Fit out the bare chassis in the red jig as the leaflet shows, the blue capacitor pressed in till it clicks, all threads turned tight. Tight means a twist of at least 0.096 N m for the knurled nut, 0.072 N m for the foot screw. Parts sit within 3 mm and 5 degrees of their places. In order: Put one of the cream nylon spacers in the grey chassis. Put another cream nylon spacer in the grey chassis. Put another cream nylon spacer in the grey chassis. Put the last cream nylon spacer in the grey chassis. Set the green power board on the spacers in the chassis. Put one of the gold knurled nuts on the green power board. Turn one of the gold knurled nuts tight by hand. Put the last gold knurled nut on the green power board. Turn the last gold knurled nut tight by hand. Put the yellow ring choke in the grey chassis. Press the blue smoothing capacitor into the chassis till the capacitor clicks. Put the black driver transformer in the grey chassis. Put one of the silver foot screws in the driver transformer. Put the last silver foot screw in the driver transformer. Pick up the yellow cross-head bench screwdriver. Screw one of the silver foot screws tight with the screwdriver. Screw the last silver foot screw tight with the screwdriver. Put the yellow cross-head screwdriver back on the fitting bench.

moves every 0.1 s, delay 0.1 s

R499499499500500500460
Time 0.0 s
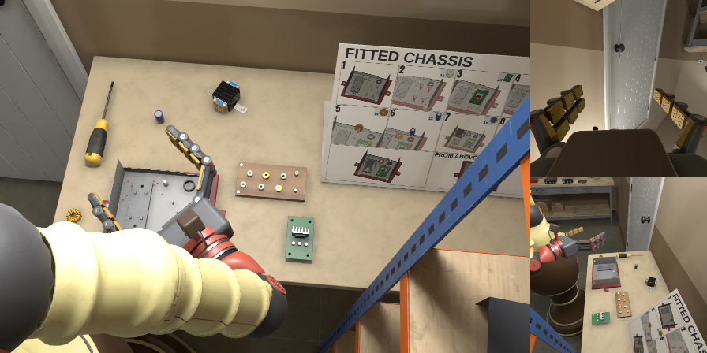C567 R451686335435507575425506434132e450588270

R502503501498502498460
R508510505495504496460
R514518509491507494500
R519524511488509493500
R523528510487510491460
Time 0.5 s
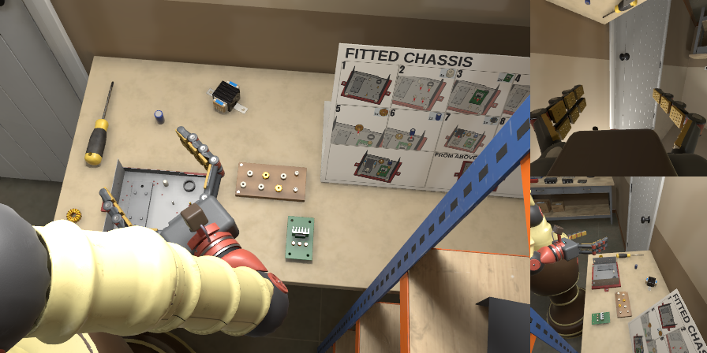C567 R456693338442519579420505440123e449588270

R526530507486511491460
R528530504486511491460
R528528500485511492460
R528527498485511492460
R527526496484511493460
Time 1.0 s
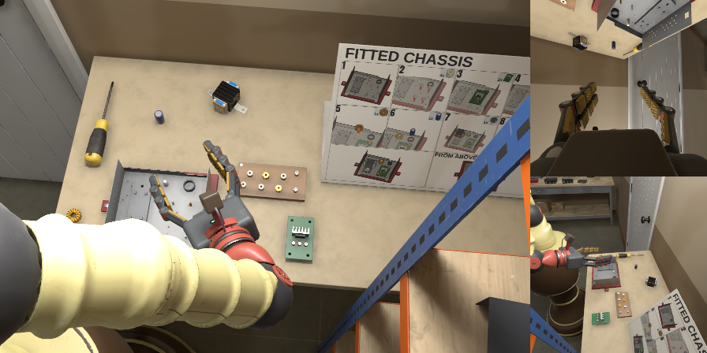C567 R470709341460545580411503454080e448587270

R527525494484511493460
R527523490484511494460
R526522486484511495460
R525521483484511495465
R522519482484510495500
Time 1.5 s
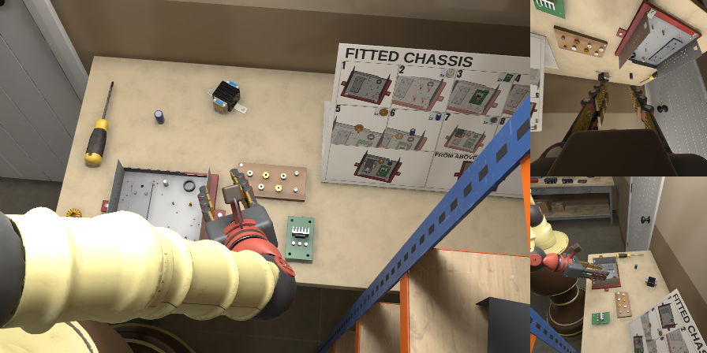C567 R484722336479569570405500470036e446585271

R519517481485510496500
R515512484487508497500
R510508487490506498500
R506503491494504499500
hold
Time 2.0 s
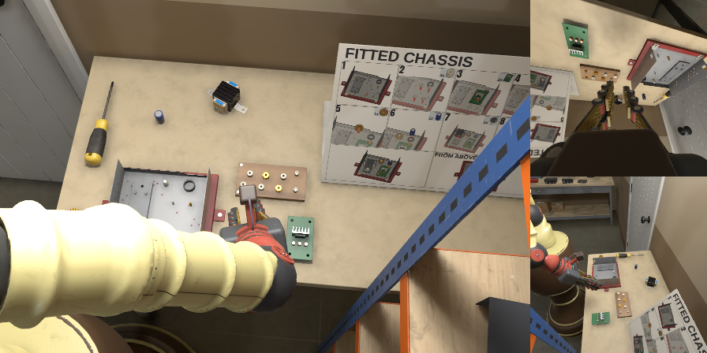C567 R491728329489581557402500482019e444584271

hold
hold
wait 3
R498498498
R498497498
hold
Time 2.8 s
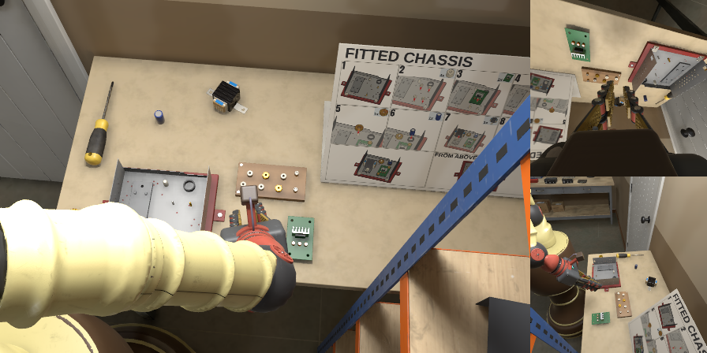C567 R491728328490582557402500482019e444584271

hold
hold
R498490504498495499500
R498482511496488498500
R498484524492477497500
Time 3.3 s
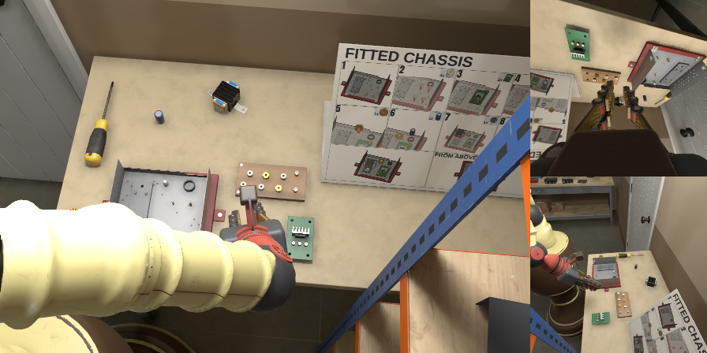C567 R491726330488583555402500478019e442582272

R498495534489469496500
R499505537487463494500
R499509534488462492500
R498512530490462490500
R497513527492462489500
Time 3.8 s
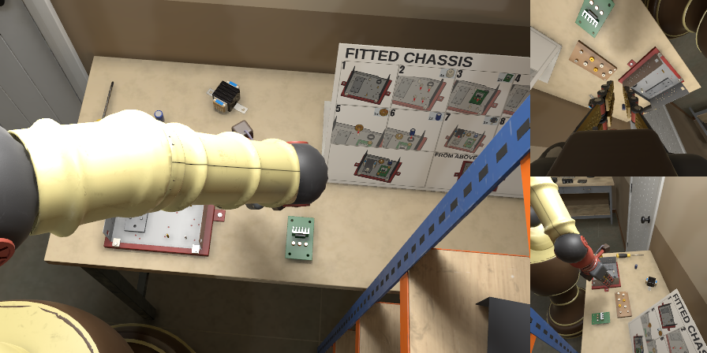C567 R491726346473593525430499429019e447588289

R497516525494462488500
R499519524495463487500
R500524522497463486500
R500528520498463486500
R500531515500466487500
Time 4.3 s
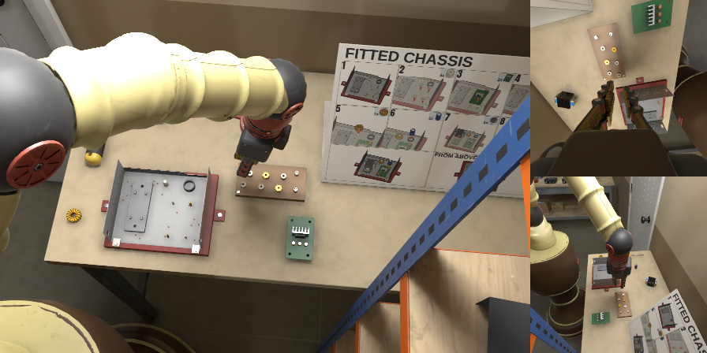C567 R491737359486599501489500401019e447596306

R500531510502471489500
R499526503502481492500
R499519500502490495500
R499509498
hold
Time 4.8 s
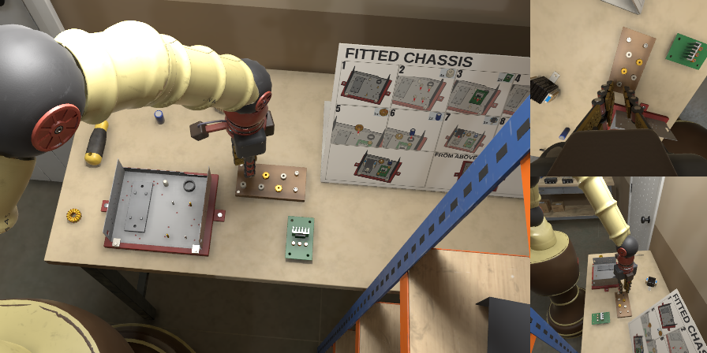C567 R491750363500600500526500404019e447601312

R499499499
hold
hold
hold
R501504498
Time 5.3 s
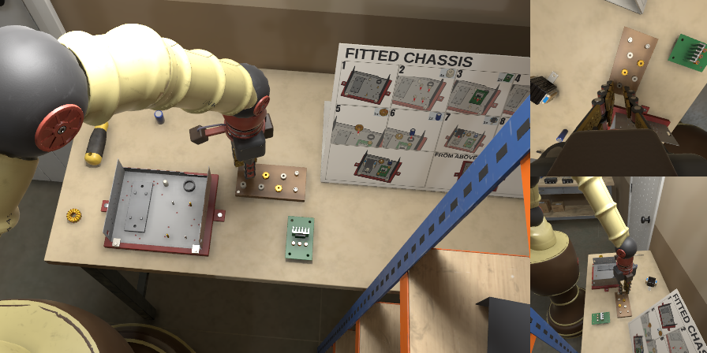C567 R491751363500600500526500403019e447601312

R502510497
R501513497
R500510499
R499505499
hold
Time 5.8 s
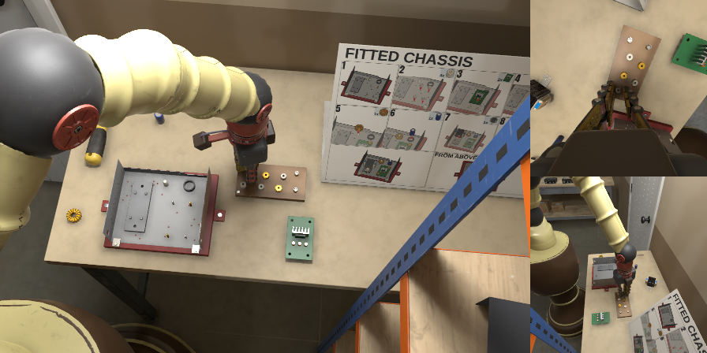C567 R492756363500600500526500403019e449604314

hold
R499498499500500500481
hold
hold
hold
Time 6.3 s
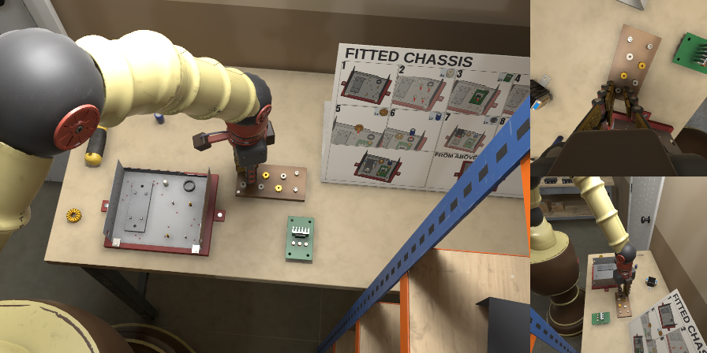C567 R492757362500600500526500403019e449604314

hold
hold
hold
hold
hold
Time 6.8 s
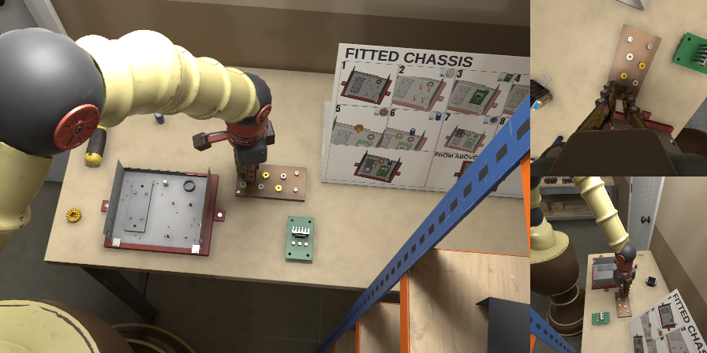C567 R492756362500600500526500403010e449604314

hold
R499486499
R498473498
R494459496500503500500
R486456492500506500500
R475460486500510500500
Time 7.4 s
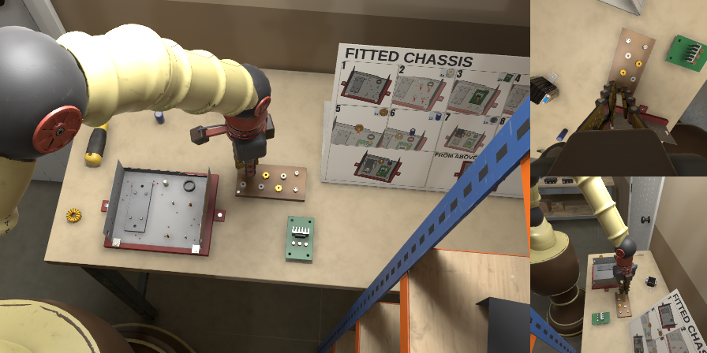C567 R491746362500600500523500403010e443596307

R464470480499512501500
R457481476499514501500
R455489475500514501500
R454499474500514501500
R458507476500512501500
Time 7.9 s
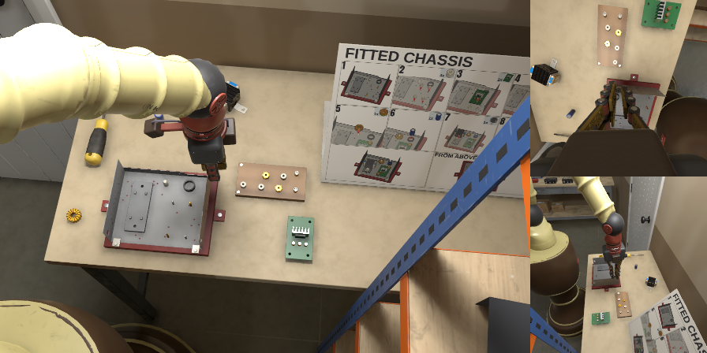C567 R472735351501600501502501400010e429584296

R472520484499508501500
R487529493
R497530498500501501500
R500523499
R500511498
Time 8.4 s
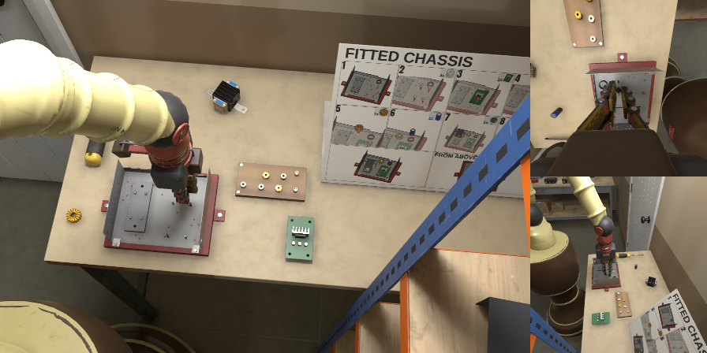C567 R462745346499600499492499400010e430588300

hold
R498497499500500499500
Re501500505
hold
hold
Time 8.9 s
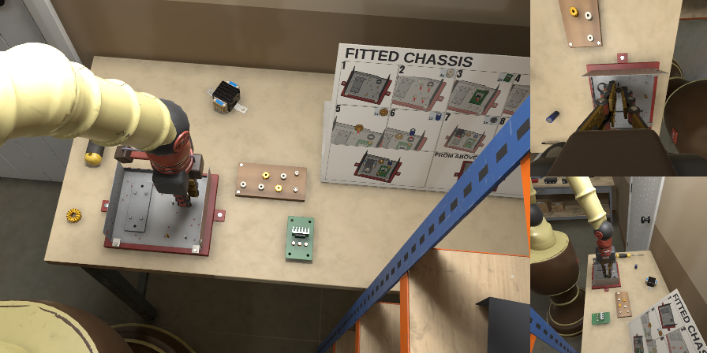C567 R462748346500600500492500400010e431589302

hold
hold
R501501498
R503504497
R503506498
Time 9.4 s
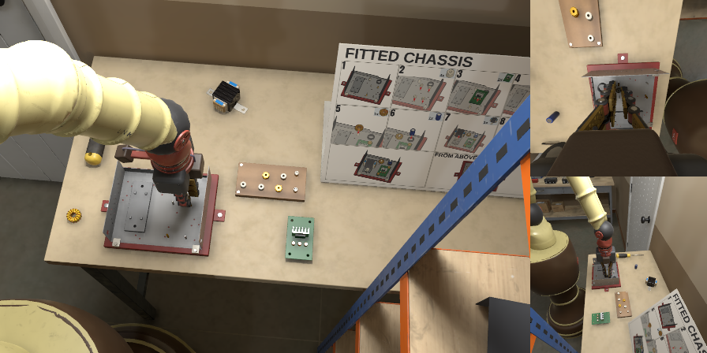C567 R463749346500600500492500400010e432589303

R501504499
hold
R499499499
hold
hold
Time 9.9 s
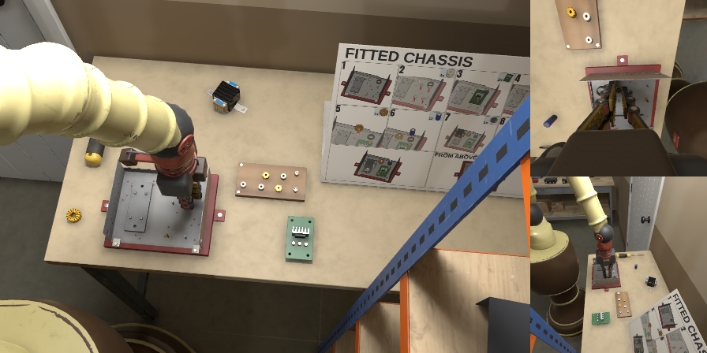C567 R463751346500600500492500400010e433590304

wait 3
R499499499
R499500499
R499501499
R499502499
R499502498
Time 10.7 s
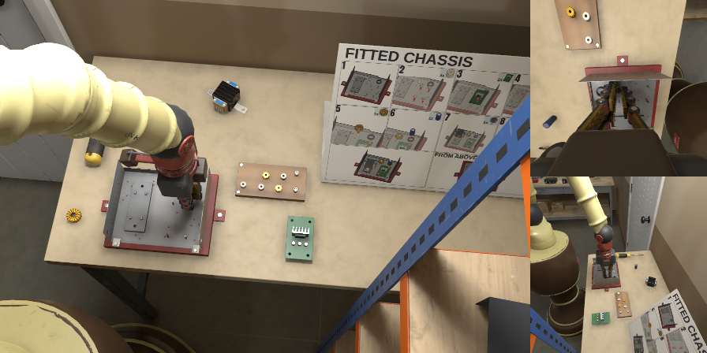C567 R463752346500600500492500400010e433591304

R499498499
hold
hold
hold
hold
hold
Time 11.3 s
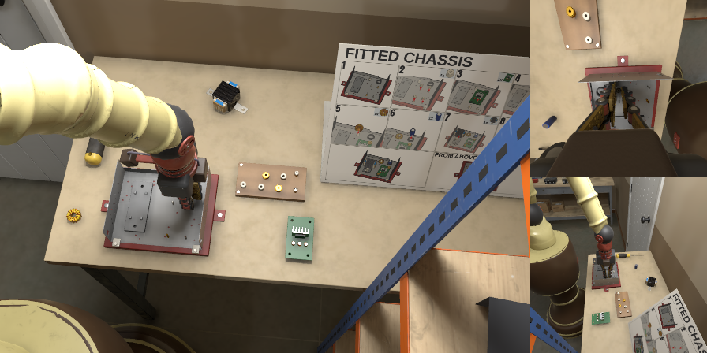C567 R463752346500600500492500400010e433591304

hold
R499497498
R499496498
R499496499
hold
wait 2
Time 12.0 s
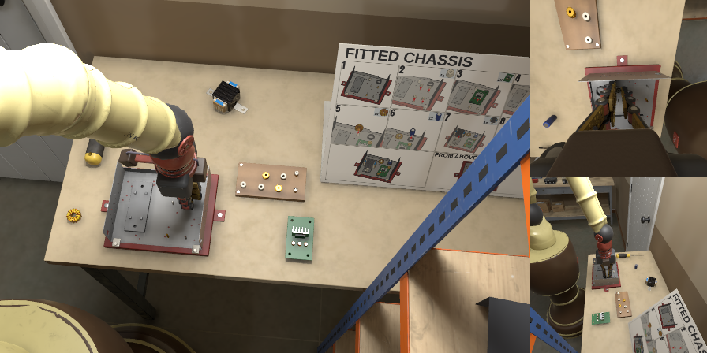C567 R463751345500600500492500400010e433590304

hold
hold
hold
hold
hold
hold
hold
R499499499
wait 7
R499500499
R499501499
R499502499
R499502499
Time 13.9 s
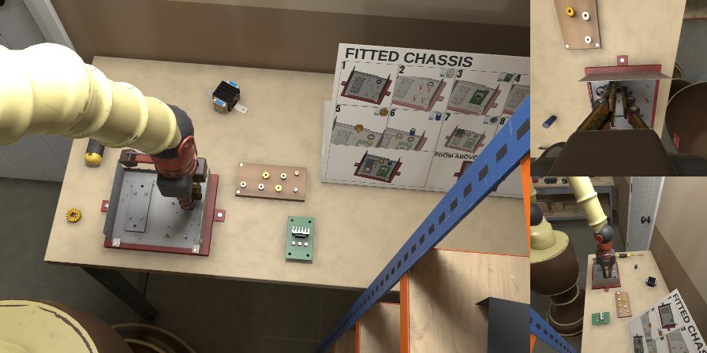C567 R463752346500600500492500400010e433591304

R499503499
R499499499
hold
hold
hold
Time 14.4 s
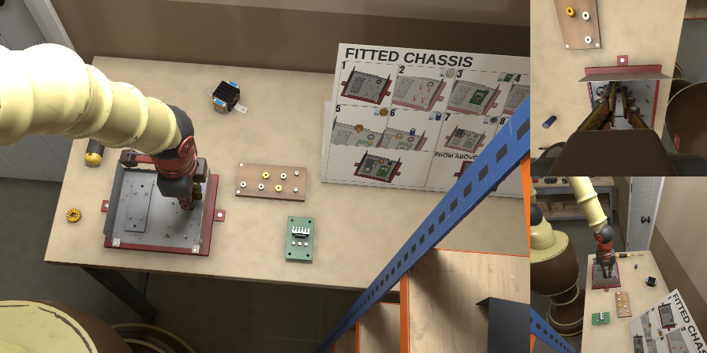C567 R463752346500600500492500400010e433591304

hold
hold
hold
hold
hold
R499500499
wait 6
R499500498
R498500498
R498500499
R498500500
hold
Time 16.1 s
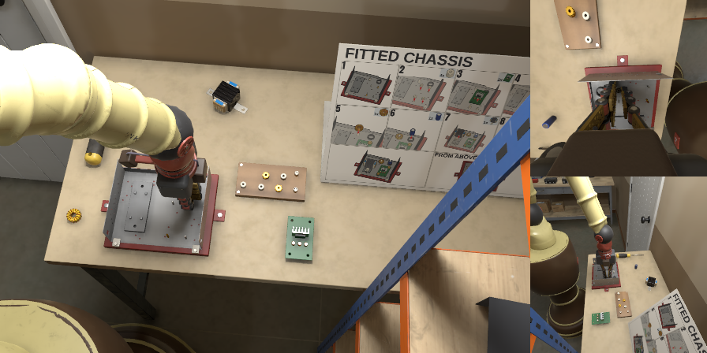C567 R463752346500600500492500400010e433591304

R500500500
hold
hold
R500500499
R499501499
hold
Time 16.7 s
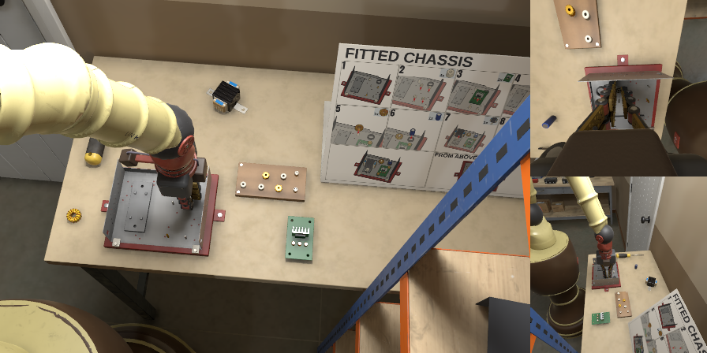C567 R463752346500600500492500400010e433591304

hold
hold
hold
R500499499
R499500499
R499501499500500500500
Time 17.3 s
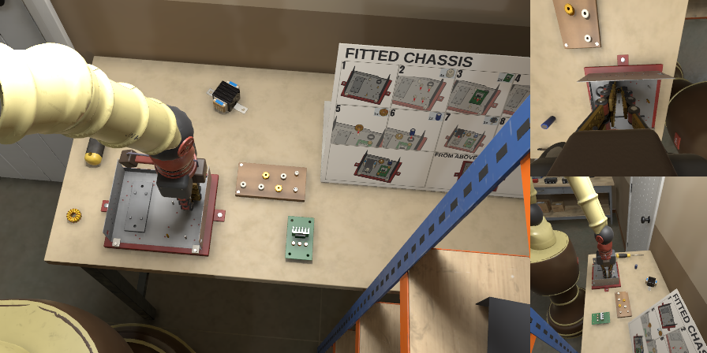C567 R463753346500600500492500400010e434591305

R499501499
hold
R499500499
R499501499
hold
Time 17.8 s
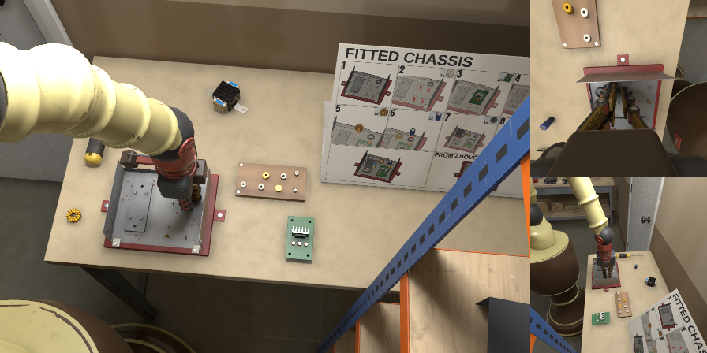C567 R463754346500600500492500400010e434592306

R500500500
R499500500
R499501499
R499501499500500501500
hold
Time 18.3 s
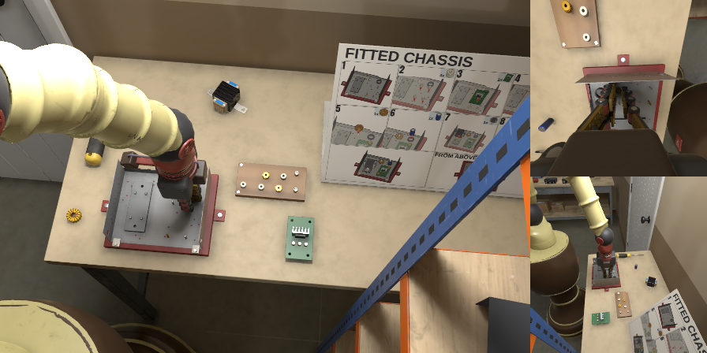C567 R463755346500600500492500400010e435593306

R500500499
R500500499
R499501499
hold
R499500499
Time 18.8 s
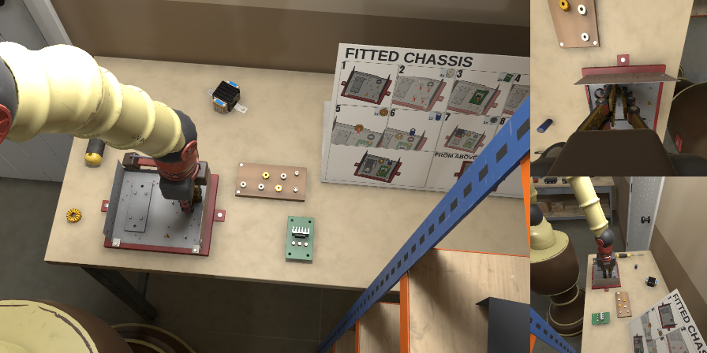C567 R463756346499600499492499400010e435594307

R499501499
R499502499
hold
R499501499
hold
R499500499
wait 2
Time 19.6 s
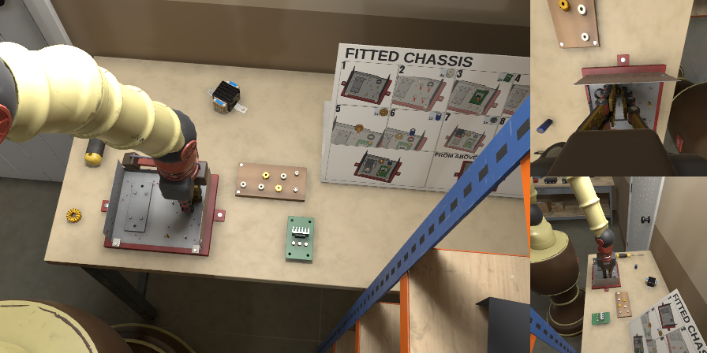C567 R463756346499600499492499400010e435594307

R499498499
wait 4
R499498499500500500510
R499499499500500500509
hold
hold
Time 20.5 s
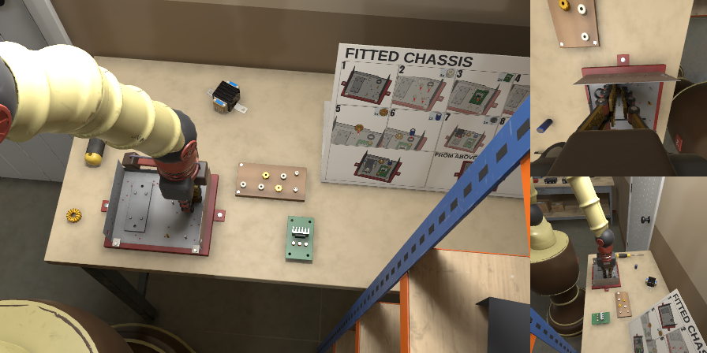C567 R463756346499600499492499400011e436594307

hold
hold
hold
hold
R499483499
R500468499
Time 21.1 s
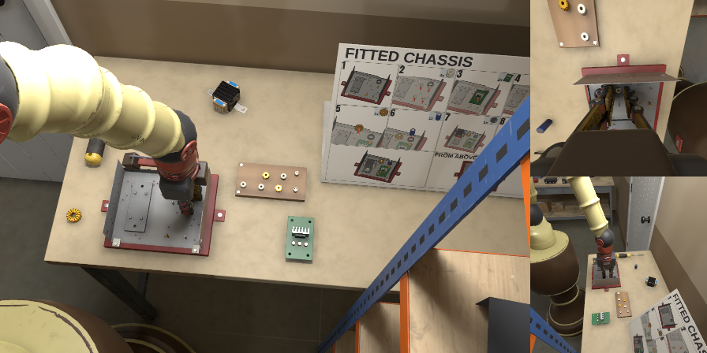C567 R463755346498600499492499400019e435593306

R504452501
R509451502
R526460511500500499500
R541478517
R549500521
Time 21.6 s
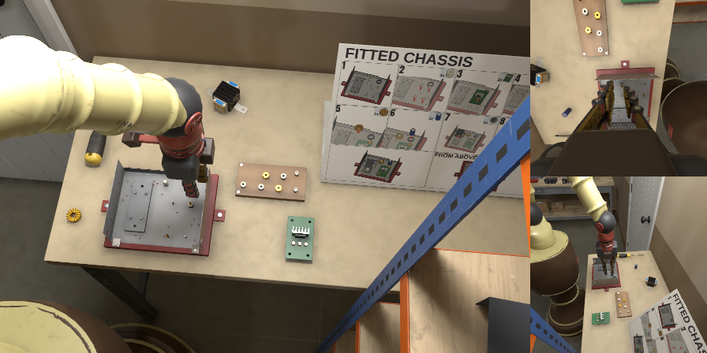C567 R472735350500600500492500400019e431585298

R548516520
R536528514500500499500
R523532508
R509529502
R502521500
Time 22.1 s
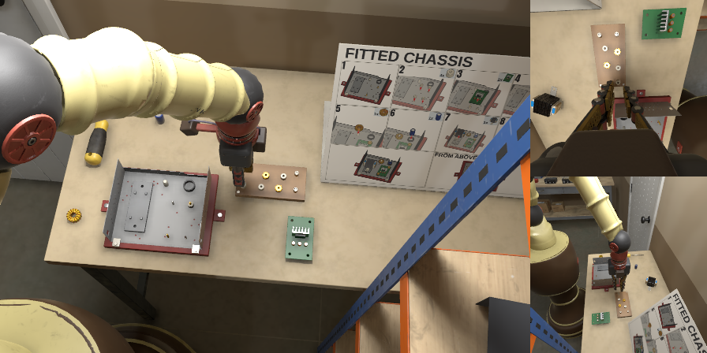C567 R489748357499600499492499400019e445597308

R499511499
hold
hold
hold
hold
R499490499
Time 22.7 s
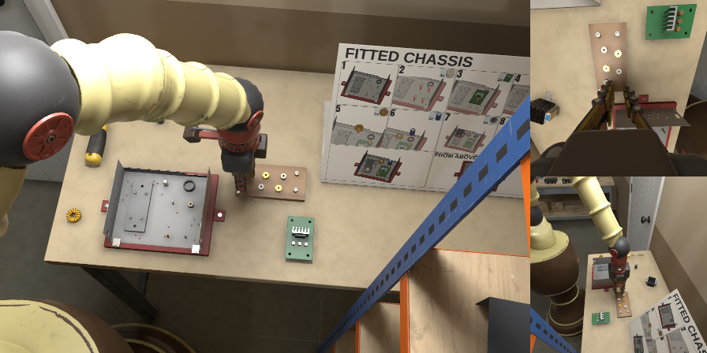C567 R489751357500600500492500400019e446599309

R499480499
R499472499
R499472499
R499480499
R500488499
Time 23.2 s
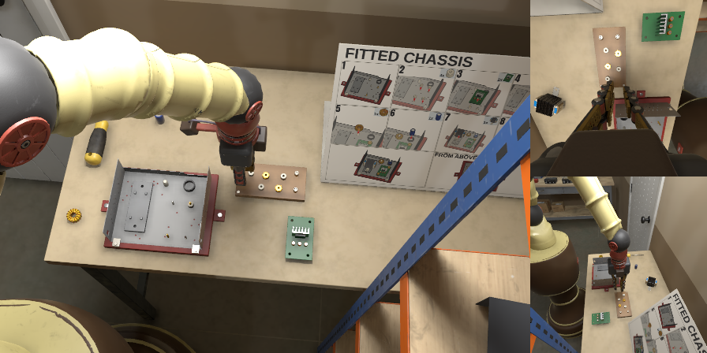C567 R489742357500600500492500400019e442593304

hold
hold
hold
R498498499
hold
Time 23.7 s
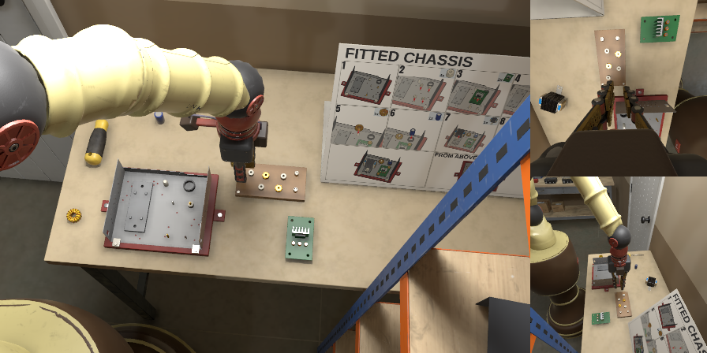C567 R489740357500600500492500400019e442593304

hold
hold
R503495505
R506495511
R508510516
R507528514
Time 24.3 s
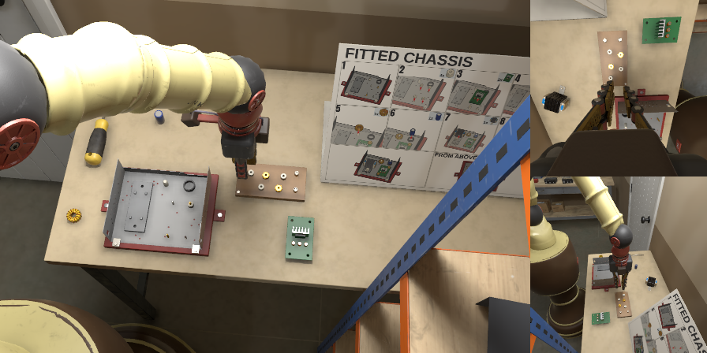C567 R491739360500600500492500400019e443595307

R505532508
R502523503
R499510499
R498502498
hold
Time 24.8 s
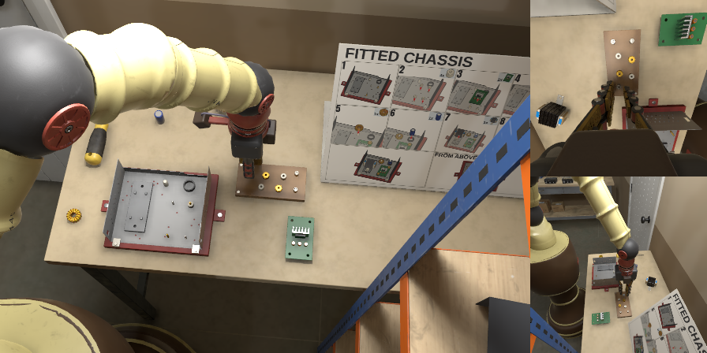C567 R492752363500600499492499400019e448601312

hold
hold
hold
hold
R500504499
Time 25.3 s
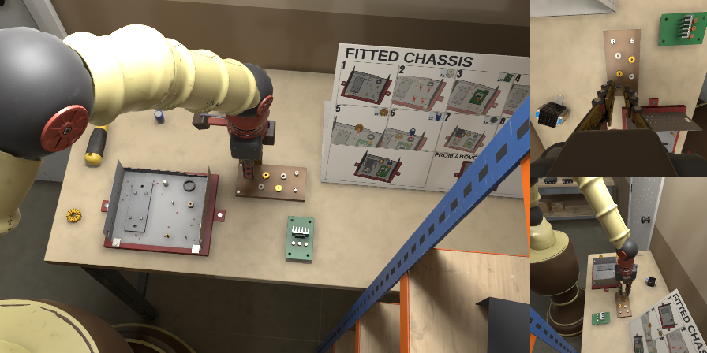C567 R492752363500600500492500400019e448602312

R501509499
R501513499
R500510499
hold
R499500499
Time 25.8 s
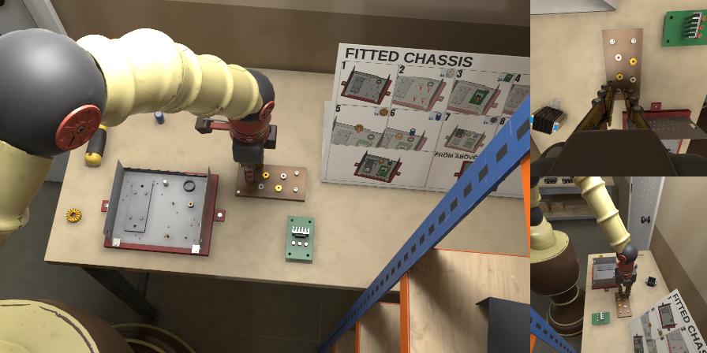C567 R493757363500600499492499400019e450605314

R499498499
R499499499500500500481
R499498499
hold
hold
hold
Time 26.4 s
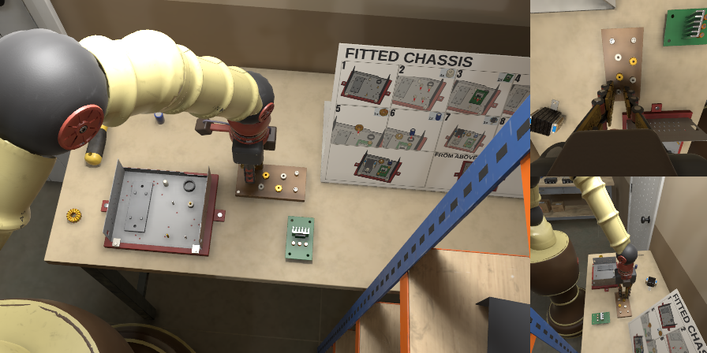C567 R493757363500600500492500400017e450605314

hold
hold
hold
hold
hold
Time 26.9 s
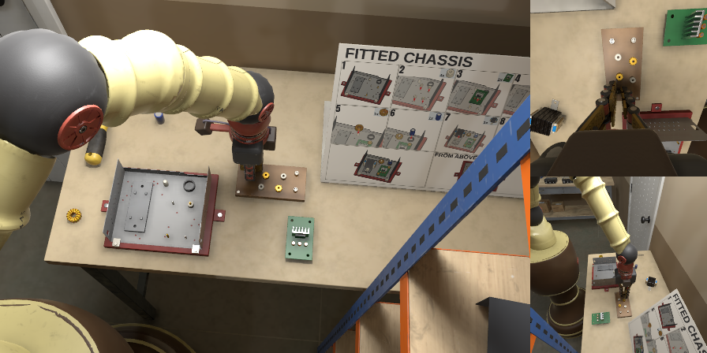C567 R493757363500600500492500400009e450605314

R498487498
R496475496
R491462490
R483459481
R477461474
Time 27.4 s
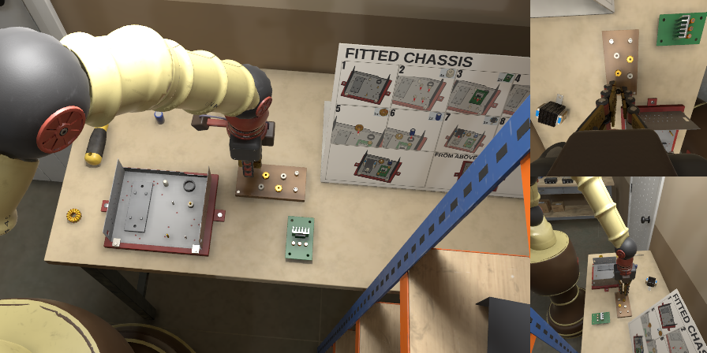C567 R491747361500600500492500400009e443596307

R471468468
R468476464
R466482462
R464489461
R464496460
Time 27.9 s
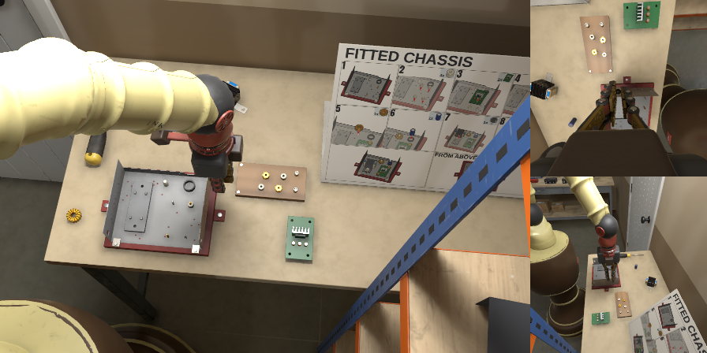C567 R476734344501600500492500400009e430583292

R465506462
R469517465
R479528477
R491533490
R498530498500500500500
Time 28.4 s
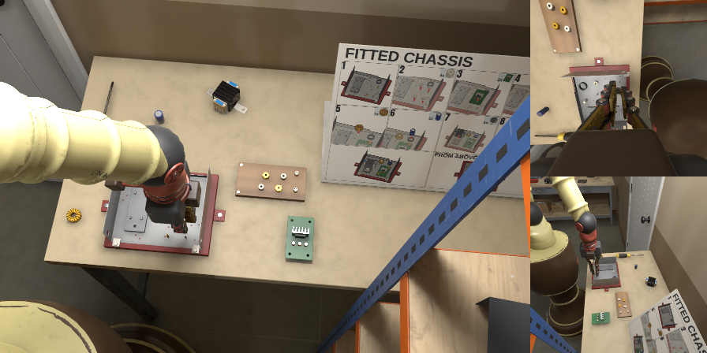C567 R462740329500600500492500400009e426582287

R500522499e514511517
R499511498e508505509
Re503502504
hold
hold
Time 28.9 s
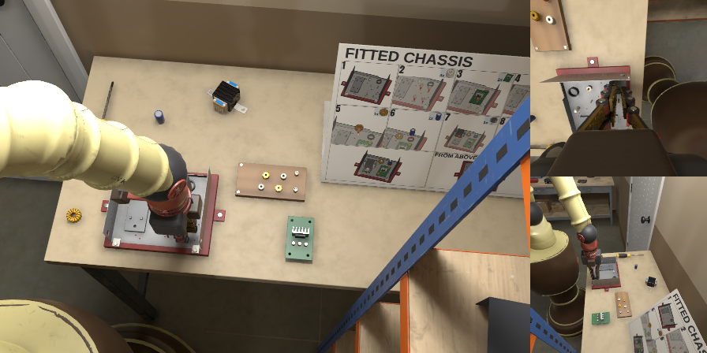C567 R462750328500600500492500400008e431586294

hold
hold
hold
hold
R499501499
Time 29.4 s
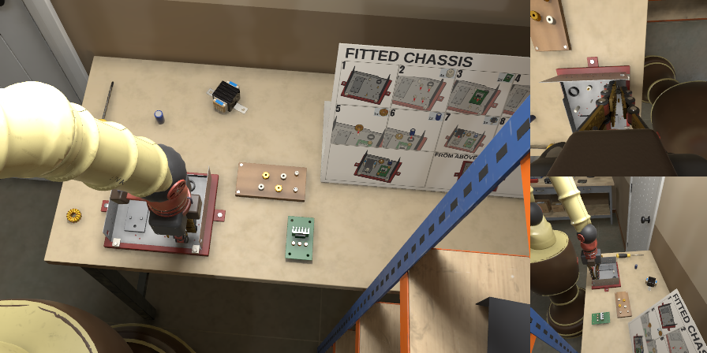C567 R462750329500600500492500400008e431586294

R499504500
R499505500
R500503500
R499501499
hold
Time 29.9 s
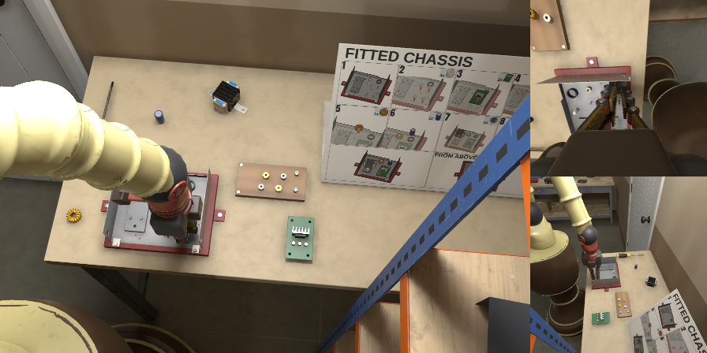C567 R462752329500600500492500400008e433588295

hold
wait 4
R500499499
R499500498
R499501498
R499502499
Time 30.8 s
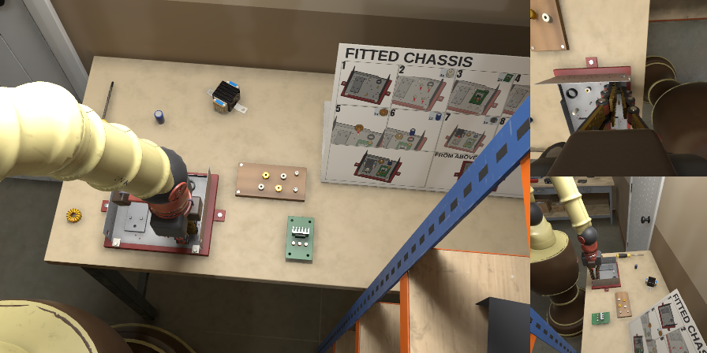C567 R462753329500600500492500400008e433588296

R499502499
R499501499
R499502499
R499503499
R499504499
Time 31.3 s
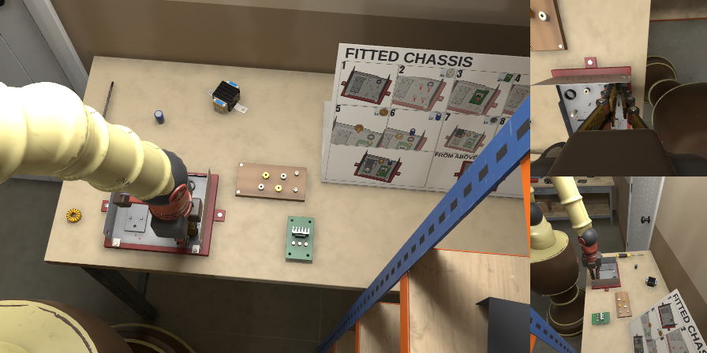C567 R462755329500600500492500400008e434589297

R499503499
R499502499500500500510
hold
hold
hold
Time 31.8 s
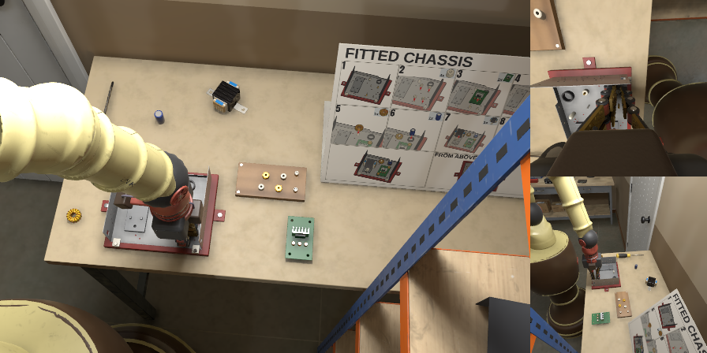C567 R462756329500600500492500400010e435590298

hold
hold
hold
hold
R499483499
R500466499
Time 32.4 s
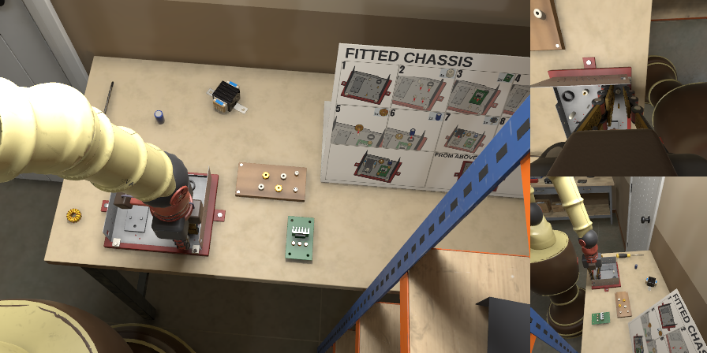C567 R462756329500600500492500400019e435590298

R503451502
R508450505500498500500
R524462516500494500500
R539480526500490500500
R549494533499487501500
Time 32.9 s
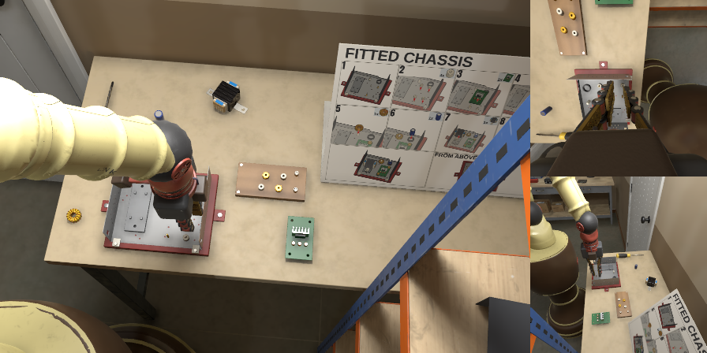C567 R470735334501600501499501400019e428582289

R551500534499486501500
R550503533500485500500
R547506531501485499500
R546510531501485498500
R545514531501486498500
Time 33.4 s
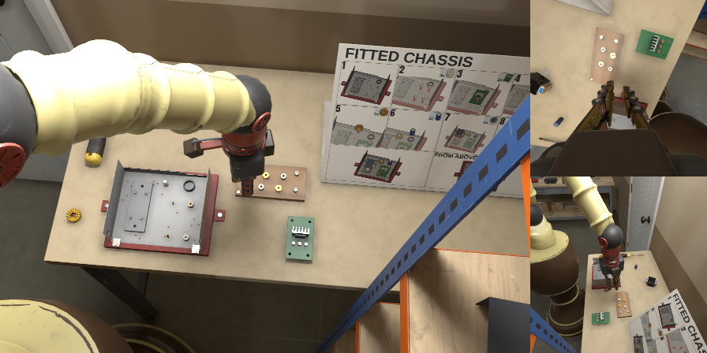C567 R496738352499600500525500403019e444593301

R539521527501487499500
R531525521501490499500
R517524511501494499500
R506519504501497499500
R500510499
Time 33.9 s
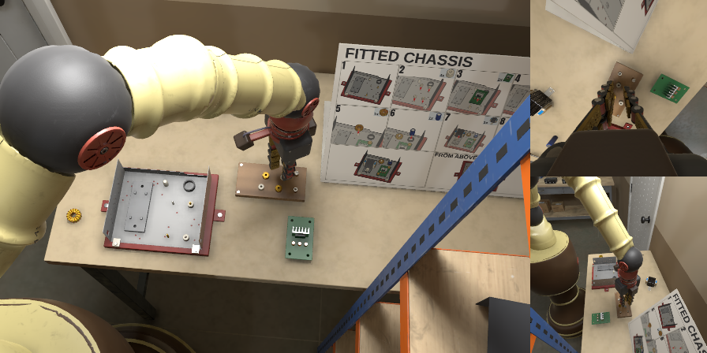C567 R509750361499600500539500408019e456606310

hold
hold
R499498500500500499500
hold
hold
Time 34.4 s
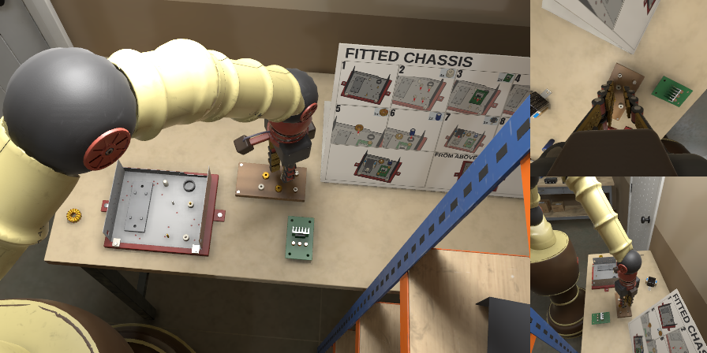C567 R509751361500600500539500408019e456606311

hold
hold
R499504498
R500510499
R500513499
R500510500
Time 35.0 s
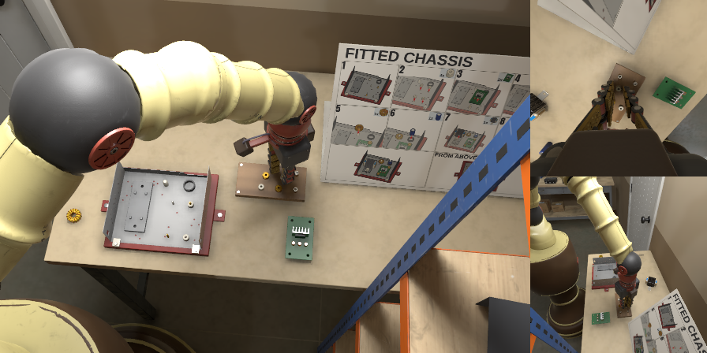C567 R509754361500600500539500408019e457607311

R499505499
hold
R498498498
R498498498500500500481
hold
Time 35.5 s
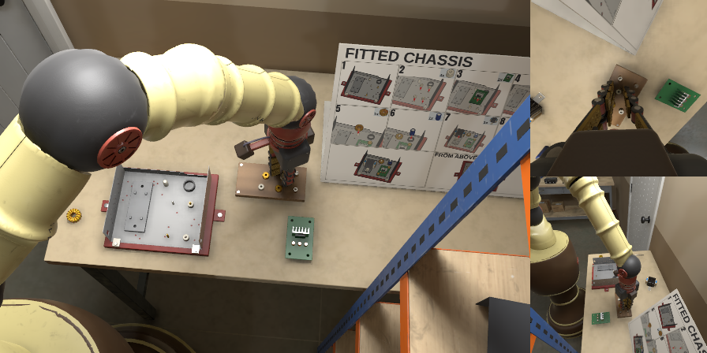C567 R509757361500600500539500408019e458609312

hold
hold
hold
hold
hold
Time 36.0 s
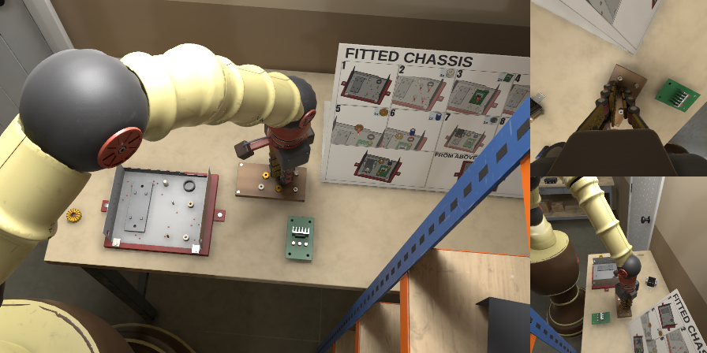C567 R509757361500600500539500408009e458609312

hold
hold
hold
R497486498501501500500
R492474495501503500500
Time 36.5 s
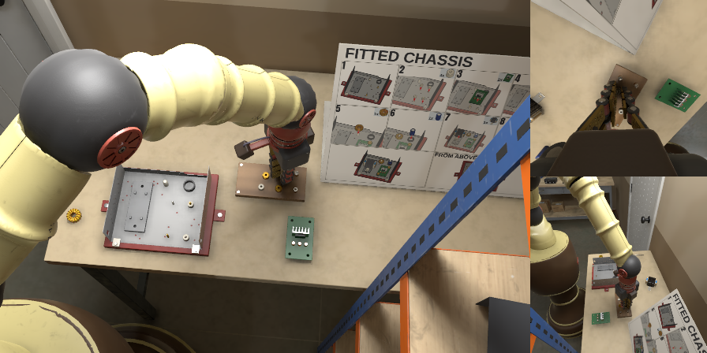C567 R509756361500600500539500408008e457608312

R480465488500506500500
R465466480499508500500
R456471475500510500500
R452478473500512501500
R451486471499513501500
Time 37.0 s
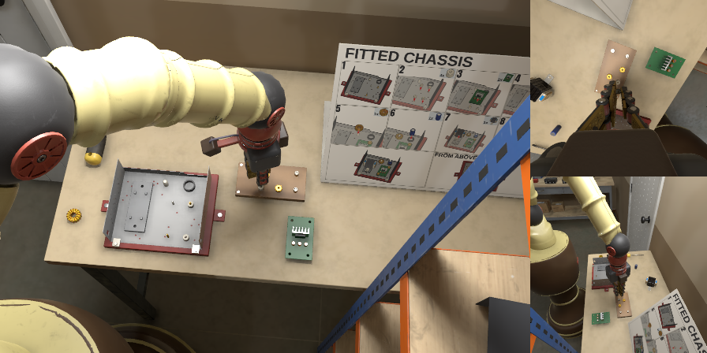C567 R493741352501600501525501403008e443593301

R450490472499513501500
R449494471499513501500
R449496471500513501500
R449501471500512501500
R451505472500511501500
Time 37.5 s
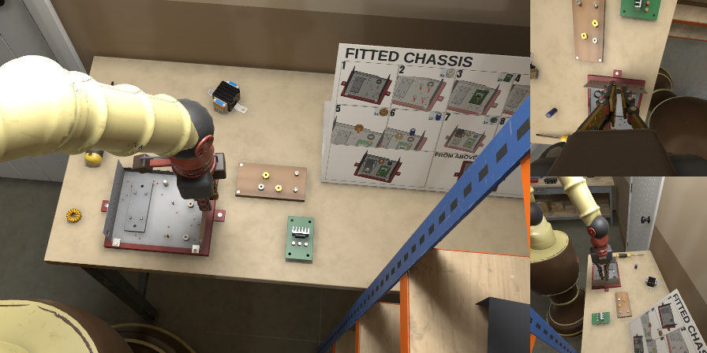C567 R468739338501600501502501400008e428584291

R456513475499509501500
R465517480500507501500
R479520487500504501500
R491518494500502501500
R498511498
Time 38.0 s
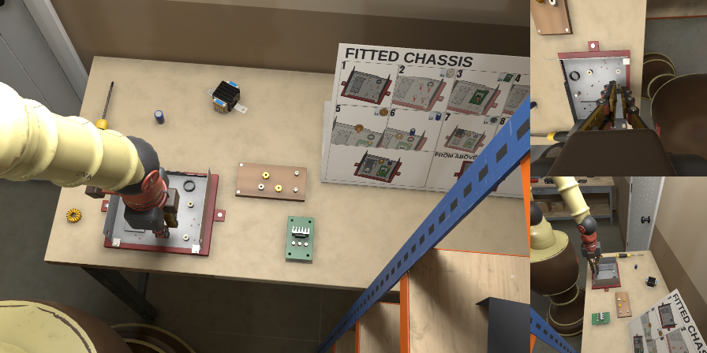C567 R453747329500600500492500400008e425585292

hold
hold
hold
hold
hold
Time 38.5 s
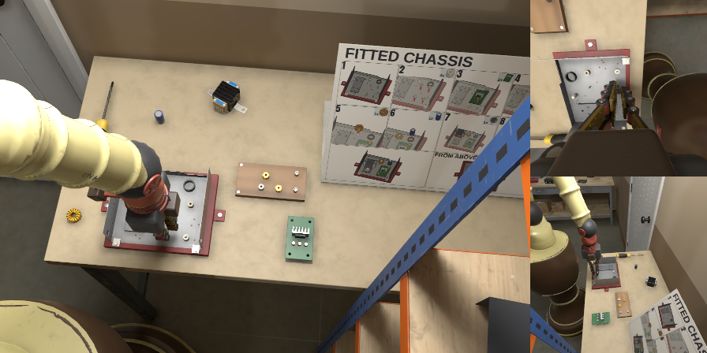C567 R453749329500600500492500400008e426585293

hold
hold
R499501499
R499504499
R499505499
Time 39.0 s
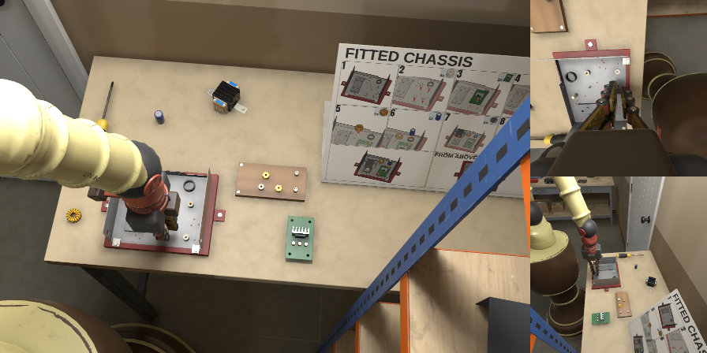C567 R453749329500600500492500400008e426585293

R500504500
hold
hold
R499498498
hold
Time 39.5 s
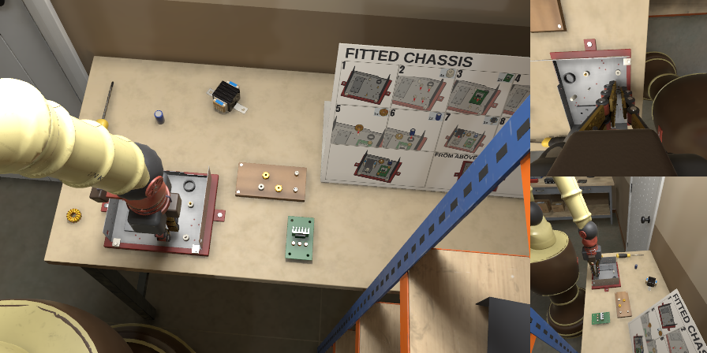C567 R453751330500600500492500400008e427587295

hold
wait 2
R499499499
R499500499
R499501498
R499502499
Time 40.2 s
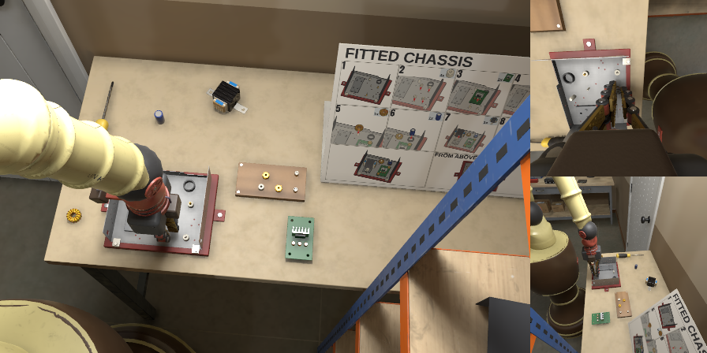C567 R453751329500600500492500400008e427587295

R499502499
R499502499
R499502499
R499503499
R499504499
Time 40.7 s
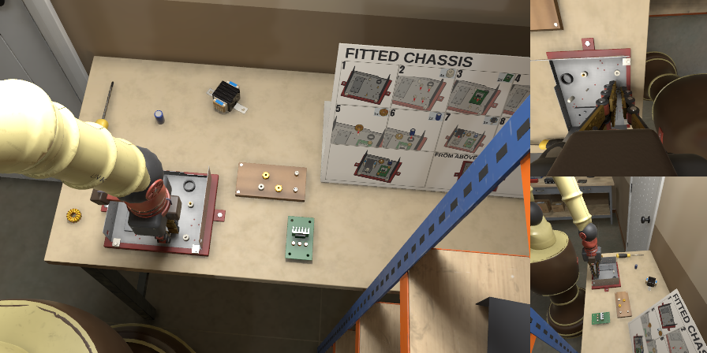C567 R453753329500600500492500400008e428588296

R499504499
R499504499
R499504499
R499502499500500500511
R499500499
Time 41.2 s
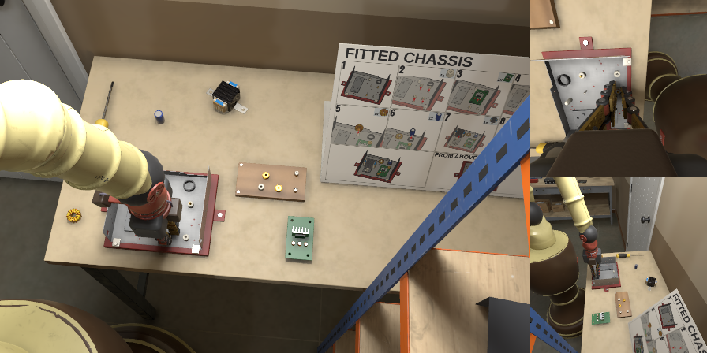C567 R453756329500600500492500400008e430590298

hold
hold
hold
hold
hold
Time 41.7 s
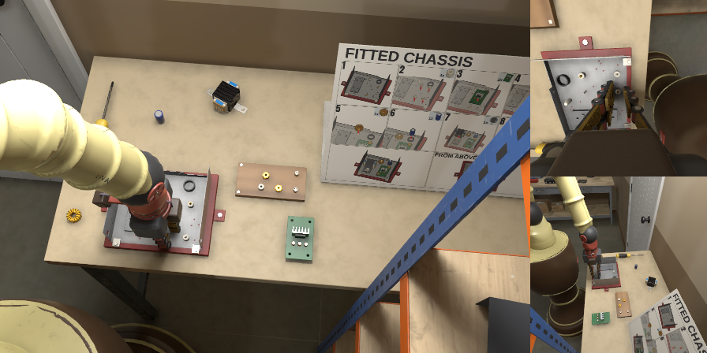C567 R453756329500600500492500400019e430590298

hold
R500486499
R501473500500498500500
R509461504501489499500
R518459509500479500500
R531464518500471500500
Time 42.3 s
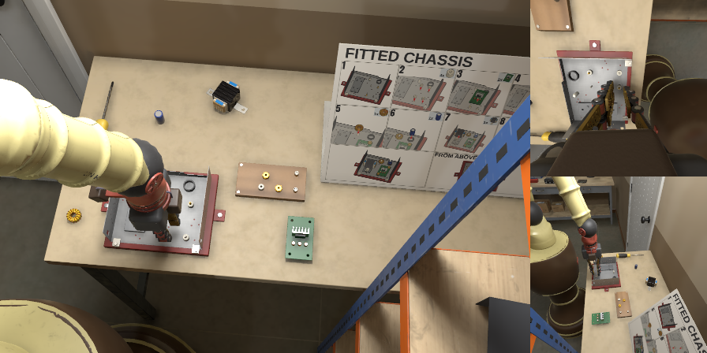C567 R455745330501600501501501400019e426585292

R540474524499467500500
R545484526499463500500
R547491526500461500500
R547497526500461500500
R546502526500461499500
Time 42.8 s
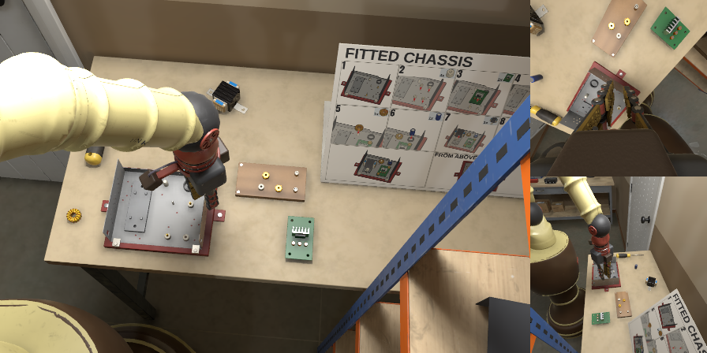C567 R478736344499600500564501423019e434586295

R544510525501462499500
R540517523501465499500
R532524518501472499500
R522527513501478498500
R510525505501486498500
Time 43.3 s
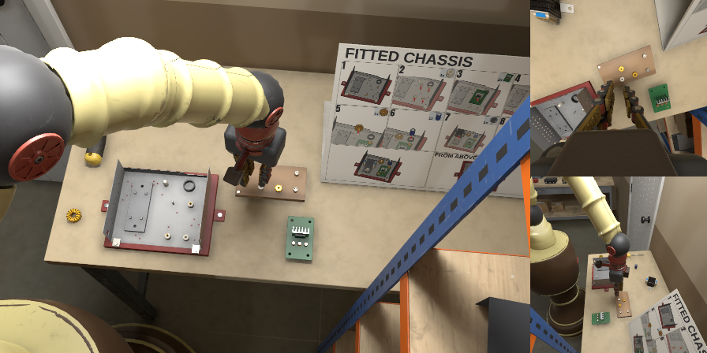C567 R497746355499600500595501468019e448598305

R503518501501493498500
R499509499
hold
R499499499500500500500
hold
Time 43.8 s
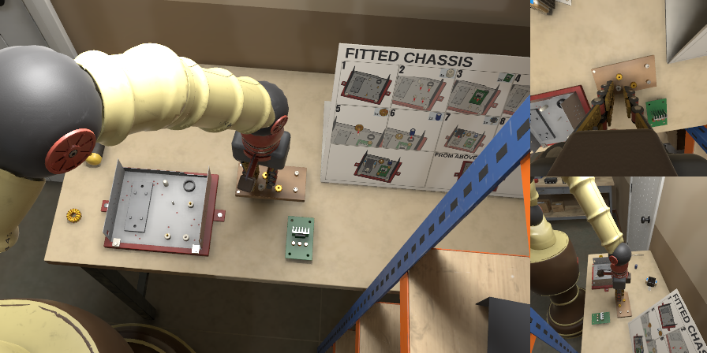C567 R498751356500600500597500474019e450601308

hold
hold
R499504498
R499510497
R499513497
R500510499
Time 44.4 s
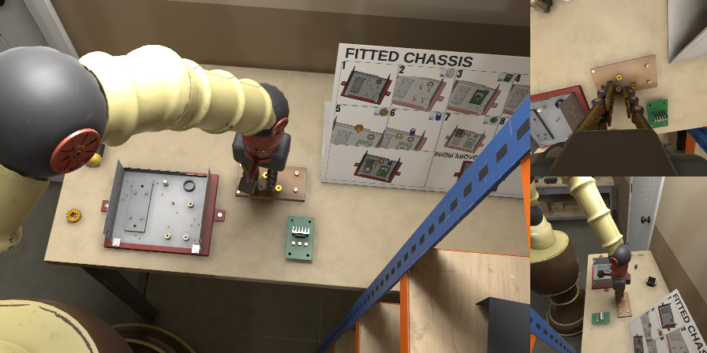C567 R498754355500600500597500474019e451603308

R499504500
R499500499
hold
R499498498500500500481
hold
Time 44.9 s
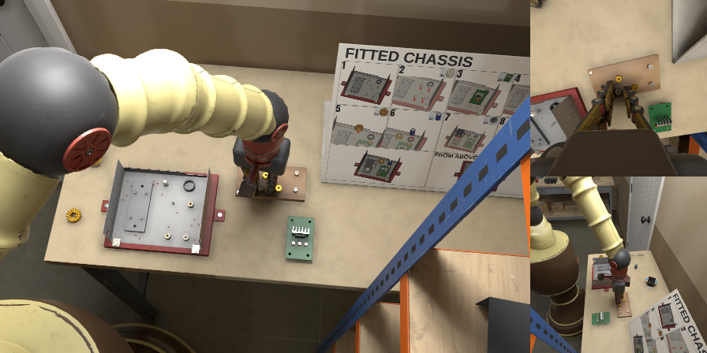C567 R498757355500600500597500474019e452605309

hold
hold
hold
hold
hold
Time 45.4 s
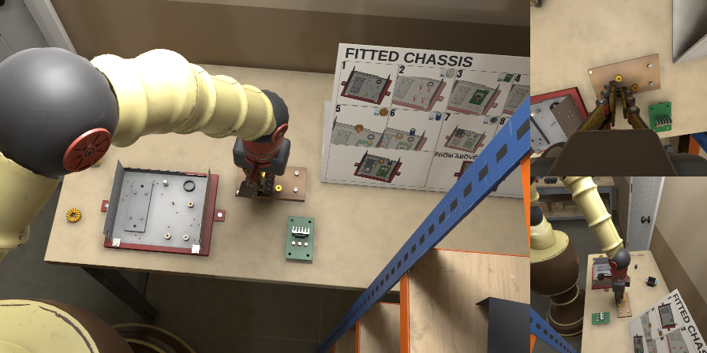C567 R498757355500600500597500474009e452605309

hold
hold
hold
R497486499500505500500
R493472498500512500500
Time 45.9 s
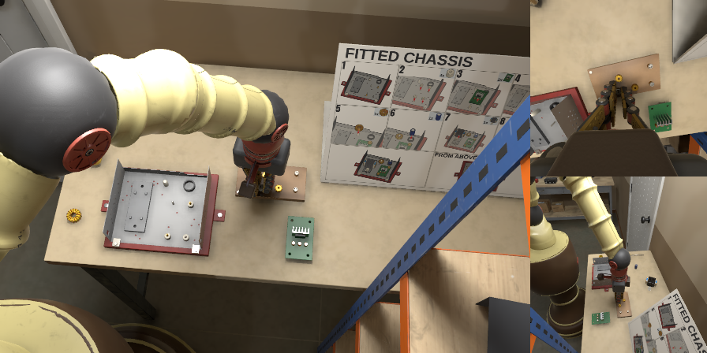C567 R498757355500600500597500474008e452604309

R482460496501523499500
R468459492500533500500
R458465491500539501500
R453475490500542501500
R451485489500543501500
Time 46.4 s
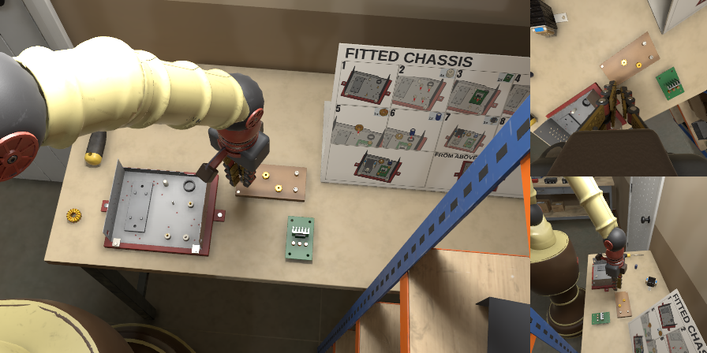C567 R485740352501600501572500431008e437590300

R450491489500543501500
R447498489500542502500
R447506488500541502500
R457518490500533501500
R471527494500524501500
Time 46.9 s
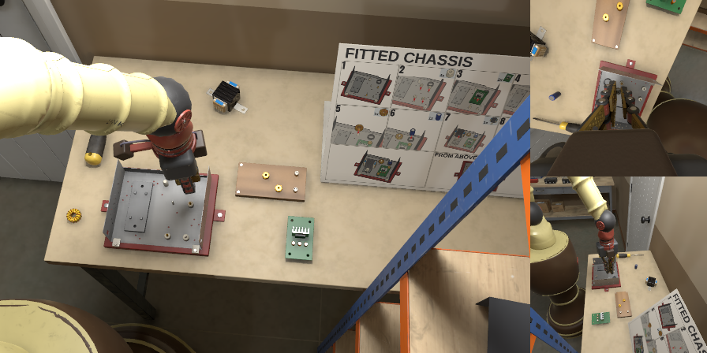C567 R460739347501600500507500400008e424585296

R486530497500513501500
R496523498
R500512499
R499503498
hold
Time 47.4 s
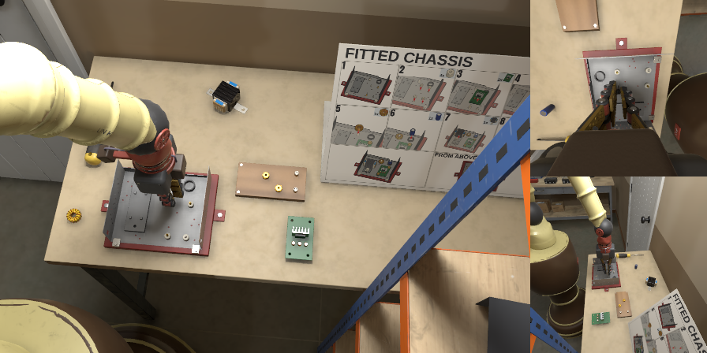C567 R455750346500600500491500400008e427590302

hold
hold
hold
hold
hold
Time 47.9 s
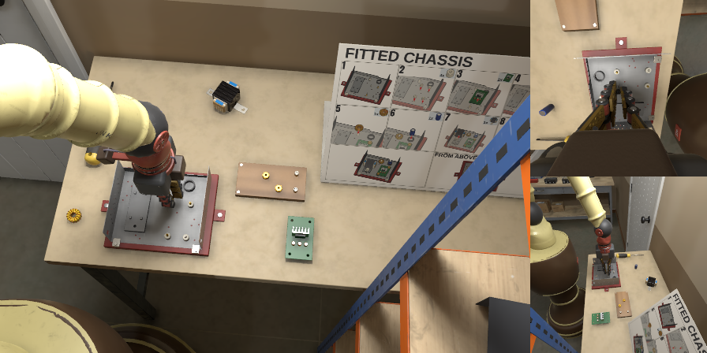C567 R454750346500600500491500400008e427590302

R500501499
R500503500
R499504500
R499503500
hold
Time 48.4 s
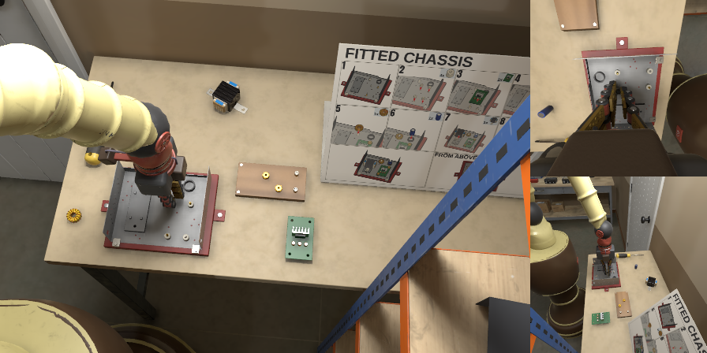C567 R455752346500600500491500400008e428591303

hold
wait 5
R499499499
R499500499
R500501499
R500502499
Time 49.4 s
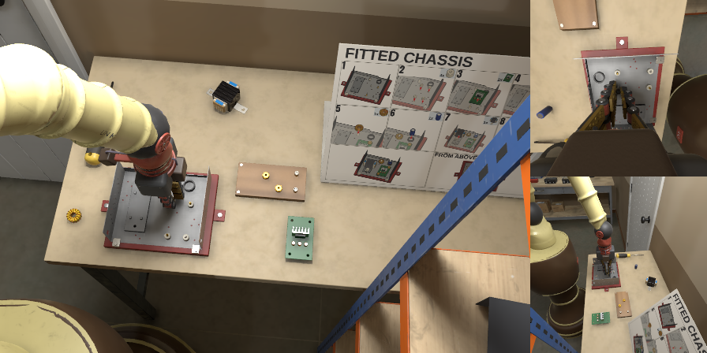C567 R455753346500600500491500400008e428591304

R499502499
R499502499
R499502499
R499503499
R499504499
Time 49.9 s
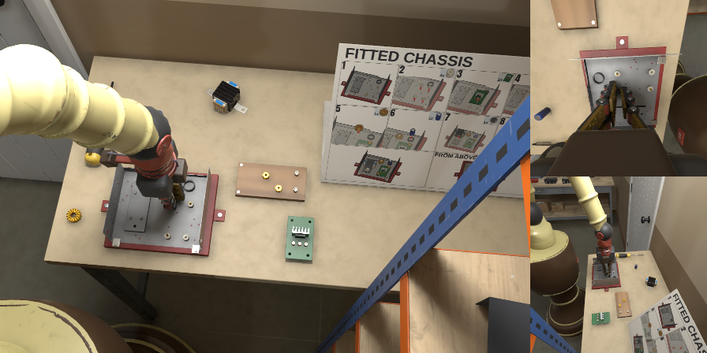C567 R455754346500600500491500400008e429592305

R499504499
R499502499500500500511
hold
hold
hold
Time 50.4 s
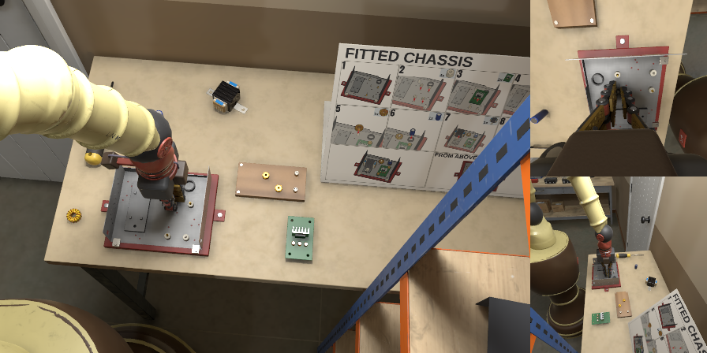C567 R455756346500600500491500400008e429593306

hold
R500499499
hold
hold
R499498499
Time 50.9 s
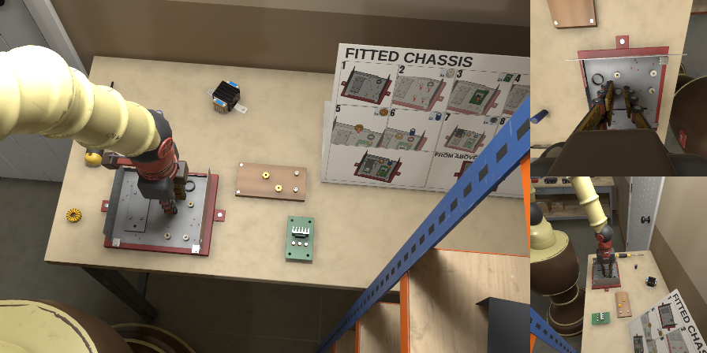C567 R455756346500600500491500400019e430593306

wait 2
R499487499
R499475499
R502466498
R506467496500500500540
R516472495500500500540
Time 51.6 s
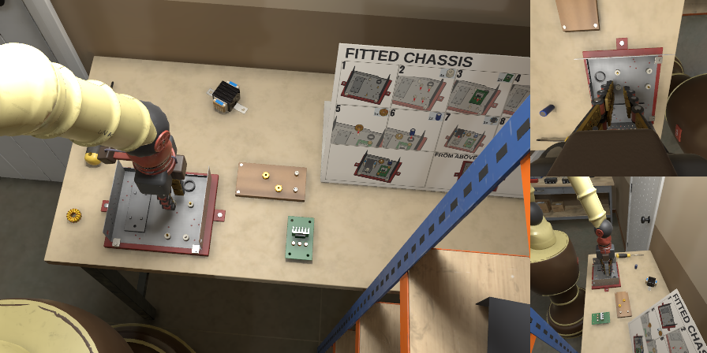C567 R455747346501600500491500400019e426587299

R525479493500500500540
R530486491499500500540
R532490490500500500540
R533492490500500500540
R532494489500500500540
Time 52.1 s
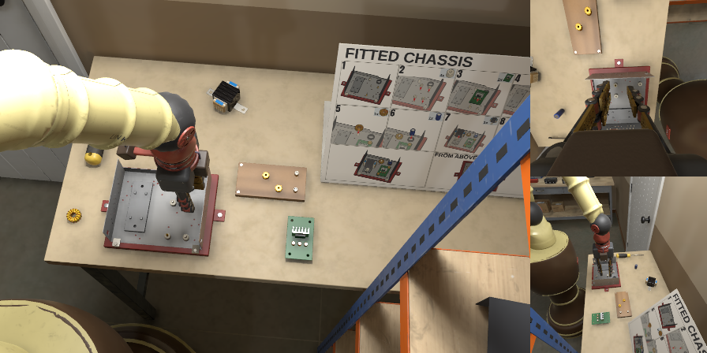C567 R469739342500600501491501400043e430585293

R533495490499500499540
R532496490499500499540
R533497490
R532499490
R533499490
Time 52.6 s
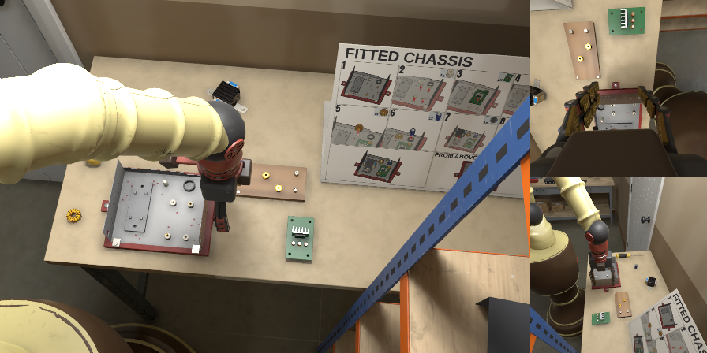C567 R484738338500600500491500400083e436587292

R532501489
R533502489
R532504490
R532505490
R530508490
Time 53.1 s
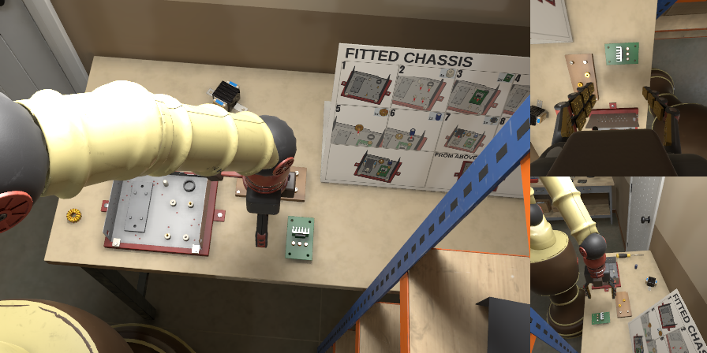C567 R503739333500600500491500400097e448592292

R529512491
R525516492
R516518494
R506516497
R500509499
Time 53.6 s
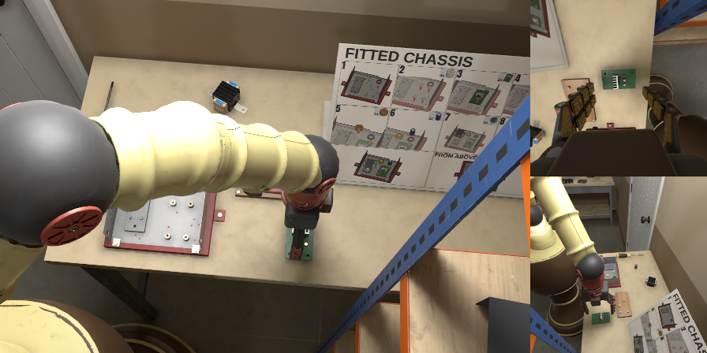C567 R515747330499600500491500400097e457599293

hold
hold
hold
hold
R502506498
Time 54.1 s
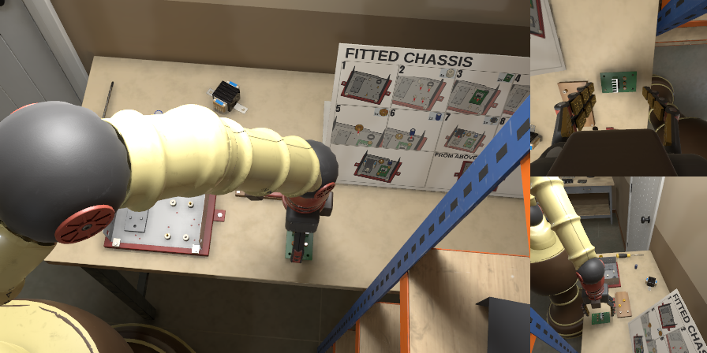C567 R515749330500600500491500400097e458600293

R504513497
R503519497
R502519499
R500518499
R499513499
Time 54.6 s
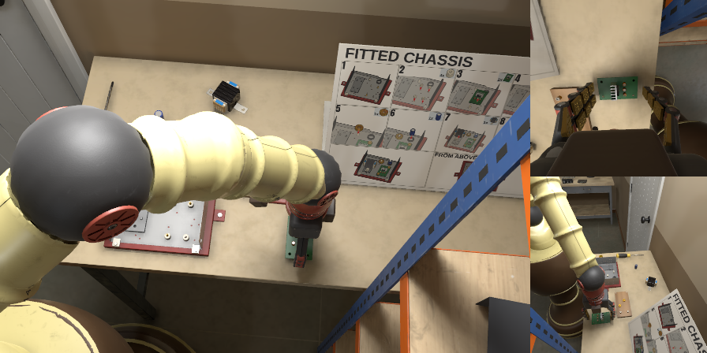C567 R517757329500600500491500400097e463605296

R498507499
hold
hold
R499498499500500500485
hold
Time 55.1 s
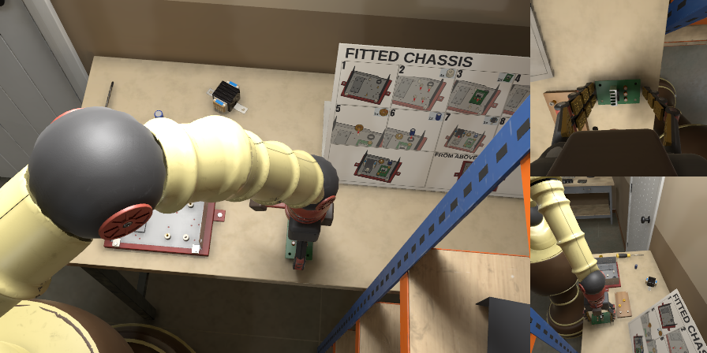C567 R517760329500600500491500400097e464606296

hold
hold
hold
hold
hold
hold
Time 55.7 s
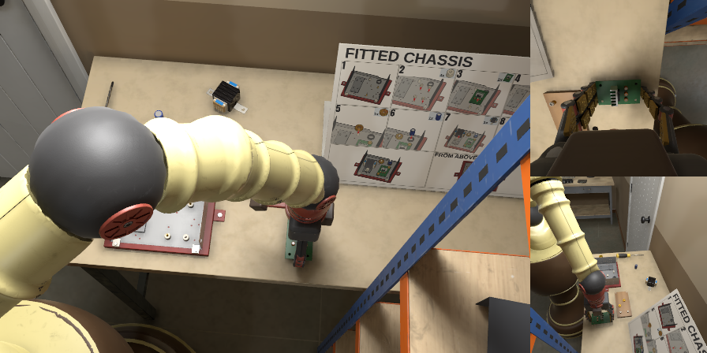C567 R517760329500600500491500400085e464607296

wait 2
R496486499
R491473500
R478463502
R463463504
R453468506
R448475507
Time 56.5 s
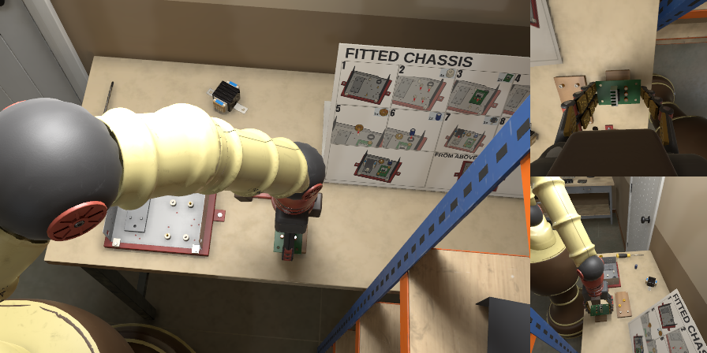C567 R506747331501600500491500400085e450594293

R445482507
R444486507
R443489507
R442493507
R441497508
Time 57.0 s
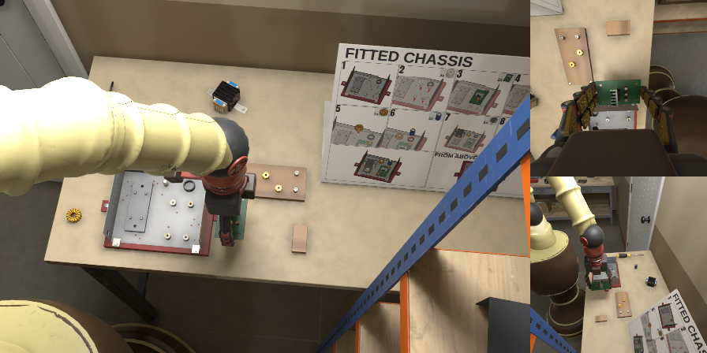C567 R479739335501600499491500400085e432586290

R444504507
R458517505
R475528503
R490531501
R498525501
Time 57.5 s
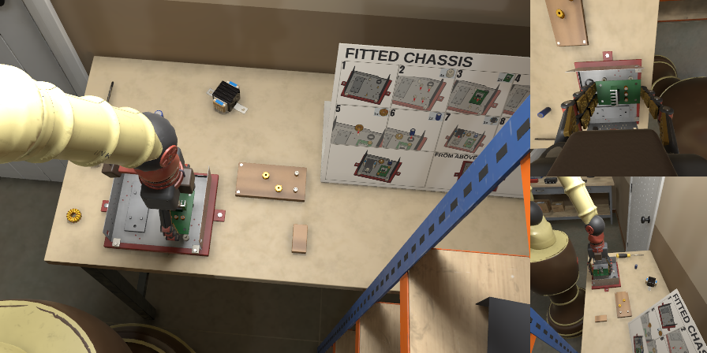C567 R458747337501600499491499400085e428588296

R500513499
R499503498
hold
hold
hold
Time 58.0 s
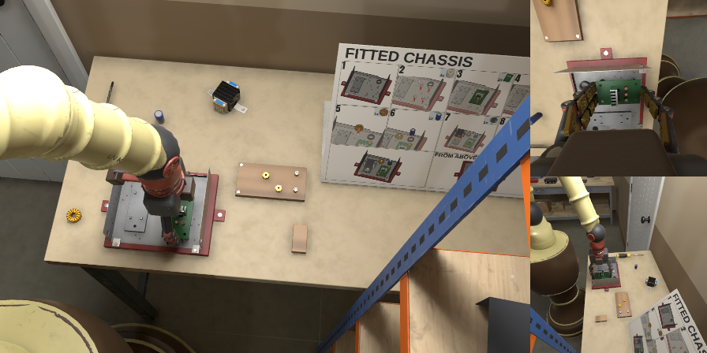C567 R458752337500600500491500400085e429590298

hold
hold
hold
R499501499
R499504500
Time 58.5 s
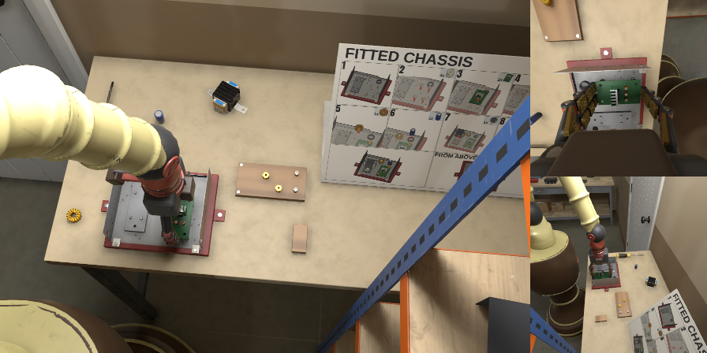C567 R458753338500600500491500400085e430590299

R499505500
R499503500
R499501499
hold
hold
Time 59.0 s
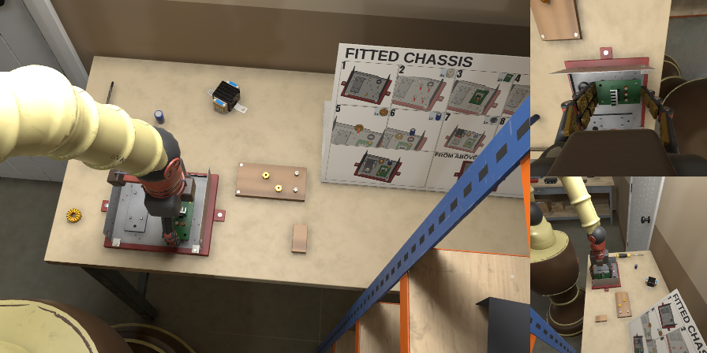C567 R458755338500600499491500400085e431592300

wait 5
R499500499
R499501499
R499502499
R499502499
R499503499
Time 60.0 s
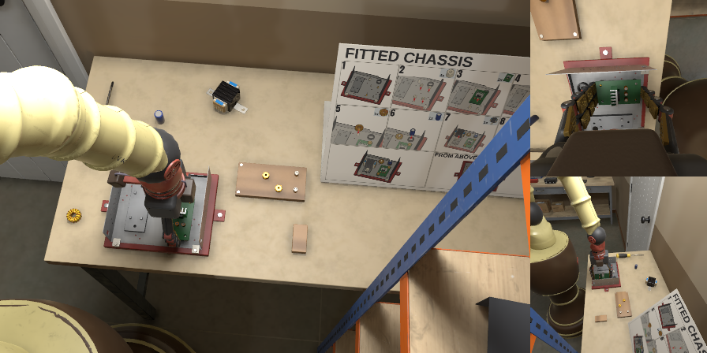C567 R458756338500600500491500400085e431592301

R499503499
hold
R500499499501500500510
R500499499501500500509
R499499499
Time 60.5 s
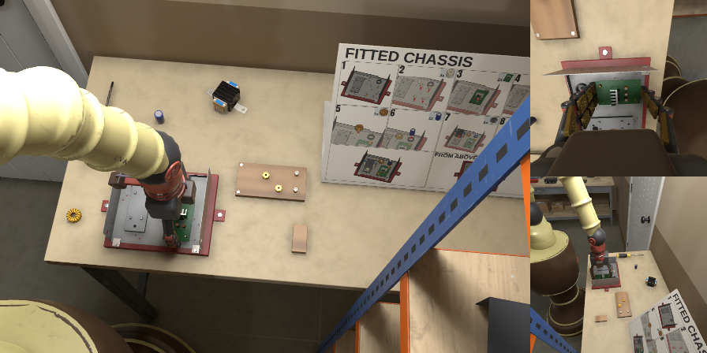C567 R458757338500600500491500400085e432593301

hold
hold
hold
hold
hold
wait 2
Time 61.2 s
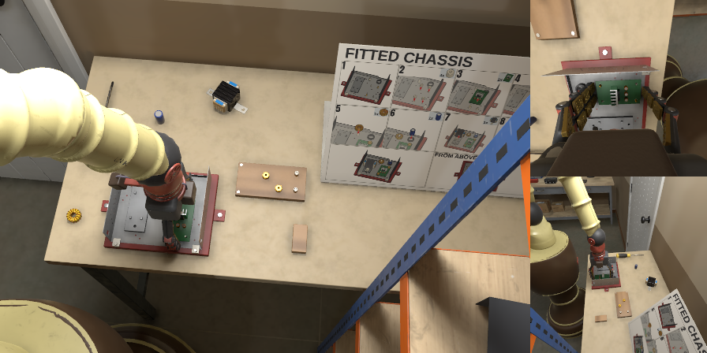C567 R458757338500600500491500400094e432593302

R499484499500500500460
R500469499500499500460
R501457500500497499460
R504458501500493500500
R515464509500485500500
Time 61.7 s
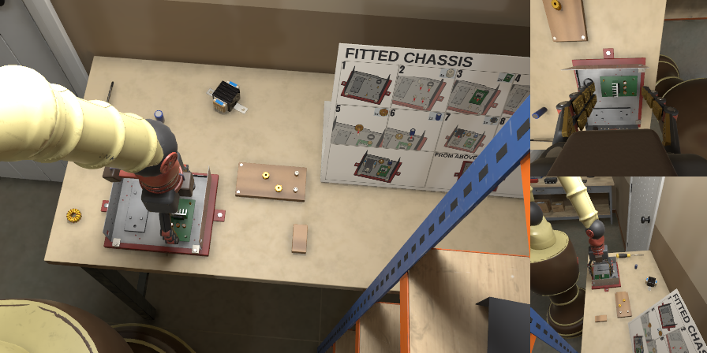C567 R459744338501600501496501400088e426585293

R527474515499477501460
R535484520499471500460
R538490521499469500460
R537495519500467500460
R536498519500467499500
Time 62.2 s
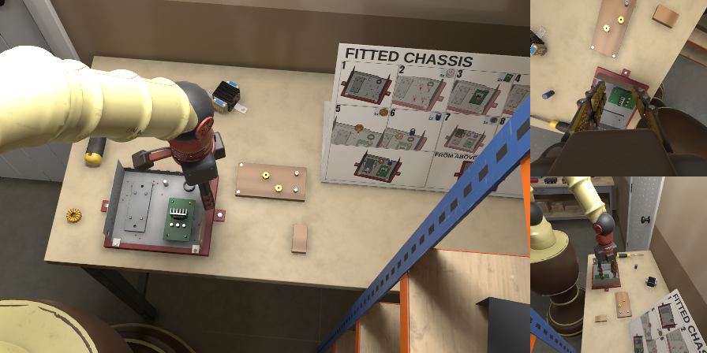C567 R476736348499600500543500410045e432587295

R535502518501467499500
R534505519500467499500
R535510519500467499500
R534514519500468499500
R529521516501471499500
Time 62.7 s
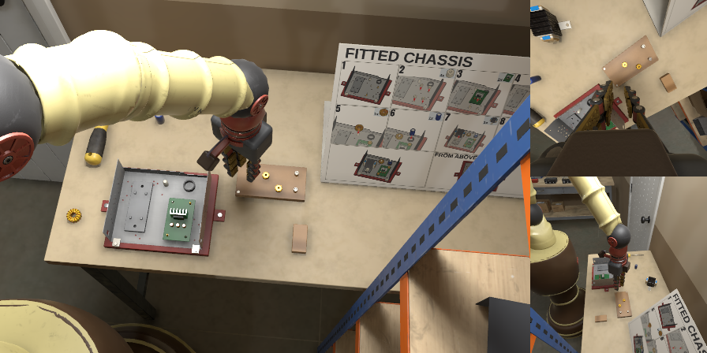C567 R494740358499600499586500448023e444596304

R523525512501475499500
R512525506501483499500
R504519502501491499500
R499510500
hold
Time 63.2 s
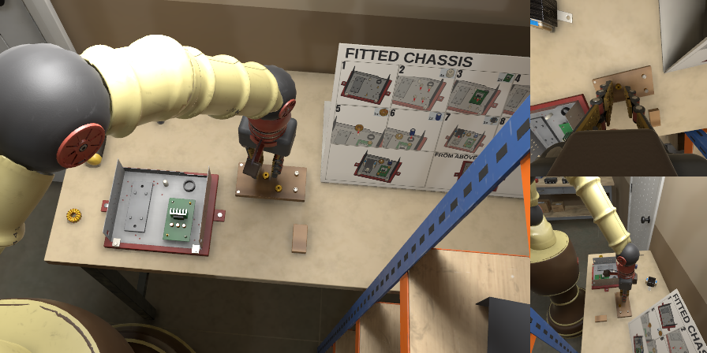C567 R500752362499600500596501472023e451604310

hold
hold
hold
R500505499
R500510499
R499513499
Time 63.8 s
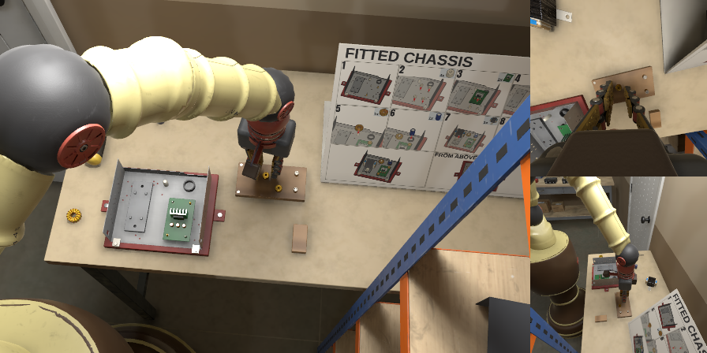C567 R500752362500600500596500472023e451605310

R499509500
R499505499
hold
hold
R499498499500500500484
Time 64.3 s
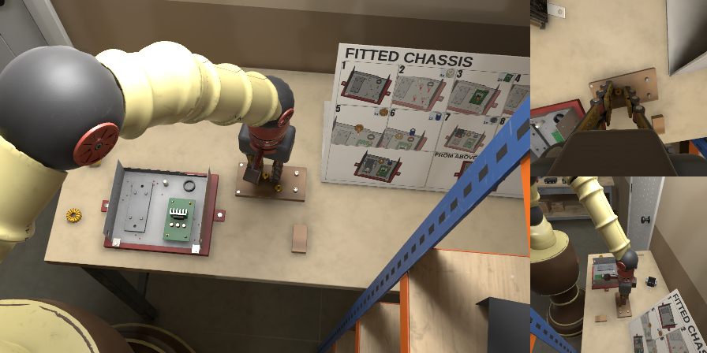C567 R501757362500600500596500472023e453608312

hold
hold
hold
hold
hold
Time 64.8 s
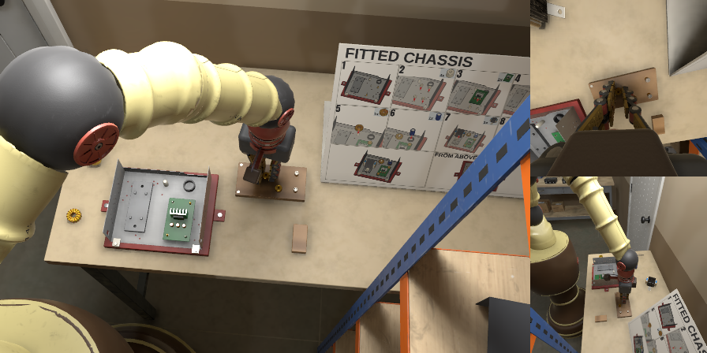C567 R501757362500600500596500472011e453608312

hold
hold
R499498499500500500504
hold
hold
hold
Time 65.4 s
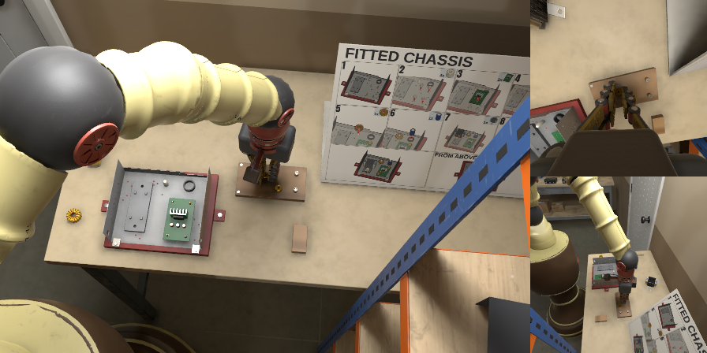C567 R500757362500600500596500472011e453608312

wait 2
R499486499
R497473498500498500500
R487462491501494499500
R474463482500489500500
R464469475500485500500
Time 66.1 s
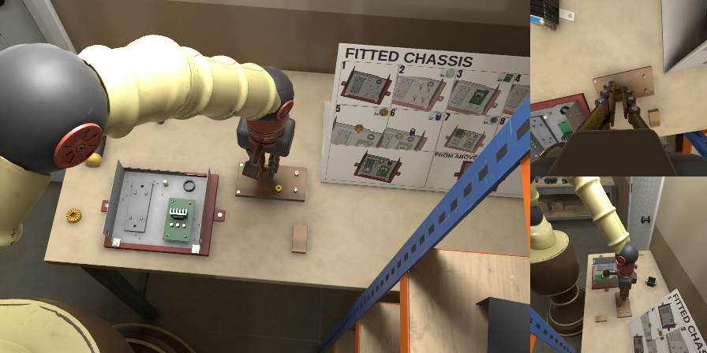C567 R498747360501600501597500477011e446598306

R458477472499483501500
R456487470499482501500
R456492470499481501500
R456496469499480501500
R455498469499481501500
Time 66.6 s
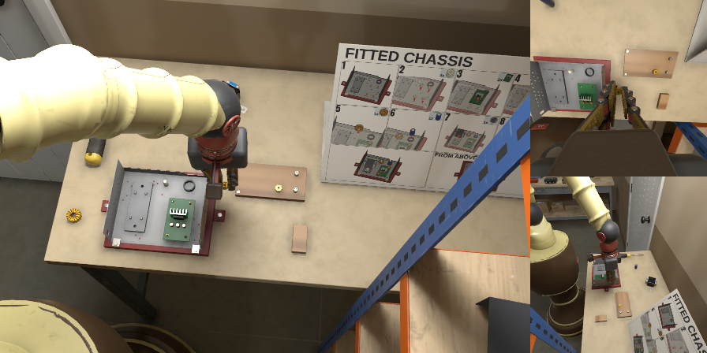C567 R477738346500600501600500508011e432587294

R454503468499482501500
R456507470500483500500
R462514473500485500500e490497496
R471519480500489501500
R483520488500494501500
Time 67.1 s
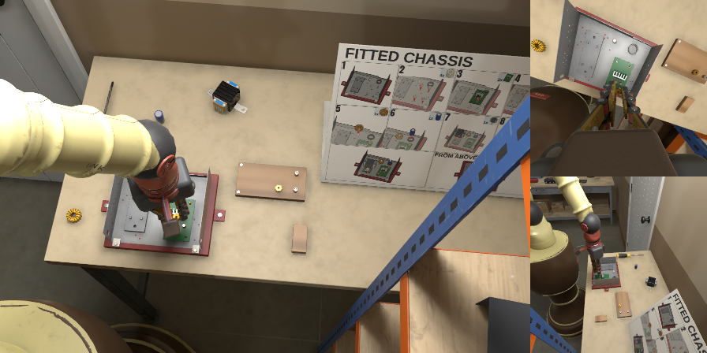C567 R456742331501600501593499537011e424584289

R493518495500497501500
R498509498
R500502499
hold
hold
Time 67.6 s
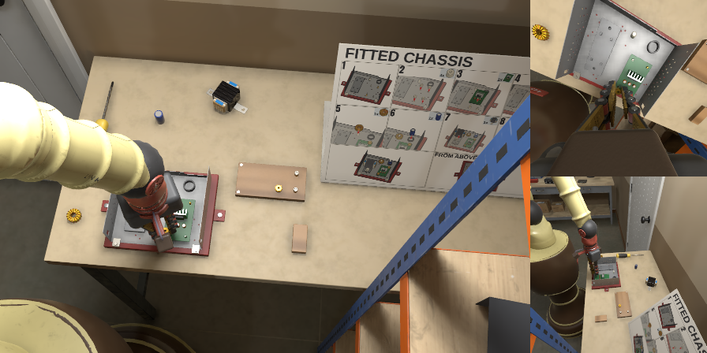C567 R453749330499600500591501541011e426586292

hold
hold
R499499499
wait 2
R499501499
R499504500
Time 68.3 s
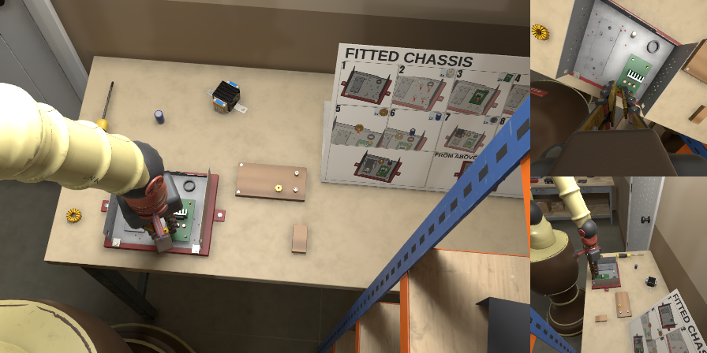C567 R453749330499600500591500541011e426586292

R499505500
R500504500
hold
hold
hold
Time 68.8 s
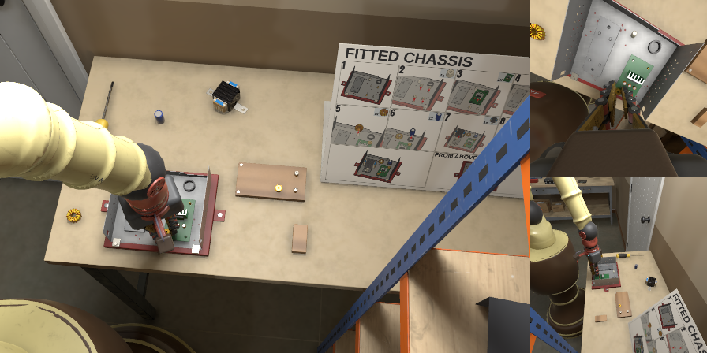C567 R453751330499600500591501541011e427587294

hold
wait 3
R499499499
R498500499
R498501499
R499502499
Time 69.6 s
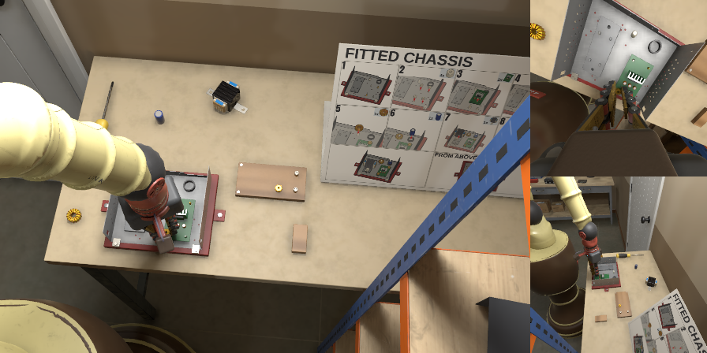C567 R453752330499600500591501541011e427588294

hold
R499500499
hold
hold
hold
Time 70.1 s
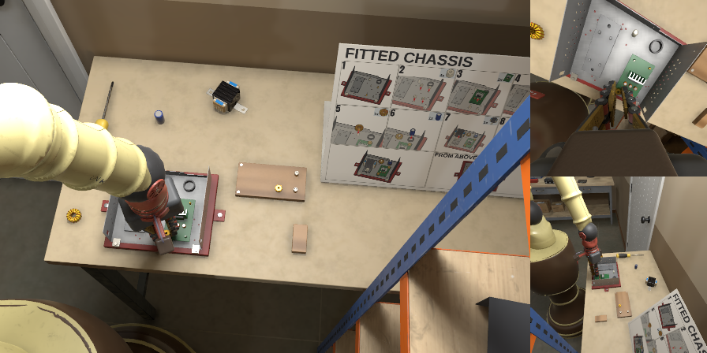C567 R453753330499600500591500541011e427588295

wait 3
R499498499500503500500
R500498499500508500500
R500498499500521500500
R500498499500533499500
R499498499500541499500
R499498499500540500510
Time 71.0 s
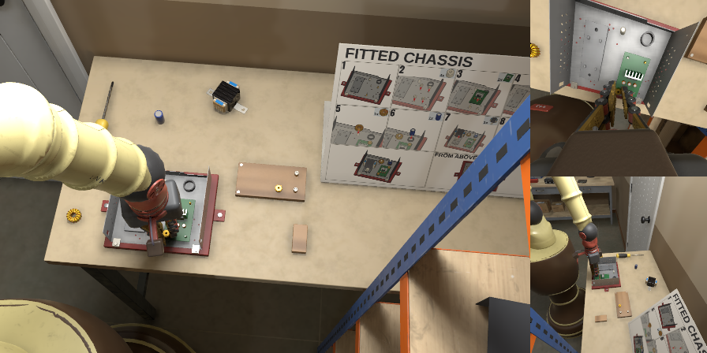C567 R453753330500600500599500515011e427588295

R500498499501526500505
hold
hold
R499499499500500500500
R499499499
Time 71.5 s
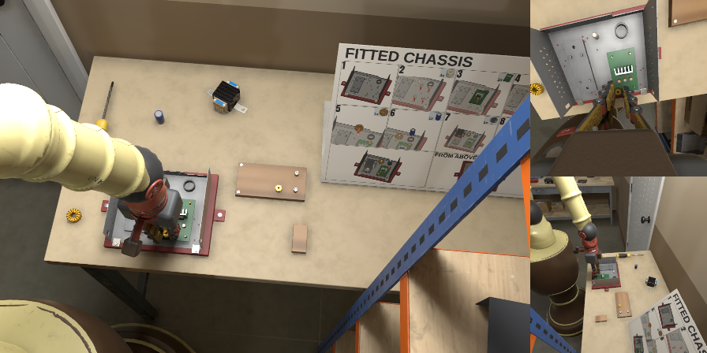C567 R453752330500600501597500478016e427588294

hold
R497500500
R495501500
R494501496
R496500493
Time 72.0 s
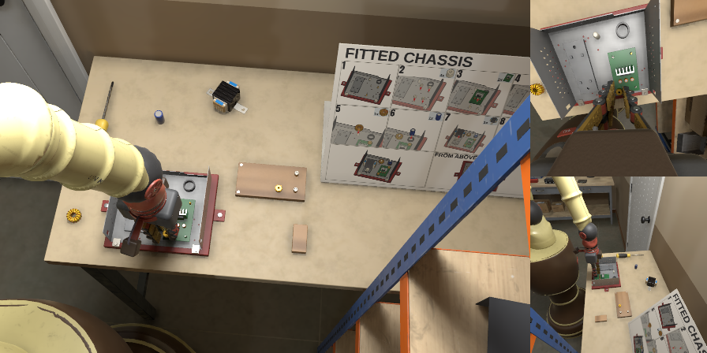C567 R453753330501600500597500477017e427588295

R499499491
R504499494
R506499504
R505499512
R501498513
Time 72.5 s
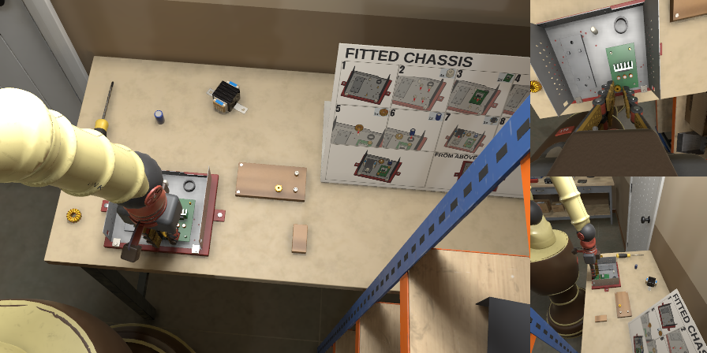C567 R453753328500600500597500477017e428588294

R495499506
R492499494
R493498485
R498498484
R503498491
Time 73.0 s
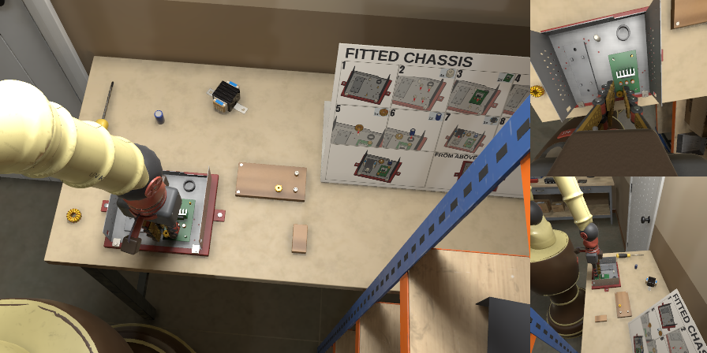C567 R452753329501600501597500477017e427588294

R506499504
R505499513
R501499513
R495499506
R492499494
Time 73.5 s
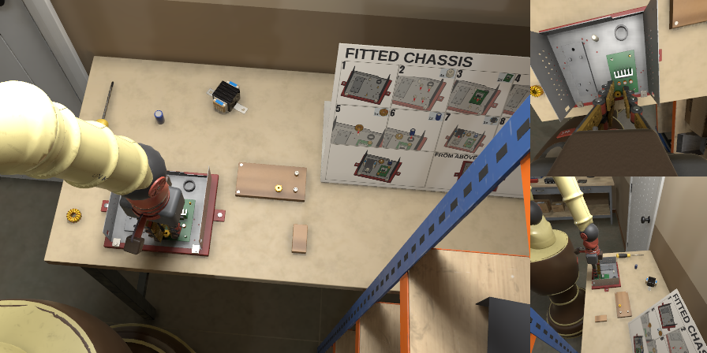C567 R454753332500600500597500477016e427589296

R493498485
R498498484
R503498491
R506499504
R505499513
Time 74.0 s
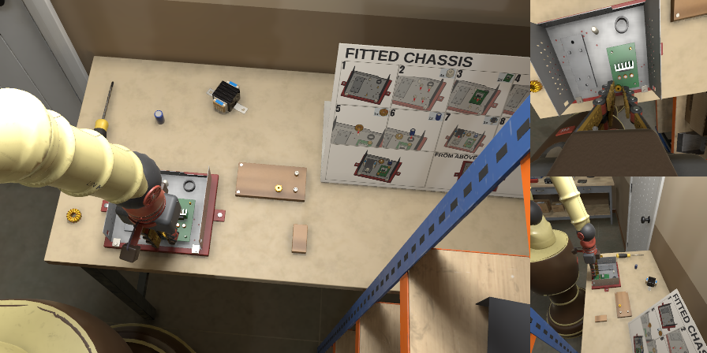C567 R453753328500600501597500477017e428588294

R501499513500500500500
R495498506
R492498494
R493498485
R498499484
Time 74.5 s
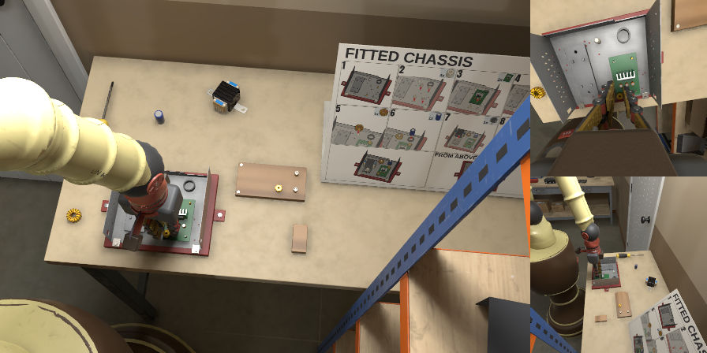C567 R453753332500600500597500478017e427589296

R503498490
R506498504
R505499513
R501499513
R495499507
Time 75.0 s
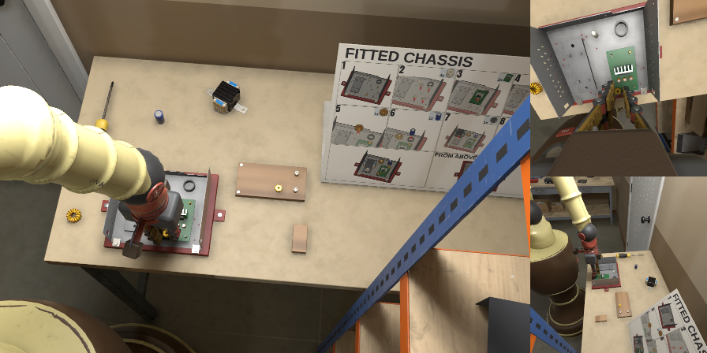C567 R454753331500600500597500477016e428589296

R494498501
hold
hold
R495498491
R494498484
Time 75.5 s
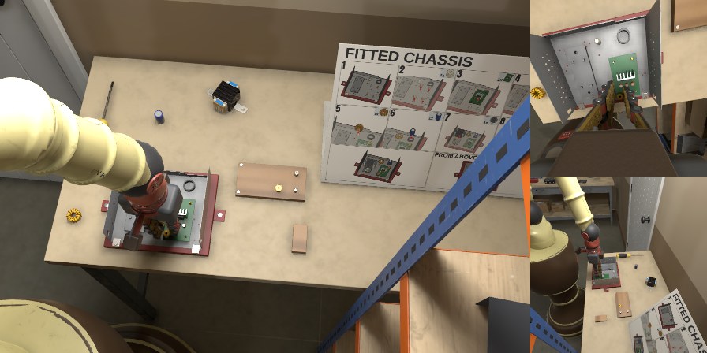C567 R453753332500600501597500478017e427589296

R498498483
R503498490
R506498504
R505499513
R501499513
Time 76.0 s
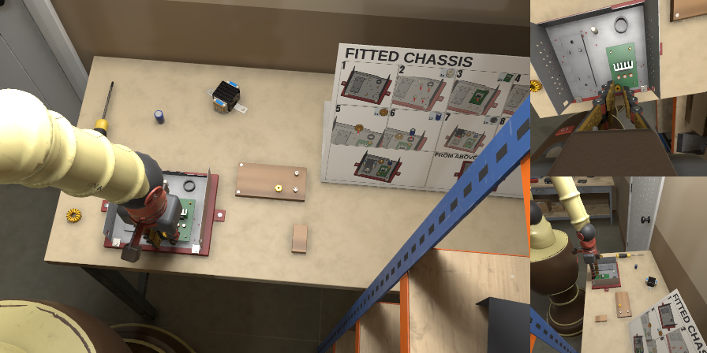C567 R453753329500600500597500478017e428589295

R495499506
R492499494
R493498485
R498499484
R504498491
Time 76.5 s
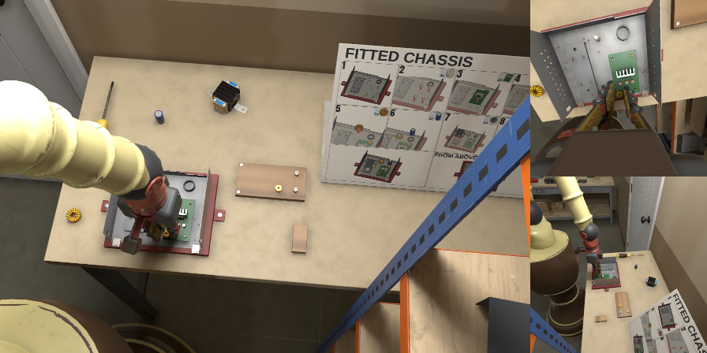C567 R452753329500600501597500478017e427588294

R506499504
R505499513
R501499513
R494499505
R492498494
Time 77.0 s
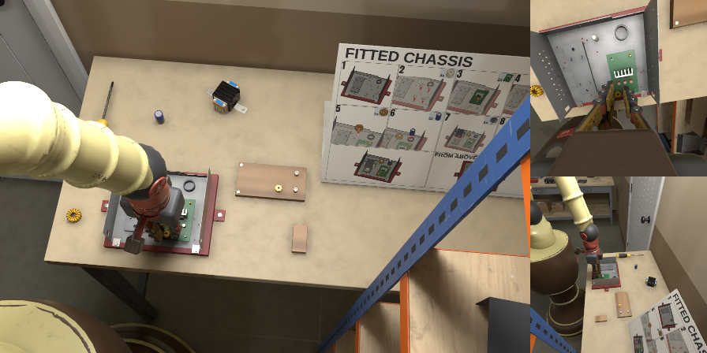C567 R453753332500600500597500477016e427589296

R494498486
R498498485
R503498491
R506498503
R505499512
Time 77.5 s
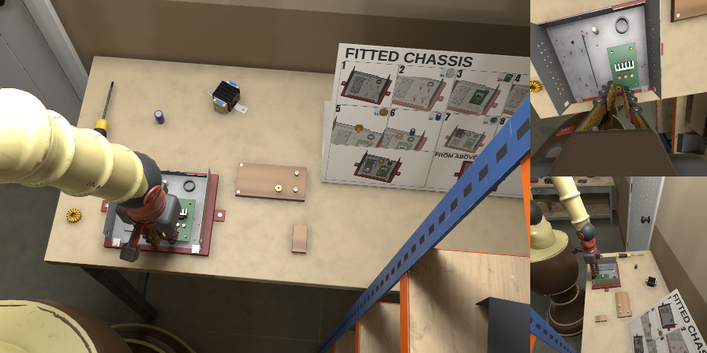C567 R453753328500600501597500478016e427588294

R501499513
R494499506
R492499494
R494498485
R498499485
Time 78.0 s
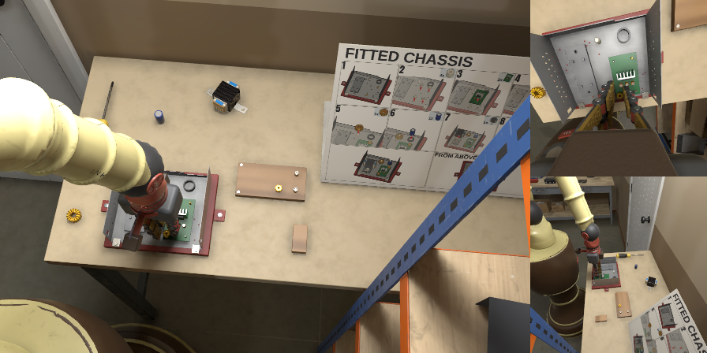C567 R453753331500600501597500478017e427588294

R503499491
R506499504
R505498513
R501498513
R495499505
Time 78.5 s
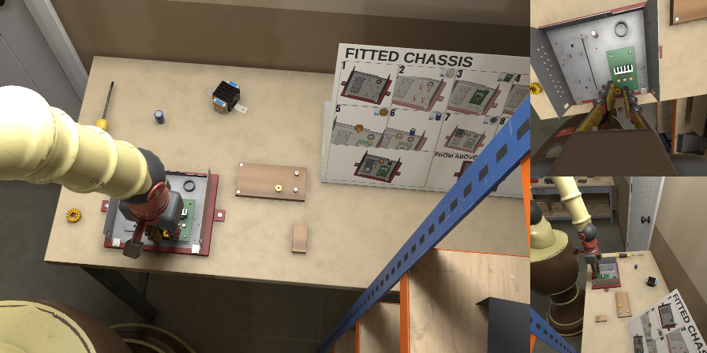C567 R454753330500600500597501478016e428589295

R492499494
R493498486
R498498485
R503498490
R506499503
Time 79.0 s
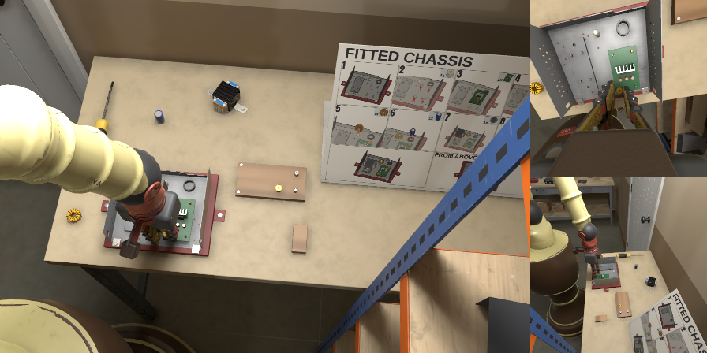C567 R452753328500600501597500478016e427588294

R505499513
R501499514
R495499506
R492499493
R493498485
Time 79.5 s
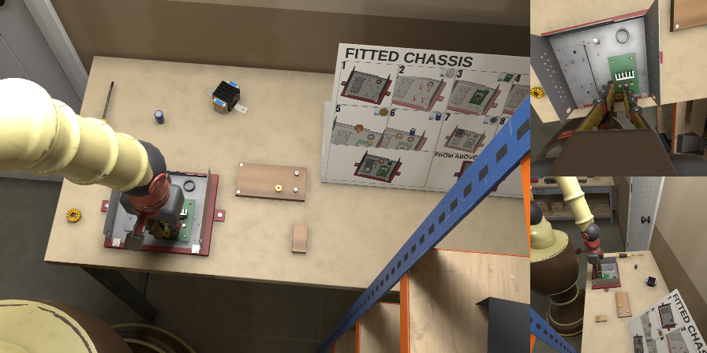C567 R453753332500600500597500478017e427589295

R493498485
hold
hold
hold
hold
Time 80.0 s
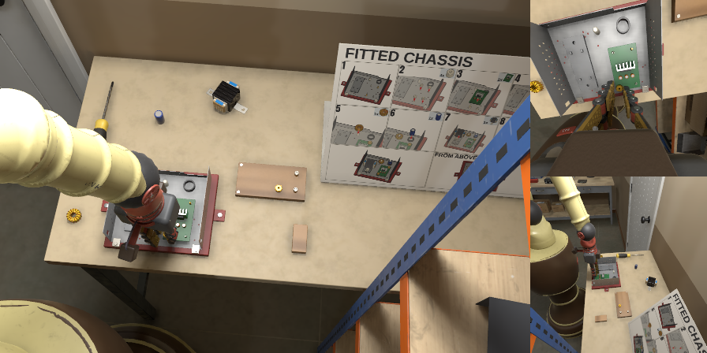C567 R452753328501600501597500477017e426588294

R501499498
R505499498
R507499505
R505499512
R500499512
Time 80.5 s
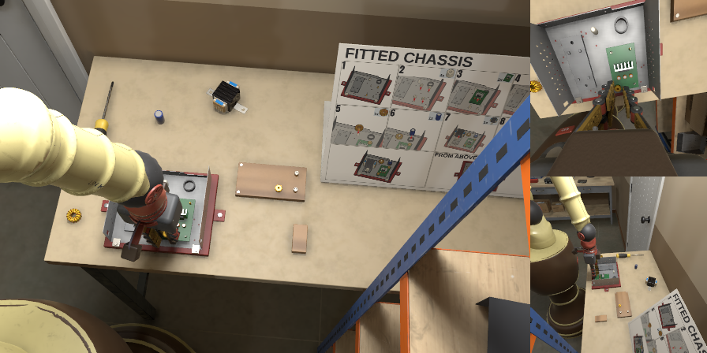C567 R453753329500600500597500478017e428589295

R494499506
R492498494
R494498486
R498498485
R503498491
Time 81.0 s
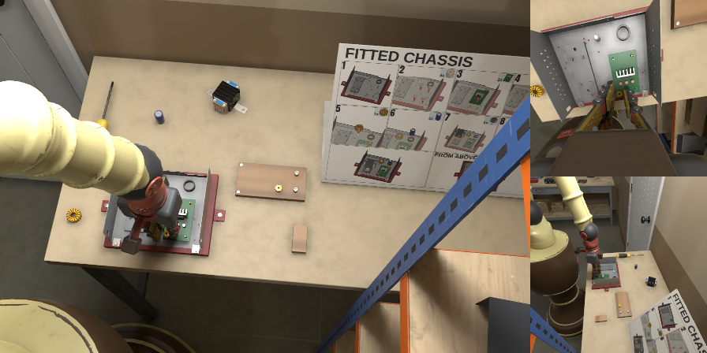C567 R452753329500600501597500478017e427588294

R506499503
R505499512
R501499513
R495499506
R492499494
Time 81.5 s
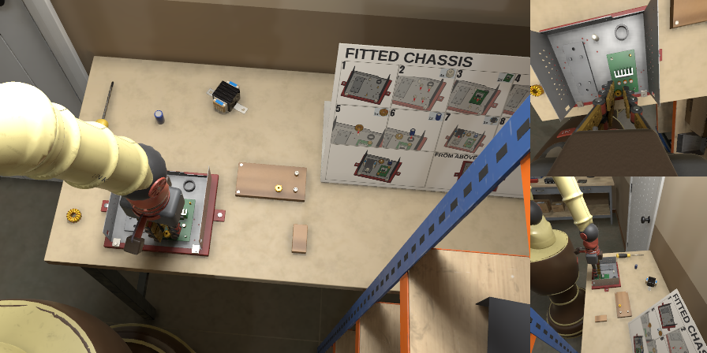C567 R453753332500600500597500477016e427589296

R493498485
R498498485
R503498491
R506499504
R505499513
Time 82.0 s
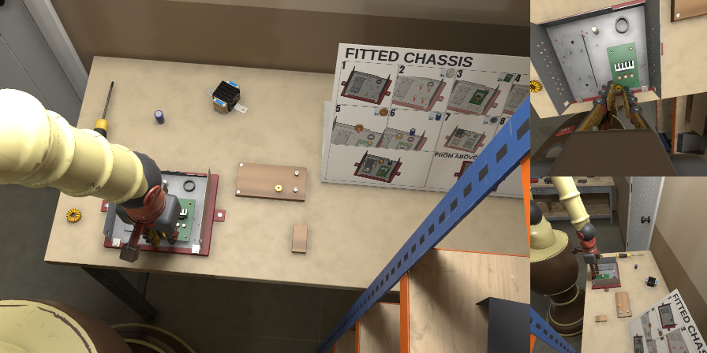C567 R453753328500600501597500478017e428589294

R501499513
R495499506
R492499494
R493498485
R498498484
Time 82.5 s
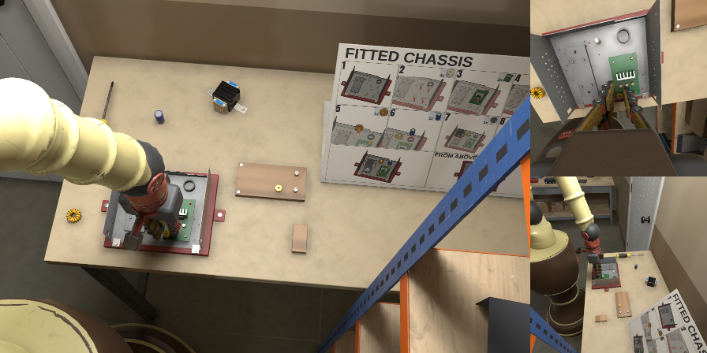C567 R453753331500600500597500478017e427588294

R503498491
R507499504
R505499513
R501499513
R495499506
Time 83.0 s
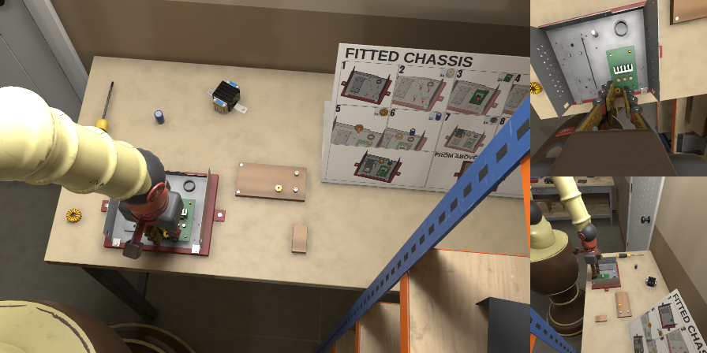C567 R454753331500600500597500477016e428589296

R492499494
R493498485
R498498484
R503498491
R506498504
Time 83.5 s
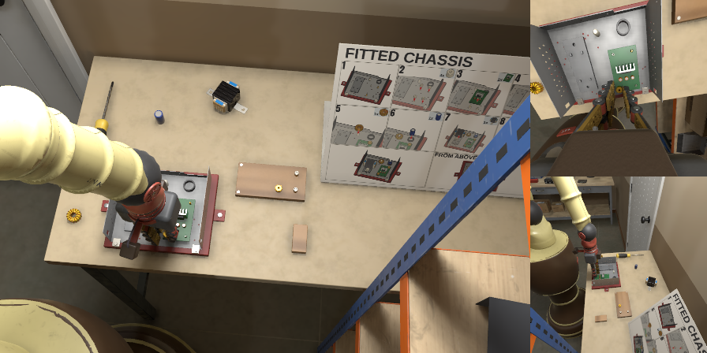C567 R453753328500600501597500477016e427588293

R505499513
R501499514
R495499506
R492499493
R493498484
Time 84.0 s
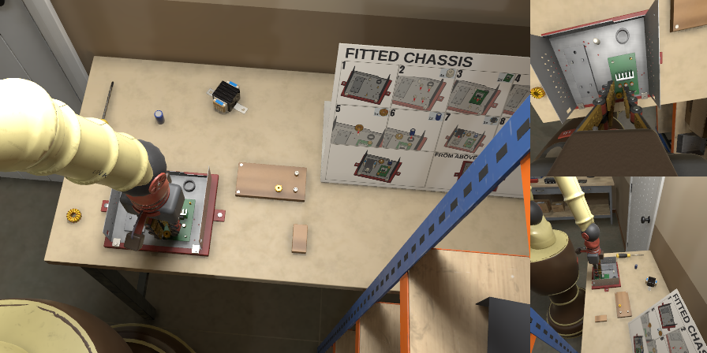C567 R453753332500600500597500478017e427589295

R498499484
R503499490
R505499497
hold
hold
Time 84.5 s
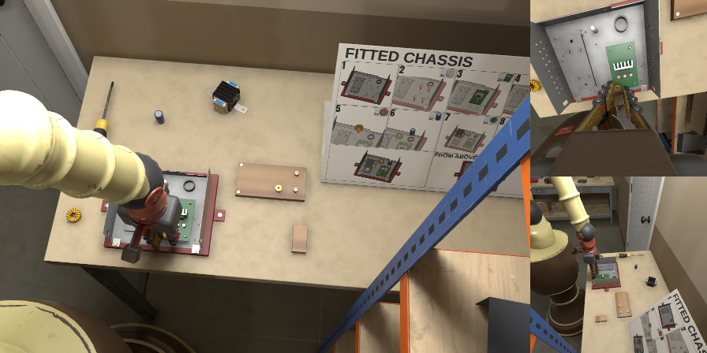C567 R453753327499600500597501478017e428589294

R504498507
R505498514
R501498514
R494499506
R493499497
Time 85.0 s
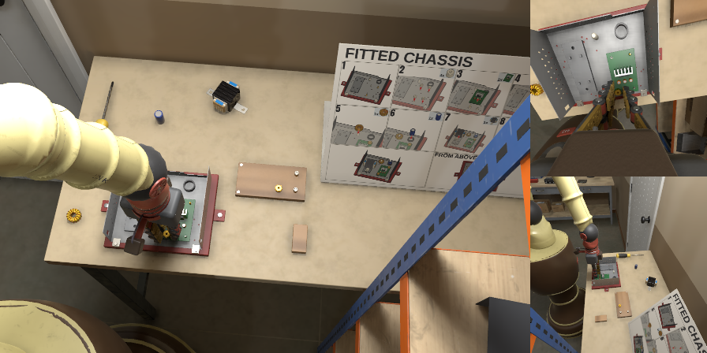C567 R453753331500600500597500478016e427589296

R493499486
R498499485
R503498489
R506498503
R505499513
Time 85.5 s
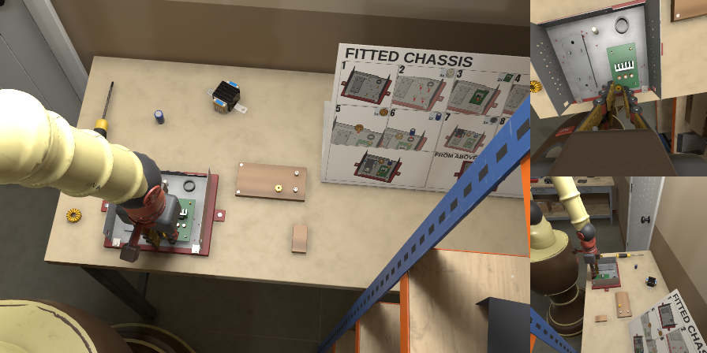C567 R453753328500600501597500478017e427589294

R501499514
R495498506
R492498495
R493498485
R497499483
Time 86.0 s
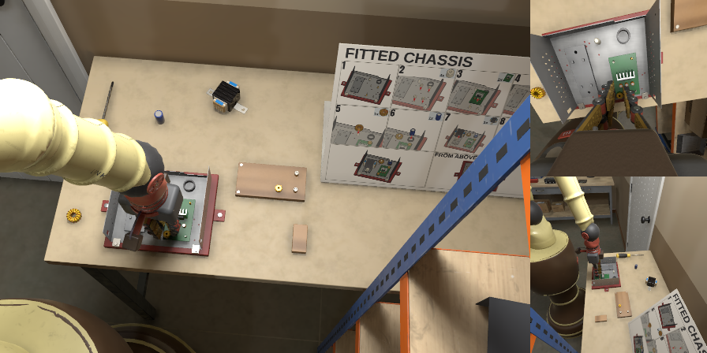C567 R453753331501600501597500478017e426588294

R503499488
R506499503
R506499513
R501498514
R495498506
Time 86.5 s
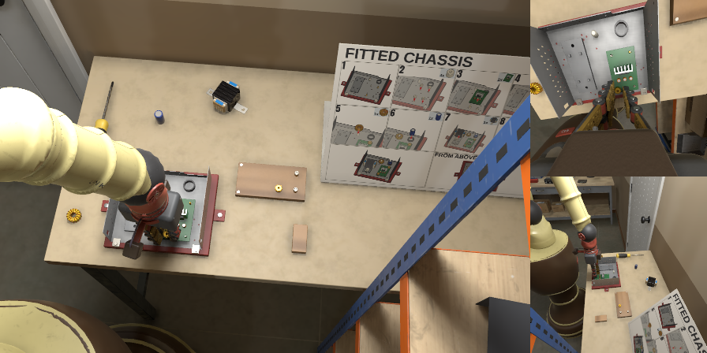C567 R454753330499600500597501478016e428589295

R493498496
R493499485
R497499483
R503499489
R506499503
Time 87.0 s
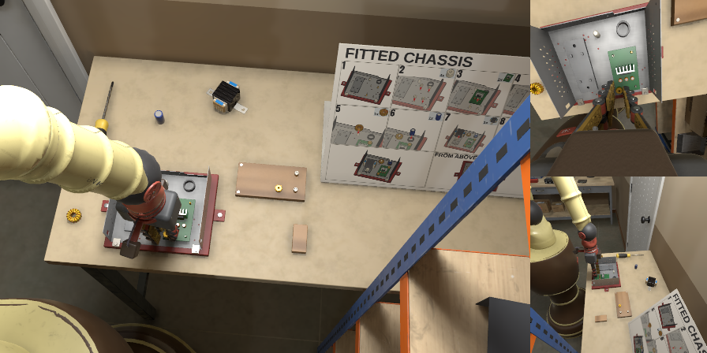C567 R453753328500600501597500478016e427588293

R505499513
R501499514
R495499506
R492498495
R493498485
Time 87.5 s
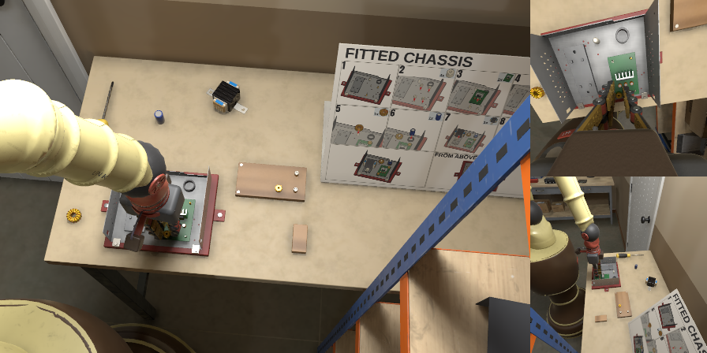C567 R453753332500600500597500478017e427589295

R497499483
R503499489
R506499503
R506498513
R503498510
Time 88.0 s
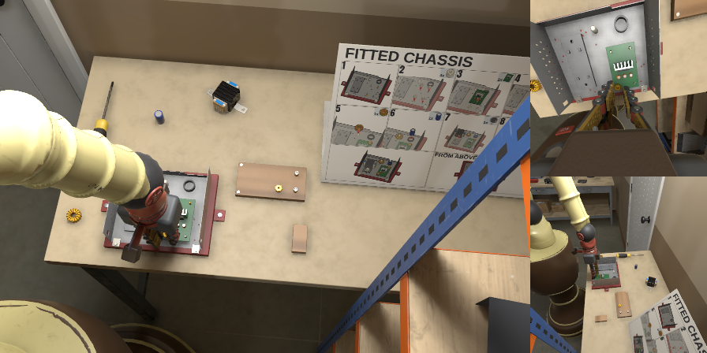C567 R453753329499600500597501478017e428589295

R498499500500497499500
R498498496501482499500
R498498496501466500500
R499498498501456500500
R499499499500457500500
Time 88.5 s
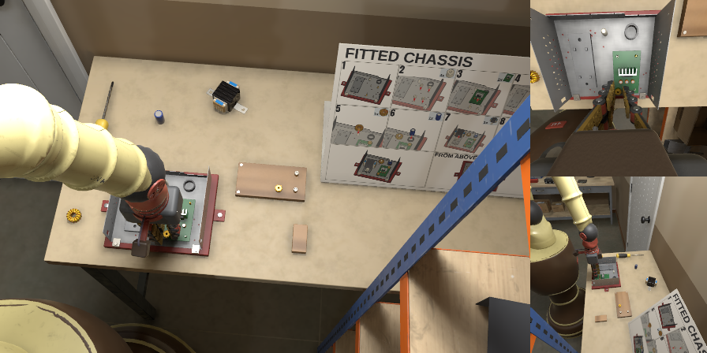C567 R453753330499600500600501508016e427589294

R499499500500472499500
hold
R499498499500498500500
R500498499500500500484
R500498499
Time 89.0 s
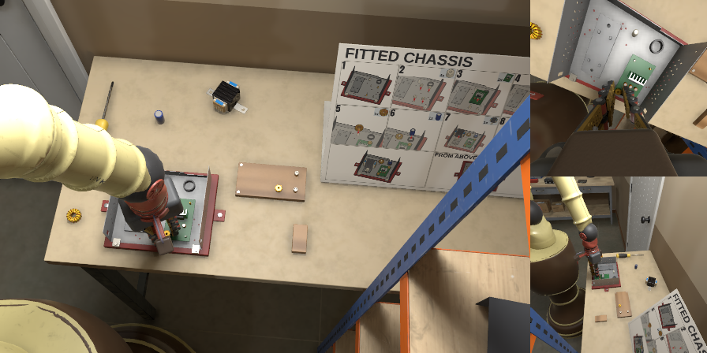C567 R453753330500600500591500541016e427589294

hold
hold
hold
hold
hold
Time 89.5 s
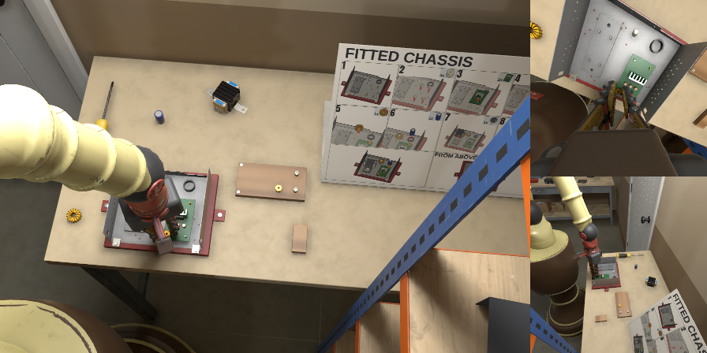C567 R453753330500600500591500541012e427589295

hold
hold
hold
hold
R500498499500504500500
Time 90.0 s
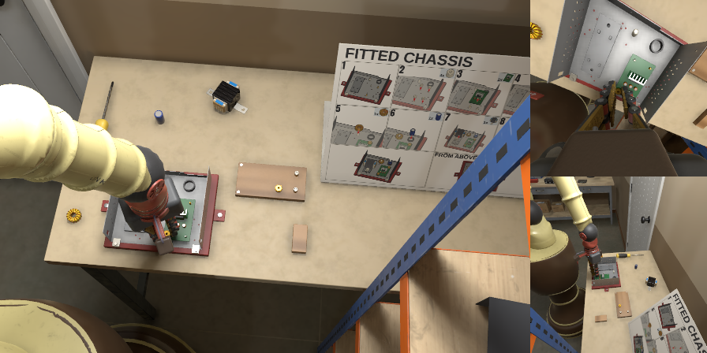C567 R453753330500600500592500540011e427589295

R500498499500509500500
R500498499500513500500
R499498499500513500500
R499498499500513500500
R499498499501513500500
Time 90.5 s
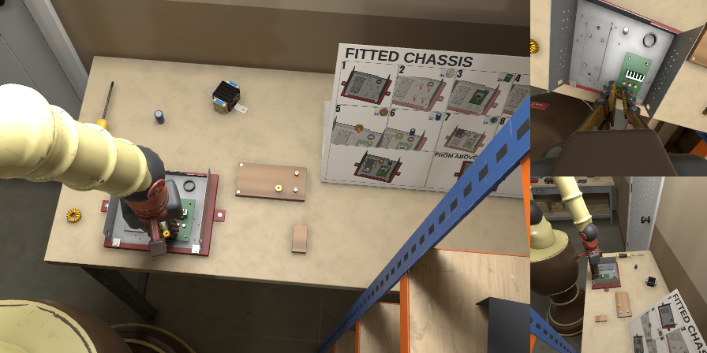C567 R453753330500600500598500522011e427589295

R499498499501513500500
R499498499500512500500
R499498499500510500500
R499499499500500500500
hold
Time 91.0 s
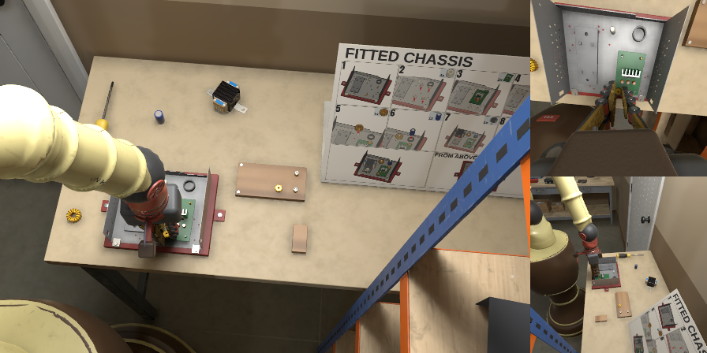C567 R453753330500600500600500505010e427589294

hold
hold
hold
R499498499500505500500
R499498500500510499500
R499498500500513499500
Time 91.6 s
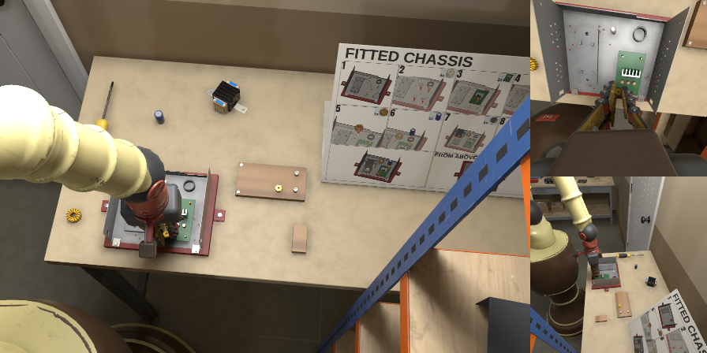C567 R453753330500600500600500503010e427589294

R500498500500513500500
R500498500500509500500
hold
hold
R500498500501501500500
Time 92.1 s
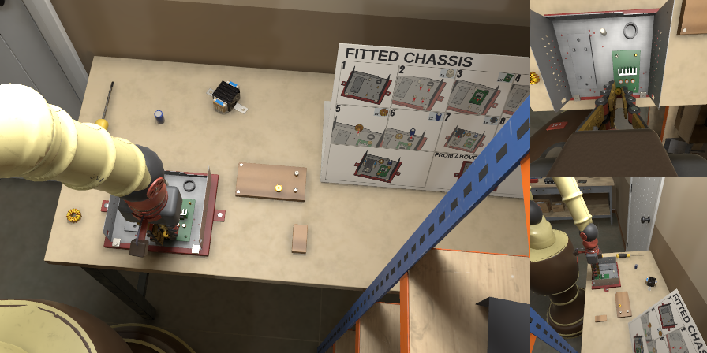C567 R453753330500600499600500491010e427589295

hold
hold
hold
R500498500501500500510
R500498500500500500506
hold
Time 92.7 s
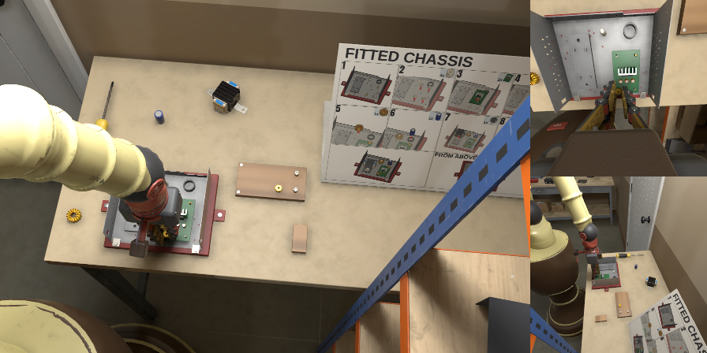C567 R453753330500600500600500491010e427589295

hold
R499499499
hold
hold
hold
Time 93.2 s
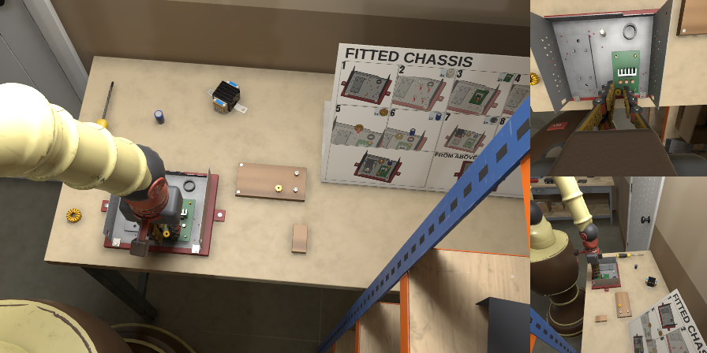C567 R453753330500600500600500491017e427589295

R499484499501500500505
R501470500
R511460504500502500500
R522461509499504500500
R537470517500506500500
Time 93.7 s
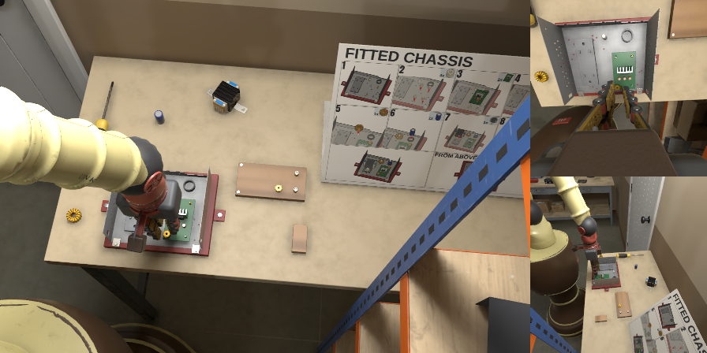C567 R456742331500600500599500489017e423583287

R547482522500507500500
R553492524499508500500
R554497524499508500500
R552501523500508499500
R550505522501509499500
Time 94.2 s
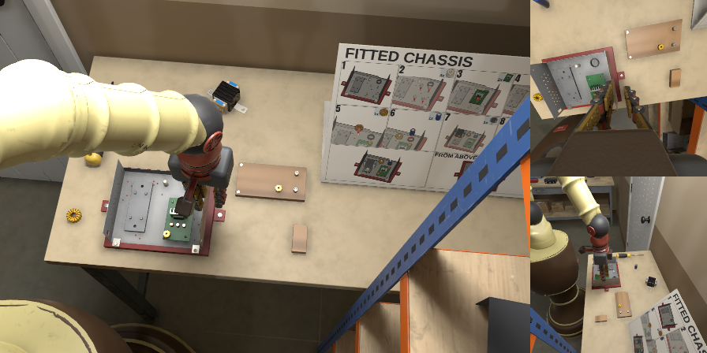C567 R480736343499600499597501476022e435588294

R549510522501509499500
R548515521500508499500
R540522518500506499500
R530526514501505498500
R516525507
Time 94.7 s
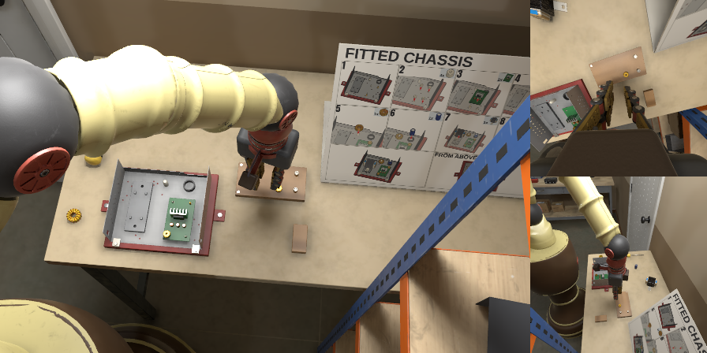C567 R504744354499600499593501464022e451601305

R505519501501501499500
R499510499
hold
hold
hold
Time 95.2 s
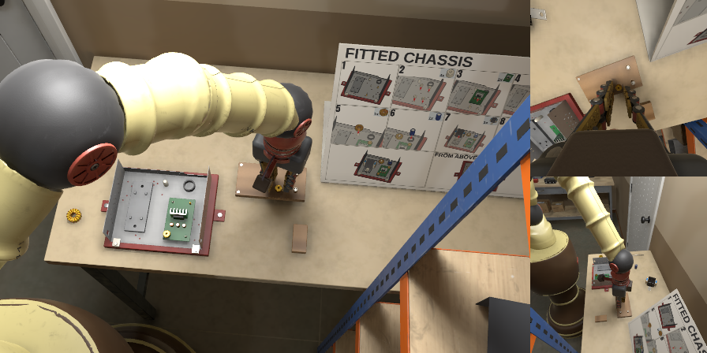C567 R507752355500600500593500462022e454605307

hold
R500505499
R500510499
R499513498
R499509499500501499485
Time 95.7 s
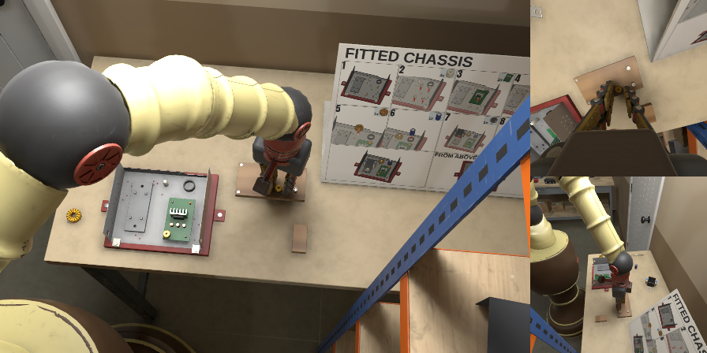C567 R507755355500600500593500462022e456607308

R499505499
hold
hold
hold
hold
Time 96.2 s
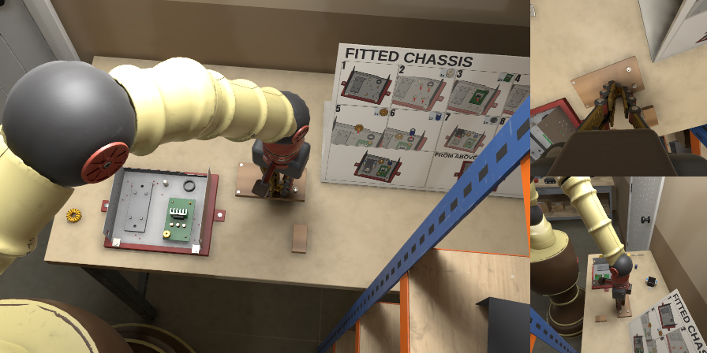C567 R507757355501600500592499461011e456608308

hold
hold
R497486499500501500504
R494473498
R484460496
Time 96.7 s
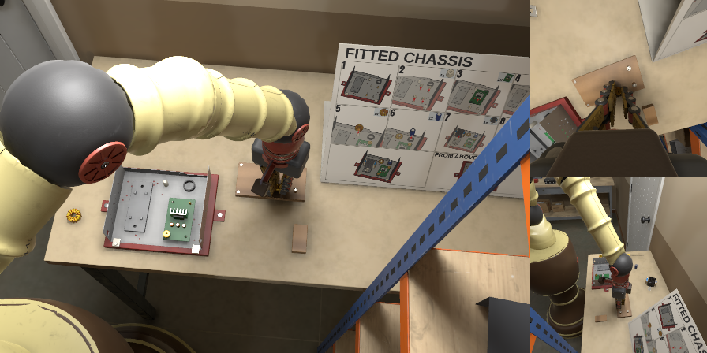C567 R506753355501600500592499461011e454605307

R470459492
R459463491
R452471490
R448481489
R446489489
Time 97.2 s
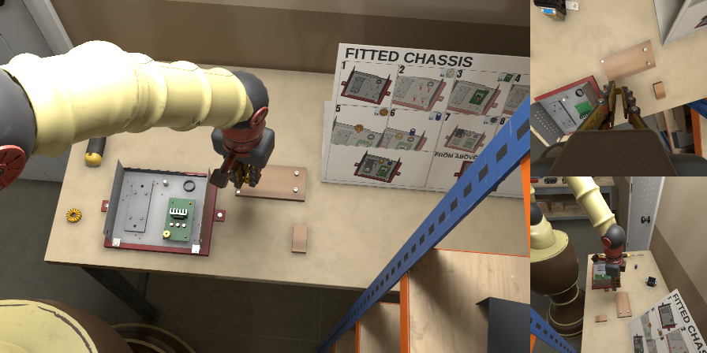C567 R486737351502600500592499460011e437590298

R444498488
R447506489
R459518491
R474527494
R487529496
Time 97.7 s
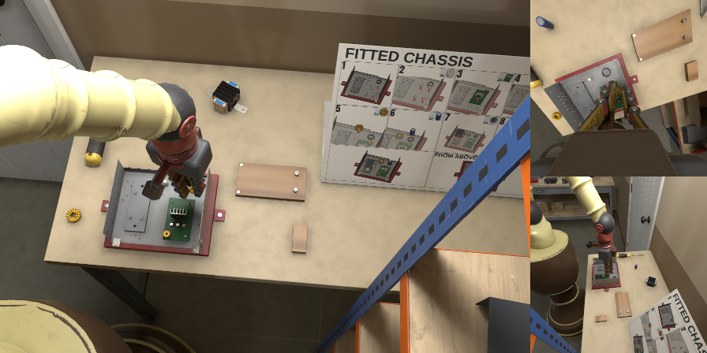C567 R464742346501600500592499461011e428588297

R496523498
R499511499
hold
hold
hold
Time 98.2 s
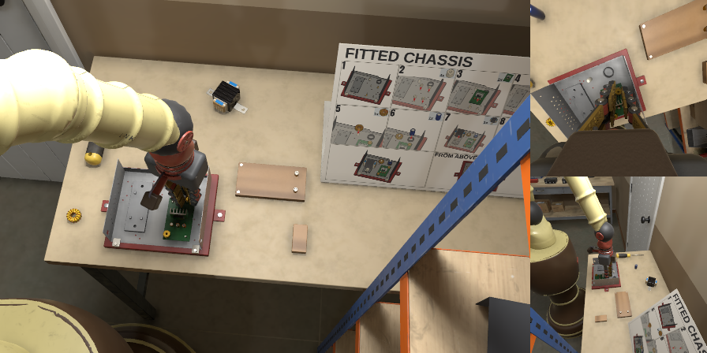C567 R463749346500600500592500461011e430591300

hold
hold
hold
hold
R499501499
R500504499
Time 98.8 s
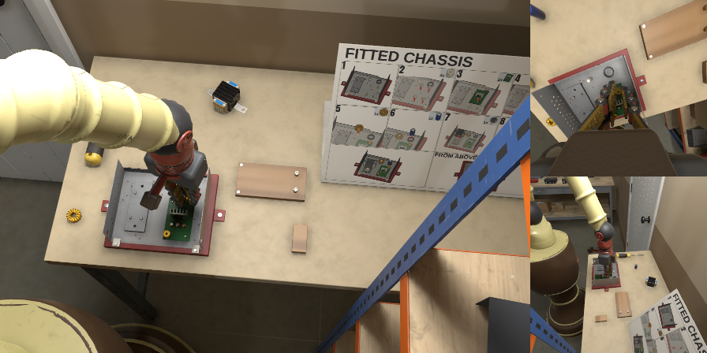C567 R463749346500600500592499461011e430591300

R500505499
R500504499
hold
hold
hold
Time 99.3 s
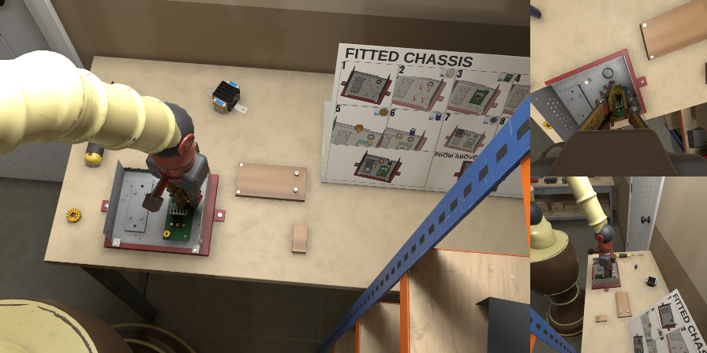C567 R464751346501600500592499461011e431592302

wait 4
R499499498
R498500498
R498501498
R499502499
hold
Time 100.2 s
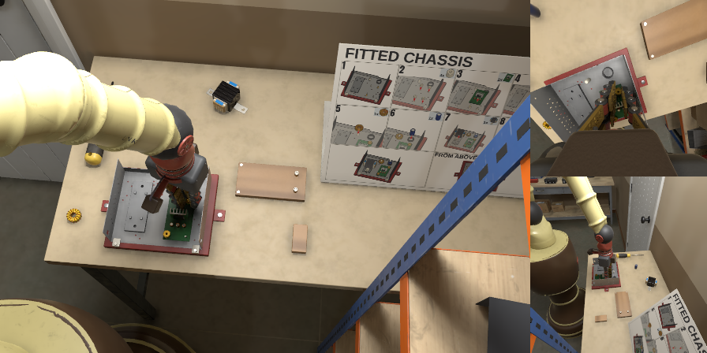C567 R463752346501600500592499461011e432593302

R499500499
R499498499
hold
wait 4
R499498499500502500500
R499498499500508500500
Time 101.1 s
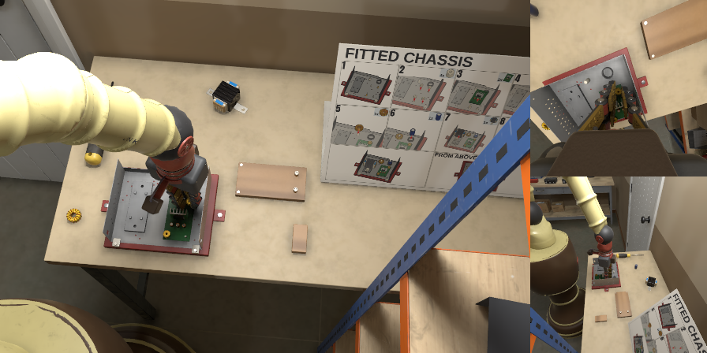C567 R463753346501600500592499460011e432593302

R499498499500524500500
R499498499500536500510
R499498499500528500505
R499498499501512500500
hold
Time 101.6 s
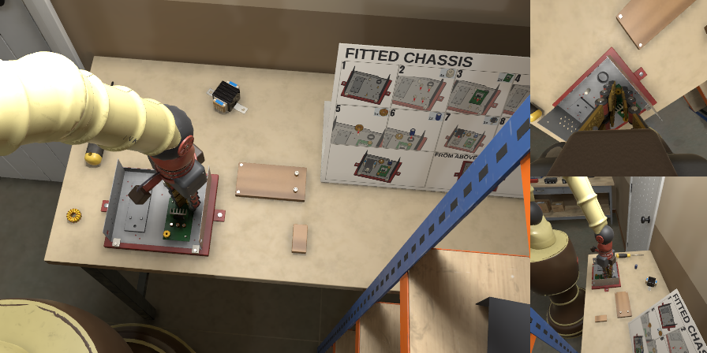C567 R463753346500600499570499429011e432593302

R499498499500500500500
hold
R500499499500497500500
R499499499500478500500
R499499499500460500500
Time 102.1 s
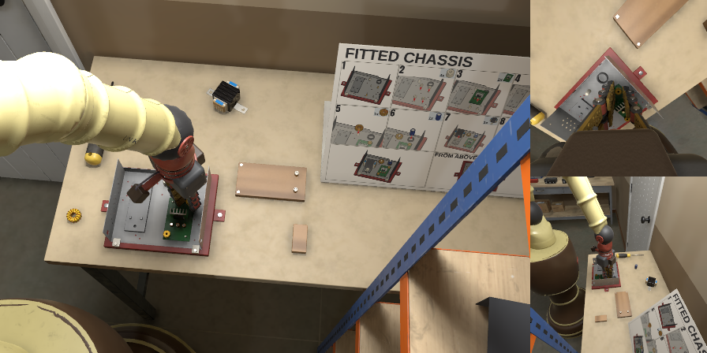C567 R463753346500600500570499429016e432593302

R499500501500460500500
R500501503500471500500
R500500504500479500500
R500499504500483500500
R497498500501489500500
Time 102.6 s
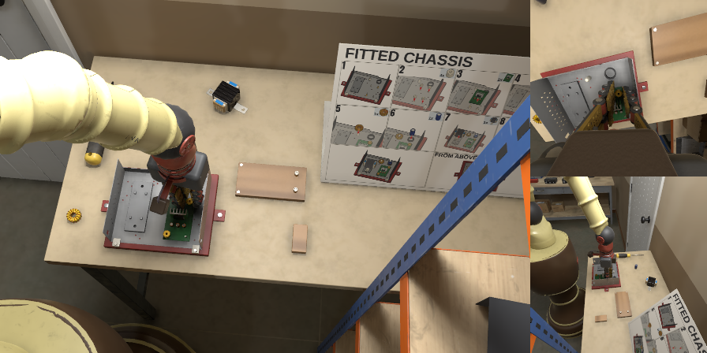C567 R464753347500600500598500480016e432594303

R494498496
R498498495
R504498497
R506498503
R504498508
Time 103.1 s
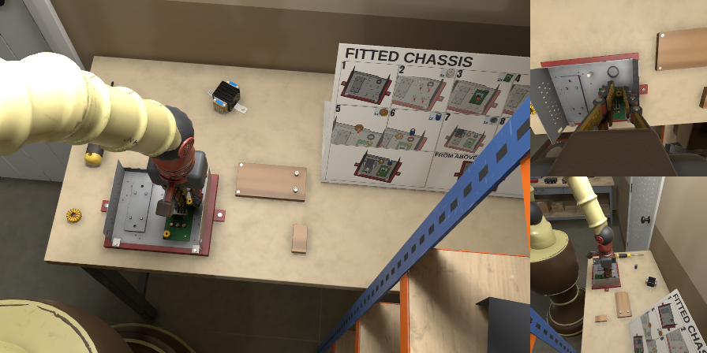C567 R464753346500600500599500486017e433594303

R498498509500500499500
R494498505
R493499496
R495499489
R500498488
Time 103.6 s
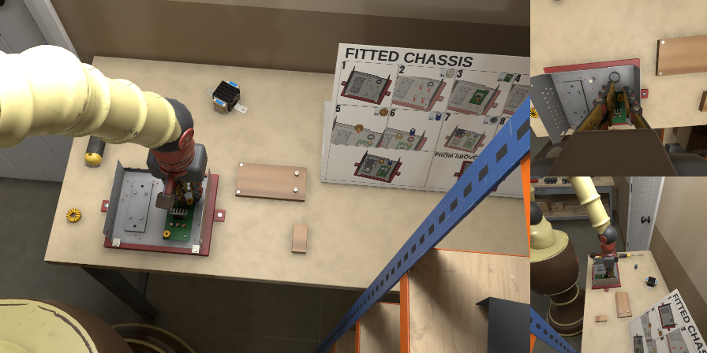C567 R463753349501600501599499487017e432594303

R504498491
R506498502
R503499509
R499499510
R494499505
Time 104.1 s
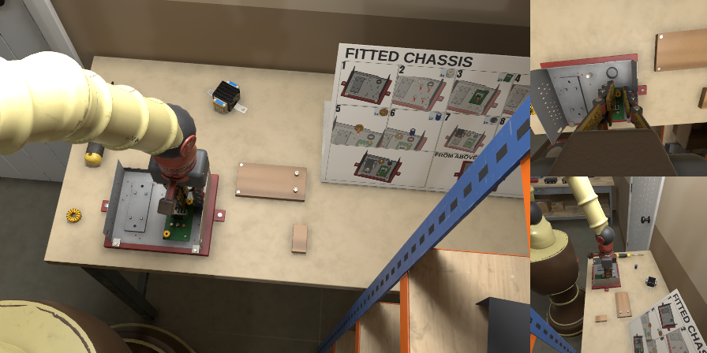C567 R464753348500600500599500486016e432595304

R493498496
R495498489
R500498488
R504498492
R505498502
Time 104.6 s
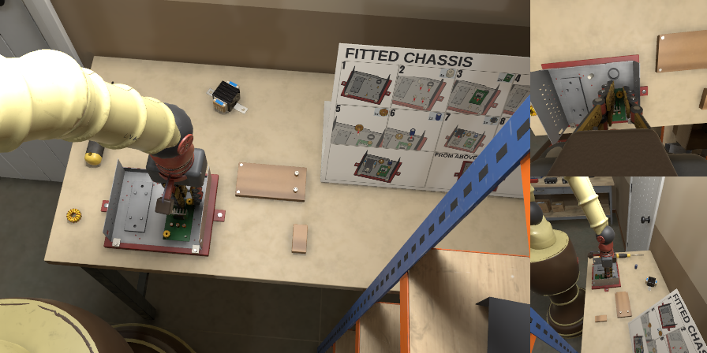C567 R463753346500600500599500486016e432594302

R504499509
R499499510
R494498505
R493498496
R495498489
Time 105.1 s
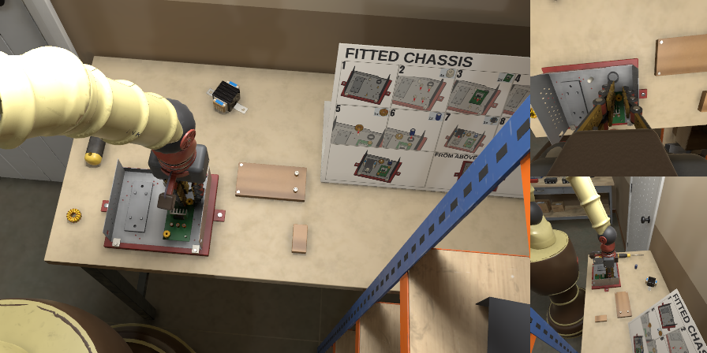C567 R463753349500600500599500486016e432594304

R500498488
R504498492
R506498502
R504499509
R499499510
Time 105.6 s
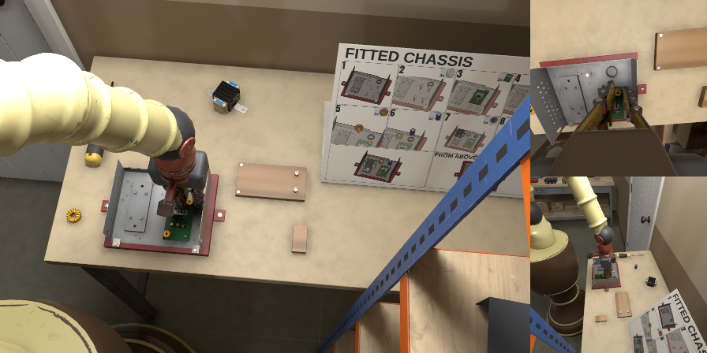C567 R464753346500600500599500486017e432594303

R494498505
R493498496
R495498490
R500498489
R504498492
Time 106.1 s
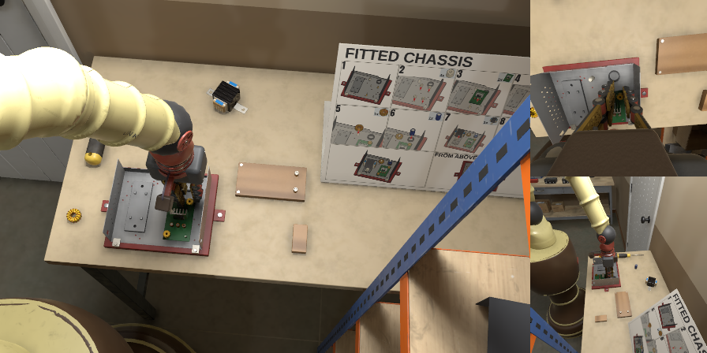C567 R463753347501600500599499486017e431594303

R505498497
R503499499
hold
hold
R502499505
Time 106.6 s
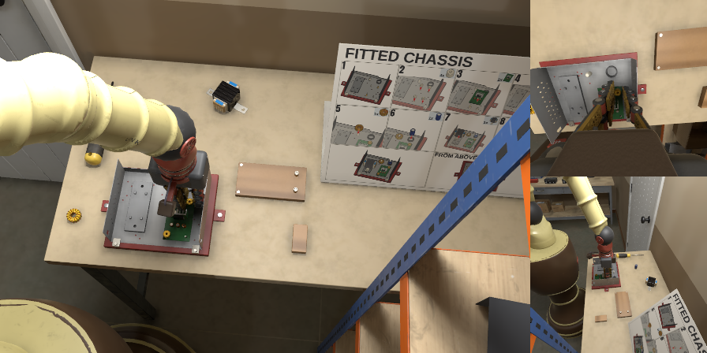C567 R464753346500600500599500486017e432594303

R502499509
R498498510
R494498505
R493499496
R495499489
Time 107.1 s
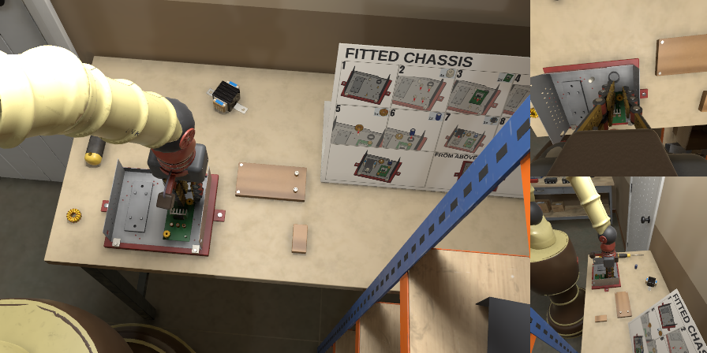C567 R463753349500600500599500486016e432594304

R501498488
R504498492
R505498502
R503499509
R499499510
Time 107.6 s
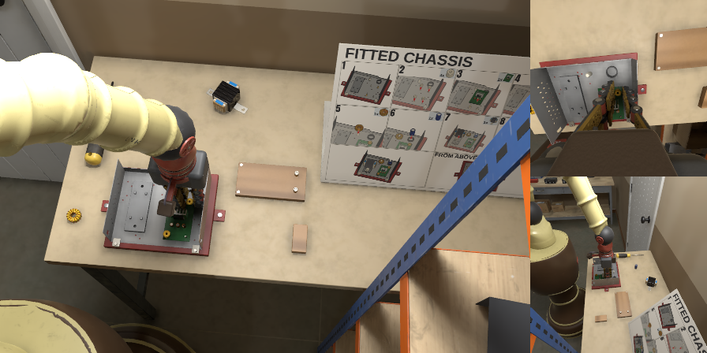C567 R464753347500600500599500486016e433594304

R494499505
R493498496
R495498489
R501497488
R504498491
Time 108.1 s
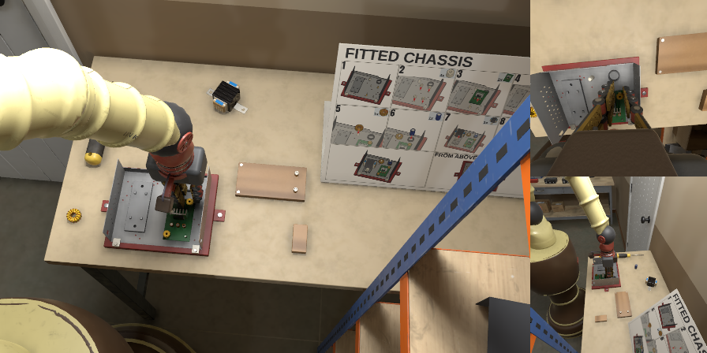C567 R463754347501600500599499487016e432594303

R505497502
R503499509
R499499510
R494498505
R493498496
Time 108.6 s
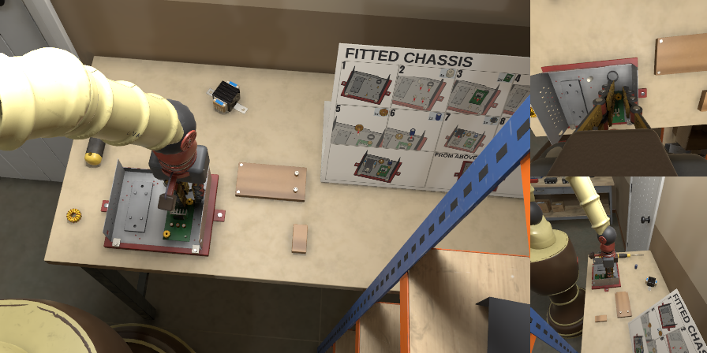C567 R463753349500600500599500486016e432594304

R495498489
R500498488
R504499492
R506499503
R504499509
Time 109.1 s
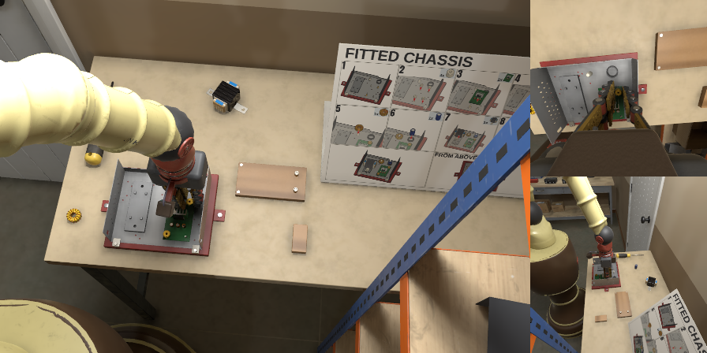C567 R464753346500600500599500486017e432594303

R499498510
R494498505
R493498496
R495498489
R500498488
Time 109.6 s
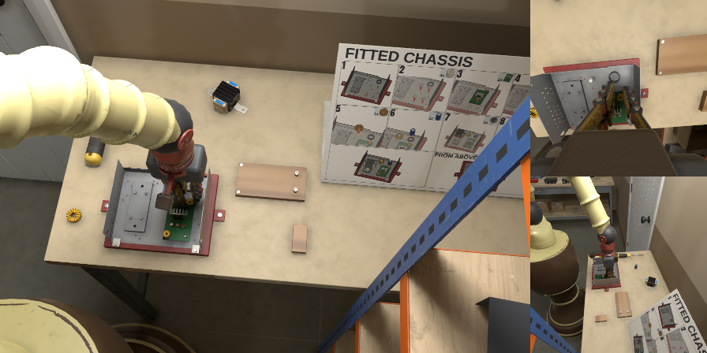C567 R463753348501600500599499486017e431594303

R504499492
R506499503
R504499509
R499498510
R494498505
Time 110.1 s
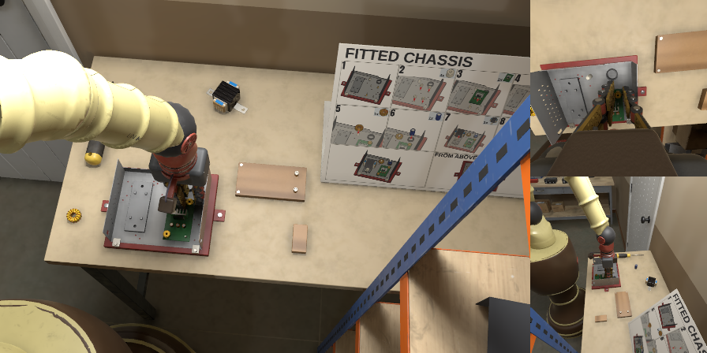C567 R464753349500600500599500486016e432595304

R493498496
R495498489
R500498488
R504499492
R505499502
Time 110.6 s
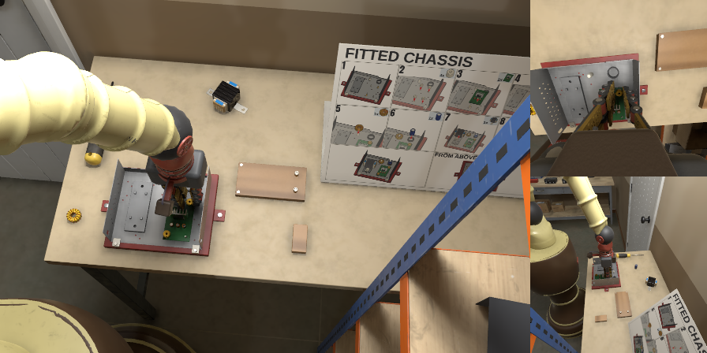C567 R463753346501600500599499486016e432594302

R504499509
R499498510
R494498505
R493498496
R495498489
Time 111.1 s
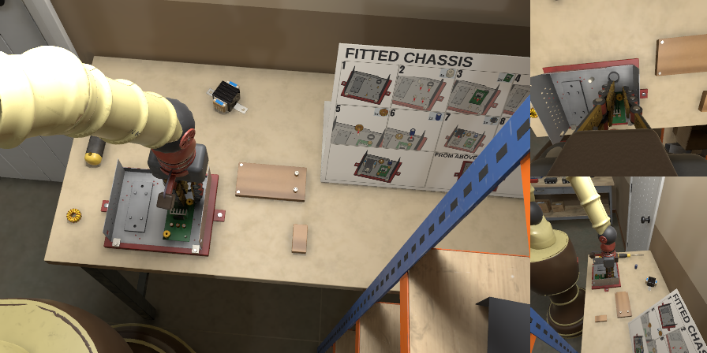C567 R463753349501600500599499486017e432594304

R500498489
R504498492
R505499497
R503499499
hold
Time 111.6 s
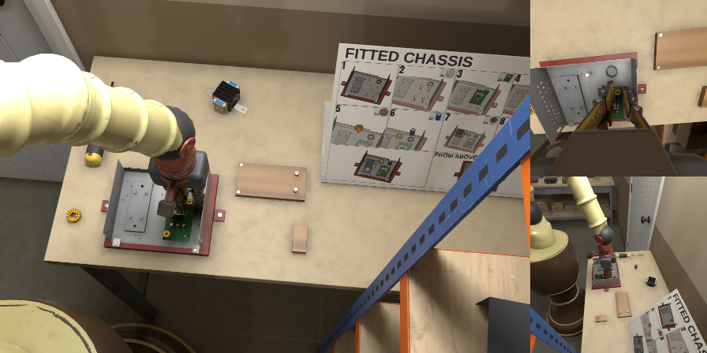C567 R464753346500600500599500486017e432594302

hold
R502499505
R502499510
R498498510
R494498505
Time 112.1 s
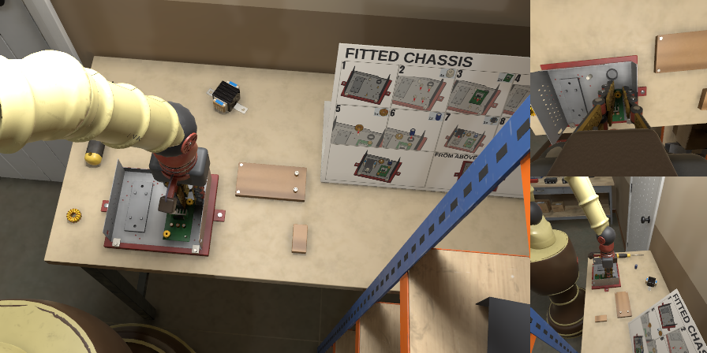C567 R464753349500600500599500486016e432595304

R493498496
R495498489
R501498488
R504499492
R505498503
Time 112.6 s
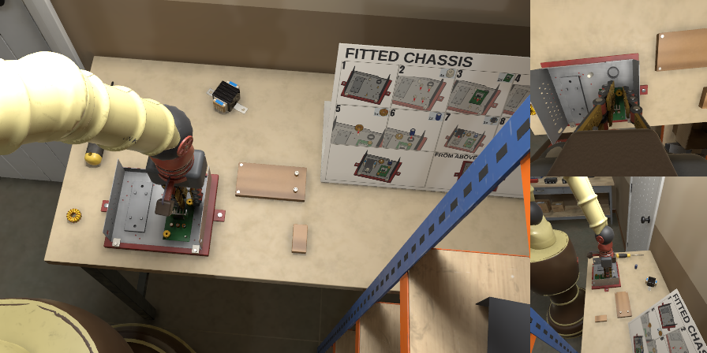C567 R464753346501600501599499486016e432594302

R503499509
R499499510
R494498504
R493498495
R495498489
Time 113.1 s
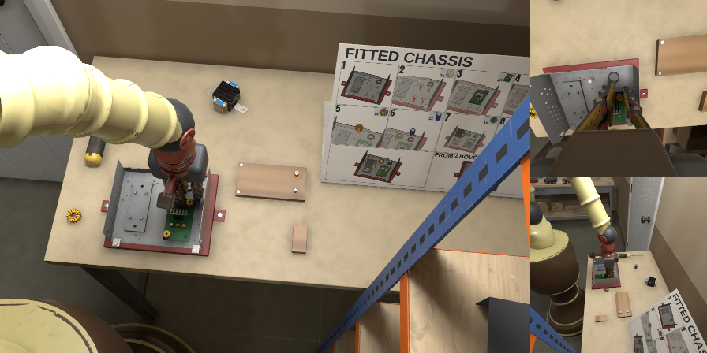C567 R463753349501600500599499486016e431594304

R500498488
R504498492
R505498502
R504499509
R499499510
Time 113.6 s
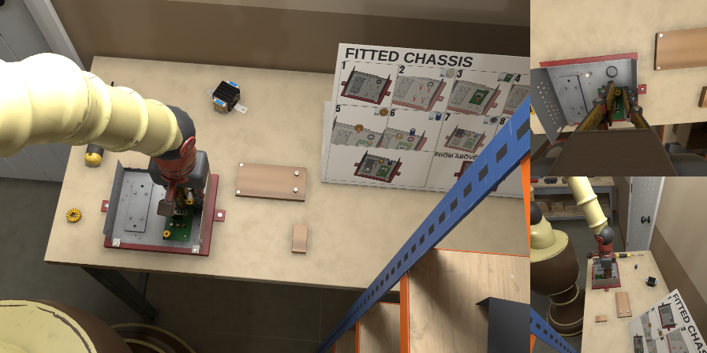C567 R464753347500600500599500486017e432594303

R494499505
R493499496
R495498489
R500498489
R504498493
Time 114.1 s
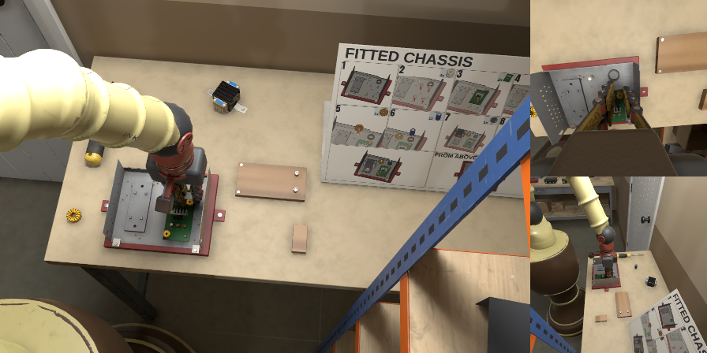C567 R463753347501600501599499486017e431594303

R506498502
R504499509
R499499510
R494498505
R493498495
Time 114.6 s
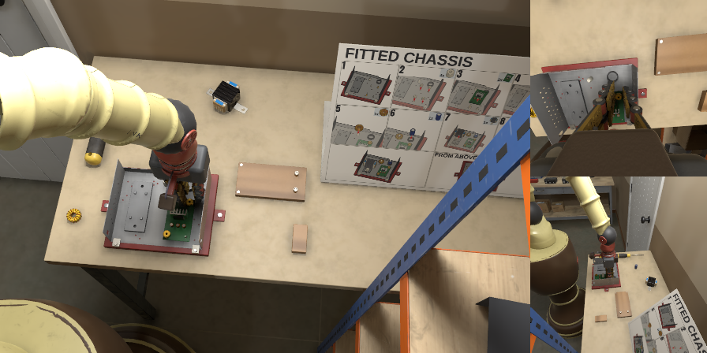C567 R463753349500600500599500486016e432595304

R495498489
R500498488
R504498492
R506498502
R504499509
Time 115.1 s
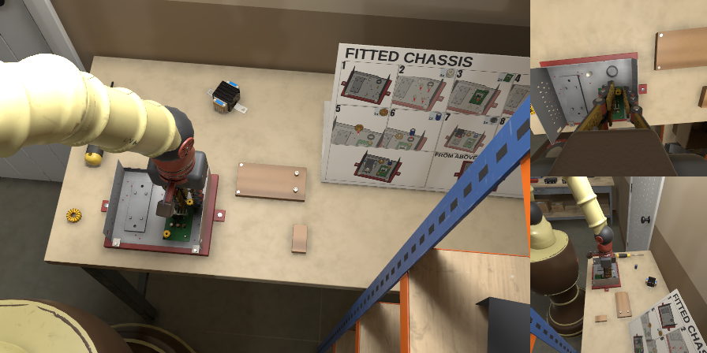C567 R464753346500600500599500486016e432594302

R499499511
R494499506
R493498496
R495498489
R501498488
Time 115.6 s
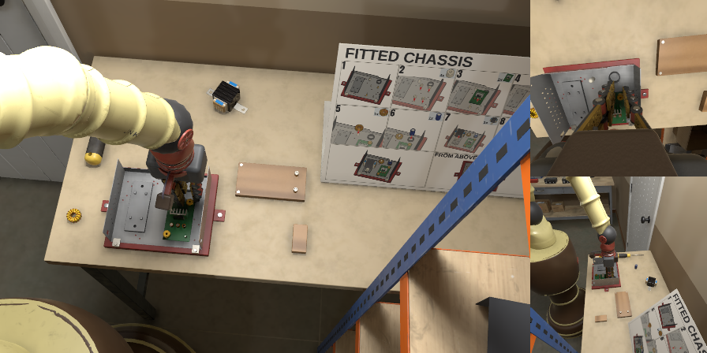C567 R463753348501600500599499486017e431594303

R504499492
R505498502
R503499509
R499498510
R494498505
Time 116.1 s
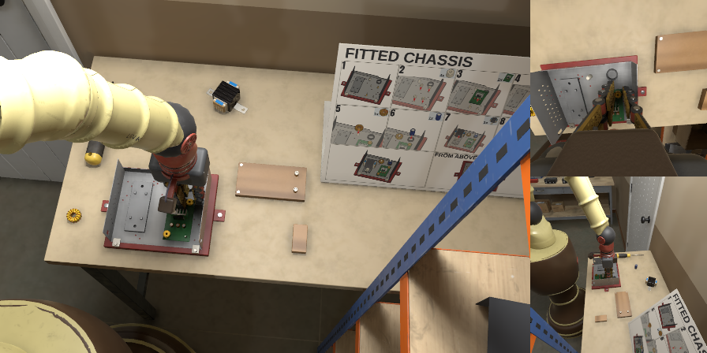C567 R464753349500600500599500486016e432595304

R493498495
R495498489
R501498488
R504499490
hold
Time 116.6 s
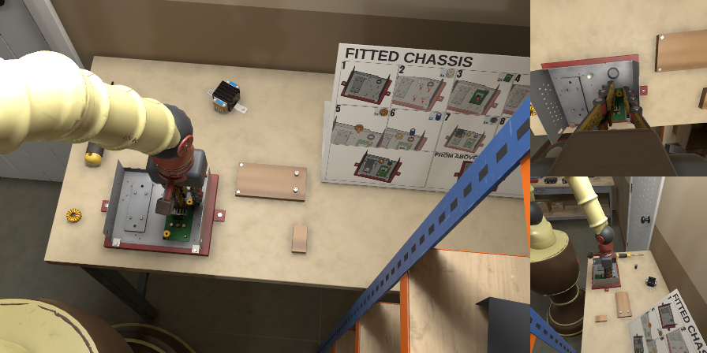C567 R464753346500600500599500486016e432594302

hold
hold
R502499505
R502499510
R498498510
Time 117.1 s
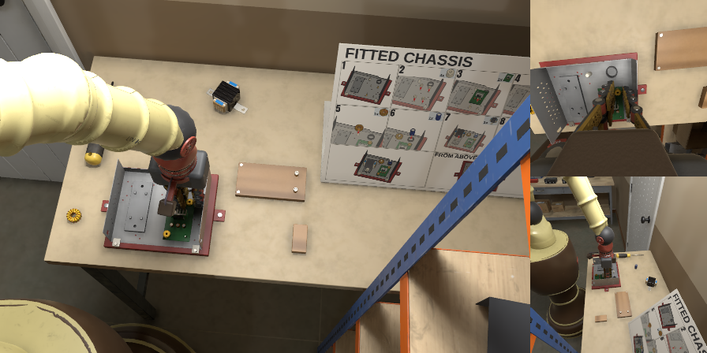C567 R464753347500600499599500486017e433595304

R495498507
R493498496
R495498489
R500498488
R504499491
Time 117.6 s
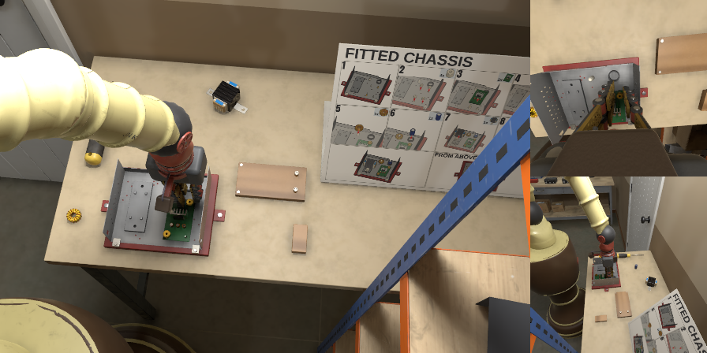C567 R463753348501600501599499487017e431594303

R505499501
R503498509
R499498510
R495498505
R493499496
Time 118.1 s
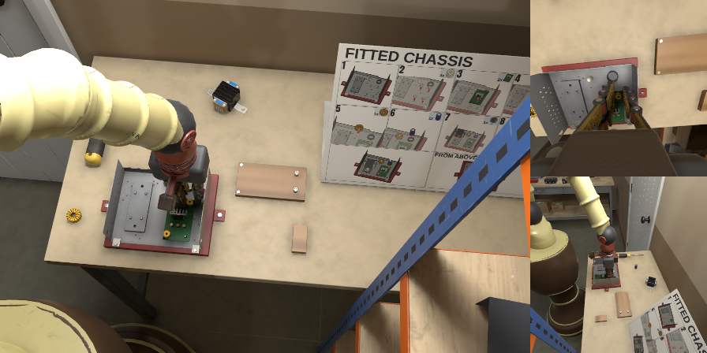C567 R463753349500600500599500486016e432595304

R495498489
R500498489
R504499491
R505499501
R503499509
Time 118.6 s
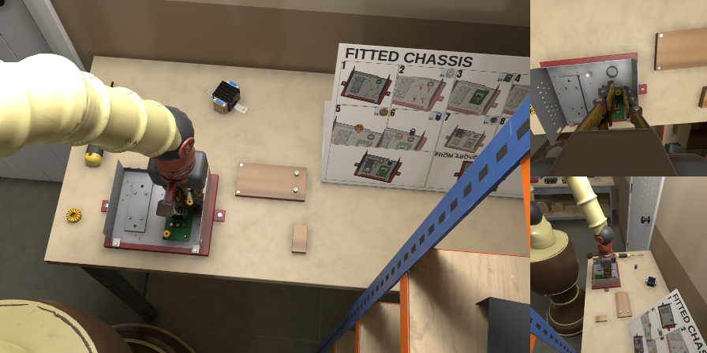C567 R464753346500600500599500486017e432594303

R498498510
R495498507
R493499497
R495498489
R500498488
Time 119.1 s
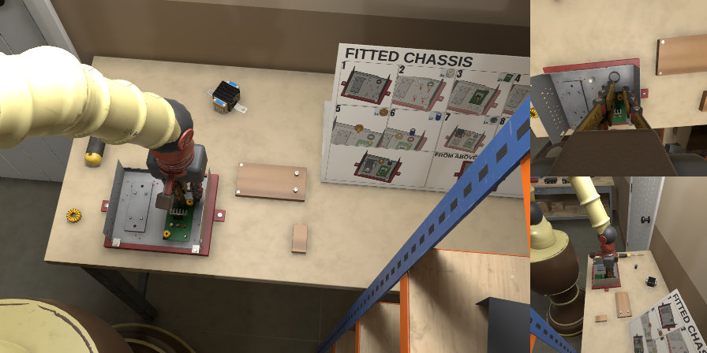C567 R463753348501600501599499486017e431594303

R504499491
R505499501
R503498509
R498498510
R494498505
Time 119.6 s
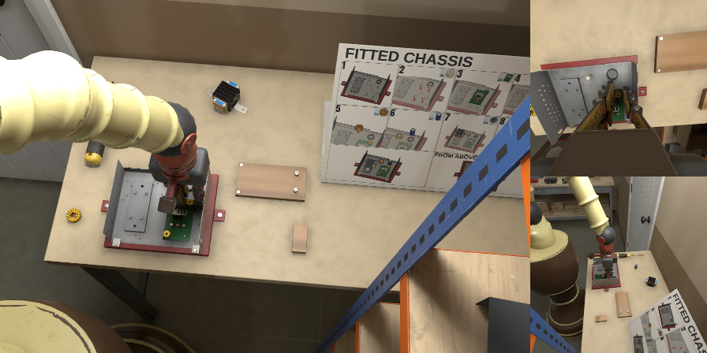C567 R464753349500600500599500486016e432595304

R493498495
R495498489
R501498488
R504499488
R505498499
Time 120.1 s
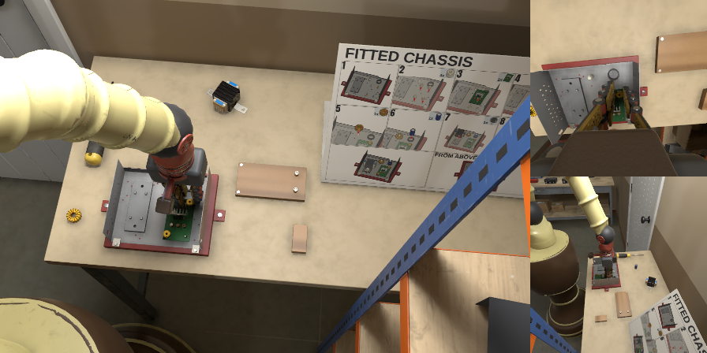C567 R464753346500600500599500486016e432594302

R503499508
R501499507
R499499502500502499500
R498498496501508499500
R499498494501514499500
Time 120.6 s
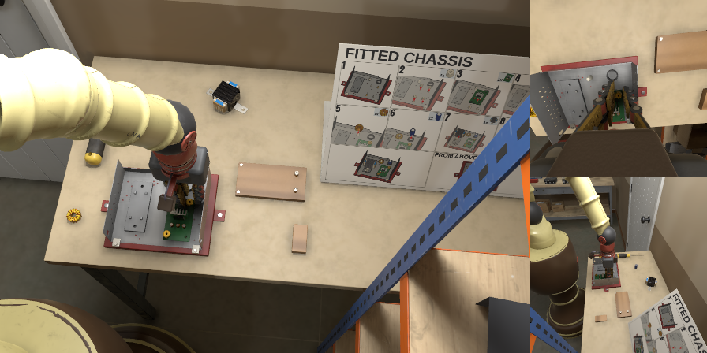C567 R464753348500600500598500482016e432594303

R498498493501517500500
R498498493500517500500
R498498495500512500500
hold
R499499500
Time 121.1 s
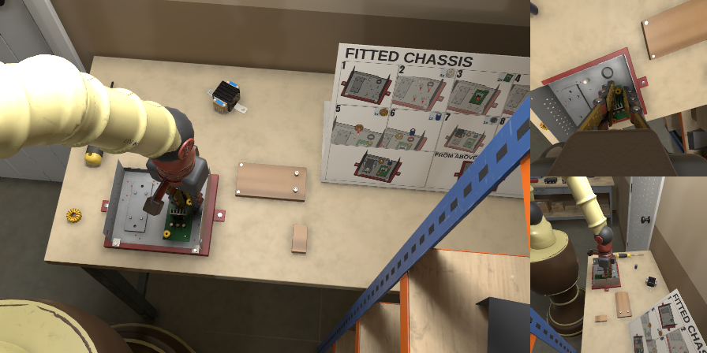C567 R463753346500600500592500461016e432594302

R499499500500500500484
hold
hold
hold
hold
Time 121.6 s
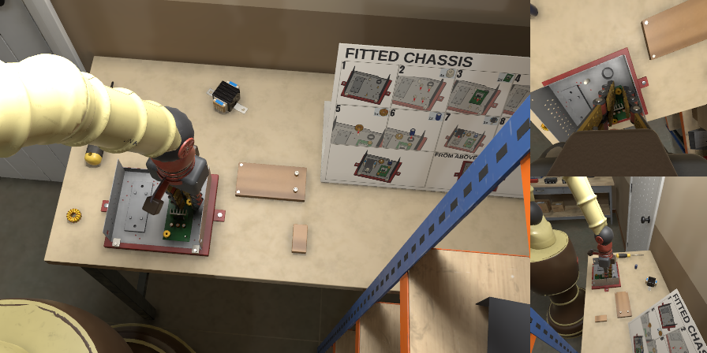C567 R463753346500600500592500461015e432594302

hold
hold
hold
hold
hold
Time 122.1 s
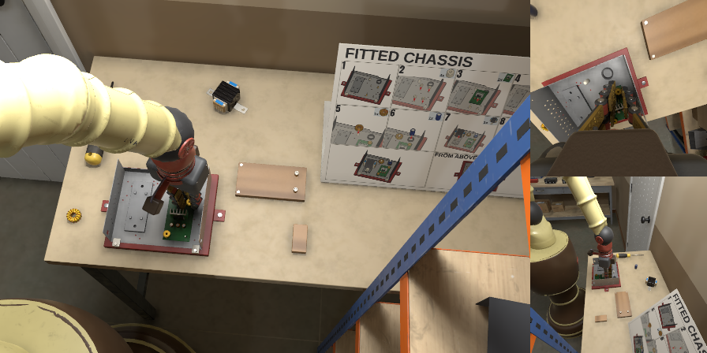C567 R463753346500600500592500460011e432594302

R499498499500505500500
R499498499500510500500
R499498499500513500500
R499498499500514500500
R499498499500514500500
R499498499500514500500
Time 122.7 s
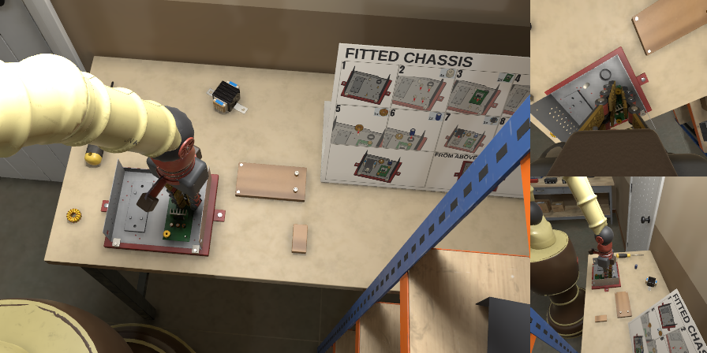C567 R463753346500600500584499446011e432594302

R499498499500514500500
R499498499500513500500
R499498499500498500500
hold
hold
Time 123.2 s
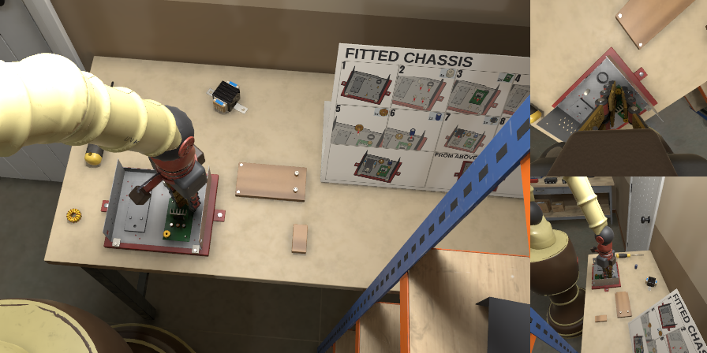C567 R463753346500600499576499435010e432594302

hold
hold
R499498499501505500500
R499498499501510500500
R499498499501514500500
R499498499500514500500
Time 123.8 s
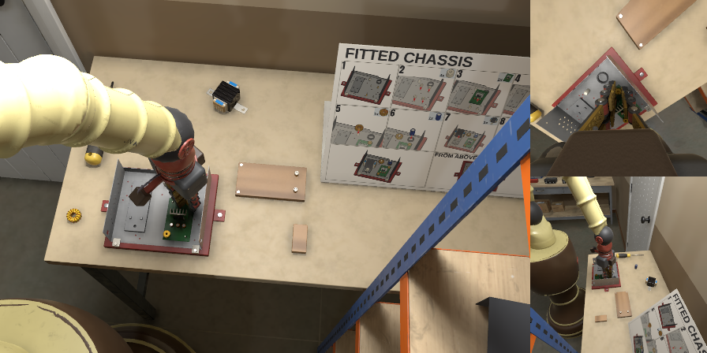C567 R463753346500600500571500430010e432594302

R499498499500509500500
hold
hold
R499498499500501500510
R499498499500501500506
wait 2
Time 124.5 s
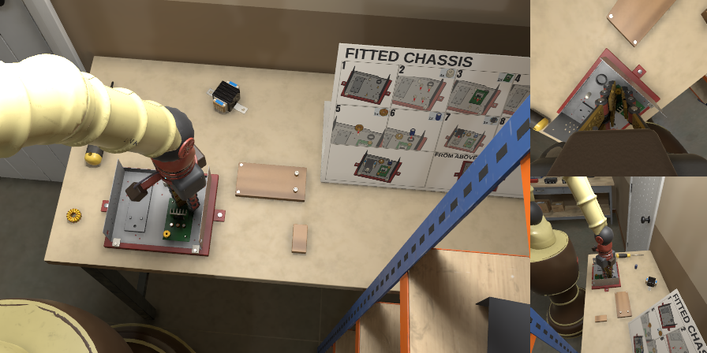C567 R463753346500600500564500423011e432594302

hold
hold
hold
hold
R497486499500497500500
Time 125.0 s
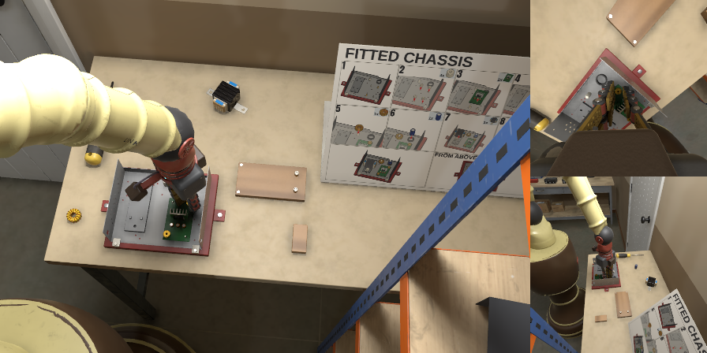C567 R463753346500600500563500423017e432594302

R493473499501494500523
R481463498501489500500
R467464496500484500500
R459471496499481500500
R456480497499480500500
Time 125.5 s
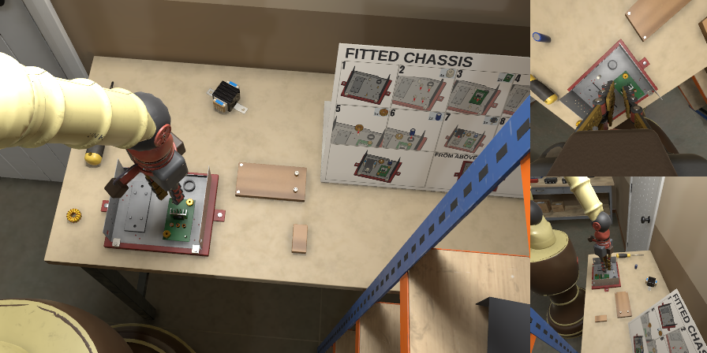C567 R452739345501600500578500437018e420584292

R457488497500480501500
R457491497500480501500
R458495496500480501500
R457497496500479501500
R457501497500479501500
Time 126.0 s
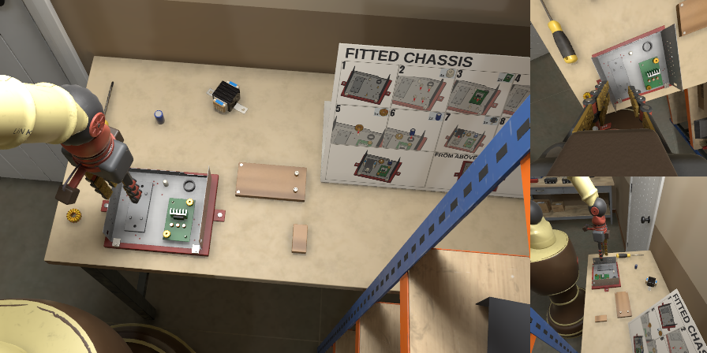C567 R431735343501600500595499468040e409580286

R456504497500480501500
R455509497500480501500
R456515496500480501500
R461523496500482501500
R470528497500485501500
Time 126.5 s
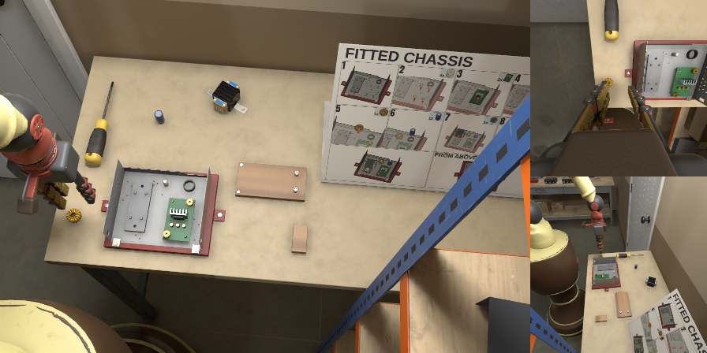C567 R410741342501600500600499502040e402582289

R482527498500490502500
R493521499500495502500
R499512498
hold
R501499498501500500500
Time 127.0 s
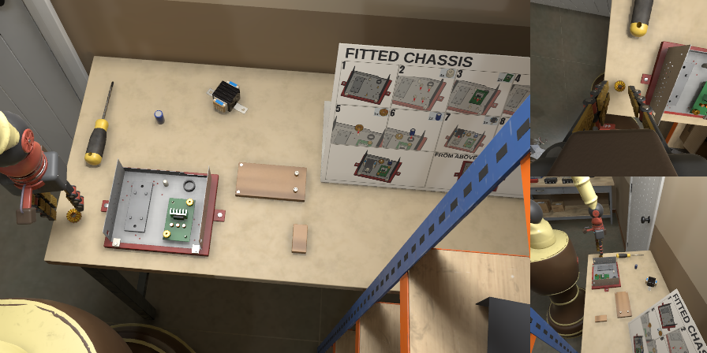C567 R405750342500600500599500511040e401586297

hold
hold
R500499500
hold
hold
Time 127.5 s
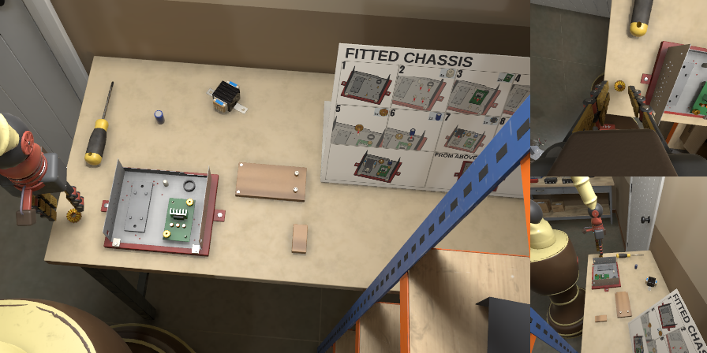C567 R405750342500600500599500511040e401586297

hold
hold
R501499499
R502499499
hold
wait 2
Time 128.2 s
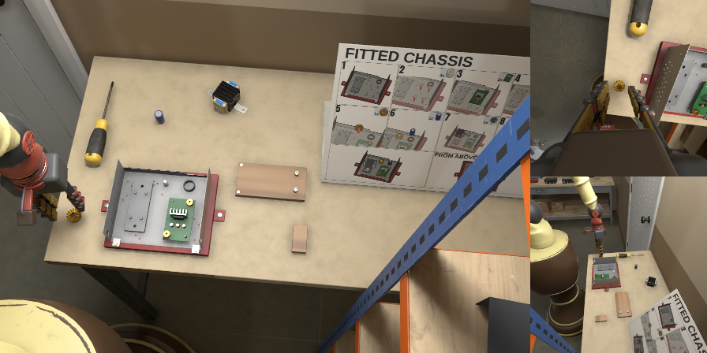C567 R405750342500600500599500511040e401587297

R503508498
R504517497
R504522497
R502518499
R501510499
hold
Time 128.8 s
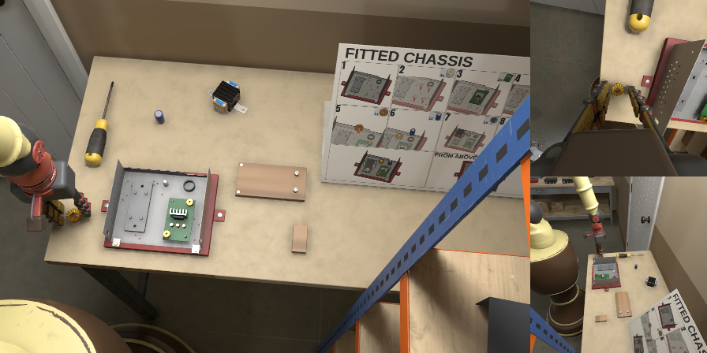C567 R406759341500600500599500511040e403592304

hold
R500498499500500500478
hold
hold
R501499499
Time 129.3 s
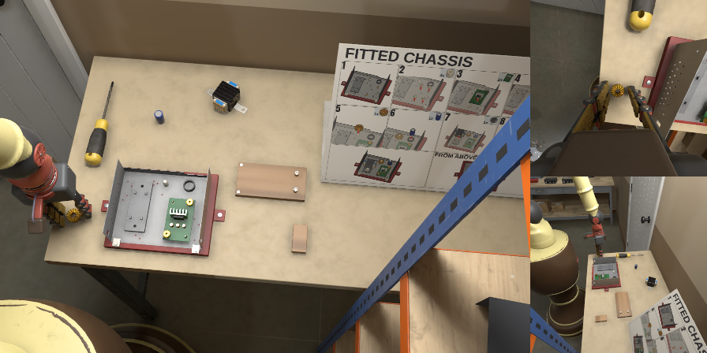C567 R406759341500600500599500511039e403592304

hold
hold
hold
hold
hold
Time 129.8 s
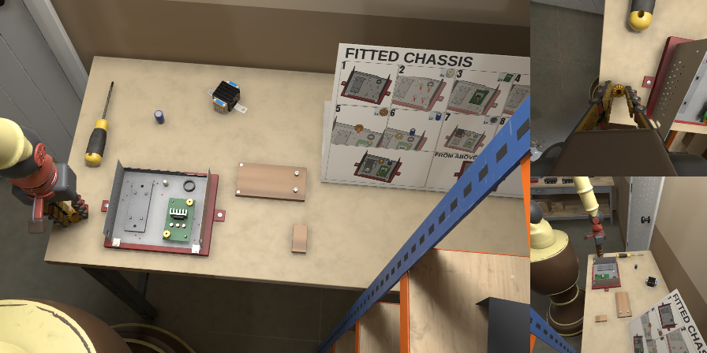C567 R406759341500600500599500511026e403592304

hold
R502485500
R505470501500499500500
R514456504501498500500
R525453507500498500500
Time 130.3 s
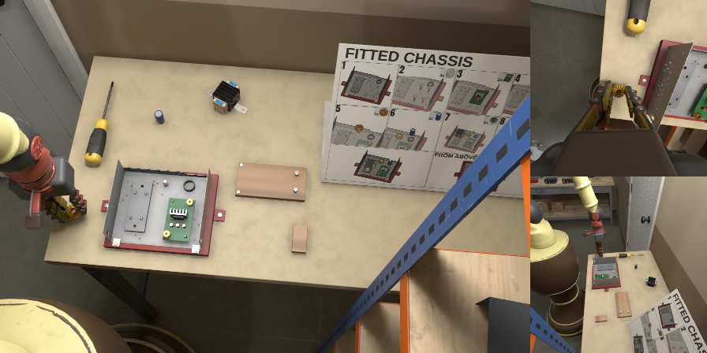C567 R408750342500600501599500512026e403586296

R537457512500497500500
R546465516499497500500
R553476518499497500500
R556485520499497499500
R557498519500497498500
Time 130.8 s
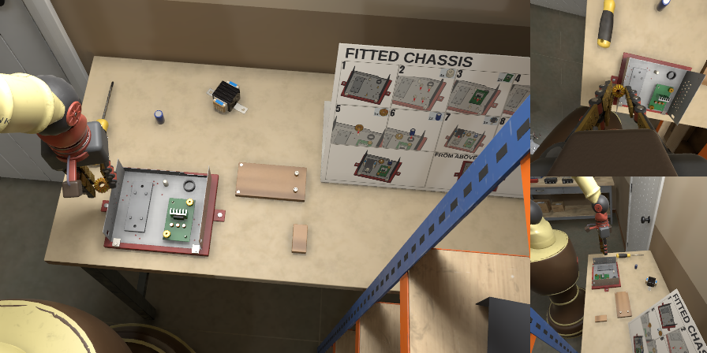C567 R431734350498600500598502517026e410582290

R555508518500497498500
R545520514
R533528511500498499500
R518529505
R507523501
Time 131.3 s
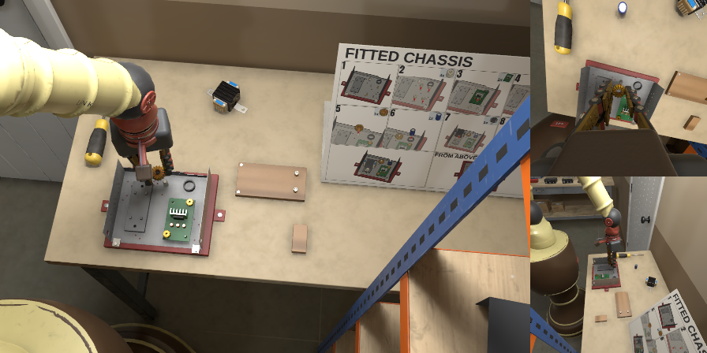C567 R451745357499600499598502521026e423590303

R500512499
hold
hold
hold
hold
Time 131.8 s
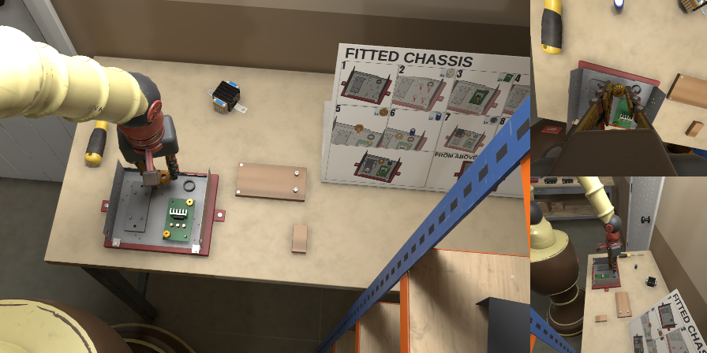C567 R451748357500600500598500521026e424592305

hold
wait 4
R498498499
hold
hold
hold
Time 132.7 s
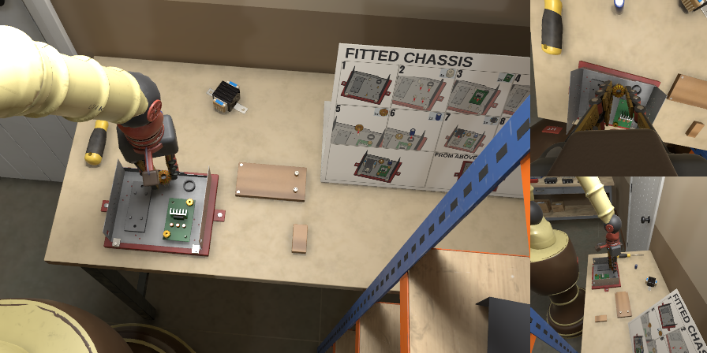C567 R451748357500600500598500521026e424592305

R499502499
R498504499
R498505499
R499503500
R500501499
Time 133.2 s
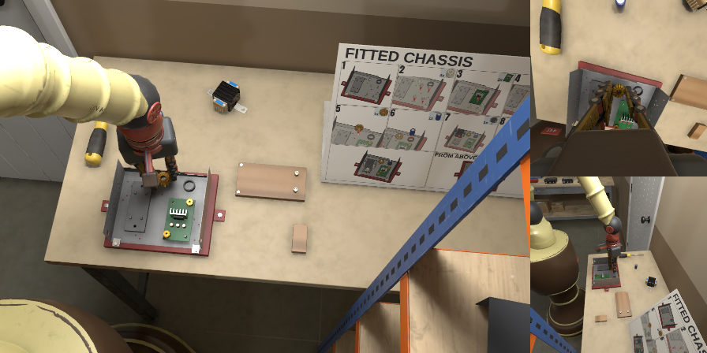C567 R450750357500600500598500521026e424593306

hold
hold
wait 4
R499499499
R499500499
R499501499
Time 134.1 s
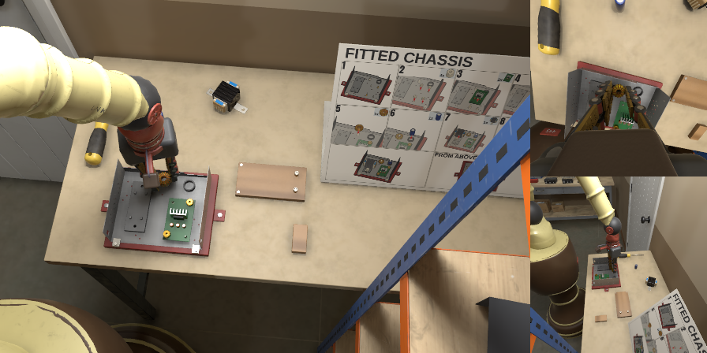C567 R450751357500600500598500521026e424593306

R500501499
R500501499
R499501499
R499502499
R499503499
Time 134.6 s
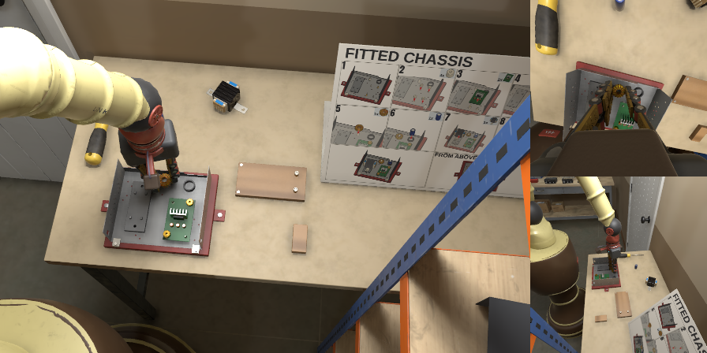C567 R450752357500600500598500521026e425594307

R500504499
R500505499
R499504499
R499504499
R499502499501500500510
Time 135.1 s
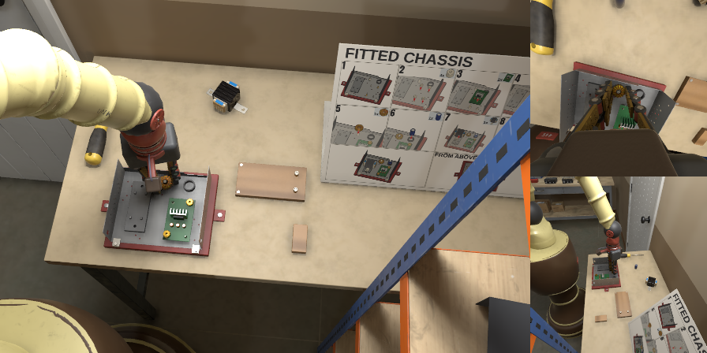C567 R450755357500600500598500521026e426596309

R499501499500500500506
hold
R499498499
hold
hold
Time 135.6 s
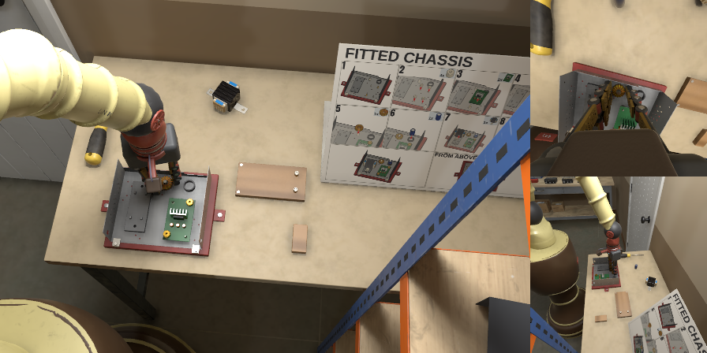C567 R450755357500600500598500521031e426596309

hold
hold
R499489501500499500500
R498478505500498500506
R496470520501496499500
R493471534500494499500
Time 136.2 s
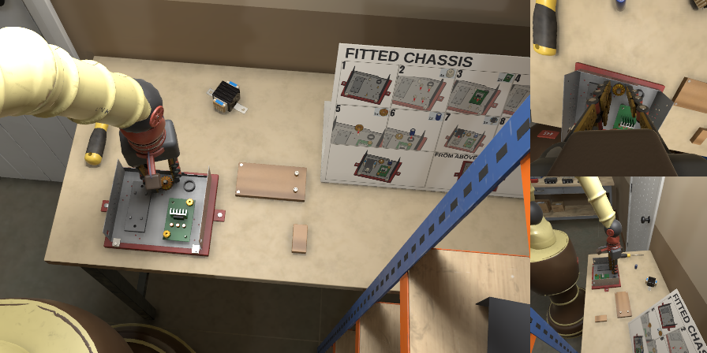C567 R450750359499600500597501523032e423593307

R491477546500492500500
R490485550500491501500
R490492551500491501500
R490496549501491500496
R491503543501493500500
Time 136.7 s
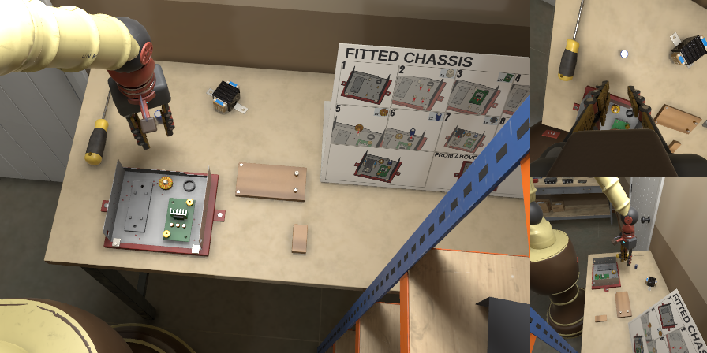C567 R446742383500600499593501536038e421597317

R492508535501495500500
R496513521501497500500
R498513509
R500508500
hold
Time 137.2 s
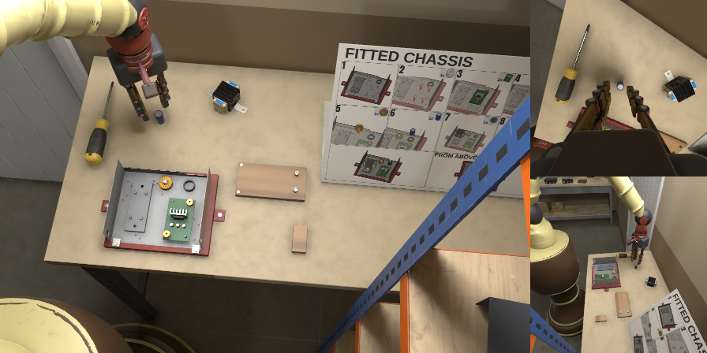C567 R443748395500600499590500543034e421603325

hold
hold
R499499499
hold
hold
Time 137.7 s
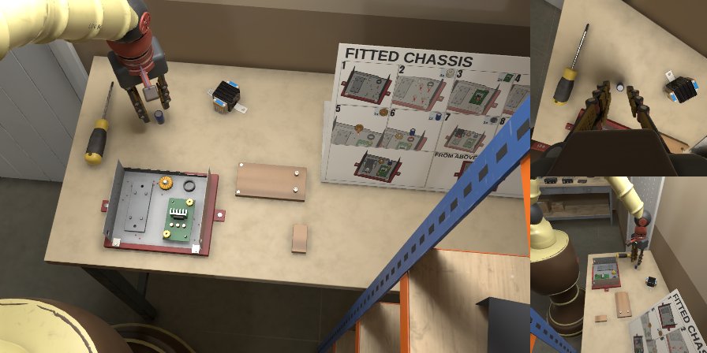C567 R443748395500600500590500543034e421603325

hold
R502507500
R503516501
R502520500
R501516499
R500508499
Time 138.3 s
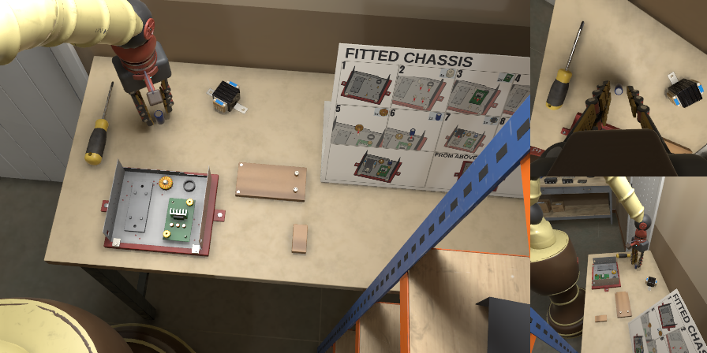C567 R444755396500600500590500543034e422607329

R499502498
hold
R499498499500500500475
hold
hold
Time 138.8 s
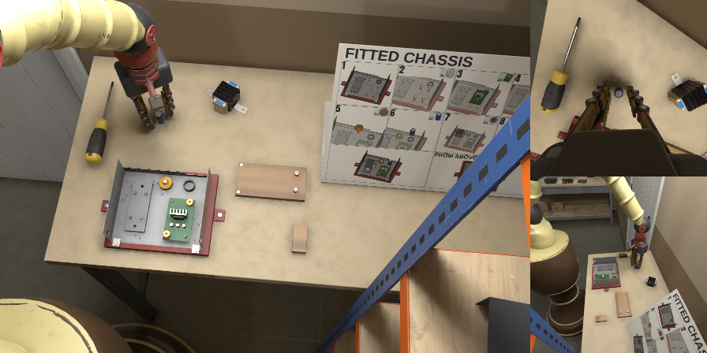C567 R444756396500600500590500543034e423608329

hold
hold
hold
hold
hold
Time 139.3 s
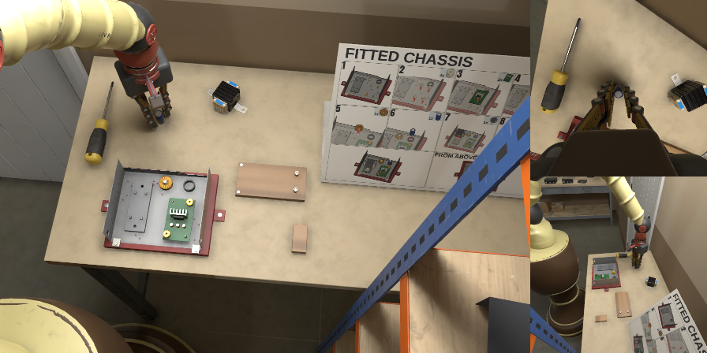C567 R444756396500600500590500543017e423608329

hold
hold
hold
hold
R501487495
R503475490
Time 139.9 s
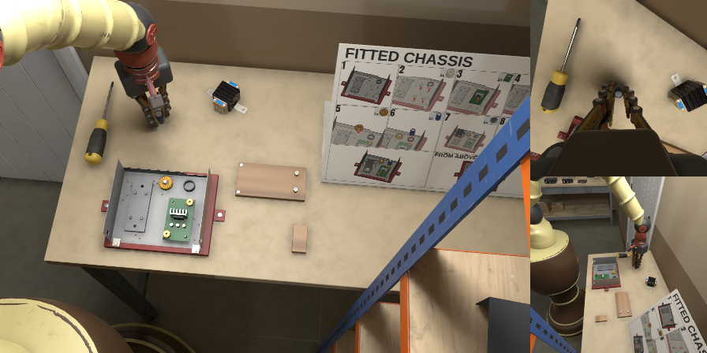C567 R444755395500600500590500543016e423607328

R510467477
R515470462
R520477452
R522483449
R523491448
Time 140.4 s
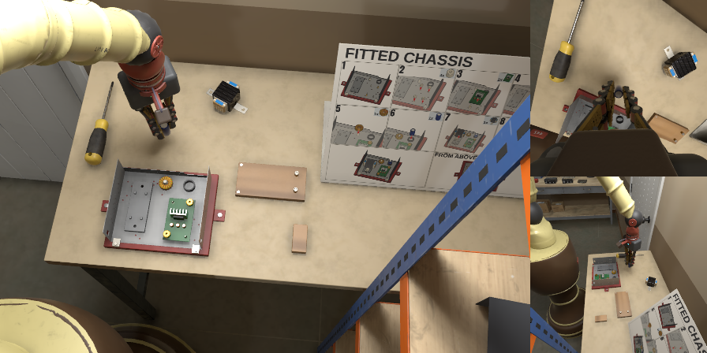C567 R452743377499600501590500543016e424595312

R523497449
R520504453
R517508461
R510514475
R504516488
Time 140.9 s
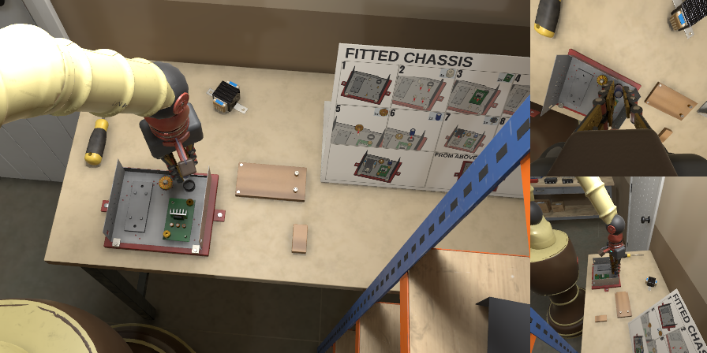C567 R462745357499600501590501543016e429592303

R500511497
hold
hold
hold
hold
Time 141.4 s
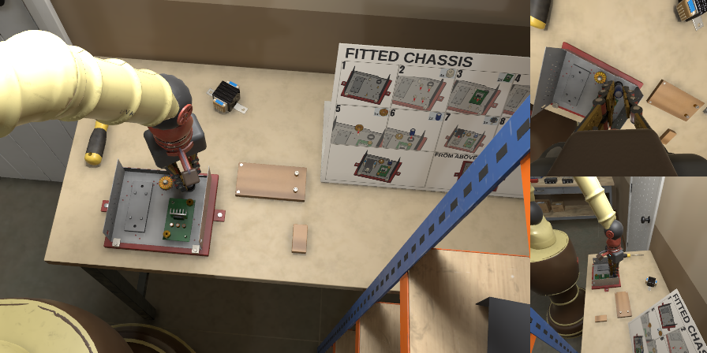C567 R462748356500600500590500543016e429593304

hold
hold
R499501499
R498502499
R498503499
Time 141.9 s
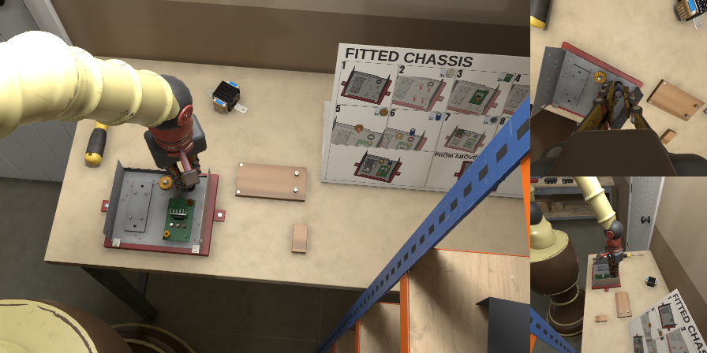C567 R462749356499600500590501543016e430594305

R499502500
hold
hold
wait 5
R499499499
R499500499
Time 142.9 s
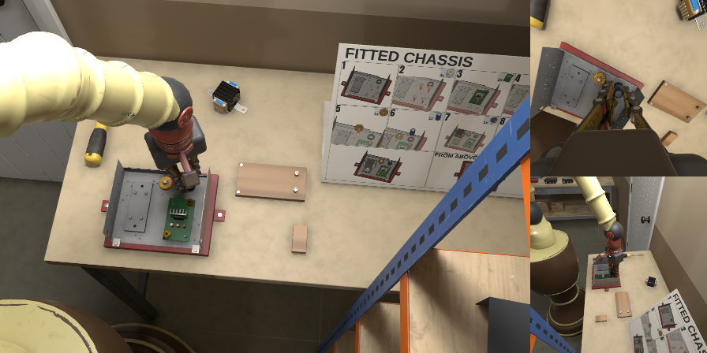C567 R462750356500600500590500543016e430595306

R498501499
R499502499
R499503499
R499504499
R499504499
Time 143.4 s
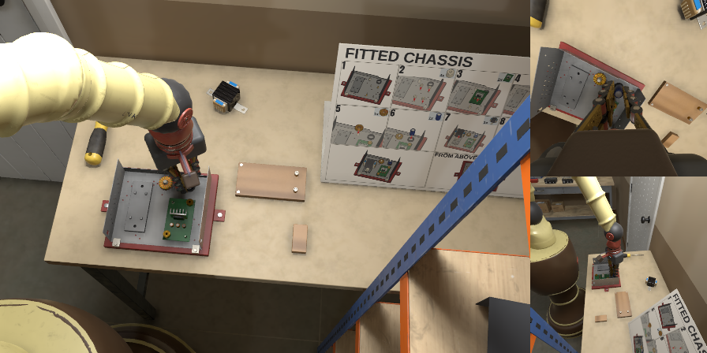C567 R462751356500600500590500543016e430595306

R499505499
R499505499
R499506499
R499507499
hold
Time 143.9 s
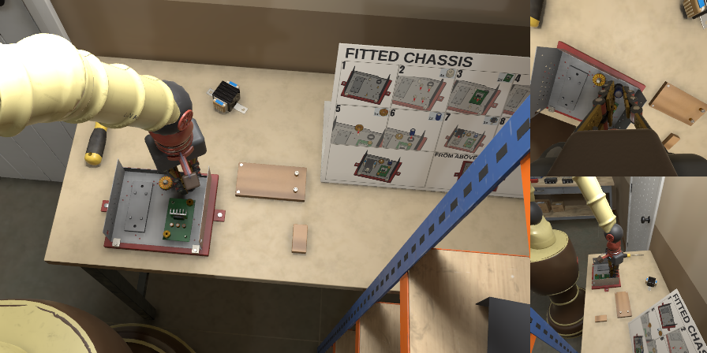C567 R462753356500600500590500543016e431596307

R499504499
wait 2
R499503499
R499501499
R499499499
R499498499
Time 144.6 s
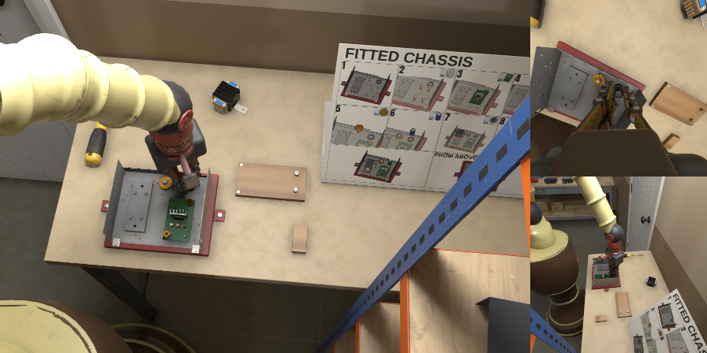C567 R462753356500600500590500543016e431596307

R499497499
hold
R499496499
hold
R499498499
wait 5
R499498499500500500510
R499498499500500500509
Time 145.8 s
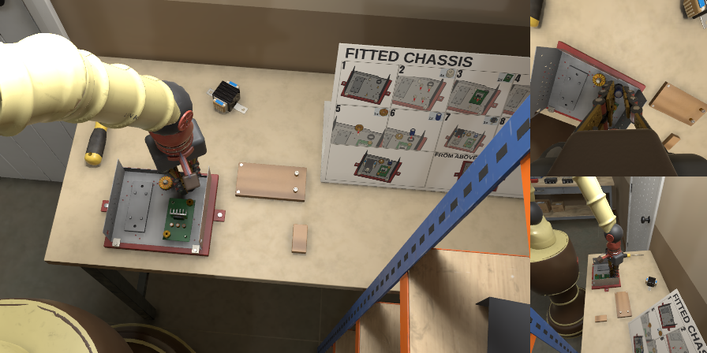C567 R462753356500600500590500543016e431596307

hold
hold
hold
hold
hold
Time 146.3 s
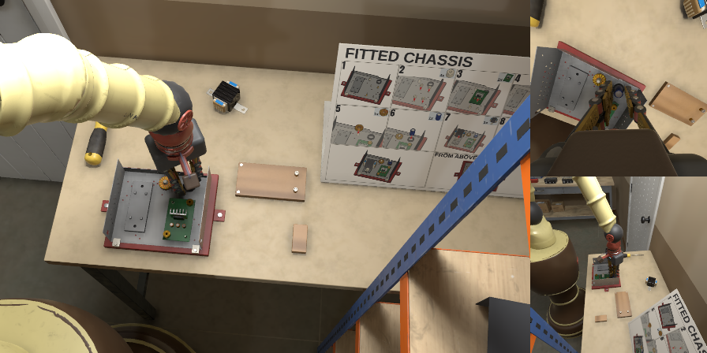C567 R462753356500600500590500543026e431596307

hold
R499485500
R498473503500502500535
R494469518501509500500
R489477533500516500500
R490485543500519500500
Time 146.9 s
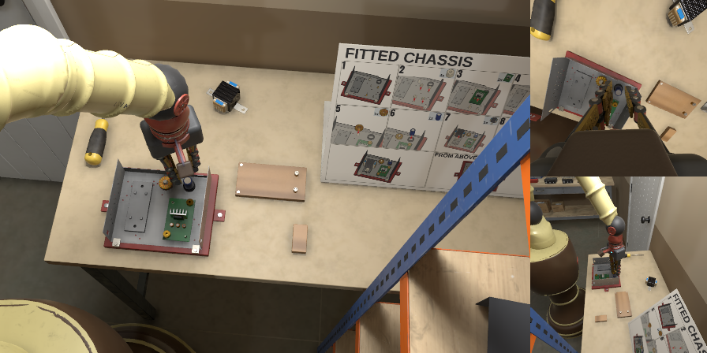C567 R460743363500600501595500532026e427592306

R495491542499520500500
R500494538500520500500
R503494535501520500500
R506496533501520500500
R509497533501520500500
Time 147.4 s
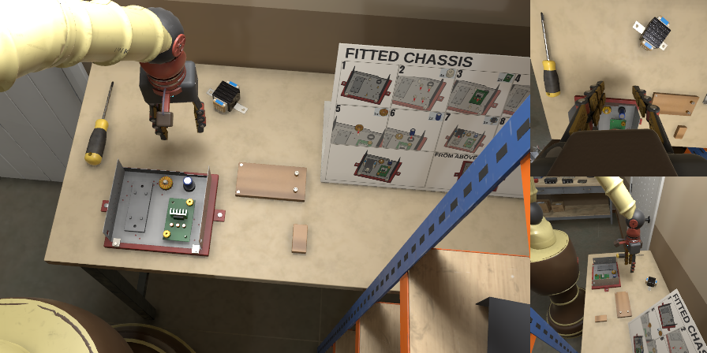C567 R460740383500600500600500497061e427597315

R513499532501520500500
R517499532501520500500
R521501530501520500500
R524503530501519500500
R527506527501518500500
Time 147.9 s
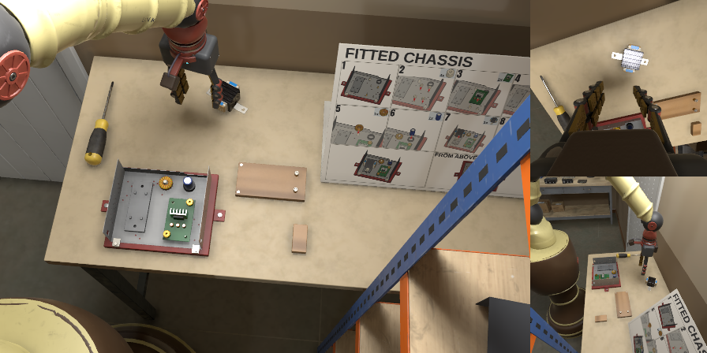C567 R470741400500600500593500463060e433606326

R527509523501516500500
R519512514501511499500
R510513506501505499500
R502508500
hold
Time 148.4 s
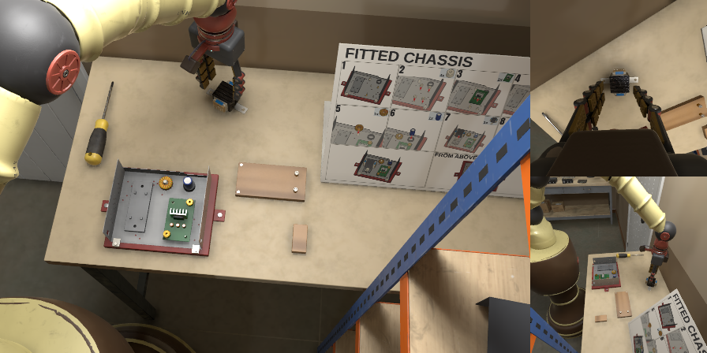C567 R478748407500600500585500448061e439615332

hold
R499498499500500500500
hold
hold
hold
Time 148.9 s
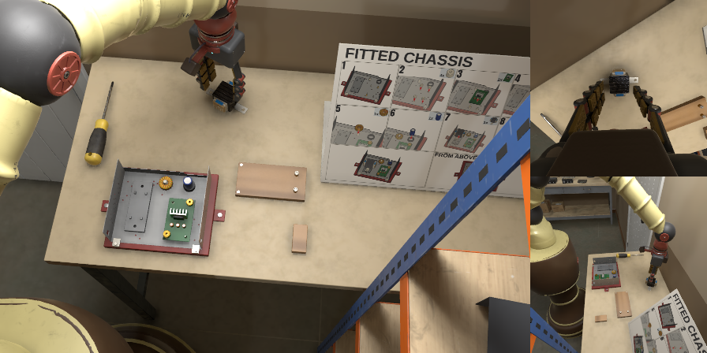C567 R478748407500600500585500448061e439615332

R499497499
hold
hold
R501504501
R503510503
R503516502
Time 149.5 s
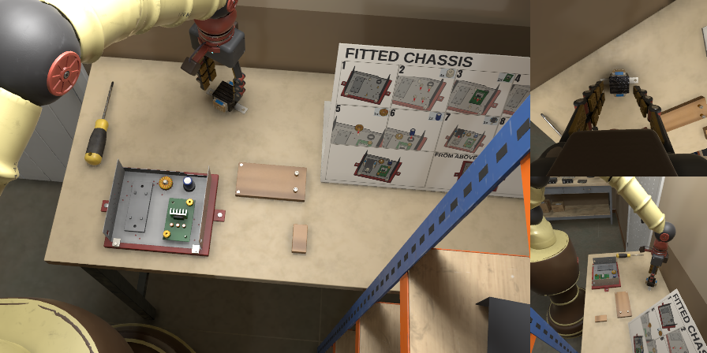C567 R479749407500600500586500448060e439617333

R501517500
R499515498
R499510498
R499505499
hold
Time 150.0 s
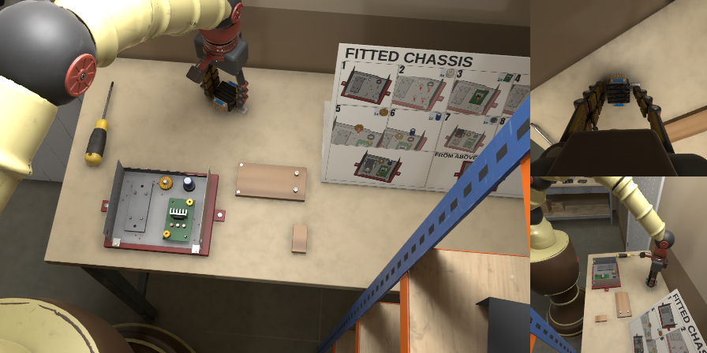C567 R479757408500600500586500448061e441621335

hold
R499498499500500500470
hold
hold
hold
hold
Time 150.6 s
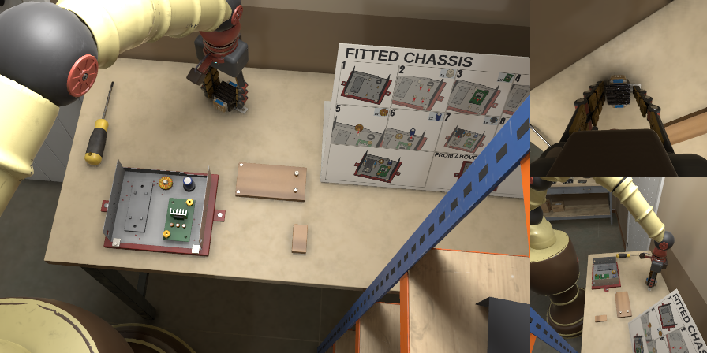C567 R479757408500600500586500448053e441621335

hold
hold
hold
hold
hold
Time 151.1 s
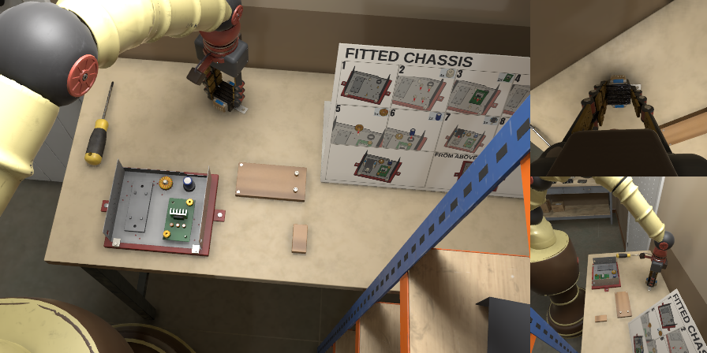C567 R479757408500600500586500448043e441621335

hold
hold
R497486495501503499500
R493476490501506499500
R485467478501511500500
R476469465499516501500
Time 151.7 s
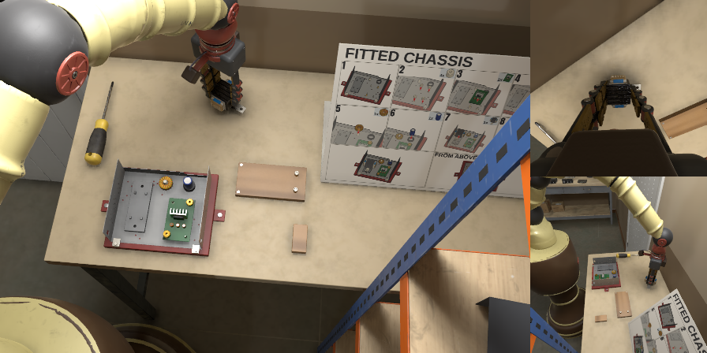C567 R477751404500600501581500441043e438614330

R473475460499519500500
R473482461499519500500
R474488463499519501500
R476490464499520501500
R477491464500520501500
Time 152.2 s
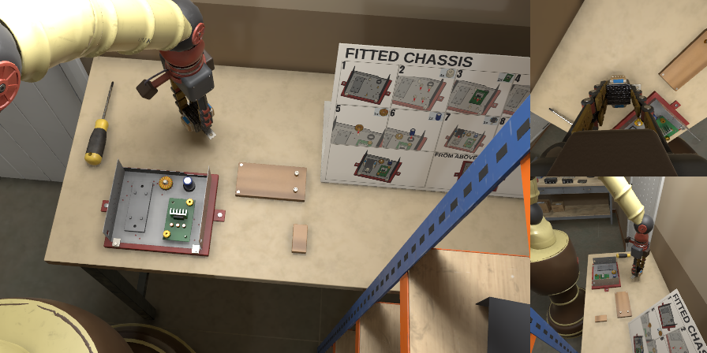C567 R464743385501600501557500418043e430600317

R476492464500520500500
R475493464499519500500
R475493464499519500500
R475495463499519501500
R475496463500520501500
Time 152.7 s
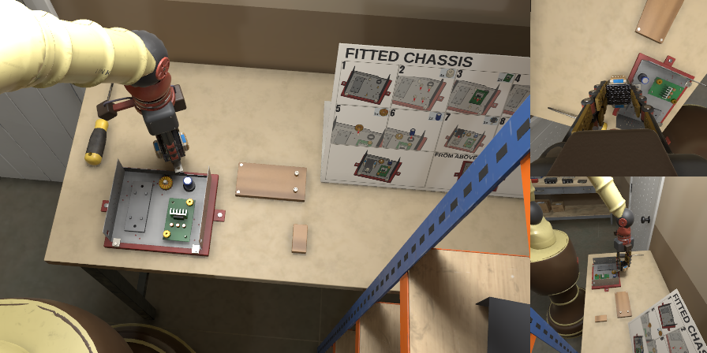C567 R452741367501600501526500403043e422591305

R473498460500520501500
R472500458500519500500
R473503460499516500500
R476507465499513501500
R485511478499508501500
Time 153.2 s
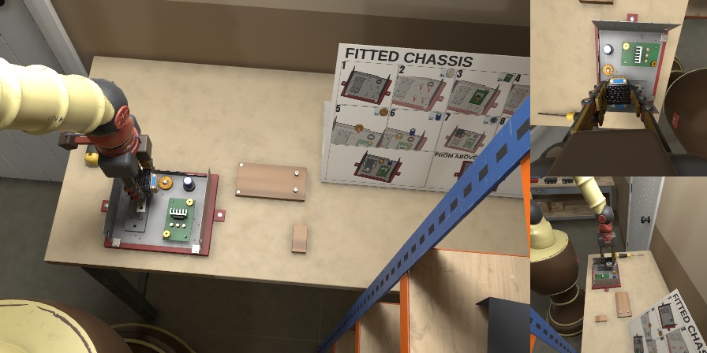C567 R439743348501600500496500400043e415586295

R493513489500504500500
R499508498
hold
R500497499500500500500
hold
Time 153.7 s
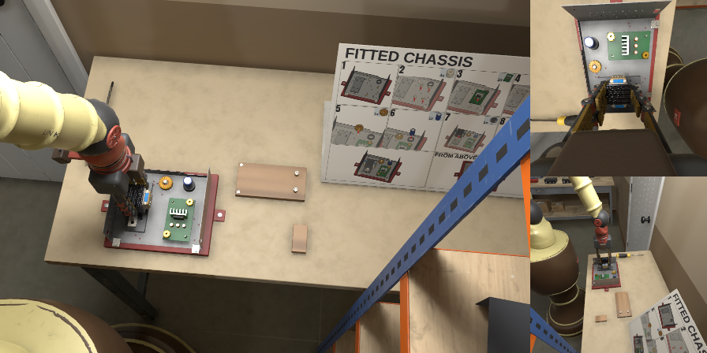C567 R438747345501600500492500400043e416587296

hold
hold
hold
hold
R500500499
R500503499
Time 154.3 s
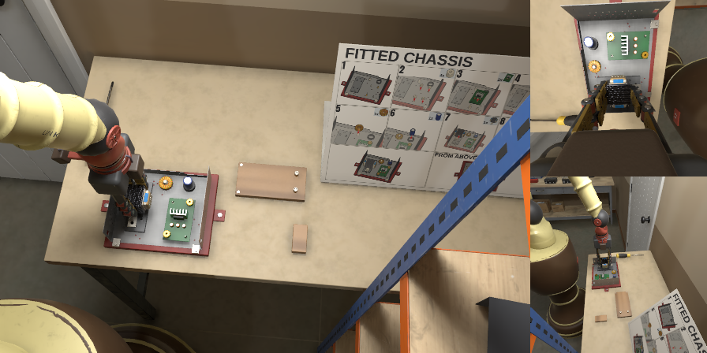C567 R438747345501600500492500400043e416587296

R500504499
R500503500
hold
hold
hold
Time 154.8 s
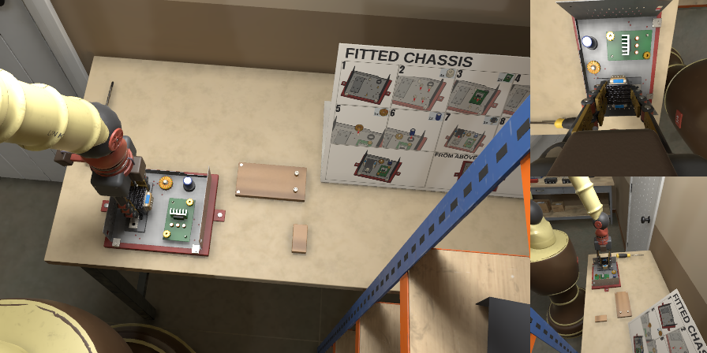C567 R438750345501600500492500400043e417589298

hold
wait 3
R500498498
R500499498500501500500
R500500498
R500500499
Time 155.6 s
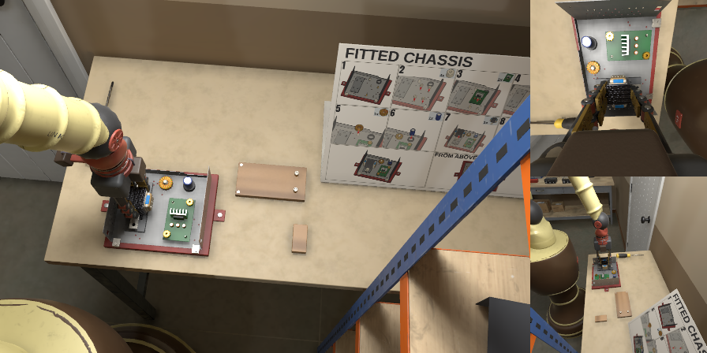C567 R438750345501600500491500400043e417589299

R499500499
R499500499
R499501499
R500502499
R500502499
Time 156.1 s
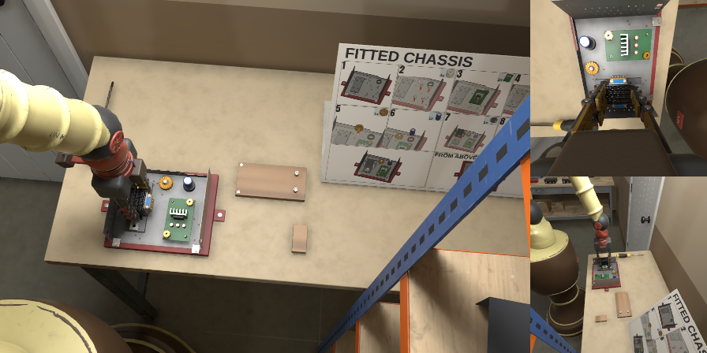C567 R438751345501600500491500400043e417590299

R500497499
hold
hold
R499498499
hold
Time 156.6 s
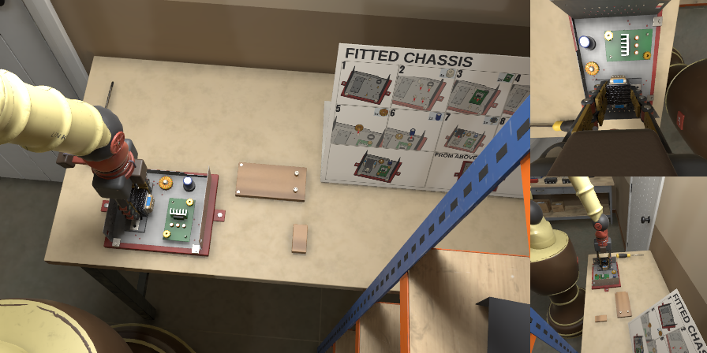C567 R438752345501600500491500400043e417590300

hold
R500499499500500500510
R500499499500500500509
hold
hold
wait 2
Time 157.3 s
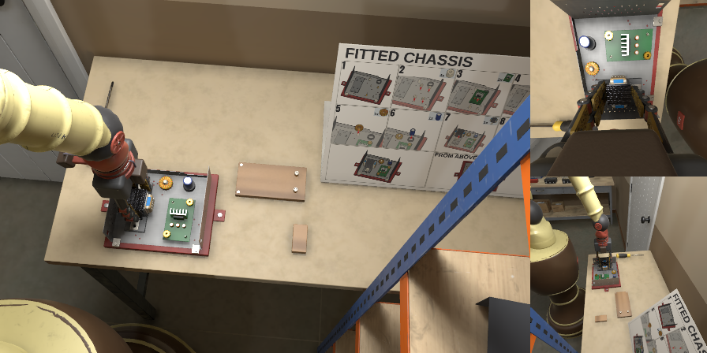C567 R438752345501600500491500400053e418590300

hold
R499498499
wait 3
R500484499
R502470499500499500500
R515464501501493500500
R529471502500487500463
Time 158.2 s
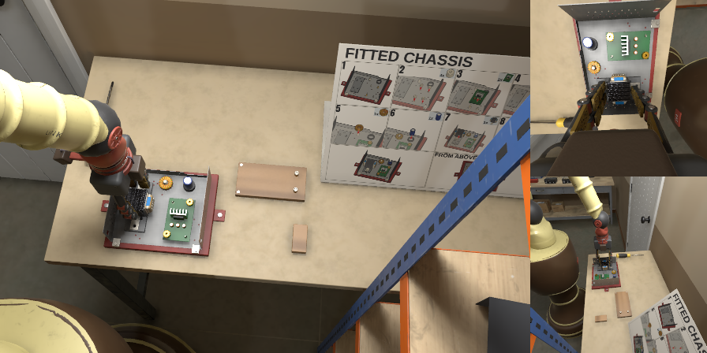C567 R438746345501600500492500400053e416587296

R539481505499482500500
R541491506499480500500
R539496505500479500500
R537497504500479499500
R534497503500480498500
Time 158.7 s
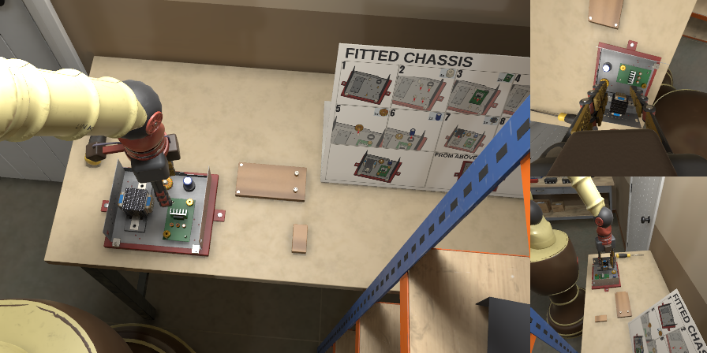C567 R457738348499600500525500403040e423586294

R532498503500480499500
R531499503500479499500
R531500503500479499500
R531500503500479499500
R530500503500480499500
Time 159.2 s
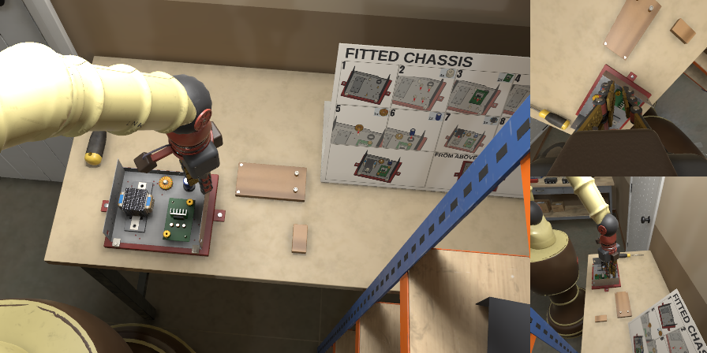C567 R474738350500600500558500419016e432590297

R530500503500480499500
R530501503501480499500
R531501504501479499500
R531502504500479499500
R532503503500479499500
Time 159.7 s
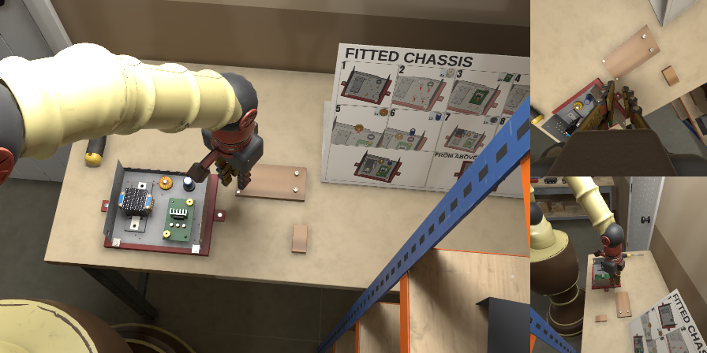C567 R490740352500600501583500445016e441594300

R533505503500480499500
R535506504500480499500
R536508504500480499500
R535513503500481499500
R531516503501483499500
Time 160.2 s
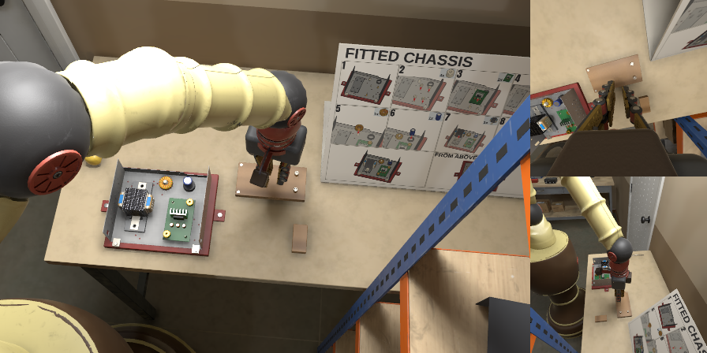C567 R508744355500600500597500477016e453603304

R520518502501488499500
R509516501500494499500
R501510499500498499500
hold
hold
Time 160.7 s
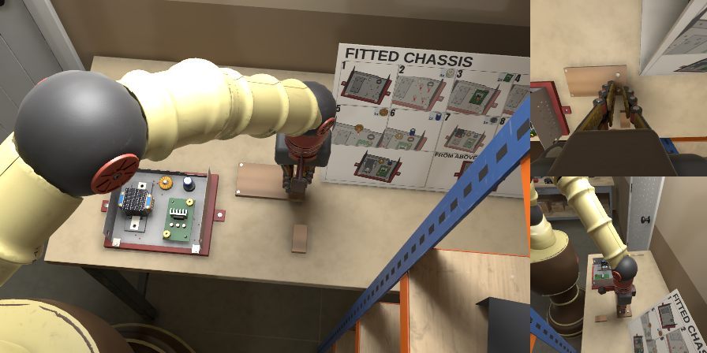C567 R516752356500600500600500492016e458609306

hold
hold
R499502499
R498504499
R498505499
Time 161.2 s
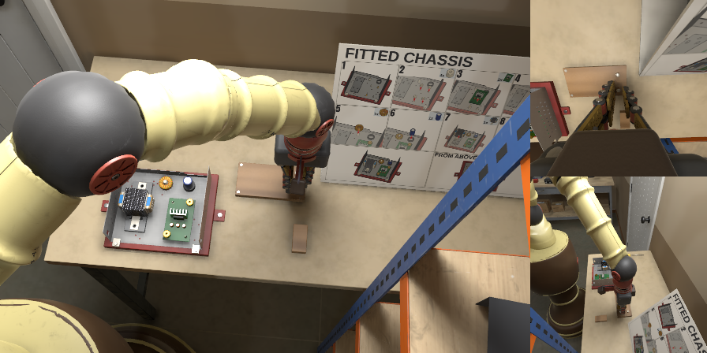C567 R515752355500600501600500492016e458609307

R499504499
R499502499
hold
hold
hold
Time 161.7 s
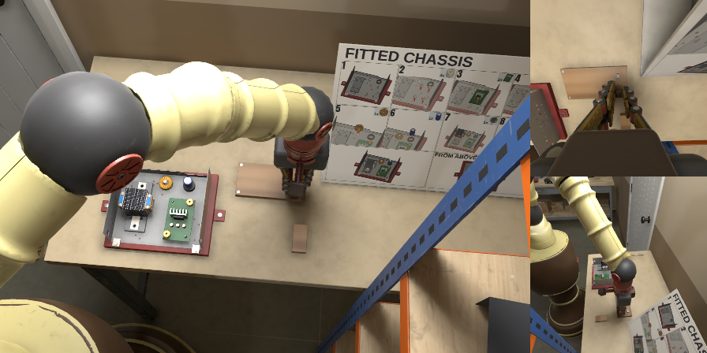C567 R515754356500600501600500492016e459610307

hold
R499500499
R499502499
R499503499
R499502499
hold
R499499499
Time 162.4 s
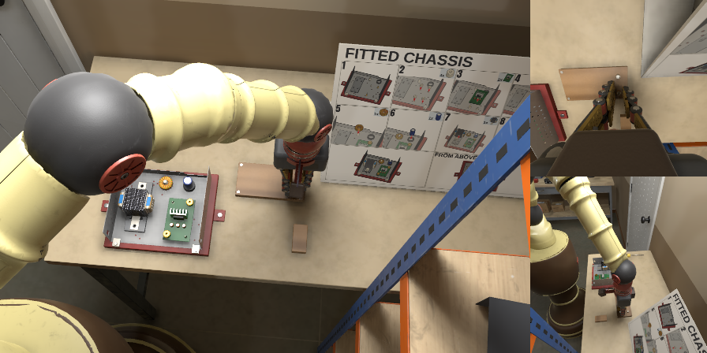C567 R515756356500600501600500492016e459611307

R499498499500500500484
hold
hold
hold
hold
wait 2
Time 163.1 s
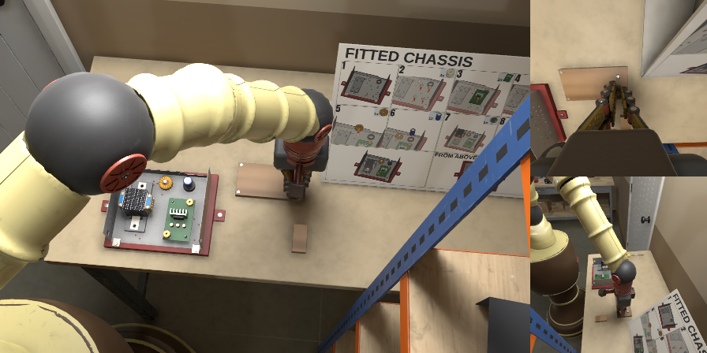C567 R515756356500600501600500492009e459611308

hold
hold
hold
R496485499
R491472499
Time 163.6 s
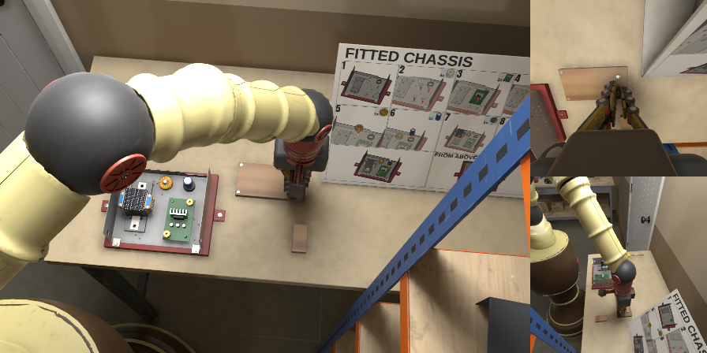C567 R515756355500600500600500492008e459610307

R477461500
R462461499
R450467500
R445475501
R442483501
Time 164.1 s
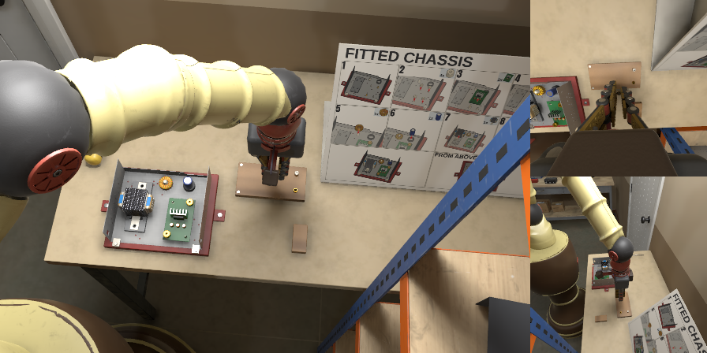C567 R499739356501600501600499492008e443596301

R442487501
R440492500
R439495500
R439499500
R439503501
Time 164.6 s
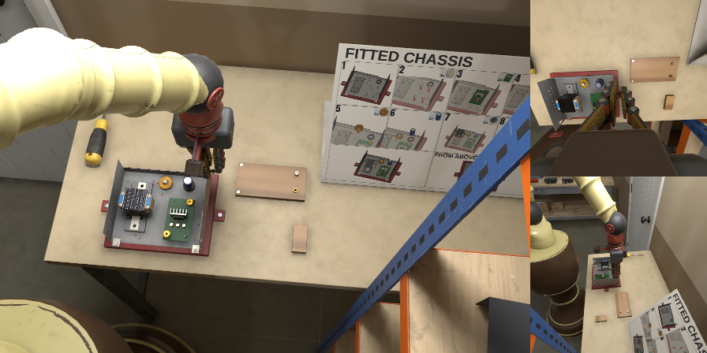C567 R470735356501600501600499492008e426588298

R440509501
R443514500
R451521500
R462527500
R479527500
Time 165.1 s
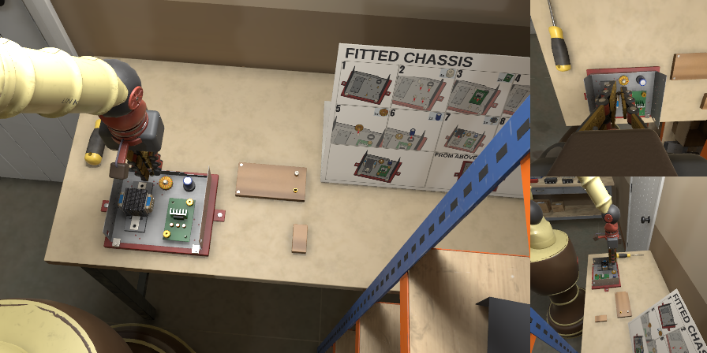C567 R442742357501600500600499492008e417589301

R492522500
R499512499
hold
hold
R499499499
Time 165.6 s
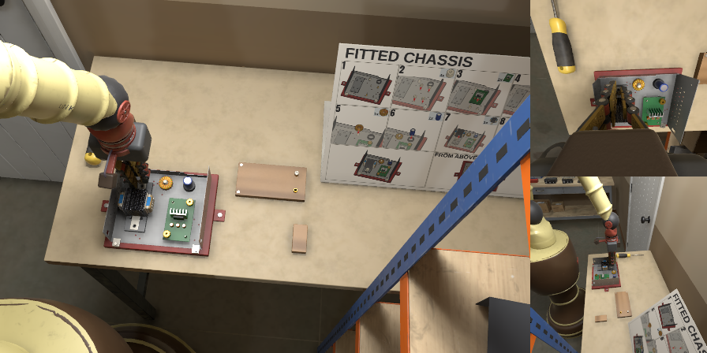C567 R439750357500600500600500492008e418592305

hold
hold
hold
hold
R500501499
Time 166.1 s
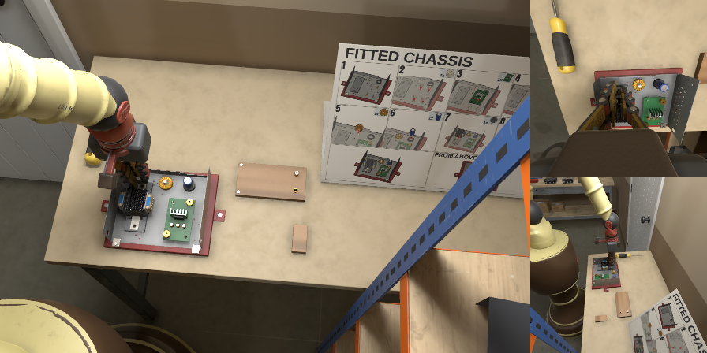C567 R439750357500600500600500492008e418592305

R500503499
R500504499
R500503499
hold
hold
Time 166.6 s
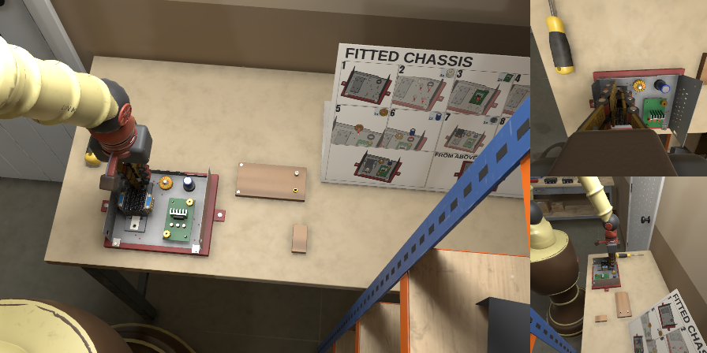C567 R439752357500600500600500492008e419593306

hold
R499499499
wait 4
R500499499
R500501499
R500502499
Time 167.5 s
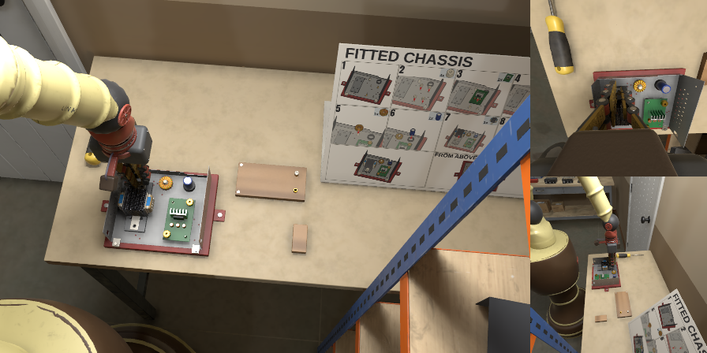C567 R439752357500600500600500492008e419593307

R499502499
R499501500
R499501499
hold
hold
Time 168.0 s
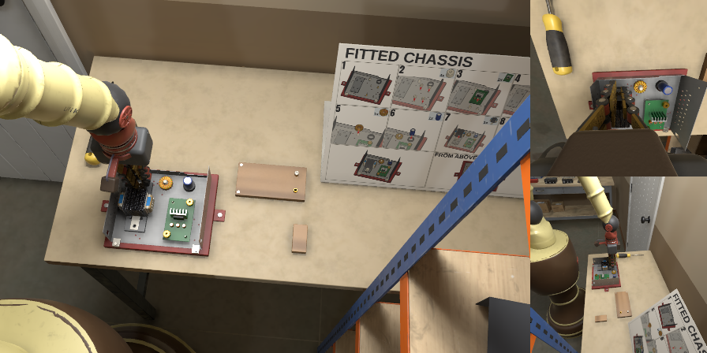C567 R439754357500600500600500492008e419594307

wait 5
R499498499500500500510
R499498499500500500506
hold
hold
hold
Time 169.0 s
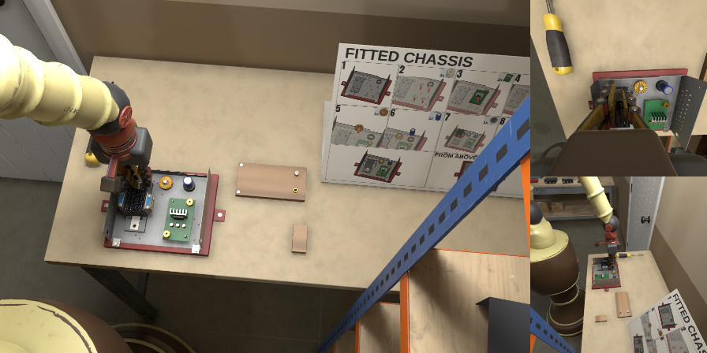C567 R439754357500600500600500492014e419594307

hold
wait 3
R500485499
R504472499
R521466500
R538472500500500500505
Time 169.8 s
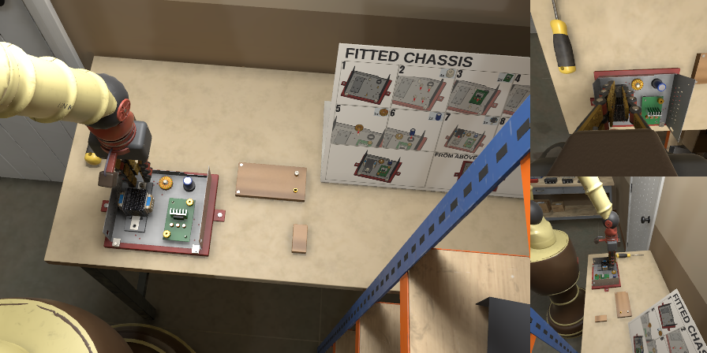C567 R440747357500600501600500492014e418591304

R552479502
R557487503
R559492503
R559495502
R559496501
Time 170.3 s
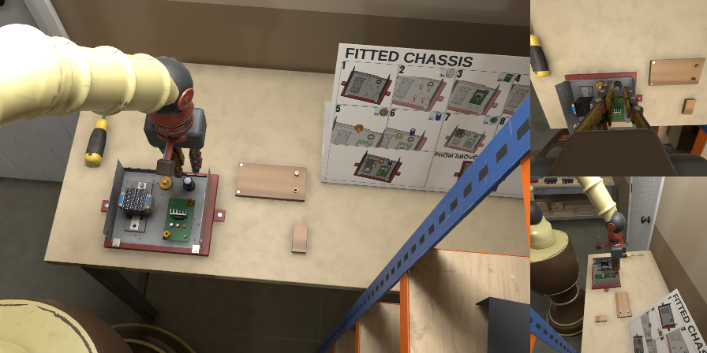C567 R469739359499600501600501492019e430591301

R558499501500500499497
R558501502
R558504502
R557507502
R555510502
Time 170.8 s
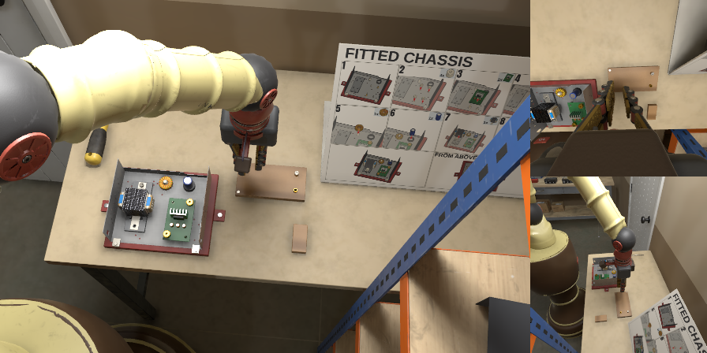C567 R499741360499600501600501492016e446599305

R548515501
R540519500
R524520500
R510518500
R500511499
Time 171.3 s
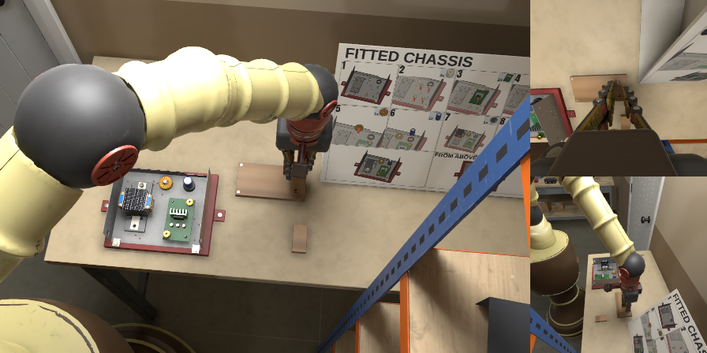C567 R516750361499600500600501492016e458610309

hold
R499498499500500499500
hold
hold
R499502500
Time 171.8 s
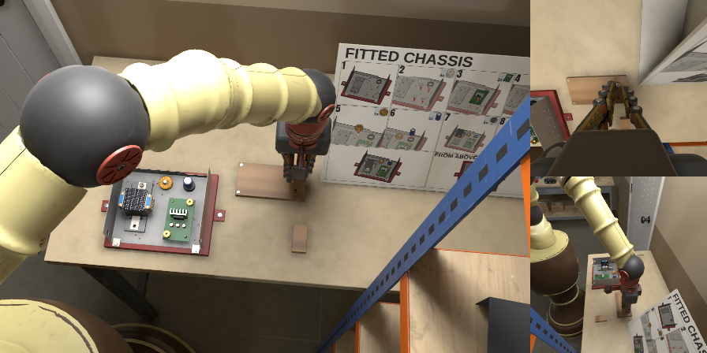C567 R516752361500600500600500492016e458611309

R498505499
R498506499
R499504499
hold
R499499499
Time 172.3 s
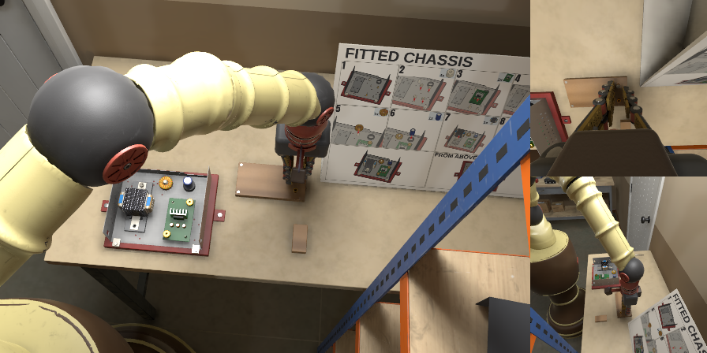C567 R516755361500600500600500492016e459612310

hold
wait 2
R499500500
R499502500
R499503499
R499502499
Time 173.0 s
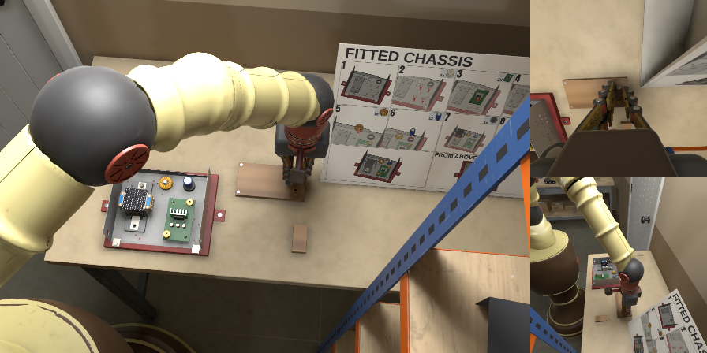C567 R516756362500600500600500492016e459613311

hold
hold
R499498499500500500484
hold
R499498499
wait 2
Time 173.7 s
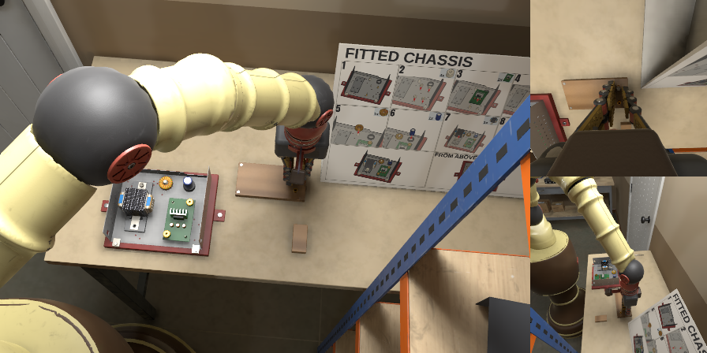C567 R516756362500600500600500492009e460613311

hold
hold
hold
hold
hold
R495486498
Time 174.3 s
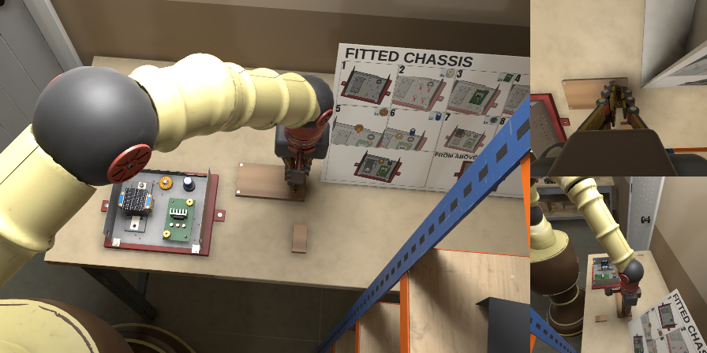C567 R516756362500600500600500492008e460613311

R489475495
R474467490
R460469485
R452474482
R448480481
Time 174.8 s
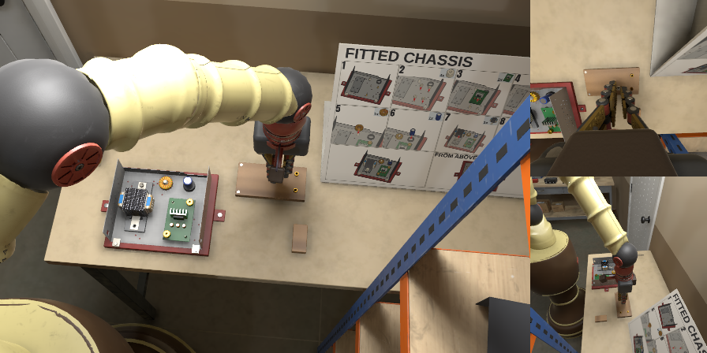C567 R502743356501600501600499492008e448600304

R447485481
R446488480
R446490480
R445491479
R445493479
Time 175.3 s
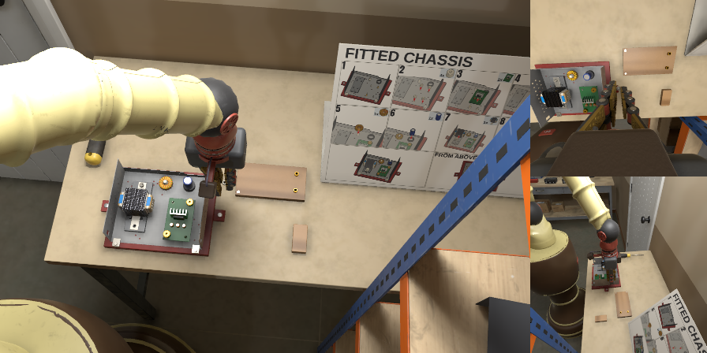C567 R475738347501600501600499492008e431589294

R445494480
R445497480
R445499480
R445502480
R447506480
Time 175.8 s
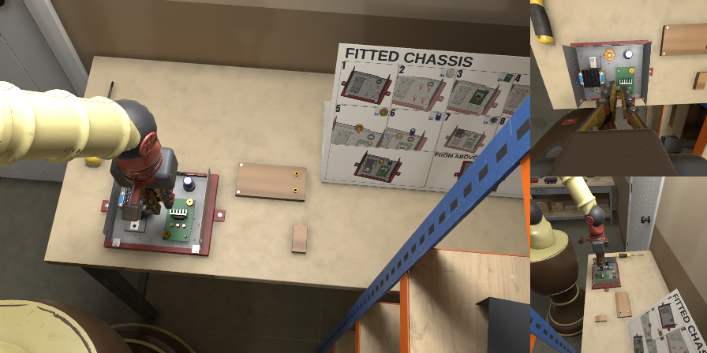C567 R448737337501600500600499492008e416582285

R461517485
R477528491
R491531497
R498524499
R500512499
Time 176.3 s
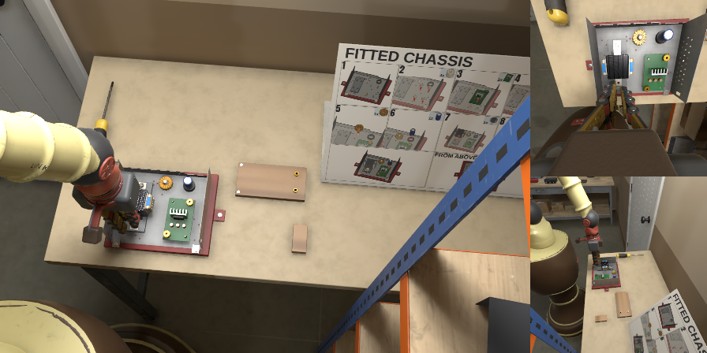C567 R437749333500600500600500492008e415586291

hold
hold
hold
hold
hold
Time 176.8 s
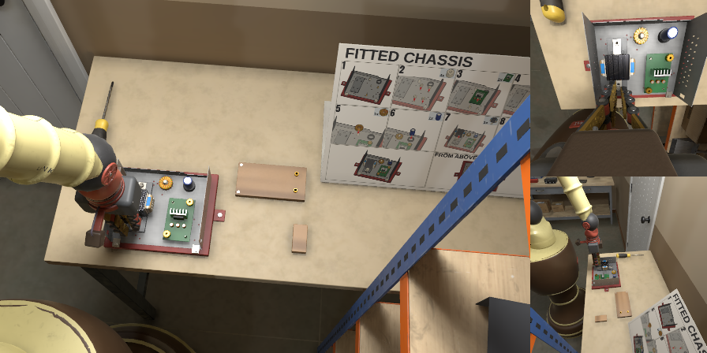C567 R437750333500600500600500492008e416587291

hold
hold
R500502499
R500504499
R500505499
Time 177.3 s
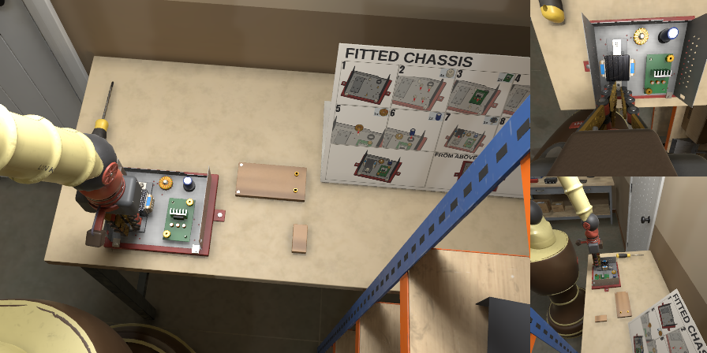C567 R437751333500600500600500492008e416588292

R500503499
hold
R499500499
hold
hold
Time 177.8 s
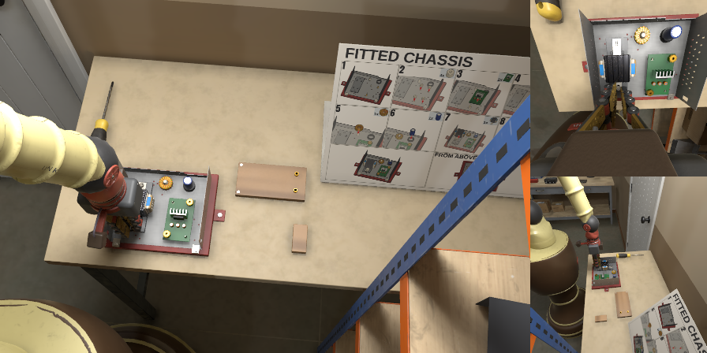C567 R437753333500600500600500492008e417588293

hold
R500498499
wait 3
R500499499
R501501499
R501502499
R501502499
R500501499
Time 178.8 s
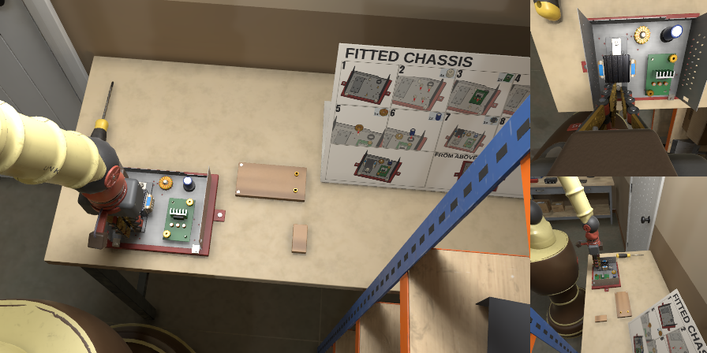C567 R437753333500600500600500492008e417589294

R500499499
hold
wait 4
R500497499
R500496499
hold
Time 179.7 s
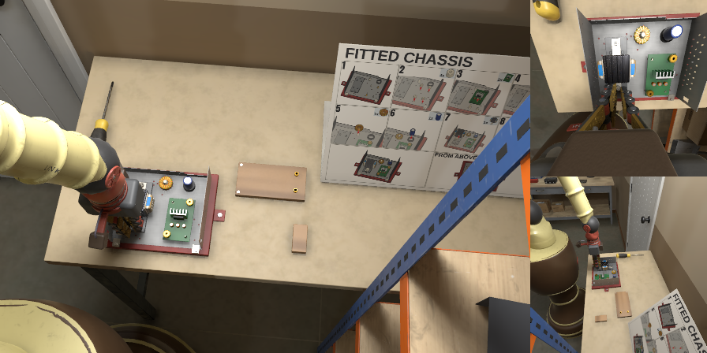C567 R437753333500600500600500492008e417589293

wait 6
R499498499
R499497499
hold
R500497499
hold
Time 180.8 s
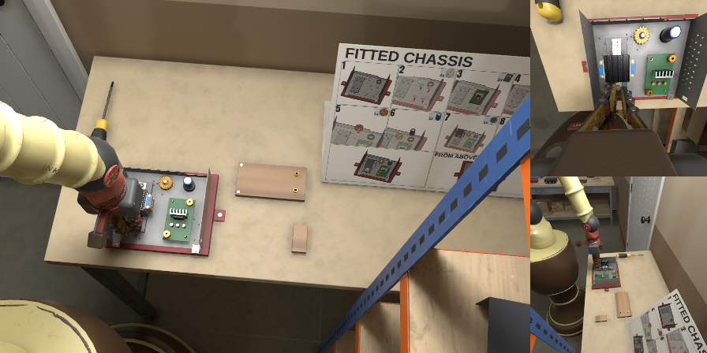C567 R437752333500600500600500492008e417588293

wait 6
R500499499
R499501499
R499502499
R499502499
R500501499
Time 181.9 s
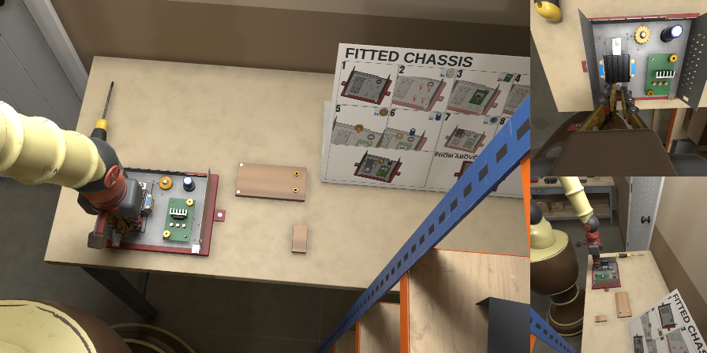C567 R437753333500600500600500492008e417589294

R500502499
hold
R500501499
R500499499
hold
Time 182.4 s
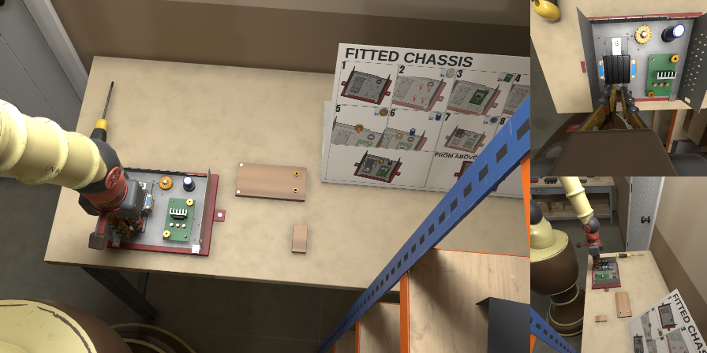C567 R437754333500600500600500492008e418589294

hold
hold
hold
hold
R500498499500500500510
R500498499500500500506
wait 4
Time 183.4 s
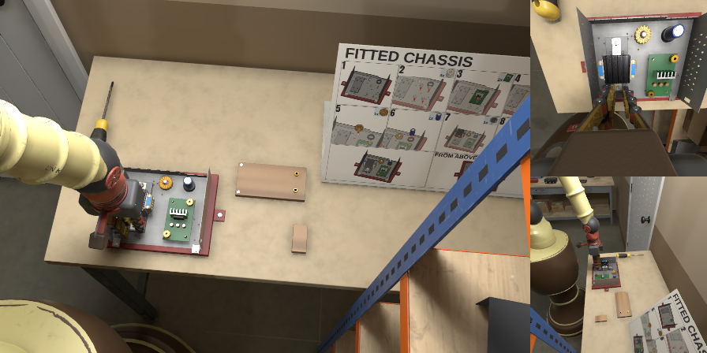C567 R437754333500600500600500492014e418589294

hold
hold
R499484499
R499469500
R497458505
R492460511500500500536
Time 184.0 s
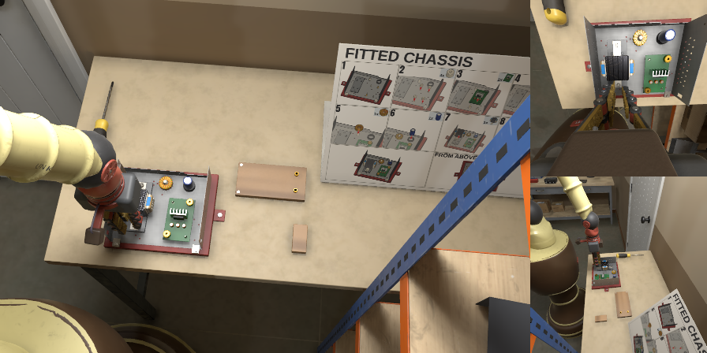C567 R436744334500600500600500492014e413584287

R485470527
R480484539
R476495546
R476499546
R476501545
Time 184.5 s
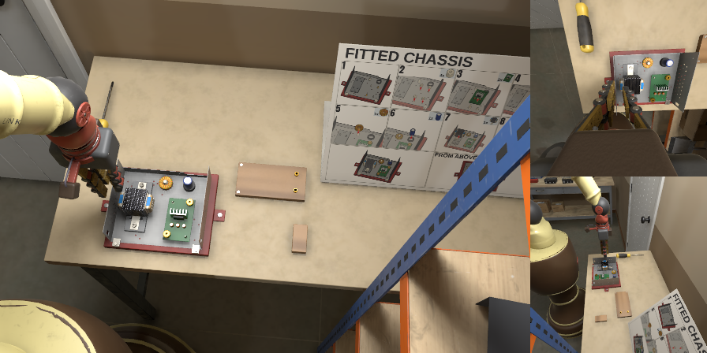C567 R427737352501600499600499492021e409583292

R476503544
R476506544501501501500
R476510543
R479516540
R482521533
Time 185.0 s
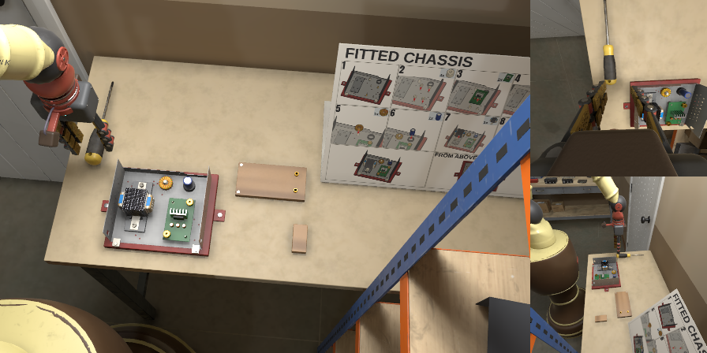C567 R415741374501600499600499491050e406591309

R489522520
R495519508
R499511500
R500504498
hold
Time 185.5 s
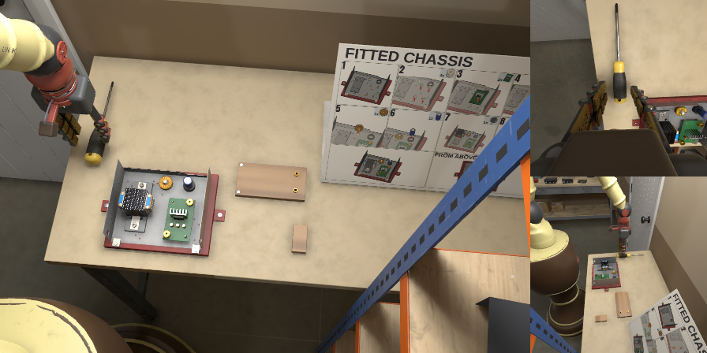C567 R412750379500600500600500491050e405596316

hold
hold
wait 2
R501498499
hold
hold
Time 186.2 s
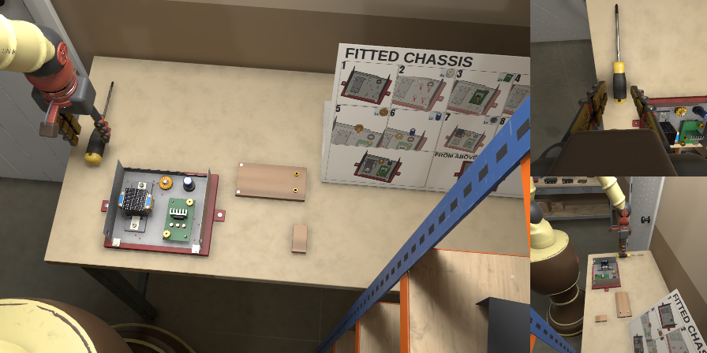C567 R412750380500600500600500491050e405596317

R501499500
hold
hold
R502505500
R503512501
R502518500
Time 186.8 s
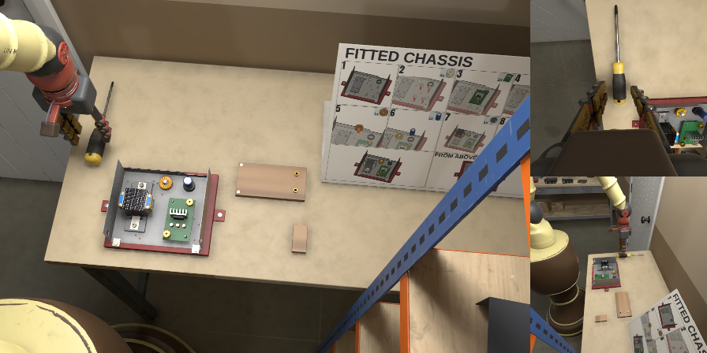C567 R413751380500600500600500491050e406598319

R501519500
R500517499
R500512498
R500506498
hold
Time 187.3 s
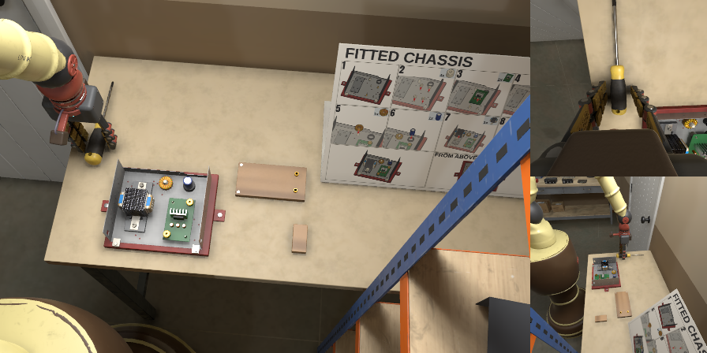C567 R413760380500600500600500491050e406603323

hold
R501498500500500500479
hold
hold
hold
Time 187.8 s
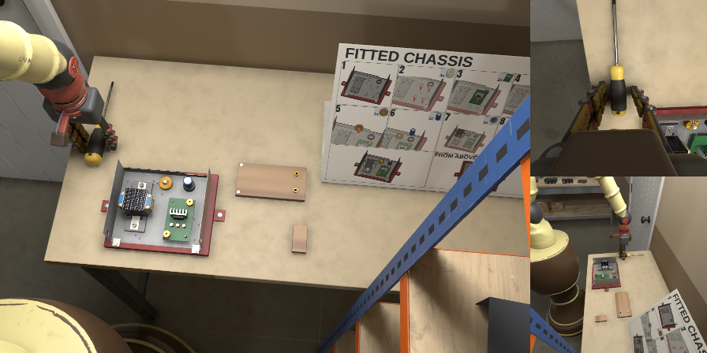C567 R413760380500600500600500491050e406603323

hold
hold
hold
hold
hold
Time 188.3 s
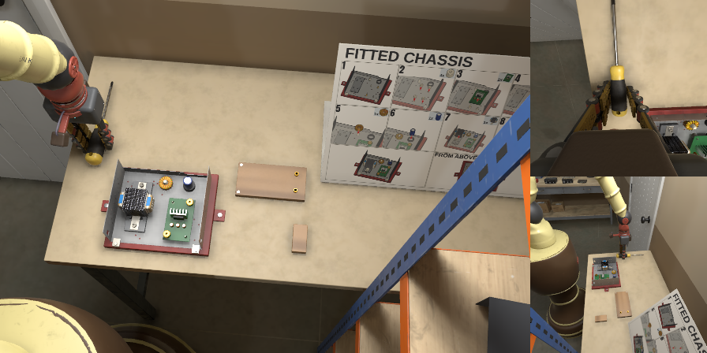C567 R413760380500600500600500491032e406603323

hold
R500484499
R501470498499499500500
R507459495494493500500
R514461490486487500500
R519465491481483500500
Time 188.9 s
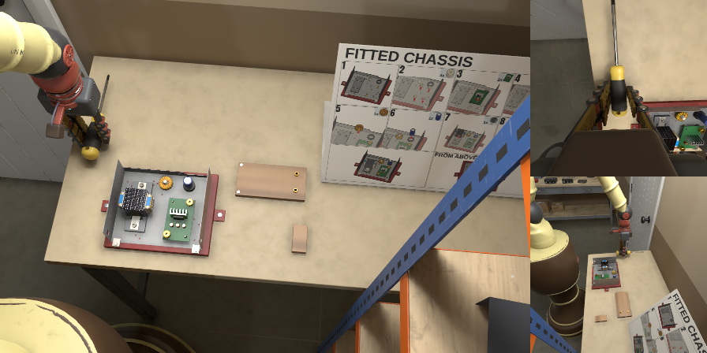C567 R415749379500600495600500497032e407597318

R522470491478481498500
R523472491477480496500
R523473492478480495500
R523474493479480493500
R524475494480479492500
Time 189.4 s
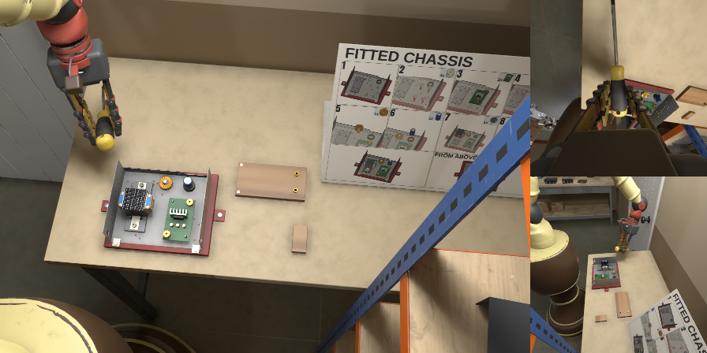C567 R426734376512591461596500530032e407600326

R525477496480479490500
R525479497480480489500
R526482498481480487500
R527484499482479486500
R528487500483479485500
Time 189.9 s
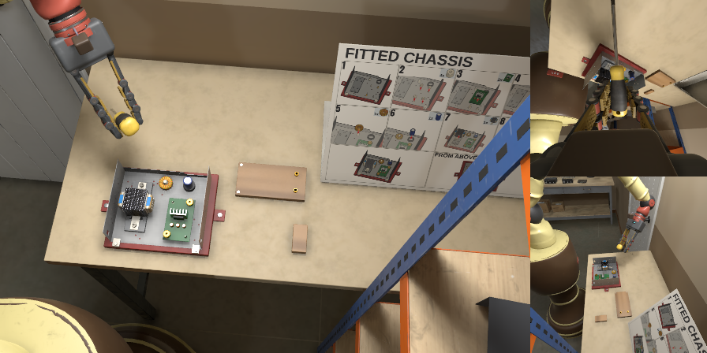C567 R439724374543570443580500561032e403607335

R529488502485479484500
R530492503486479483500
R531495504487479482500
R532498506487479481500
R532500508489479480500
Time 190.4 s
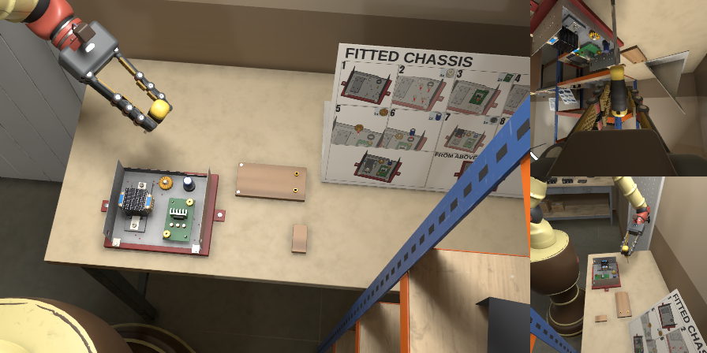C567 R453720376578539451554500584032e399615341

R531504508491481481500
R528506508493482483500
R523506506495486486500
R517505504497489490500
R509503502
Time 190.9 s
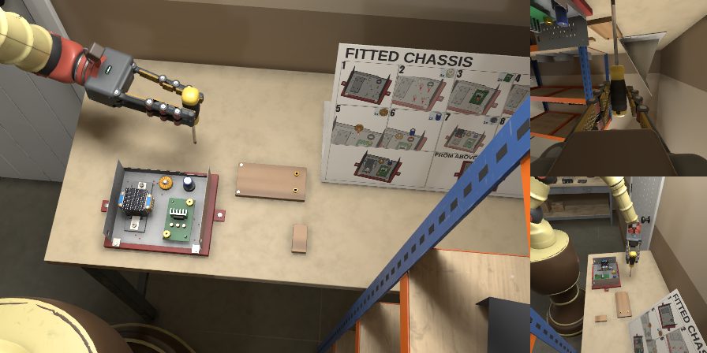C567 R467723380596509472528500596032e400626346

hold
hold
hold
R500500499
R501502499500500499500
R501503499
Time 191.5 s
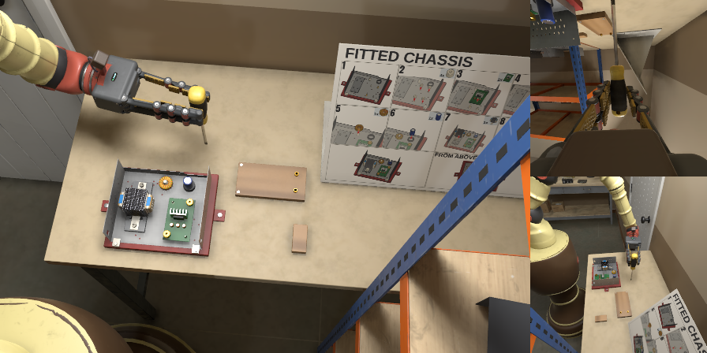C567 R468723381597507476525500597032e400627347

R500503499
R500502499
R500501498
R501500498
R500501499
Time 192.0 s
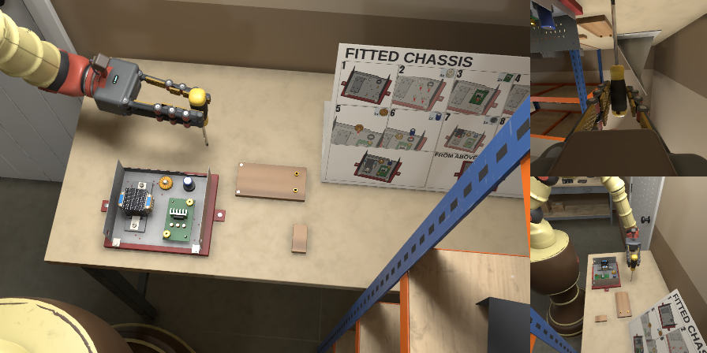C567 R468726381597506475525500597032e400629348

R500501499
R500501499
R500500499
R500501499
R500501499
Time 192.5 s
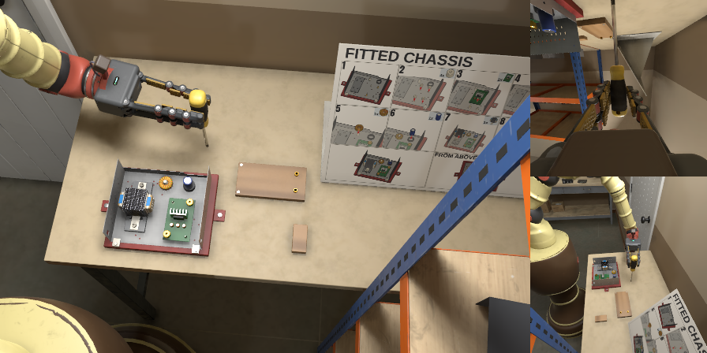C567 R468726381597506475525500597032e400630348

R500498499
R501498499
hold
hold
hold
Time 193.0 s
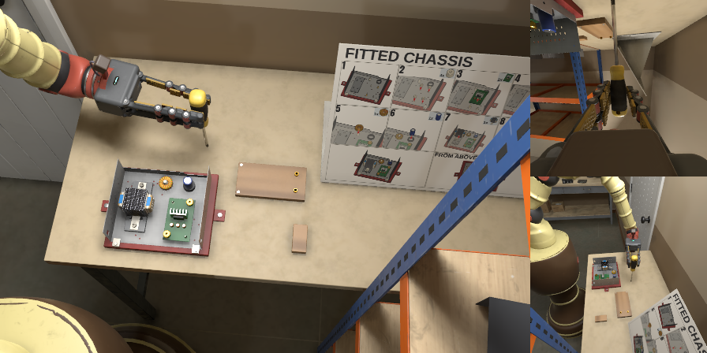C567 R468726381597506475525500597032e400629348

hold
R494499500
R486500502
R479500504500500501500
R476501505501500503500
R474502505502500507500
R473503506503500511500
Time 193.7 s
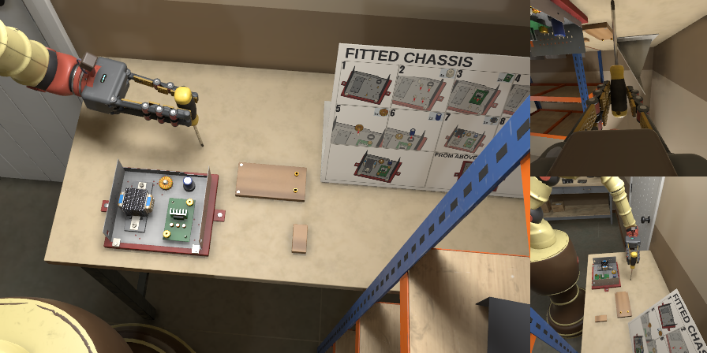C567 R460727383597508476524500597033e394629348

R474503506503500515500
R476502506504500518500
R479502504505500520500
R482503504505500520500
R484503504505500520500
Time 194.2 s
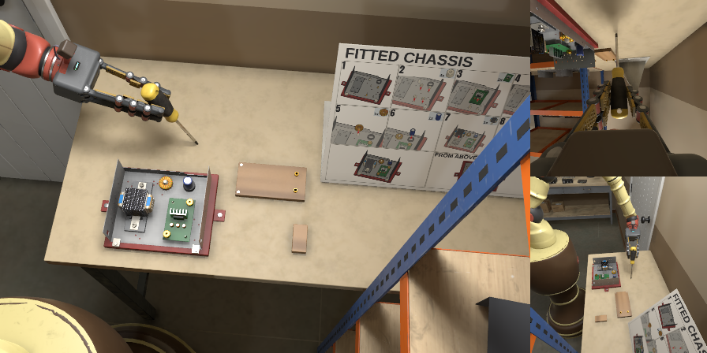C567 R447729386591536478524500597031e390617341

R486503503505500520500
R488501502505501520500
R491500502505501520500
R493499501505500519500
R495499501505500518500
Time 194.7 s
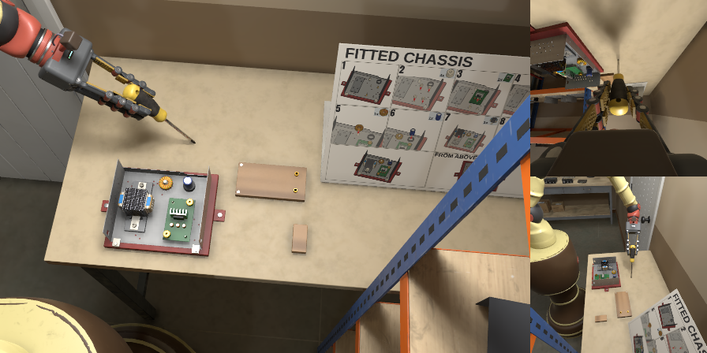C567 R441731388576563481524500597032e393607333

R497498500505500518500
R499498500504500516500
R501497499503500510500
R501498499501500504500
hold
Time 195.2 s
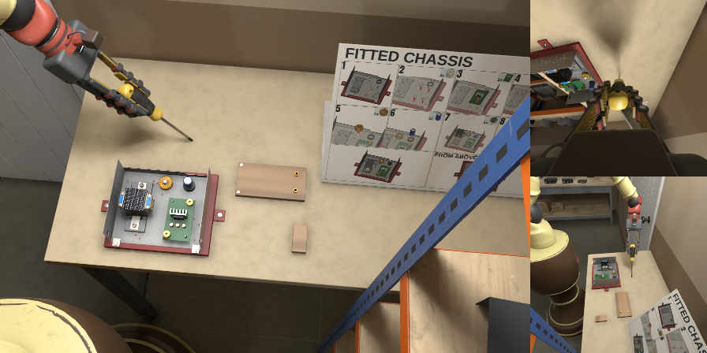C567 R439731388556582486524500597031e399598325

R499499499500500501490
R500499499500500500490
R501498498500500500490
hold
hold
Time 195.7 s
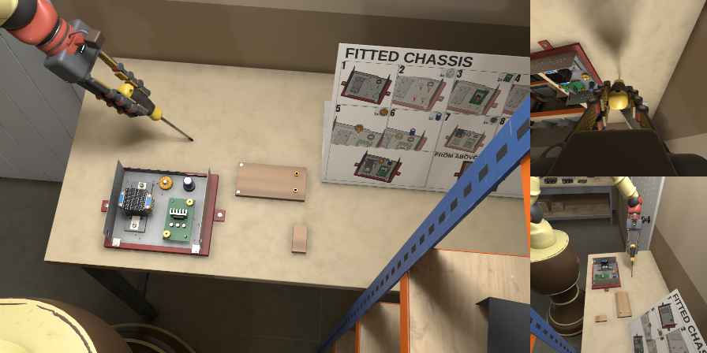C567 R439731388556582486524500597031e399598325

hold
hold
R503496498501500503500
R507492497502500507500
R515488495503500513500
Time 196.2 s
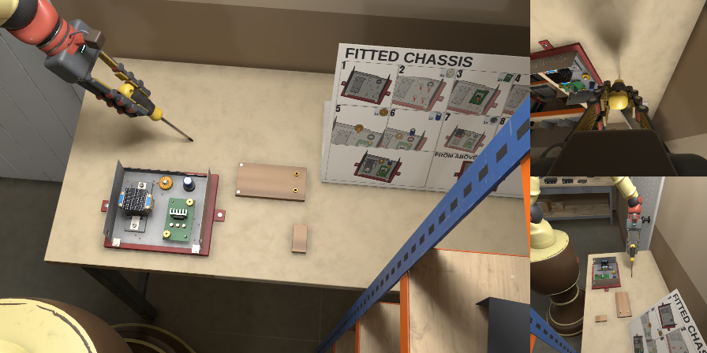C567 R439730388553583487524500597031e401596323

R522486493504500517500
R527485493505500519500
R529486492505500519500
R529489492505500519500
R528491493505500518500
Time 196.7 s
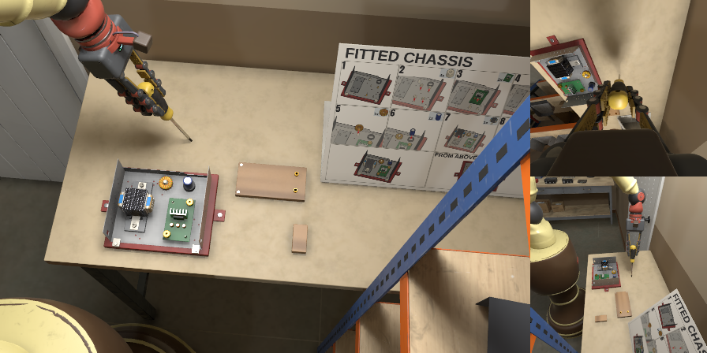C567 R451724385526596493524500597031e414588312

R525493493504500516500
R521494494504500514500
R515496495503500510500
R509497496502499506500
R503498498
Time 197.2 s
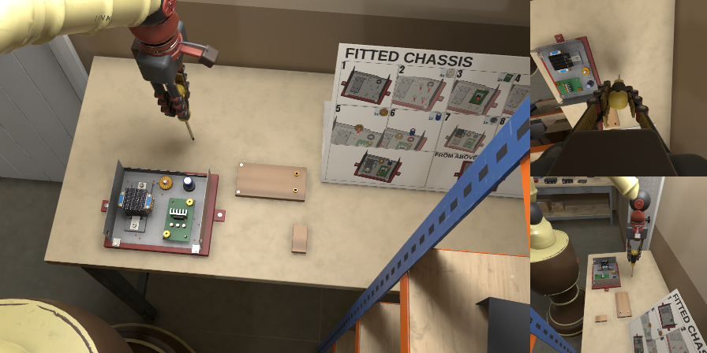C567 R462722383501600500524500597031e424588308

R500498499500500501500
hold
hold
hold
R499498498
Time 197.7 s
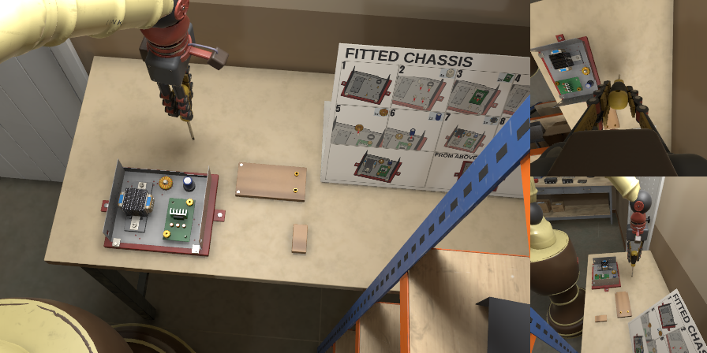C567 R463722383500600500524500597031e425588308

R498498498
R497498497
hold
hold
hold
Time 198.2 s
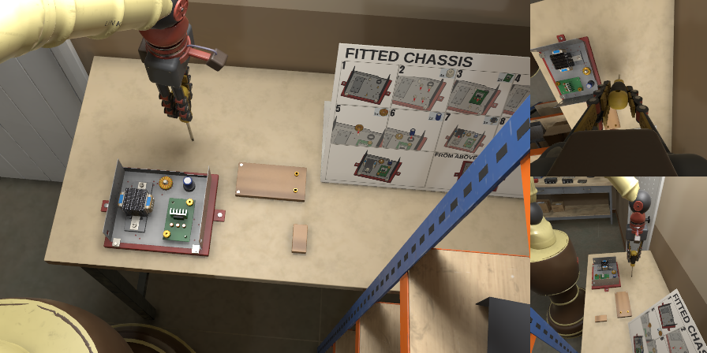C567 R462722382500600500524500597031e425588308

hold
R499500499
R499501499
R499502499
R499502499
R499502499
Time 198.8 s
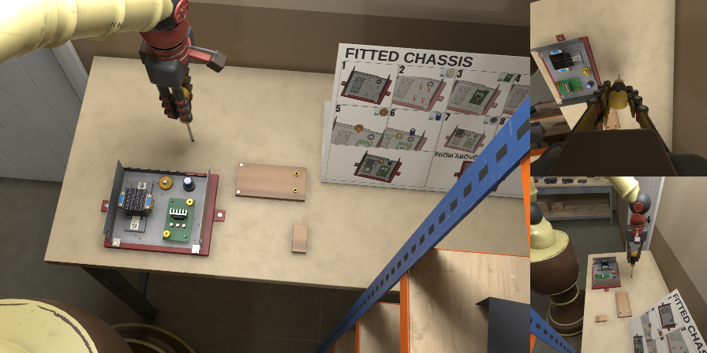C567 R462724382500600500524500597031e425588309

R499498499
hold
hold
hold
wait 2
R498488497500496500500
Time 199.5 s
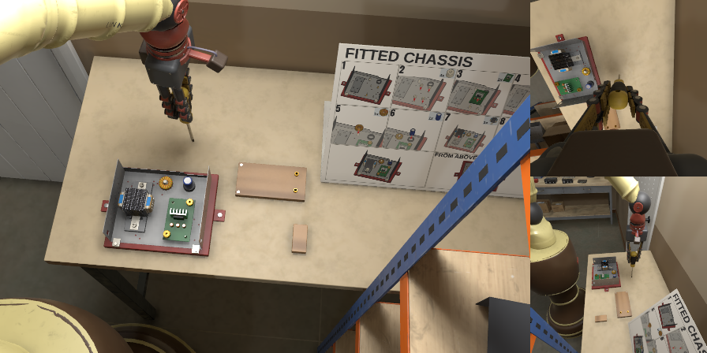C567 R462724382500600500524500597031e425588309

R496479495500491500500
R492472491500486500500
R487474486499482500500
R485478483499480500500
R484483482499479501500
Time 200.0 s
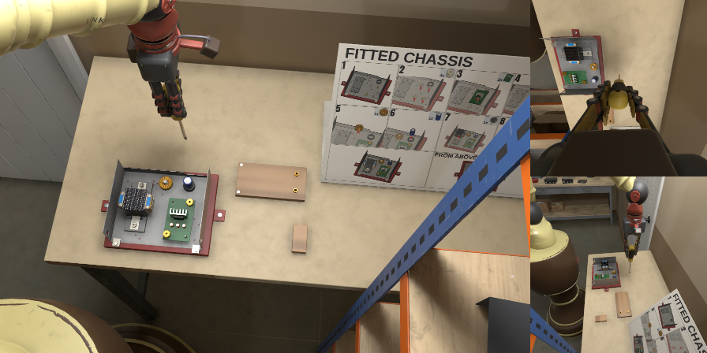C567 R458713377500600500499500600031e420583301

R484487483499479501500
R484489483499480500500
R484491482499480500500
R483492481500480500500
R483494480499479501500
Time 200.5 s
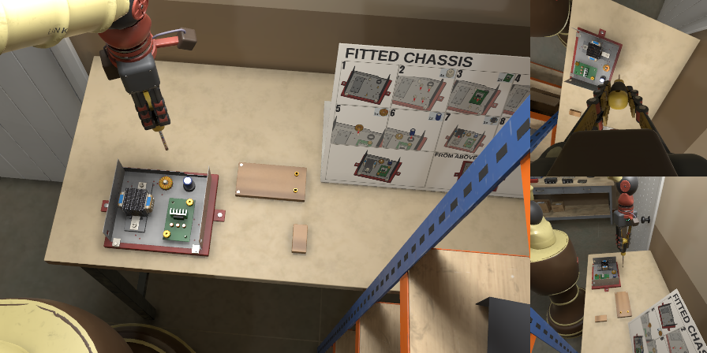C567 R450709369500600499464501593031e415578292

R483495480499479500500
R482497479499480500500
R481500478499480500500
R481504478499481500500
R483508481499484500500
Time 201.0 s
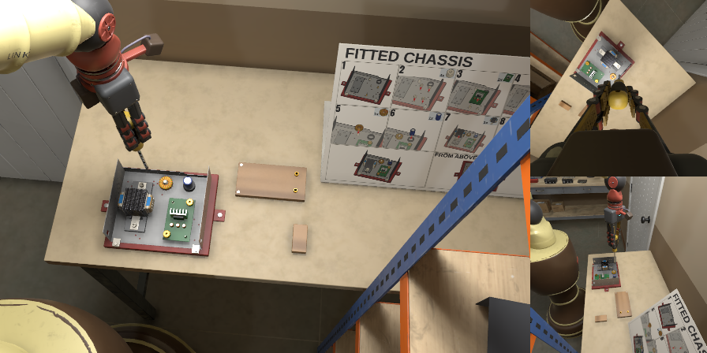C567 R441709358501600497434503575031e409575283

R489513488500490501500
R496516494500495501500
R500511498
hold
R500498499
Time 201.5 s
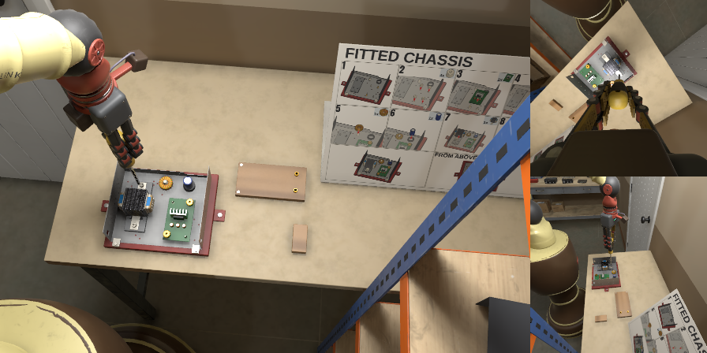C567 R439715356500600497426502568031e409576284

hold
hold
hold
hold
R501499500
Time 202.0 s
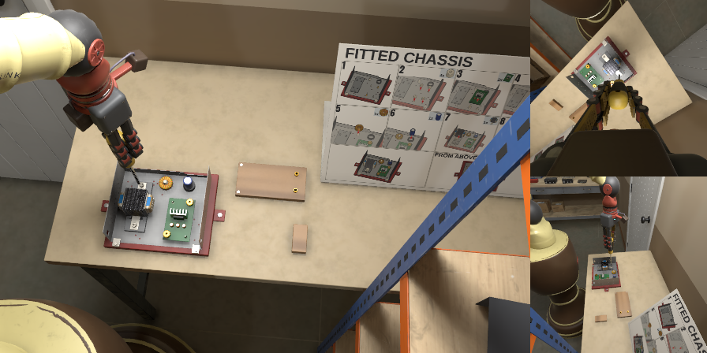C567 R439714356501600497427502568031e409576284

hold
hold
hold
R500499500
R501500501
hold
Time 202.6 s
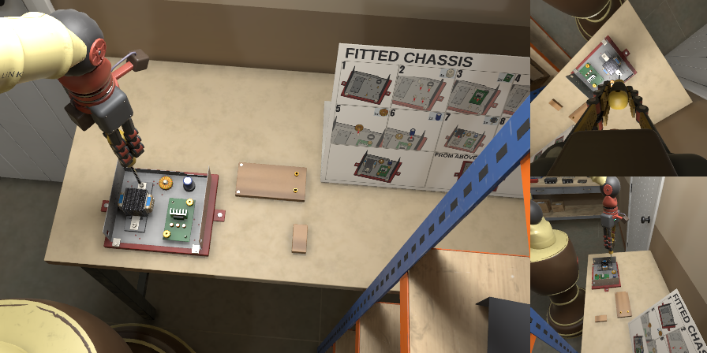C567 R439715356501600497427502568031e410576285

hold
R500499499
hold
hold
R500498499
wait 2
R499498498
R499498497
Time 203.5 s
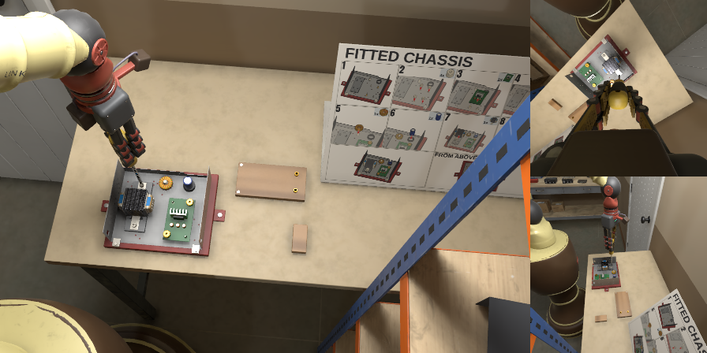C567 R439715356501600497427502568031e410576285

hold
hold
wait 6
R499499499
R499500499
R499503499
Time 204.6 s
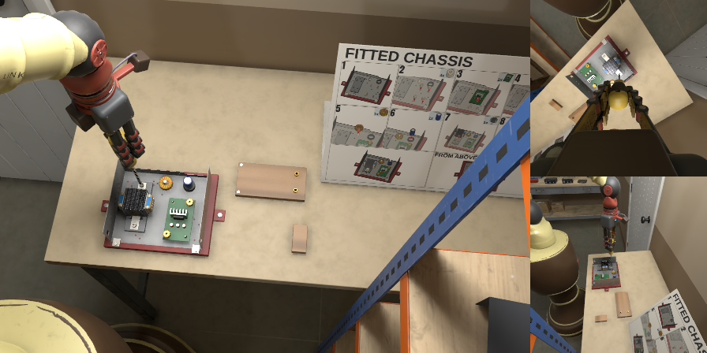C567 R439715356501600497427502568031e410576285

R499504499500504500500
R500503498500524500500
R500501498500547500500
R500501498500561501500
R500501498500564501500
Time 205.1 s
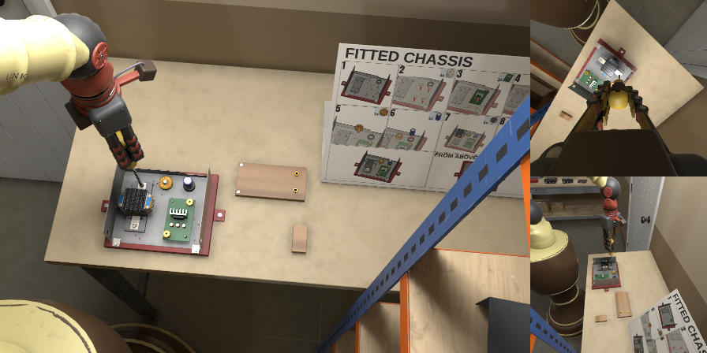C567 R439717356500600497461502592031e410577286

R500501498500564501500
R499501498500564501500
R499500498500564501500
R499500498501564500500
R499500498501564501500
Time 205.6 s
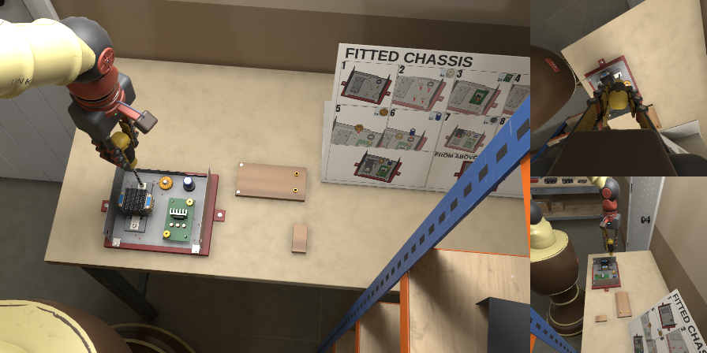C567 R439717355498600499556503583031e411577285

R499500499501564501500
R499500499501564501500
R499500500501564500500
R499500499501564500500
R500500499501564500500
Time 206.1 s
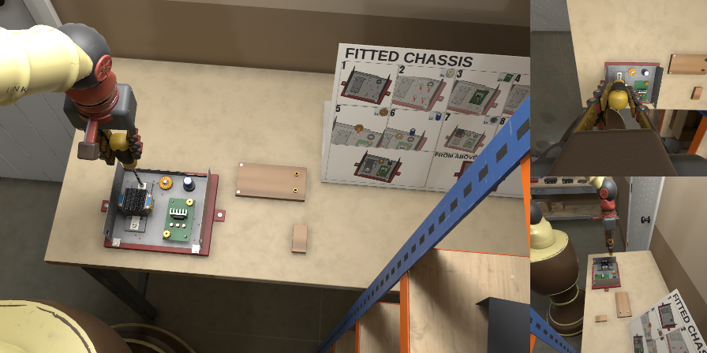C567 R439717355498600501597502475031e410576284

R500500499501564500500
R500500500501564500500
R499500500501564500500
R500500500501564499500
R500500499501564499500
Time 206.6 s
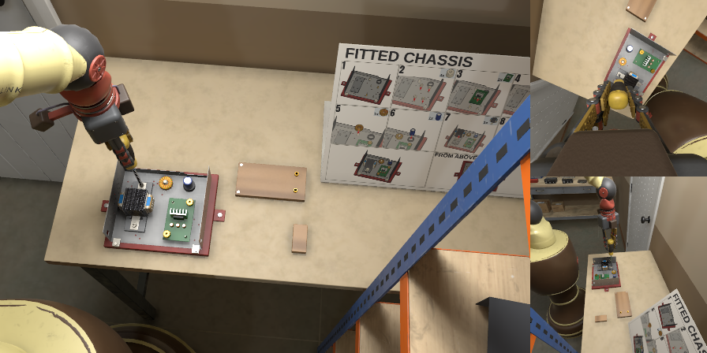C567 R438717355501600502520502402031e409576283

R500500499501564500500
R500500499501564500500
R501500500500560500500
R500500500500539500500
R500500499500517499500
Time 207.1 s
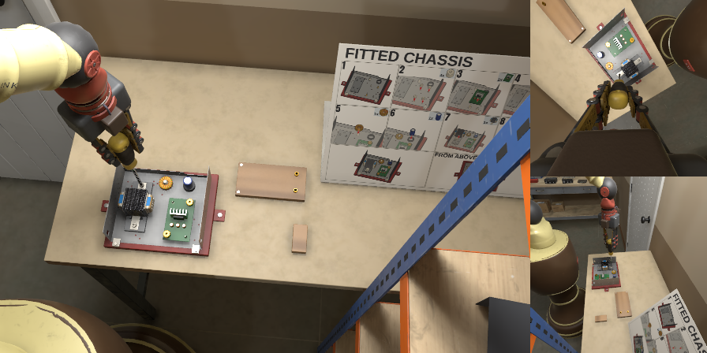C567 R438717356502600501430502429031e409576284

hold
hold
hold
hold
R501496499
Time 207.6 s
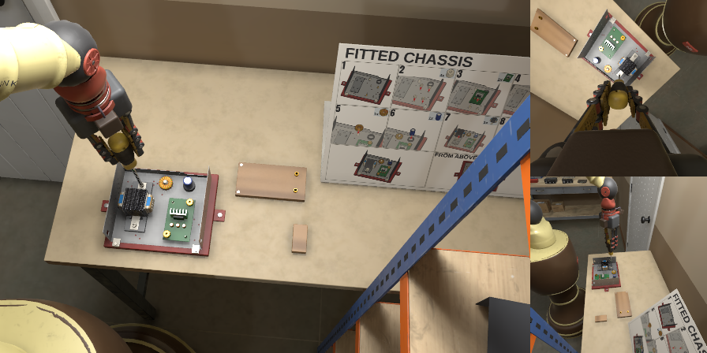C567 R438717356503600500420502440031e409576284

R501493499500496500500
R500492499500475500500
R500495498500452500500
R500498498500439499500
R500499498500437500500
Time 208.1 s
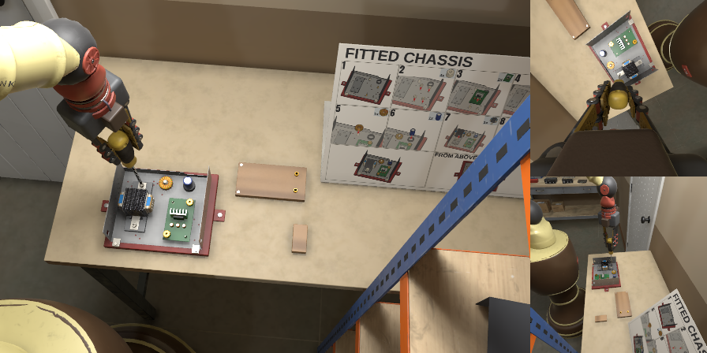C567 R439715355503600502463503407031e408576282

R500498498500437500500
R501498498500437500500
R501498498500437500500
R500499499500436499500
R500499499500436499500
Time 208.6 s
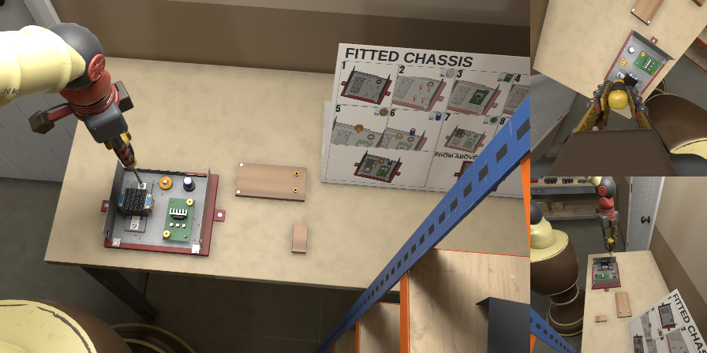C567 R439715355500600503566502425031e409576281

R500498499500436500500
R501498499500437500500
R501498499500437500500
R501499499500437499500
R500498500500436499500
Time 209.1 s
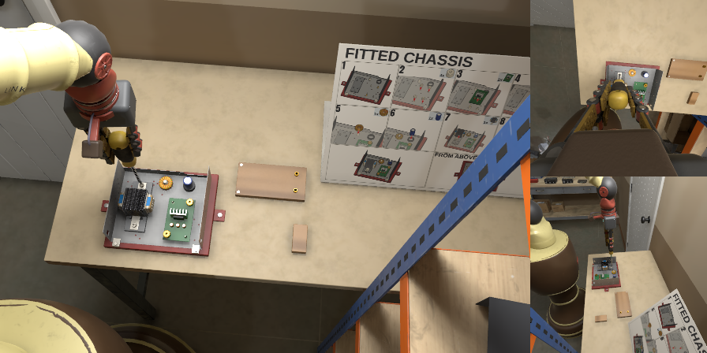C567 R439715355497600501597503526031e410576283

R500499500500436500500
R500498500500436500500e503500507
R500498500500437500500
R500498500501437500500
R499499499500437500500
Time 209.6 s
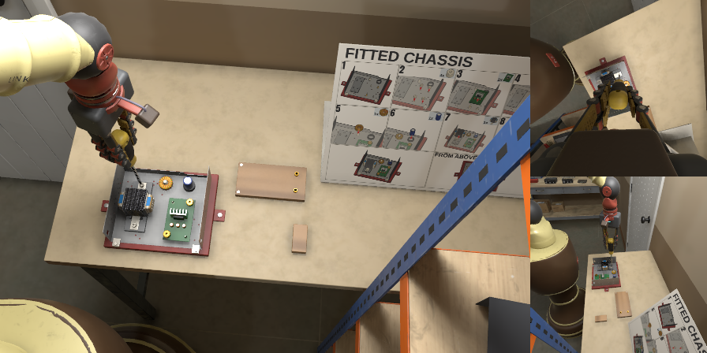C567 R439715356498600498519503598031e410576285

R499498499500436500500
R499498499500436499500
R498498499501440500500
R499498499501461500500
hold
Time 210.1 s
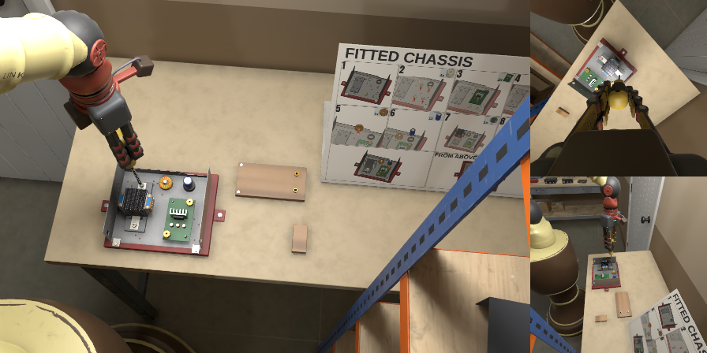C567 R439715356500600497431502572031e410576285

R500499499500498500500
hold
hold
R500498499500499500500
hold
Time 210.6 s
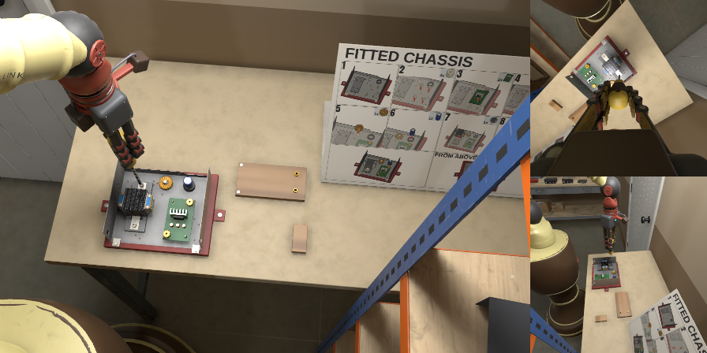C567 R439715356501600497427502568031e410576285

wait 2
R500499499
R500500499
R500503499
R500504499500504500500
R500503498500525500500
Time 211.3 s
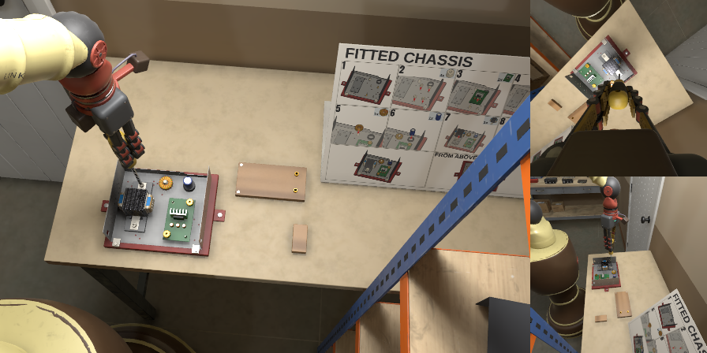C567 R439716356501600497426502567031e410577285

R500501498500548500500
R500500498500561500500
R500500498500563500500
R500500498500564501500
R500500498500564501500
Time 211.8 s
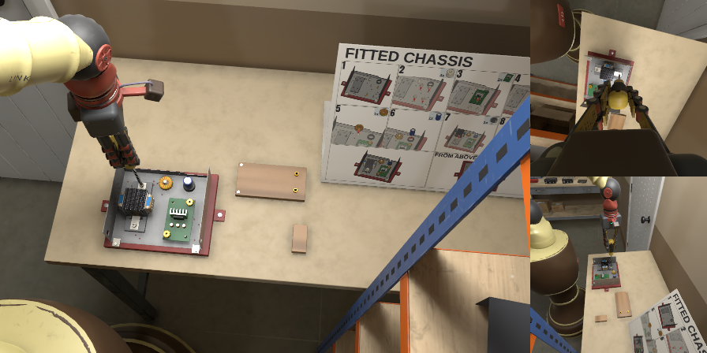C567 R439717356499600497494503600031e410577286

R499500498500564500500
R499500498500563500500
R499500498501563500500
R499500498501564500500
R499500499501564500500
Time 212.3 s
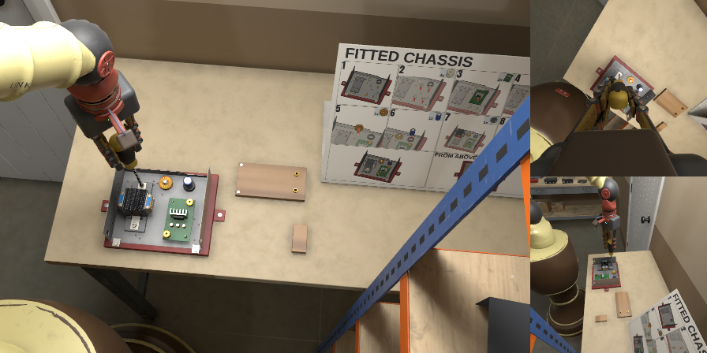C567 R439717355497600500592502540031e410577284

R499500499501564500500
R500500499501563500500
R500500499501563500500
R500500499501564500500
R499500499501564500500
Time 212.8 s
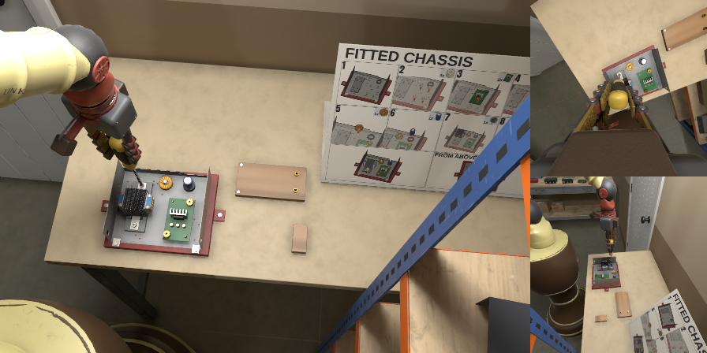C567 R439717355499600502576502436031e409576283

R499500499501564499500
R500500500500563499500
R500500500500563500500
R500500500500564500500
R500500499501564499500
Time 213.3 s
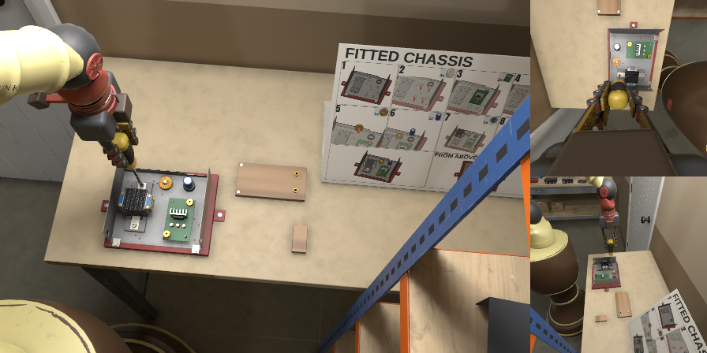C567 R438717356502600501476501403031e409576284

R500500499501559499500
R500500499500539500500
R501500499500516500500
hold
hold
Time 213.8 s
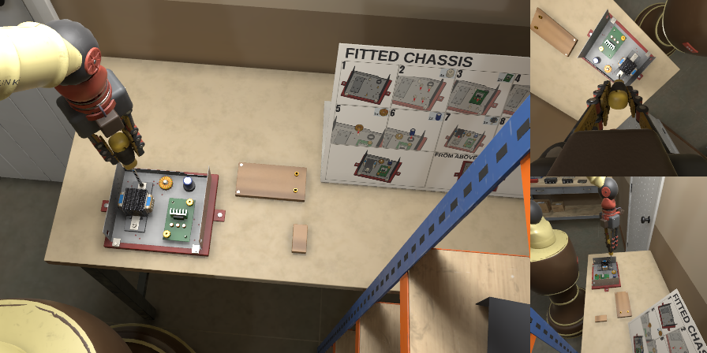C567 R439717356502600500420502440031e409577284

hold
R500496499
R500493499500496499500
R500492498500475499500
R499495498500452500500
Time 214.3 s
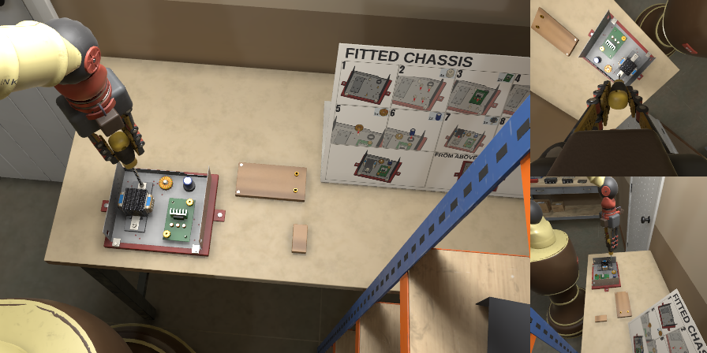C567 R439716356503600500428502431031e408576283

R499498498500439500500
R500499498500437500500
R501499498500437500500
R501498498500437500500
R501498499500437500500
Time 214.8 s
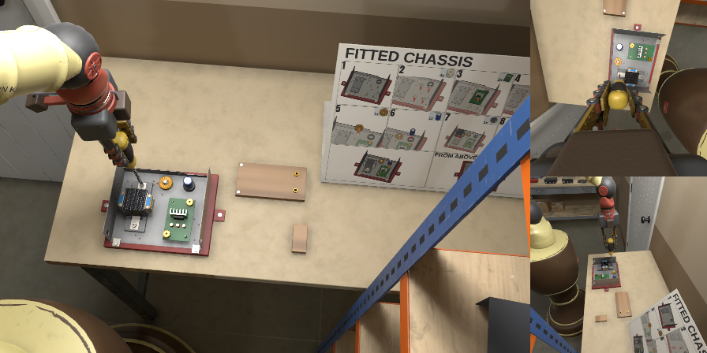C567 R439716355501600503528502404031e409576281

R501498499500437499500
R501498499500436499500
R500498499500436500500
R500498499500436500500
R501499499500437500500
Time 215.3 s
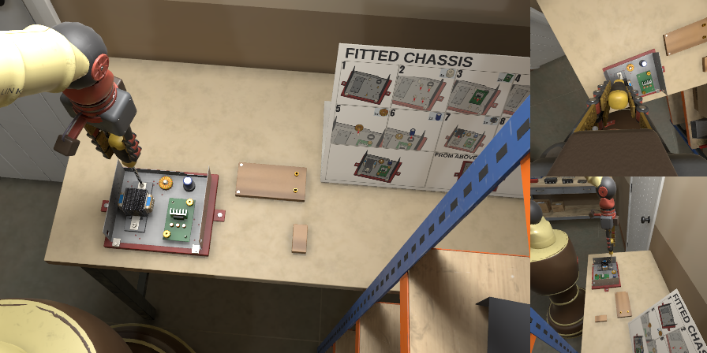C567 R439715355498600502598503482031e409576282

R501499499500437499500
R500498500500436499500
R500498500500436500500
R500498499500437500500
R500499499500437500500
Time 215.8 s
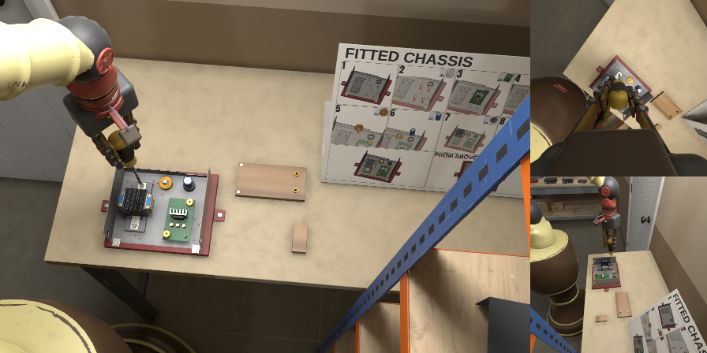C567 R439715355497600499560503580031e410577284

R499498500501436500500
R499498500500436500500
R499498500500436500500
R499499499500437500500
R499499499500441500500
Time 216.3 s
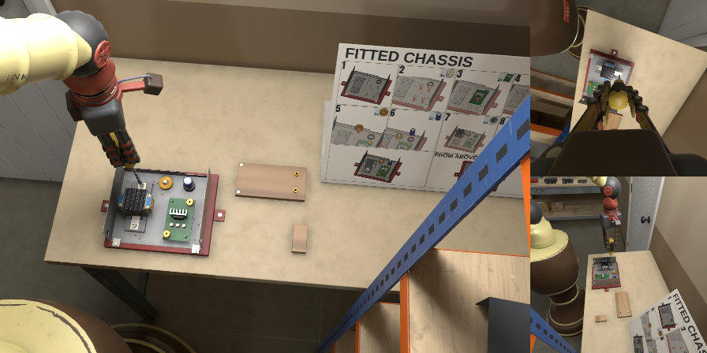C567 R439715356499600497454503589031e410577285

R499498499501461500500
hold
R500498498500497500500
hold
hold
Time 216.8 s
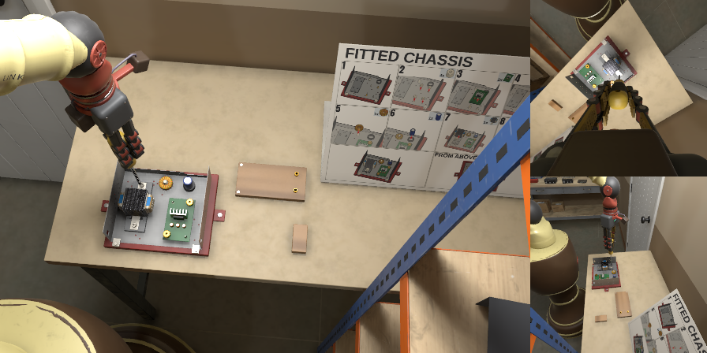C567 R439715356500600497426502568031e409577285

hold
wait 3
Re501496504
hold
hold
hold
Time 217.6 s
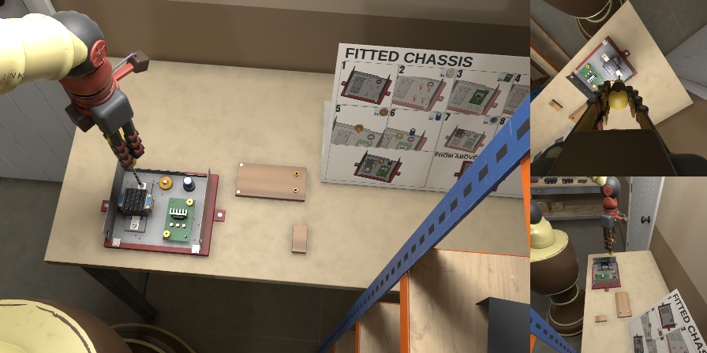C567 R439715356500600497426502568031e410576285

hold
R499500499
R500503499
R500505499500504500500
R500503499500524500500
R500501498500547500500
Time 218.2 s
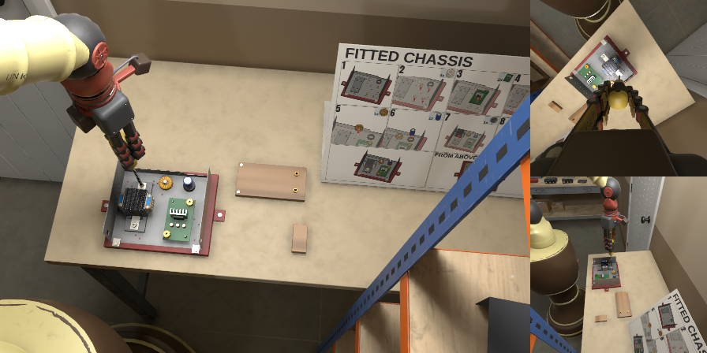C567 R439717356500600497435503576031e410577286

R500500498500561500500
R500500498500564501500
R500500498500564501500
R500500498500564500500
R499500498500564500500
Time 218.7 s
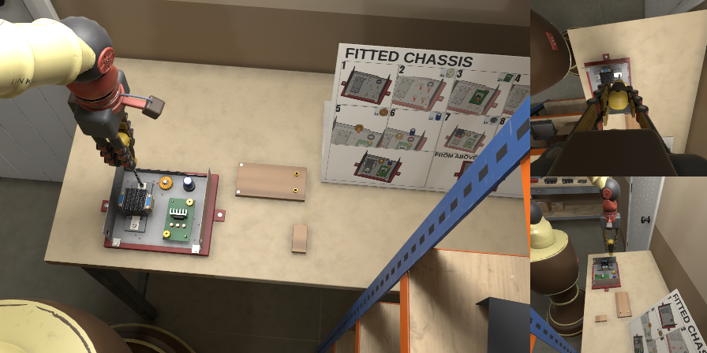C567 R439717355498600498537502593031e411577285

R499500498500564500500
R499500498501564500500
R500500498501564501500
R500500499501564501500
R500500499500563501500
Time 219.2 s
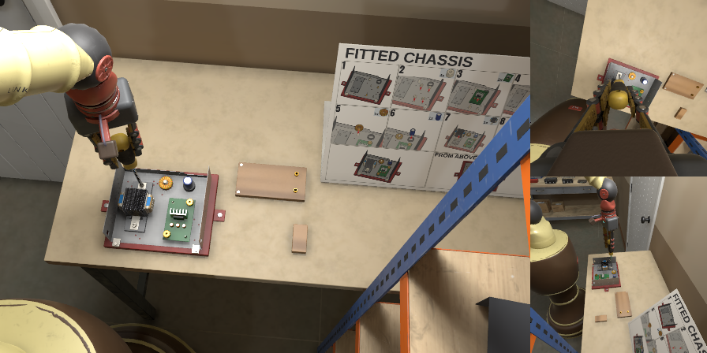C567 R439717355497600501600502507031e410577284

R499500499500563500500
R499500499501564500500
R499500499501564500500
R499500499501564500500
R499500500500564500500
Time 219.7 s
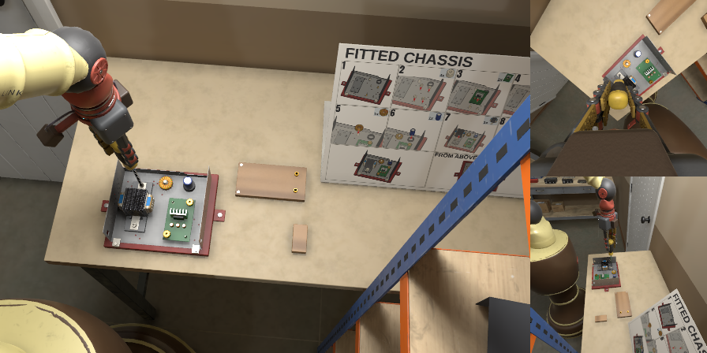C567 R439717355500600503551502414031e409576283

R500500500500564500500
R500500499500564500500
R500500499501564499500
R500500499500564499500
R500500499500559500500
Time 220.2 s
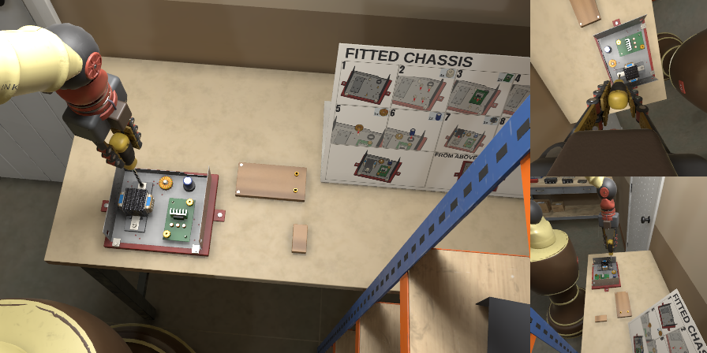C567 R438717355503600501445502416031e409576283

R500500499500539500500
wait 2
R500500499500500500500
hold
R500498499
R500494499
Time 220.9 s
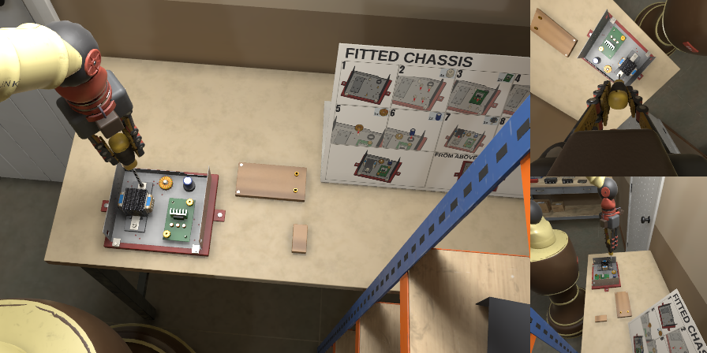C567 R438717356503600500420502440031e409577284

R500492498500486500500
R500493498500463499500
R500496498500445499500
R500498498500438500500
R500499498500437500500
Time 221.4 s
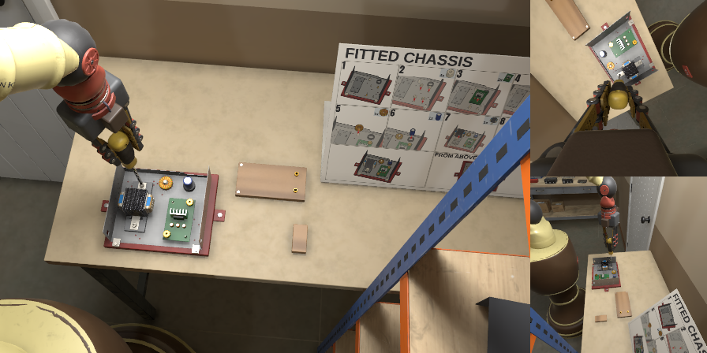C567 R439715355503600502462503407031e408576282

R500499498500436500500
R500498499500436500500
R501498499500437500500
R501498499500437499500
R501499499500436499500
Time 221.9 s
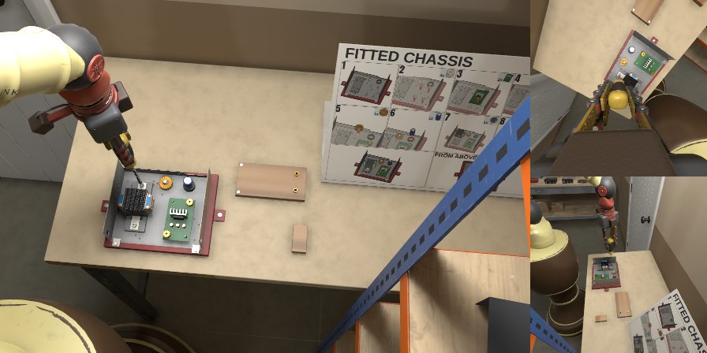C567 R439715355499600503566503425031e409576281

R500498499500436499500
R500499499500437500500
R501498499500437500500
R501498499500436500500
R501498500500436499500
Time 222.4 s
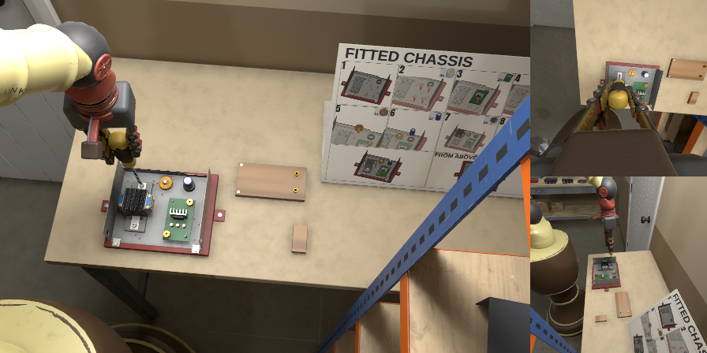C567 R439716355497600501596503526031e410576283

R500499499500436499500
R499499500500437500500
R499498500500437500500
R500498500500437500500
R500498499500436500500
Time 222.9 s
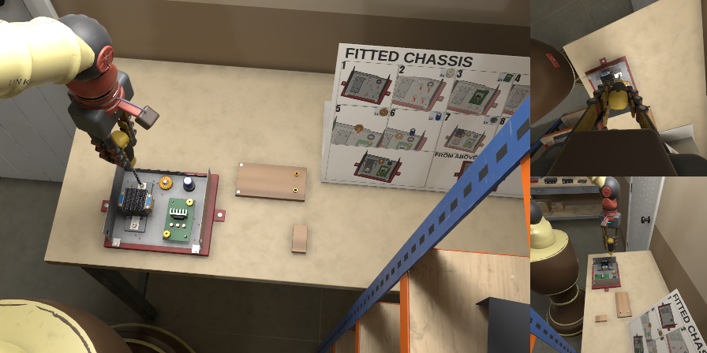C567 R439716356498600498519503598031e410577285

R499498499500436500500
R498498499501436500500
R498499499501450500500
R499499499500474500500
R500498499500492500500
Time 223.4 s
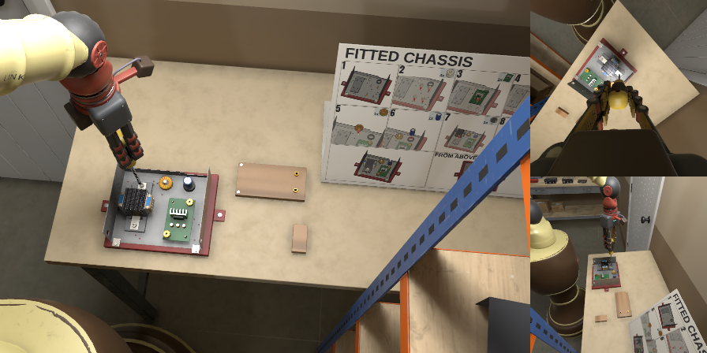C567 R439716356500600497428502570031e409577284

hold
hold
Re502498507
hold
hold
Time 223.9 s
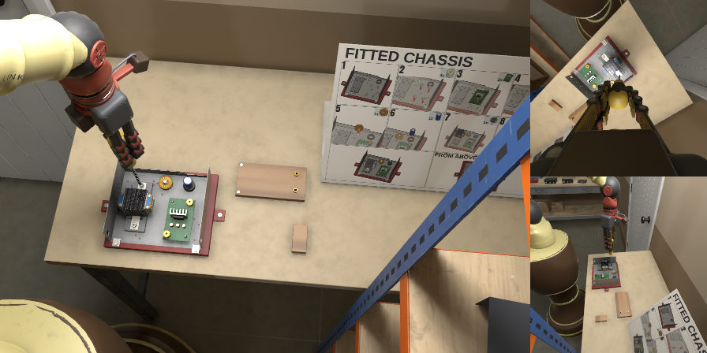C567 R439715356500600497426502568031e410576285

R500500499
R500501499
R500503499
R500504499500504500500
R500503499500524500500
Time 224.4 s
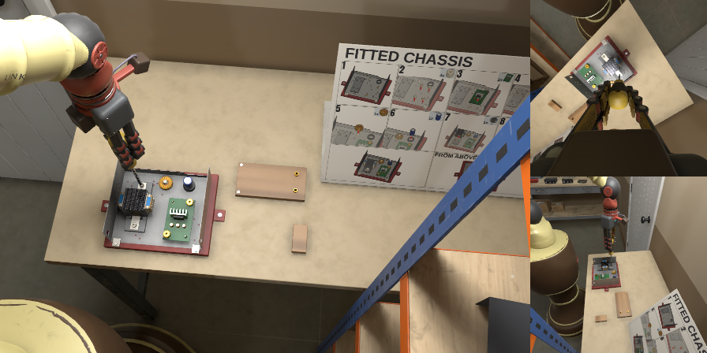C567 R439717356500600497427502568031e410577286

R500501498500547500500
R500500498500561500500
R500500498500564500500
R500500498500564500500
R500500498500564500500
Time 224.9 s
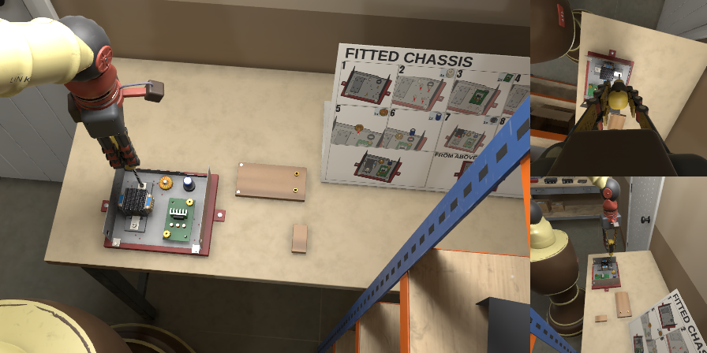C567 R439717356498600498505502600031e411577286

R500500498500564500500
R500500498501564500500
R500500498501564500500
R500500499501564500500
R500500499500564500500
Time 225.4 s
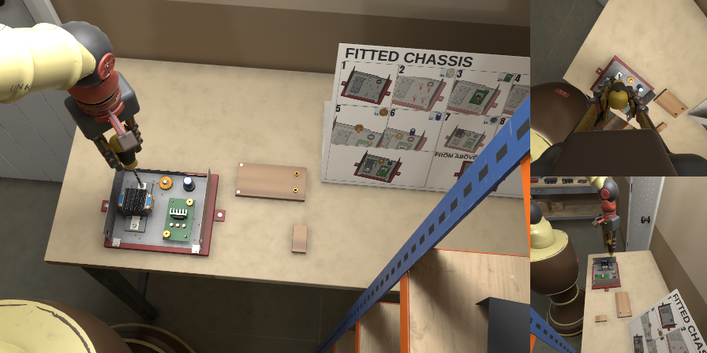C567 R439717355497600500587502550031e410577284

R499500499500564500500
R499500499501564500500
R499500499501564500500
R500500499501563500500
R500500499501562500500
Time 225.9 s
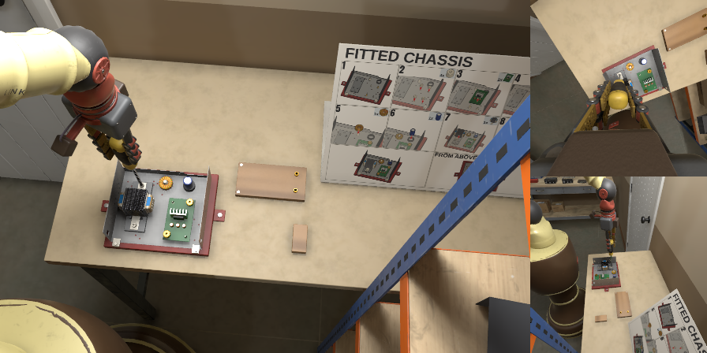C567 R439717355499600502577502436031e410576283

R500500499501562499500
R500500500500563499500
R500500500500564499500
R500500500500564499500
R500500499501564499500
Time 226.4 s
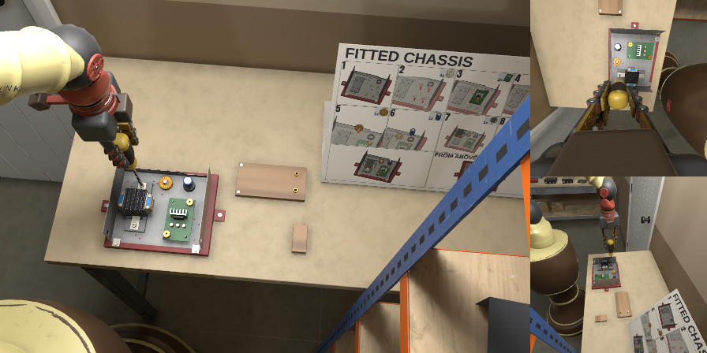C567 R438717356502600501489502401031e409576284

R501500499501561500500
R501500499501542500500
hold
R500500499500504499500
hold
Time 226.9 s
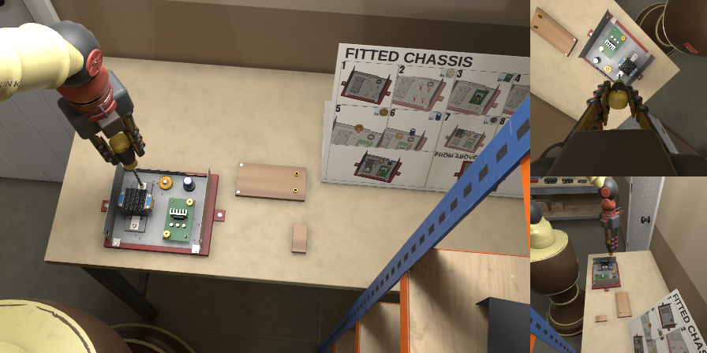C567 R439717356502600500420502440031e409577284

hold
hold
R500496499
R500492499500496499500
R500492498500475499500
R500495498500452500500
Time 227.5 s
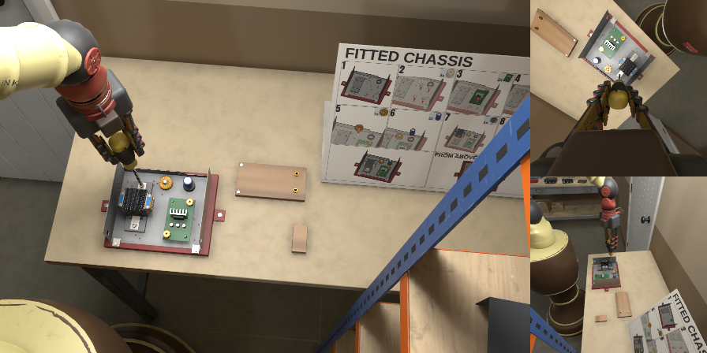C567 R439716356503600500423503436031e408576283

R500498498500439500500
R500498498500437500500
R500499498500437500500
R501499498500437500500
R501499499500437500500
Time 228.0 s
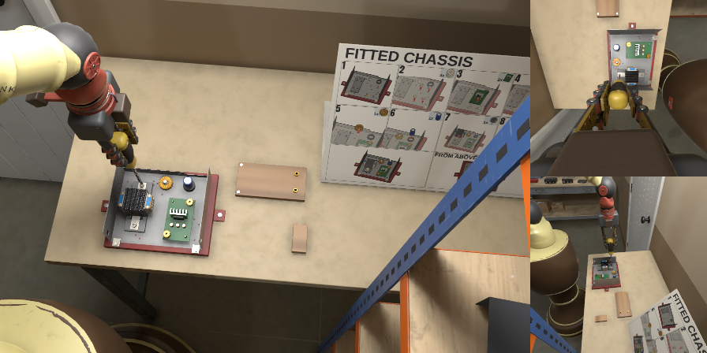C567 R439716355501600503517503402031e408576281

R501498499500437500500
R500498499500436499500
R500498499500436499500
R500498499500436499500
R501498499500437500500
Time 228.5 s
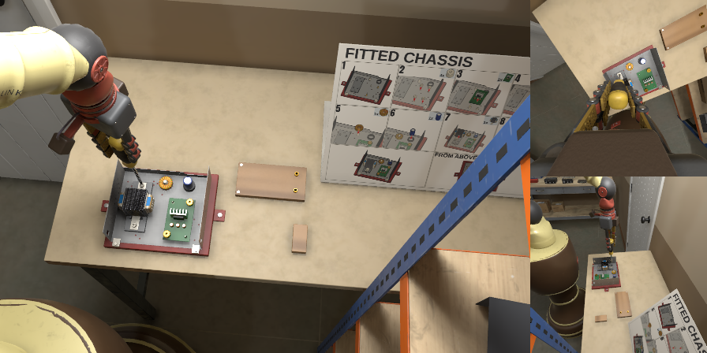C567 R439716355498600503596502472031e409576282

R501499499500437500500
R501499500500437500500
R500498500500436499500
R500498500500436499500
R499498499500436500500
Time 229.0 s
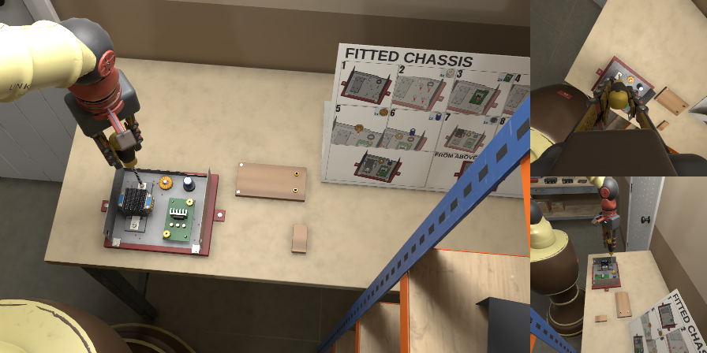C567 R439716356497600499568502573031e410577284

R499498499500437500500
R499498500500437500500
R499499500500436500500
R499499499500436500500
R499499499501441500500
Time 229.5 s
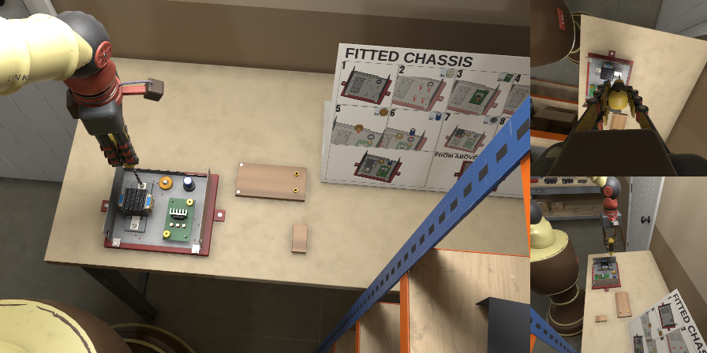C567 R439716356499600497464503593031e410577285

R499498499501461500500
hold
R500498499500497500500
hold
hold
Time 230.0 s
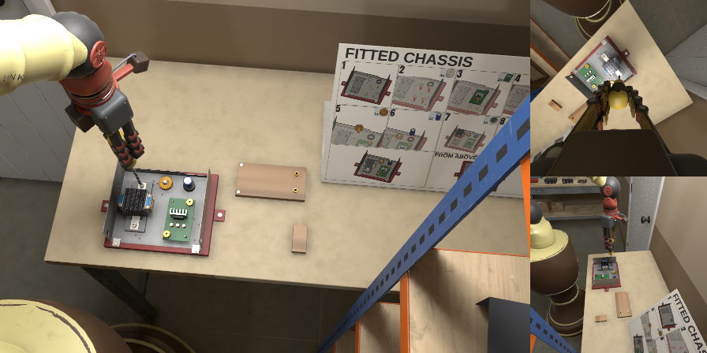C567 R439716356500600497427502568031e409577285

R500499499
R500501498
R500503498
R500504499500504500500
R500503499500524500500
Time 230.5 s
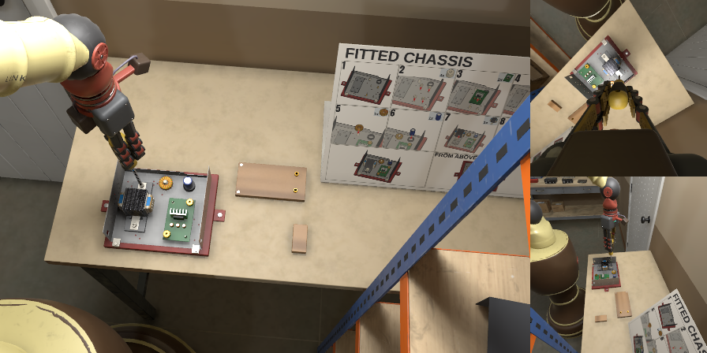C567 R439717356500600497427502568031e410577285

R500501499500547500500
R501500498500561500500
R501500498500564500500
R500500498500564500500
R500500498500564500500
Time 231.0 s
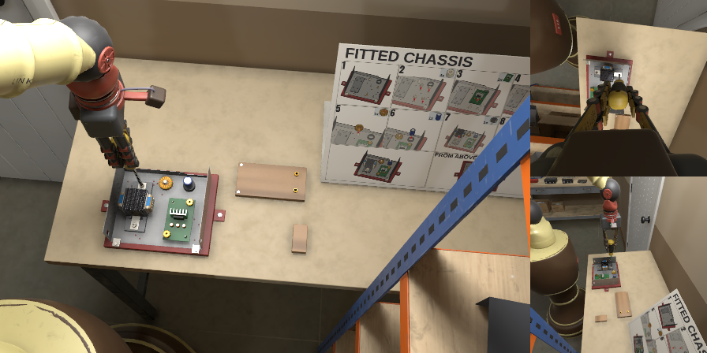C567 R439717356498600498516503599031e411578286

R500500498500564500500
R500500498500564500500
R499500499500564500500
R499500499501564500500
R499500498501564500500
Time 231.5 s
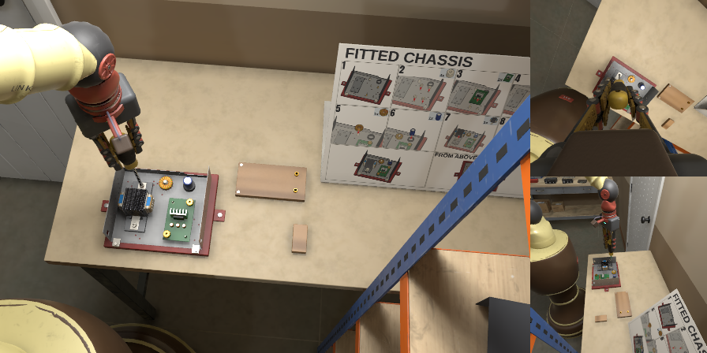C567 R439717355497600500592503540031e411577285

R500500498501564500500
R500500499501564500500
R500500499501564500500
R500500499500563500500
R500500499500562499500
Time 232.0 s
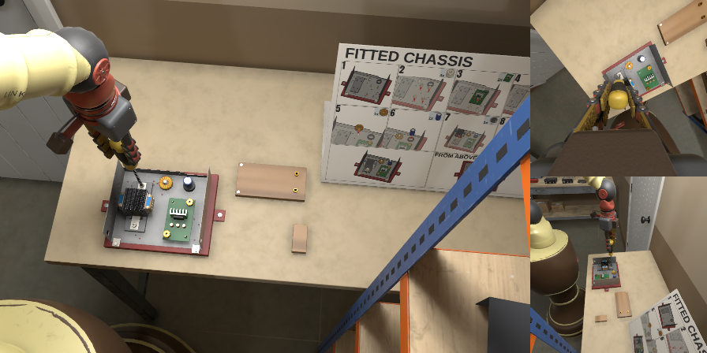C567 R439717355499600503569503428031e409577283

R500500500500561499500
R500500499500561499500
R500500499501562499500
R500500499500563499500
R500500500500563499500
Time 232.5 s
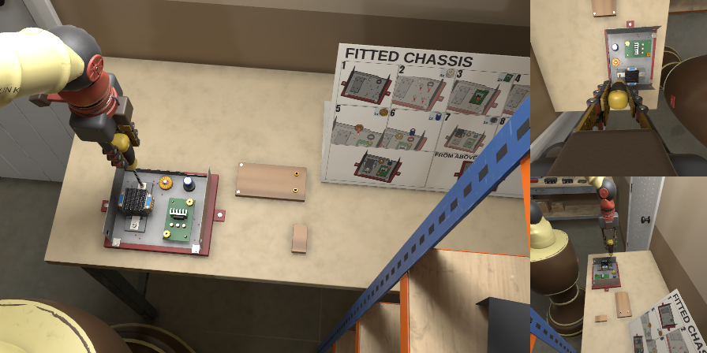C567 R438718355502600501469502405031e409577283

R500500500500562500500
R500500499500544500500
R500500498500521499500
R500500498
hold
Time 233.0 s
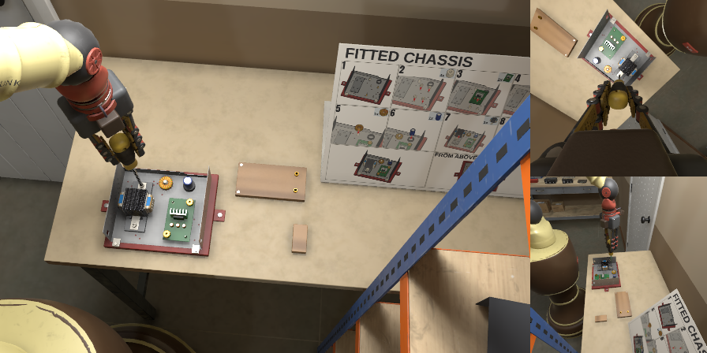C567 R439718356503600500420502440031e409577284

hold
R501496499
R500492498500495500500
R500492498500475500500
R500495498500452499500
R500498498500439500500
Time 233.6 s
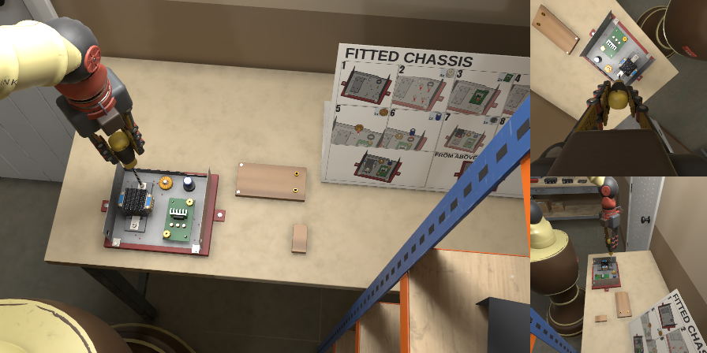C567 R439716355503600500435502424031e408576282

R500498498500437500500
R500498499500438500500
R501499498500439500500
R501499499500439500500
R501498499500438500500
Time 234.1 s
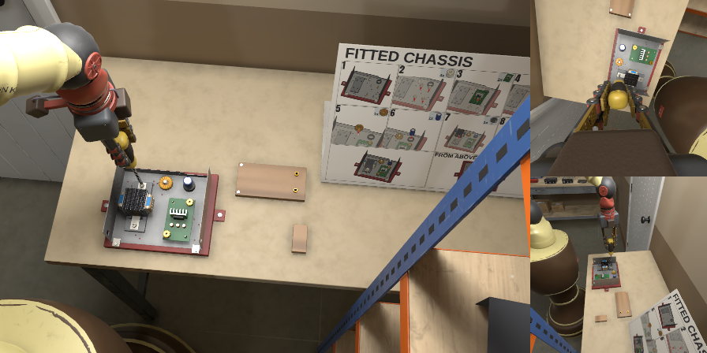C567 R439716355501600502527502404031e408576281

R500498499500437500500
R500498499500436500500
R500499499500436500500
R501498499500436500500
R501499499500437500500
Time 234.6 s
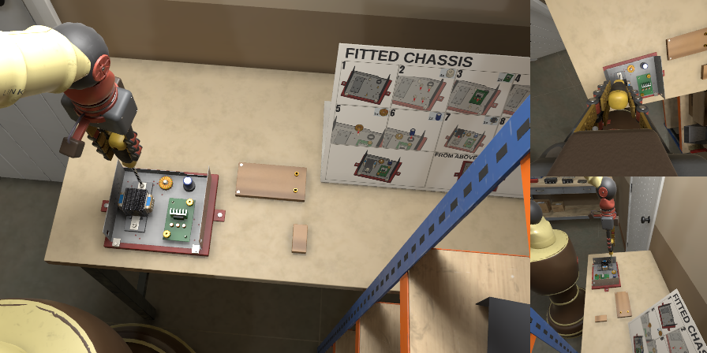C567 R439716355498600502598502480031e409577282

R501498499501437499500
R500498499501436499500
R500498500500436500500
R499498500500436500500
R500499501500437500500
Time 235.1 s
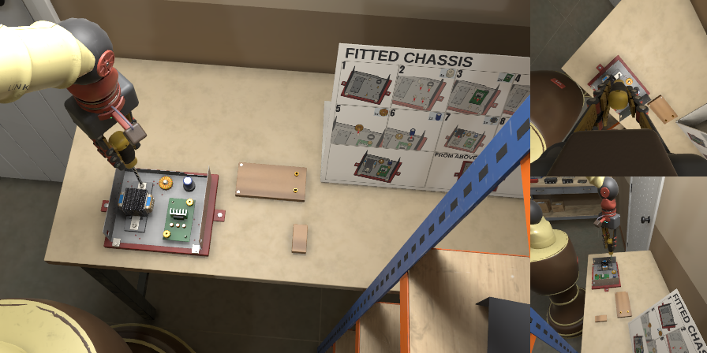C567 R439716355497600499552503585031e410577284

R499498499500437500500
R499498499500437500500
R499498499501436500500
R499498499501439500500
R499498499500459500500
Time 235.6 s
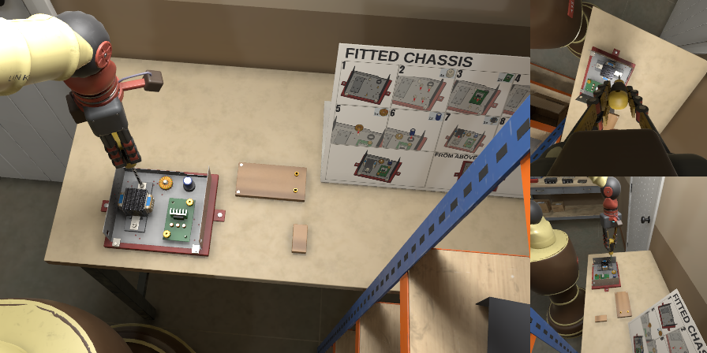C567 R439716356499600497446502584031e410577285

R499498499500482500500
hold
hold
hold
R500500499
R500501499
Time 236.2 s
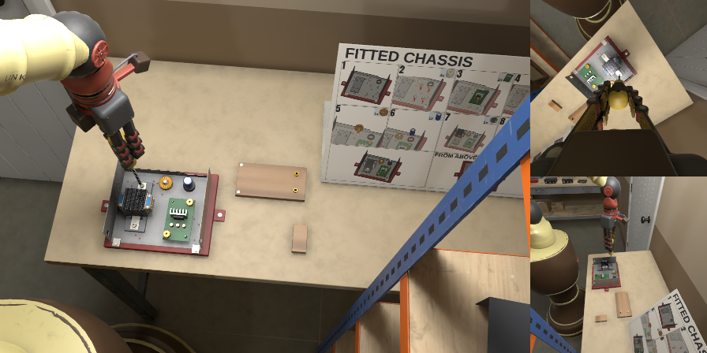C567 R439716356500600497427502568031e410577285

R500503499
R500504499500503500500
R500503499500519500500
R500501499500538500500
R500500499500549500500
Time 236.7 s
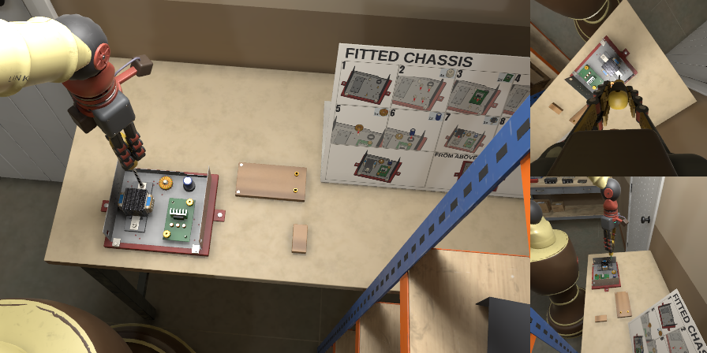C567 R439718356500600497439502579031e410578286

R500500499500552500500
R500500499500552500500
R500500498500552500500
R500500498501551500500
R500500498501548500500
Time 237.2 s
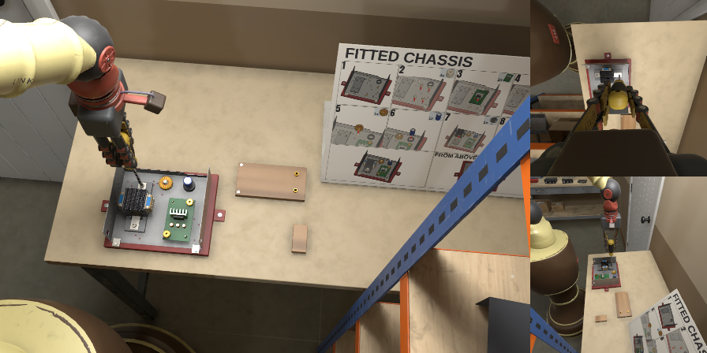C567 R439718356497600498524503597031e411578285

R500500499500532500500
hold
hold
R500500499501500500500
hold
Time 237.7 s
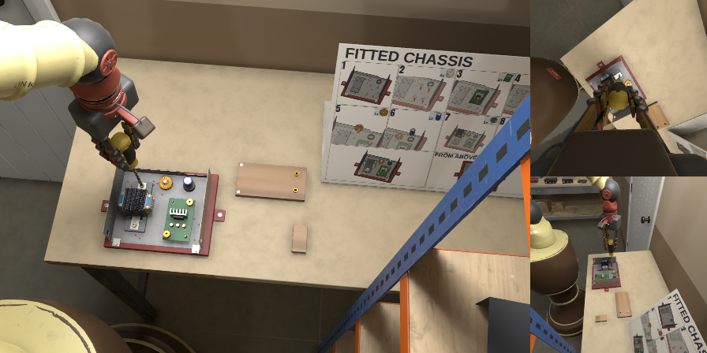C567 R439718356497600498557503582031e411578285

hold
R500500499501509500500
R500500499501518500500
R499500499501522500500
R499500499501522500500
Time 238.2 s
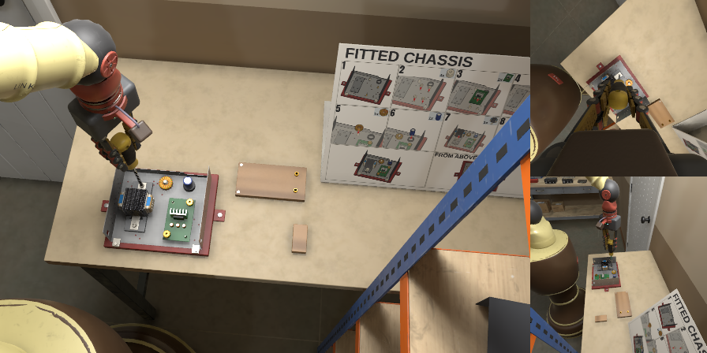C567 R439718355496600499566503575031e411578285

R499500499501522500500
R500500499501523500500
R500500499501523500500
R500500499501522500500
R500500499501522500500
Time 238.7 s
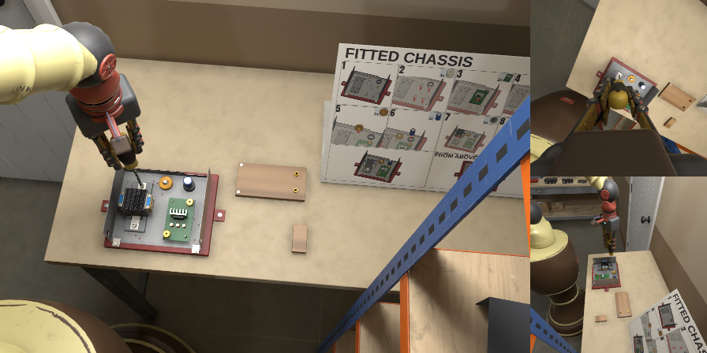C567 R439718355497600500592503540031e410578284

R500500499501523500500
R500500499501523500500
R500500499501521500500
R500500499501514500500
hold
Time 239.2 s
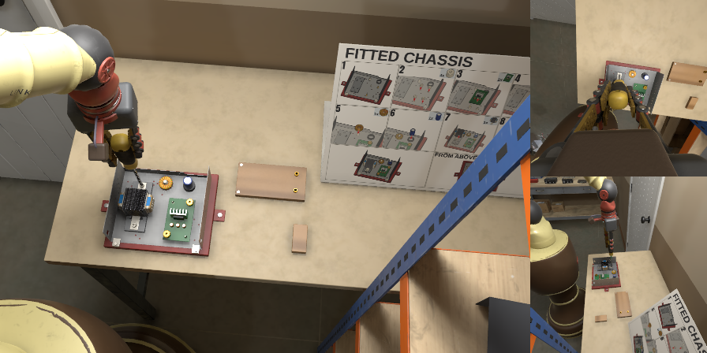C567 R439718355497600502600503504031e410577283

hold
hold
R500500500501508499500
R499500500501517499500
R499500499501522499500
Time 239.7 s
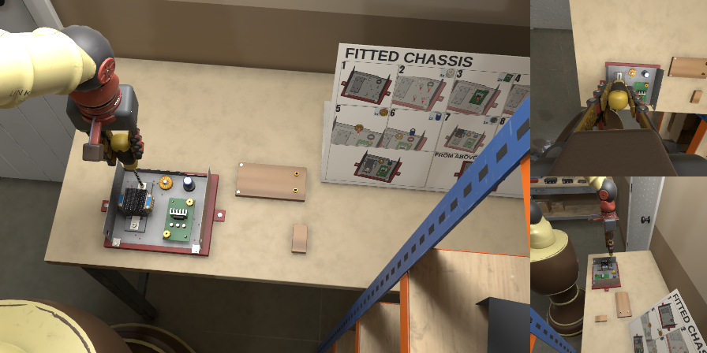C567 R439718355497600502600503494031e410577283

R500500499501522500500
R500500499501523500500
R500500499501523500500
R500500499501523500500
R500500499501522500500
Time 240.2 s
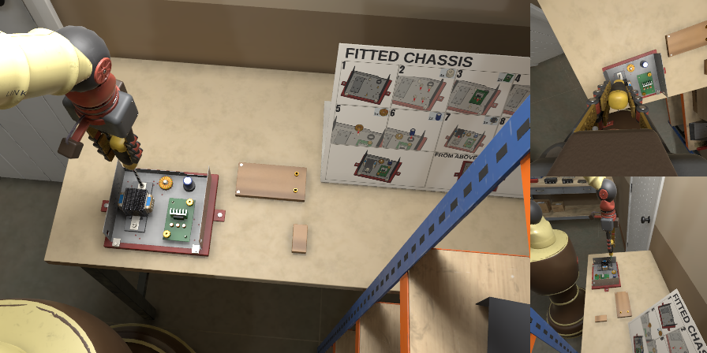C567 R439718355498600502590502457031e410577283

R500500499501517499500
R500500499501511499500
R500498499500495500500
hold
hold
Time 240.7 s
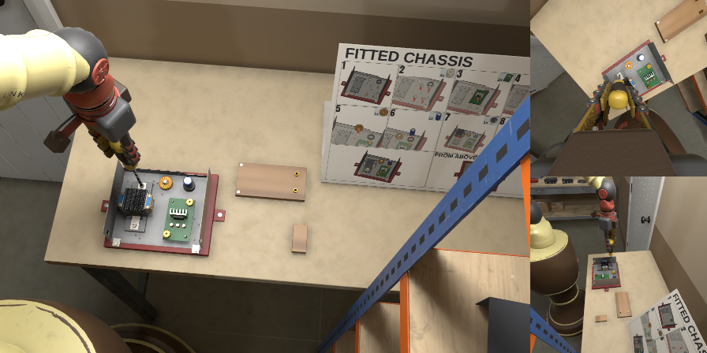C567 R439718355499600502584502445031e410577283

hold
hold
R500500499501505500500
R501501500501510500500
R501501500501512500500
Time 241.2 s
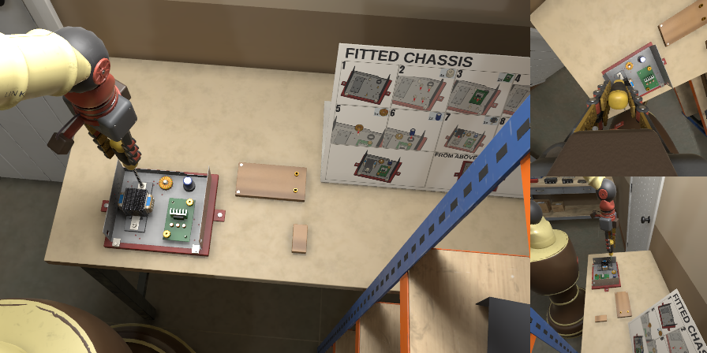C567 R439718355499600503582503443031e410577283

R500501500501512499500
R500499499500500500500
hold
hold
hold
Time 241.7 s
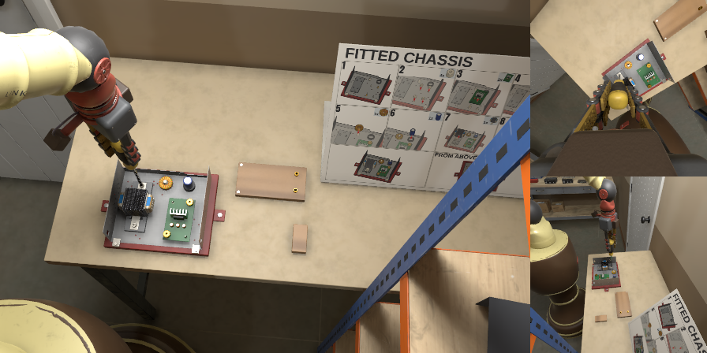C567 R439718355498600502578503438031e410577283

hold
R500491499500492500500
R500484499500483500500
R500478497500472500500
R499477495500464500500
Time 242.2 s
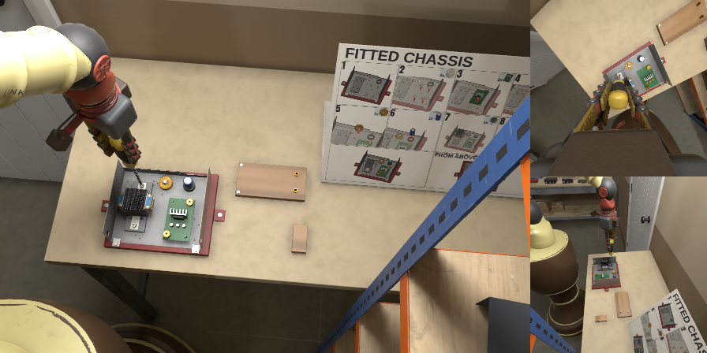C567 R439714355498600502587503450031e409576280

R499478494500460500500
R499481493500459500500
R499483492500459499500
R499484490500459499500
R498485488500458500500
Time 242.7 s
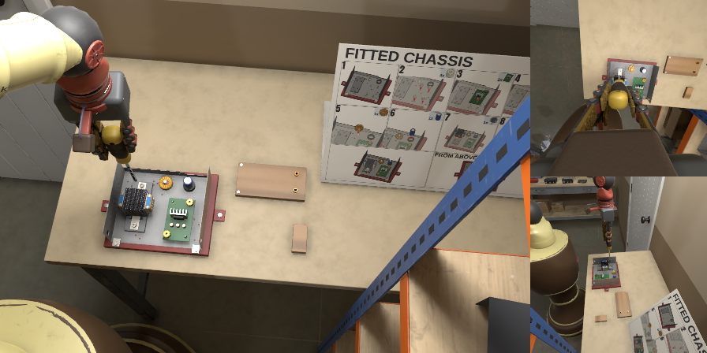C567 R439705352497600501598502518031e406574273

R498487487500458500500
R499489487500459500500
R499492486500459500500
R498494485500459500500
R498497483500459500500
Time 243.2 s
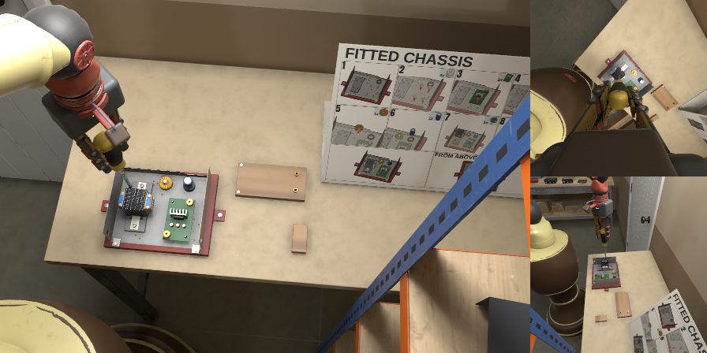C567 R438700346497600499561502579031e403572267

R498500483500459500500
R499504483500458500500
R499508485500458500500
R499510487500459500500
R499513489500459500500
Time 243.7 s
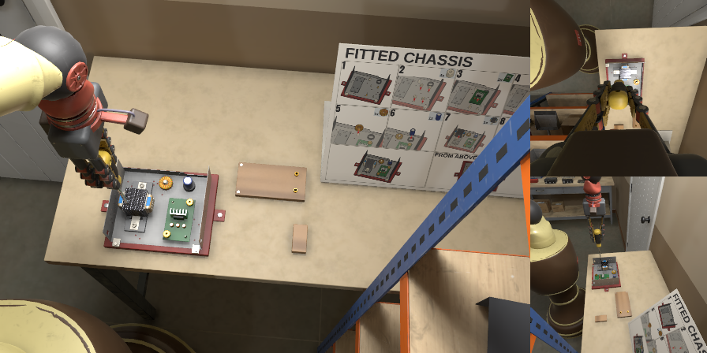C567 R437702339498600498500502600031e402572263

R499516490500460500500
R499517493500463500500
R499517495500468500500
R500516498500479499500
R500515499500490500500
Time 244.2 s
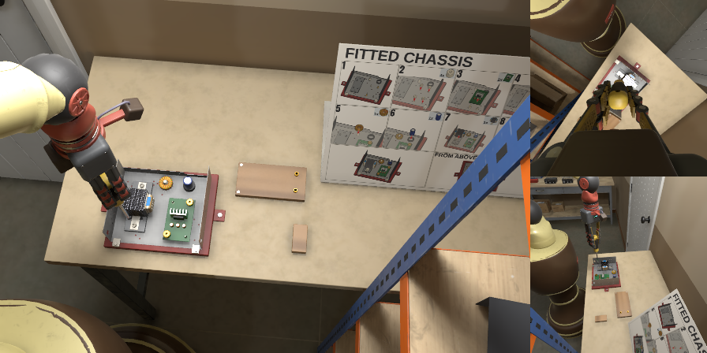C567 R437710335499600497438502579031e403573265

R500509499
hold
hold
hold
R501500499
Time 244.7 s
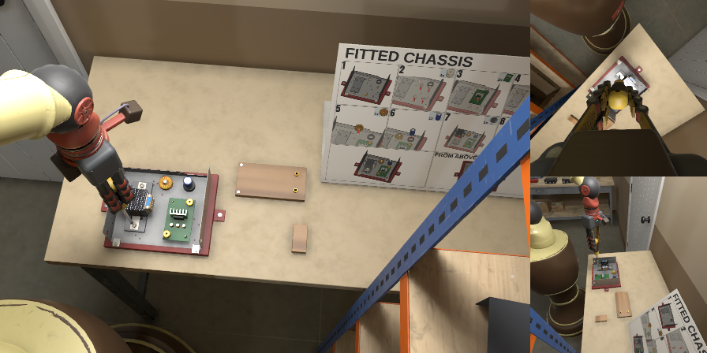C567 R437715335500600497432502573031e404574268

R501501500
R501501500
R500499500
hold
hold
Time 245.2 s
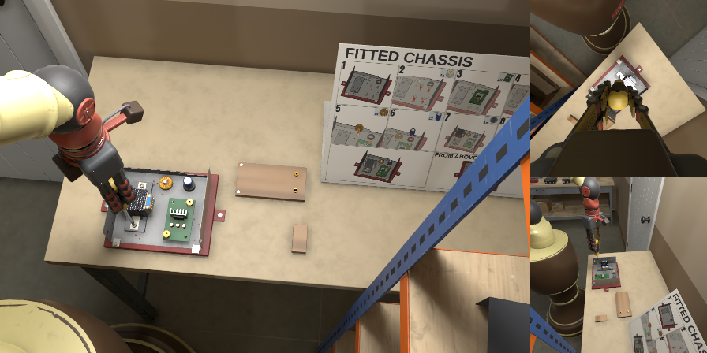C567 R437715335500600496432502573031e404574269

hold
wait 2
R500500499
R500501498
R500503498
R500504498500504500500
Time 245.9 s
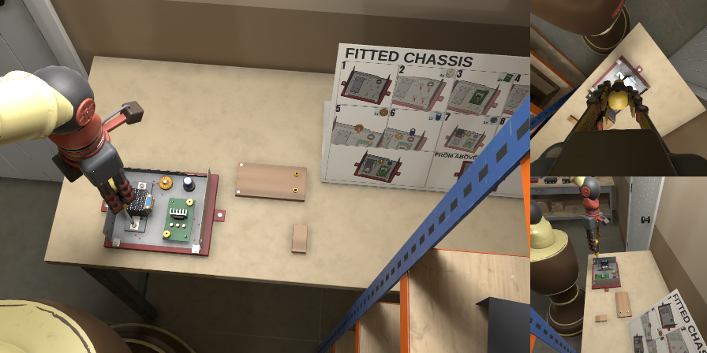C567 R437716335500600496432502573031e404574269

R500503499500524500500
R500502499500547500500
R500502498500561500500
R501502498501564501500
R500502498501564501500
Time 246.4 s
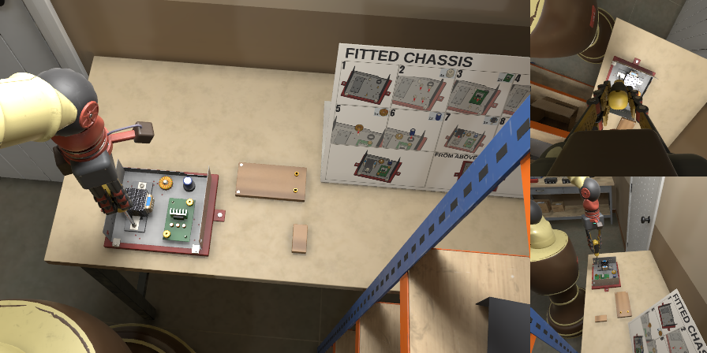C567 R437717335498600497489503599031e405575270

R500502498501564500500
R499502499500565500500
R500502499501565500500
R500502499501564500500
R500502498502564500500
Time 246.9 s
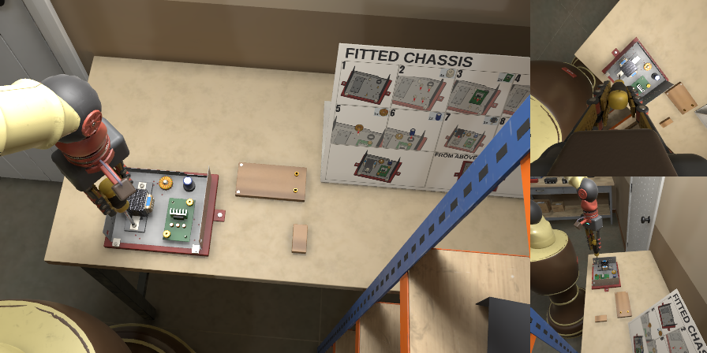C567 R437717335497600500585503553031e405574268

R500501499501564500500
R500501499501564500500
R499501499501563500500
R499501499501562499500
R499501499501561499500
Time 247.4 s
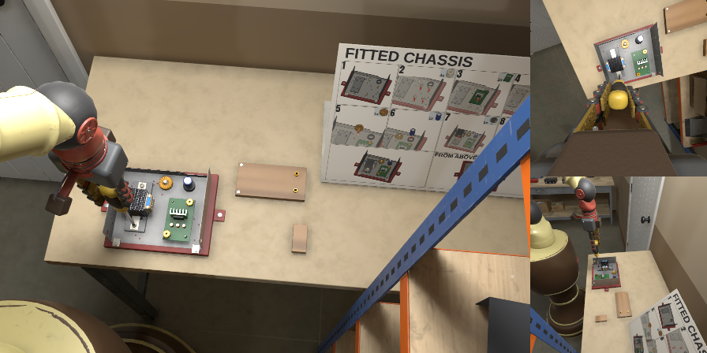C567 R437717334499600502586502449031e403574267

R500501499501561500500
R501501499501561500500
R500501499501561500500
R500501500501561499500
R500501500501561499500
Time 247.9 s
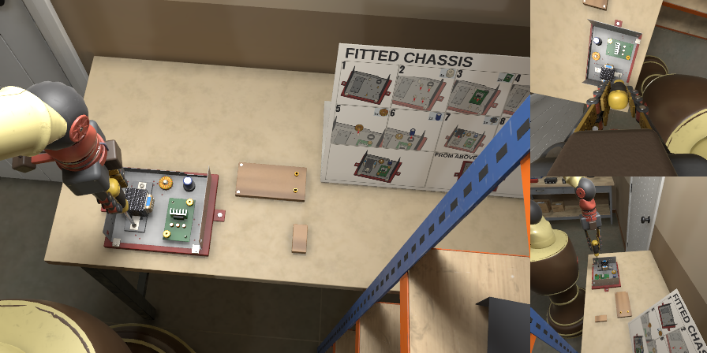C567 R437717335502600502497502400031e403574267

R501501500501562499500
R501501499501563500500
R501501499501548500500
R501501499500525499500
R500501499500507499500
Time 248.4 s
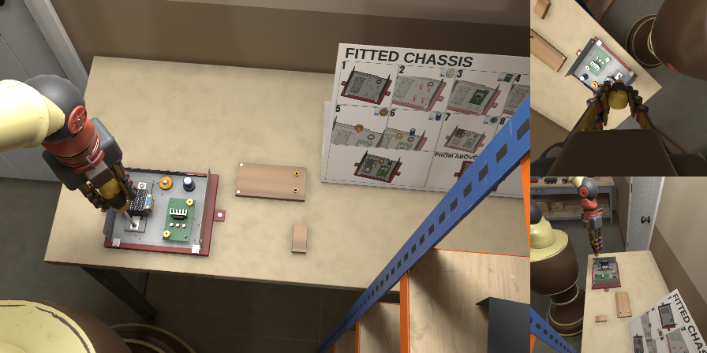C567 R437717335503600499419502441031e404574268

hold
hold
hold
hold
R501497499
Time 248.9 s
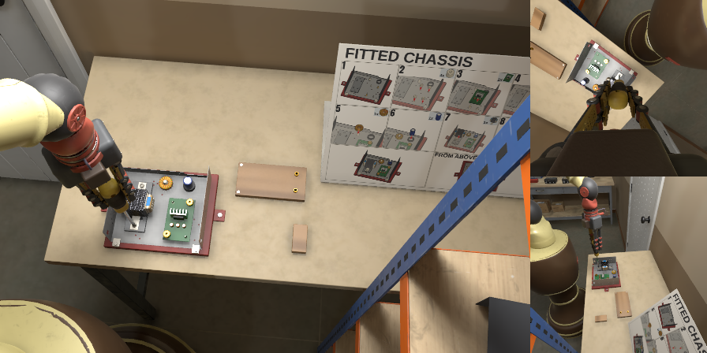C567 R437717335503600499416502446031e404574268

R501494498500496500500
R500493498500475500500
R500495498501453499500
R500498498501441499500
R500499498500439500500
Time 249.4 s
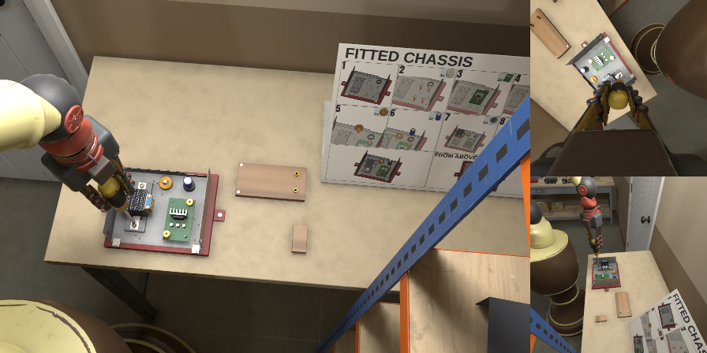C567 R437715335504600501455503411031e402574265

R500499498499439500500
R501498499499440500500
R501498499500440500500
R501498499500440500500
R501499498500439500500
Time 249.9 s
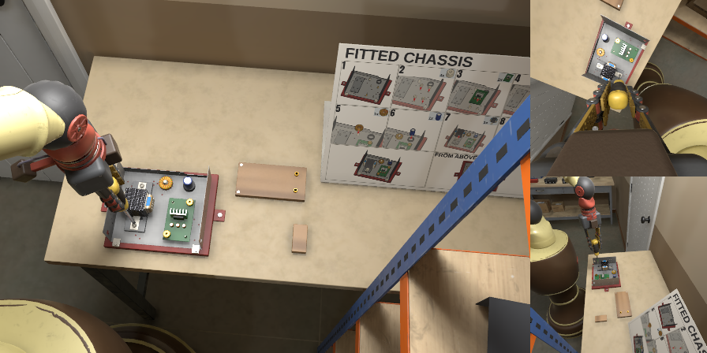C567 R437715335501600503556502417031e402574265

R501499498500439500500
R501499499500439500500
R501498500500438499500
R501498499500437499500
R500498499500436500500
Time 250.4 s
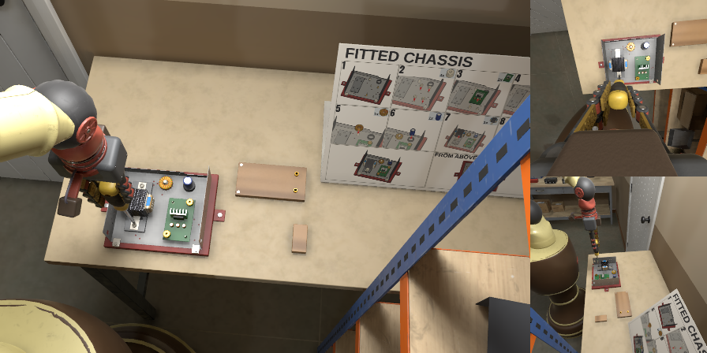C567 R437715335498600502600502499031e403574266

R500499499500436500500
R500499500500436500500
R500499500500437500500
R500498500500437500500
R500498500501436500500
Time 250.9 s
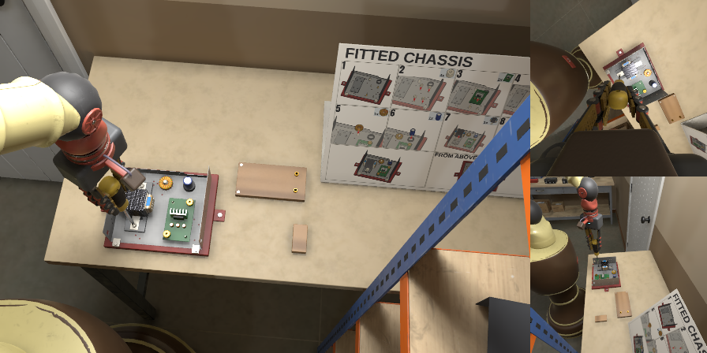C567 R437716335497600498535503594031e405574269

R499498499501436500500
R499498499500437500500
R499498499500437499500
R500499500500452500500
R500499499500476500500
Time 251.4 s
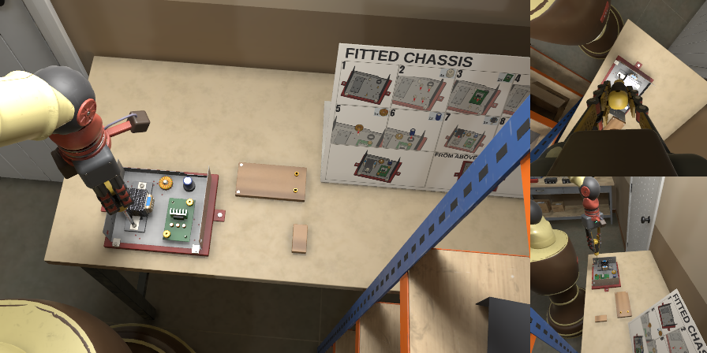C567 R437715335500600496436503577031e404574269

hold
R500498499501499500500
hold
hold
hold
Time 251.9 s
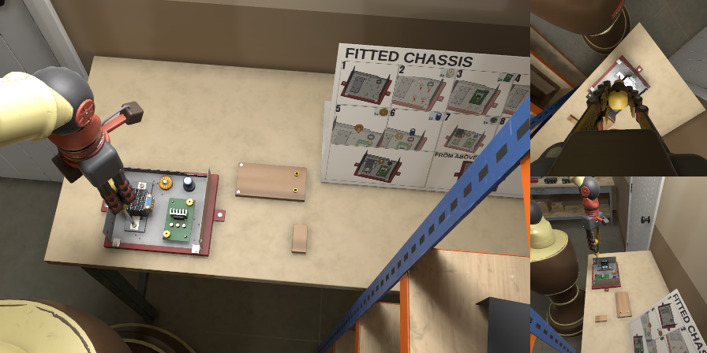C567 R437715335500600497432502573031e404574269

R500500499
R500501499
R500503499
R500504499500504500500
R500503499500524500500
R500502499500547500500
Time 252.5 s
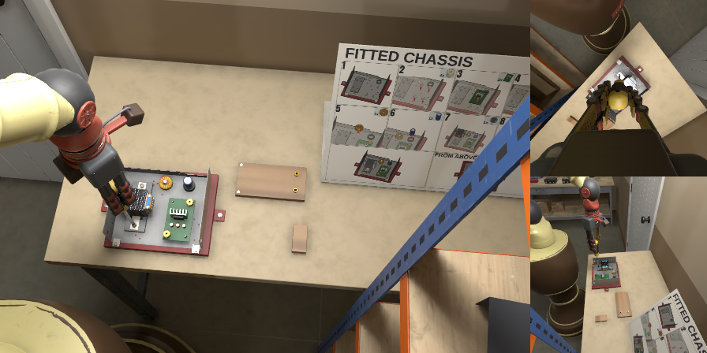C567 R437717335500600496435502576031e405575270

R500501499500561500500
R500501498501564501500
R500501498501564501500
R500501498501564501500
R500501499501564501500
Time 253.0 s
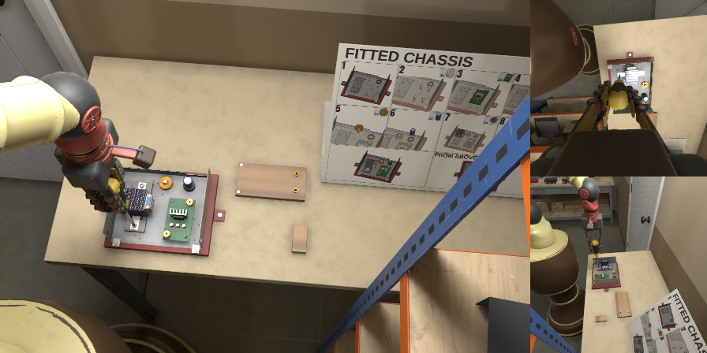C567 R437717335497600498533503594031e405575270

R499501499501564500500
R499501499501564500500
R499501499501564500500
R500501499501565500500
R500501499502564500500
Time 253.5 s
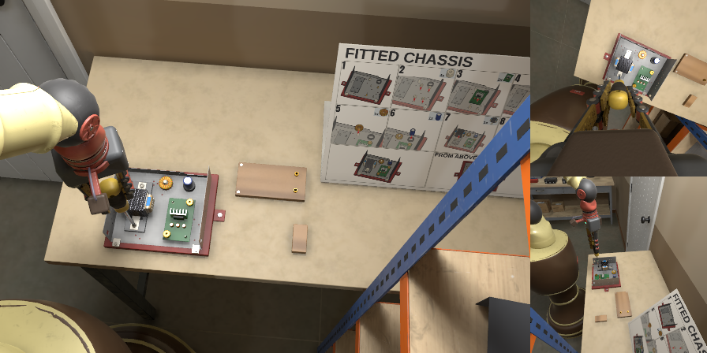C567 R437717334498600501599502512031e404574268

R500501499502563500500
R500501499502562500500
R500501500501561500500
R500501500501561500500
R500501500501561499500
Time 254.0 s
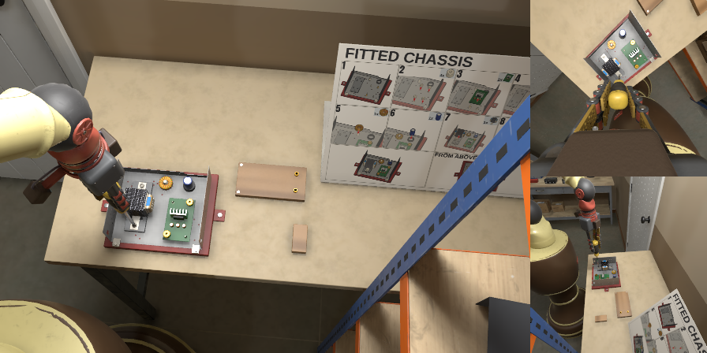C567 R437717335500600502557502418031e403574267

R500501499501561499500
R500501499501561499500
R500501499501561499500
R500501499501562499500
R501501499501563500500
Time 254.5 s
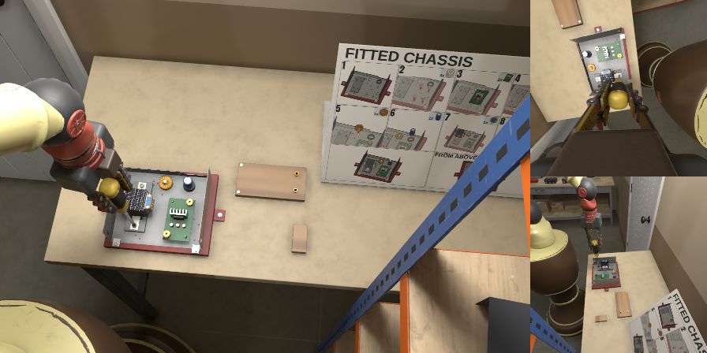C567 R436717335503600500456501410031e403574268

R501501499501548500500
R501501499501525500500
R500501499
hold
hold
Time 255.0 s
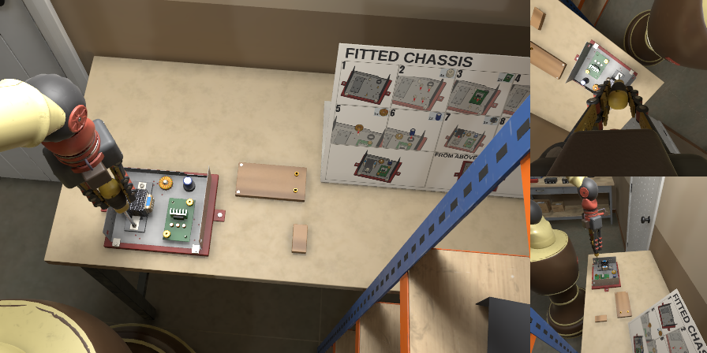C567 R437717335503600499416502446031e404574268

R500497499
R500494499500496500500
R500493499500475500500
R500495498501453500500
R500497497501441500500
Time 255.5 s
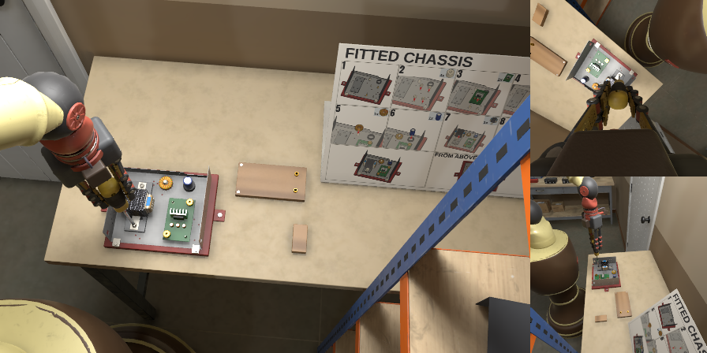C567 R437716335503600499430502429031e403574266

R500498497500439500500
R501499498500439499500
R501499499500440499500
R501499499500440500500
R501498499499440500500
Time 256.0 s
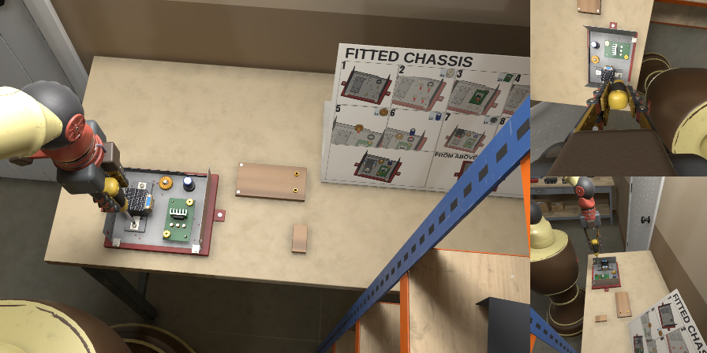C567 R437716334502600503517503402031e402574265

R501498499500439500500
R501499499500439500500
R501499499500439500500
R501499499500438499500
R500498499500437499500
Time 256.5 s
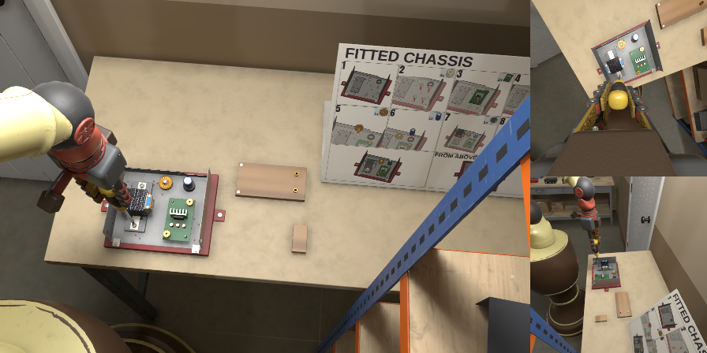C567 R437716335498600503597503477031e403574266

R500498499500436500500
R500498500500436500500
R501499500500436500500
R500499500500437500500
R500499499500437500500
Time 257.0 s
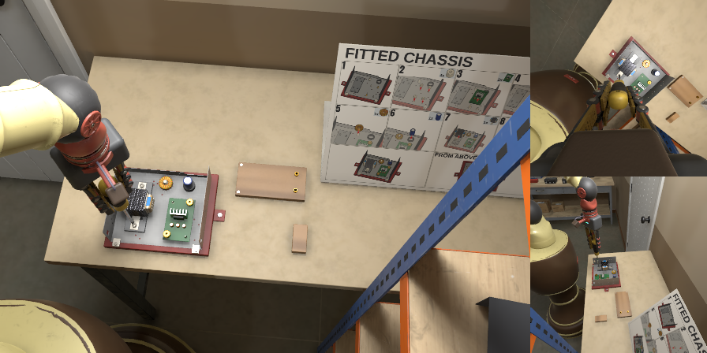C567 R437716335496600499563503577031e405574268

R500498499501436500500
R499498499501436500500
R499498500500437500500
R499499500500437500500
R500499500500452500500
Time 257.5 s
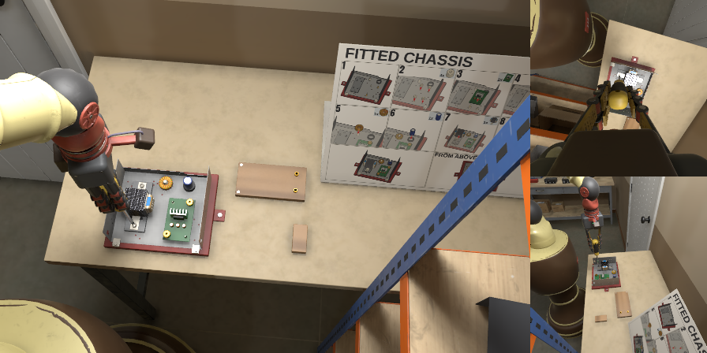C567 R437716335499600496459503591031e405575270

R500498499501476500500
hold
R500498498500499500500
hold
hold
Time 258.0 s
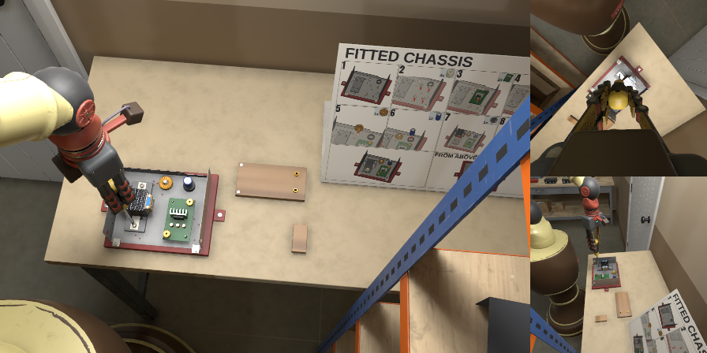C567 R437716335500600496432502573031e404574269

hold
R500499499
R500500499
R500503499
R500504499500504500500
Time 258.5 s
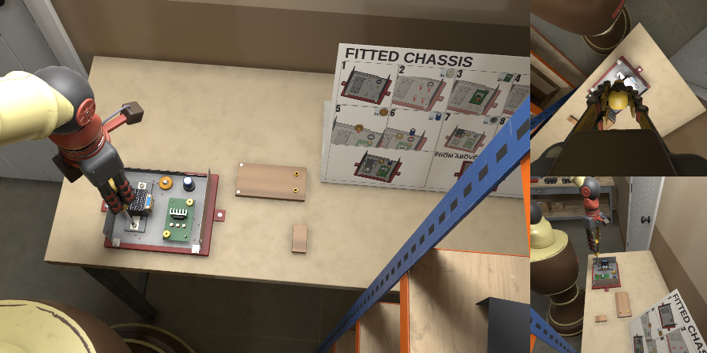C567 R437716335500600496432503573031e405575270

R500503499500524500500
R500501498501547500500
R500501498501561500500
R500500498500564500500
R500500499500564500500
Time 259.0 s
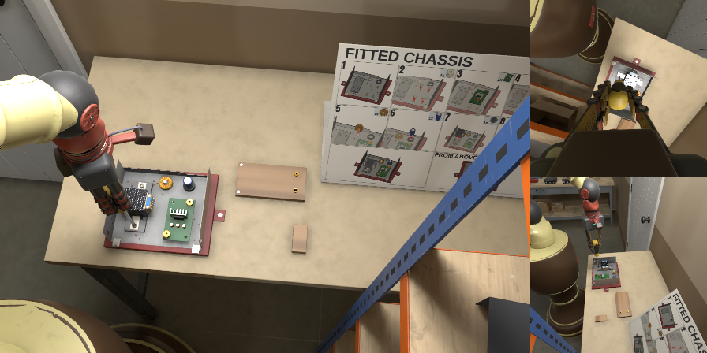C567 R437717335498600497479502598031e405575270

R500500498500564501500
R500500498501564501500
R500500498501564500500
R499500498501564500500
R499500499501564500500
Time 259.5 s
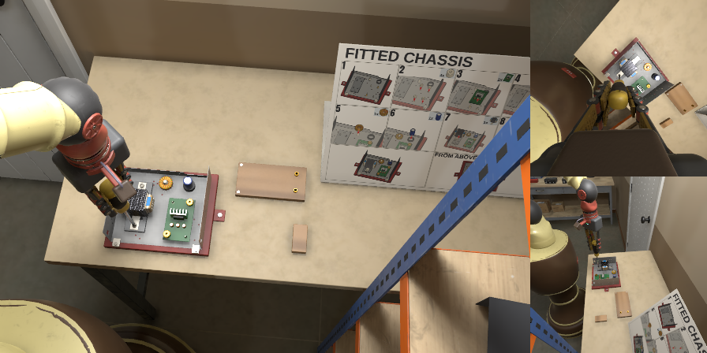C567 R437717335497600500578502562031e405575269

R500500499501564501500
R500500499501564501500
R500500499501563500500
R499500499501561500500
R499500499501561500500
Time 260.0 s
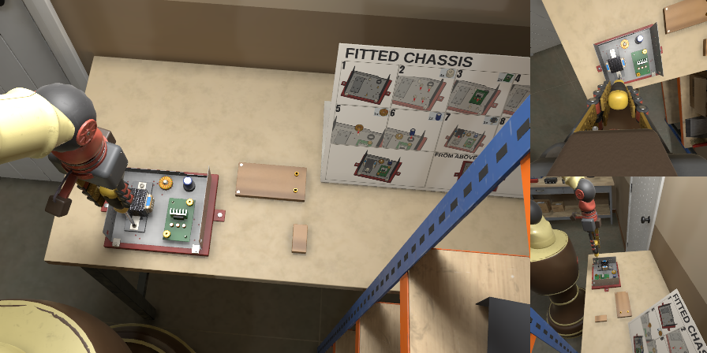C567 R437717334499600503586502448031e403574267

R499500500501561500500
R500500500501561500500
R500500500501561500500
R500500500501561500500
R500500500501561500500
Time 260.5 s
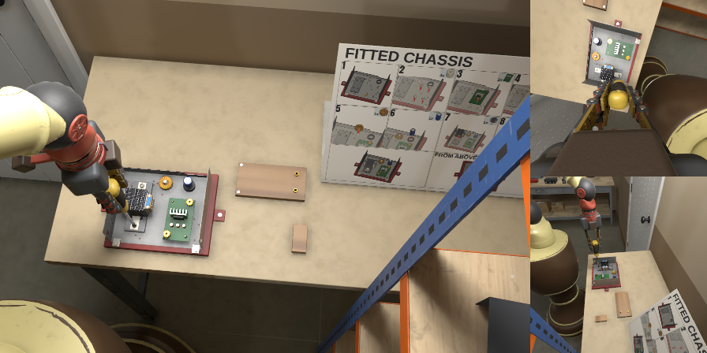C567 R437717335502600502507501400031e403574267

R500500499501562500500
R500500499501562499500
R500500499501548499500
R501500499501525500500
R501500499
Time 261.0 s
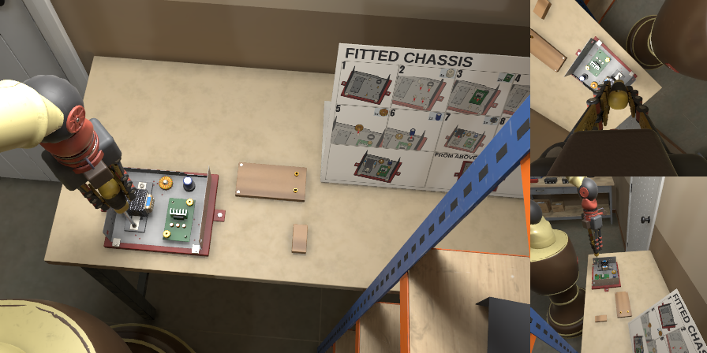C567 R436717335503600499417502444031e404574268

hold
hold
R500497499
R500494499500495499500
R500493499500475499500
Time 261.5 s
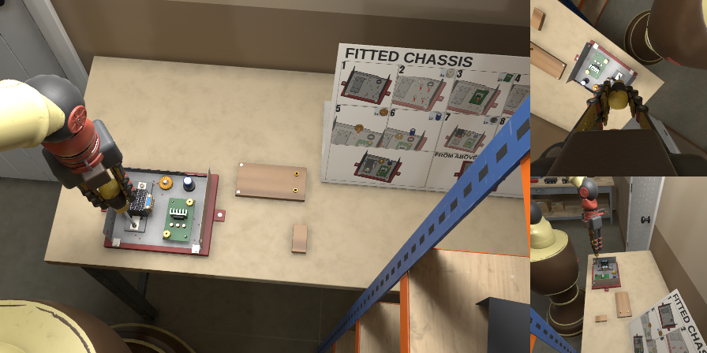C567 R437717335503600499417502445031e403574268

R500495498500453500500
R500498498500441500500
R500499498500439500500
R500499498500439500500
R501498498500440500500
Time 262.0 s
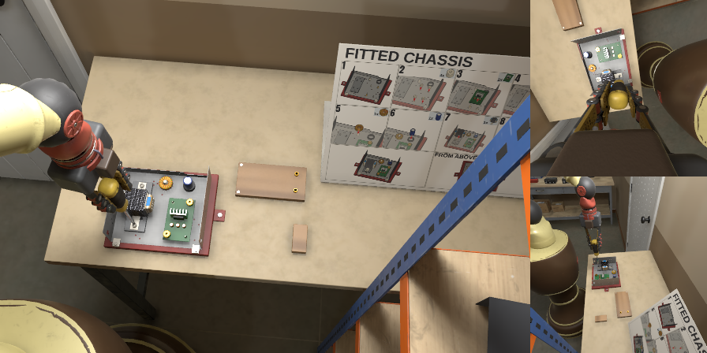C567 R437716335503600502496502400031e402574265

R501498499500440500500
R501498499500440500500
R501499499500439500500
R501499499500439500500
R501499499500439499500
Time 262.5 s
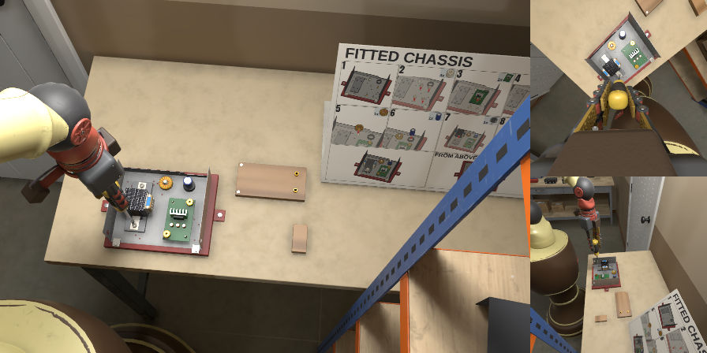C567 R437716334499600504585503448031e403574265

R501498499500438499500
R501498499500437499500
R500498499500436500500
R500499499500436500500
R500499500500436500500
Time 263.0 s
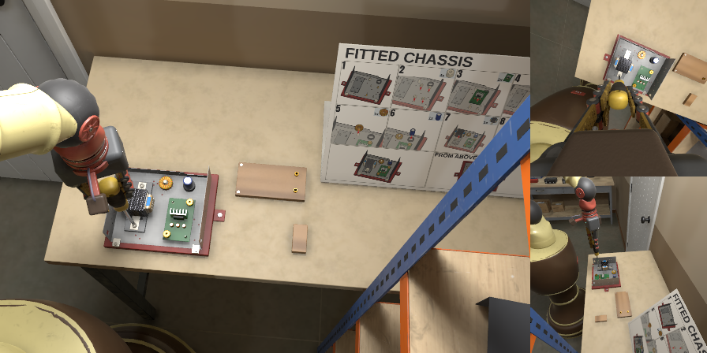C567 R437716334497600501590503543031e404574267

R500498500500437500500
R500498500500437500500
R500498499500436499500
R500499499501436499500
R499498500501437500500
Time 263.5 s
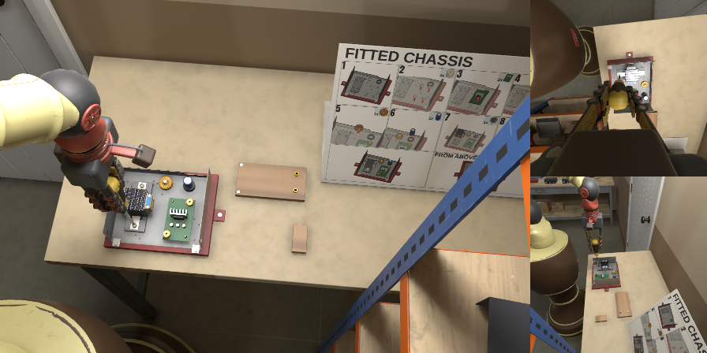C567 R437716335498600497502503600031e405574269

R499498499500437500500
R499498500500452500500
R500499499500476500500
hold
R500499499500499500500
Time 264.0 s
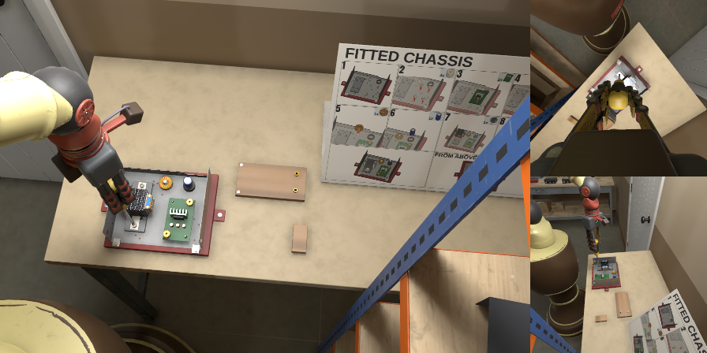C567 R437716335500600497432502573031e404574269

R500498499
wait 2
R500499499
R499501499
R499503499
R500504499500504500500
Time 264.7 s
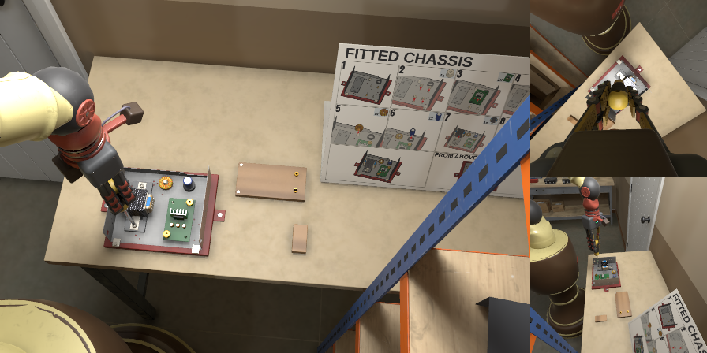C567 R437716335500600496432503573031e405575270

R501503499500524500500
R501501498500547500500
R501500498501561500500
R500500498501564500500
R500500499500564500500
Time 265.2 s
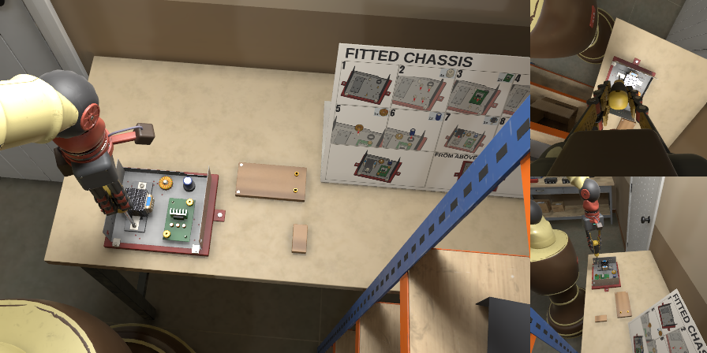C567 R437717335498600497478502598031e405575270

R500500499500564501500
R500500498501564501500
R500500498501564500500
R499500498501564500500
R499500499501564500500
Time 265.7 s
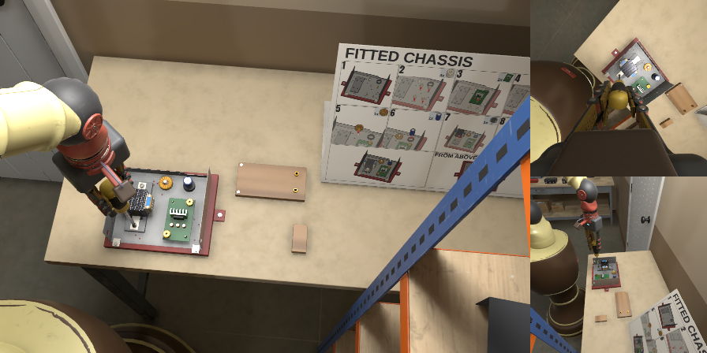C567 R437717334497600501584502554031e405574268

R500500499501564500500
R500500499501564501500
R500500499501563500500
R499500499501562500500
R499500499501561500500
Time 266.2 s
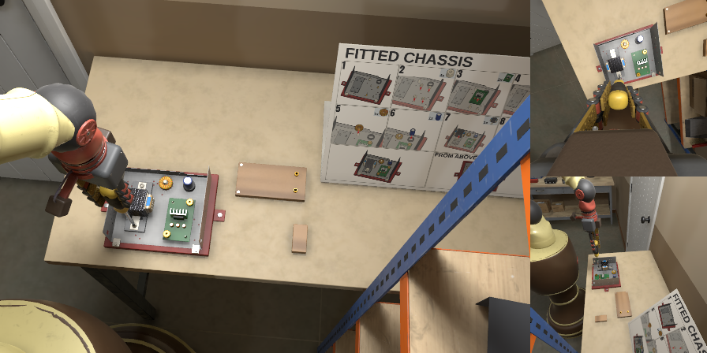C567 R437717334499600503586502449031e403574267

R500500499501561500500
R500500500501561500500
R500500500501561500500
R500500500501561500500
R500500499501561500500
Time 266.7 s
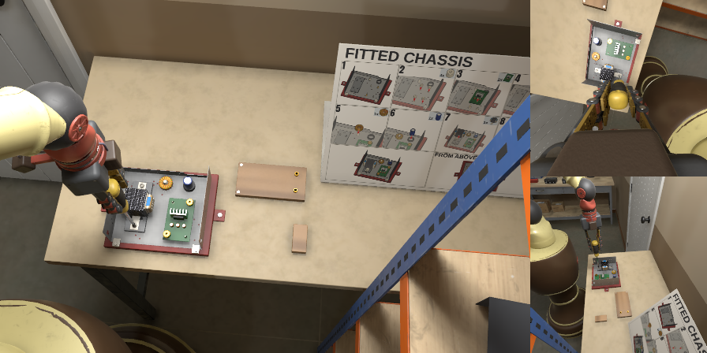C567 R437717335502600501497501400031e403574267

R500500500501562499500
R500500500501563499500
R500500499501548500500
R501500499501525500500
hold
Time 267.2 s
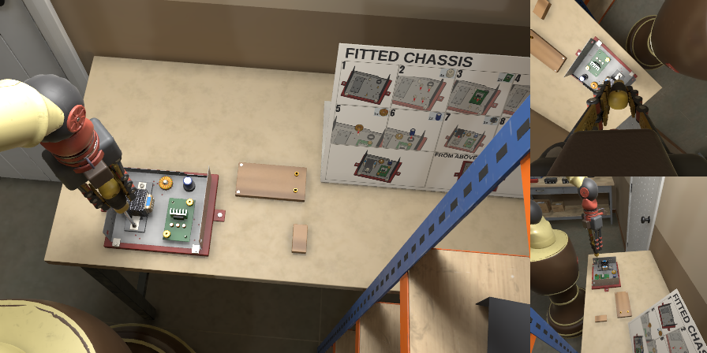C567 R437717335503600499417502444031e404574268

hold
R500500499
R500497499
R500494499500496500500
R500493499500475500500
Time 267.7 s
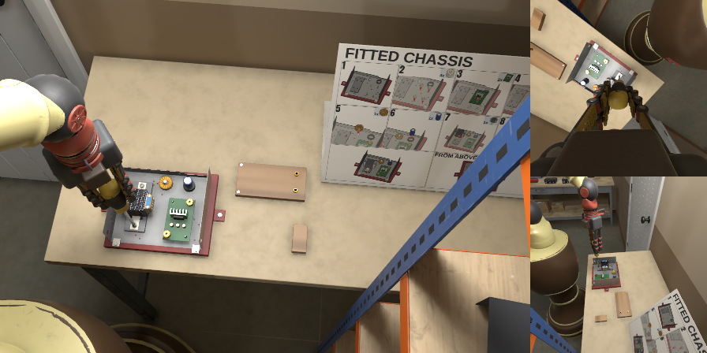C567 R437717335503600499417502445031e403574268

R500495498501452499500
R500498498501440500500
R500498497500440500500
R501498498499440500500
R501499499500440500500
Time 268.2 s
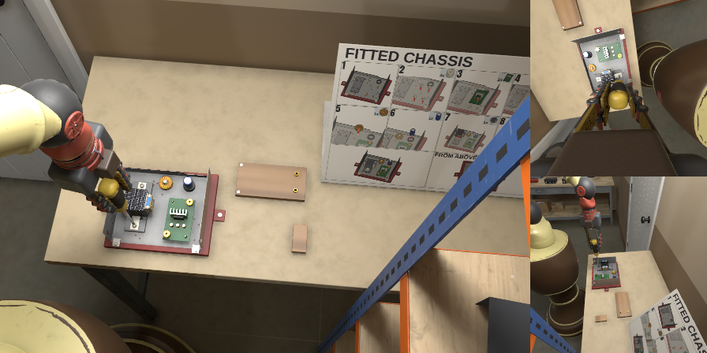C567 R437716334503600502496502400031e402574265

R501499499500439500500
R501499499500439500500
R500498498500440499500
R501498498500440499500
R501498499500439500500
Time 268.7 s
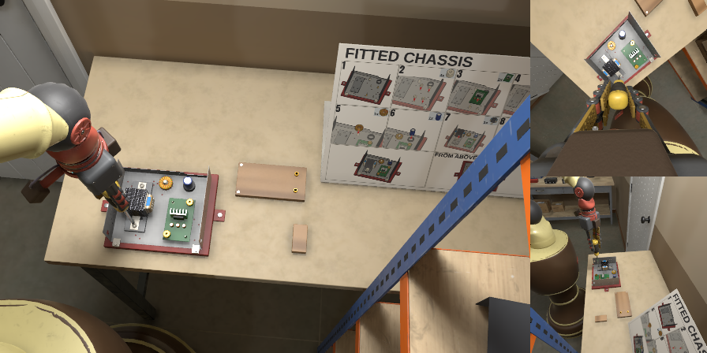C567 R437716334500600503579502439031e403574265

R501499500500437500500
R501499500500437500500
R500499499500436500500
R500498499500436500500
R500498500500436499500
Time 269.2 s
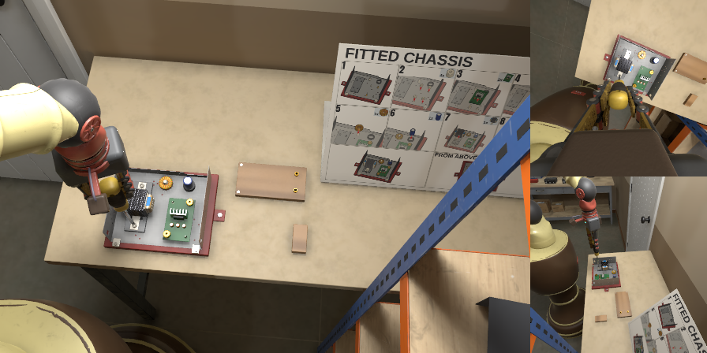C567 R437716335496600501585503552031e404574268

R500498500500437499500
R500499500500437500500
R500499499500437500500
R500498499501436500500
R499498499501436500500
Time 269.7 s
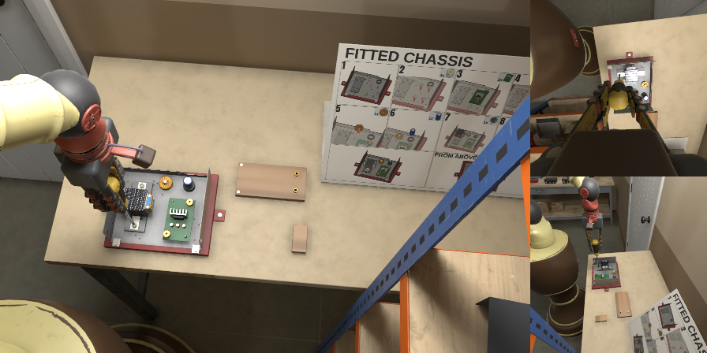C567 R437716335498600497491502600031e405574269

R499498499500437500500
R499499500500452500500
R500498500500476500500
hold
R500498499500499500500
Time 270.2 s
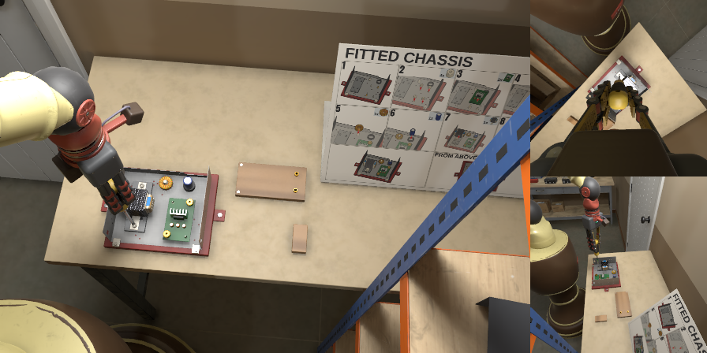C567 R437716335500600496432502573031e404574269

hold
hold
hold
R500499498
R500501498
R500503498
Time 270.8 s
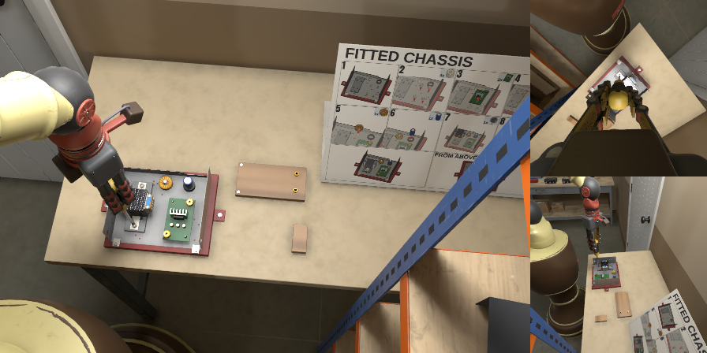C567 R437716335500600496432502573031e404575269

R500504499500504500500
R500503499500525500500
R500501499500547500500
R501501498500561500500
R501501498500564501500
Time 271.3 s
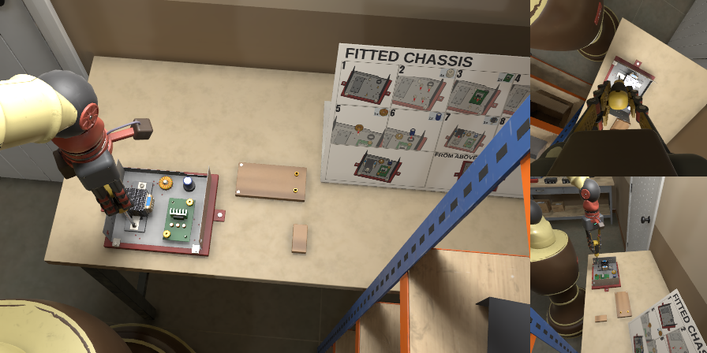C567 R437717335498600497479503598031e405575270

R500501498500564501500
R500501498500564500500
R499501498500564500500
R499501498501564500500
R499501498501564500500
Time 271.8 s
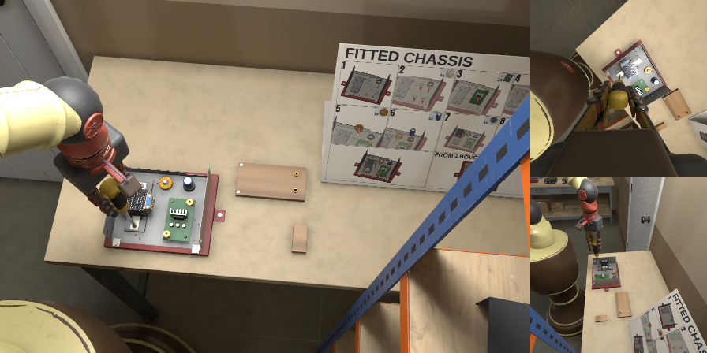C567 R437717334497600500578502562031e405575269

R500501499501564500500
R500501499501564501500
R500501499501564501500
R499501499501563500500
R499501499501561500500
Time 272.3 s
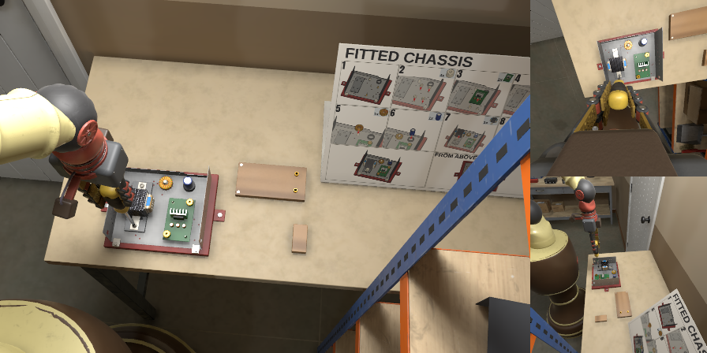C567 R437717334499600503591502458031e404574267

R499501499501561500500
R500501499501561500500
R500501499501561500500
R500501500501561500500
R500501500501561500500
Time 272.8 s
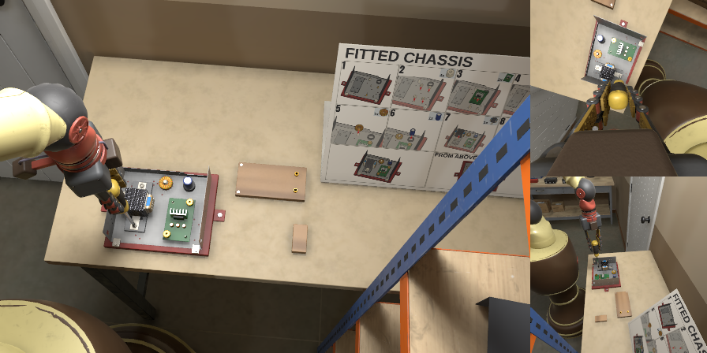C567 R437717334502600502508502400031e403574267

R500501500501561500500
R500501499501562499500
R500501499501563499500
R500501499501548500500
R501501499501524500500
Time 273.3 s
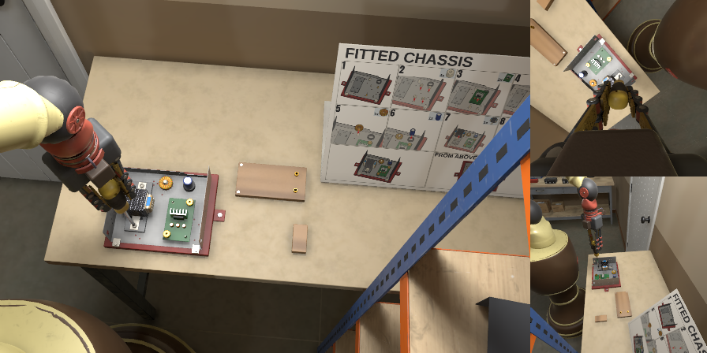C567 R437718335503600499419502441031e404574268

R501500499500507500500
hold
hold
R500497498
R500494498501496499500
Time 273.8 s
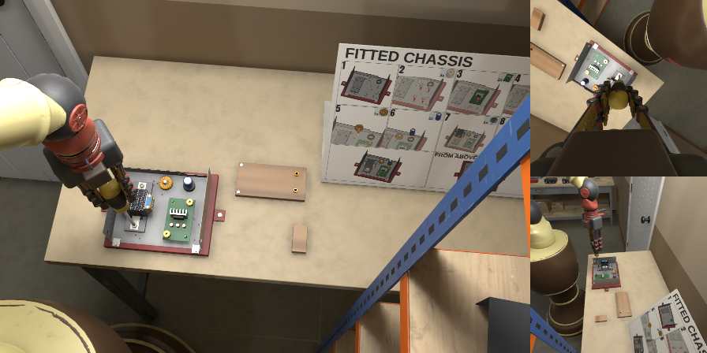C567 R437717335503600498416502446031e404574269

R500493498501475499500
R500495498500452500500
R499498498499441500500
R500499499500440500500
R501499499500440500500
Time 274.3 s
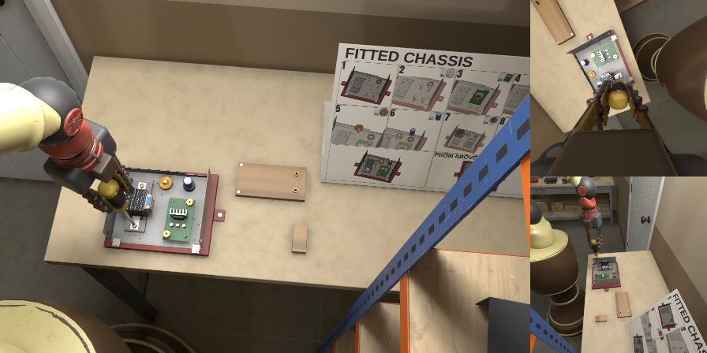C567 R436716335504600501475502403031e402574266

R501498498500439500500
R501498498500439500500
R501498499500439500500
R501499499500440500500
R501499499500440499500
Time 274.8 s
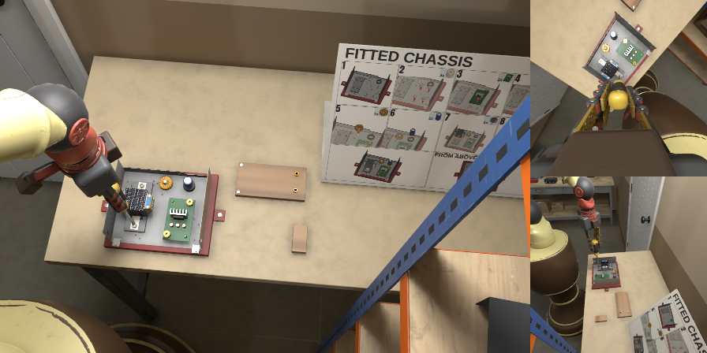C567 R437716334500600504565502424031e403574265

R501499499500439499500
R501498499500437500500
R500498499500437500500
R500498499500437500500
R500499500500436499500
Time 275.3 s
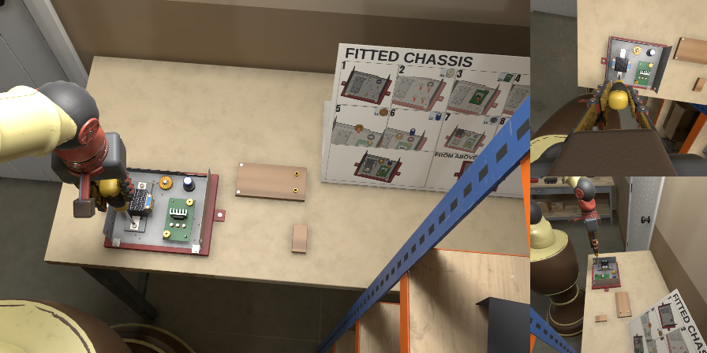C567 R437716334497600502595503532031e404574267

R501499500500436500500
R500498500500436500500
R500498499500437500500
R499498499501437499500
R499499499501437500500
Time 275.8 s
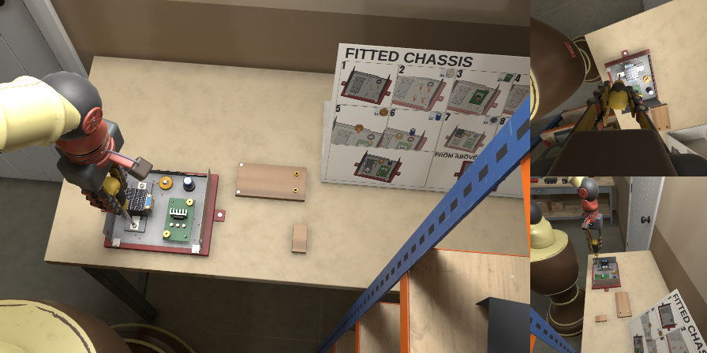C567 R437716335497600498513503599031e405574269

R499498500500436500500
R500499500500436500500
R500498500500452500500
R500498499500476500500
hold
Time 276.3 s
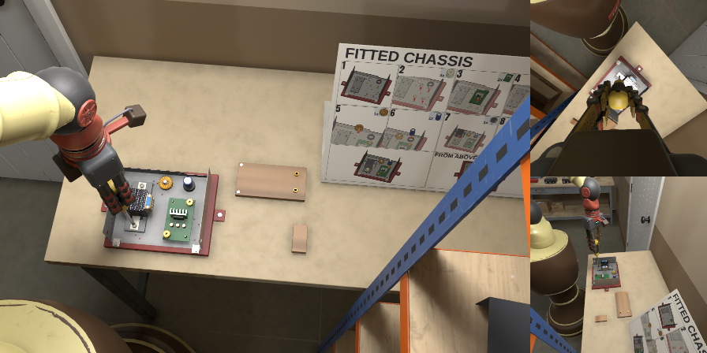C567 R437716335499600496432502573031e405575269

hold
R500499499
R500500499
R500501499
R500503499
R500504499500503500500
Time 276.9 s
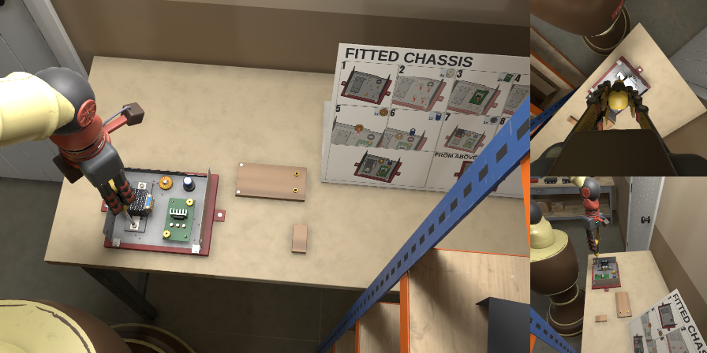C567 R437717335499600496432503573031e405575270

R500503499500519500500
R500502498500538500500
R500501498501549500500
R500501498501552500500
R500501499500552500500
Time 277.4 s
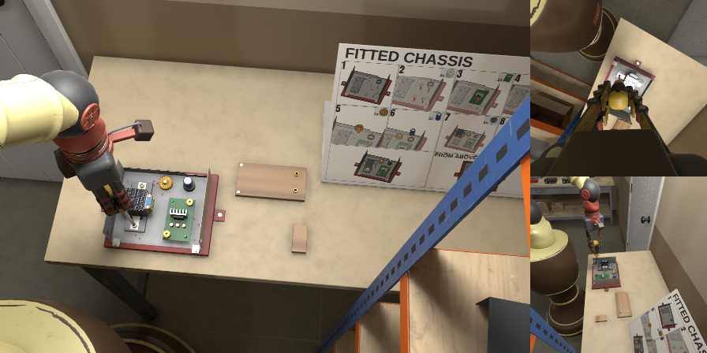C567 R437718335498600497477502597031e405575270

R501501499500552501500
R501501499501552501500
R500501498501549500500
R499501498501532500500
hold
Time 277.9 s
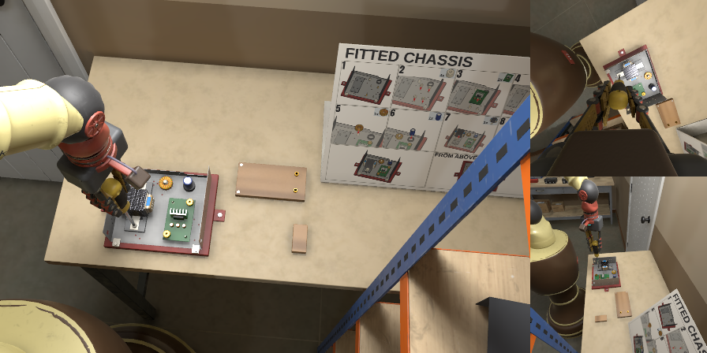C567 R437718335496600499559503580031e405575269

hold
hold
R500500499501509500500
R500500499501518500500
R500500499501522500500
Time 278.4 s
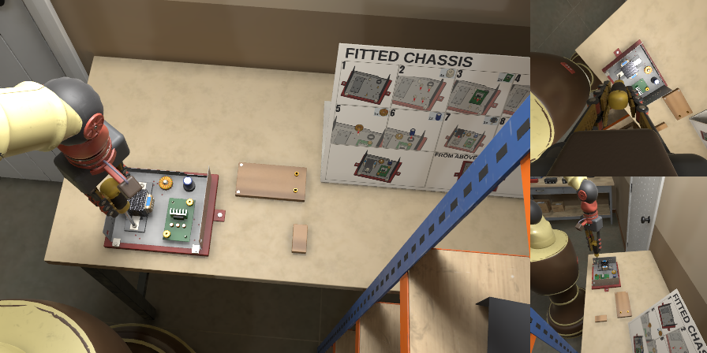C567 R437718335496600500566503575031e405575269

R500500499501522500500
R500500499501523500500
R500500499501523500500
R499500499501523500500
R499500499501523500500
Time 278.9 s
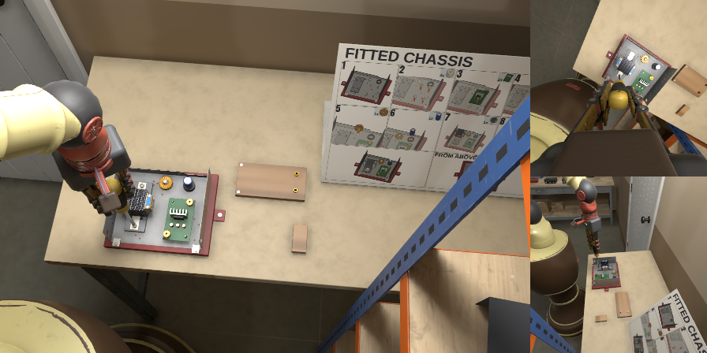C567 R437718334497600501591503541031e405574268

R500500499501522500500
R500500499501522500500
R500500499501523500500
R500500499501521500500
R500500499501514500500
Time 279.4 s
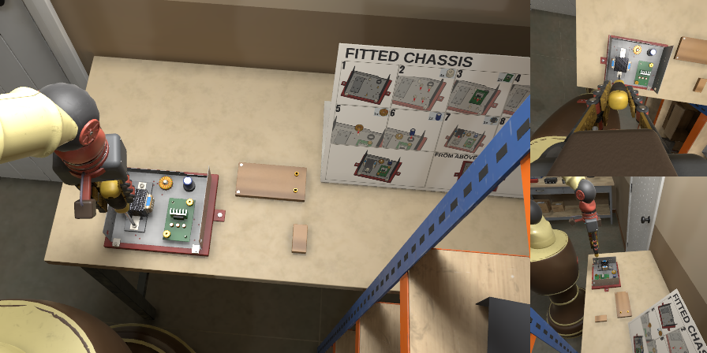C567 R437718334498600502600502503031e404574268

hold
hold
hold
R500500499501509500500
R500500499501517500500
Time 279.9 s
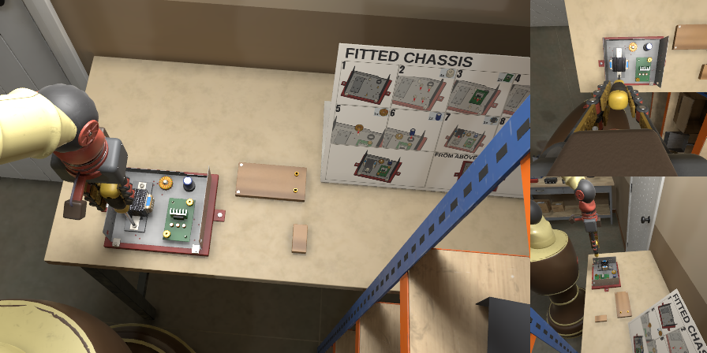C567 R437718334498600502600502494031e404574268

R500500499501522500500
R499500499501522500500
R500500500501523500500
R500500500501523500500
R500500499501523500500
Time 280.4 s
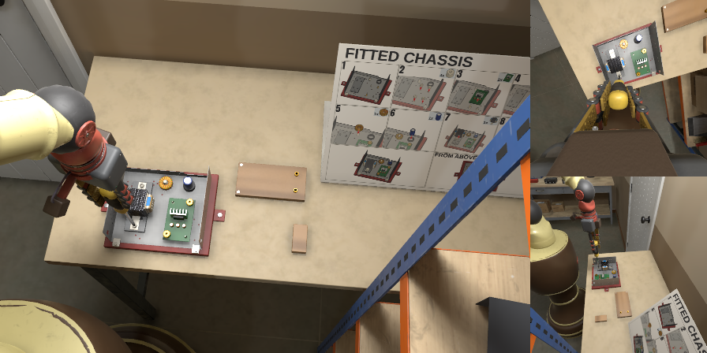C567 R437718334499600503590502457031e404574267

R500500499501522500500
R500498499500497500500
hold
hold
hold
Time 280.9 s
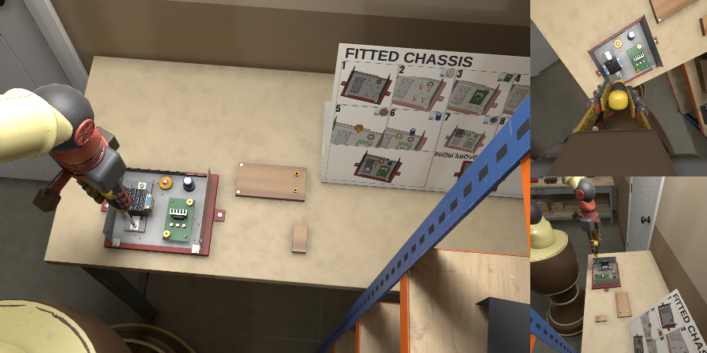C567 R437718334499600502586502450031e404574267

hold
R500500498501505500500
R500501499501509500500
R500501499501512500500
R500501499501512500500
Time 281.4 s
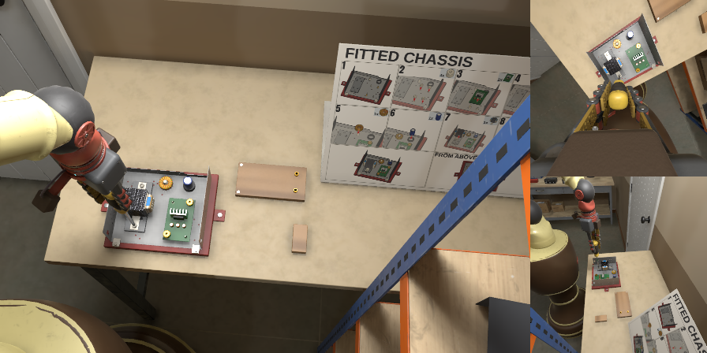C567 R437718334499600503583502444031e404574267

R500501499501513500500
R500501499501512500500
R500499499500496500500
hold
hold
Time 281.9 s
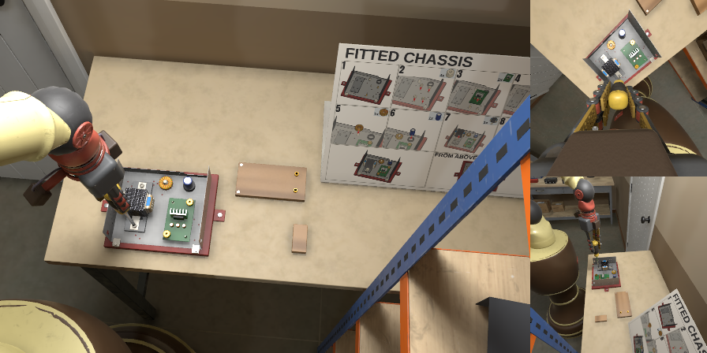C567 R437718334500600503577502436031e403574267

hold
hold
R500485499
R500471501500499500500
R497461512501497499500
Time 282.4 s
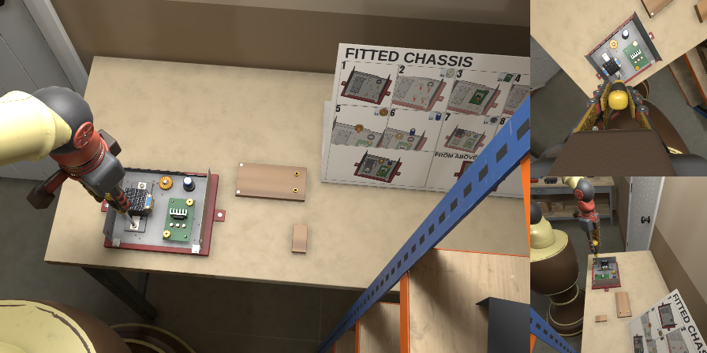C567 R437714334500600504578502437031e401573263

R492463525502495498500
R489473541504493497500
R487484551505491497500
R485494555506489498500
R485497556507488497500
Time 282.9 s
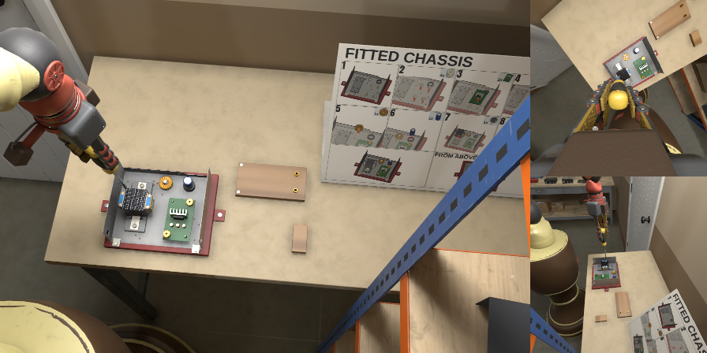C567 R432701352504600508584501446031e402572267

R485501555508487497500
R485502554508487497500
R485506554508487498500
R485508554509487498500
R486512554509487498500
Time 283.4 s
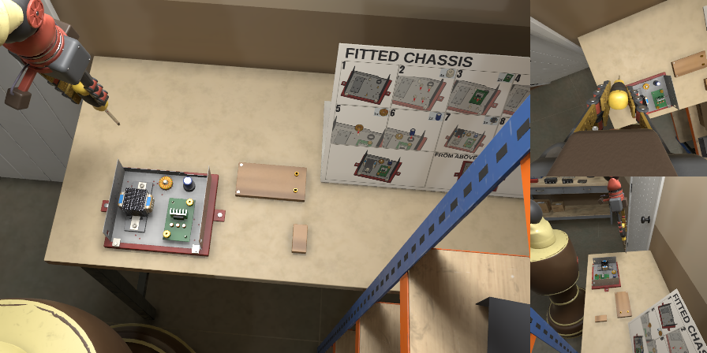C567 R425703380506598520594502466031e403576284

R486515553509487498500
R487520550508488499500
R487525546508489499500
R491530536507491499500
R493533525505493500500
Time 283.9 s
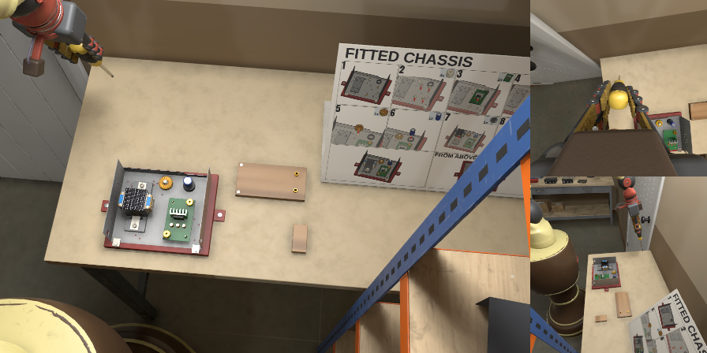C567 R417714406503594533599502486031e404584303

R497529512504496500500
R500522503
R501510499
R501502498
R501499498
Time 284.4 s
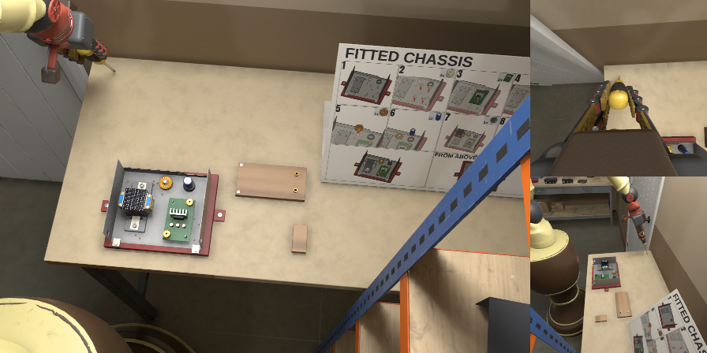C567 R416725411501593537600502491031e405589309

hold
hold
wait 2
R501498499
hold
hold
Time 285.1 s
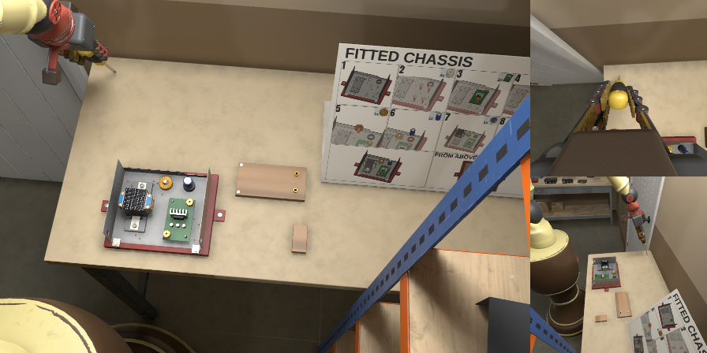C567 R416726411501593537600502491031e405589309

hold
R500499499
R500500499500499500508
hold
R501499498500500500500
R500500492499501500500
R499503485497500500500
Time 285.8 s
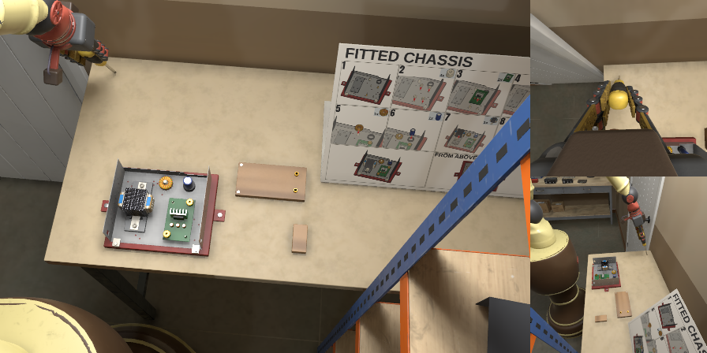C567 R416726411501593536600502492031e405589309

R498507478494500500500
R498510474490500501500
R498513473489500501500
R498515473488500501500
R498518474489500500500
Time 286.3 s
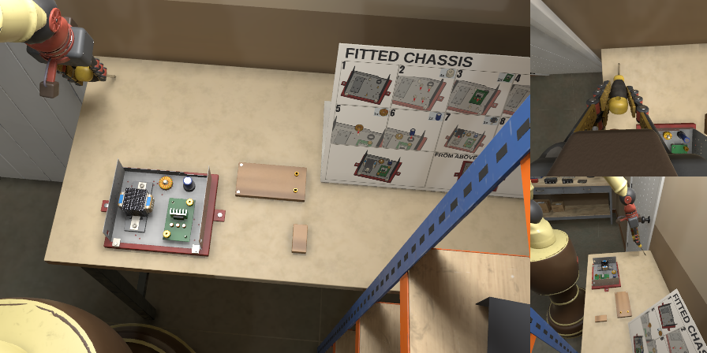C567 R415731400500597524600502492032e405589310

R498520475490501500500
R498522476491500500500
R498522478492500500500
R498522481493500500500
R499523483494500500500
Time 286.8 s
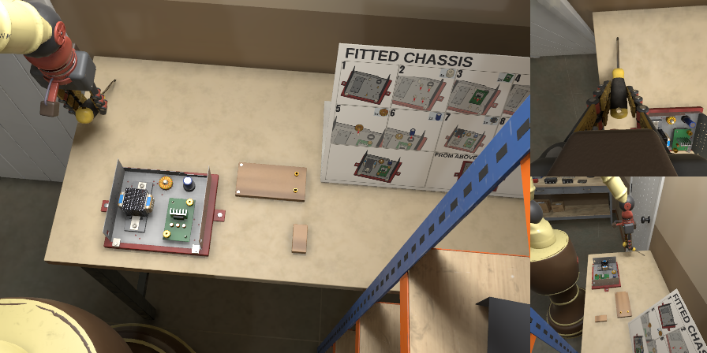C567 R414742388501600508600500491032e406593316

R499522486495500501500
R499521488
R500518491498500500500
R500515493498500500500
R500512495
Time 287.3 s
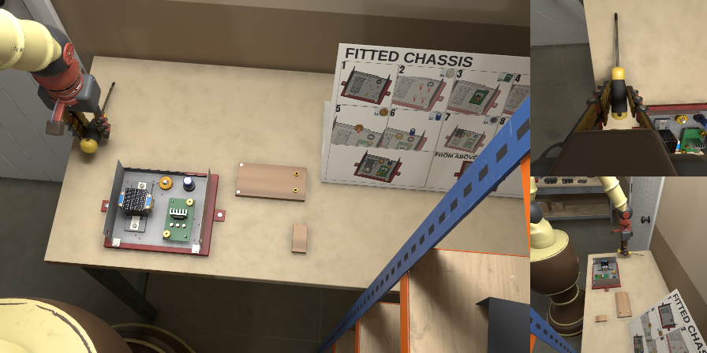C567 R414754382500600502600500491031e406599321

R500511496
R500508497
R500506497
R500503498
R500503498499500500514
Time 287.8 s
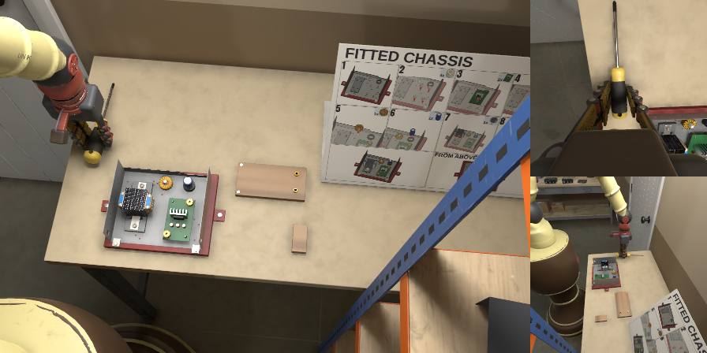C567 R413759381500600501600500491031e407601324

hold
hold
hold
hold
hold
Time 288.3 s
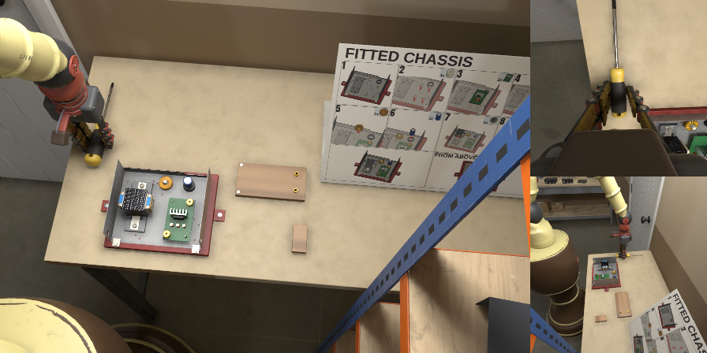C567 R413760381500600500600500491040e407602324

hold
hold
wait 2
R501487499
R500474499501500500500
R500464500506500502500
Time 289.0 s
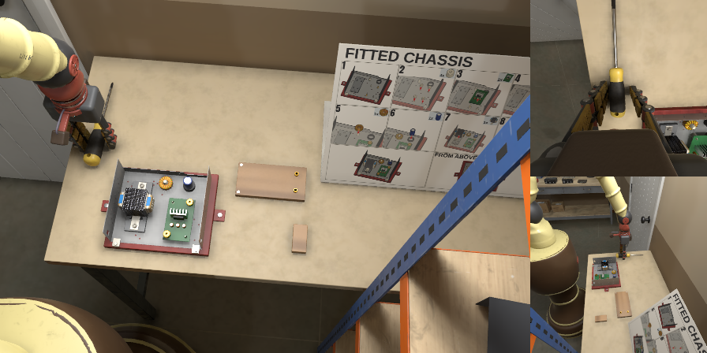C567 R413759381500600500600500491046e407601324

R499464499510500505500
R500468499513500508500
R500473500514500509500
R500477501515500509500
R500477502516500508500
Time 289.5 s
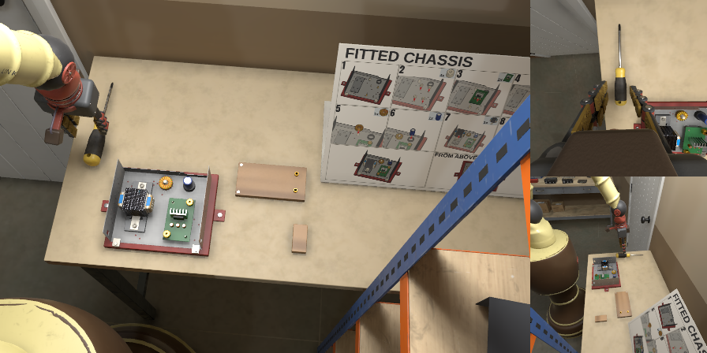C567 R413742381490598519599512492046e408589304

R500477500517499508500
R500476500516499508500
R500476500515500508500
R500478501513500507500
R500483501510500505500
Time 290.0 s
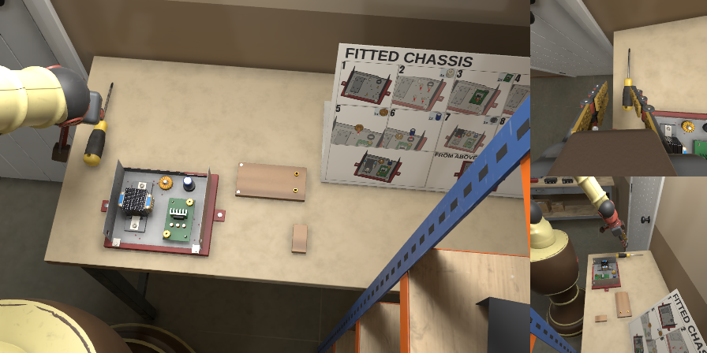C567 R413731382477587545596527497046e408592284

R500487500506500503500
R500493500503500502500
hold
hold
hold
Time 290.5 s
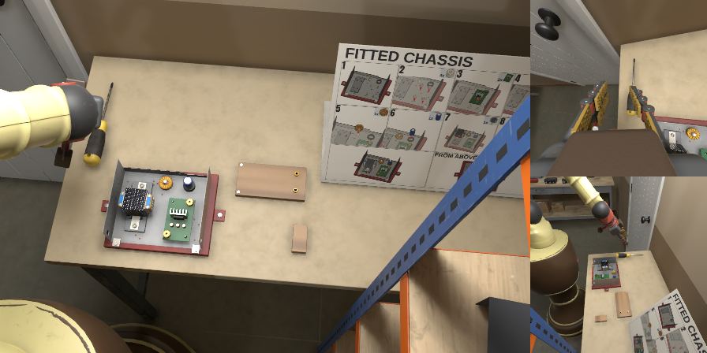C567 R413727382473582551595531499046e407593281

R500498498
hold
hold
R499498498
hold
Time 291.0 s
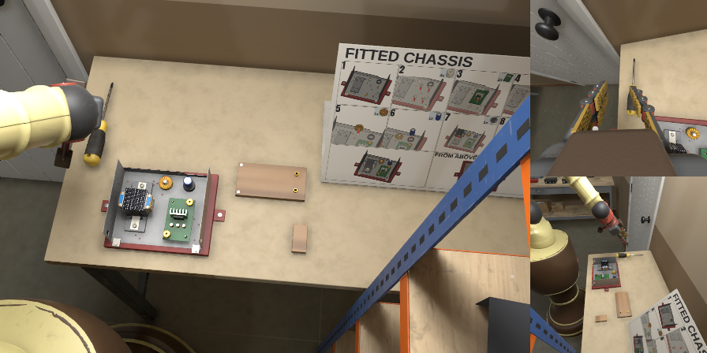C567 R413727382473582551595531499046e407593280

hold
hold
hold
hold
hold
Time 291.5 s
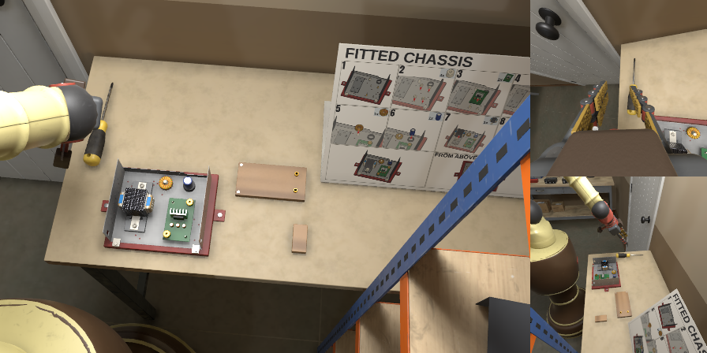C567 R413727382473582551595531499046e407593280

hold
hold
hold
hold
hold
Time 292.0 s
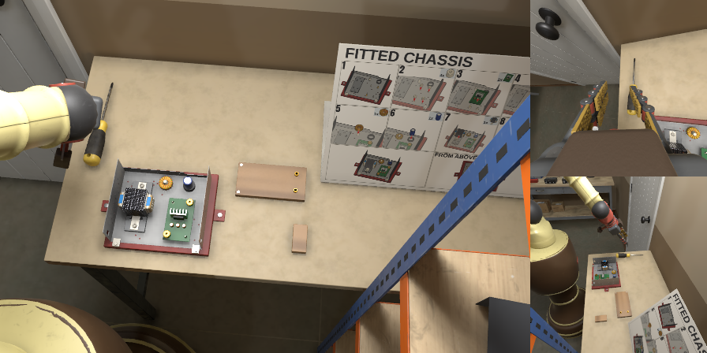C567 R413727382473582551595531499046e407593280

done
